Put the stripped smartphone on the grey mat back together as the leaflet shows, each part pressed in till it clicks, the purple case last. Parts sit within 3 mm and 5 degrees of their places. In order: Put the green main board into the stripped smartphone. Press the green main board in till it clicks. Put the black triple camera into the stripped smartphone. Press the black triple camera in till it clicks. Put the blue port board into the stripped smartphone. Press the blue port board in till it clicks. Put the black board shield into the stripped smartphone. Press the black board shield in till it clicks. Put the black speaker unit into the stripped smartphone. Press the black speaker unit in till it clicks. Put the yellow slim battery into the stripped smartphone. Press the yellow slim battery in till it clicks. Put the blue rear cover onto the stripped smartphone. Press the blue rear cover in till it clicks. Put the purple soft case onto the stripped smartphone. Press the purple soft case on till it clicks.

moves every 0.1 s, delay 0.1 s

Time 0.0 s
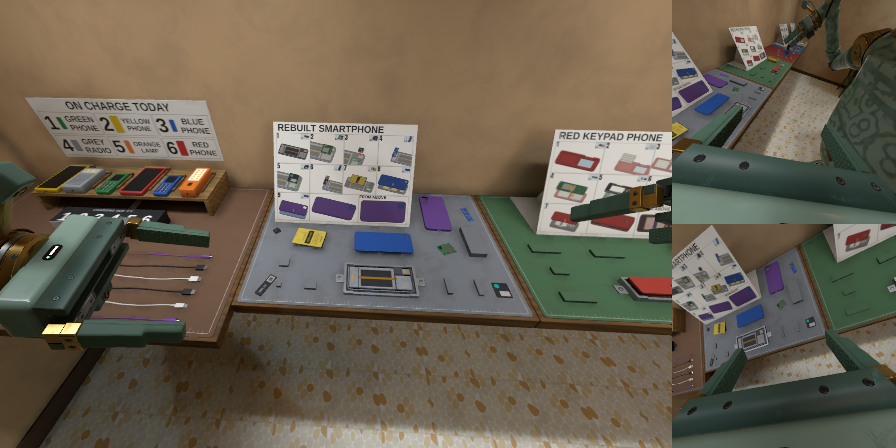C542 R596563324488577563596524489110e631575250 L465561299594532515516499401110e390593243 E487542

hold
B501497499
B503489498
B507478495
B510466493
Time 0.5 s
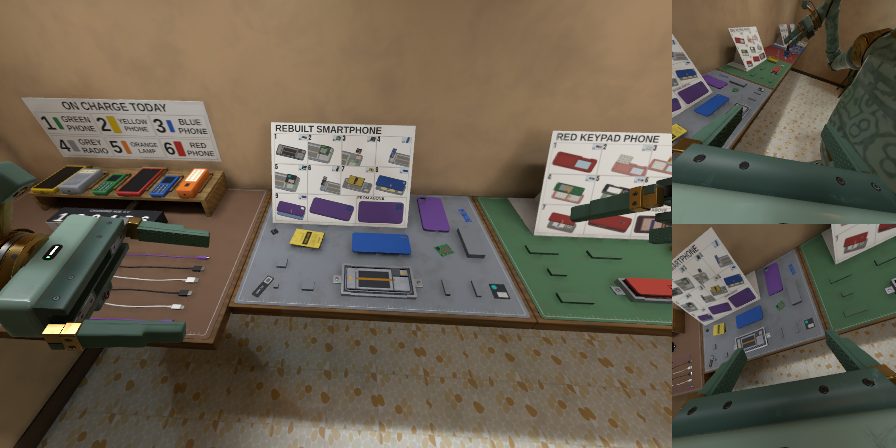C542 R596563324488577563597524489110e631575250 L465561299594531515516499401110e390593243 E487542

B512456491
B515449489
B517443487
B518438487
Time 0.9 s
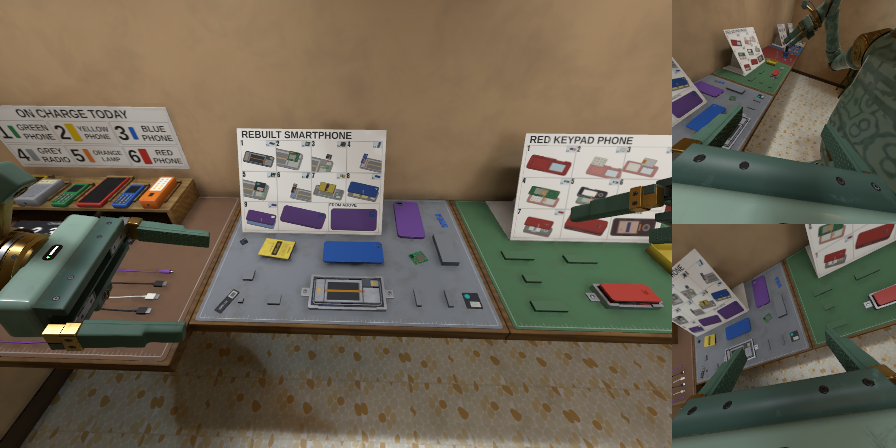C542 R596563324488577563596524489110e628575249 L465561299594531515516499401110e388593241 E487542

B518436487
B518437487
B517440487
B516445488
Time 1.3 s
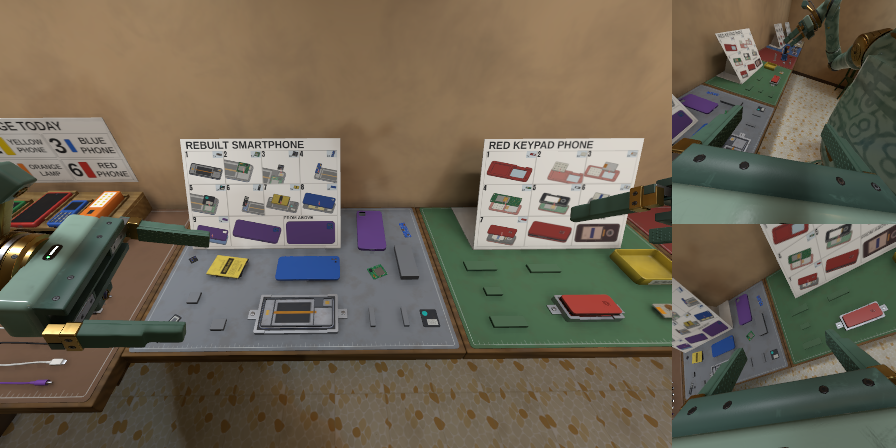C542 R596564324488577563596524489110e628575249 L465561299594532515516499401110e387593241 E487542

R499499499 B514451489
B511460491
B508471494
B505482497
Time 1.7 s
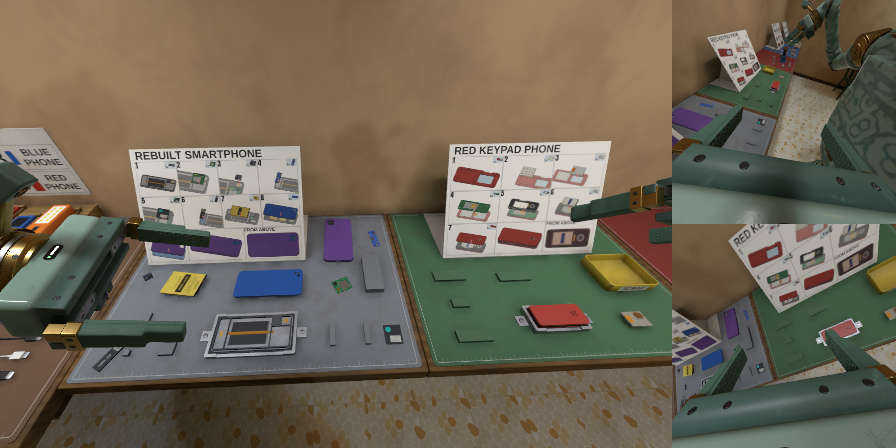C542 R595564323487577563596524489110e629575249 L464561299594532515516499401110e388593242 E487542

hold
hold
hold
hold
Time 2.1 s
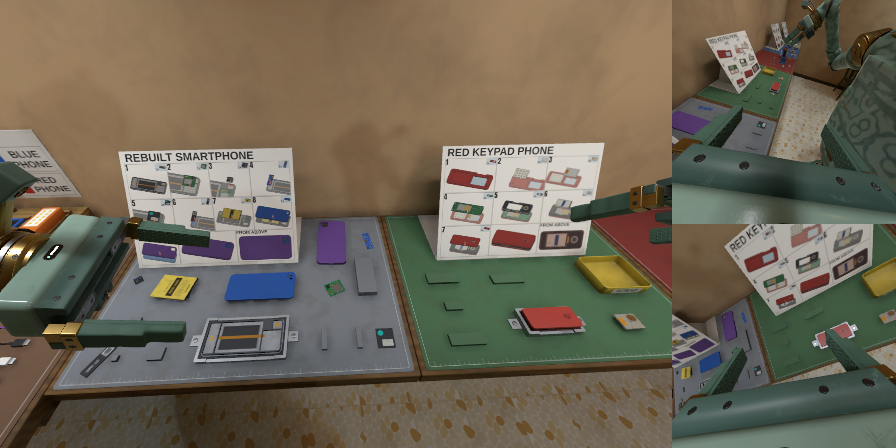C542 R596563324488577563596524489110e631575250 L465561299594531515516499401110e391593243 E487542

hold
hold
L501499500500500499500
L503497503501500498500
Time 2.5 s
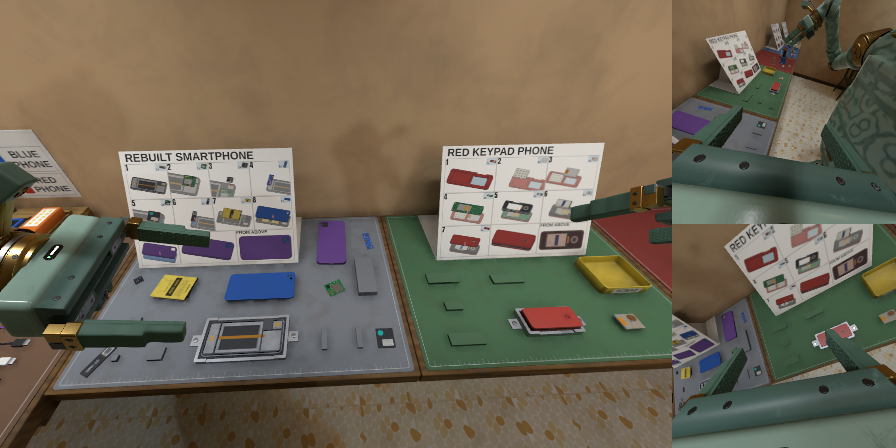C542 R596563324488577563596524489110e631575250 L465561299594531515516499401110e391593243 E487542

L507495506502500496500e502501503
L510493509503501493500e503501504
L513491512503500491500e505502506
L516489515503500489500e508503508
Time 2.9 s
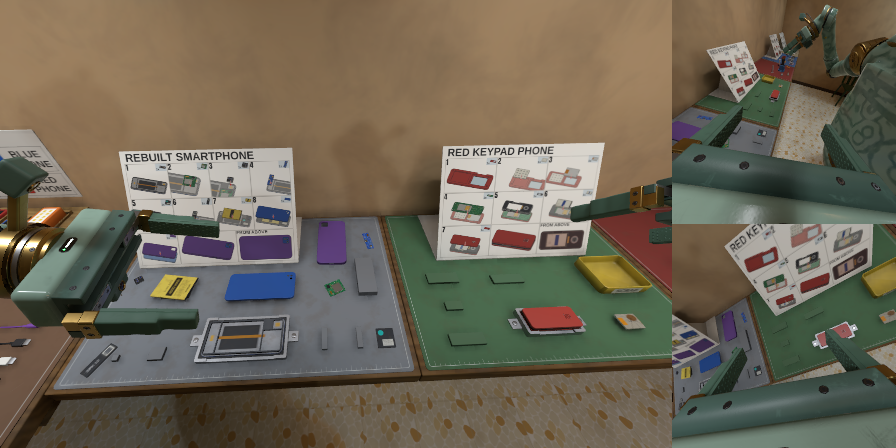C542 R596563324488577563596524489110e631575250 L468559302596524515515501401110e392593245 E487542

L519487518504499487500e509503509
L520485521504498485500e510504510
L521485524503497483500e512505511
L523484528502495482500e514504512
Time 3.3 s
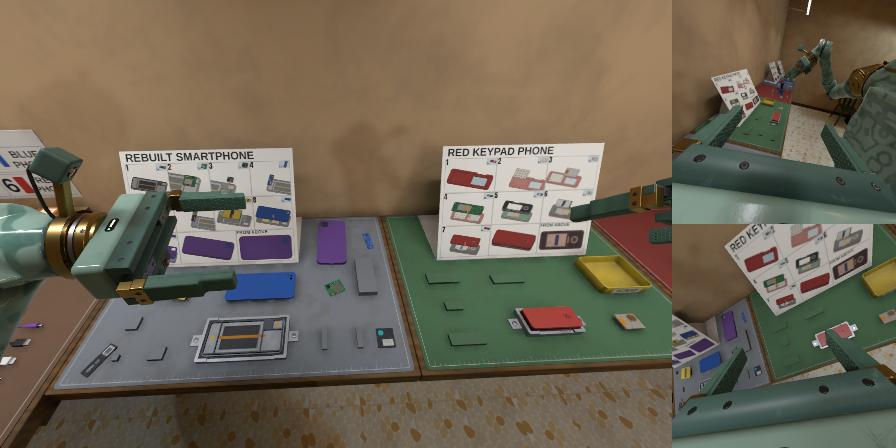C542 R596563323488577563596524489110e631575250 L476553310598504517517503401110e395594249 E487542

L524485531501493481500e515504513
L524487534500492481500e516504514
L524491537498490482500e518503515
L525496540496487483500e519502515
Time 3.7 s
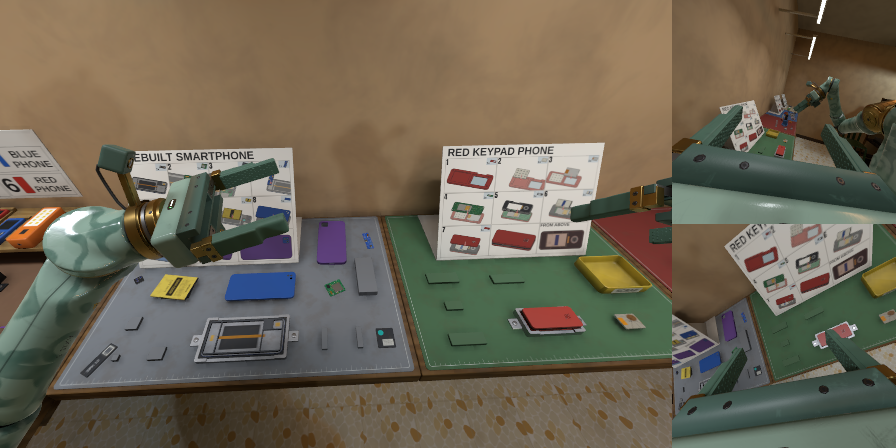C542 R596563323488577563596524489110e631575250 L486547324594478526526498403110e401596255 E487542

L525503542495485485500e520502516
L525510544493483487500e521501516
L525518545490481490500e521499516
L524526543488480493500e521498516
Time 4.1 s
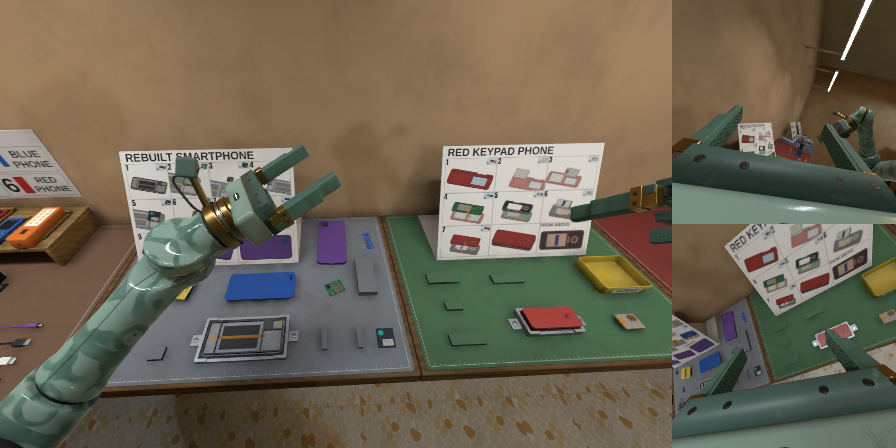C542 R596563324488577563596524489110e631575250 L497549341580463547544483412110e410596262 E487542

L522534541486479495500e521497517
L519540540484479497500e521494517
L515547538481478500500e521492518
L510552534478478501500e522491517
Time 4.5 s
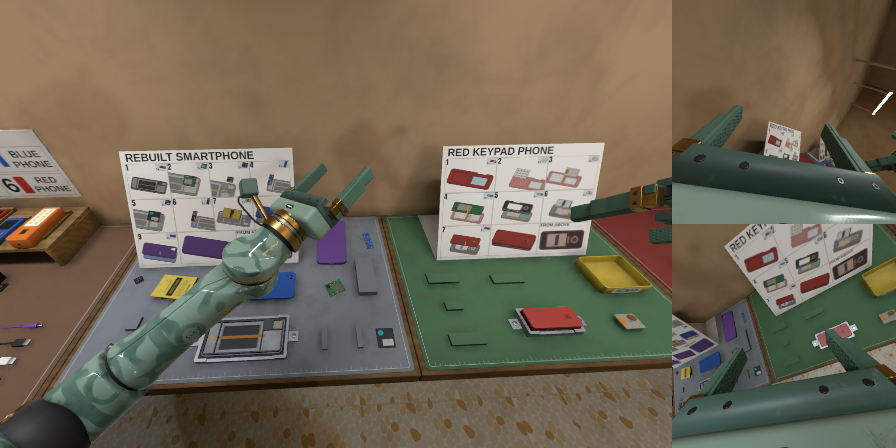C542 R596563323488577563596524489110e631575250 L506564359560470574565463433110e420595269 E487542

L505557529476478503500e522490517
L501558523474478504500e523488516
L498560516473479505500e524488516
L495559509473480507500e524488514
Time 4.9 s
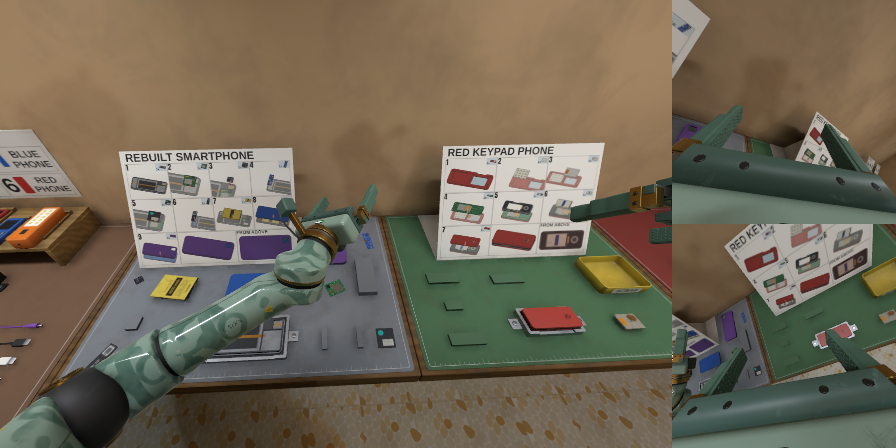C542 R596563324488577563596524489110e631575250 L508587370534501594581449471110e430592276 E487542

L492555501474481509500e523488513
L490549494475482510500e522487512
L488543489477483511500e521488510
L487536486480485513500e520489508
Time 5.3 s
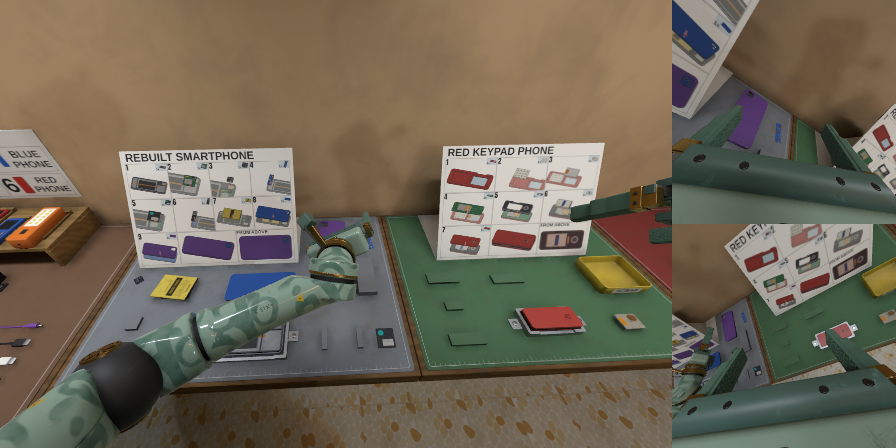C542 R596563323488577563596524489110e631575250 L505609370506538592589457512110e439587281 E487542

L487530483482488513500e518490507
L488523483484489513500e517490505
L488517483486491512500e515491505
L489511485488493511500e512492504
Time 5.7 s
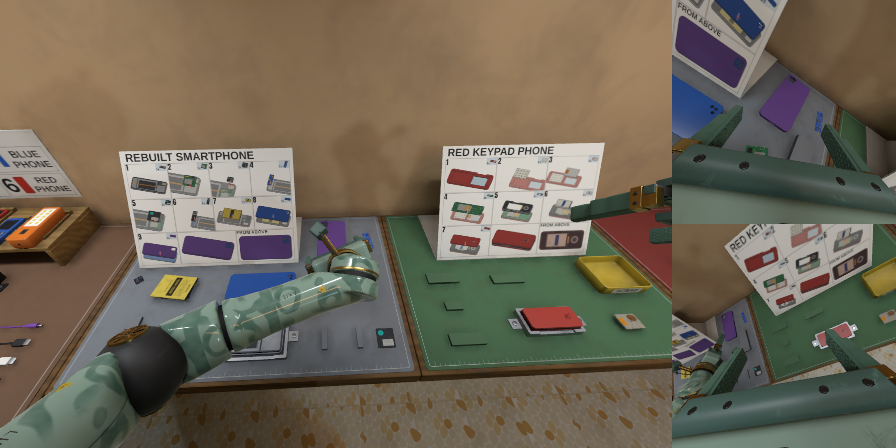C542 R596563324488577563596524489110e631575250 L500622364482558579591480535110e446583284 E487542

L491508487491494509500e511493503
L493505490493495508500e510495502
L495503493494497506500e507496502
L496502495496498504500e504498501
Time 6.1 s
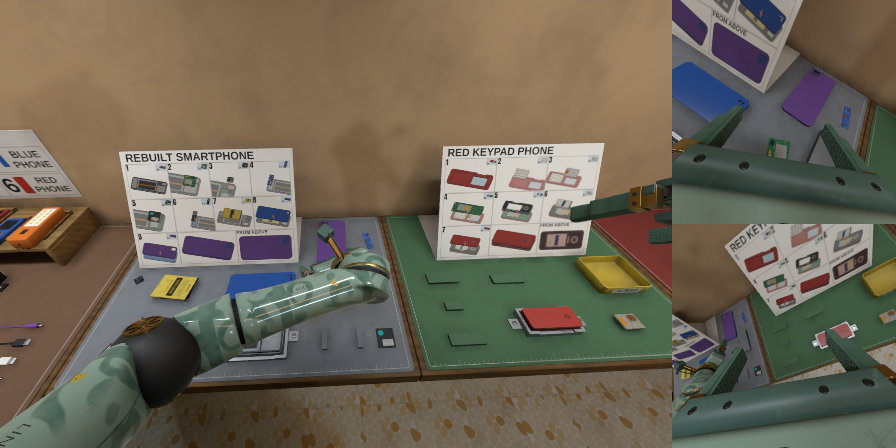C542 R596563324488577563596524489110e631575250 L496625359468564570590497544110e451580285 E487542

Le502499500
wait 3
L500500499
hold
hold
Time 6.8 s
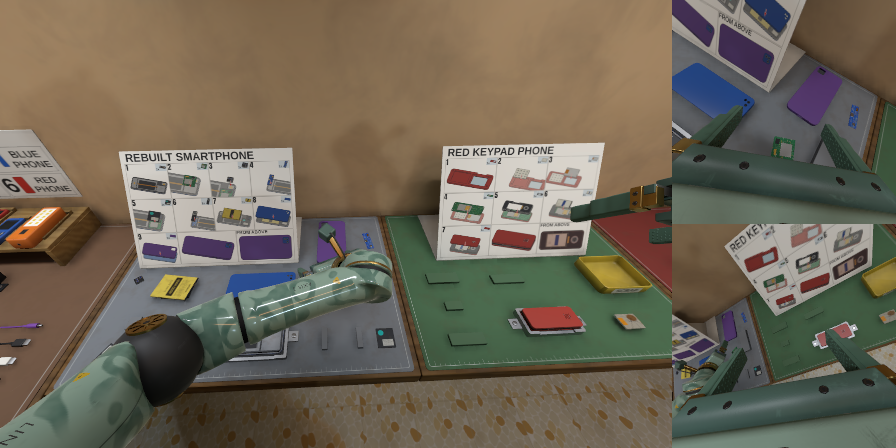C542 R596563323488577563596524489110e631575250 L496625358466565568589500545110e452579285 E487542

hold
hold
L502508499500500500495
L506517498
L512526497500500499495
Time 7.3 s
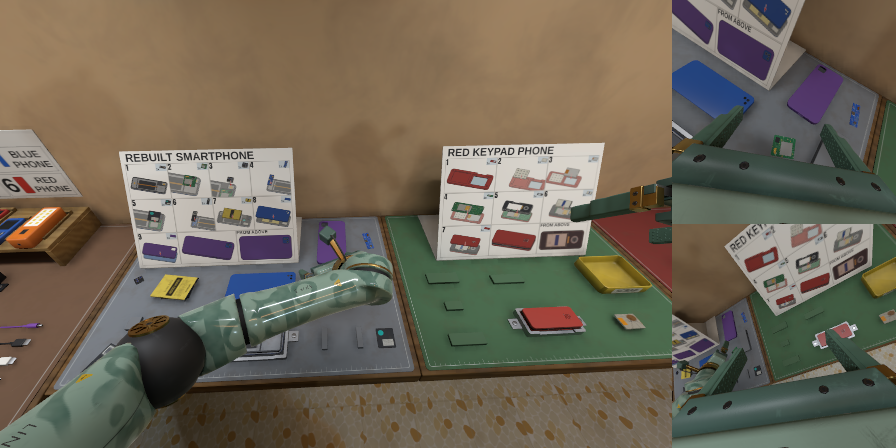C542 R596563324488577563596524489110e631575250 L496628358466565568589500545105e452580285 E487542

L515530496500501499495
L510528496500501499495
L504523498500500499495
L501517499500500499495
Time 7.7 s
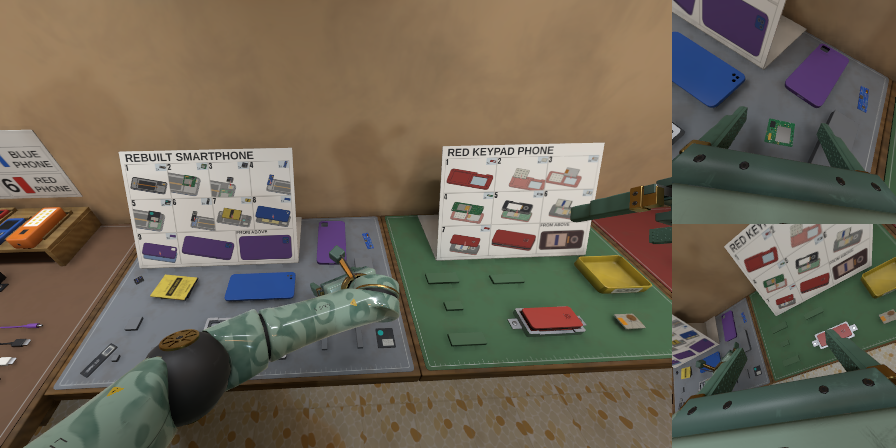C542 R596563324488577563596524489110e631575250 L501640356467566568590499544095e460582282 E487542

L500511499500500500495
L500506500500500500495
L500502500500500500495
L499501500500501500495
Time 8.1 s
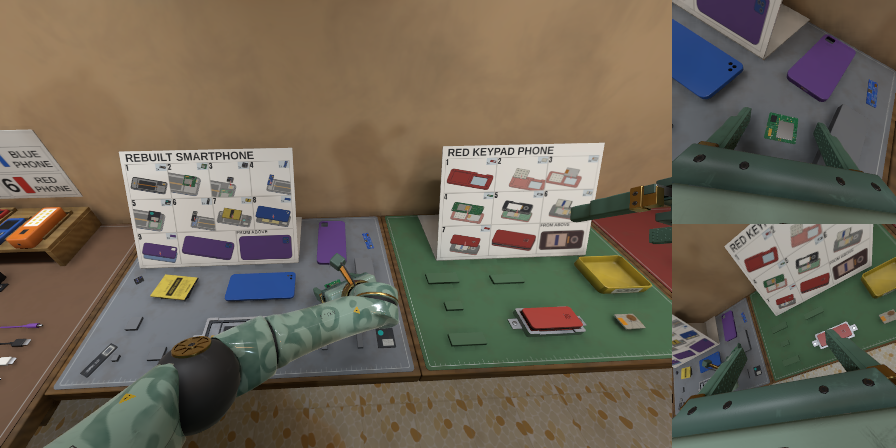C542 R596563324488577563596524489110e631575250 L501644357467566568589499545085e463583281 E487542

L500501500500501500495
L499501500500500500495
L499501500500500500495
L499501500500500500495
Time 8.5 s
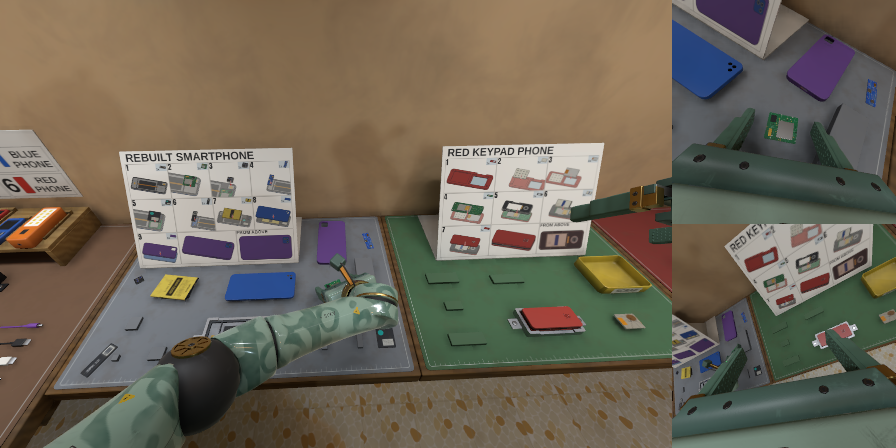C542 R596563324488577563596524489110e631575250 L501644356467565568590499544075e463583281 E487542

L499501500500500500495
hold
L499501500500500500495
hold
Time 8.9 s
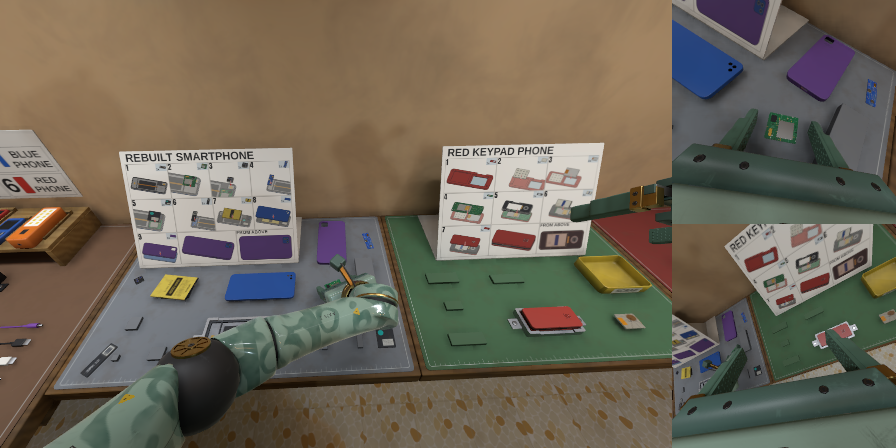C542 R596563324488577563596524489110e631575250 L501644356467565568590499544066e463583281 E487542

L499501500500500499495
hold
L500501501499500500495
hold
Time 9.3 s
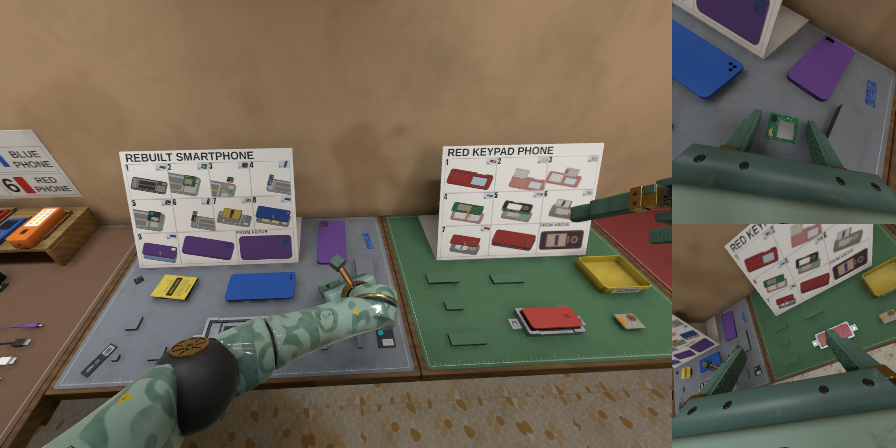C542 R596563324488577563596524489110e631575250 L501644356467565568590499544056e462584281 E487542

L500501501500500500495
hold
L499501500500500500495
hold
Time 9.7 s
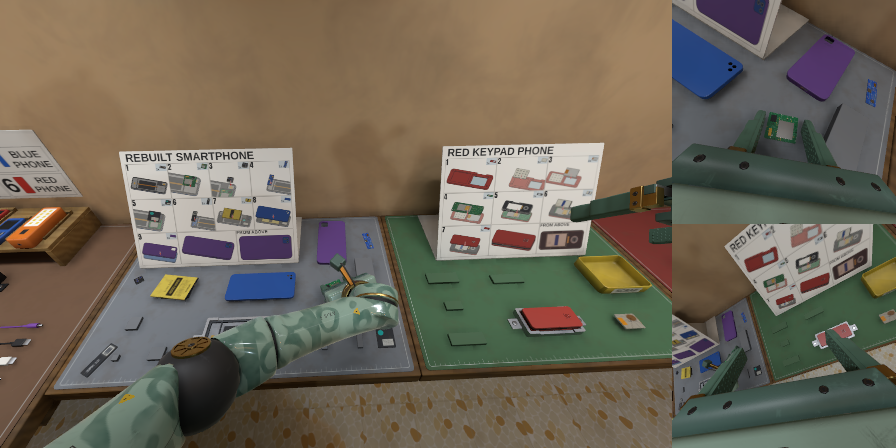C542 R596563324488577563596524489110e631575250 L501644356467565568590499544046e463583281 E487542

L499501500500500500495
hold
L499501500500500500495
hold
L499501500500500500495
L499501500500500499504
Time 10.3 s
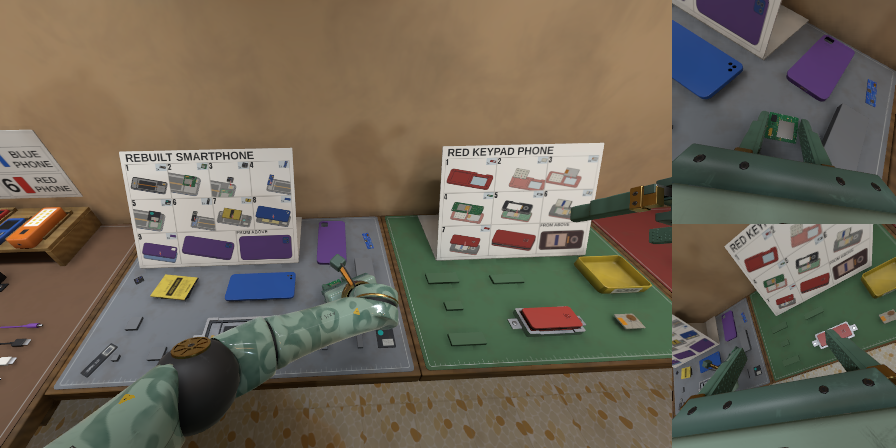C542 R596563324488577563596524489110e631575250 L501644356467565568590499544042e463584281 E487542

hold
hold
L499496500499502500500
L499490500499505500500
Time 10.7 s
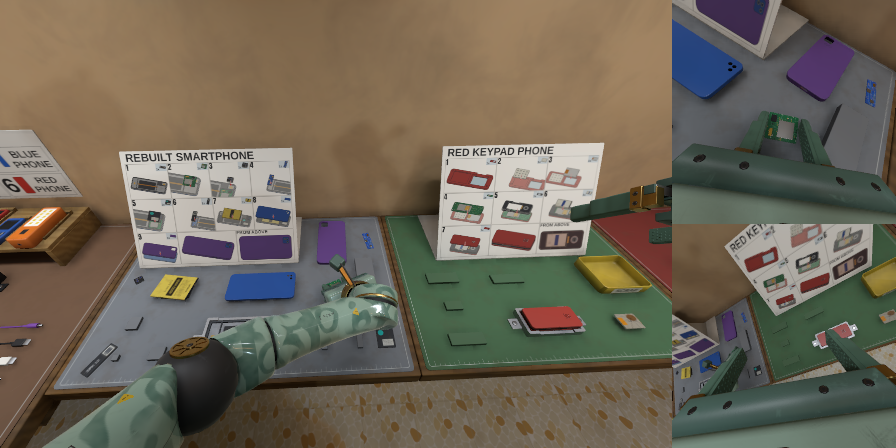C542 R596563324488577563596524489110e631575250 L501644356468565569590499544042e462584281 E487542

L496484498500511500500e467497509
L493484494500516500500e455496510
L489487490500518500500e449495508
L487489488500519500500
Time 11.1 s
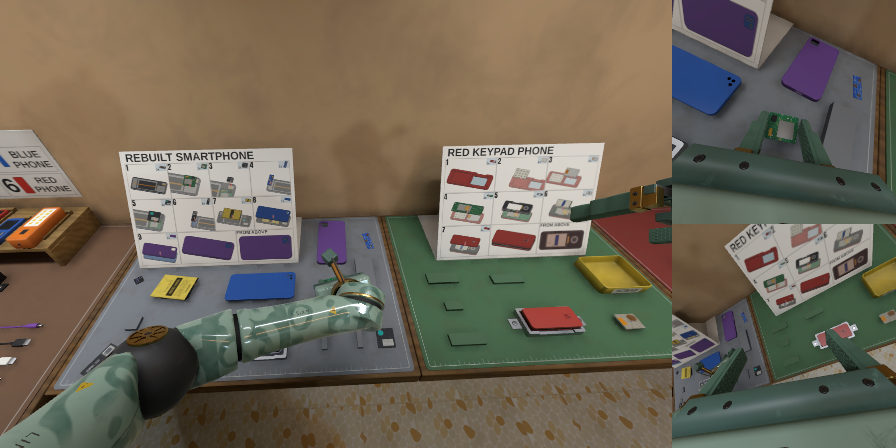C542 R596563324488577563596524489110e631575250 L499638355480565573596499527042e450583284 E487542

L486491488500520501500
L486493487499520501500
L486496487499520500500
L487496487499520500500
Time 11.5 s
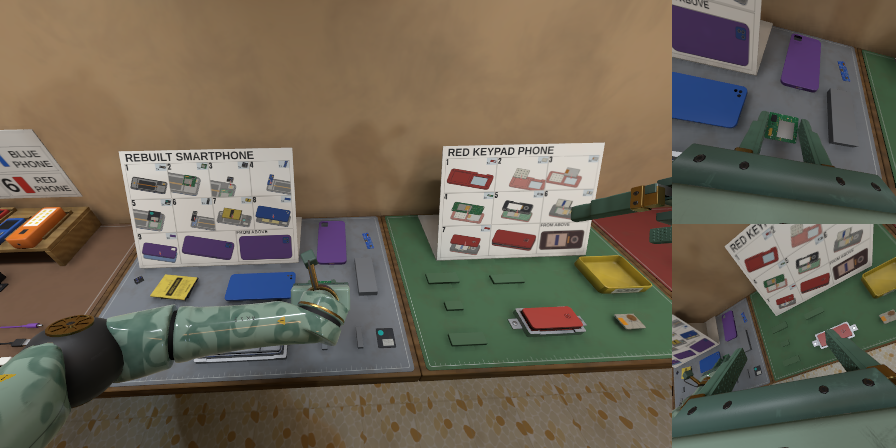C542 R596563323488577563596524489110e631575250 L494634349501565576600500499042e429579285 E487542

L487497487500520500500
L486497487500520500500
L486498487499520500500
L487498488499520500500
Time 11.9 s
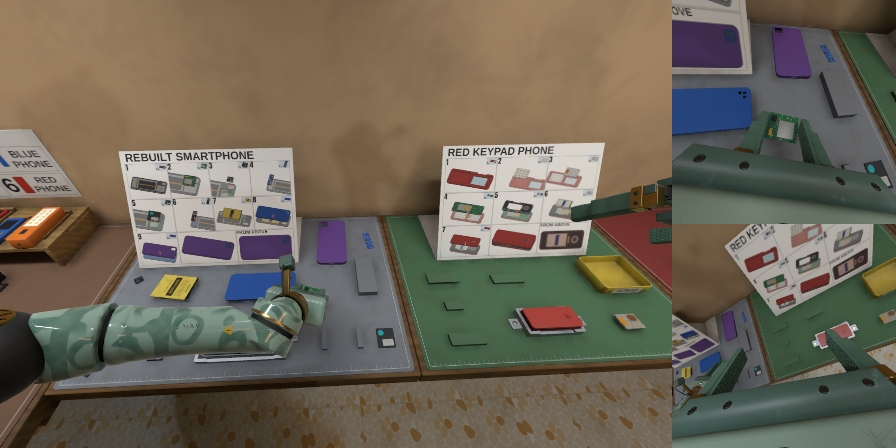C542 R596563323488577563596524489110e631575250 L488633344522565573596500471042e413572283 E487542

L487499488500520499500
L486498487500520499500
L486498487500520500500
L486499487499520500500
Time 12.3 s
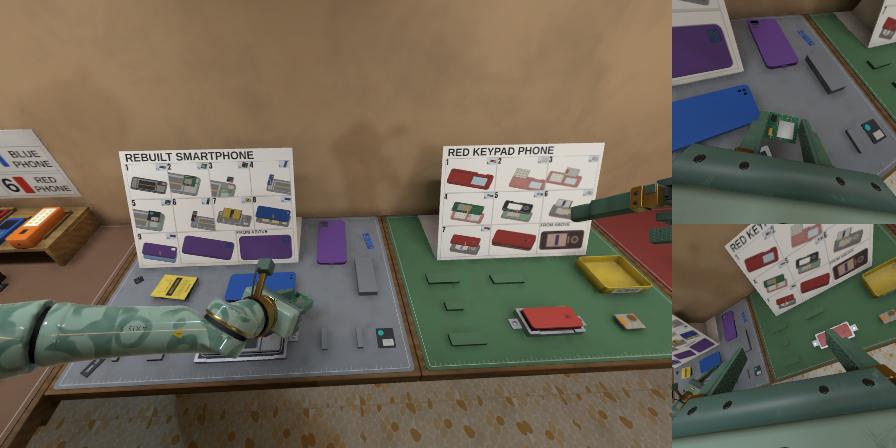C542 R596563323488577563596524489110e631575250 L483632338542565563583500445042e401564279 E487542

L487500487499520500500
L487499487500520500500
L486500487500520500500
L485500487500520500500
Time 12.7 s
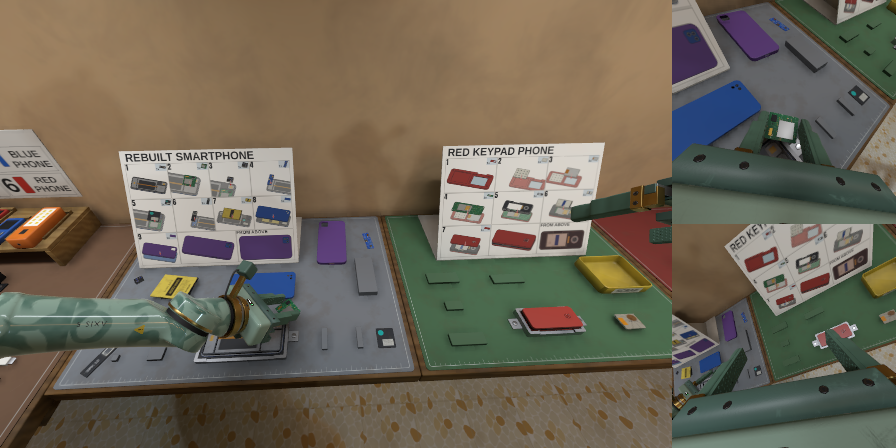C542 R596563323488577563596524489110e631575250 L477632333558565549564500423042e394555277 E487542

L486500487500520500500
L486500486500520500500
L485501486499520500500
L484502486500520501500
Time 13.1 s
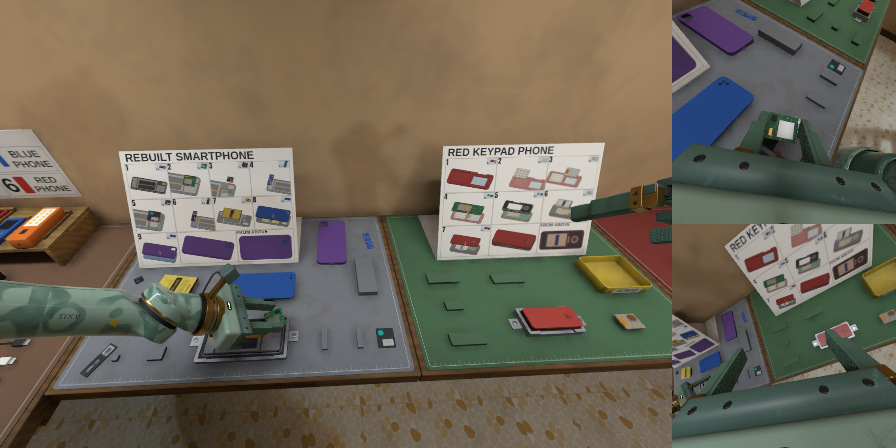C542 R596563323488577563596524489110e631575250 L471632327570565530539500408042e392547277 E487542

L485503486500520501500
L486505487500519500500
L490505490500515500500e501503500
L493506493500510500500e500506499
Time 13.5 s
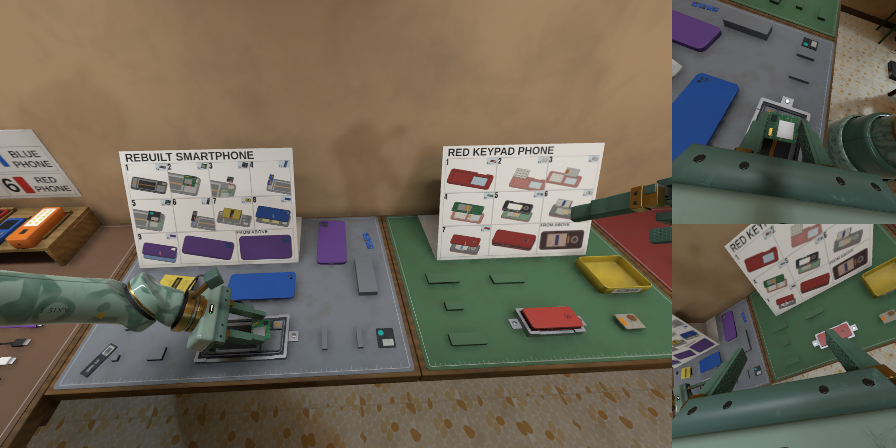C542 R596563323488577563596524489110e631575250 L465634321575565510513500401042e393543278 E487542

L496504496500505500500e500506500
Le499505499
hold
hold
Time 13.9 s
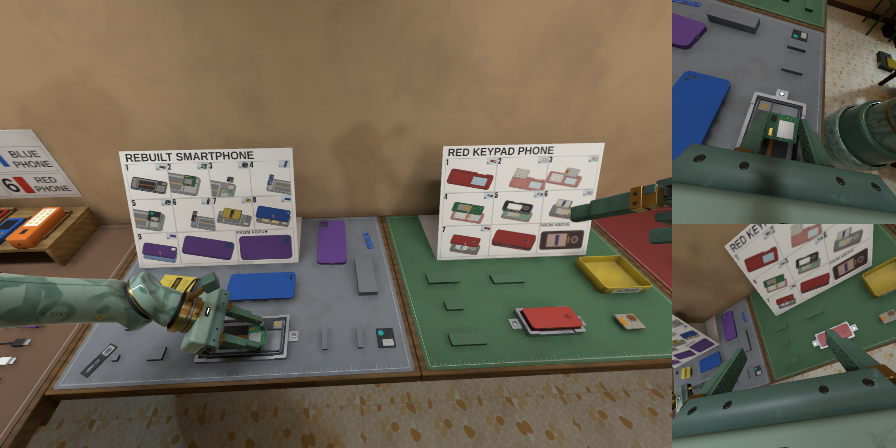C542 R596563324488577563596524489110e631575250 L464636319576565505506500400042e392546277 E487542

hold
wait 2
L500500500500501500500
L501500500
L508501500e502505502
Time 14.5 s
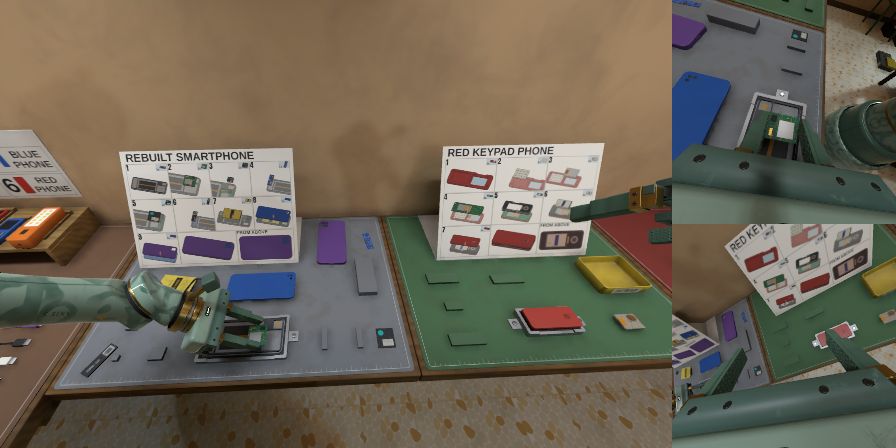C542 R596564324488577563596524489110e631575250 L464636320576565504506500400042e392546277 E487542

L514503500499501500500e504509502
L516505499499502499500e505512502
L513506499e505513502
L508508499e503511501
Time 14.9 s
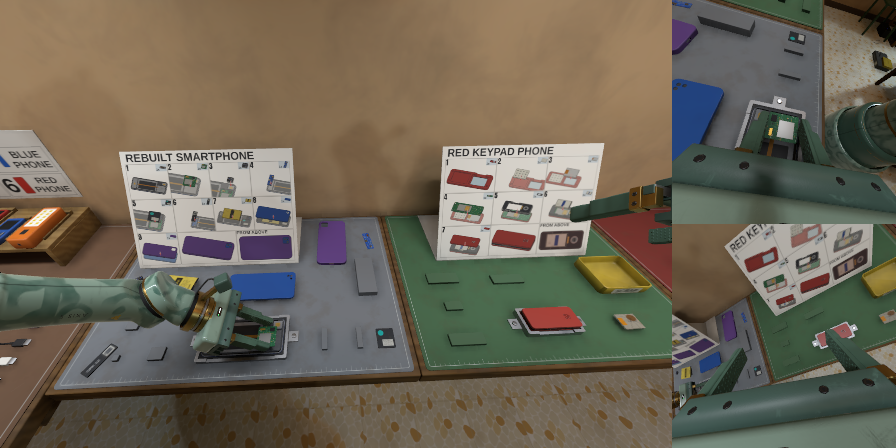C542 R596564324488577563596524489110e631575250 L469637319576564502504499400042e394549278 E487542

L503507500e502508500
L500504500
L499501500500500500510
L500500499500500500505
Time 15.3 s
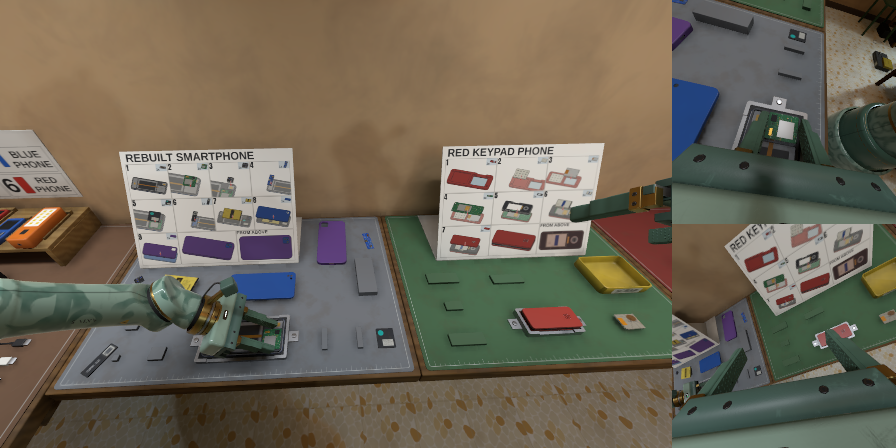C542 R596564324488577563596524489110e631575250 L470640320577564502504499400042e395553278 E487542

hold
L500500500
hold
L500497500
L500494499
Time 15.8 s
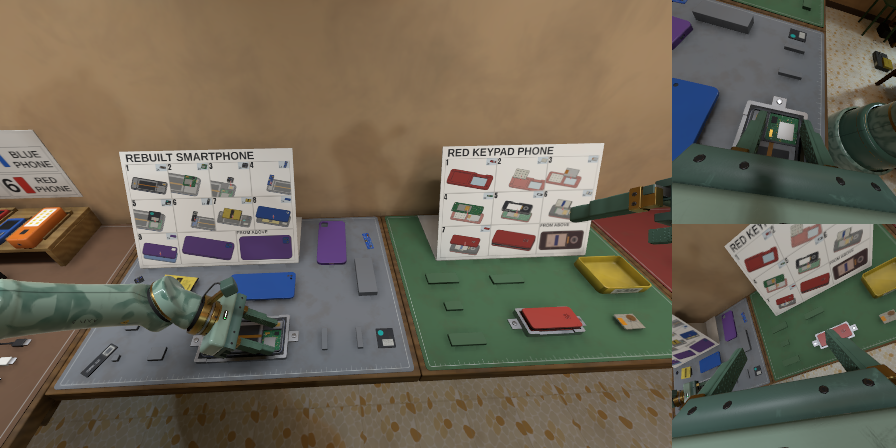C542 R596564324488577563596524489110e631575250 L470640320577564502504499400047e395553278 E487542

hold
L500498500
hold
hold
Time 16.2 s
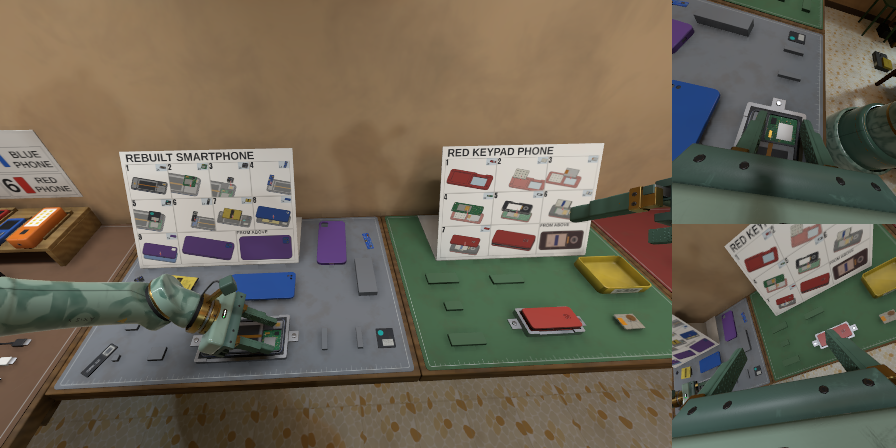C542 R596564324488577563596524489110e631575250 L470639320577564502504499400047e395552278 E487542

hold
hold
L500499499500500500460
L500499499500500500460
L500500500500500500468
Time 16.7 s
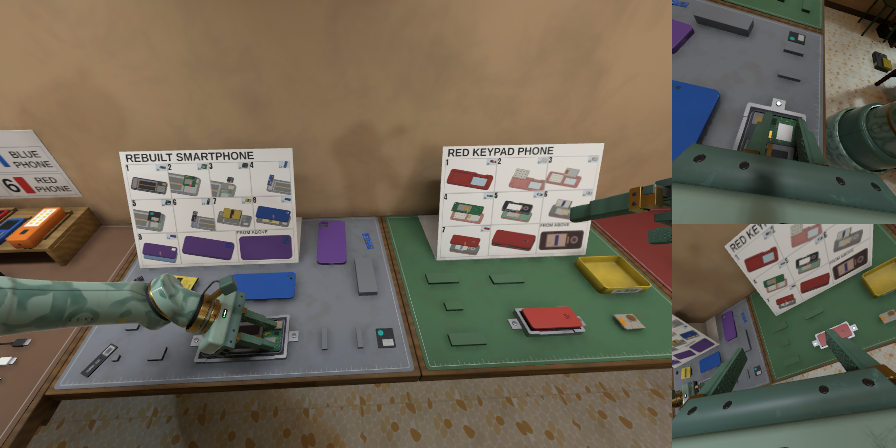C542 R596564324488577563596524489110e631575250 L470638319577564502504499400017e395552278 E487542

L500500500
L500502499
L500504499
L500507499
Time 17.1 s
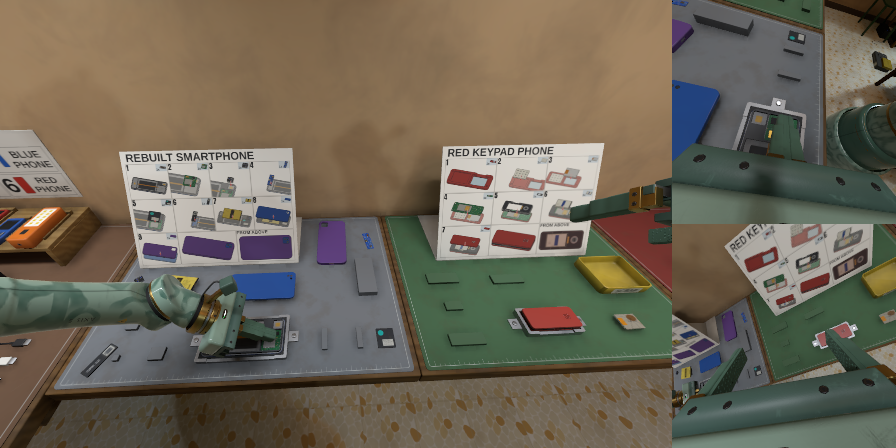C542 R596564324488577563596524489110e631575250 L470639319577564502504499400000e395552278 E487542

L501508499
L502508499
L502510499
L502511500
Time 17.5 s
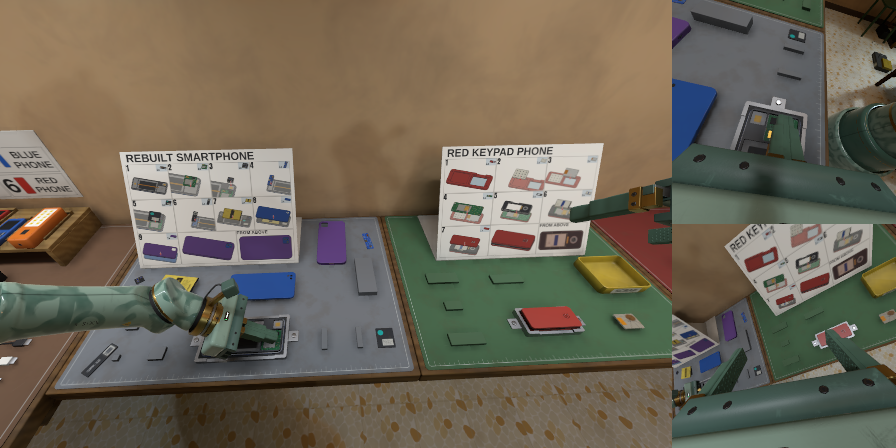C542 R596564324488577563596524489110e631575250 L471641320577563502504499400000e395555279 E487542

hold
hold
L498511498
hold
L498504499500499502500
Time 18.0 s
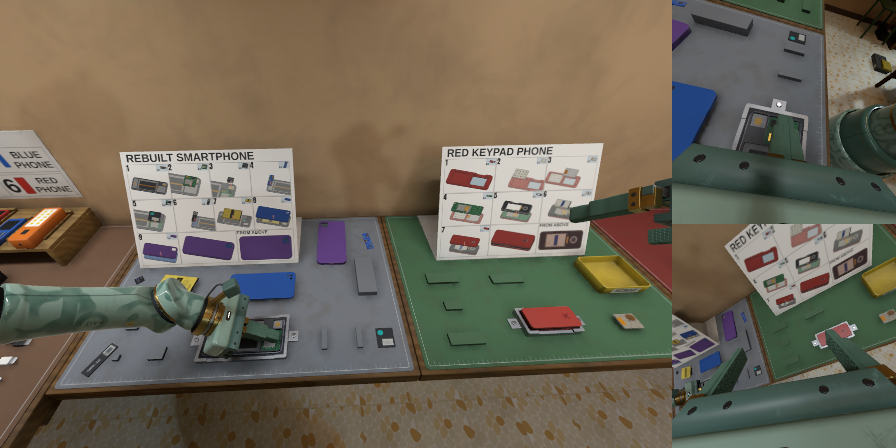C542 R596564324488577563596524489110e631575250 L471641320578563503504499400000e395556279 E487542

L498492501500497501500
L493483504500492500510
L483479509500486500507
L474484511500482500500
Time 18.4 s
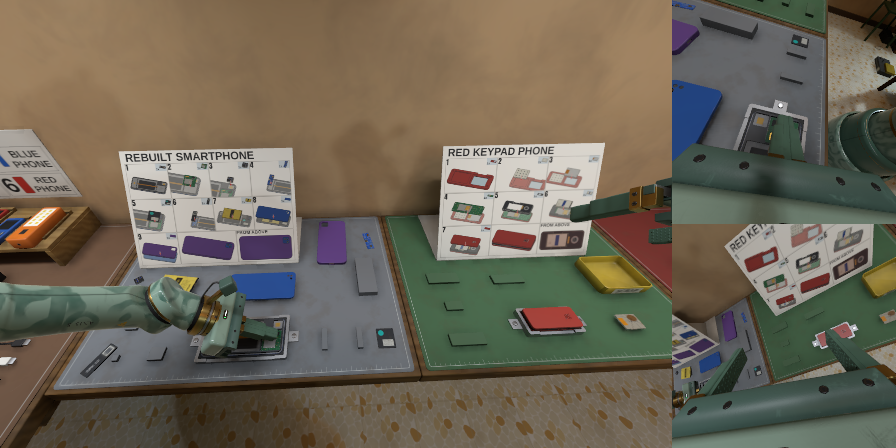C542 R596564323488577563596524489110e631575250 L470637320578563507509499400009e393553276 E487542

L470488513500481500506
L469492513500480500512
L469494513500480500500
L470495512500480500505
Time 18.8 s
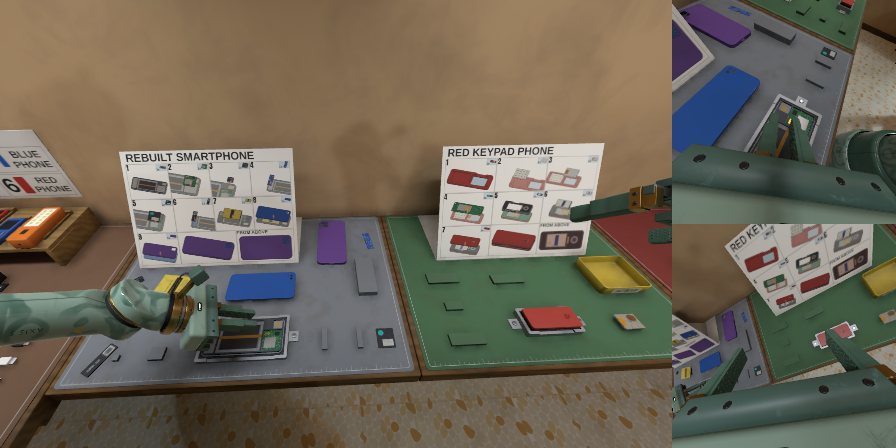C542 R596564324488577563596524489110e631575250 L459632326573563527536499407016e384549269 E487542

L470496513500480500500
L471497513500480500506
L471498512500480500500
L471498511500480500505
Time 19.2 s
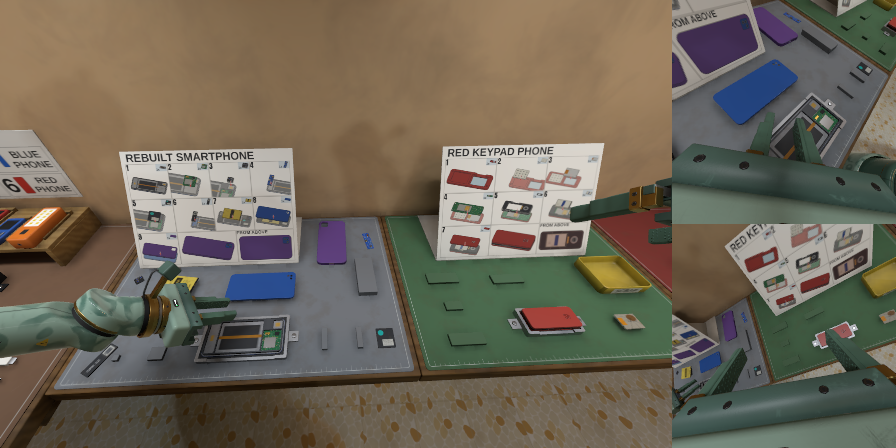C542 R596564324488577563596524489110e631575250 L446631332562563547561499421027e379548262 E487542

L471498512500480500500
L471498512500480501506
L472499511500480501500
L472499511501480500505e495507490
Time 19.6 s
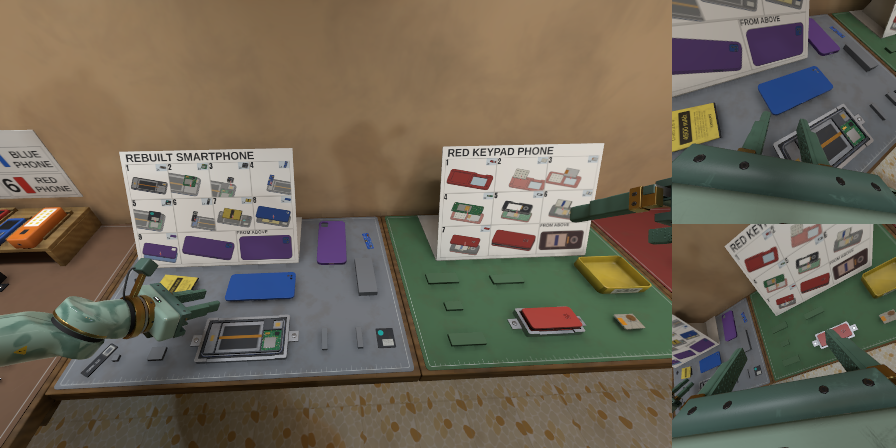C542 R596564324488577563596524489110e631575250 L434630337545564563582499442038e376548257 E487542

L472499511501480500500e496509491
L471499512500480501506e498507495
L472499512500480501500e500505499
L472500511500480500500
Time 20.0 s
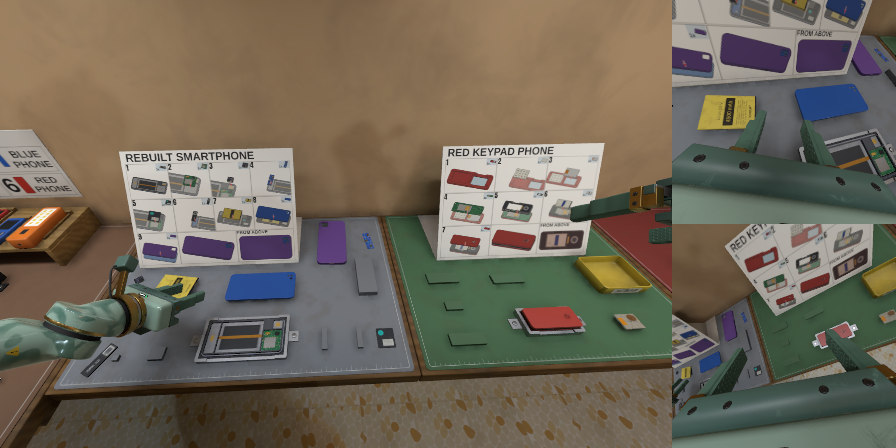C542 R596563324488577563596524489110e631575250 L422629342525563573595500468049e375550254 E487542

L471499511500480500500
L471499511500480500500
L472500511500480500500
L471501512500480501500
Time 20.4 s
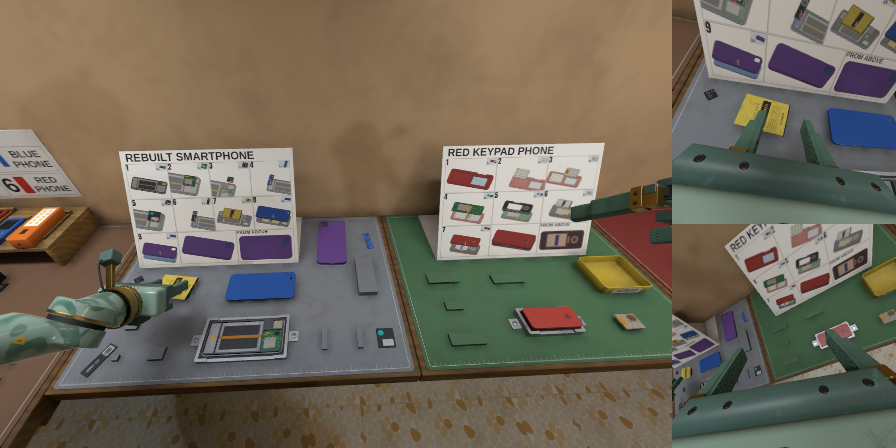C542 R596563323488577563596524489110e631575250 L408629347500564577600499500049e376553256 E487542

L470501512500480501500
L470501511500480500500
L470501511500480500500
L470501512500480501500
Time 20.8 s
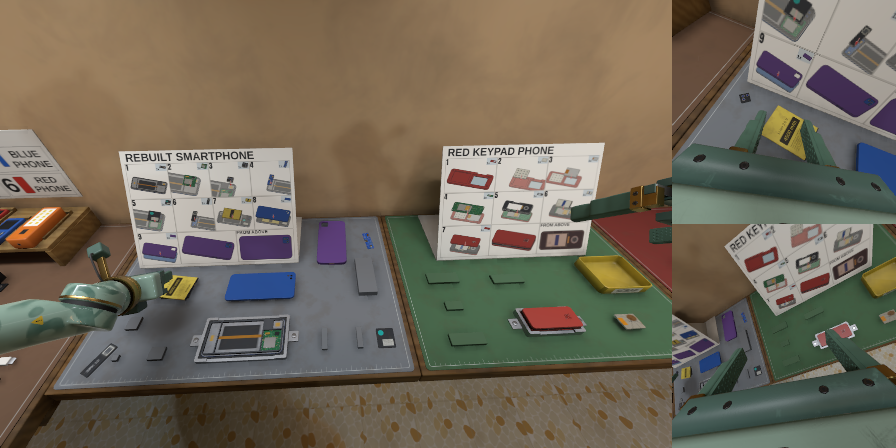C542 R596563323488577563596524489110e631575250 L397630352481564574597499526049e378554259 E487542

L470502512500480501500
L469504512500481500500
L469506512500481500500
L474507510500483501500
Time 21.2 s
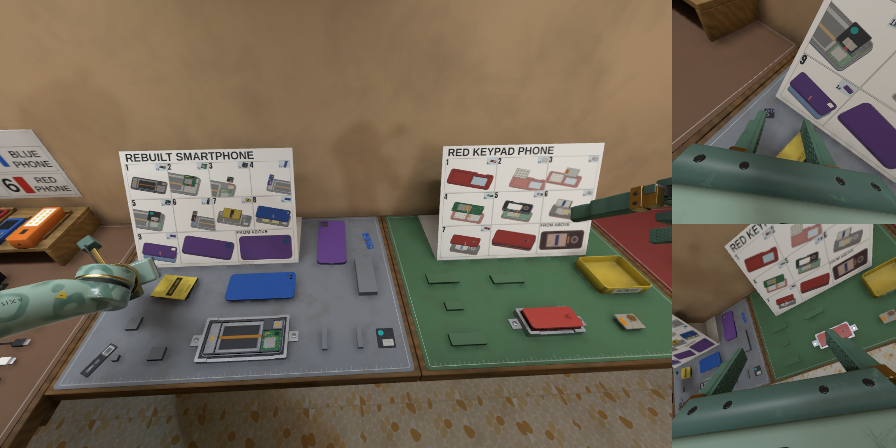C542 R596563323488577563596524489110e631575250 L384632357460564566585500552049e382557265 E487542

L483507507501487501500
L490507503500492500500
L495504501500496500500
hold
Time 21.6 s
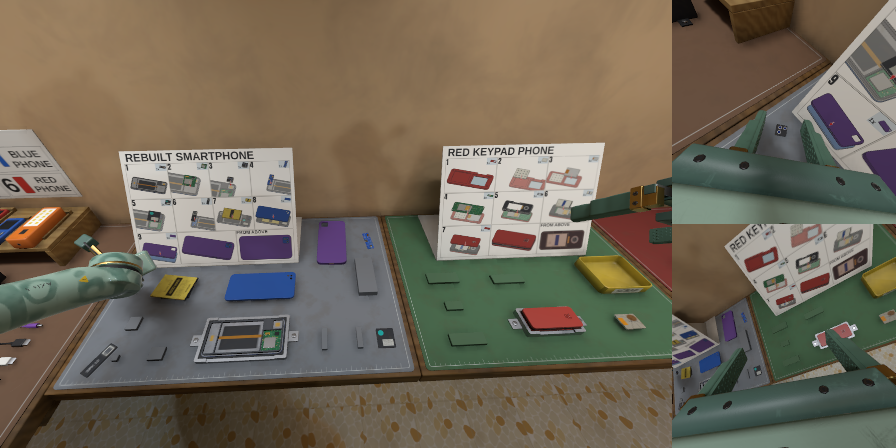C542 R596563323488577563596524489110e631575250 L375635360448564557574500568049e388560270 E487542

hold
hold
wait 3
L500505503500501500493
L500512505500502500500
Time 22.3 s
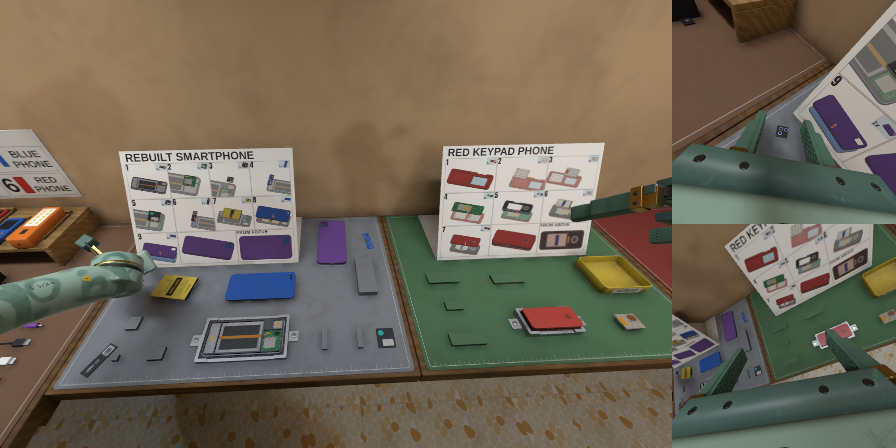C542 R596563323488577563596524489110e631575250 L375635361448564556573500568049e389561270 E487542

L501516504
L500515501501501500493
L501512500
L500508500500500500492
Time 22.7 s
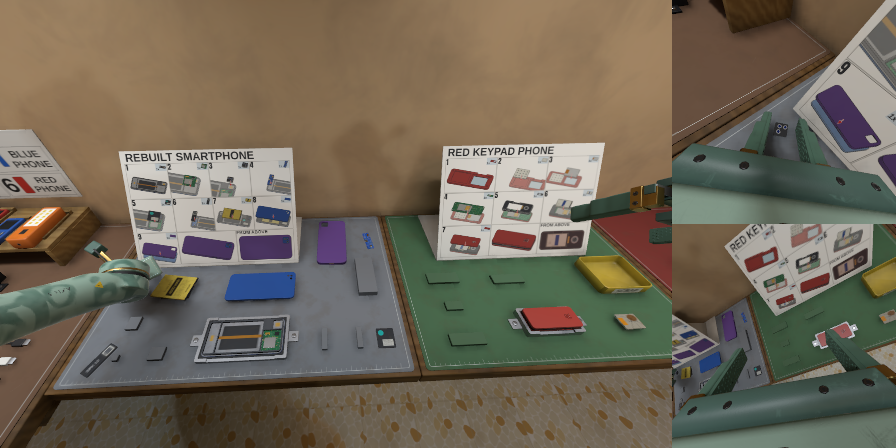C542 R596563323488577563596524489110e631575250 L375642362449564557574500567035e392565272 E487542

L500504500
L500502499500500500500
L500501499
hold
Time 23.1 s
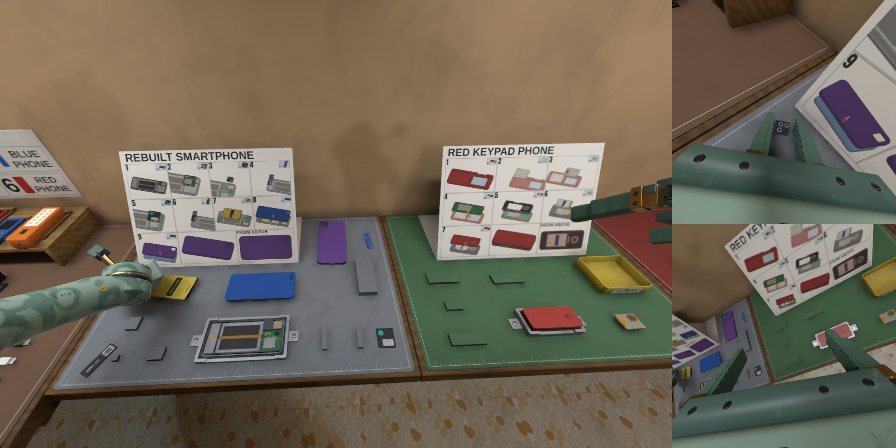C542 R596563323488577563596524489110e631575250 L375644362449564557574500567027e393566272 E487542

hold
L500499500500500500493
hold
hold
L500500500500500500493
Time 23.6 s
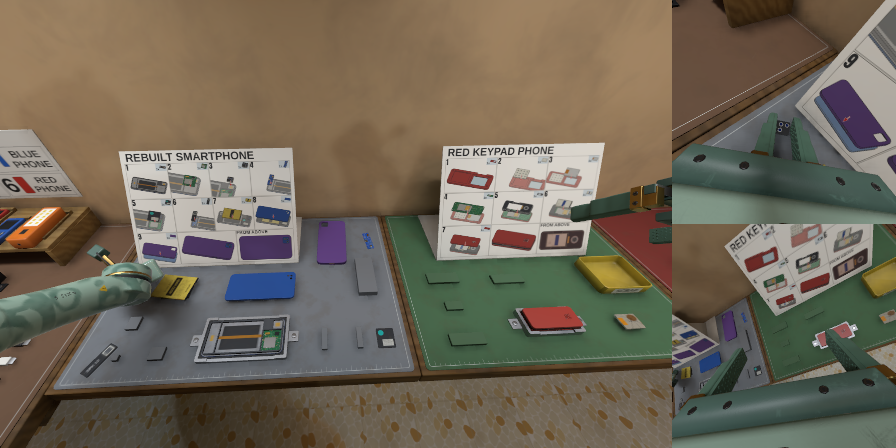C542 R596563323488577563596524489110e631575250 L375644362449564557574500567020e393566272 E487542

hold
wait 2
L501500499500500500493
hold
L500500500
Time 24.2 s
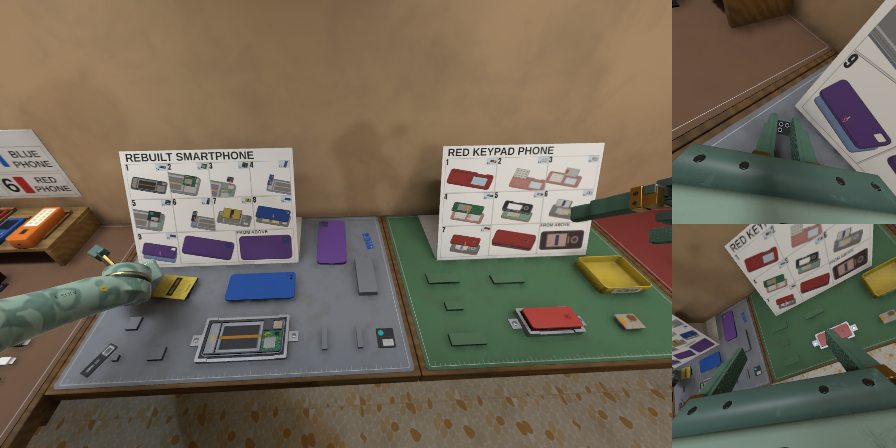C542 R596563323488577563596524489110e631575250 L375644362449564557574500567018e393566272 E487542

hold
hold
L501493499500502500500
L503486499500506500500
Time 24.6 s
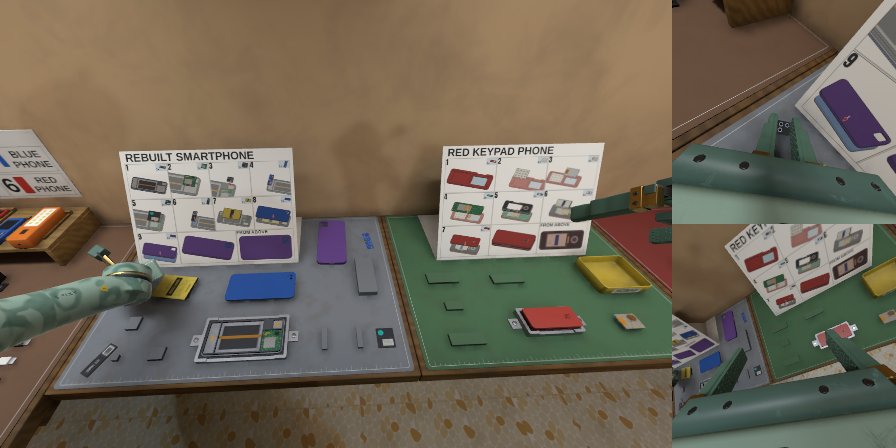C542 R596563324488577563596524489110e631575250 L375644362449564557574500567018e393566272 E487542

L510482496500511500500
L519482493500515500500e480481486
L525486491500518500500
L528489491500520499500
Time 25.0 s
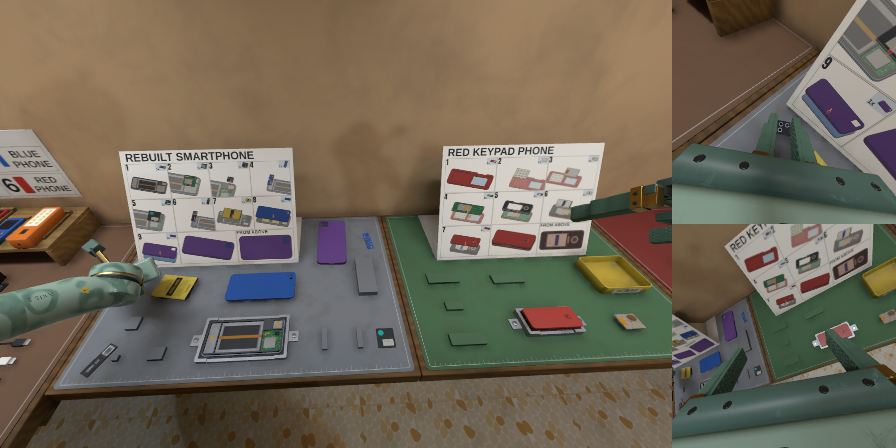C542 R596563324488577563596524489110e631575250 L380637360457564564583500556018e386561268 E487542

L529492490500520499500
L529494490500520500500
L528495490500520500500
L528496490500520500500
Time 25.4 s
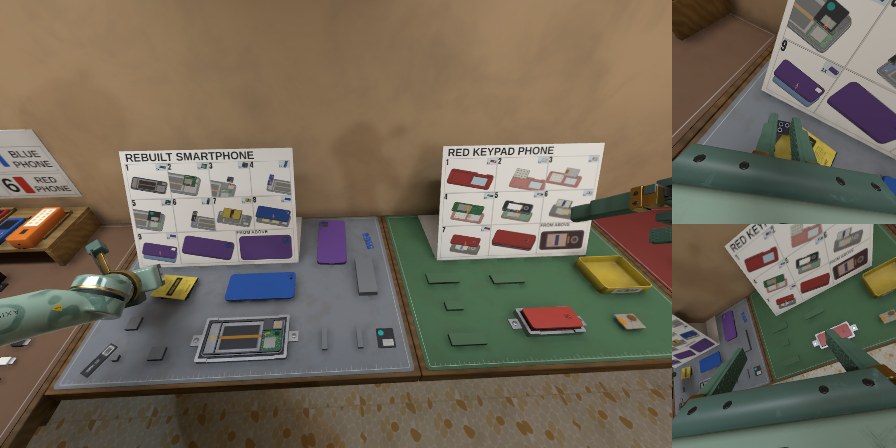C542 R596563324488577563596524489110e631575250 L392634356477564573595500530018e380556262 E487542

L528497490500520499500
L528498490500520499500
L527498490500520500500
L527498491500520500500
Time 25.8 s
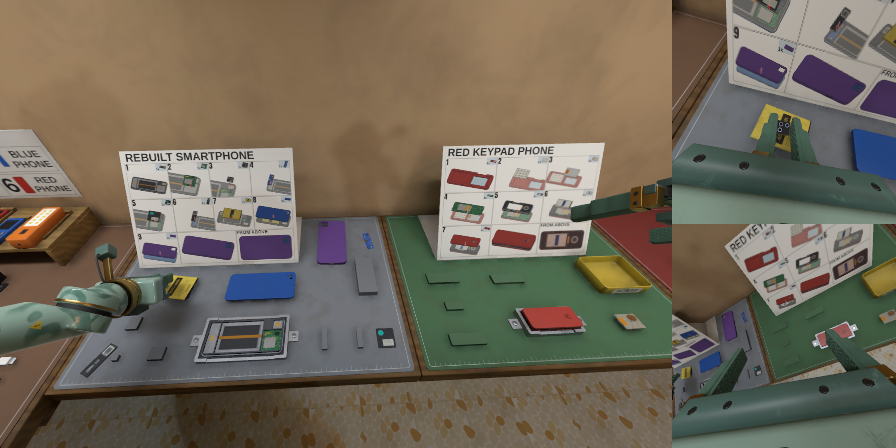C542 R596563323488577563596524489110e631575250 L403632352499564577600500502018e377554258 E487542

L527498490500520500500
L528498490500520500500
L527499490499520500500
L527499491499520499500
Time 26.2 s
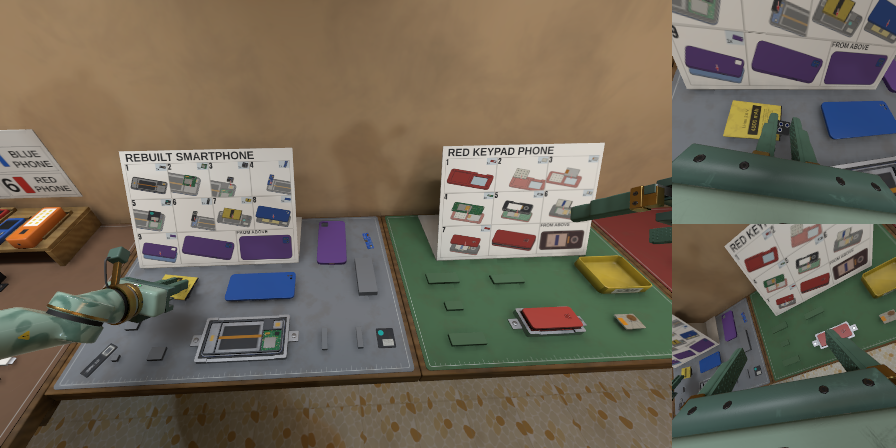C542 R596563323488577563596524489110e631575250 L415631348521564574596500473018e376552257 E487542

L527499490500520499500
L527499490500519500500
L527500490500519500500
L527500490500520500500
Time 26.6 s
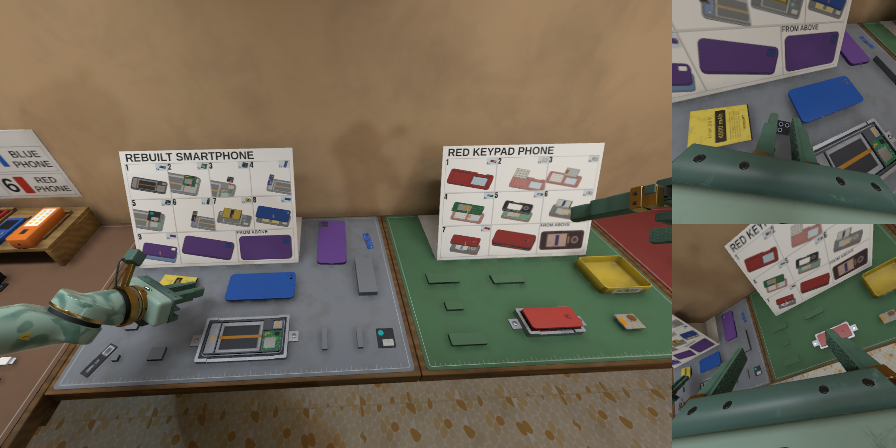C542 R596563323488577563596524489110e631575250 L426631344541564565585500447018e377549259 E487542

L527500490500520500500
L527500490500520500500
L527501489500520500500
L528501489500520500500
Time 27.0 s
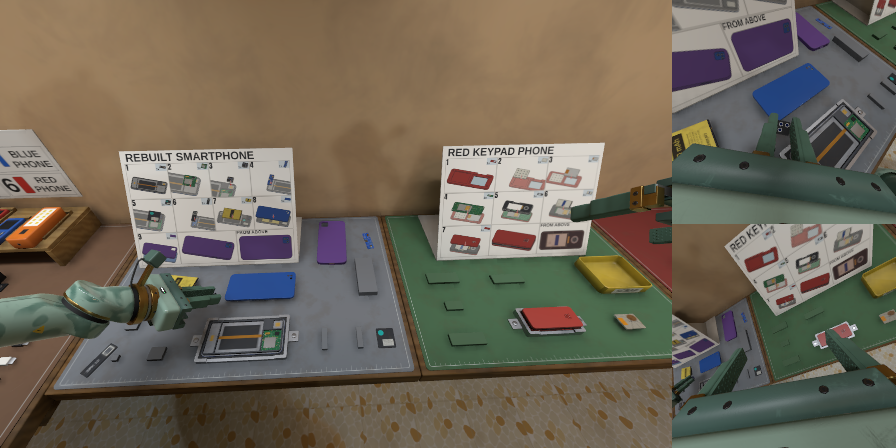C542 R596563323488577563596524489110e631575250 L438631339558564551566500425018e380548263 E487542

L528501489500519500500
L529502489499519500500
L529503488499519500500
L530503488500520500500
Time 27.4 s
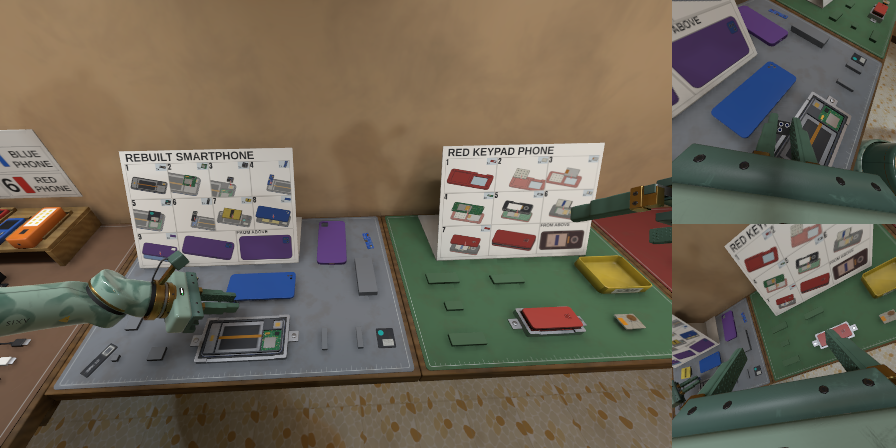C542 R596563323488577563596524489110e631575250 L450632335570564533542500409018e385549269 E487542

L530505488500520500500
L527506489500518500500
L520507492500514500500
L513507494500510500500
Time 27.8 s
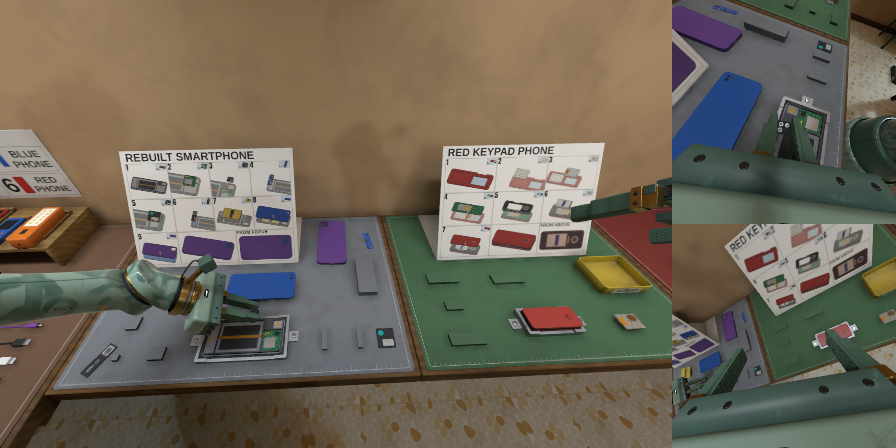C542 R596563323488577563596524489110e631575250 L462634330576564512515500401018e392551276 E487542

L507505497500506500500
L503502499
hold
hold
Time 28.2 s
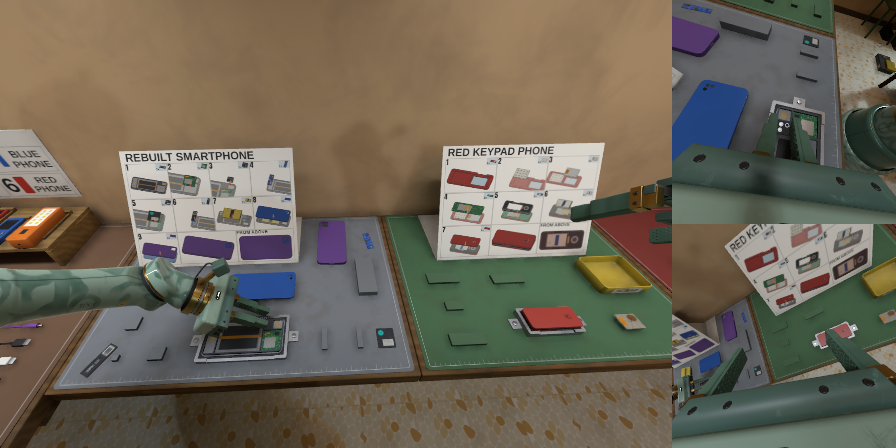C542 R596563323488577563596524489110e631575250 L465637328577564504505500400018e396553279 E487542

hold
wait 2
L507501500500501500500
L514503499
L517504499500501500500e510501507
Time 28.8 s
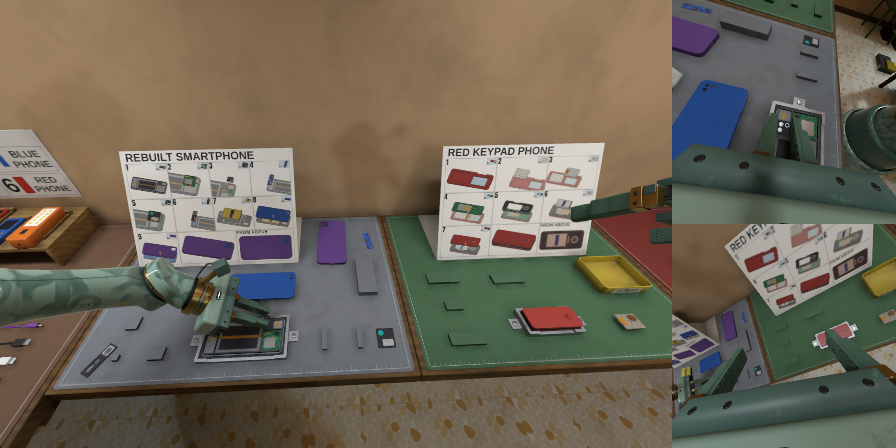C542 R596563324488577563596524489110e631575250 L466637328577564504505500400018e396553279 E487542

L515503499501501500500
L508504500501501500500
L503506499
L500505500
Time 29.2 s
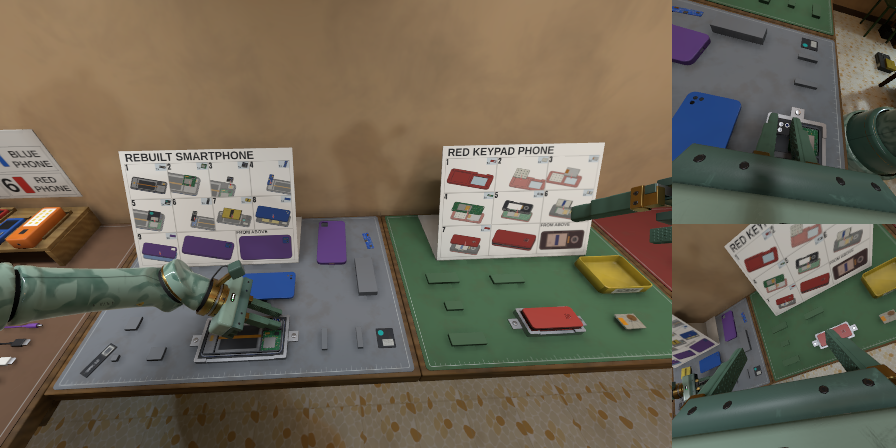C542 R596563323488577563596524489110e631575250 L472638328577564503503500400018e400554282 E487542

L500502500500500500510
L500500500500500500505
L500499500
L500496500
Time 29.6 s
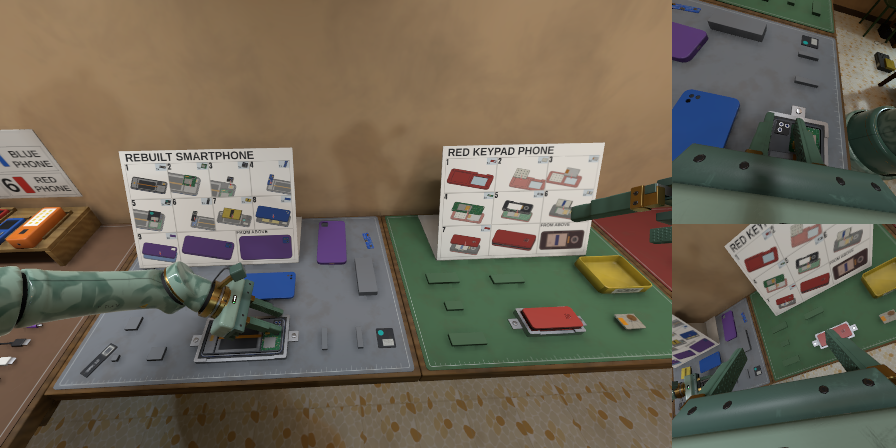C542 R596563323488577563596524489110e631575250 L472640328577564503503500400024e400556282 E487542

L500494499
hold
hold
hold
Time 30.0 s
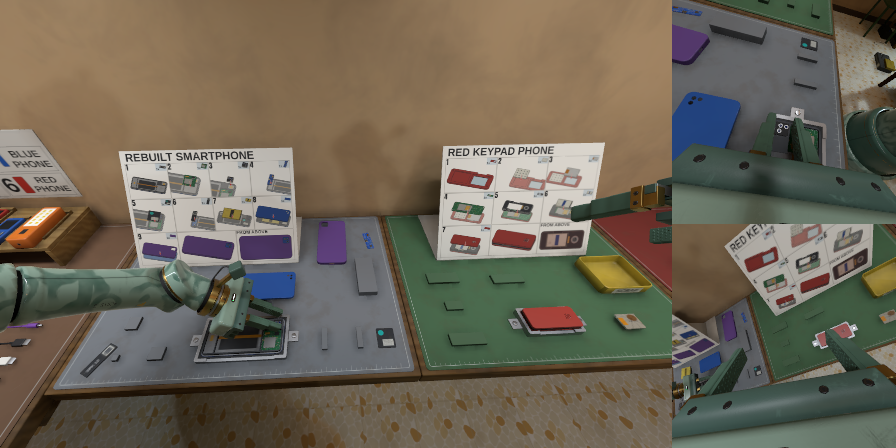C542 R596563323488577563596524489110e631575250 L472638328577564503503500400023e400554282 E487542

L500499500500500500477
hold
hold
hold
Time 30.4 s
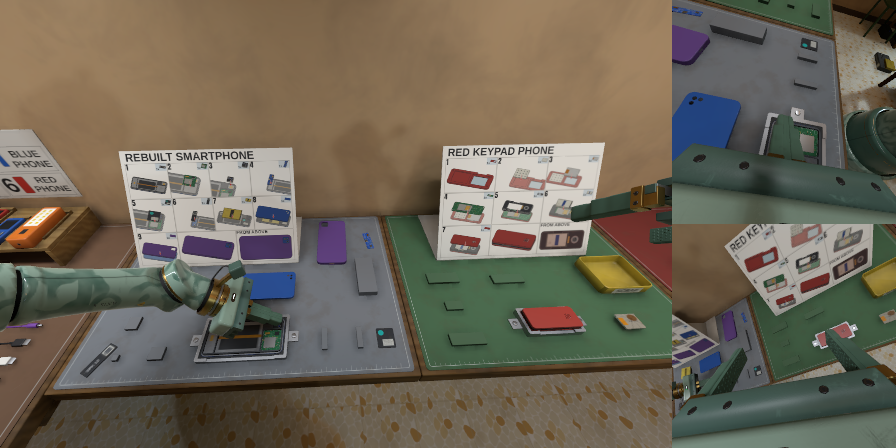C542 R596563323488577563596524489110e631575250 L472638328577564503503500400000e400554282 E487542

L500502500
L499504500
L500506500
L501507500
L502508500
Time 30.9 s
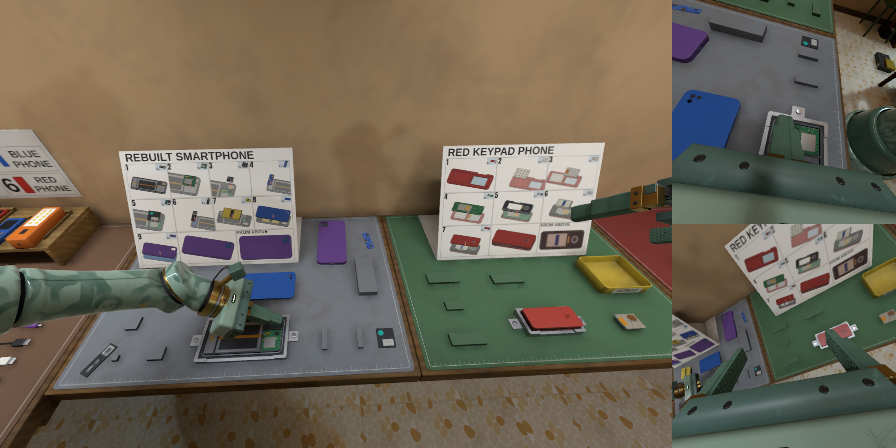C542 R596563323488577563596524489110e631575250 L472640328577563503503500400000e400556282 E487542

L502511499
L501511499
hold
hold
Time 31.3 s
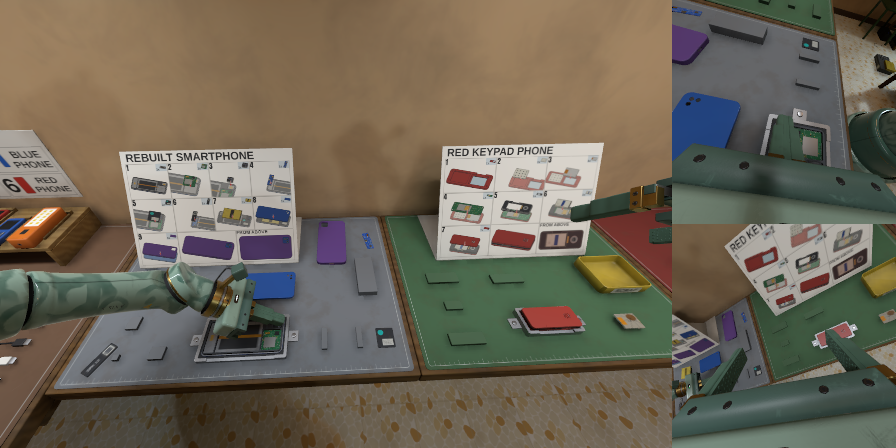C542 R596563324488577563596524489110e631575250 L473640329578562503504501400000e401557282 E487542

L499498499500500501500
L500485500
L501472501500500500500
L501468500
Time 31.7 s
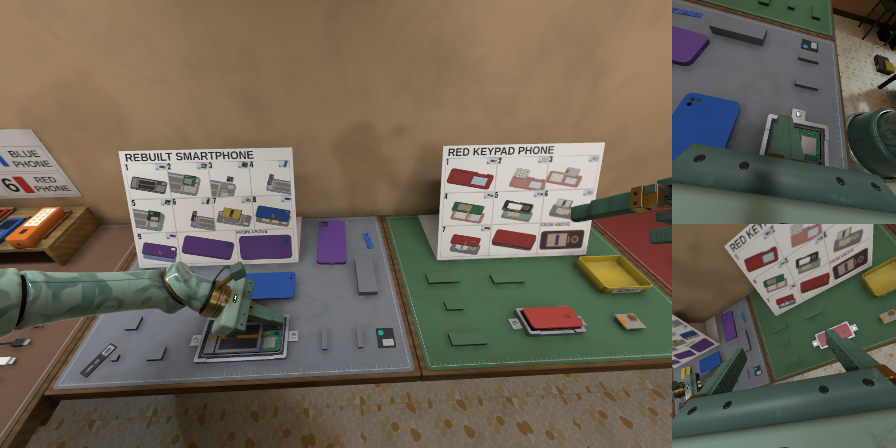C542 R596563323488577563596524489110e631575250 L473638328578562503504501400000e400555281 E487542

L500473499e496476500
L500480499
L500489500
hold
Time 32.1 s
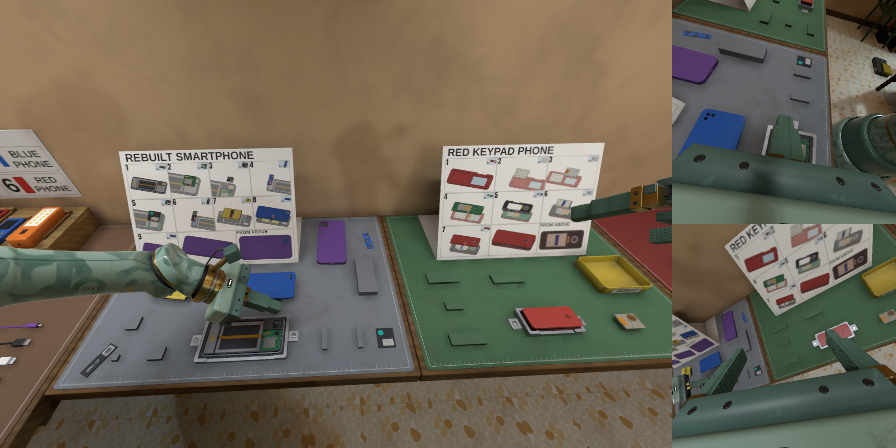C542 R596563323488577563596524489110e631575250 L473627329578562503504501400000e397546281 E487542

hold
hold
B500500499
B502499492
B506498480
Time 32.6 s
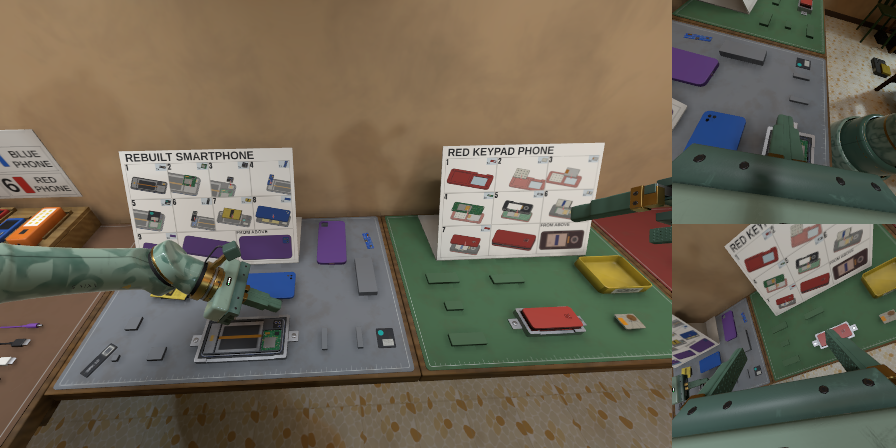C542 R596563323488577563596524489110e631575250 L473626329578562503503500400000e397545281 E487542

B509497465
B512496451
B515495440
B518494432
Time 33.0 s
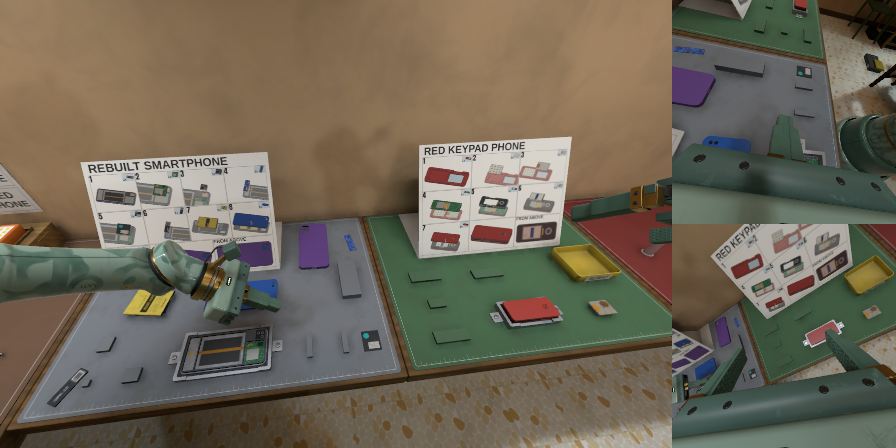C542 R596563323488577563596524489110e631575250 L473626329578562503503501400000e397545281 E487542

B519493427
B520493425
B519494426
B518494430
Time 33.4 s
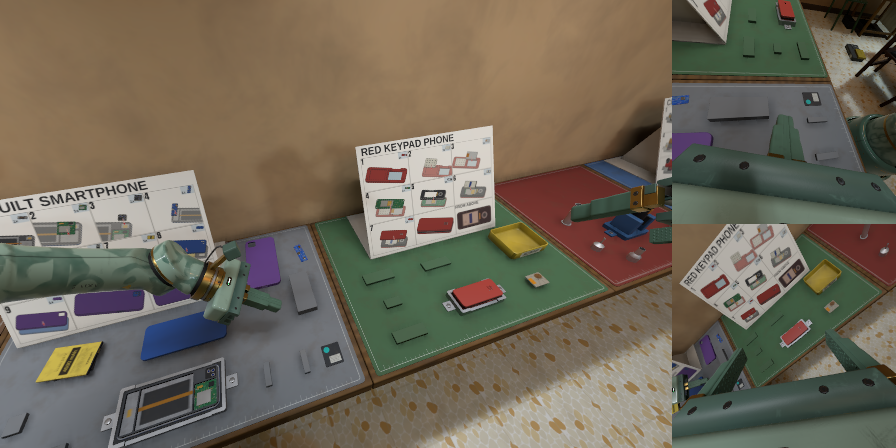C542 R596563323488577563596524489110e631575250 L473626329578562503503500400000e397545281 E487542

B516494438
B513495449
B510497462
B506499477
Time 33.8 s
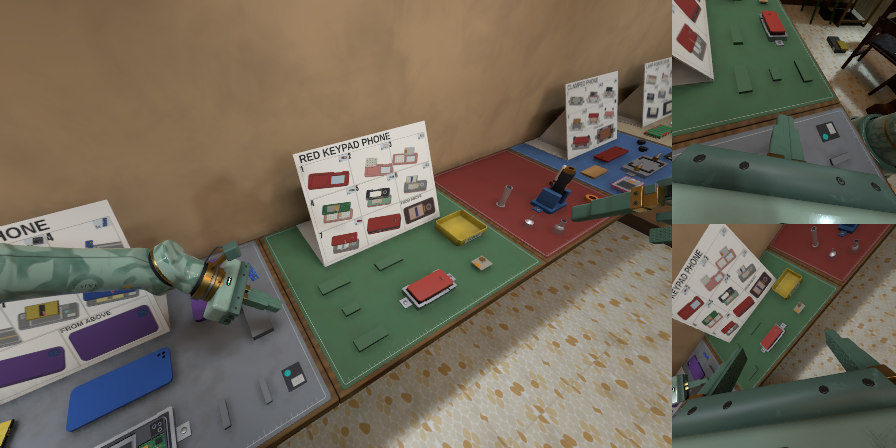C542 R596563323488577563596524489110e631575250 L473626329578562503503500400000e397545281 E487542

hold
hold
hold
hold
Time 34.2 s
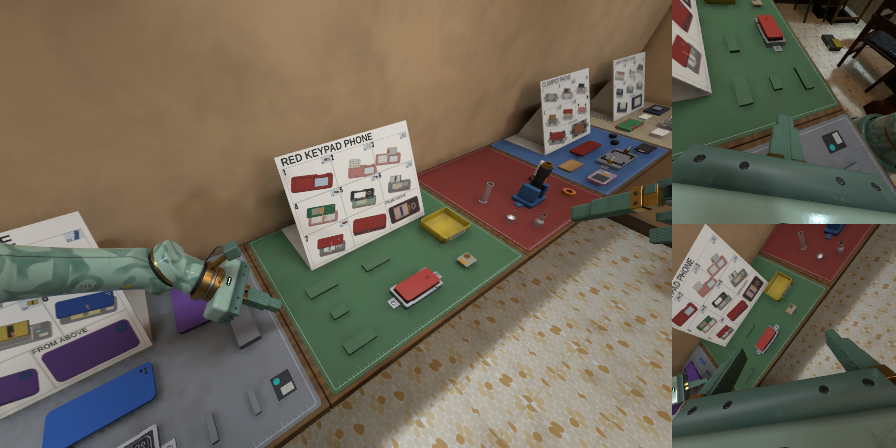C542 R596563323488577563596524489110e631575250 L473626329578562503503500400000e397545281 E487542

hold
E510502
E533505
E565511
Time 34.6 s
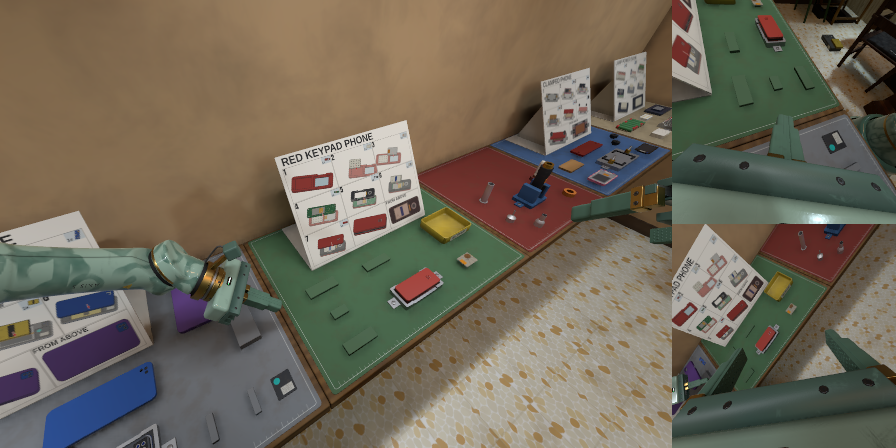C542 R596563323488577563596524489110e631575249 L474626329578562502503500400000e398545282 E487542

E598516
E626521
E645524
E653525
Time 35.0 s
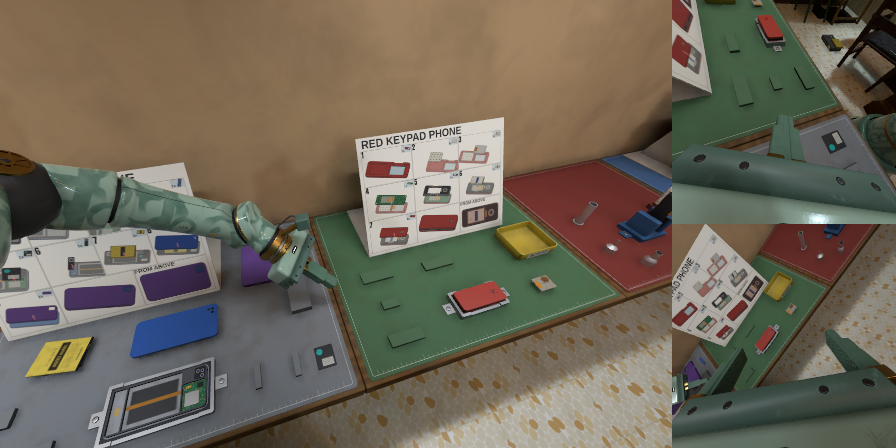C545 R621562286510577563587524457110e629574205 L508625333574562476469500405000e420544315 E507545

E648524
E631521
E604517
E569511
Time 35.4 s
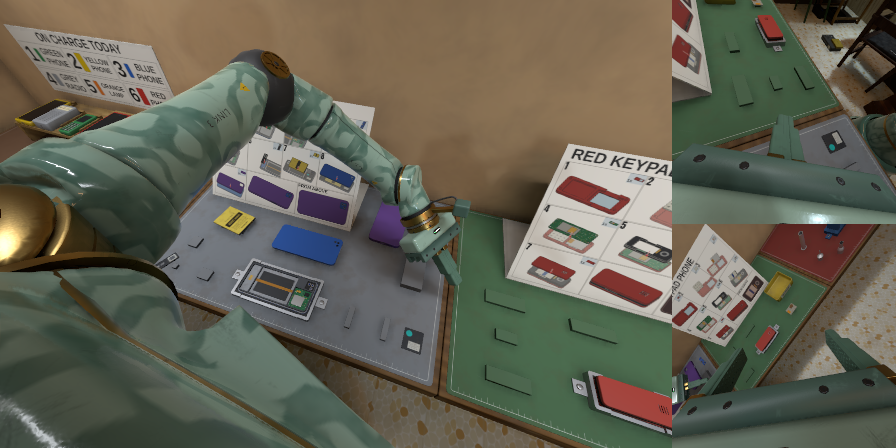C551 R629561207545577545545524414110e588572137 L565623312546562437419500441000e484543348 E543551

hold
hold
hold
hold
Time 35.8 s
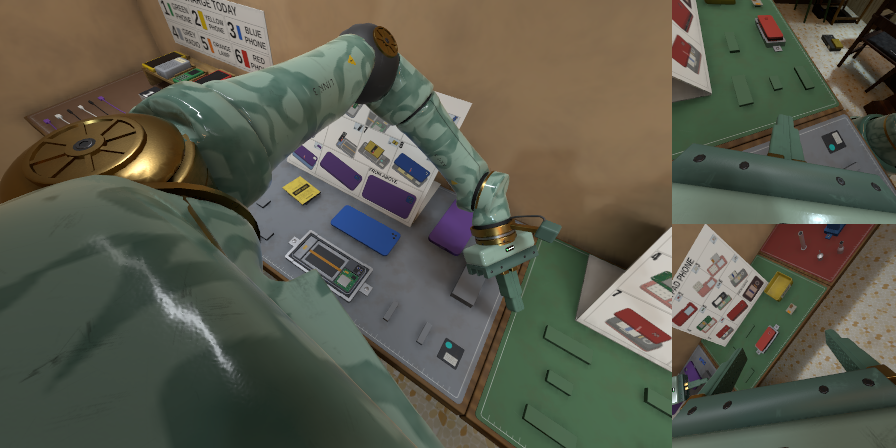C553 R619560179555577533524524406110e563572120 L582623295530562428408500462000e511542350 E556553

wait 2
L500498500
L501493502500499500500
L503487507501497500520
L508486518502492501500
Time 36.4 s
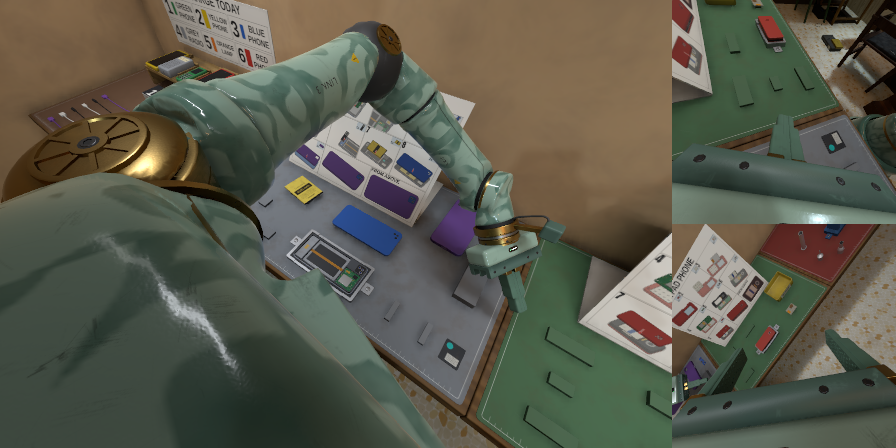C553 R619560178555577533523524406110e562572120 L582622295530562428407501462000e511541350 E556553

L514488530502488501540
L519492540502485502526
L522496545503483502530
L523500546504482502500
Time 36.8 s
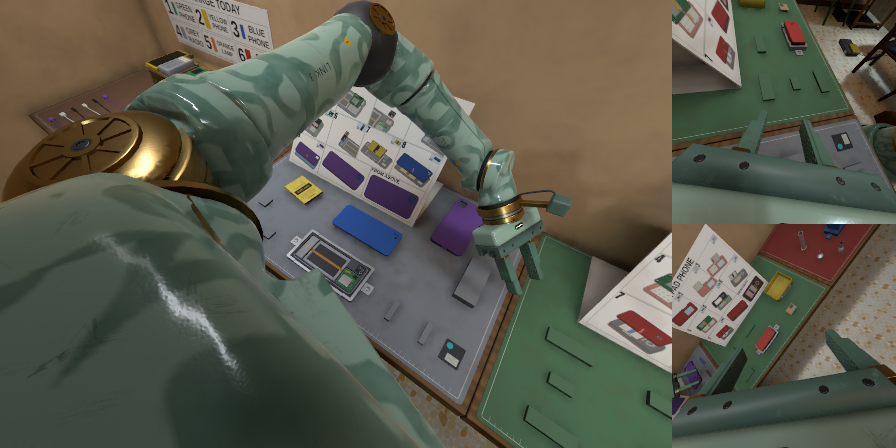C553 R619560178555577533523524406110e562572120 L588617307539565435415500448046e509537352 E556553

L522504545504482503506
L521509544503482503500e503510498
L521515543503482503500e505515496
L518525538503482503500
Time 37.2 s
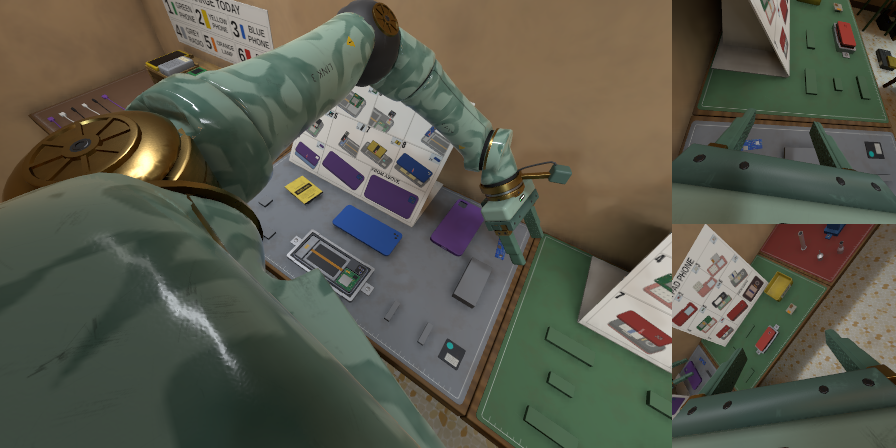C553 R619560178555577533523524406110e562572120 L597619326551570450431500428076e510538351 E556553

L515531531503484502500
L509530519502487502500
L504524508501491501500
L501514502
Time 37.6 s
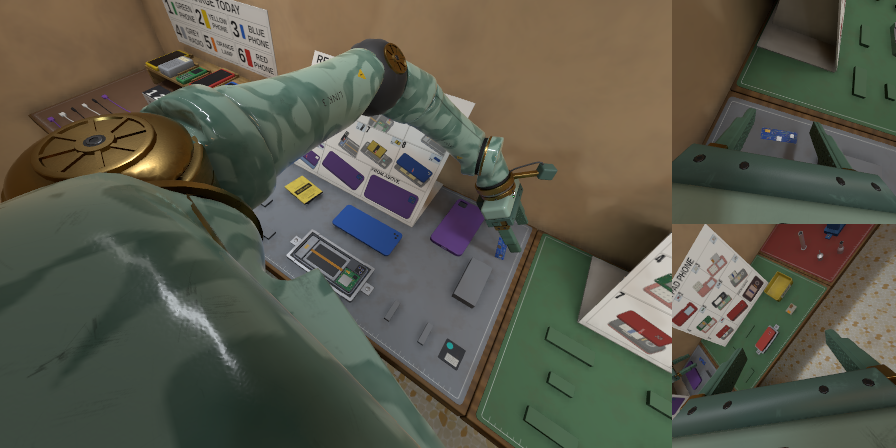C553 R619560178555577533523524406110e562572120 L604630339558574465448499414076e514547348 E556553

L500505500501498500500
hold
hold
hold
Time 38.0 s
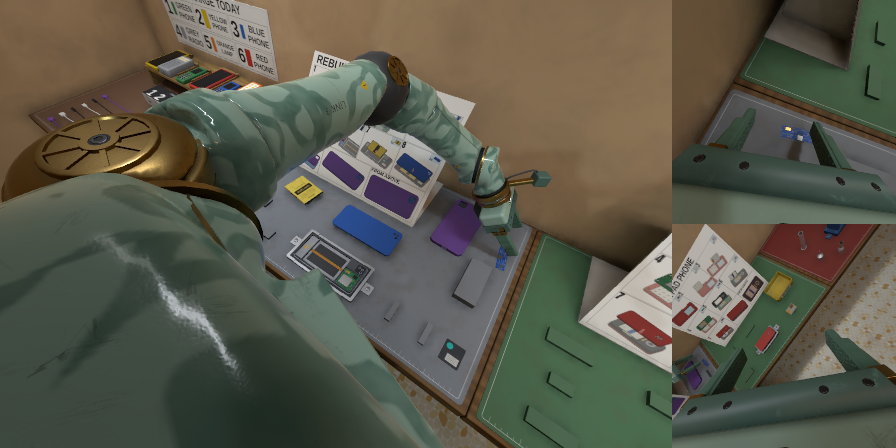C553 R619560178555577533523524406110e562572120 L604634339559574468452500412076e514549347 E556553

hold
L498492498499500499500
L496486493498500497500
L490488482497500494500
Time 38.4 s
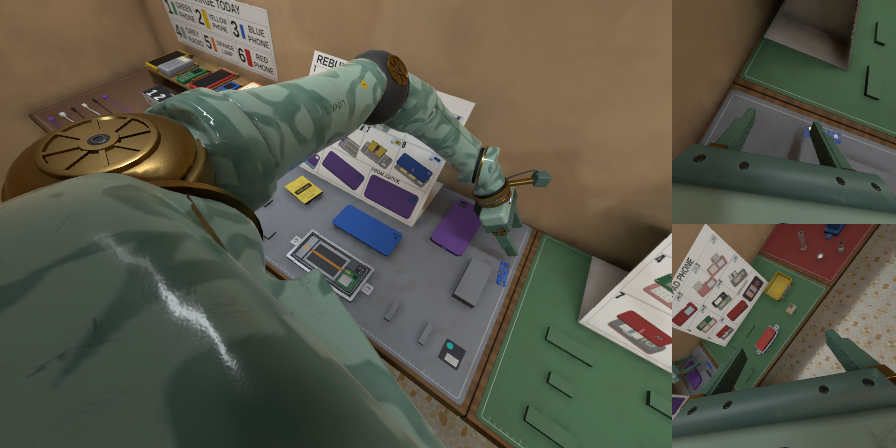C553 R619560178555577533523524406110e562572120 L604633339559574468452500412076e514548348 E556553

L485496473496501491500
L487505475495501491500
L492511484496500493500
L496509493
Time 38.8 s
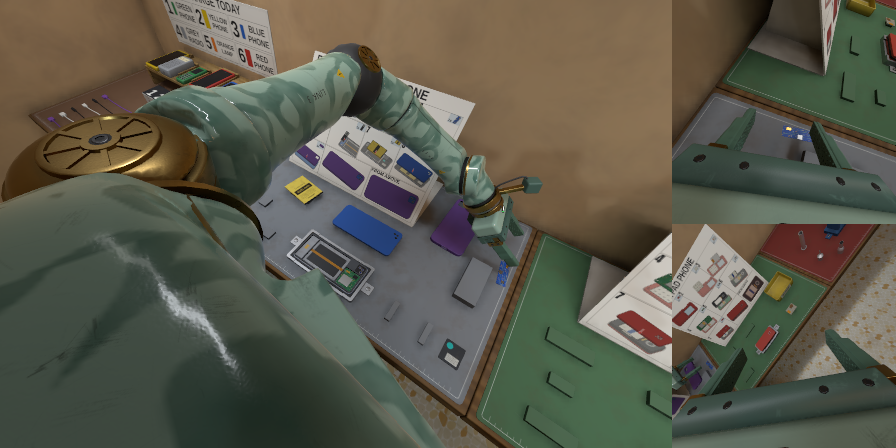C553 R619560178555577533523524406110e562572120 L599631330567565464452500412076e505550353 E556553

L498504498
hold
hold
hold
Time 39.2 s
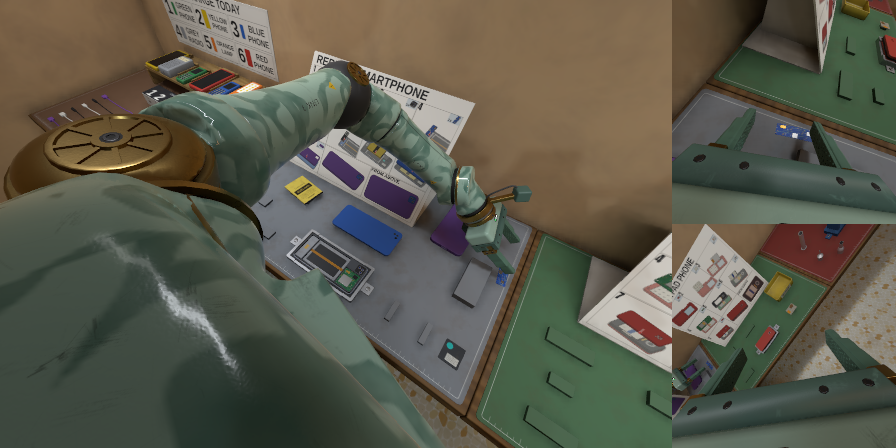C553 R619560178555577533523524406110e562572120 L598633328569563463452500412076e503554353 E556553

L498504493499501500500
L497509486499502500500
L496513485499503500500
L497515489
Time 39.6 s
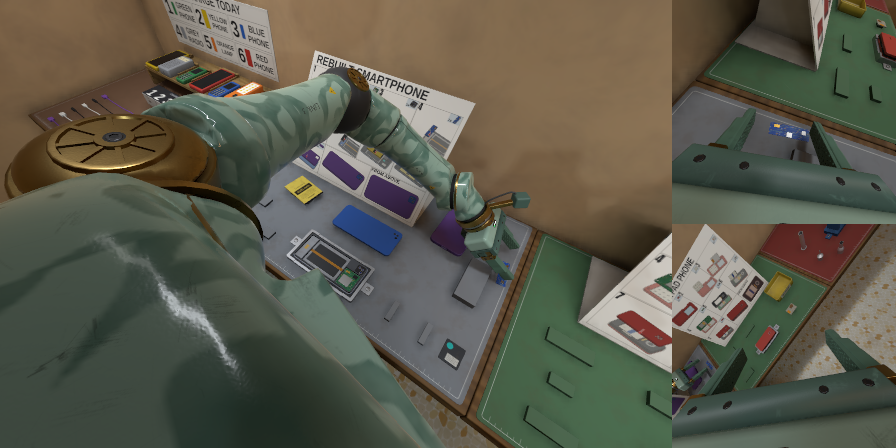C553 R619560178555577533523524406110e562572120 L598636325568562461451499413076e503556353 E556553

L498514494
L499511497500500500497
L499506500
L500503500
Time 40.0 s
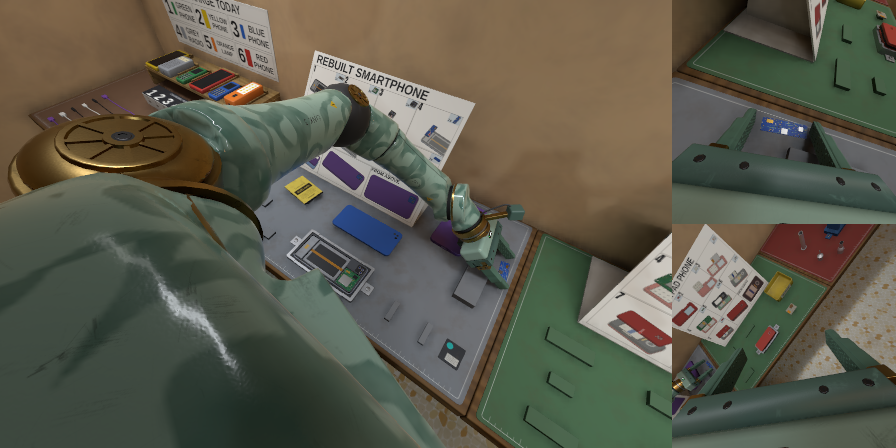C553 R619560178555577533523524406110e562572120 L597641323568562460450499414073e503561351 E556553

L500503500500500500500
hold
L500503500500500500495
hold
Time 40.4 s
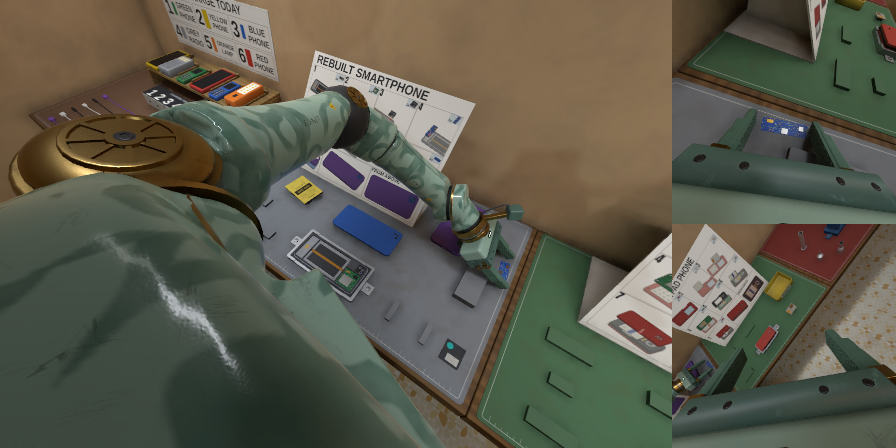C553 R619560178555577533523524406110e562572120 L597641323568561460449499414069e503562351 E556553

L500503499500500501495
hold
L500503499500500501495
hold
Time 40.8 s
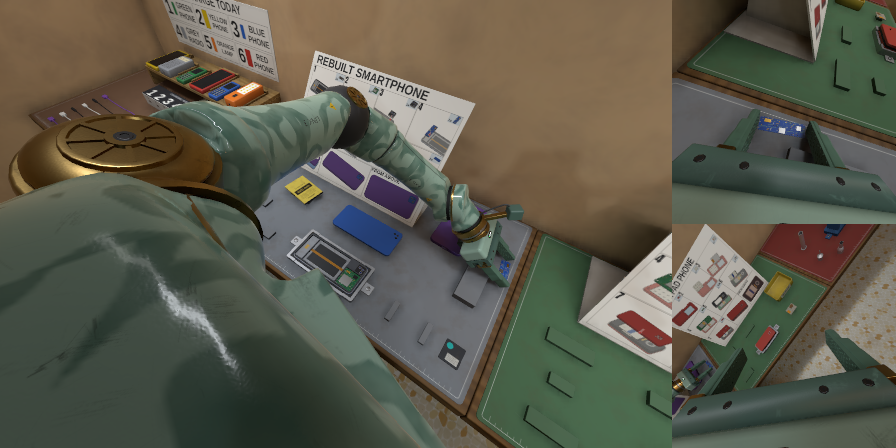C553 R619560178555577533523524406110e562572120 L597641323568561460450499414065e503562351 E556553

L499503500500500501495
L499503500500500501504
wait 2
L498494500500500500500
L495484500
L484477502500501500500
L470478504
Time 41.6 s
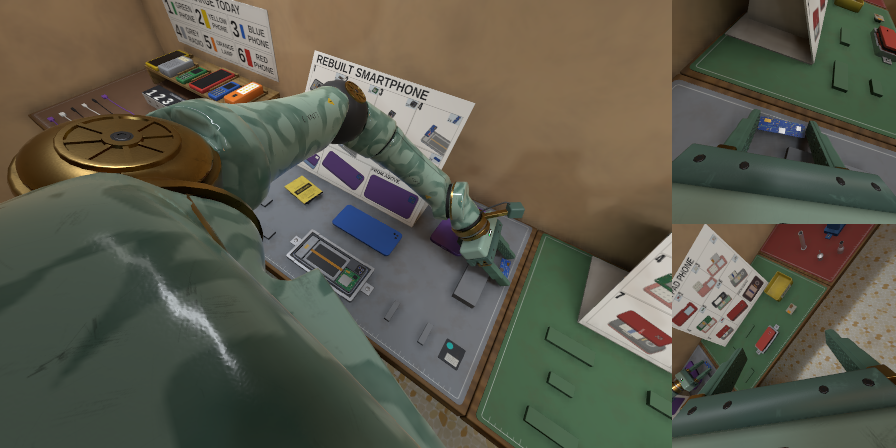C553 R619560178555577533523524406110e562572120 L596638323568561460450500414064e501559352 E556553

L458483506
L451487506499502500500
L448490506
L447492506500502500500
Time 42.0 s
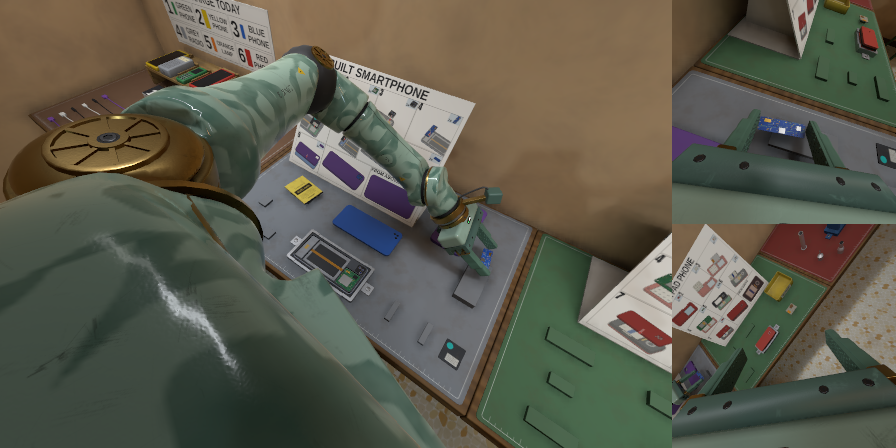C553 R619560178555577533523524406110e562572120 L580630325568561459449500414064e488551360 E556553

L446494507500502500500
L445496507
L446498507499502500500e452492500
L446499506500503500500e454491497
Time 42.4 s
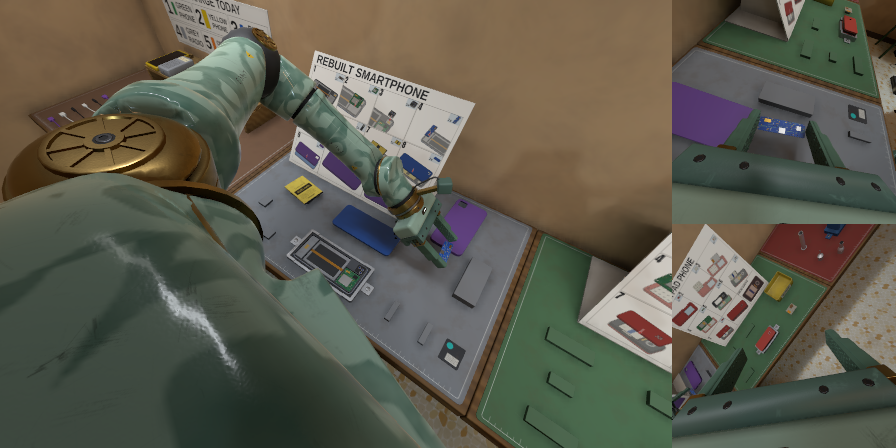C553 R619560178555577533523524406110e562572120 L558627328567561458447500415064e466547363 E556553

L446499506e450494493
L446499506500502501500e447499488
L446500506499502501500e448499484
L446501507499502500500
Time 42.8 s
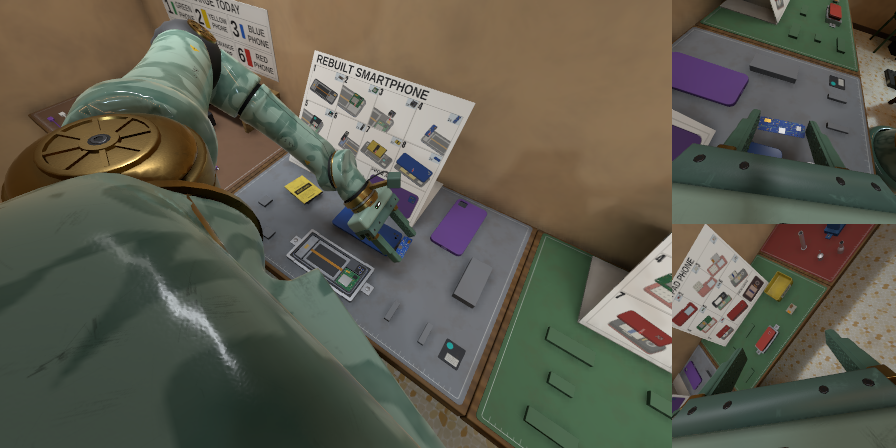C553 R619560178555577533523524406110e562571120 L536627331566562457445500417064e445545360 E556553

L446502508500502500500
L445503507500502500500
L446504507500502500500
L446505507500502500500
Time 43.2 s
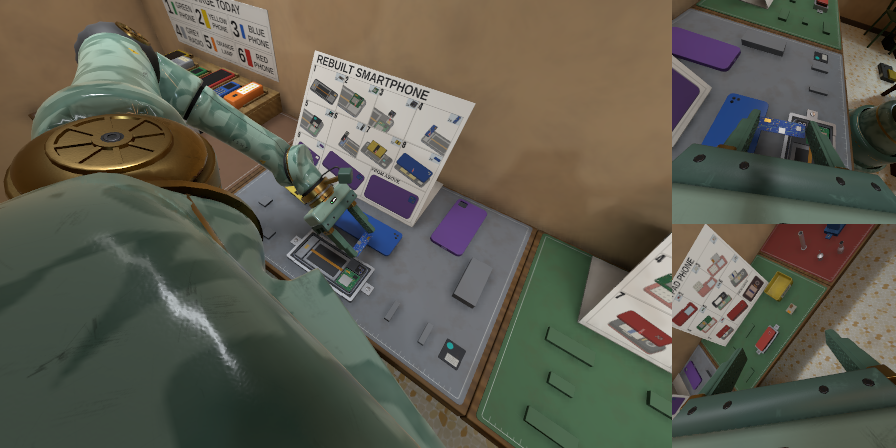C553 R619560178555577533523524406110e562572120 L513627334565562455443500418064e426542352 E556553

L448507507500502501500e478491483
L452509506500502501500e485492487
L464511505
L477512504
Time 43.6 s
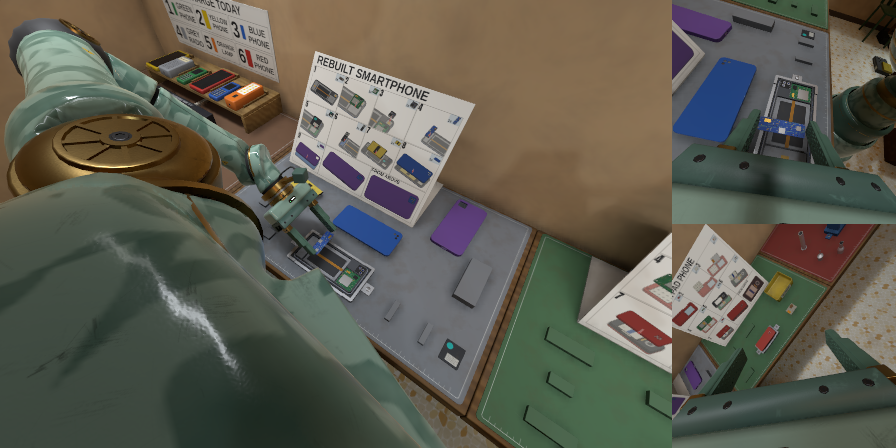C553 R619560178555577533523524406110e562572120 L490631337563562454441500419064e416539344 E556553

L489508502
L496504501
L499501500
hold
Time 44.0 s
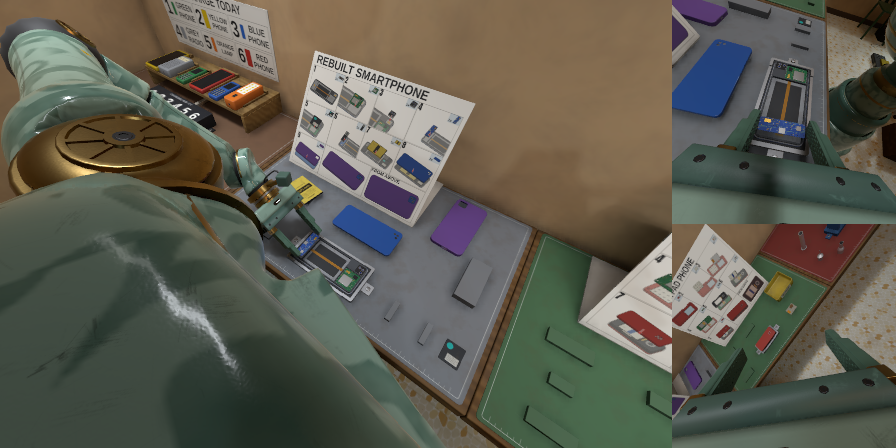C553 R619560178555577533523524406110e562572120 L486633338563562453441500419064e416539344 E556553

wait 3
L499503501500502500500
L498505502499502499500
L498506502499502499500
L499506501
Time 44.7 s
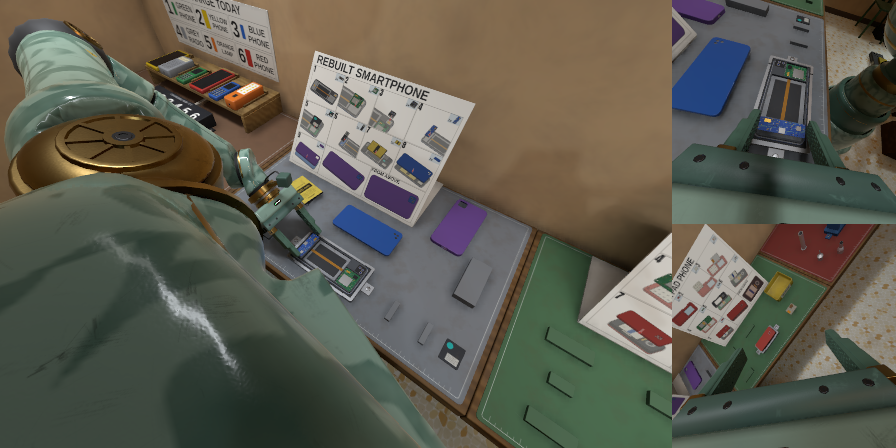C553 R619560178555577533523524406110e562572120 L485635338563561452439500421064e418540346 E556553

Le504499505
L500501500500500500510
L500500500500500500504
L500499500
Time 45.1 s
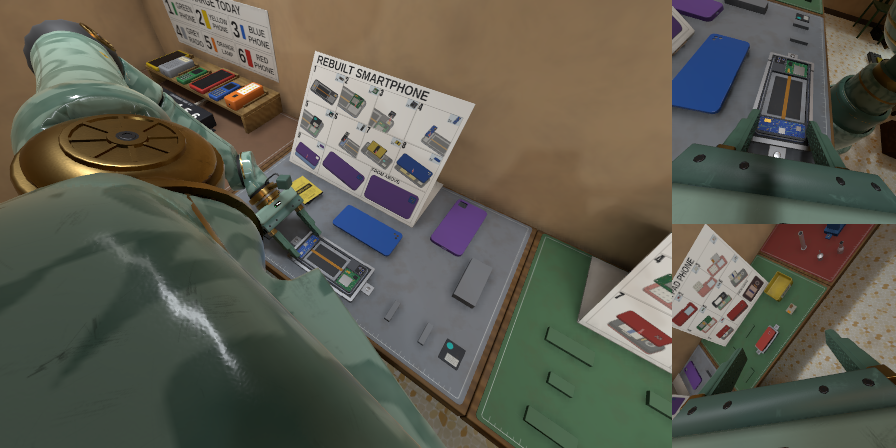C553 R619560178555577533523524406110e562572120 L485637338562561451439500421074e419540347 E556553

L500497500
L500495500
L500496500
hold
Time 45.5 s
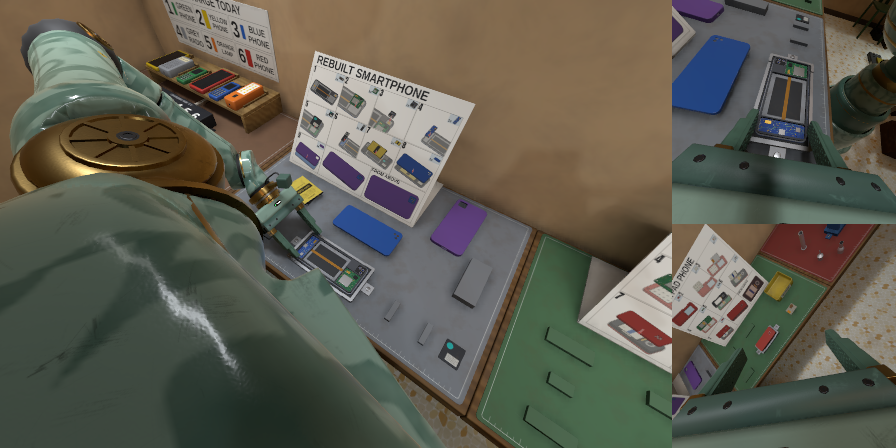C553 R619560178555577533523524406110e562572120 L485635338563561451439500421068e419540346 E556553

L500499500
hold
L500499499500500500460
L500500499500500500460
L500500500500500500460
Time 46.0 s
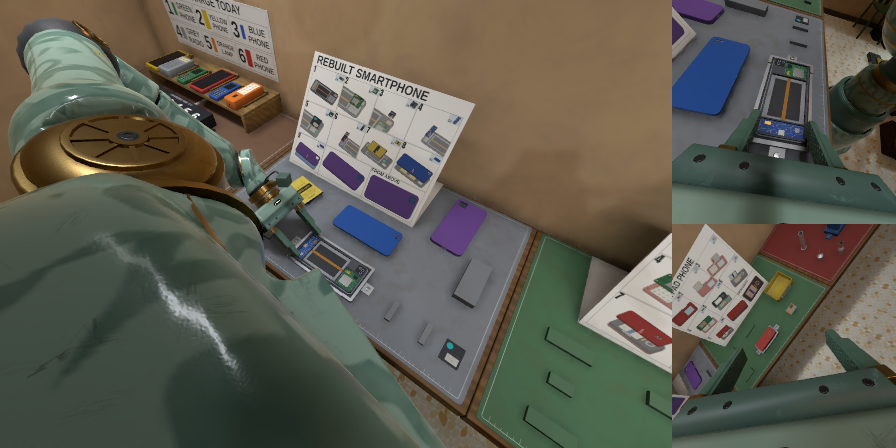C553 R619560178555577533523524406110e562572120 L485635338563561451439500421048e418540346 E556553

L500500500500500500472
hold
hold
hold
L500503500
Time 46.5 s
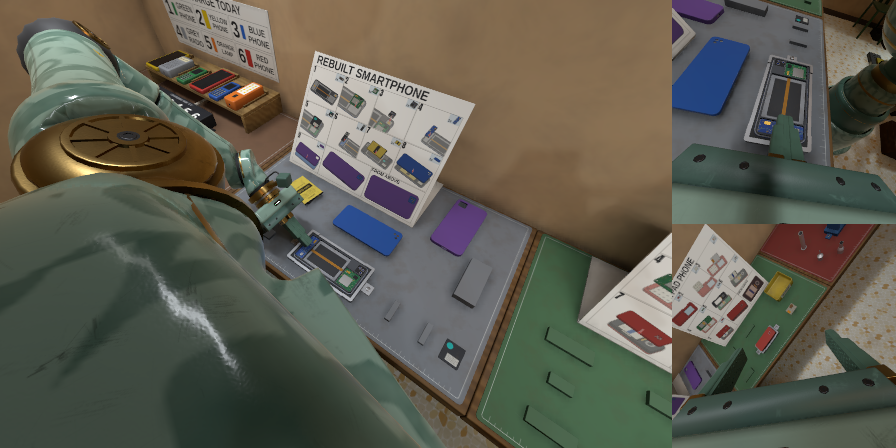C553 R619560178555577533523524406110e562572120 L485635338563561451439500421000e418540346 E556553

L500507500
L501508500
L501508499
L501509499501500501500
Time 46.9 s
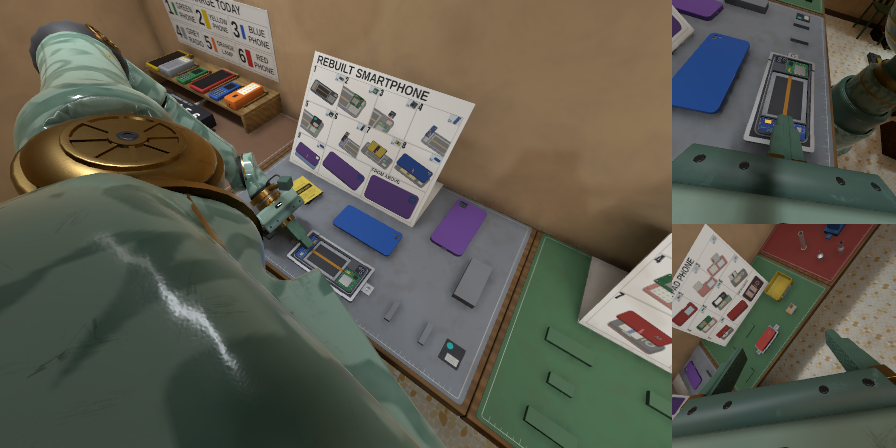C553 R619560178555577533523524406110e562572120 L486637338563560451439500421000e420541347 E556553

L500511499
L499511500
hold
hold
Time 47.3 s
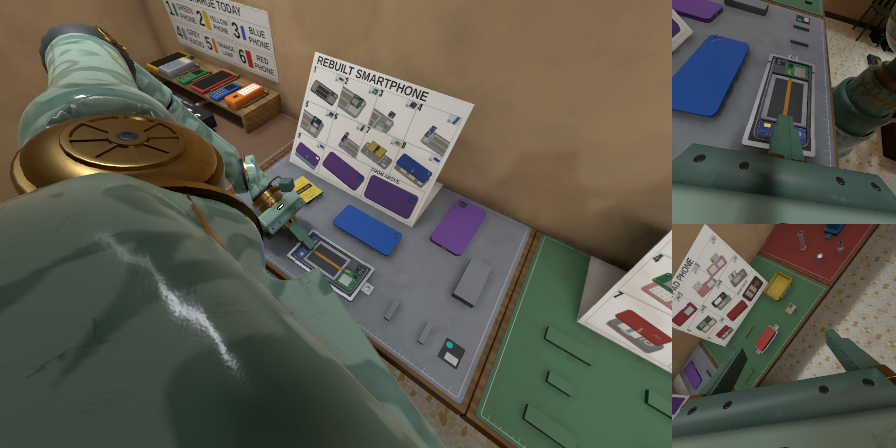C553 R619561179555577533523524406110e562572121 L487638338564559451439500421000e422542349 E556553

hold
L499497500501500501500
L500484500500500500500
Re500499499 L502471499e484485488
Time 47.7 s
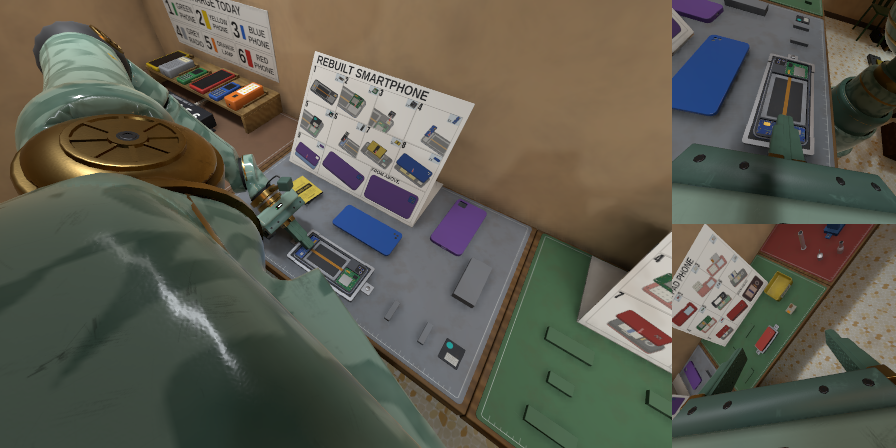C553 R619560178555577533523524406110e562572120 L487636338564559451439500421000e421541348 E556553

L500467498e484483486
L500472499e487486488
L500479500e490491490
L500489500
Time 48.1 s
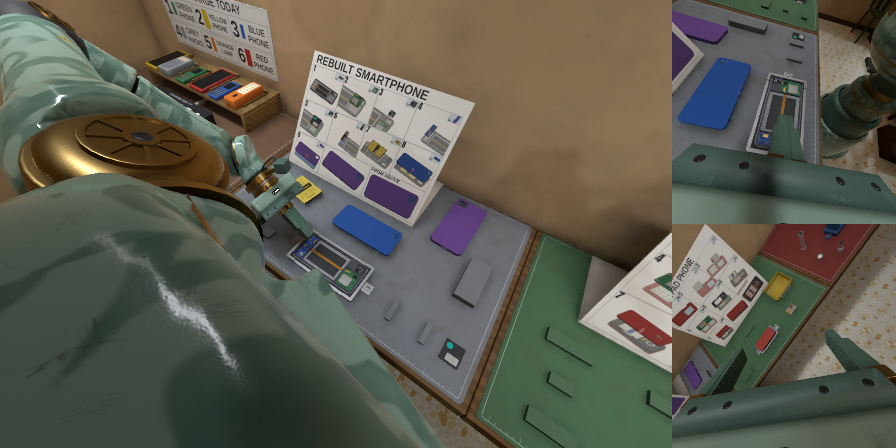C553 R619560178555577533523524406110e562571120 L487624338564560451439500421000e414535342 E556553

L500496500
hold
hold
hold
B499497509
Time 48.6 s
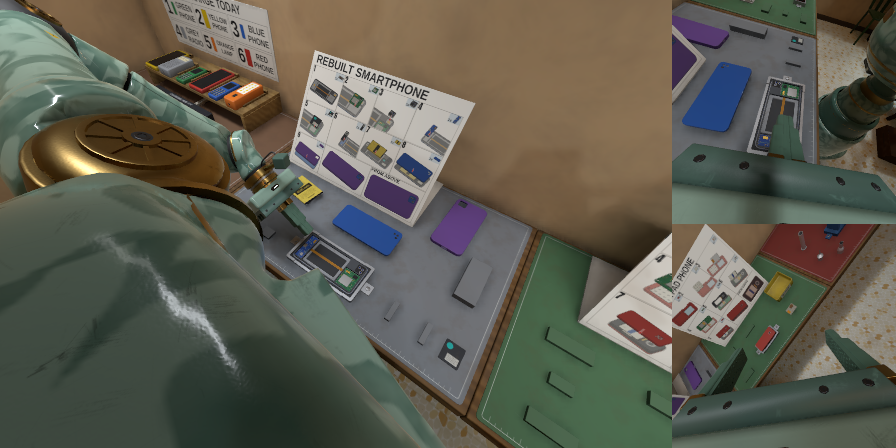C553 R619560178555577533523524406110e562571119 L487622337564559451439500421000e413533341 E556553

B496491525
B493484542
B491479555
B490476563
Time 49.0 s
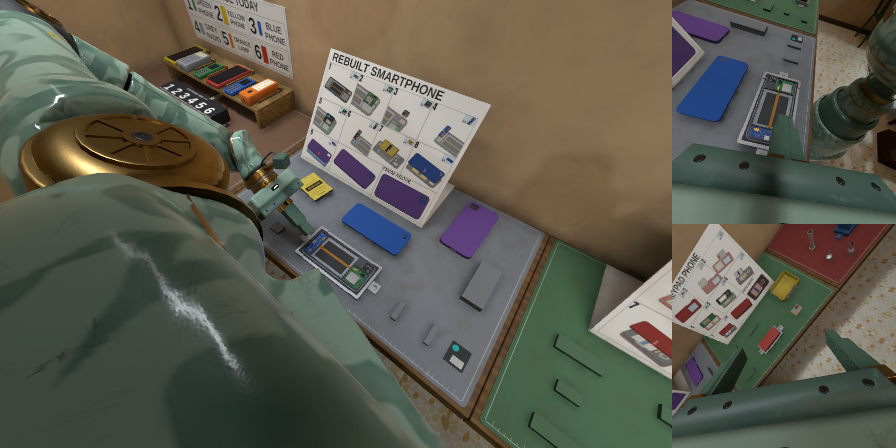C553 R619560178555577533523524406110e562571119 L487622337564559451439500421000e413533340 E556553

L500500500 B490475567
B491476565
B492479558
B493483545
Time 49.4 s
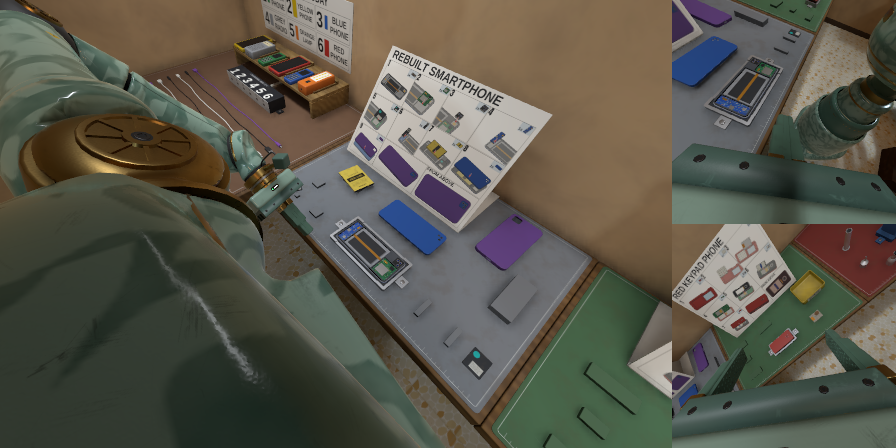C553 R619560178555577533523524406110e562571120 L487622337564559451439500421000e413533341 E556553

B495489529
hold
hold
hold
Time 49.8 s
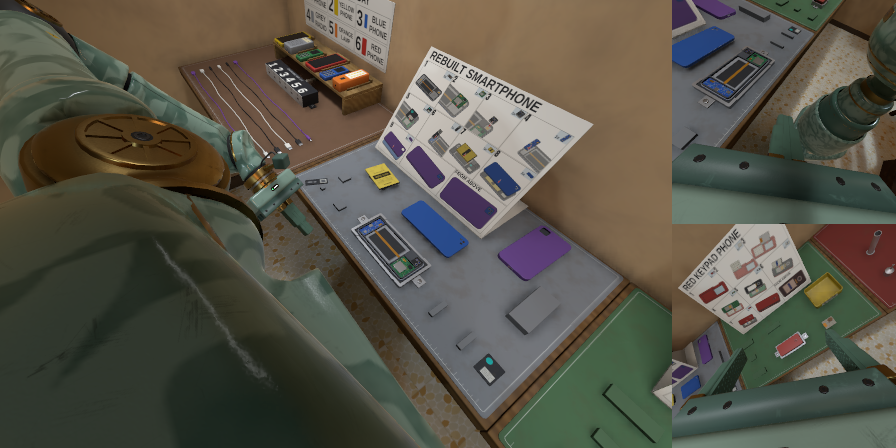C553 R619560178555577533523524406110e562571120 L487622338564559451439500421000e413533341 E556553

hold
hold
hold
hold
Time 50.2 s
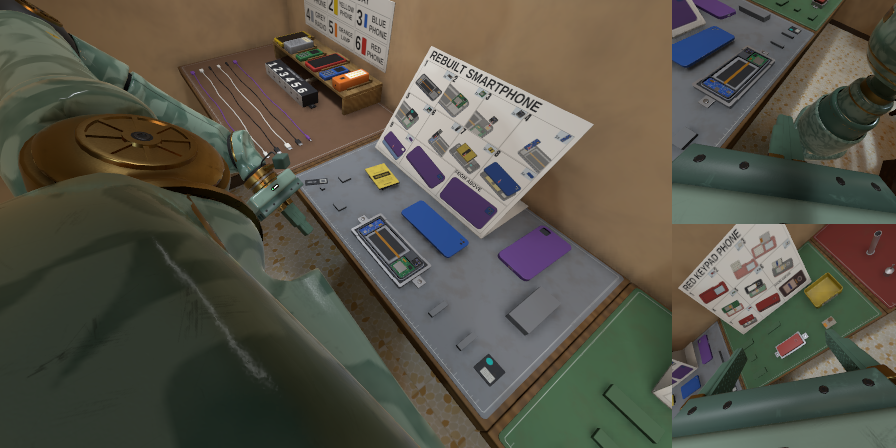C553 R619560178555577533523524406110e562571120 L487622337564559451439500421000e413533341 E556553

L502493499
L506485495500501500510
L515483488500502500507
L526485481501503501514
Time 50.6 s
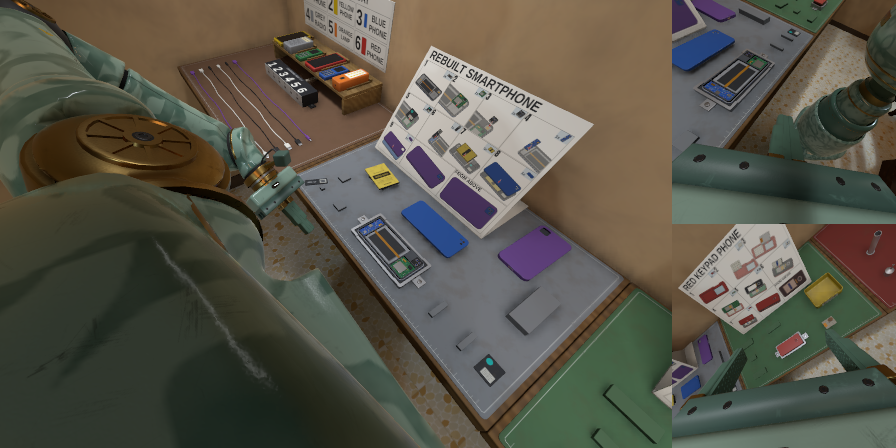C553 R619560178555577533523524406110e562571119 L488619337563559450438500421000e412532340 E556553

L535488475501504501500
L541490471501504501518
L543493468500504501500
L543495468500504501509
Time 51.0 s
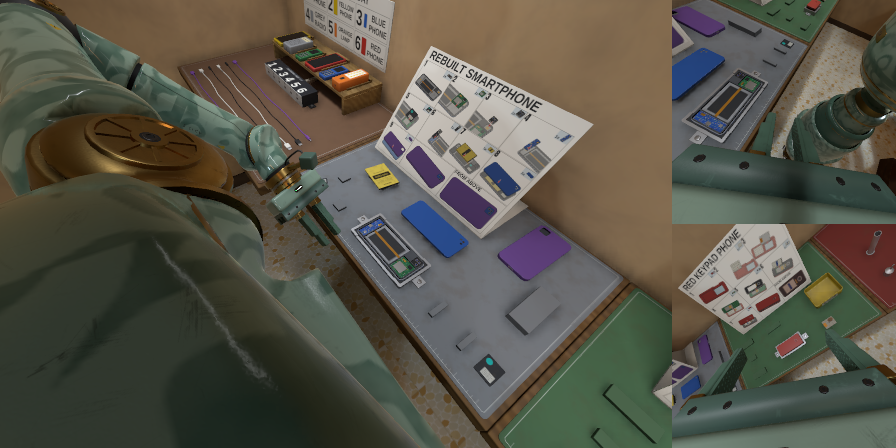C553 R619560178555577533523524406110e562571119 L502614327560561448434500425024e416533344 E556553

L542497468501504501500
L543497468501505501510
L543498468501505501500
L543500468501505501509
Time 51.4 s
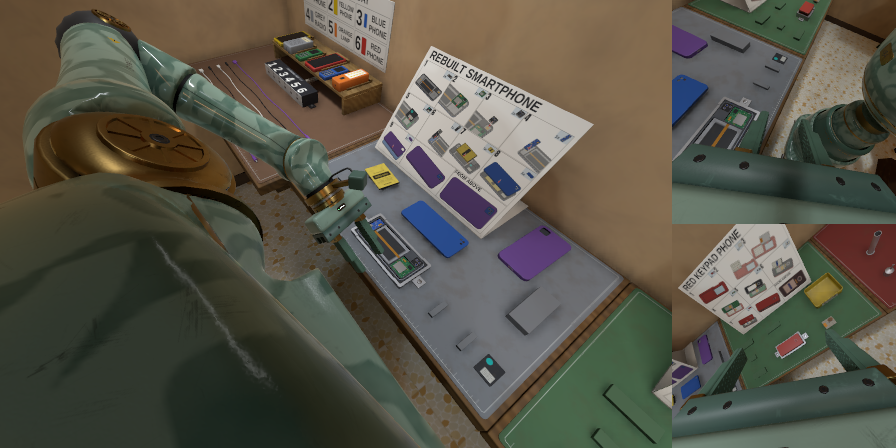C553 R619560178555577533523524406110e562571119 L520613313555563445429499429043e428541353 E556553

L543501468501504501500e550525517
L542503469501504501500
L542504469502505501500
L542506469502505501500
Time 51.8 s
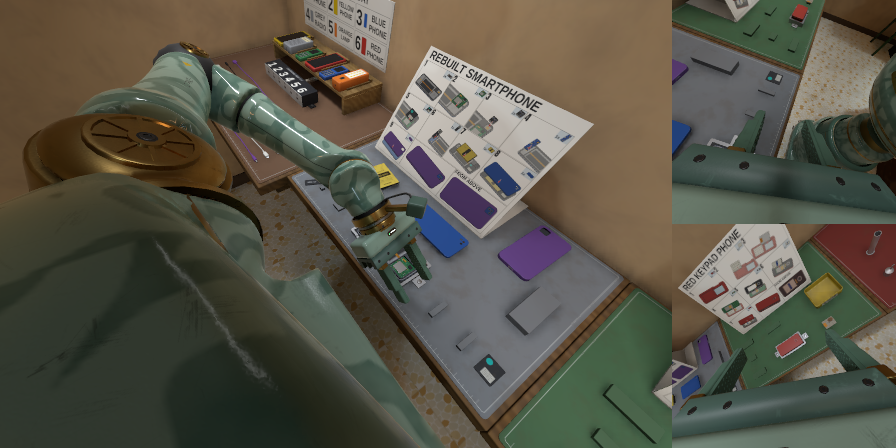C553 R619560178555577533523524406110e562571119 L538614300550564442425500434052e449552360 E556553

L541508469501504501500
L541510470501504501503
L541514471502504501500
L539518472502504501500
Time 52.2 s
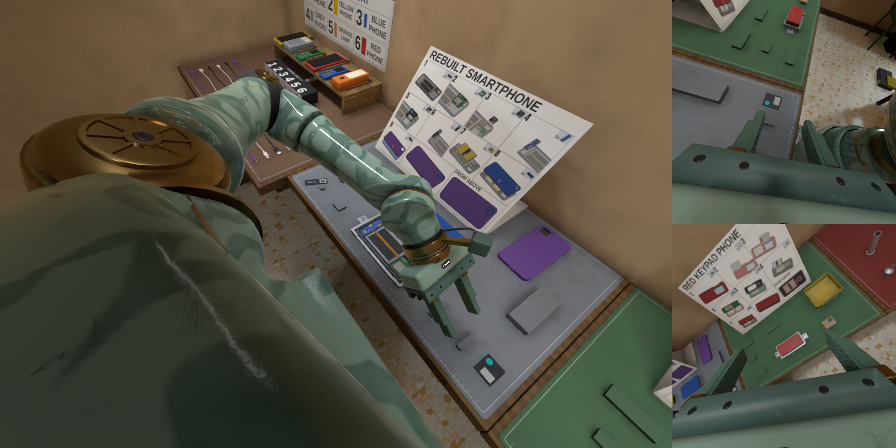C553 R619560178555577533523524406110e562571119 L556617287545566440420500440054e473562359 E556553

L535525475502504501500e547515482
L528530480502503501500
L518529489501502501500
L508524496501501501500
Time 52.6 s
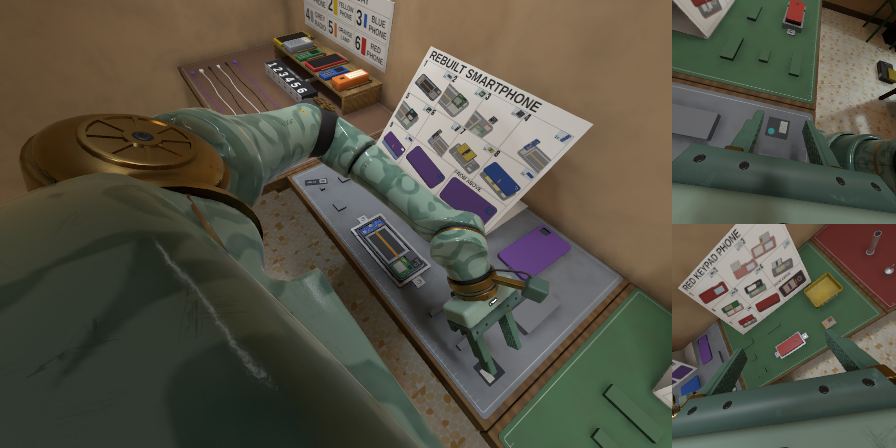C553 R619560178555577533523524406110e562571120 L571627276541568439417500445055e493569352 E556553

L501514500
hold
hold
L500500501500500500500
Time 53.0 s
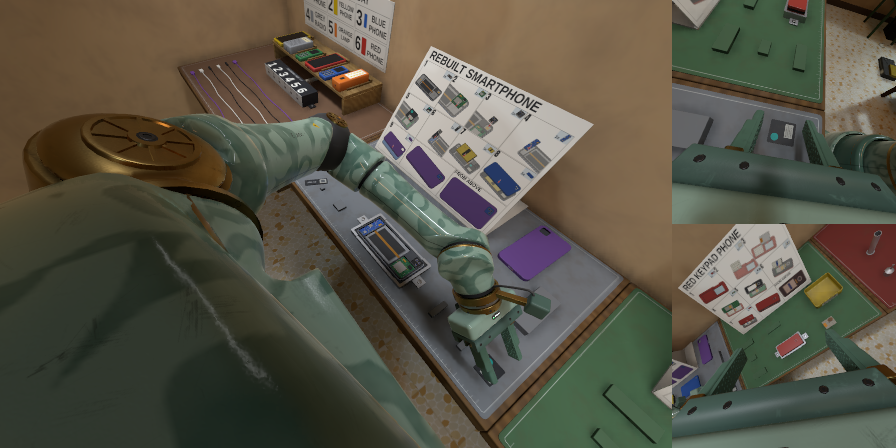C553 R619560178555577533523524406110e562571119 L573633274540568439416500446055e496572349 E556553

hold
hold
hold
L498506499500501500500
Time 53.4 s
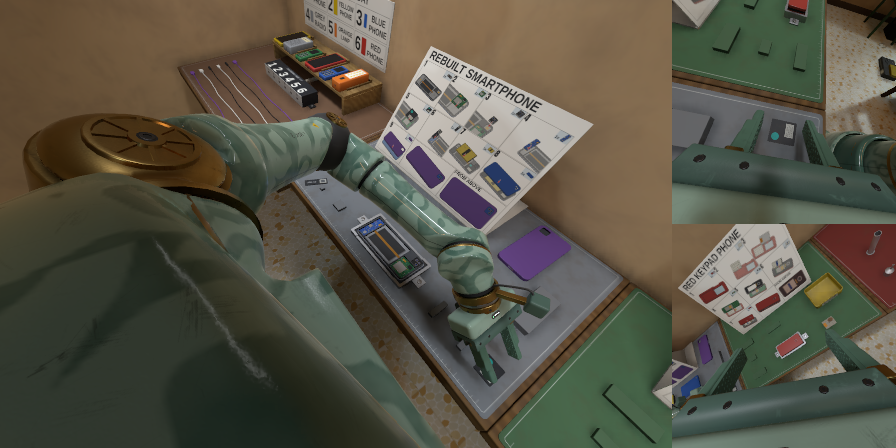C553 R619560178555577533523524406110e562571120 L573633274540568439416500446055e496572349 E556553

L497512498
L498515498501501500500
L499514500
L499511500
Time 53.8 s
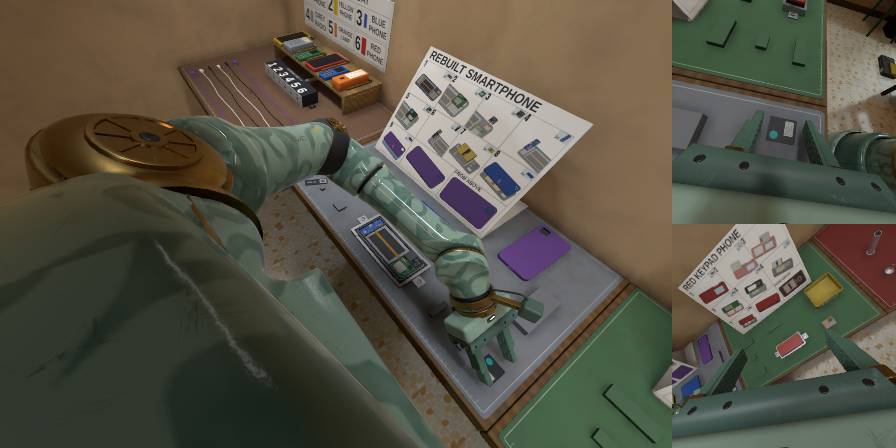C553 R619560178555577533523524406110e562571120 L573637274539569438415500447055e496574348 E556553

L499508500500500500496
L500505500
hold
hold
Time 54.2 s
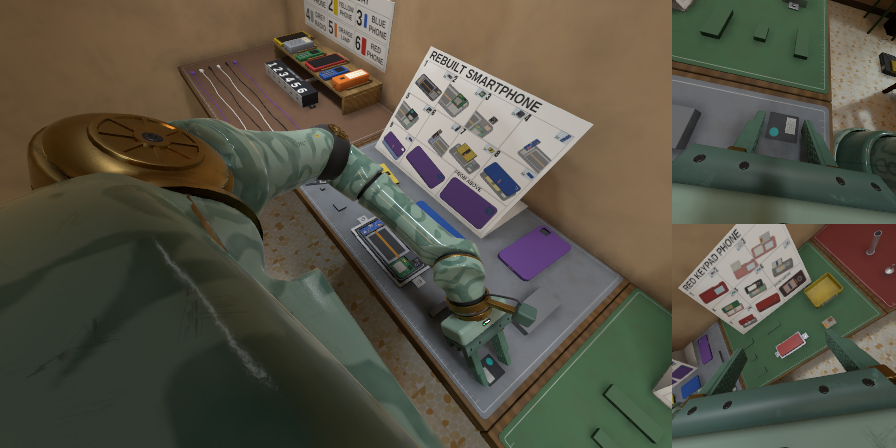C553 R619560178555577533523524406110e562571120 L572640274538569438415500447051e497576347 E556553

hold
hold
L500503501500500500495
hold
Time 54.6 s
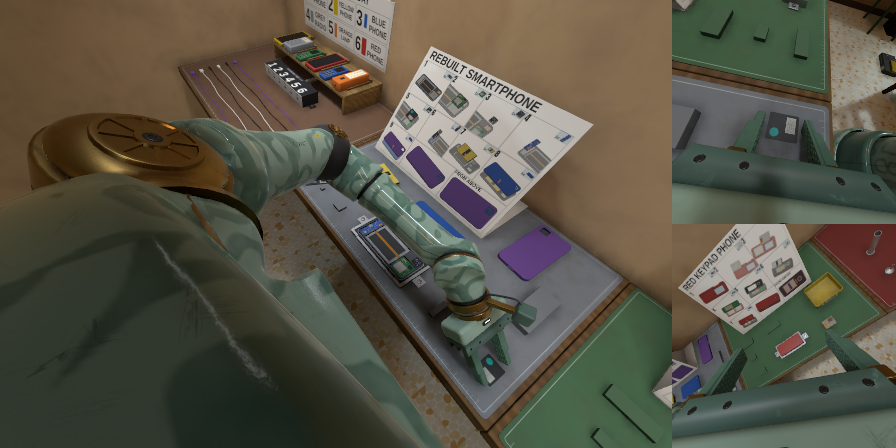C553 R619560178555577533523524406110e562571120 L572640274538569438415500447047e497576347 E556553

L500503500501500500495
hold
L500503500500500500495
hold
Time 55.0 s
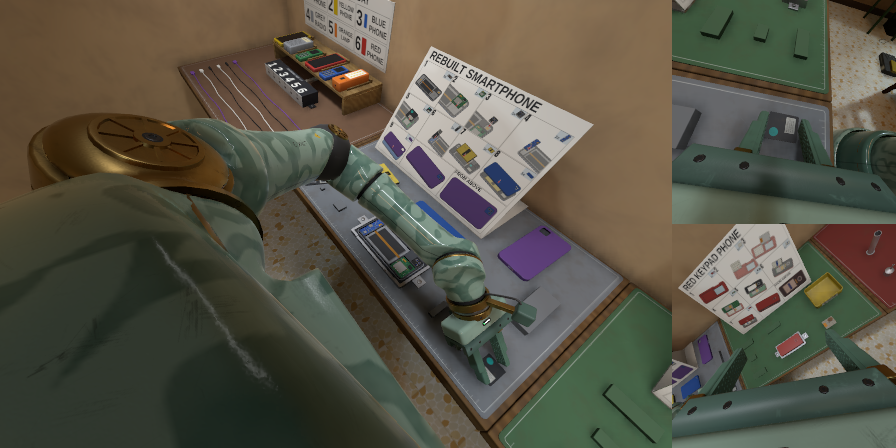C553 R619560178555577533523524406110e562571120 L572640274538569438415500447042e497576347 E556553

L500503500501500500495
L500503500501500500504
hold
hold
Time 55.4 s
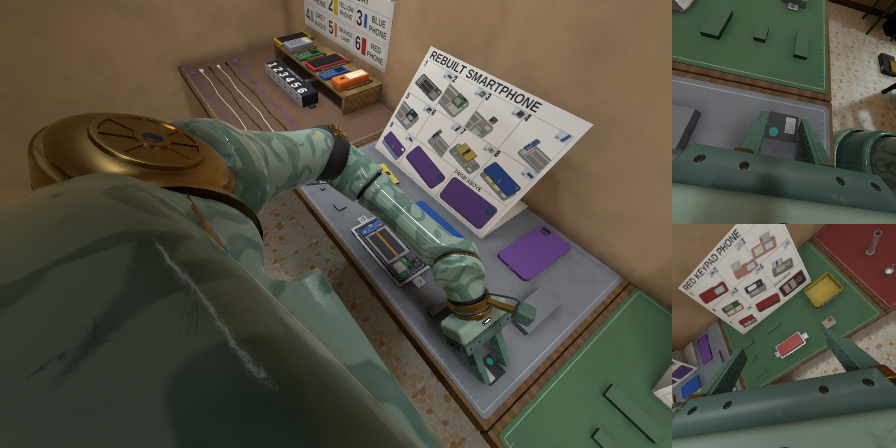C553 R619560178555577533523524406110e562571120 L572640274538568438415500447042e496576347 E556553

L499494501
L497485504
L491478513
L483479524
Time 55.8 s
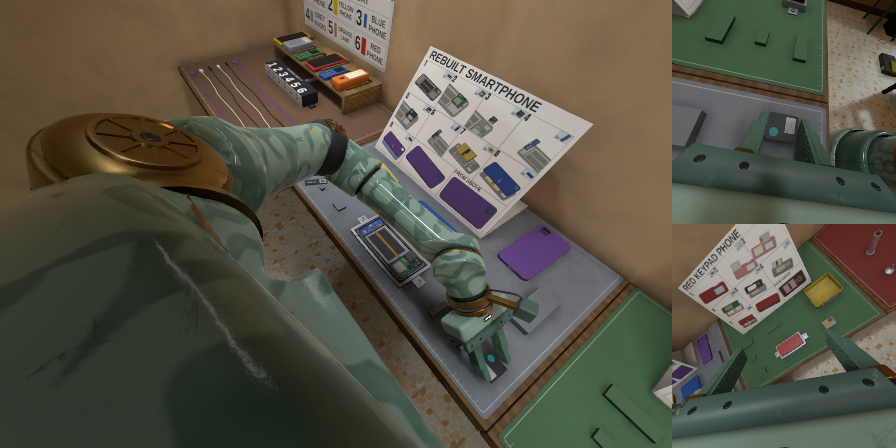C553 R619560178555577533523524406110e562571120 L570636276539569439415501447042e494573350 E556553

L477483535499500500500
L473488541499499500500
L471492544
L470495544
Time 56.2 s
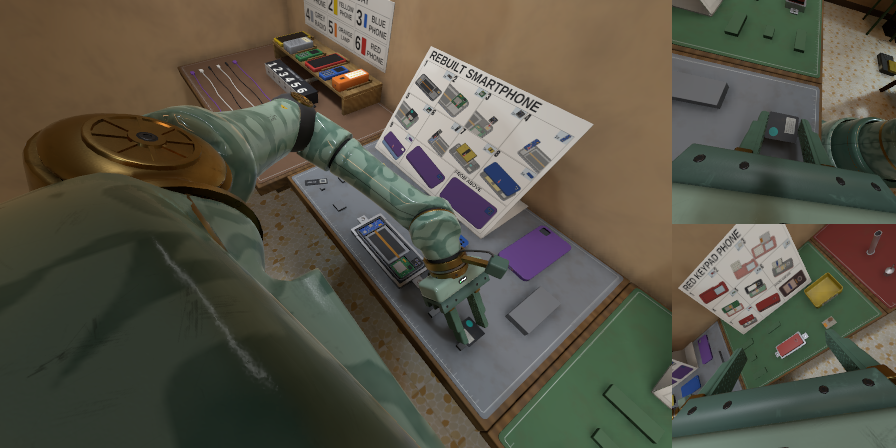C553 R619560178555577533523524406110e562571119 L562630290540568439416501446042e482568356 E556553

L470497544500499500500
L470498545
L471500545
L471502545
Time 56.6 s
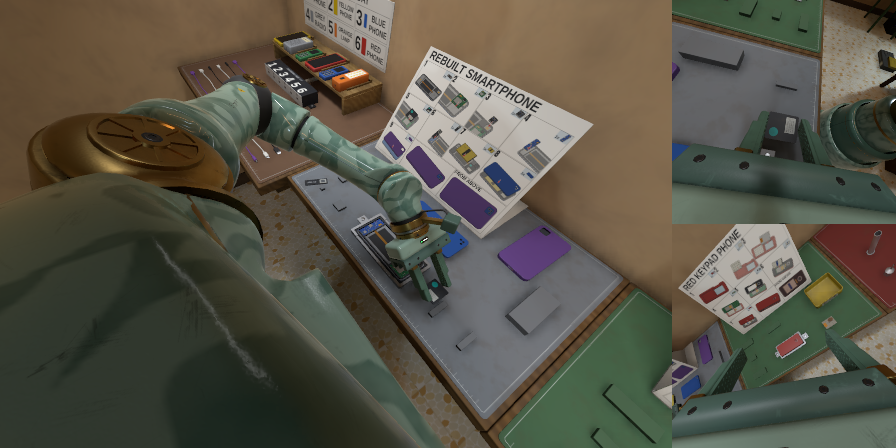C553 R619560178555577533523524406110e562571120 L549629309540568439416501445042e465562359 E556553

L472504544500499501500
L474506541
L480508530
L487509519
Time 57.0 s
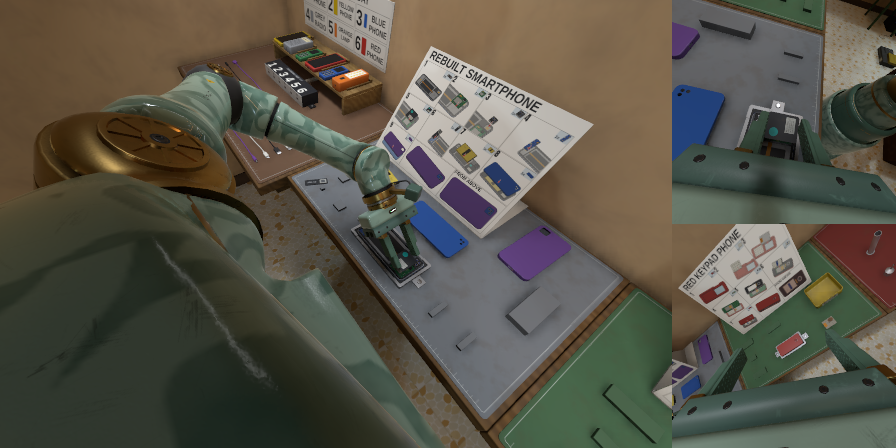C553 R619560178555577533523524406110e562571120 L538631327540569439417500445042e453558359 E556553

L494507509
L498503504
hold
hold
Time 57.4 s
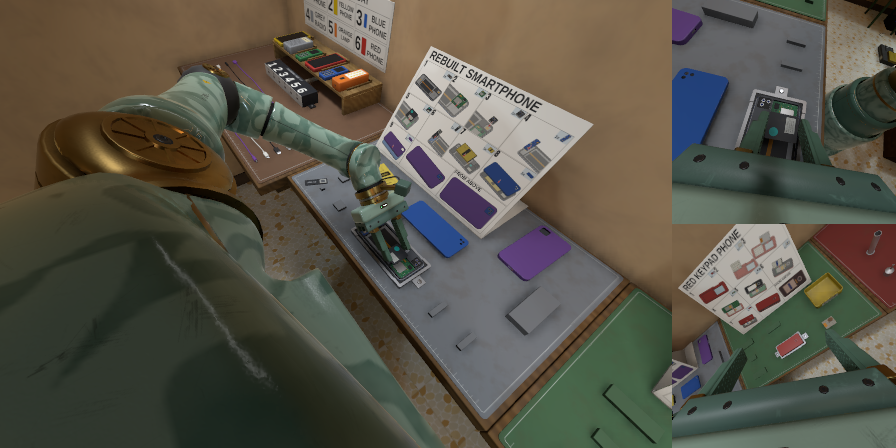C553 R619560178555577533523524406110e562571120 L535633330540569439417500445042e451558359 E556553

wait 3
L503501493e504499501
L507503487500501499500e507502501
L509504486e510504501
L507505487499501500500
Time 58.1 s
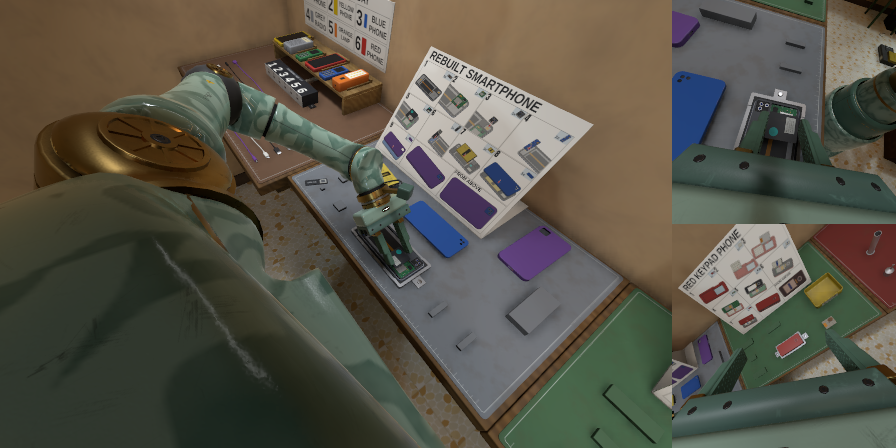C553 R619560178555577533523524406110e562571120 L537634328540568439416500445042e453559359 E556553

L505505493
L501506497
L500504500
L499502500501500500510
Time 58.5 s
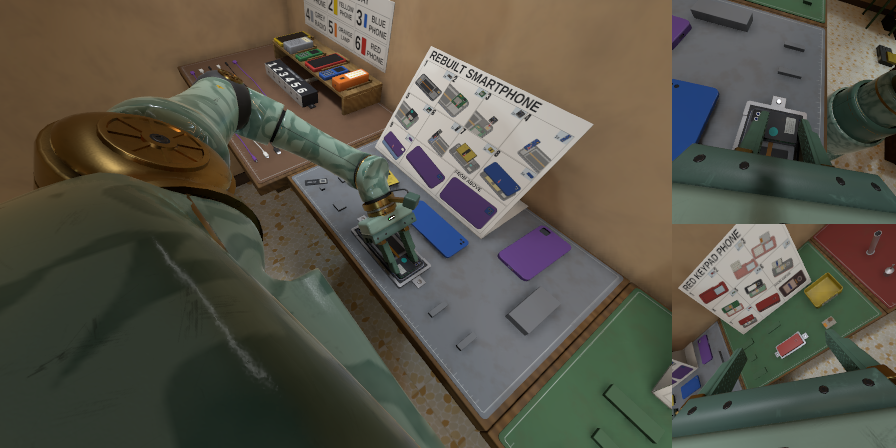C553 R619560178555577533523524406110e562571119 L539636324540568438416500446042e455561359 E556553

L499500500500500500505
hold
L500497500
L500495500
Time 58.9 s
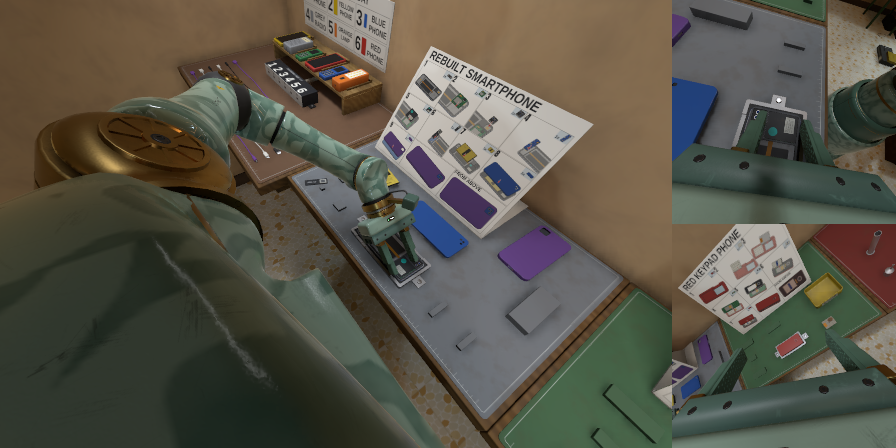C553 R619560178555577533523524406110e562571119 L539637324540568438416500446047e455561359 E556553

L500495500
hold
hold
hold
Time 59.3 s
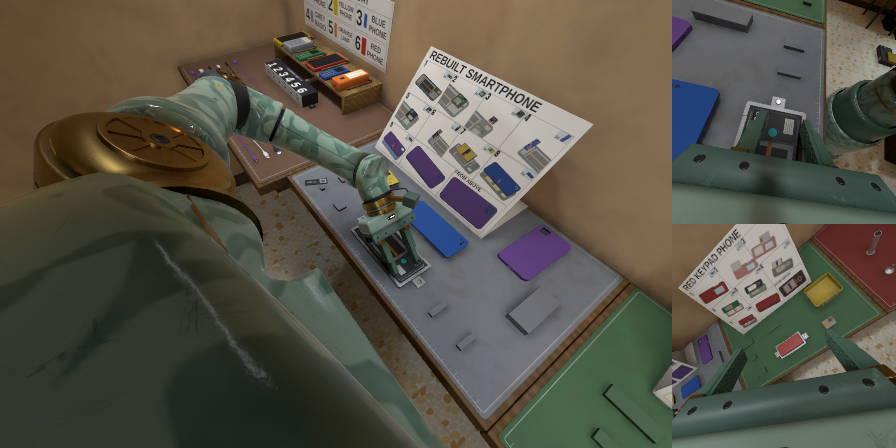C553 R619560178555577533523524406110e562571119 L539635324540568438416500446047e455560359 E556553

L500500500500500500460
L500500500500500500460
L500500500500500500468
hold
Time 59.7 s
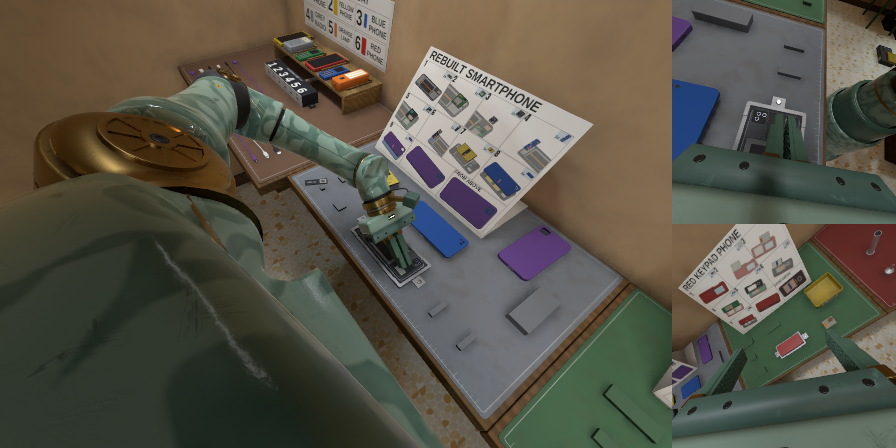C553 R619560178555577533523524406110e562571119 L539635324540568438416500446004e455560359 E556553

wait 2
L500501499
L500504499
L500507499
L501507499
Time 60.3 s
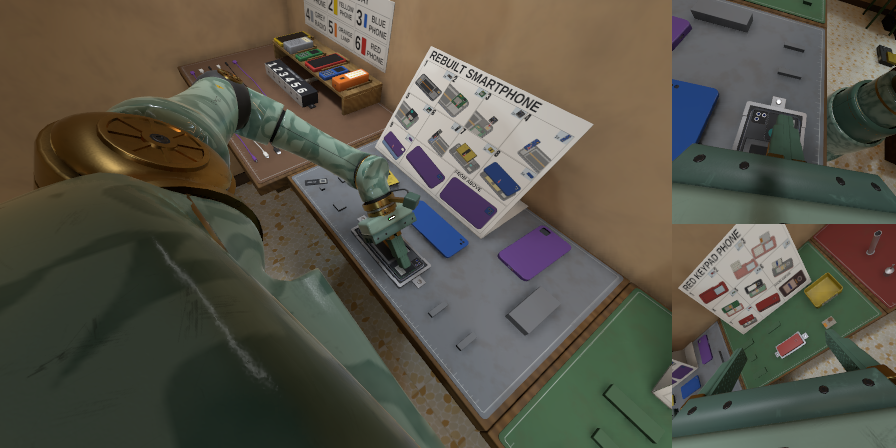C553 R619560178555577533523524406110e562571120 L539636324540568438416500446000e456561359 E556553

L500509499
L500511498
L500512498
hold
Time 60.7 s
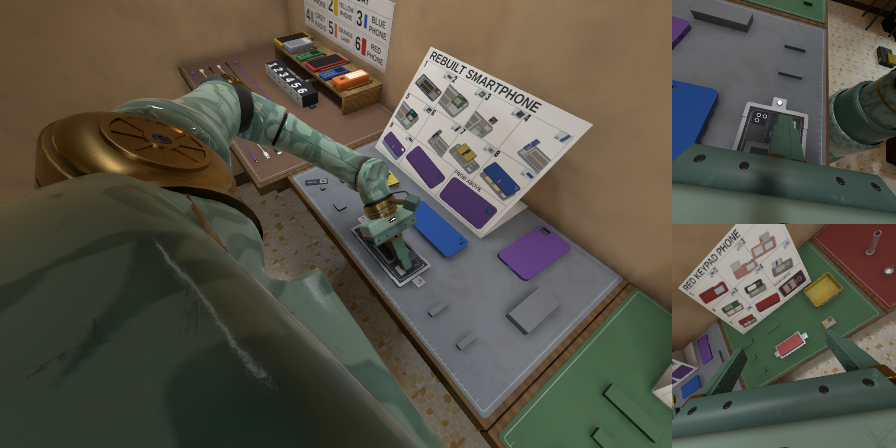C553 R619560178555577533523524406110e562572120 L540637324540567438416501446000e456562359 E556553

hold
hold
L497499502501499501500
L495487505500496500510
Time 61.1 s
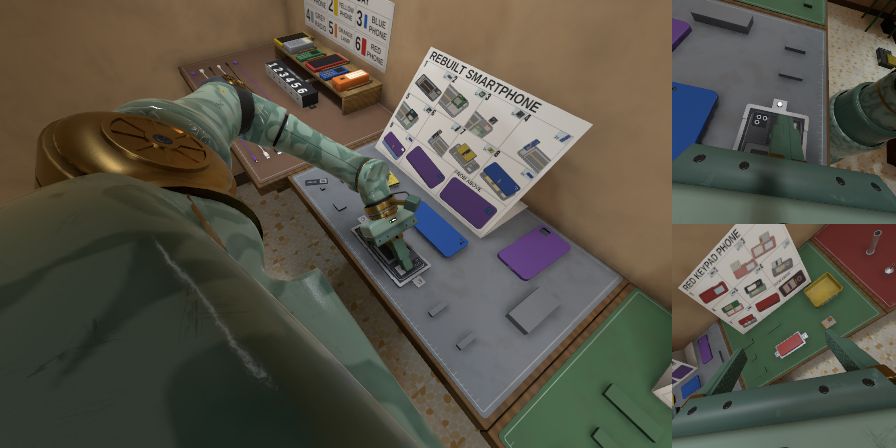C553 R619560178555577533523524406110e562572120 L540637324541566437416501446000e457562359 E556553

L491479514500492499508
L481480525501488500509
L473486535501485500500
L470491541500482500517
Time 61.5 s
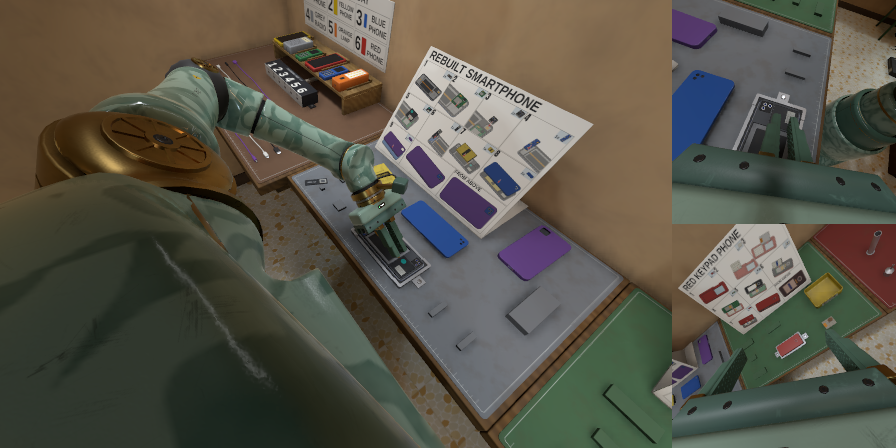C553 R619560178555577533523524406110e562571120 L533629333551567446426501433018e444554358 E556553

L469494543500481501500
L469496542500481501511
L469497542500481500500
L469499541500481500510
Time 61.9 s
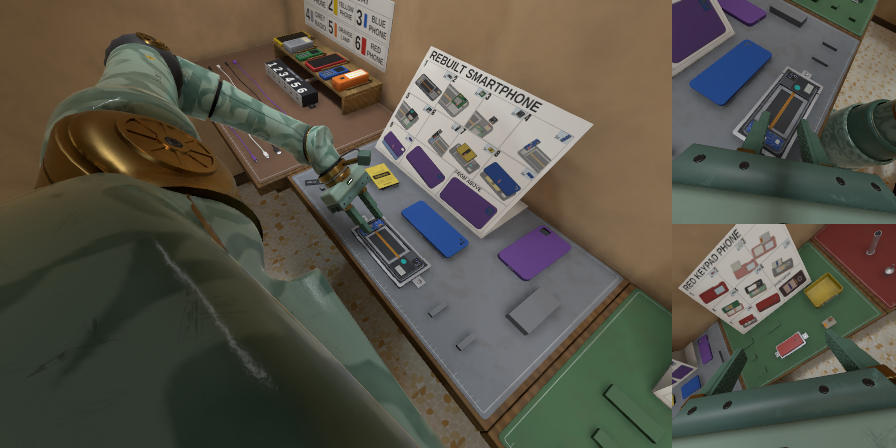C553 R619560178555577533523524406110e562571120 L521627349562567459444501417039e434547355 E556553

L470500541500482501500
L470500541500482501500
L470500541500481501500
L469501541501481501500
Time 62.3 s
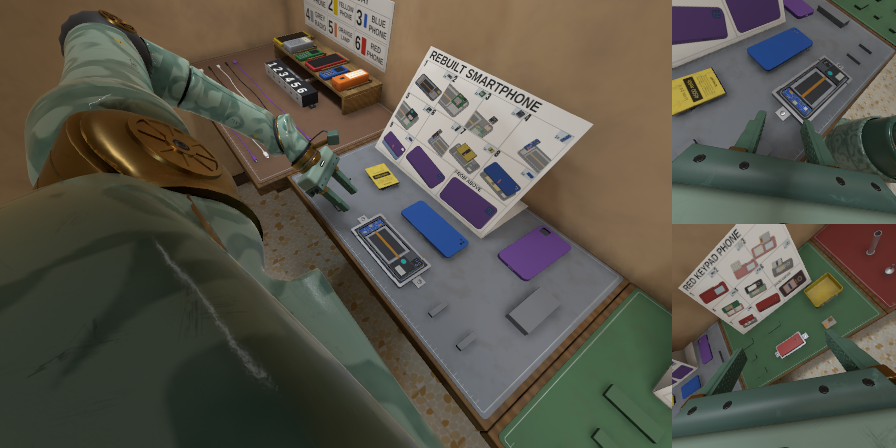C553 R619560178555577533523524406110e562571119 L509627366570568477469500405049e427540352 E556553

L468502542501481501500
L468504543500481500500
L468506542500481500500
L469507540500483501500
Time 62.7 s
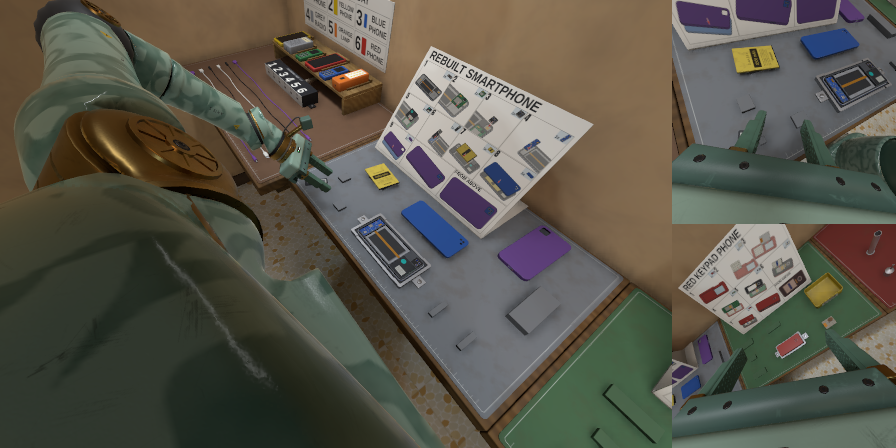C553 R619560178555577533523524406110e562571120 L496628384573568497496500400049e424536350 E556553

L476510531500487501500
L485511520500491500500
L494508509501495500500
hold
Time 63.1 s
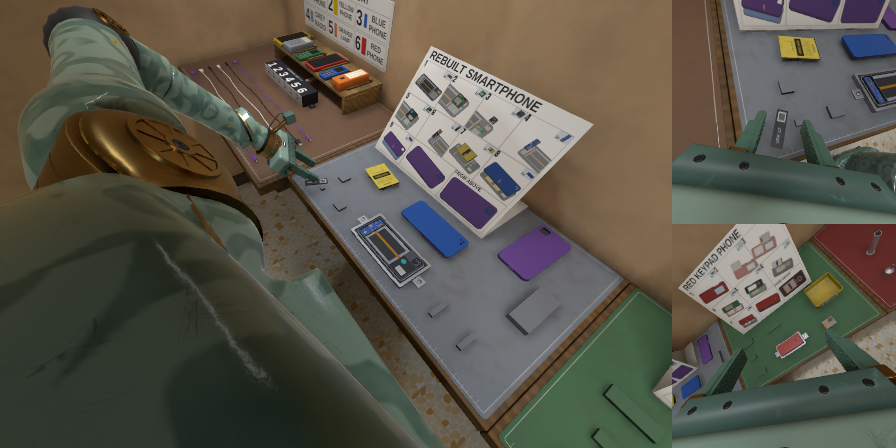C553 R619560178555577533523524406110e562571119 L487632396572568509513500401049e424538350 E556553

L500500499
hold
hold
hold
L502509499499501500495
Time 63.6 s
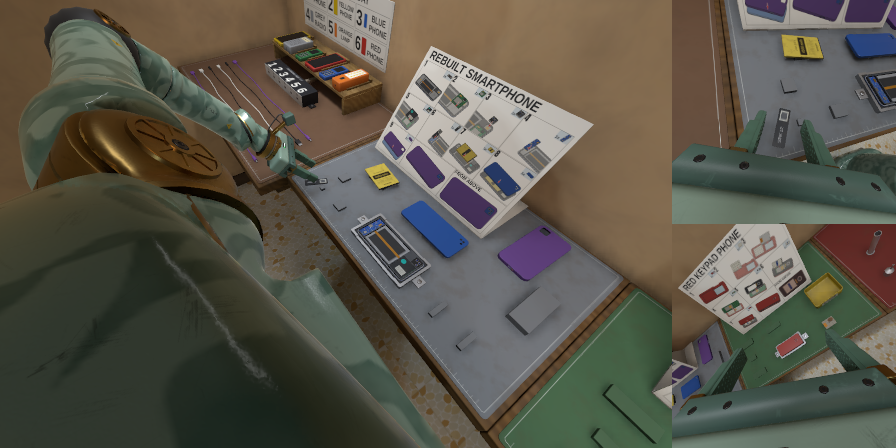C553 R619560178555577533523524406110e562571119 L487633396572569510514501401049e424539350 E556553

L504517499499502501500
L503519499500501501495
L501514500500500500500
L500508500500500500495
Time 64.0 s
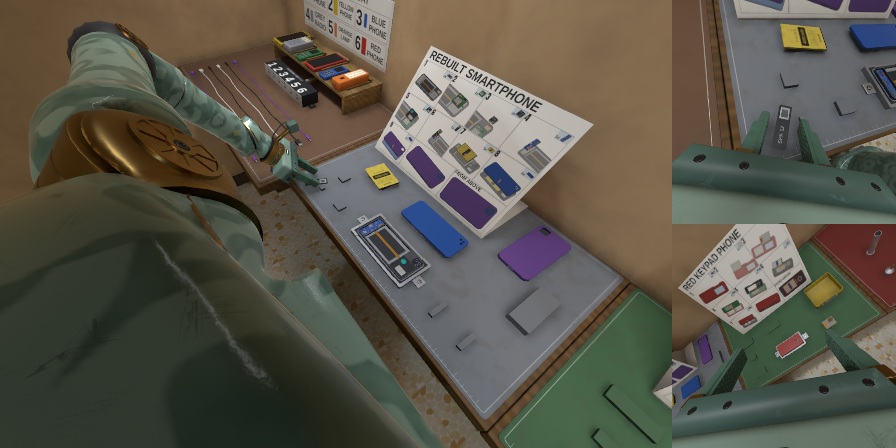C553 R619560178555577533523524406110e562571119 L488639395572569509512500401040e427542352 E556553

L500504499
L499501500500500500495
hold
hold
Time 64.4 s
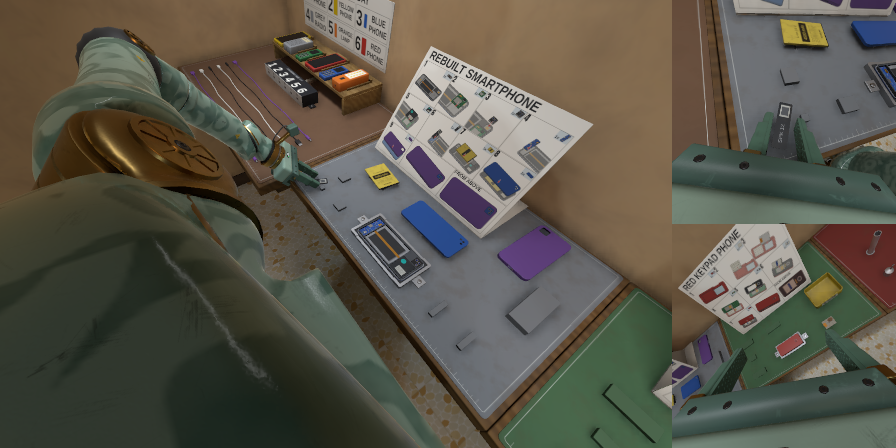C553 R619560178555577533523524406110e562571120 L488640396572569509512500401030e428544353 E556553

L500501500500500500495
hold
L500501500500500500495
hold
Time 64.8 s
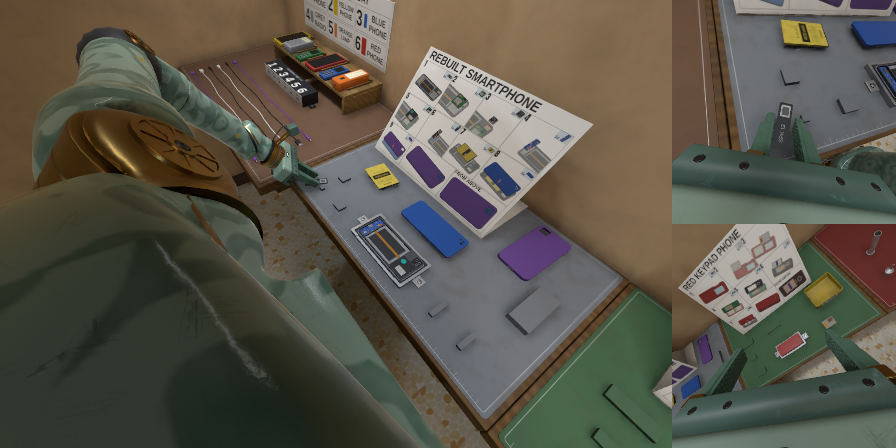C553 R619560178555577533523524406110e562571120 L488640396572569509512500401021e428544353 E556553

L500501500500500501495
hold
L500501500500500500495
hold
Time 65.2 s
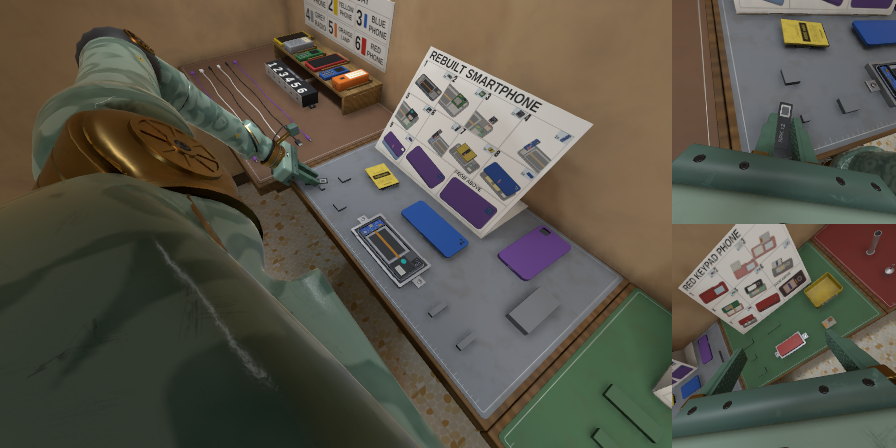C553 R619560178555577533523524406110e562571120 L488640396572569509512500401019e428544353 E556553

hold
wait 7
L503494500500499500500
L507486500500498500500e494491497
Re501500501 L520482500500496500500e492494496
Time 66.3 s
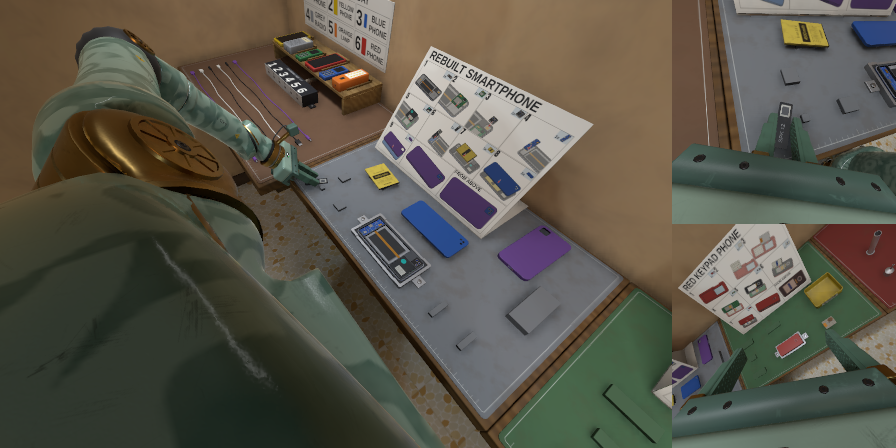C553 R619560178555577533523524406110e562571119 L488640395572569509513500401019e428544352 E556553

L533483498500494500500
L549484495500491500500
L550488492500490500500
L534493493500493499500
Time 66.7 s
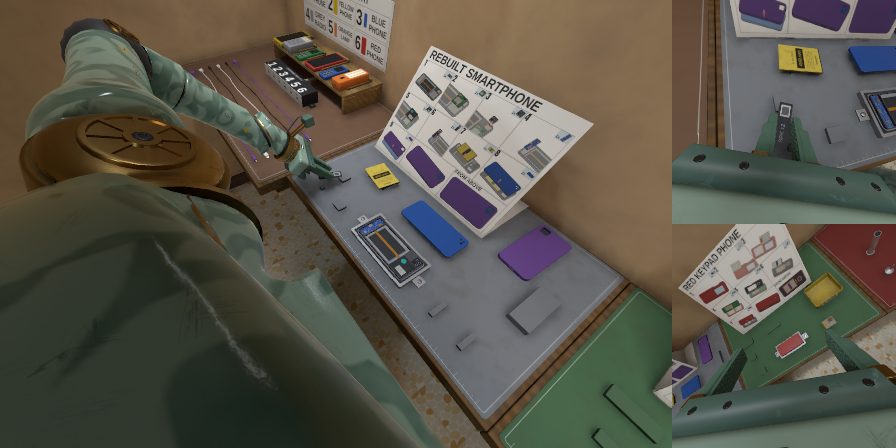C553 R619560178555577533523524406110e563571119 L501633395570569515521500402019e427542352 E556553

L517495495500496499500
L508497496
L507498496500499500500
L508499496500498500500
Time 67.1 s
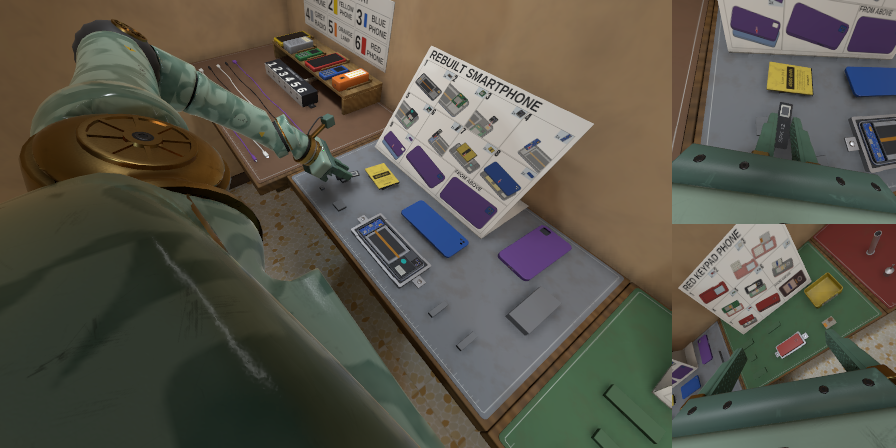C553 R619560178555577533523524406110e563571119 L510631392570569520528500404019e429542353 E556553

L508499496500498500500
L509499494500498500500
L509499494e504501503
L508498496500498500500e504500503
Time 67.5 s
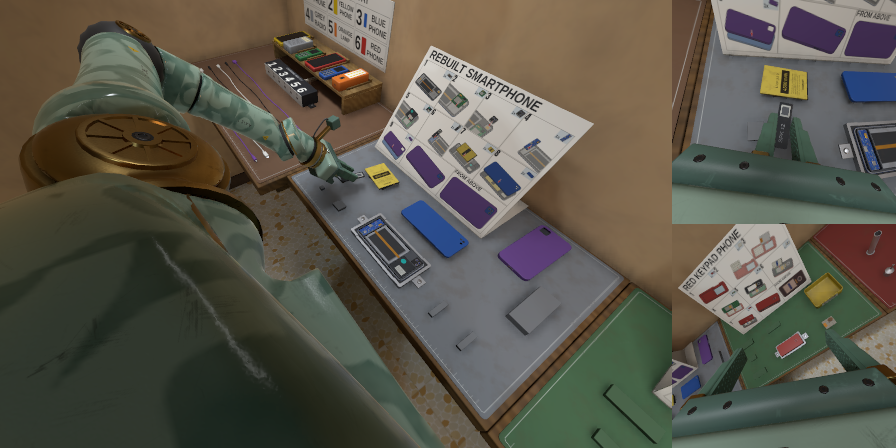C553 R619560178555577533523524406110e562571119 L514631390569569522530500405019e429543353 E556553

L507497497500498500500e503500503
L506500496e503501503
L507499496500498501500e504499503
L514499485500495501500e507498505
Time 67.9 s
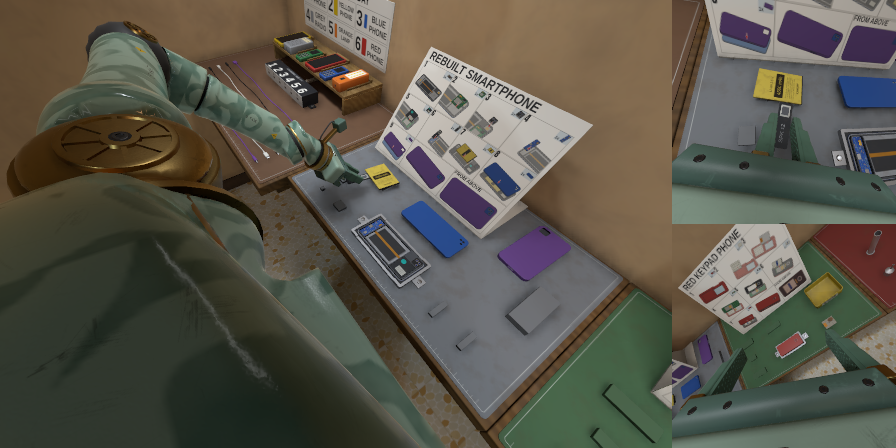C553 R619560178555577533523524406110e562572120 L517631389569568523532500405019e431543354 E556553

L523498469500492500500e515498509
L524499457500490500500e516501507
L516500452500490500500e513507505
L504504449500490501500e509511503
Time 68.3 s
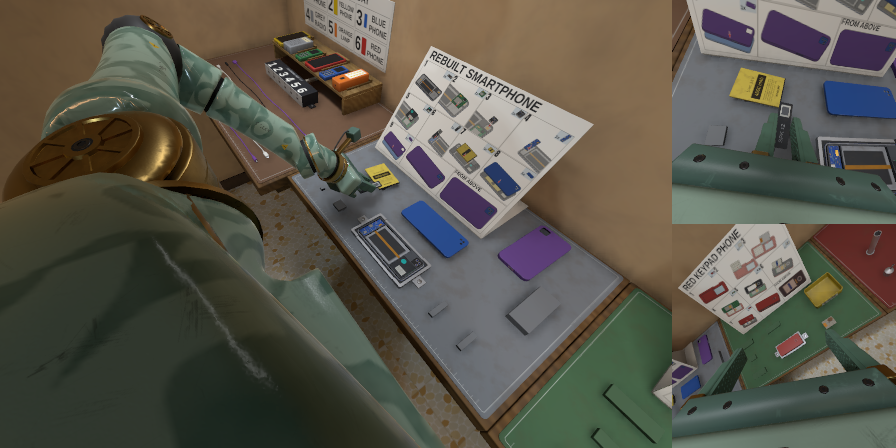C553 R619560178555577533523524406110e562571120 L525630378566569531542500409019e436543357 E556553

L496504451500491500500e507514501
L492506461500493500500
L493507474500495500500
L496506486
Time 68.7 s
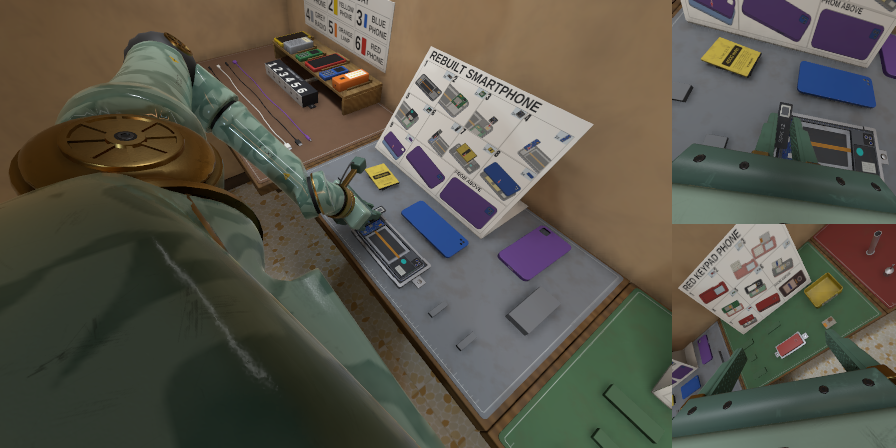C553 R619560178555577533523524406110e562572120 L525632357561569539554500416019e440549358 E556553

L498504493500499500500
hold
hold
hold
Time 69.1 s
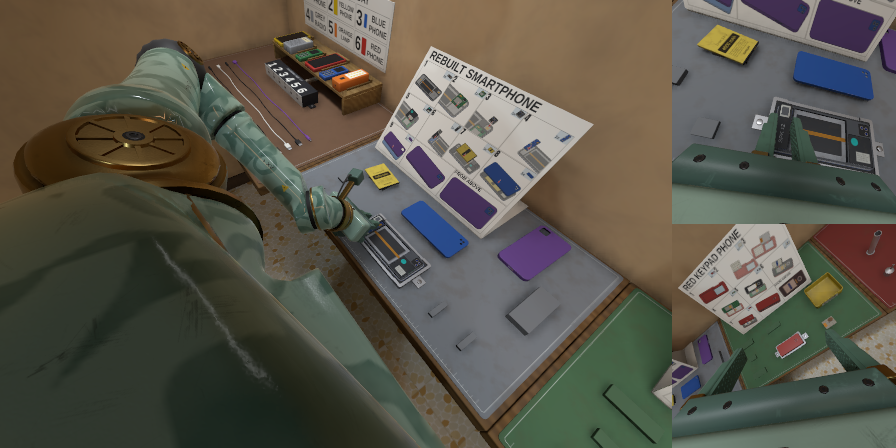C553 R619560178555577533523524406110e562572120 L524634354560569540556500417019e441549358 E556553

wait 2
L501502499500501500500
L502505498500502499500
L501507498500502499500
L500506499
L500503500
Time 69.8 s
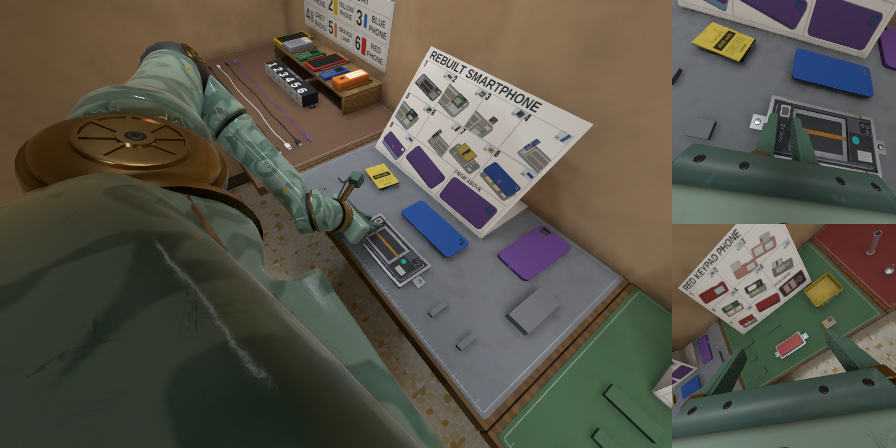C553 R619560178555577533523524406110e562572120 L524636353561569539554499416019e442550358 E556553

L500501500501500500510
L500500500501500500505
hold
hold
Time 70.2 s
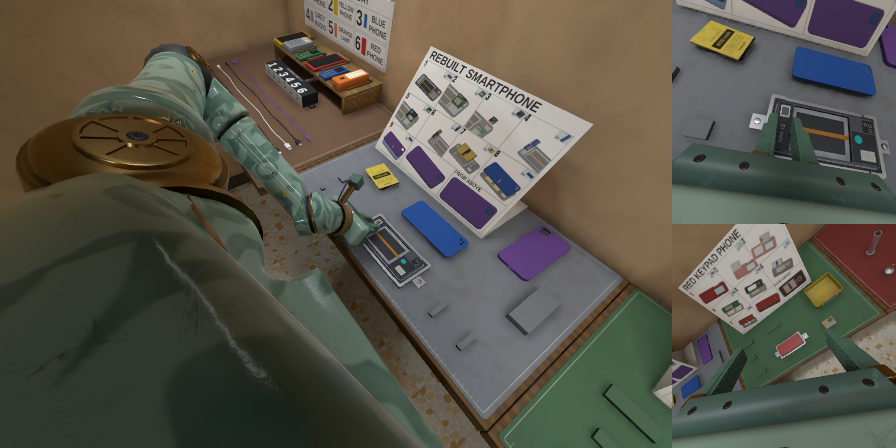C553 R619560178555577533523524406110e562572120 L525637354562568539554500416019e443551358 E556553

hold
hold
L500499500
L500497500
L500494500
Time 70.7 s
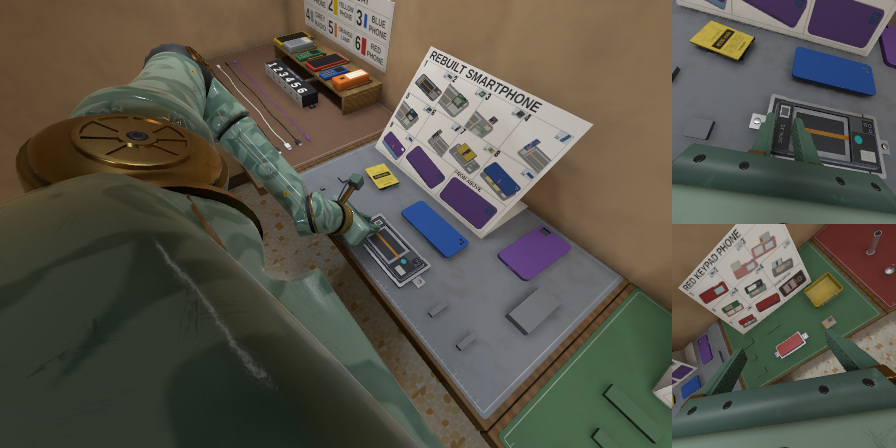C553 R619560178555577533523524406110e562572120 L525636354562568539554500416024e443551358 E556553

hold
hold
hold
L500500500499500500476
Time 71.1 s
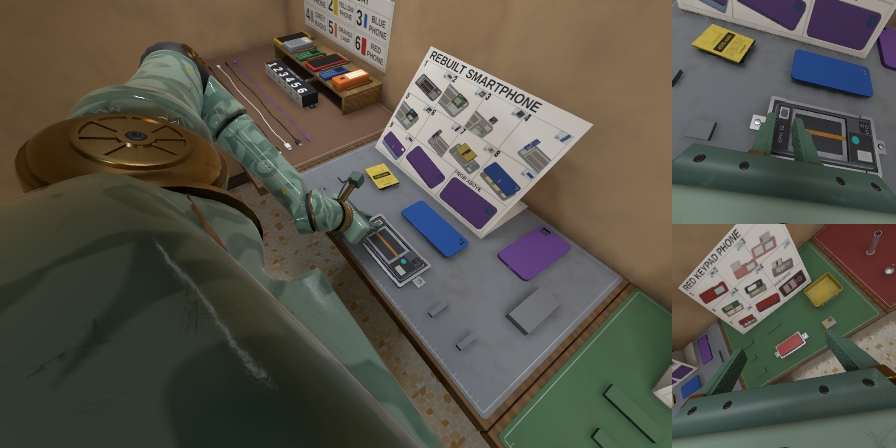C553 R619560178555577533523524406110e562572120 L525635354562568539554500416024e442550358 E556553

hold
L499499500500500500500
hold
L501501500
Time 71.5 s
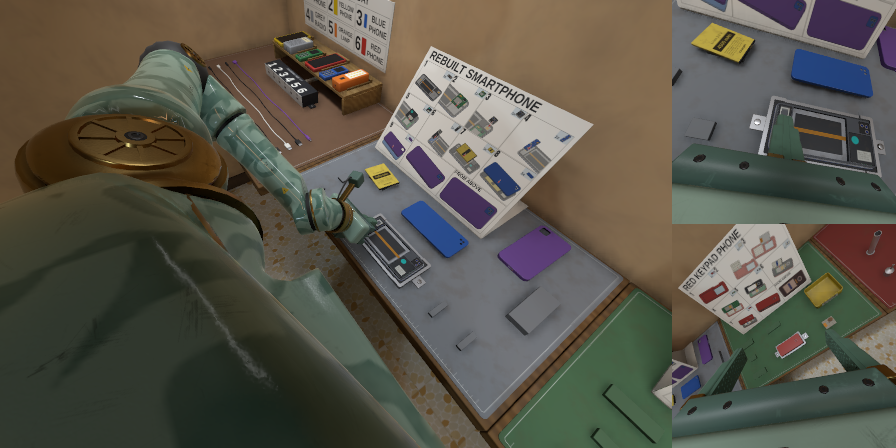C553 R619560178555577533523524406110e562572120 L525635354562569539554499416000e442550358 E556553

L503504502
L503506503
L503507502
L502508501
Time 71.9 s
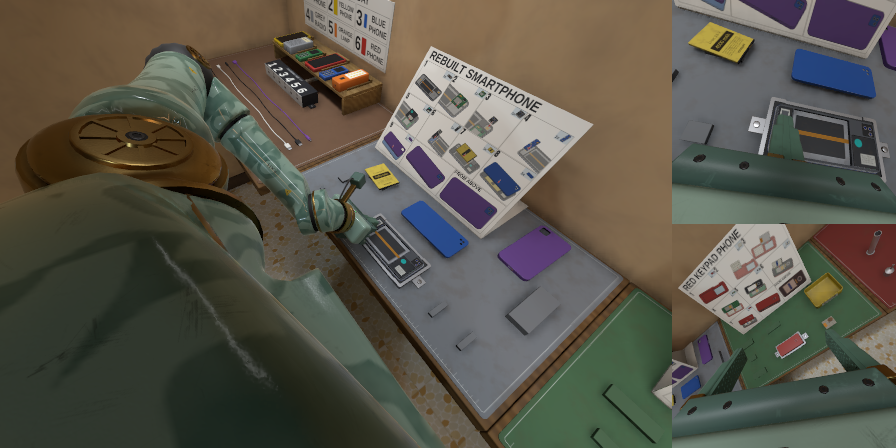C553 R619560178555577533523524406110e562572120 L526636354562568539554499416000e443551358 E556553

L501511501
L500511501
hold
hold
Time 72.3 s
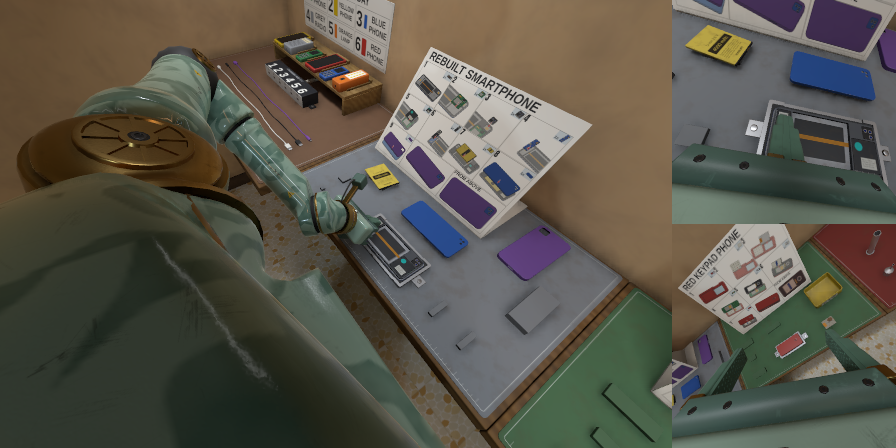C553 R619560178555577533523524406110e562572120 L527637355563567540554500416000e445552359 E556553

L499498502499500501500
L500485505500501500534
L505476517501502499500
L506477529500503500540
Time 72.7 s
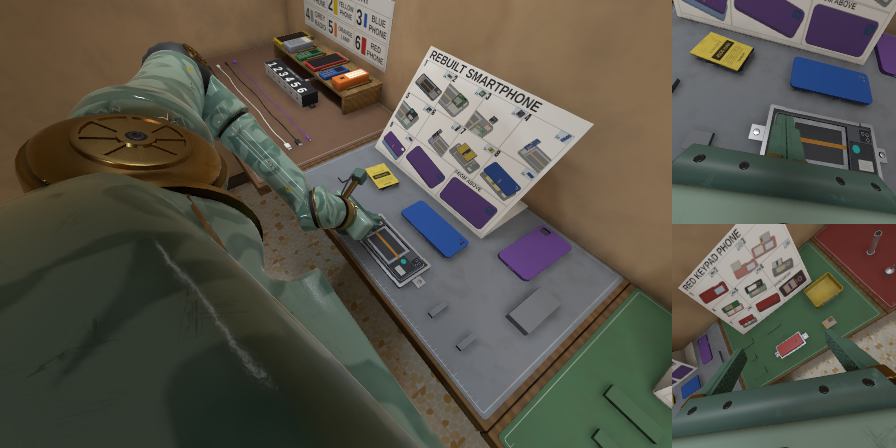C553 R619560178555577533523524406110e562572119 L527633356564566539553500415015e443550358 E556553

L508484541500504500540
L509490550500504499540
L510494553500504499532
L510496553501505499500
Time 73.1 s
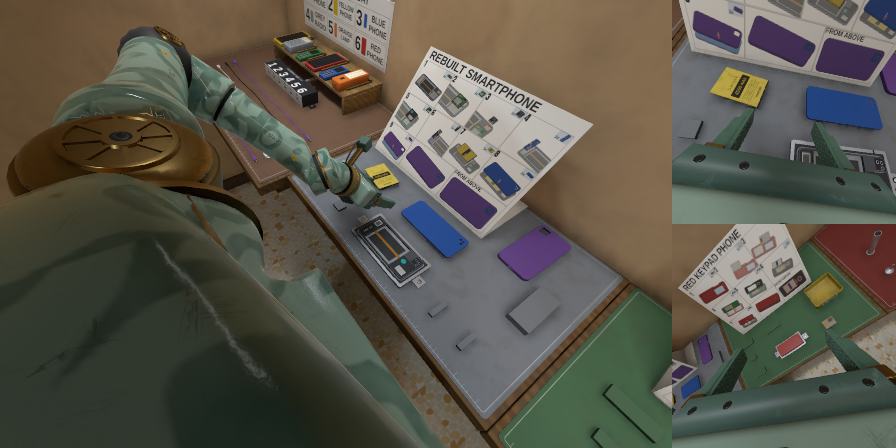C553 R619560178555577533523524406110e562572120 L531627375566566536548500412095e438546357 E556553

L510499552501505499500
L509502549501504499500
L507505537
L504507522500502500500
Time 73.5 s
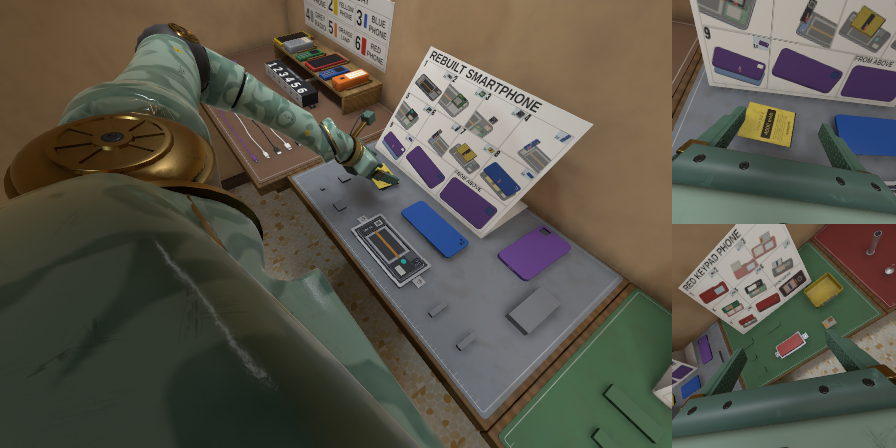C553 R619560178555577533523524406110e562572120 L535628397569565532542500409101e445546360 E556553

L501505510
L500502504
L500501501
hold
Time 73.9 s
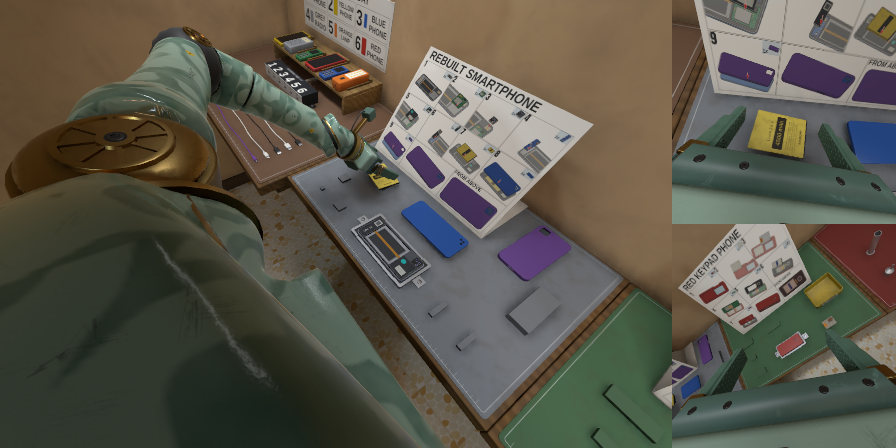C553 R619560178555577533523524406110e562572120 L536629400570565531541500409101e447547360 E556553

hold
hold
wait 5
L499506499500501500500
L500512499500502499500
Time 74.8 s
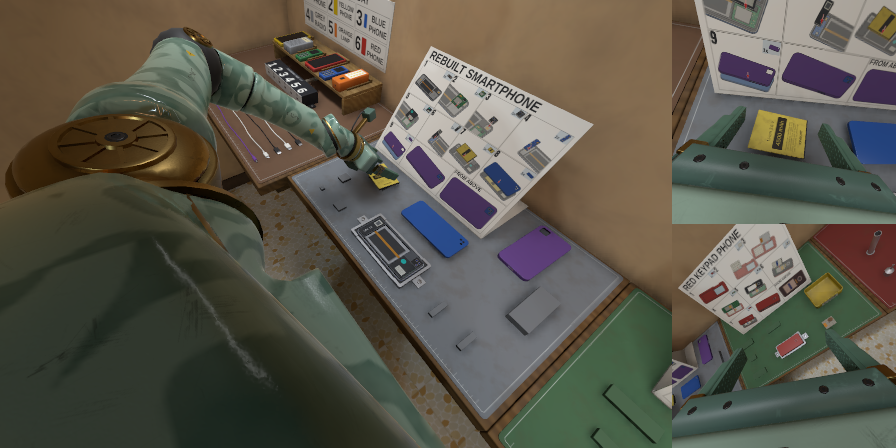C553 R619560178555577533523524406110e562572120 L536630400570565531541500409101e447547360 E556553

L500515499
L500515499
L500511499
L500508500501500500497
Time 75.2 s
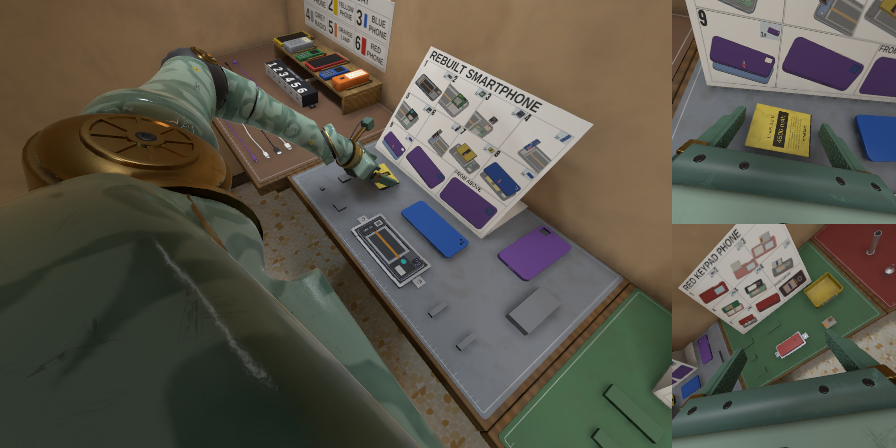C553 R619560178555577533523524406110e562572120 L536636400570564530539499408101e447553359 E556553

L500504500
L500502500500500500500
hold
hold
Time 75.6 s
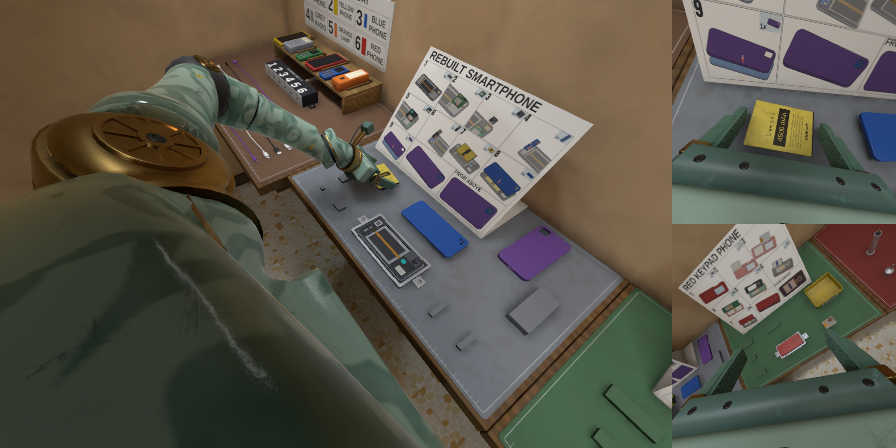C553 R619560178555577533523524406110e562572120 L536638400570564530539500408098e448555359 E556553

hold
L500500500500500500493
hold
L500500500500500500493
hold
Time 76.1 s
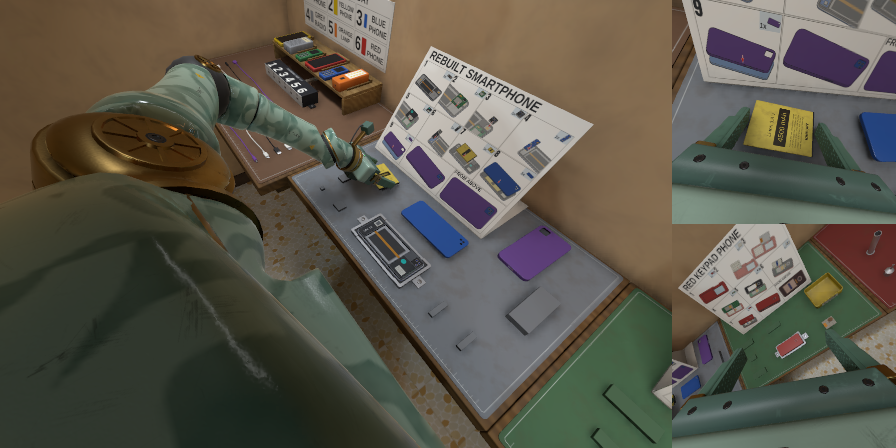C553 R619560178555577533523524406110e562572120 L536638400570564530539500408091e448555359 E556553

L500499500500500500493
hold
L500499500500500500493
hold
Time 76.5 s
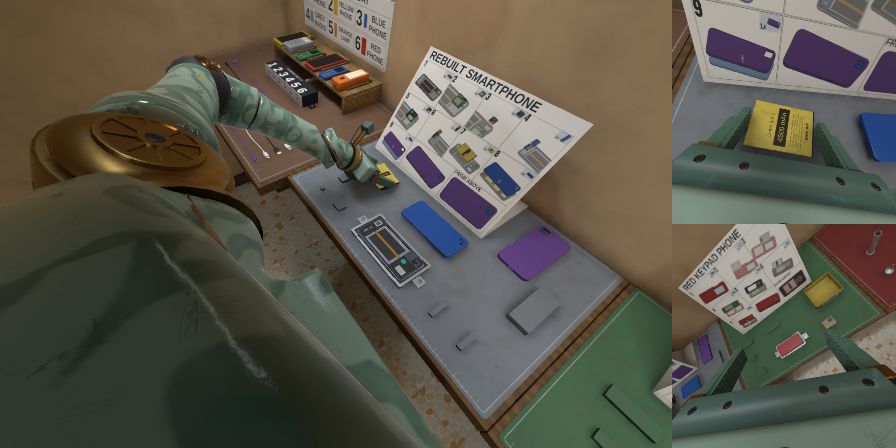C553 R619560178555577533523524406110e562572120 L536638400570564530539500408088e448555359 E556553

hold
L499493497
L499485493500499500500
L499482481500498500500
L498485467500497500500
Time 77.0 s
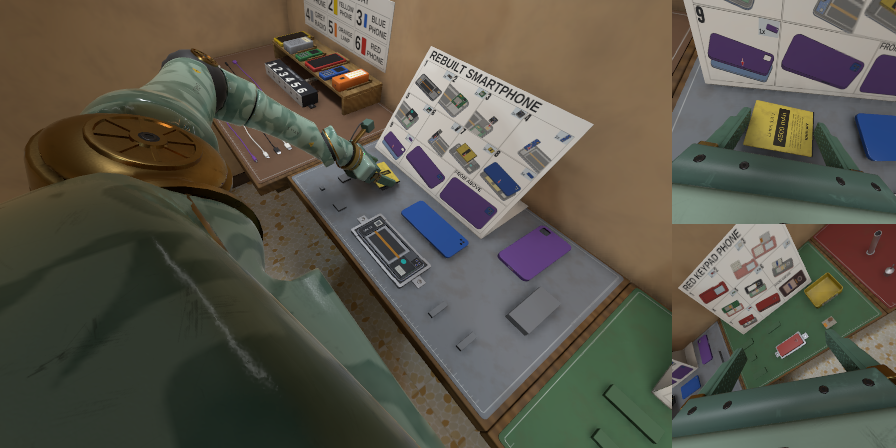C553 R619560178555577533523524406110e562572120 L536635398570564530540500408088e447552359 E556553

L497489455500496500500e488490498
L497493449500496500500e491494498
L498495447500496500500e494500498
L497498446500495500500
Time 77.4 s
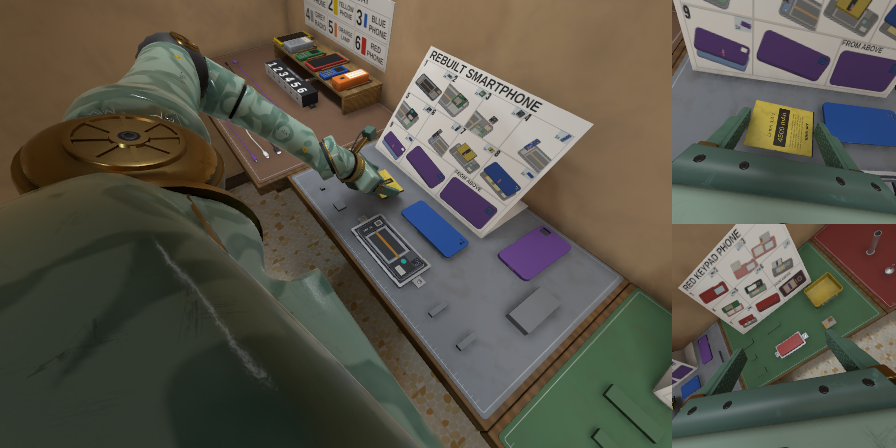C553 R619560178555577533523524406110e562571120 L535630382568564535545500411088e442548358 E556553

L498500445500495500500
L498501446500496500500
L498503448500496500500
L498505451500496500500
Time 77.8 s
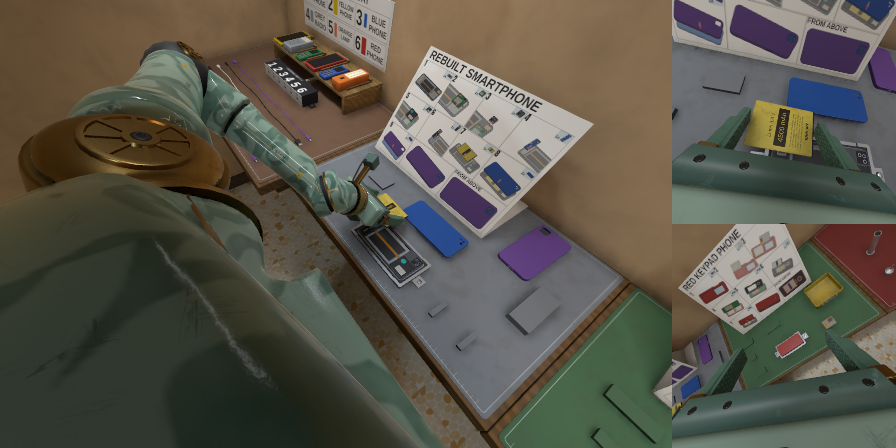C553 R619560178555577533523524406110e562571120 L534629359566564539551500414088e443551358 E556553

L499507463500497500500
L499508477500498500500
L500507489
L500503495
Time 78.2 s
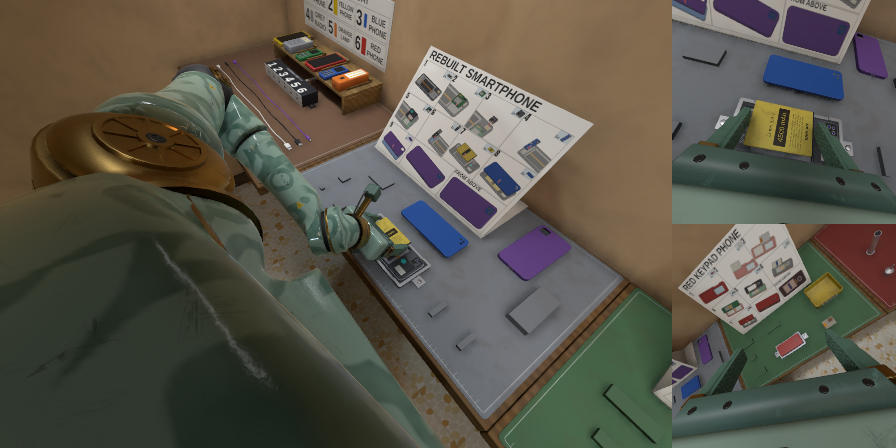C553 R619560178555577533523524406110e562571120 L533632343564564542555500417088e450559358 E556553

hold
hold
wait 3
L500503500500501500500
L500507500500502499500
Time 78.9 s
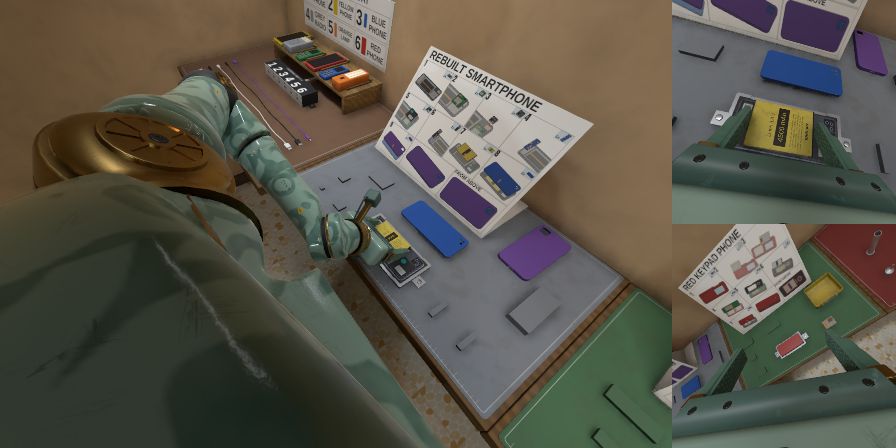C553 R619560178555577533523524406110e562571120 L533633342564564542555500417088e451560358 E556553

L500508500
L500506500
L500503500
L500501500500500500510
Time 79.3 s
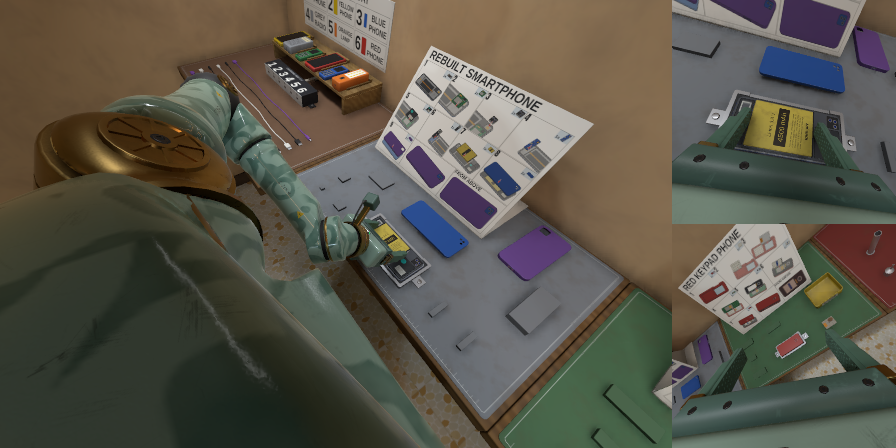C553 R619560178555577533523524406110e562571120 L533636342565564541554500416088e451561358 E556553

L500500500500500500505
hold
L500497500
L499494500
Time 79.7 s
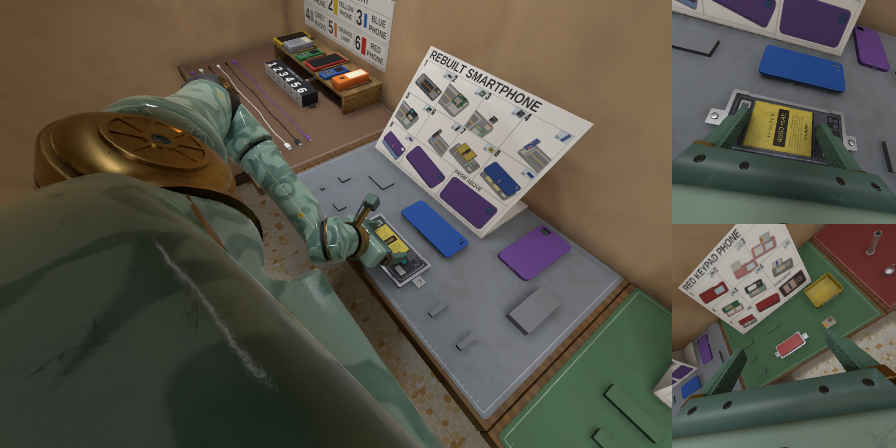C553 R619560178555577533523524406110e562571120 L533636342565564541554500416093e451561358 E556553

hold
L500498500
hold
hold
hold
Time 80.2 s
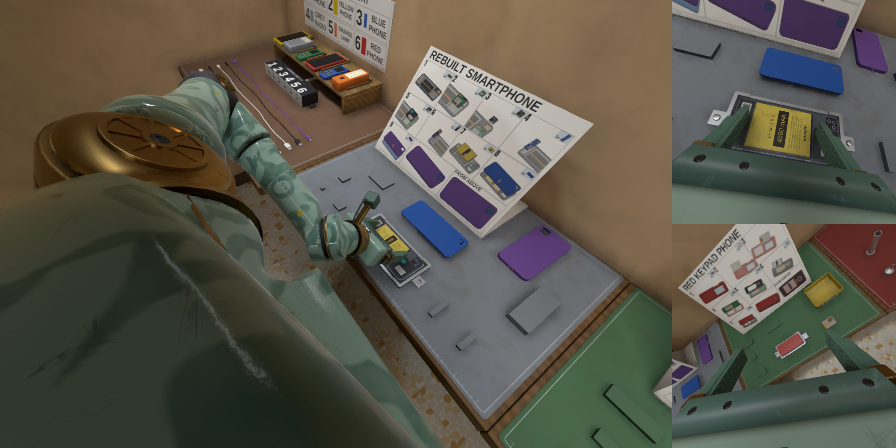C553 R619560178555577533523524406110e562571120 L533635342565564541554500416093e450560358 E556553

hold
L500500499500500500460
L500500500500500500460
L500500500500500500460
L500499500500500500477
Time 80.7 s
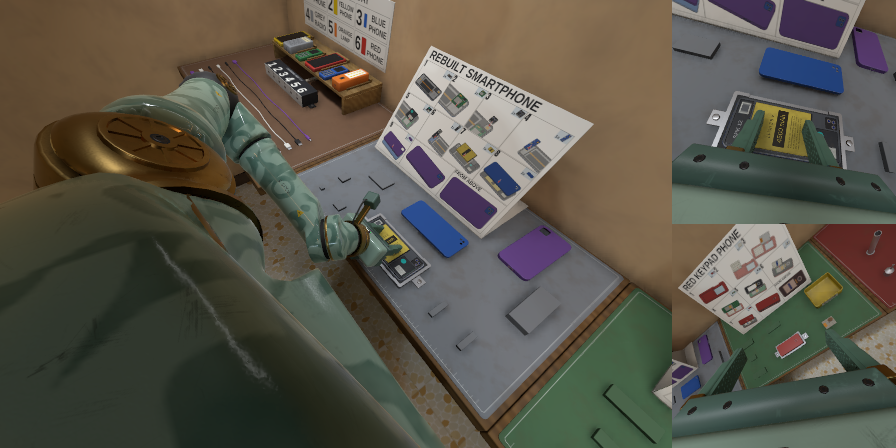C553 R619560178555577533523524406110e562571120 L533635342565564541554500416052e451560358 E556553

hold
hold
L499501500
L500504500
L501507500
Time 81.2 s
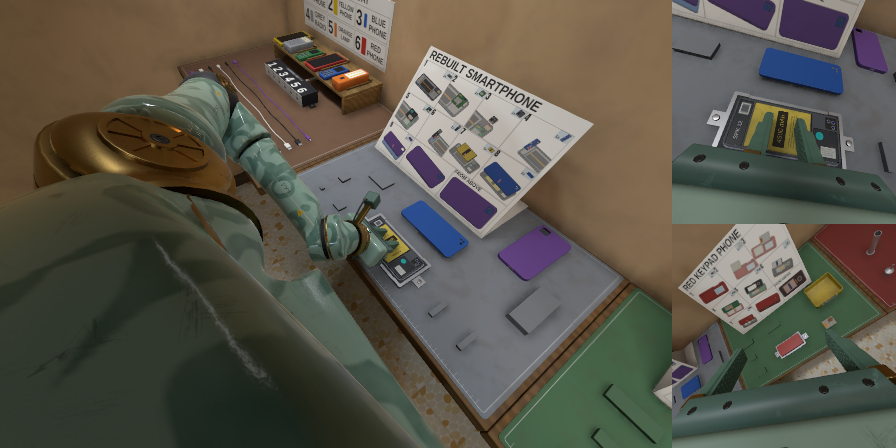C553 R619560178555577533523524406110e562571120 L533635342565564541554500416030e451560358 E556553

L501508501
L501508502
L500511502
L500511501
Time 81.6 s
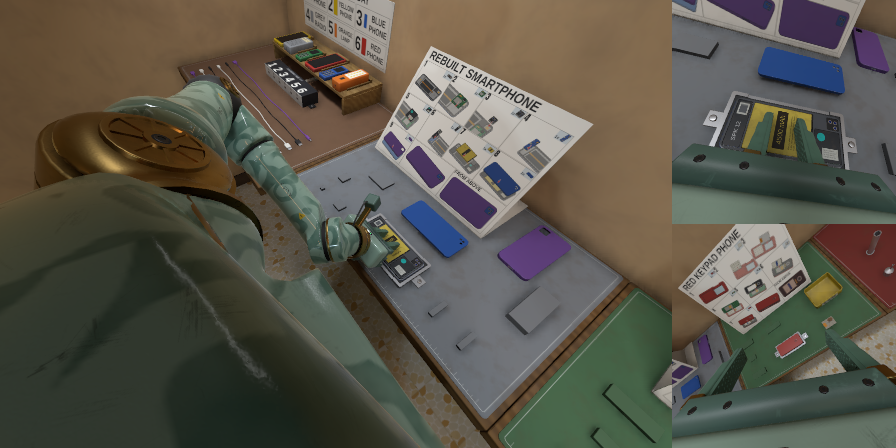C553 R619560178555577533523524406110e562571120 L534636342566563542554500416030e452562358 E556553

hold
L498512501
hold
hold
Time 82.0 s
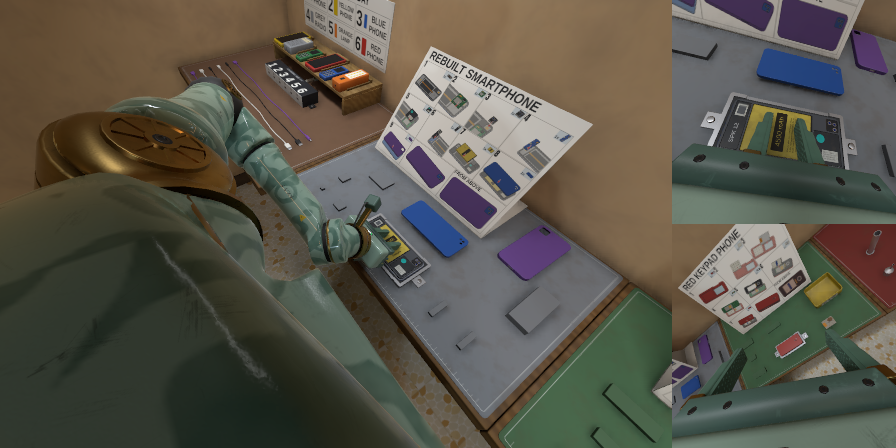C553 R619560178555577533523524406110e563572120 L535636343567562542554500416030e452562358 E556553

L498501500499502502500
L500491500500505501508
L506485502500511500500
L508484502500516500518
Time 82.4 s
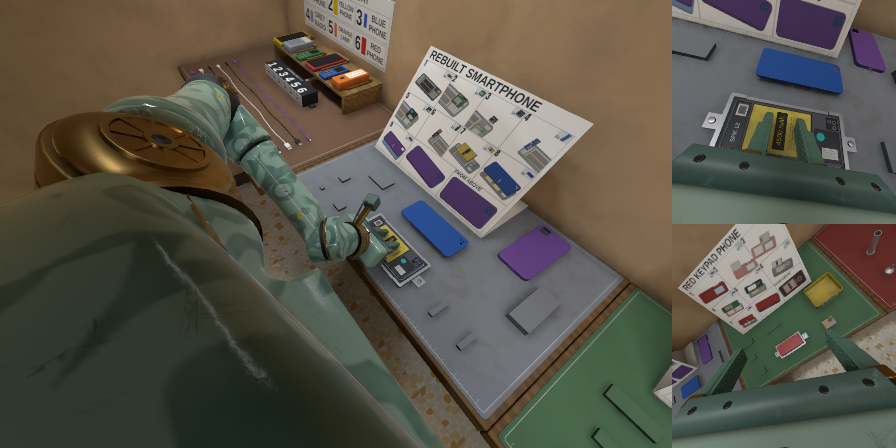C553 R619560178555577533523524406110e562571119 L535634342569562539549500413038e449559358 E556553

L510487503500519501500
L512491504499520501509
L513493505499520500500
L513495505500520500510e500485503
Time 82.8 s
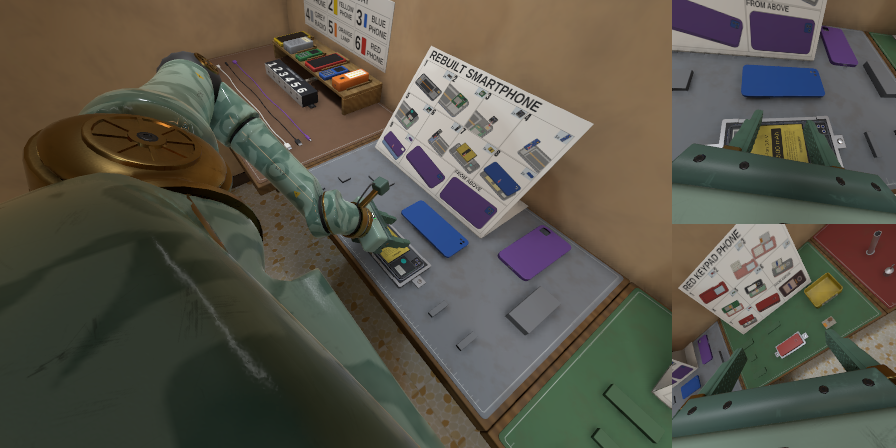C553 R619560178555577533523524406110e562571120 L539630343575562521527500404057e446553359 E556553

L514495505500520500500e505489503
L514497505500520501509e509490504
L514498504499520501500
L514497504500520501509
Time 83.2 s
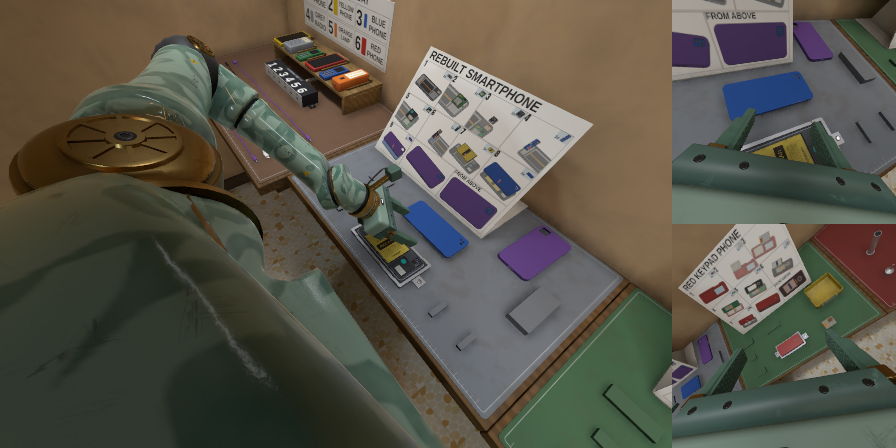C553 R619560178555577533523524406110e562572120 L545628345578563499498500400076e447548360 E556553

L513498504500520501500
L513498505500519500500
L513499505500519500500
L514499505500520501500
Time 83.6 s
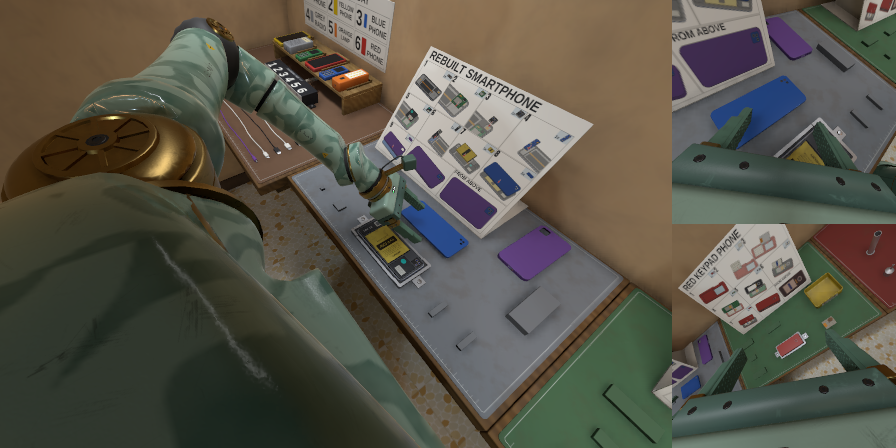C553 R619560178555577533523524406110e562572120 L550628347574563477470500405085e455544362 E556553

L514499504500520501500
L514500504500520500503
L513501504500520500500
L514501504501520501500
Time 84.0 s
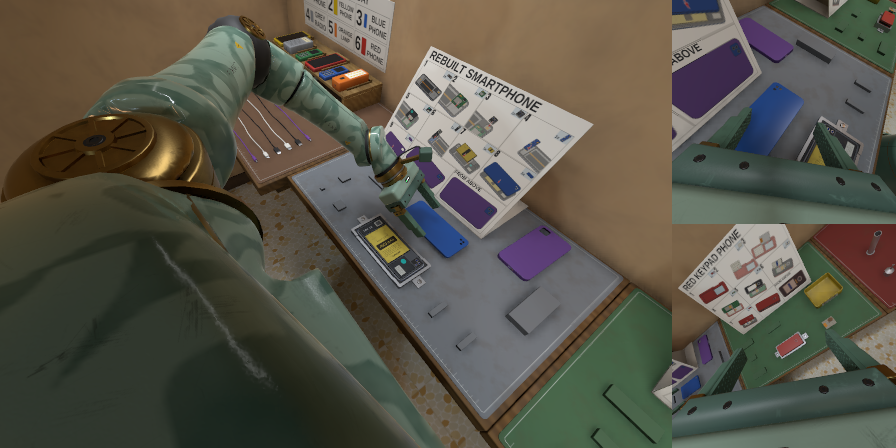C553 R619560178555577533523524406110e562572120 L556628349564564457443500418088e467545363 E556553

L514501505501519501500
L513503505501518501500
L510504503500514500500
L507504501500510500500
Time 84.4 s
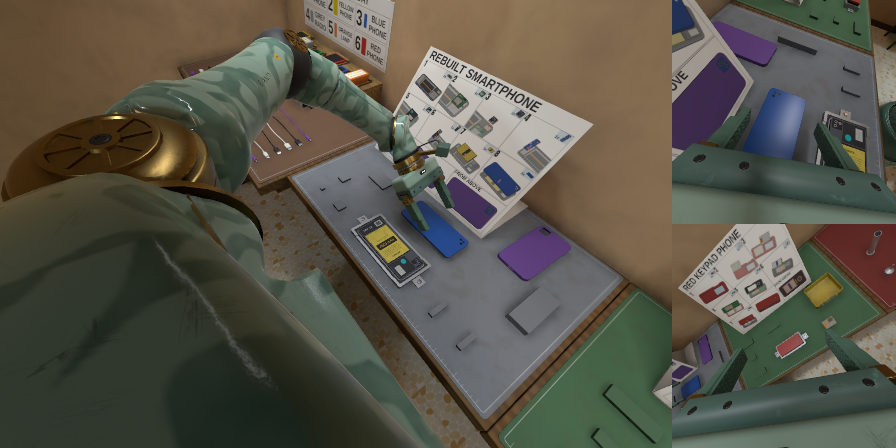C553 R619560178555577533523524406110e562571120 L561629352548565441423500437088e482548361 E556553

L503502501500505500500
L501501500500502500500
hold
L499500500
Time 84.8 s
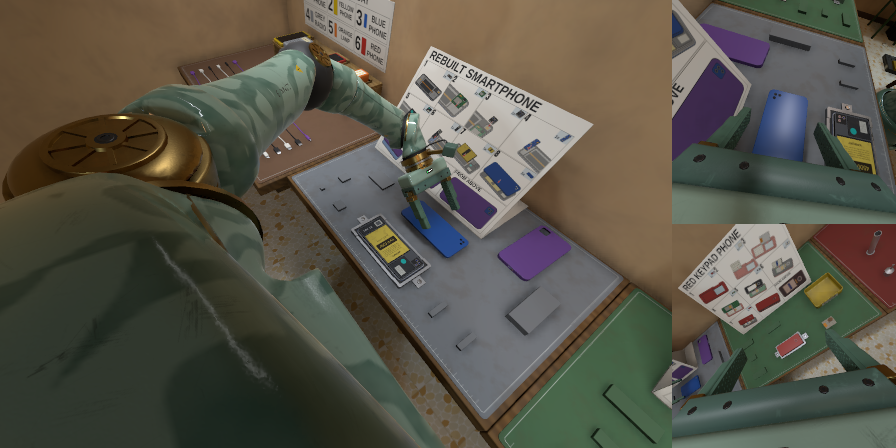C553 R619560178555577533523524406110e562571120 L563630352542565436417500445088e489551359 E556553

hold
hold
hold
L498506500500501500500
L496512500500502500500
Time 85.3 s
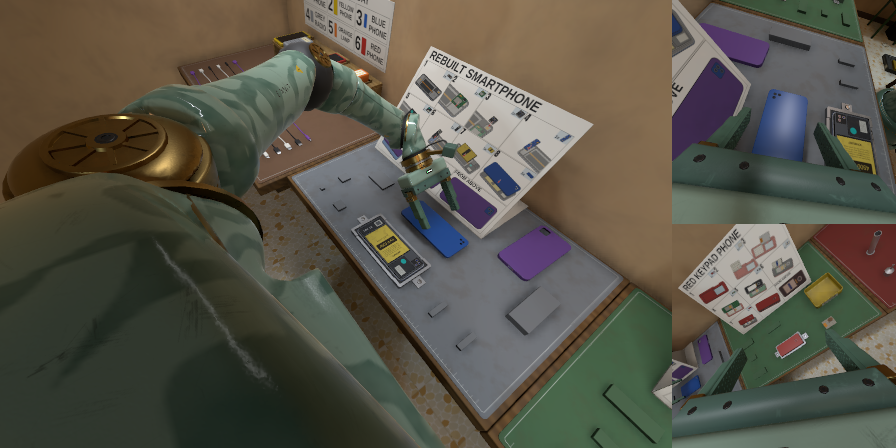C553 R619560178555577533523524406110e562572120 L563630352542565436417500444088e489551359 E556553

L497515499500502500500
L499514499
L499512500
L499509500500500500497
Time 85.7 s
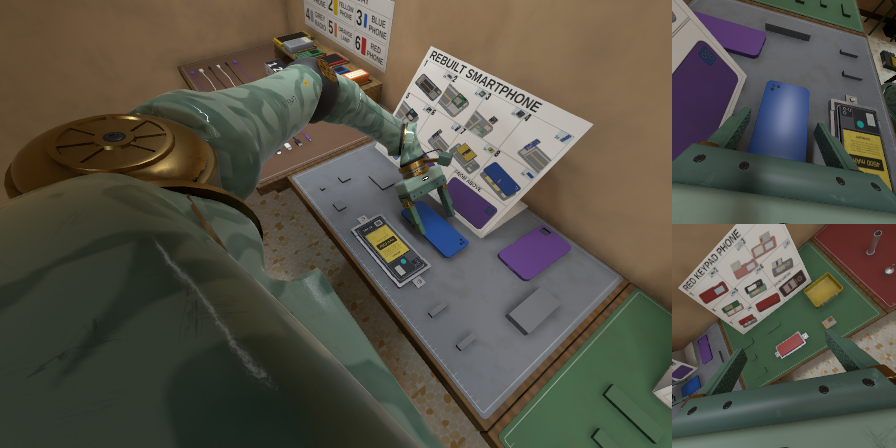C553 R619560178555577533523524406110e562572120 L562636352541565435416500446088e491555358 E556553

L500505500
L500502500
hold
hold
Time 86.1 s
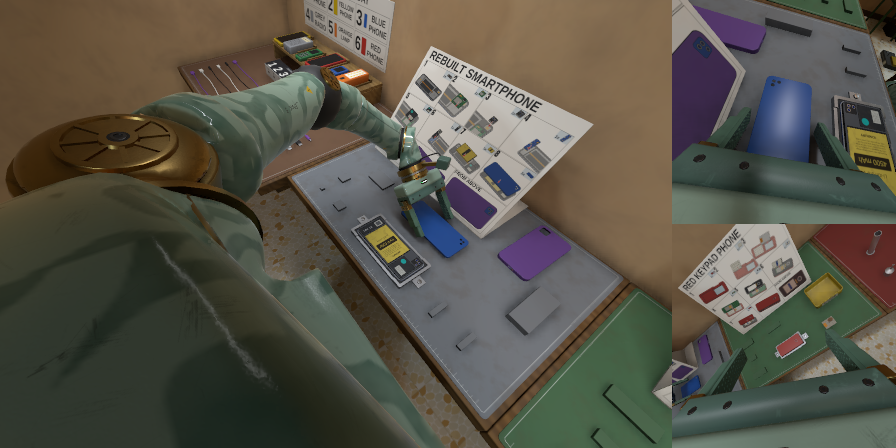C553 R619560178555577533523524406110e562572120 L562638352541564435416500446088e492557357 E556553

L500500500500500500460
L500500500500500500460
L500499500500500500490
L500499500500500500490
L500500500500500500490
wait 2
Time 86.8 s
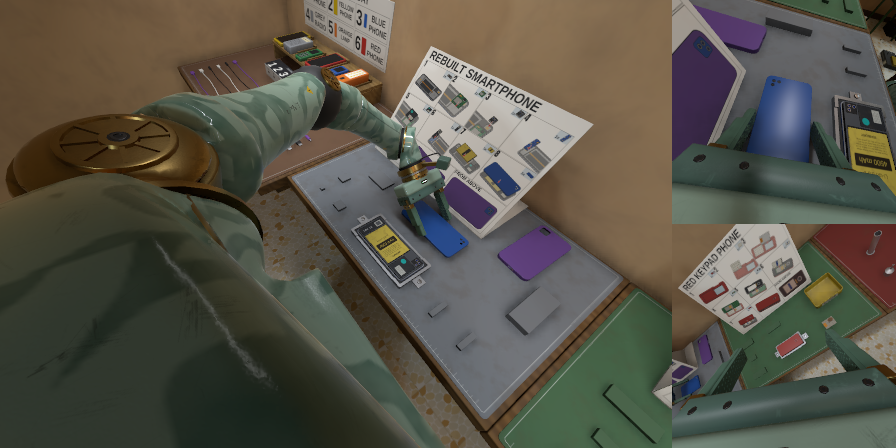C553 R619560178555577533523524406110e562572120 L562638352541564435416500446076e492558357 E556553

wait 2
L499493499
L497487499
L489483496
L480485492500499500500
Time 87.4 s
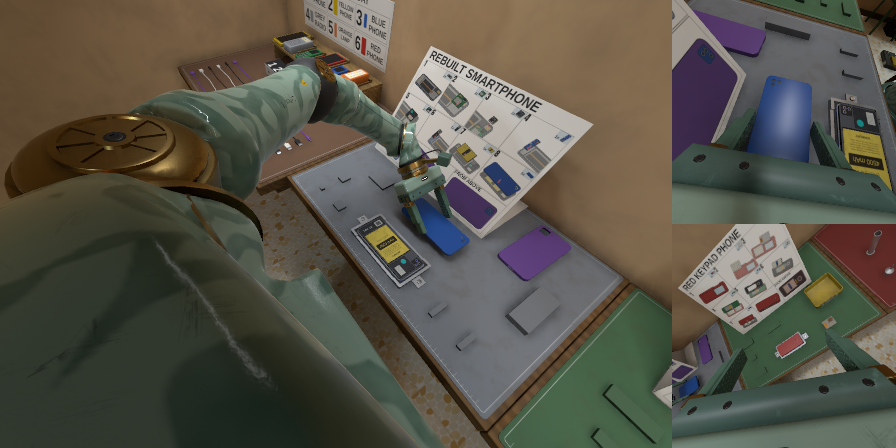C553 R619560178555577533523524406110e562572120 L561635352541565436416500446076e490555358 E556553

L471489488
L467495486500499500500
L473501489
L482504493e481503501
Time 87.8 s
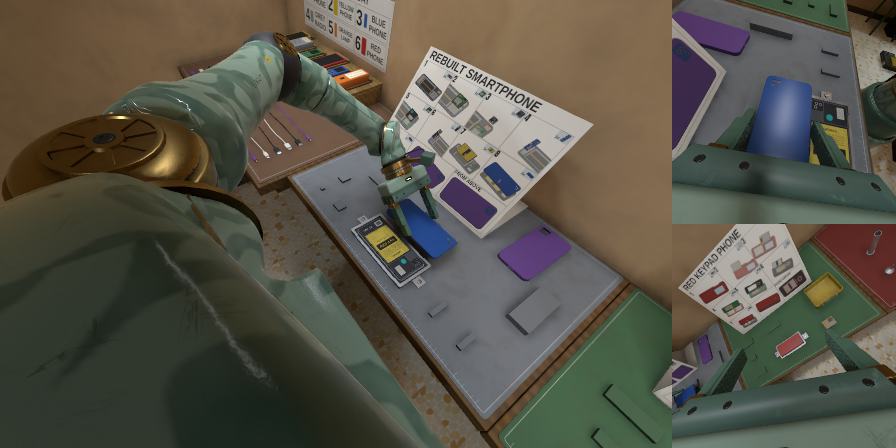C553 R619560178555577533523524406110e562572120 L550632347542565437417500445076e477549362 E556553

L491504496
L496502498
hold
hold
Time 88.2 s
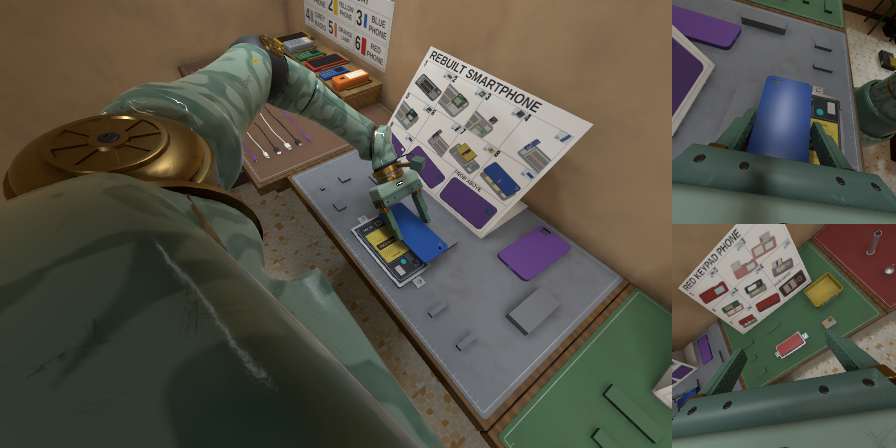C553 R619560178555577533523524406110e562572120 L546633346542565437416500445076e471550362 E556553

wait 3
L490500494
L480501488
L473502484499501500500
L473504484
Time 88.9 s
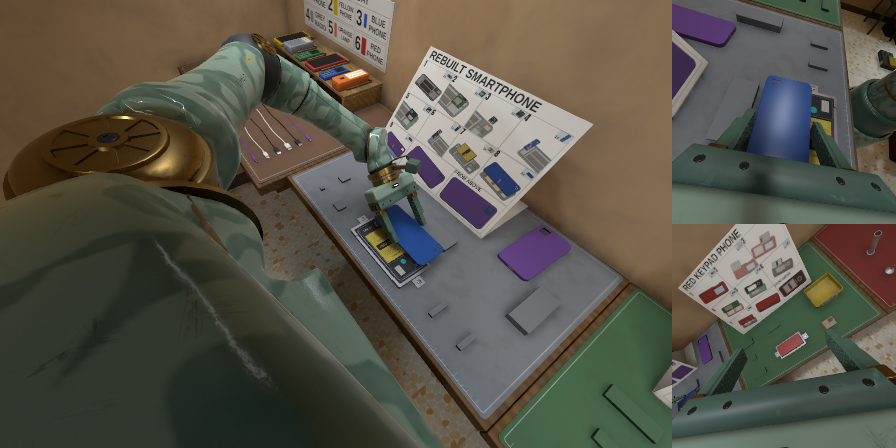C553 R619560178555577533523524406110e562572120 L542633343542565437417500445076e467549363 E556553

L479505487500501499500
L487505492
L494505496
L498505499499501501500
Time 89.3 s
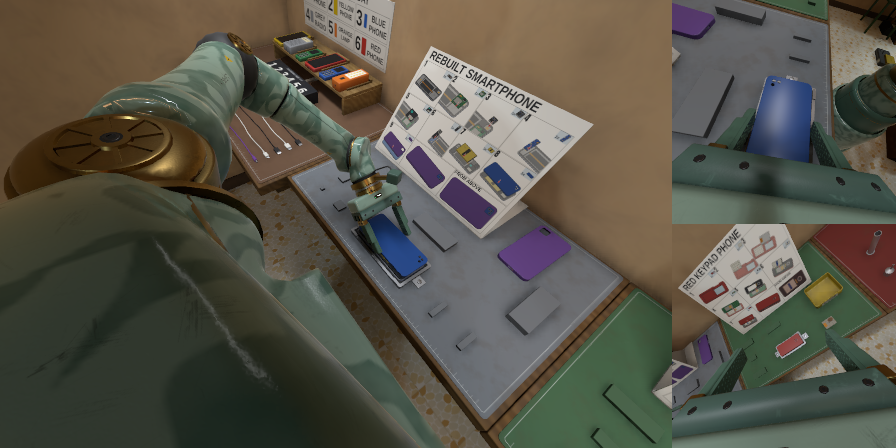C553 R619560178555577533523524406110e562572120 L534635338542565436416501446076e460549362 E556553

L499505500
L500505500
hold
hold
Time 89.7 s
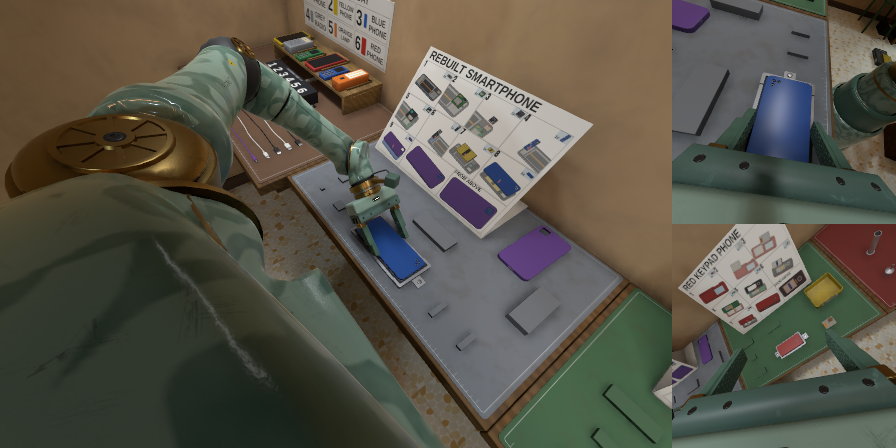C553 R619560178555577533523524406110e562572120 L533637338541564435415500447076e461550362 E556553

hold
L499501500500500501511
hold
hold
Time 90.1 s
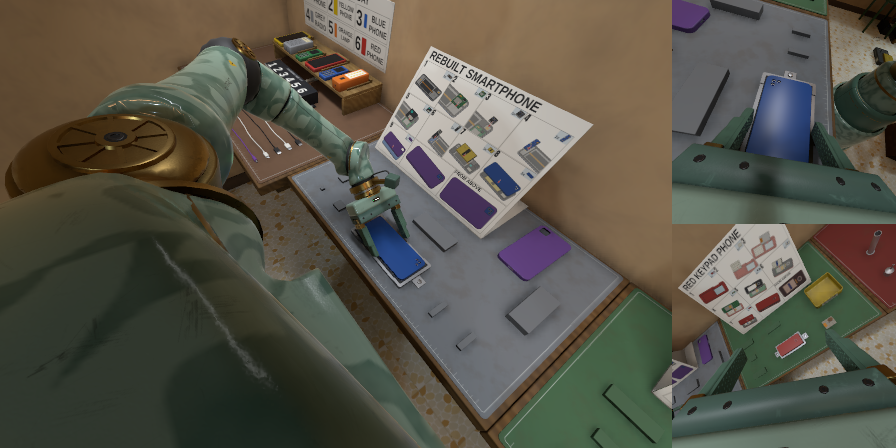C553 R619560178555577533523524406110e562572120 L533638338541565436416500446087e461550362 E556553

hold
L500499499
L500494499
L500490500
L500492500
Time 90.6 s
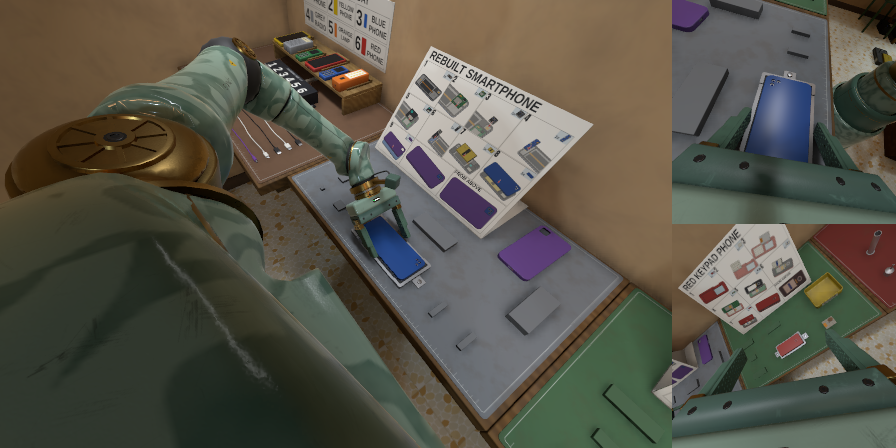C553 R619560178555577533523524406110e562572120 L533637338541565435415500447087e461550362 E556553

hold
L500499500
L500499500500500500460
L500499500500500500460
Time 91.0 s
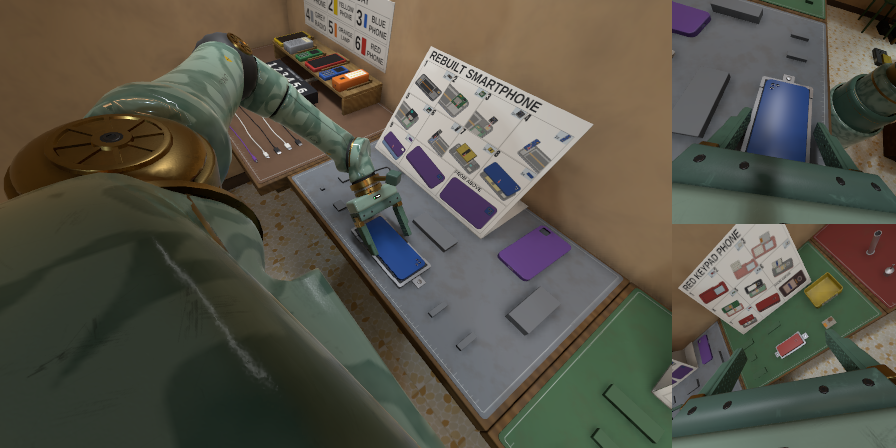C553 R619560178555577533523524406110e562572120 L533635338541565435416500447087e460549362 E556553

L499499500500500500460
L499500500500500500489
L500500500
hold
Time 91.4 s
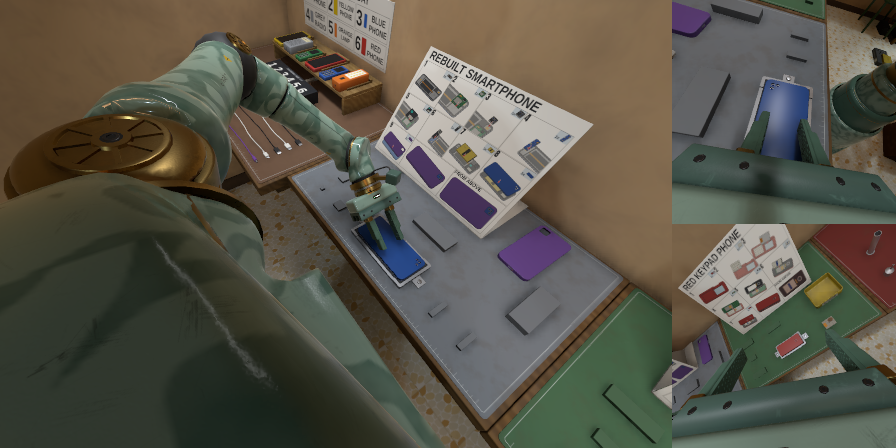C553 R619560178555577533523524406110e562572120 L533635338540565435415500447040e460549362 E556553

L500500500
L500503500
L500505500
L500507500
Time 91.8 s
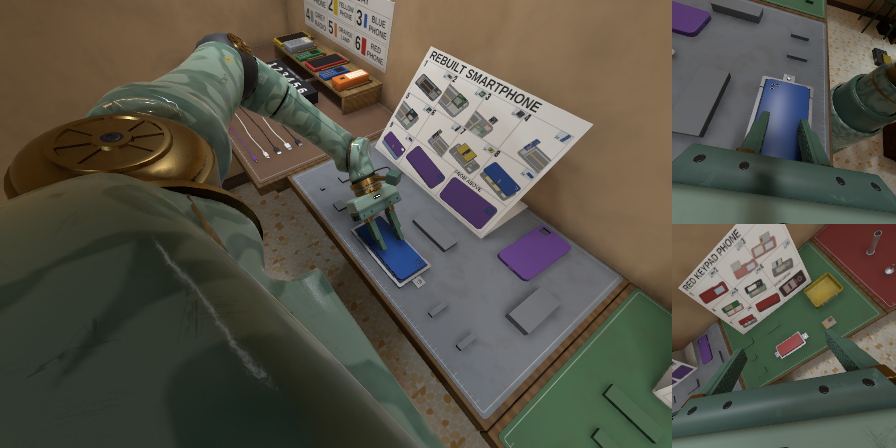C553 R619560178555577533523524406110e562572120 L533635338541565435416500447040e460549362 E556553

L501507499e505502500
L500510498e506503500
L500512498e505504500
L498513499e504504500
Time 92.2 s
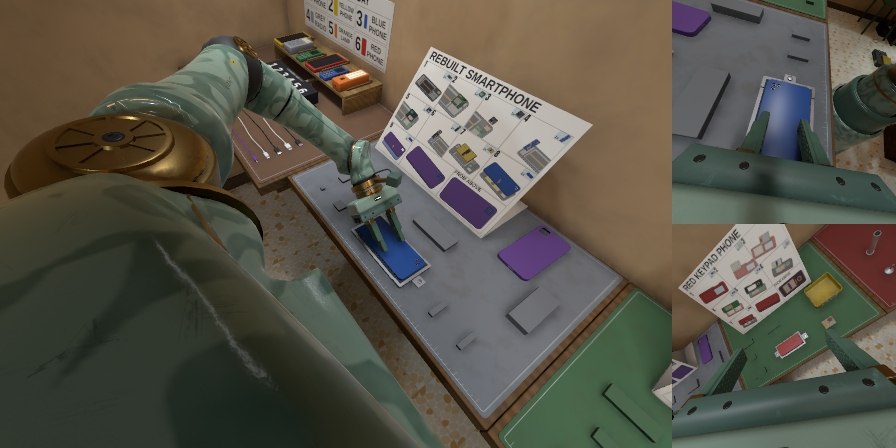C553 R619560178555577533523524406110e562572120 L534636338541564435416500446040e462550363 E556553

L498512500
L498512501502500501500
hold
hold
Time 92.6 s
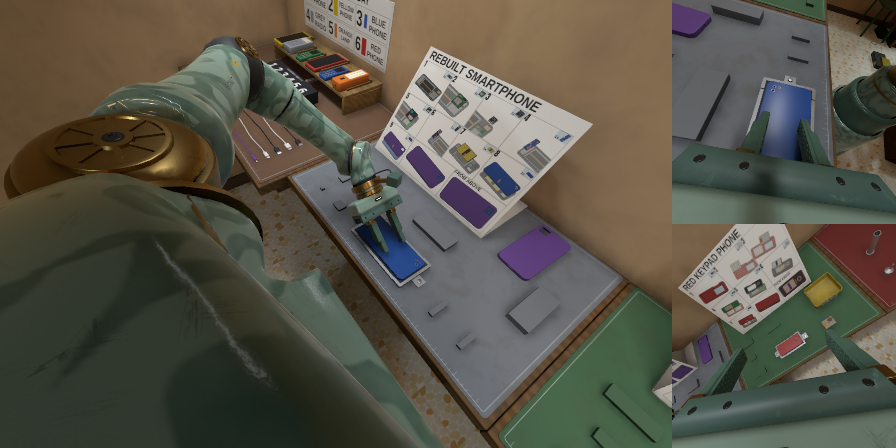C553 R619560178555577533523524406110e563571120 L535636338542563434416500446040e462550363 E556553

L501498500501498501500
L507486500500494500507
L521479498500489499500
L531480497500484499510
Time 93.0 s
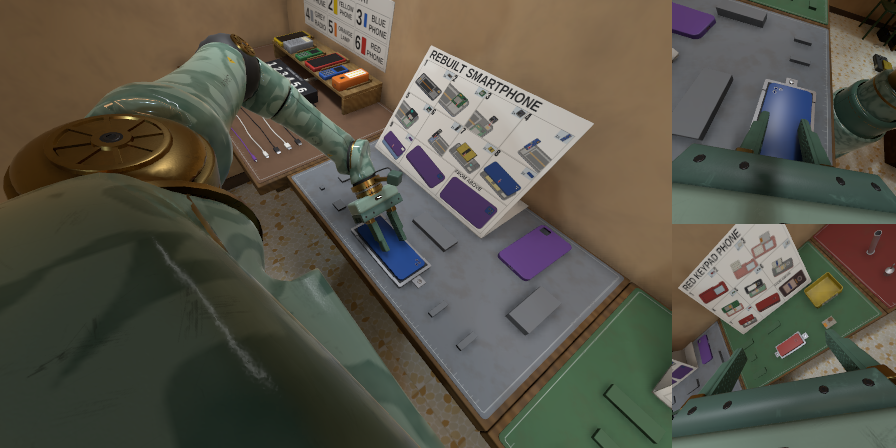C553 R619560178555577533523524406110e562571119 L535634337544562436418499443047e460549362 E556553

L538486496500481500500
L540491496500480500508
L540494495500480499500
L538495494500480499509
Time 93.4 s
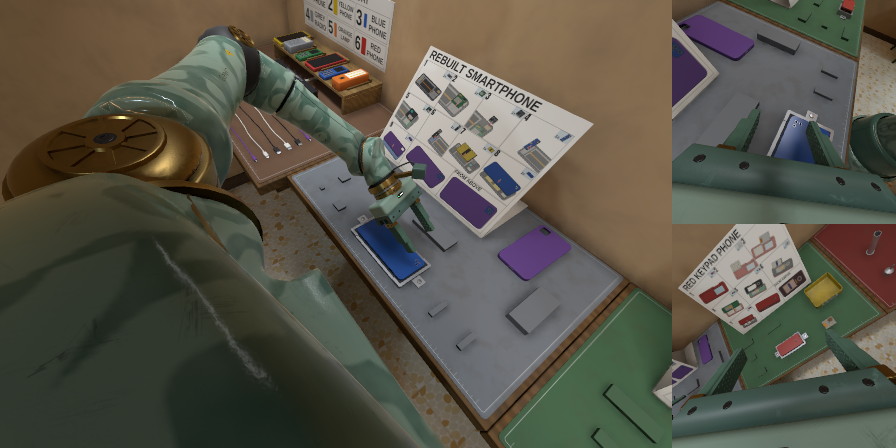C553 R619560178555577533523524406110e562571119 L550628336559563449435500424065e462547363 E556553

L537496493500480500500
L537498494500479500508
L537499494501479499500
L536500494501480499509
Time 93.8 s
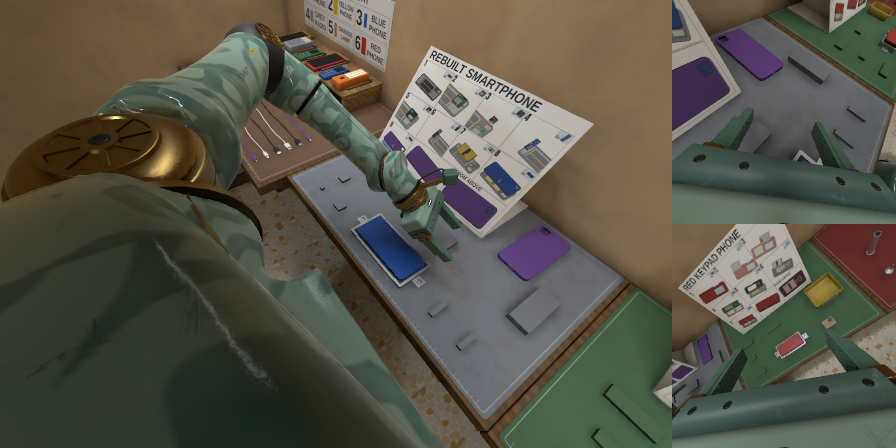C553 R619560178555577533523524406110e562571120 L567627333571562468459499409082e473546363 E556553

L536500494500480500500e538501493
L536501494500480500500e539505490
L536502495501480500500
L537502497501480499500
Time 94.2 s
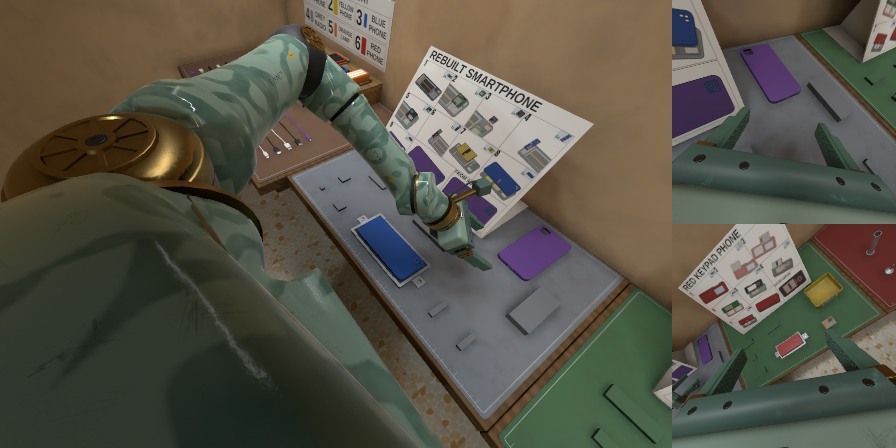C553 R619560178555577533523524406110e562571120 L582627330578562489487499401091e489546360 E556553

L537503499501479499500
L537504502501479500503
L538504505501480500500
L538505508500480500500
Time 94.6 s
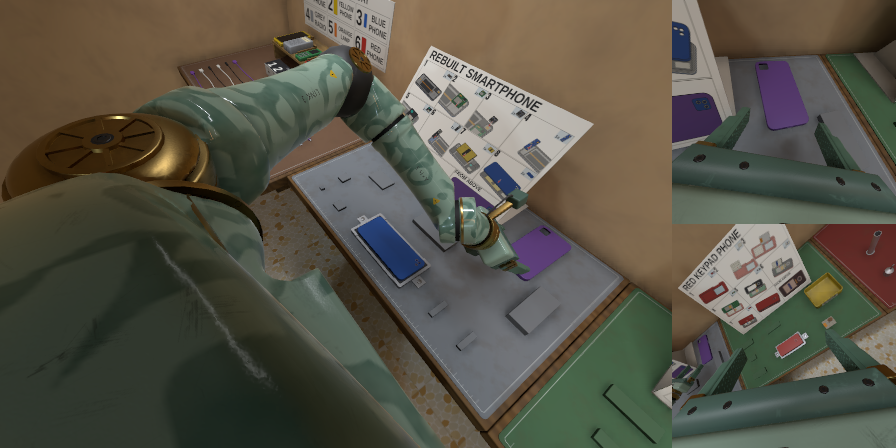C553 R619560178555577533523524406110e562571120 L598628330578561513516500401094e505550353 E556553

L537506512500480500500
L535505515501481499500
L527504514501485499500
L519502511500489500500
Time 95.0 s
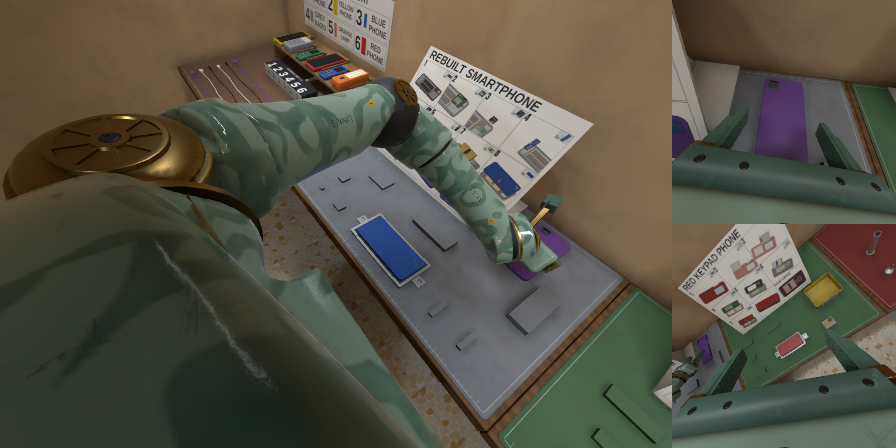C553 R619560178555577533523524406110e562571120 L614631335572561534543500410094e520556341 E556553

L510501507500494500500
L504500503
hold
L500500500
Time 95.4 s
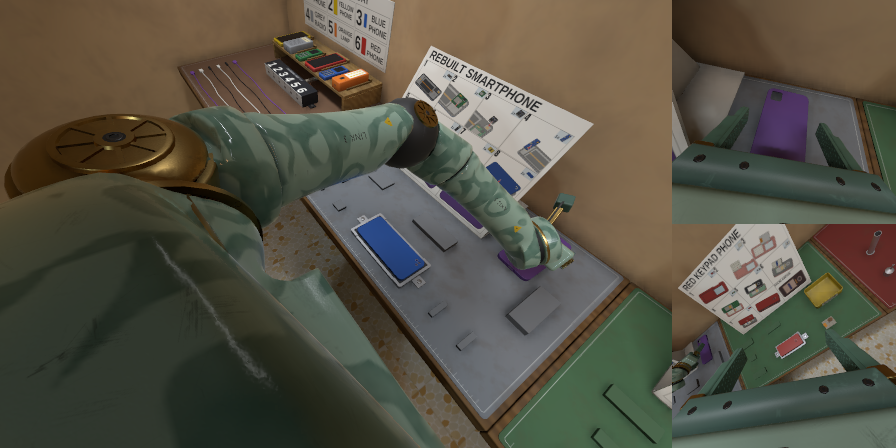C553 R619560178555577533523524406110e562571120 L619632338568561541552500414094e524558335 E556553

hold
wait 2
L501505499
L502512498500501500500
L502515498500502500500
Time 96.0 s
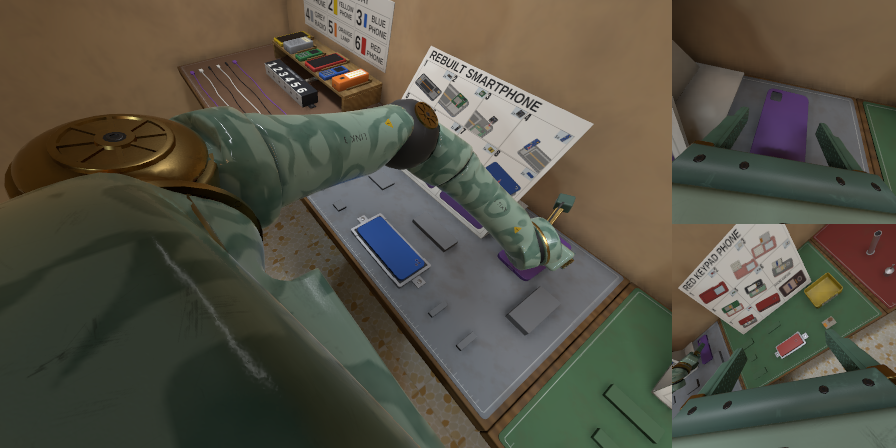C553 R619560178555577533523524406110e562571120 L620632338568561541552500414094e525559334 E556553

L501514499
L500511500
L499509500500500500496
L500505500
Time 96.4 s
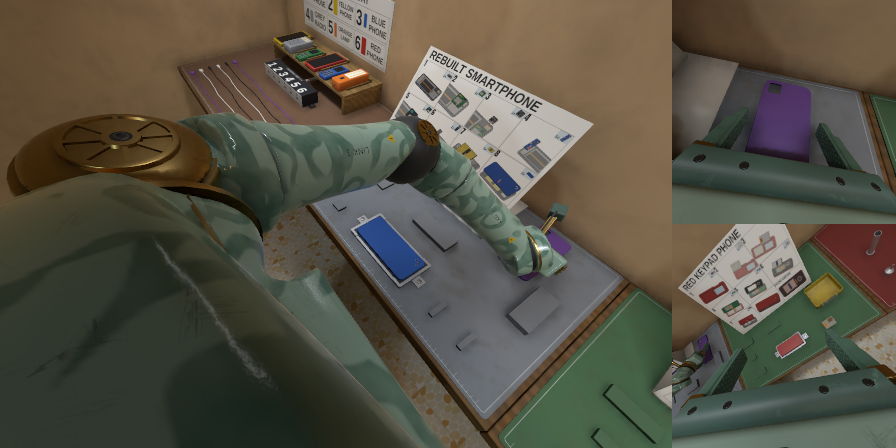C553 R619560178555577533523524406110e562571120 L620639337569561540550500414094e525563332 E556553

L500502500
hold
hold
L499500500499500500460
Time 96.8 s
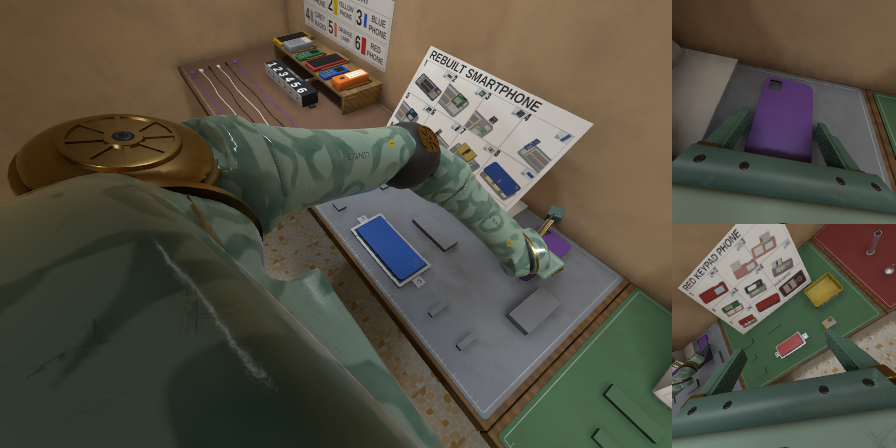C553 R619560178555577533523524406110e562571120 L620640337569561540550500414090e525564331 E556553

L499500500499500500460
L500500500500500500490
L500500500500500500490
L500500500500500500490
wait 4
L496496497500502500500
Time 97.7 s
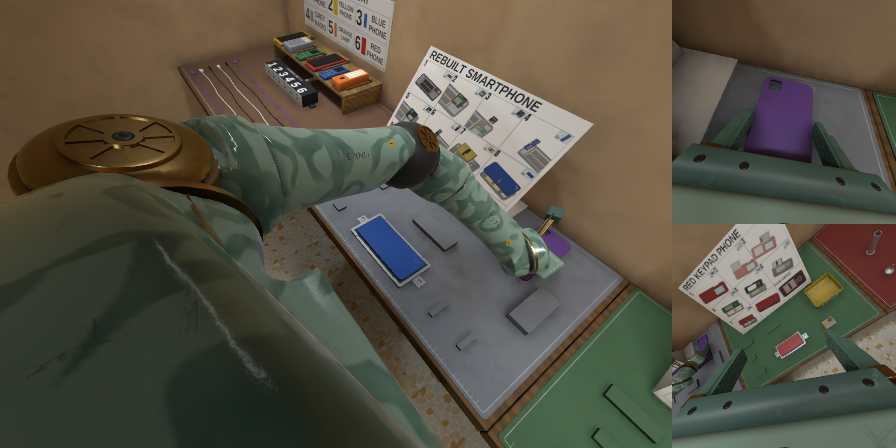C553 R619560178555577533523524406110e562571120 L620640337569561540550500413081e525564331 E556553

L491492494500505500500e494488513
L483489491500510500500
L475488488500515500500
L470489488500518500500
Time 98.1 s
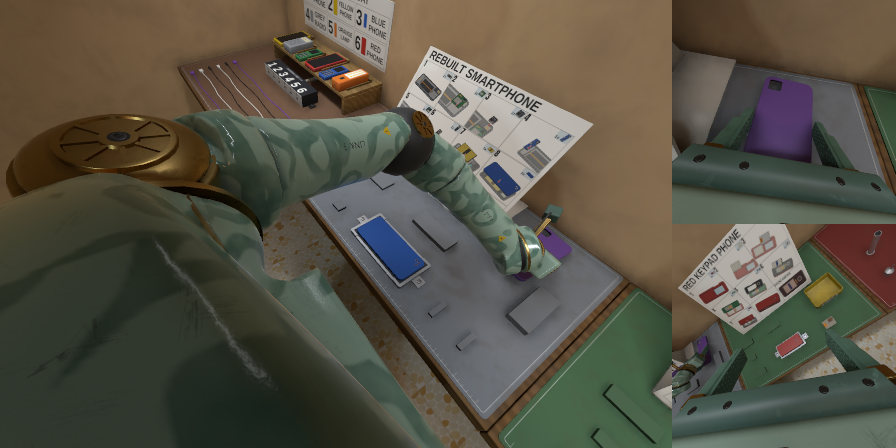C553 R619560178555577533523524406110e562571120 L617637335572561534543500410081e522560336 E556553

L469489490500520500500
L469489494500520500500
L469490499499520500500
L469492503499520500500
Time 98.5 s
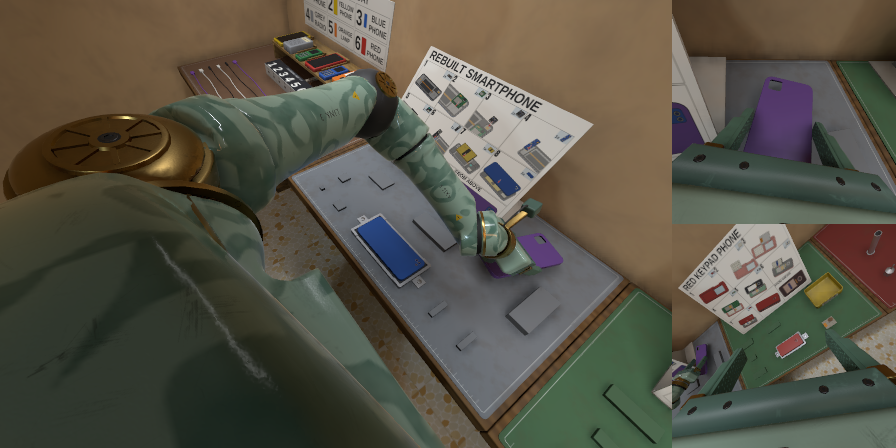C553 R619560178555577533523524406110e562572120 L604633331578561514518500402081e510554349 E556553

L469493507500520500500
L471494510500520500500
L472494512500520500500
L472496514500520500500
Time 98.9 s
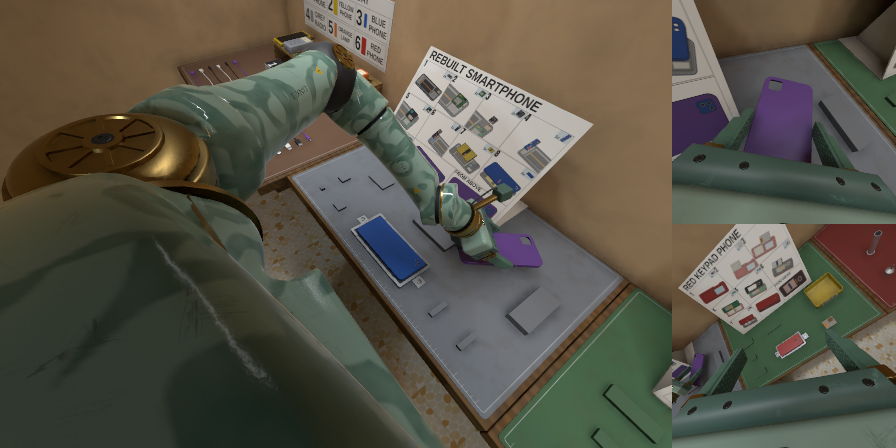C553 R619560178555577533523524406110e562572120 L591630333579561492490500401081e495549357 E556553

L472497515500520500500
L472498516500520500500
L471499516500520500500
L471499516500520500500
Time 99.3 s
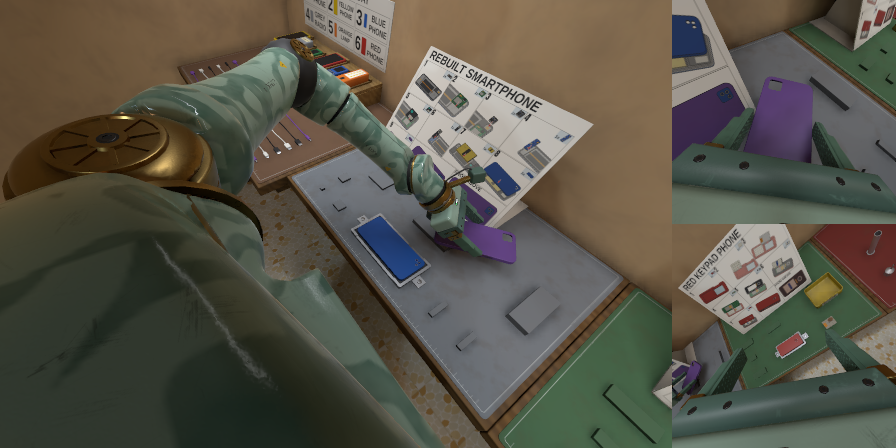C553 R619560178555577533523524406110e562572120 L579628339573561470462500408081e481551361 E556553

L470500516500519500500
L470501516500519500500
L469502515500520500500e497501500
L468504514500520500500e502500500
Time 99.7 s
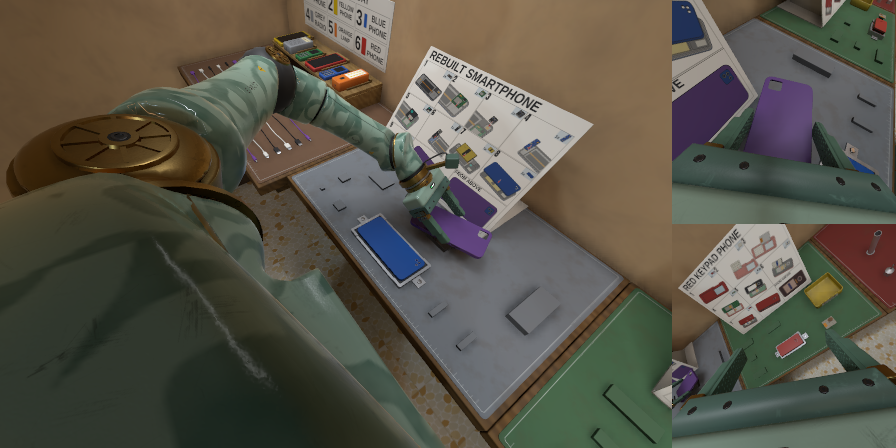C553 R619560178555577533523524406110e562571120 L567629345562561451438500422081e474553362 E556553

L469505512500518500500
L476508509500514500500
L484508506500510500500
L492506502500506500500
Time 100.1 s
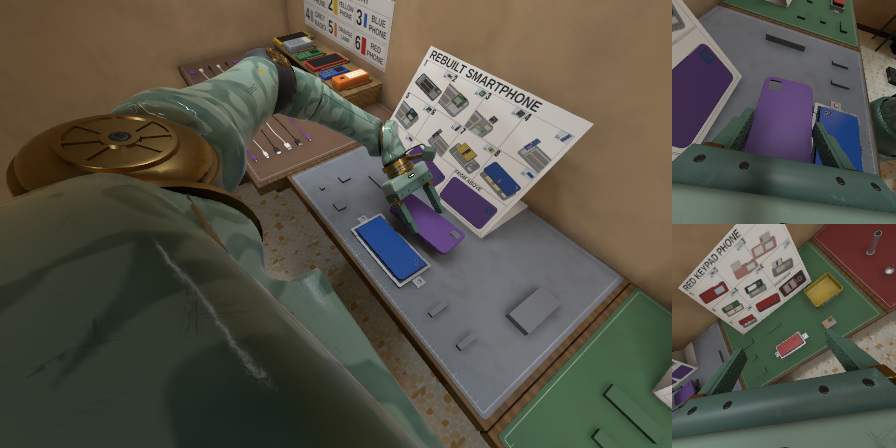C553 R619560178555577533523524406110e562571120 L554631350548560437421500439081e474554361 E556553

L497502500500503500500
hold
hold
L500500501
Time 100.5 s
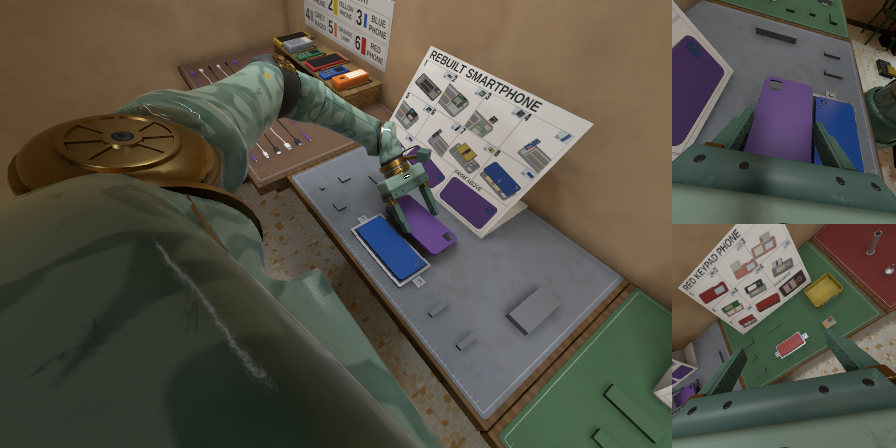C553 R619560178555577533523524406110e562571120 L552632351545560434417500444081e476555361 E556553

hold
hold
hold
L491499494
L482500487
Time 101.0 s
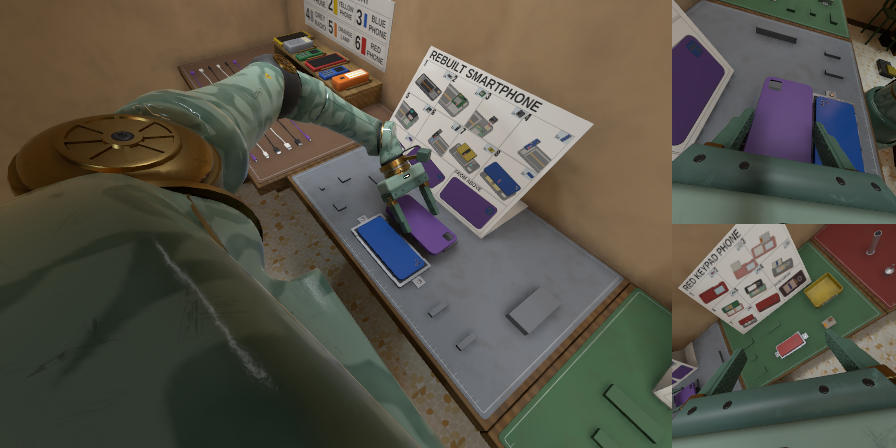C553 R619560178555577533523524406110e562571120 L552633351545560434417500444081e476555361 E556553

L471501480500501500500
L465502476
L467502478500501500500
L474502482500502499500
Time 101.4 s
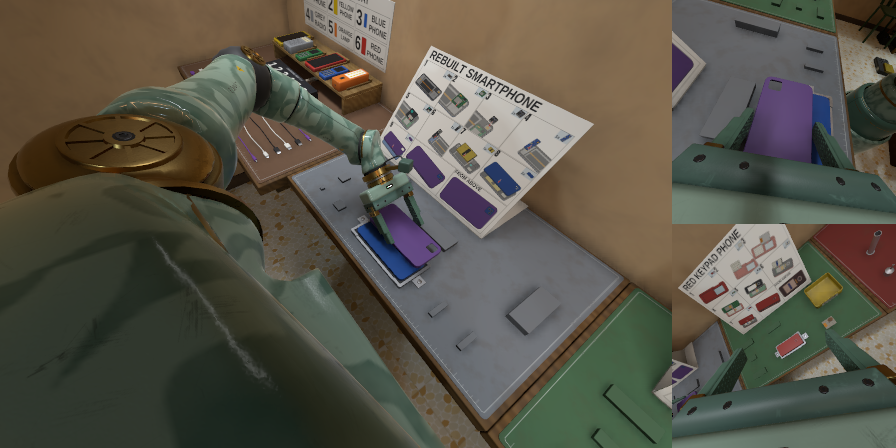C553 R619560178555577533523524406110e562571120 L539633342544561434417501445081e461553362 E556553

L483503488500502500500
L490503493499501501500
L495504497499500502500
L498504499
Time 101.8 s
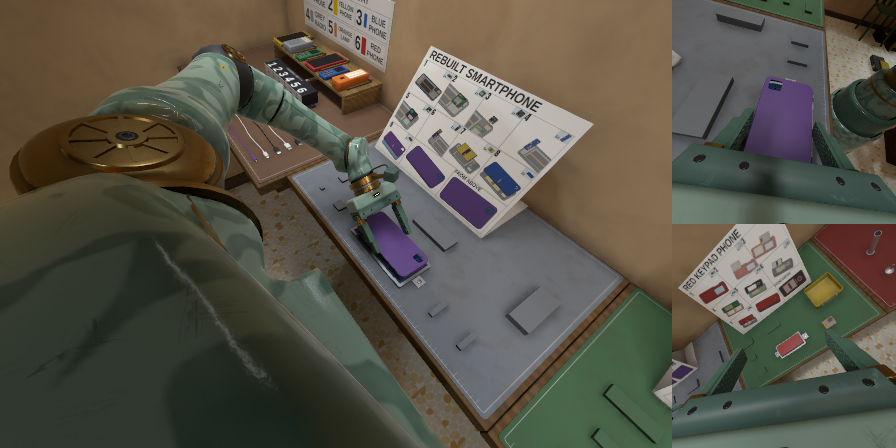C553 R619560178555577533523524406110e562571120 L534634338543561433416500446081e457552361 E556553

L499505499
L500505500
hold
hold
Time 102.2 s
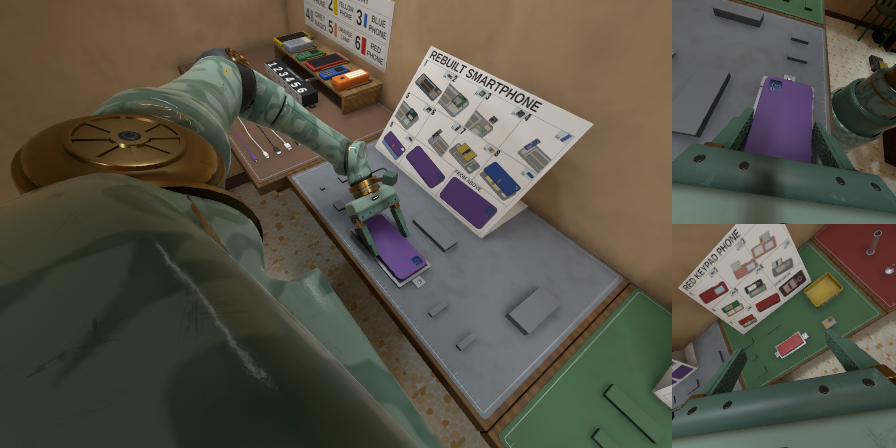C553 R619560178555577533523524406110e562571120 L533636338543561433416500446081e458553361 E556553

L500501501
L500502500
hold
hold
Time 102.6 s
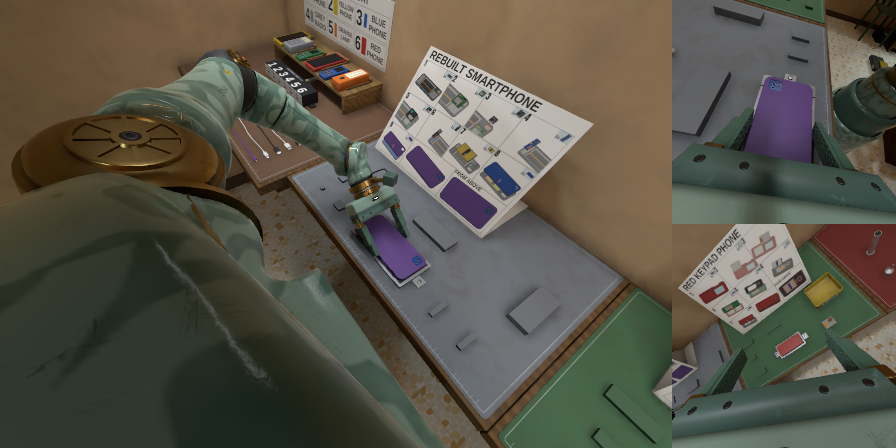C553 R619560178555577533523524406110e562571120 L534637338543561433416500446081e459554361 E556553

L499501500500500500511
hold
hold
hold
hold
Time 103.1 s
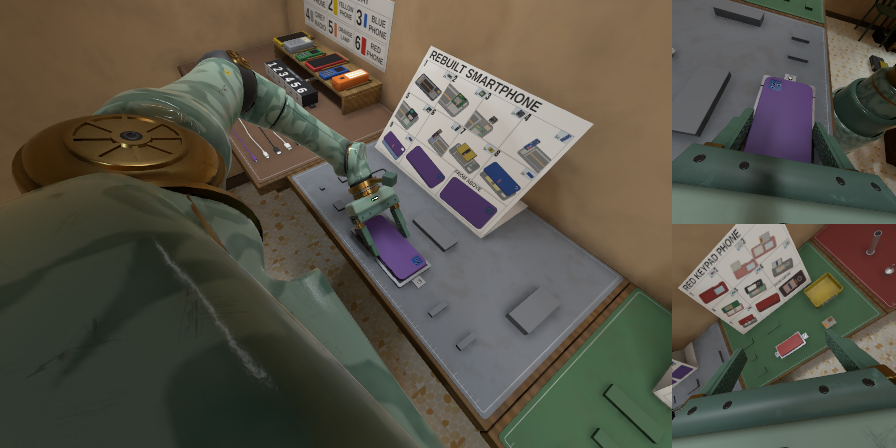C553 R619560178555577533523524406110e562571120 L533637338543560433416500446081e458554361 E556553

L500500500
L500498500
L500493500e500493501
L500489500
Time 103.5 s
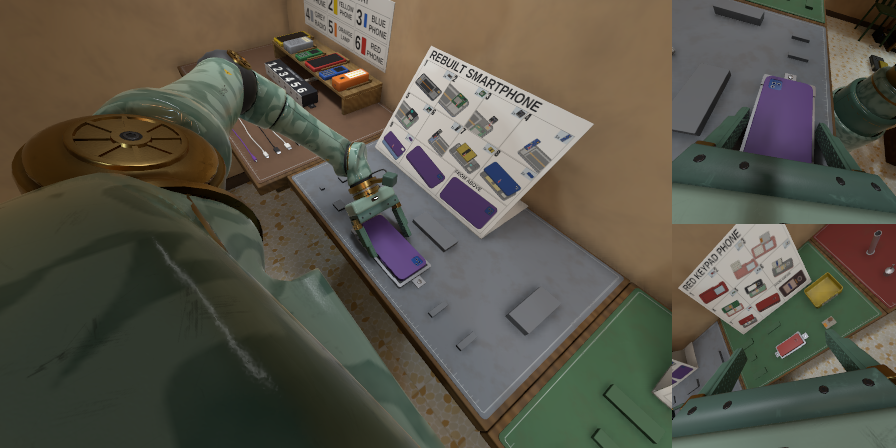C553 R619560178555577533523524406110e562571120 L533637338543561433416500446092e458554361 E556553

L500491500
hold
hold
L500500499500500500460
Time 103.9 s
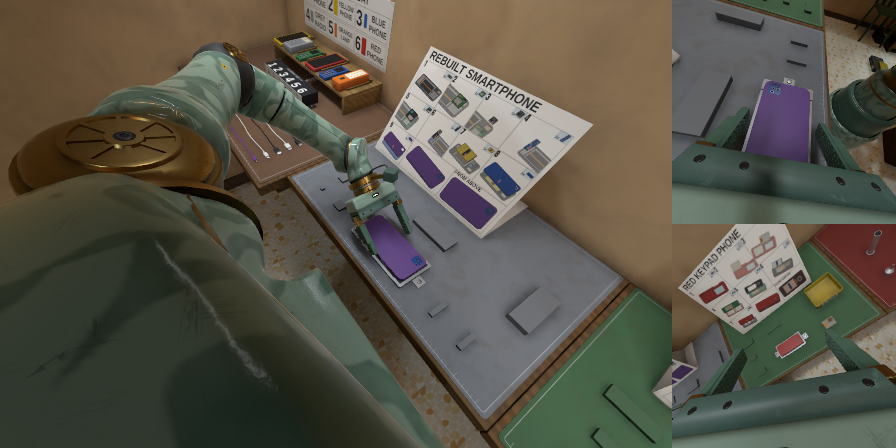C553 R619560178555577533523524406110e562572120 L533634338543561433416500446092e458552362 E556553

L500500499500500500460
L500500500500500500460
L500500500500500500478
hold
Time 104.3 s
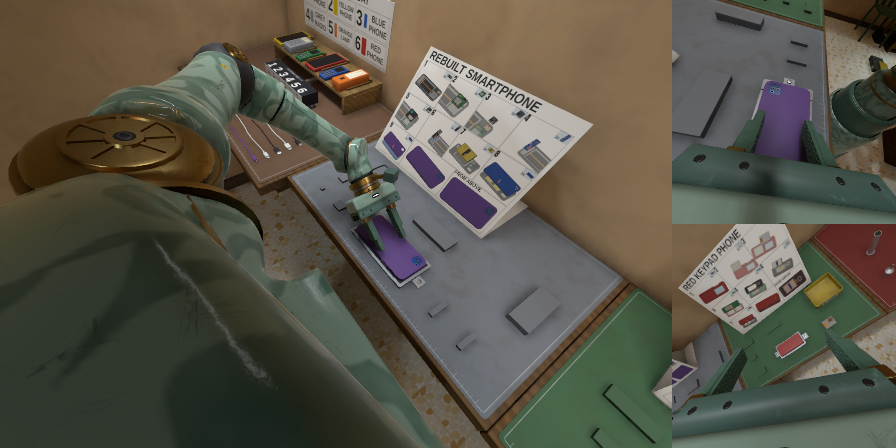C553 R619560178555577533523524406110e562572120 L534634338543561433416500446052e458552362 E556553

hold
hold
L499501501
L499503501
L499504501
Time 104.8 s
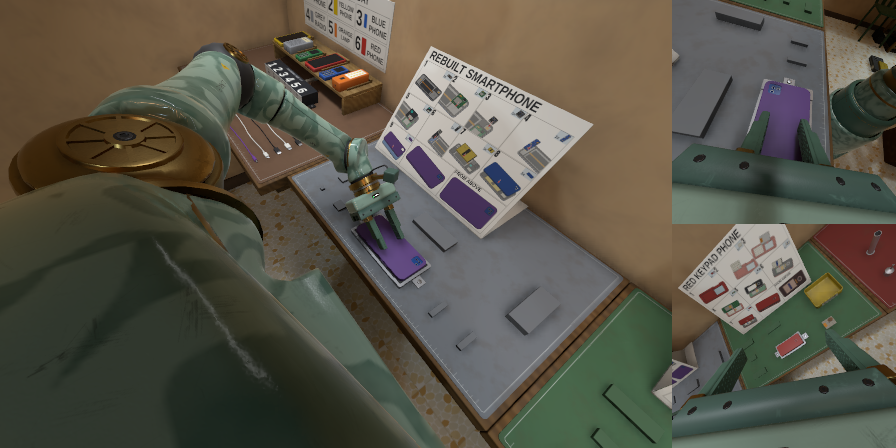C553 R619560178555577533523524406110e562572120 L533635338543561433416500446040e458552362 E556553

L500504501
L500503500
hold
L499503500
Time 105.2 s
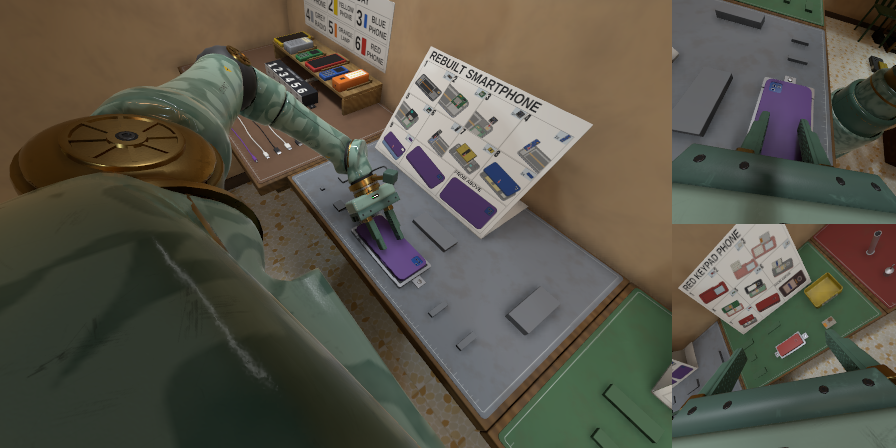C553 R619560178555577533523524406110e562572120 L534636339543560433416500446040e459553362 E556553

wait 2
L499505499
L500508499
L500510499
L499511499
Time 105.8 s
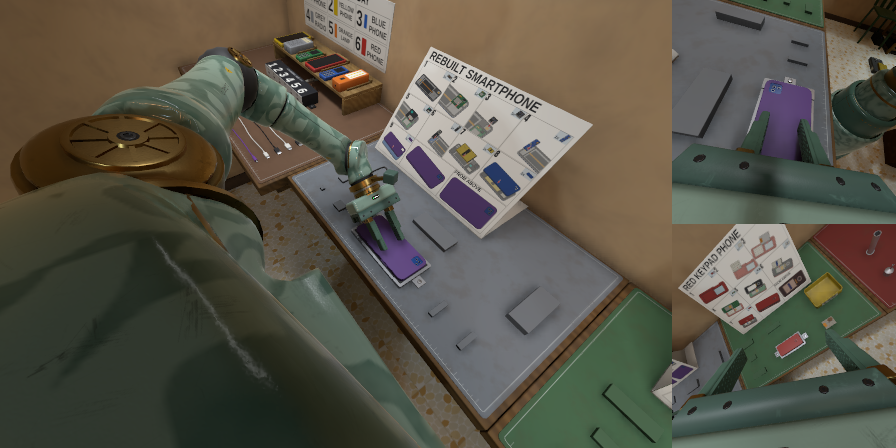C553 R619560178555577533523524406110e562572120 L534636338544559432416500446040e459553362 E556553

L499511499
hold
hold
hold
L498497500501500501503
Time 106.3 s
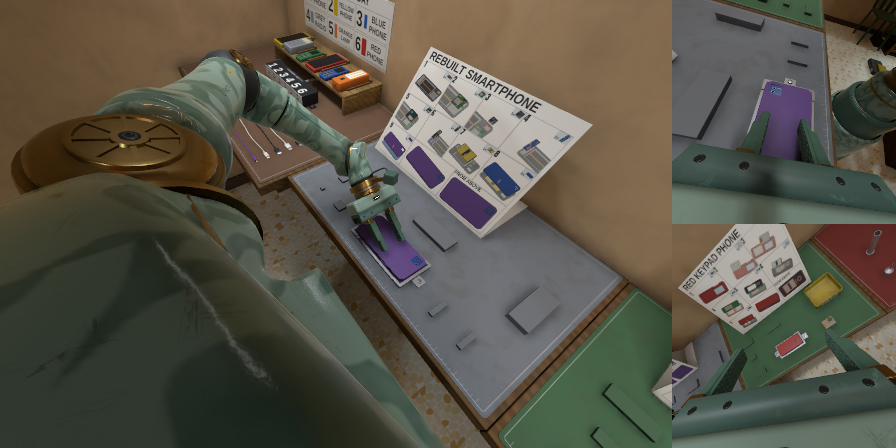C553 R619560178555577533523524406110e562572120 L534636338544559432416500446040e460554362 E556553

L498484501501500500526
L498469505500500499500
L493462510500500500514
L488460517
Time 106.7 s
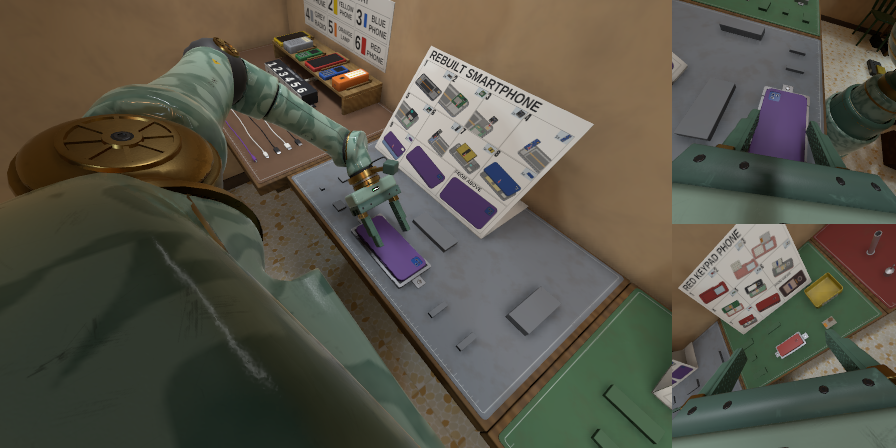C553 R619560178555577533523524406110e562571120 L533628339544559432416500446079e455550361 E556553

L486462522
L486473522
L488484518
L493493510
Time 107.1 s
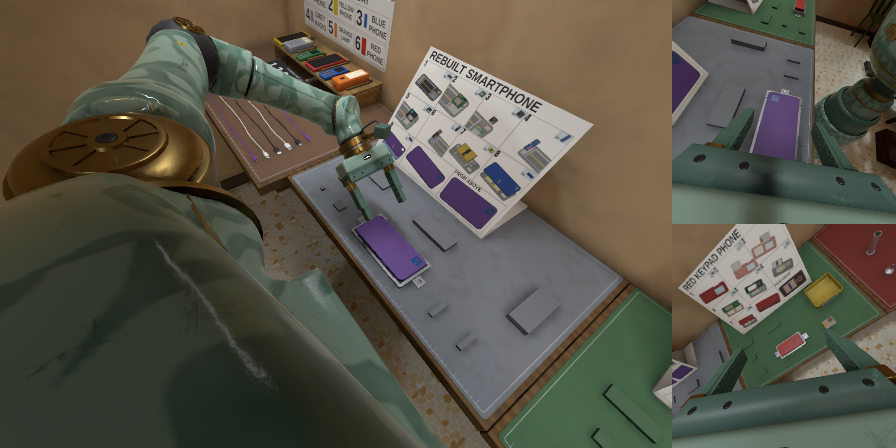C553 R619560178555577533523524406110e562572120 L528615348544559433416500445080e447544360 E556553

hold
L500500500
hold
hold
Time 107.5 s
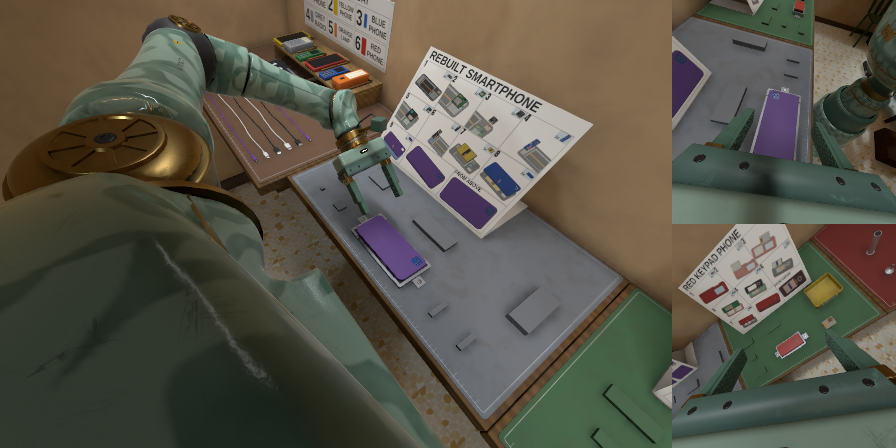C553 R619560178555577533523524406110e562572120 L526613350544559432416500446080e446544360 E556553

hold
hold
hold
hold
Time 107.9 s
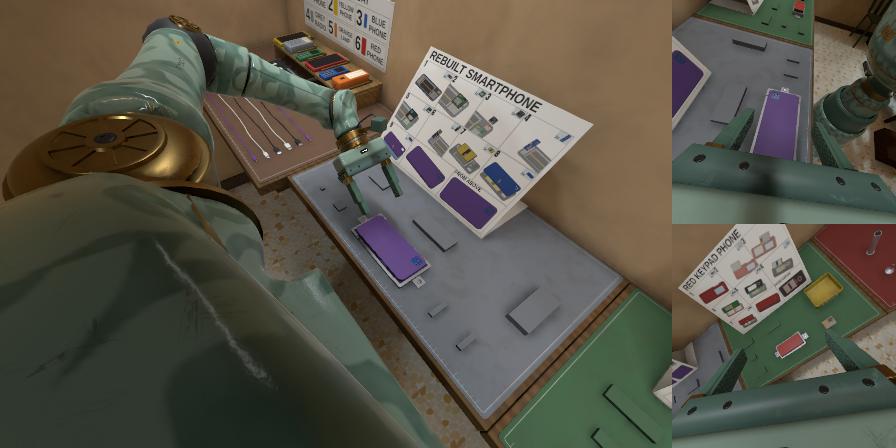C553 R619560178555577533523524406110e562572120 L527613350544559432416500446080e446544360 E556553

hold
hold
hold
hold
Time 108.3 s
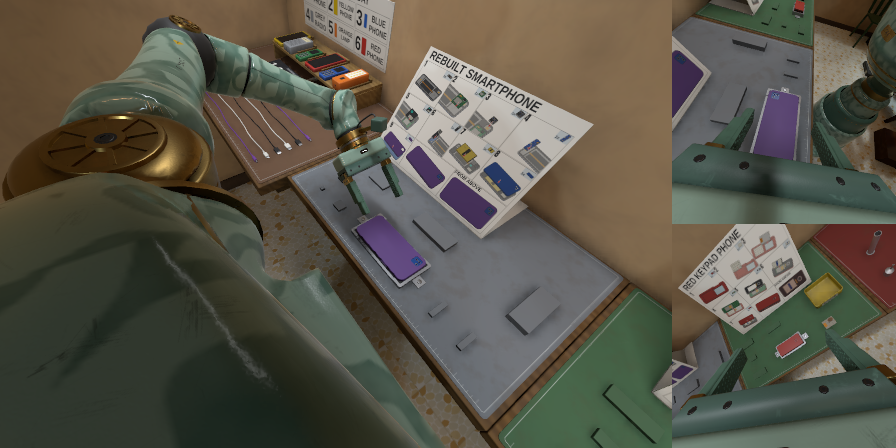C553 R619560178555577533523524406110e562572120 L527614350544559432416500446080e446544360 E556553

done
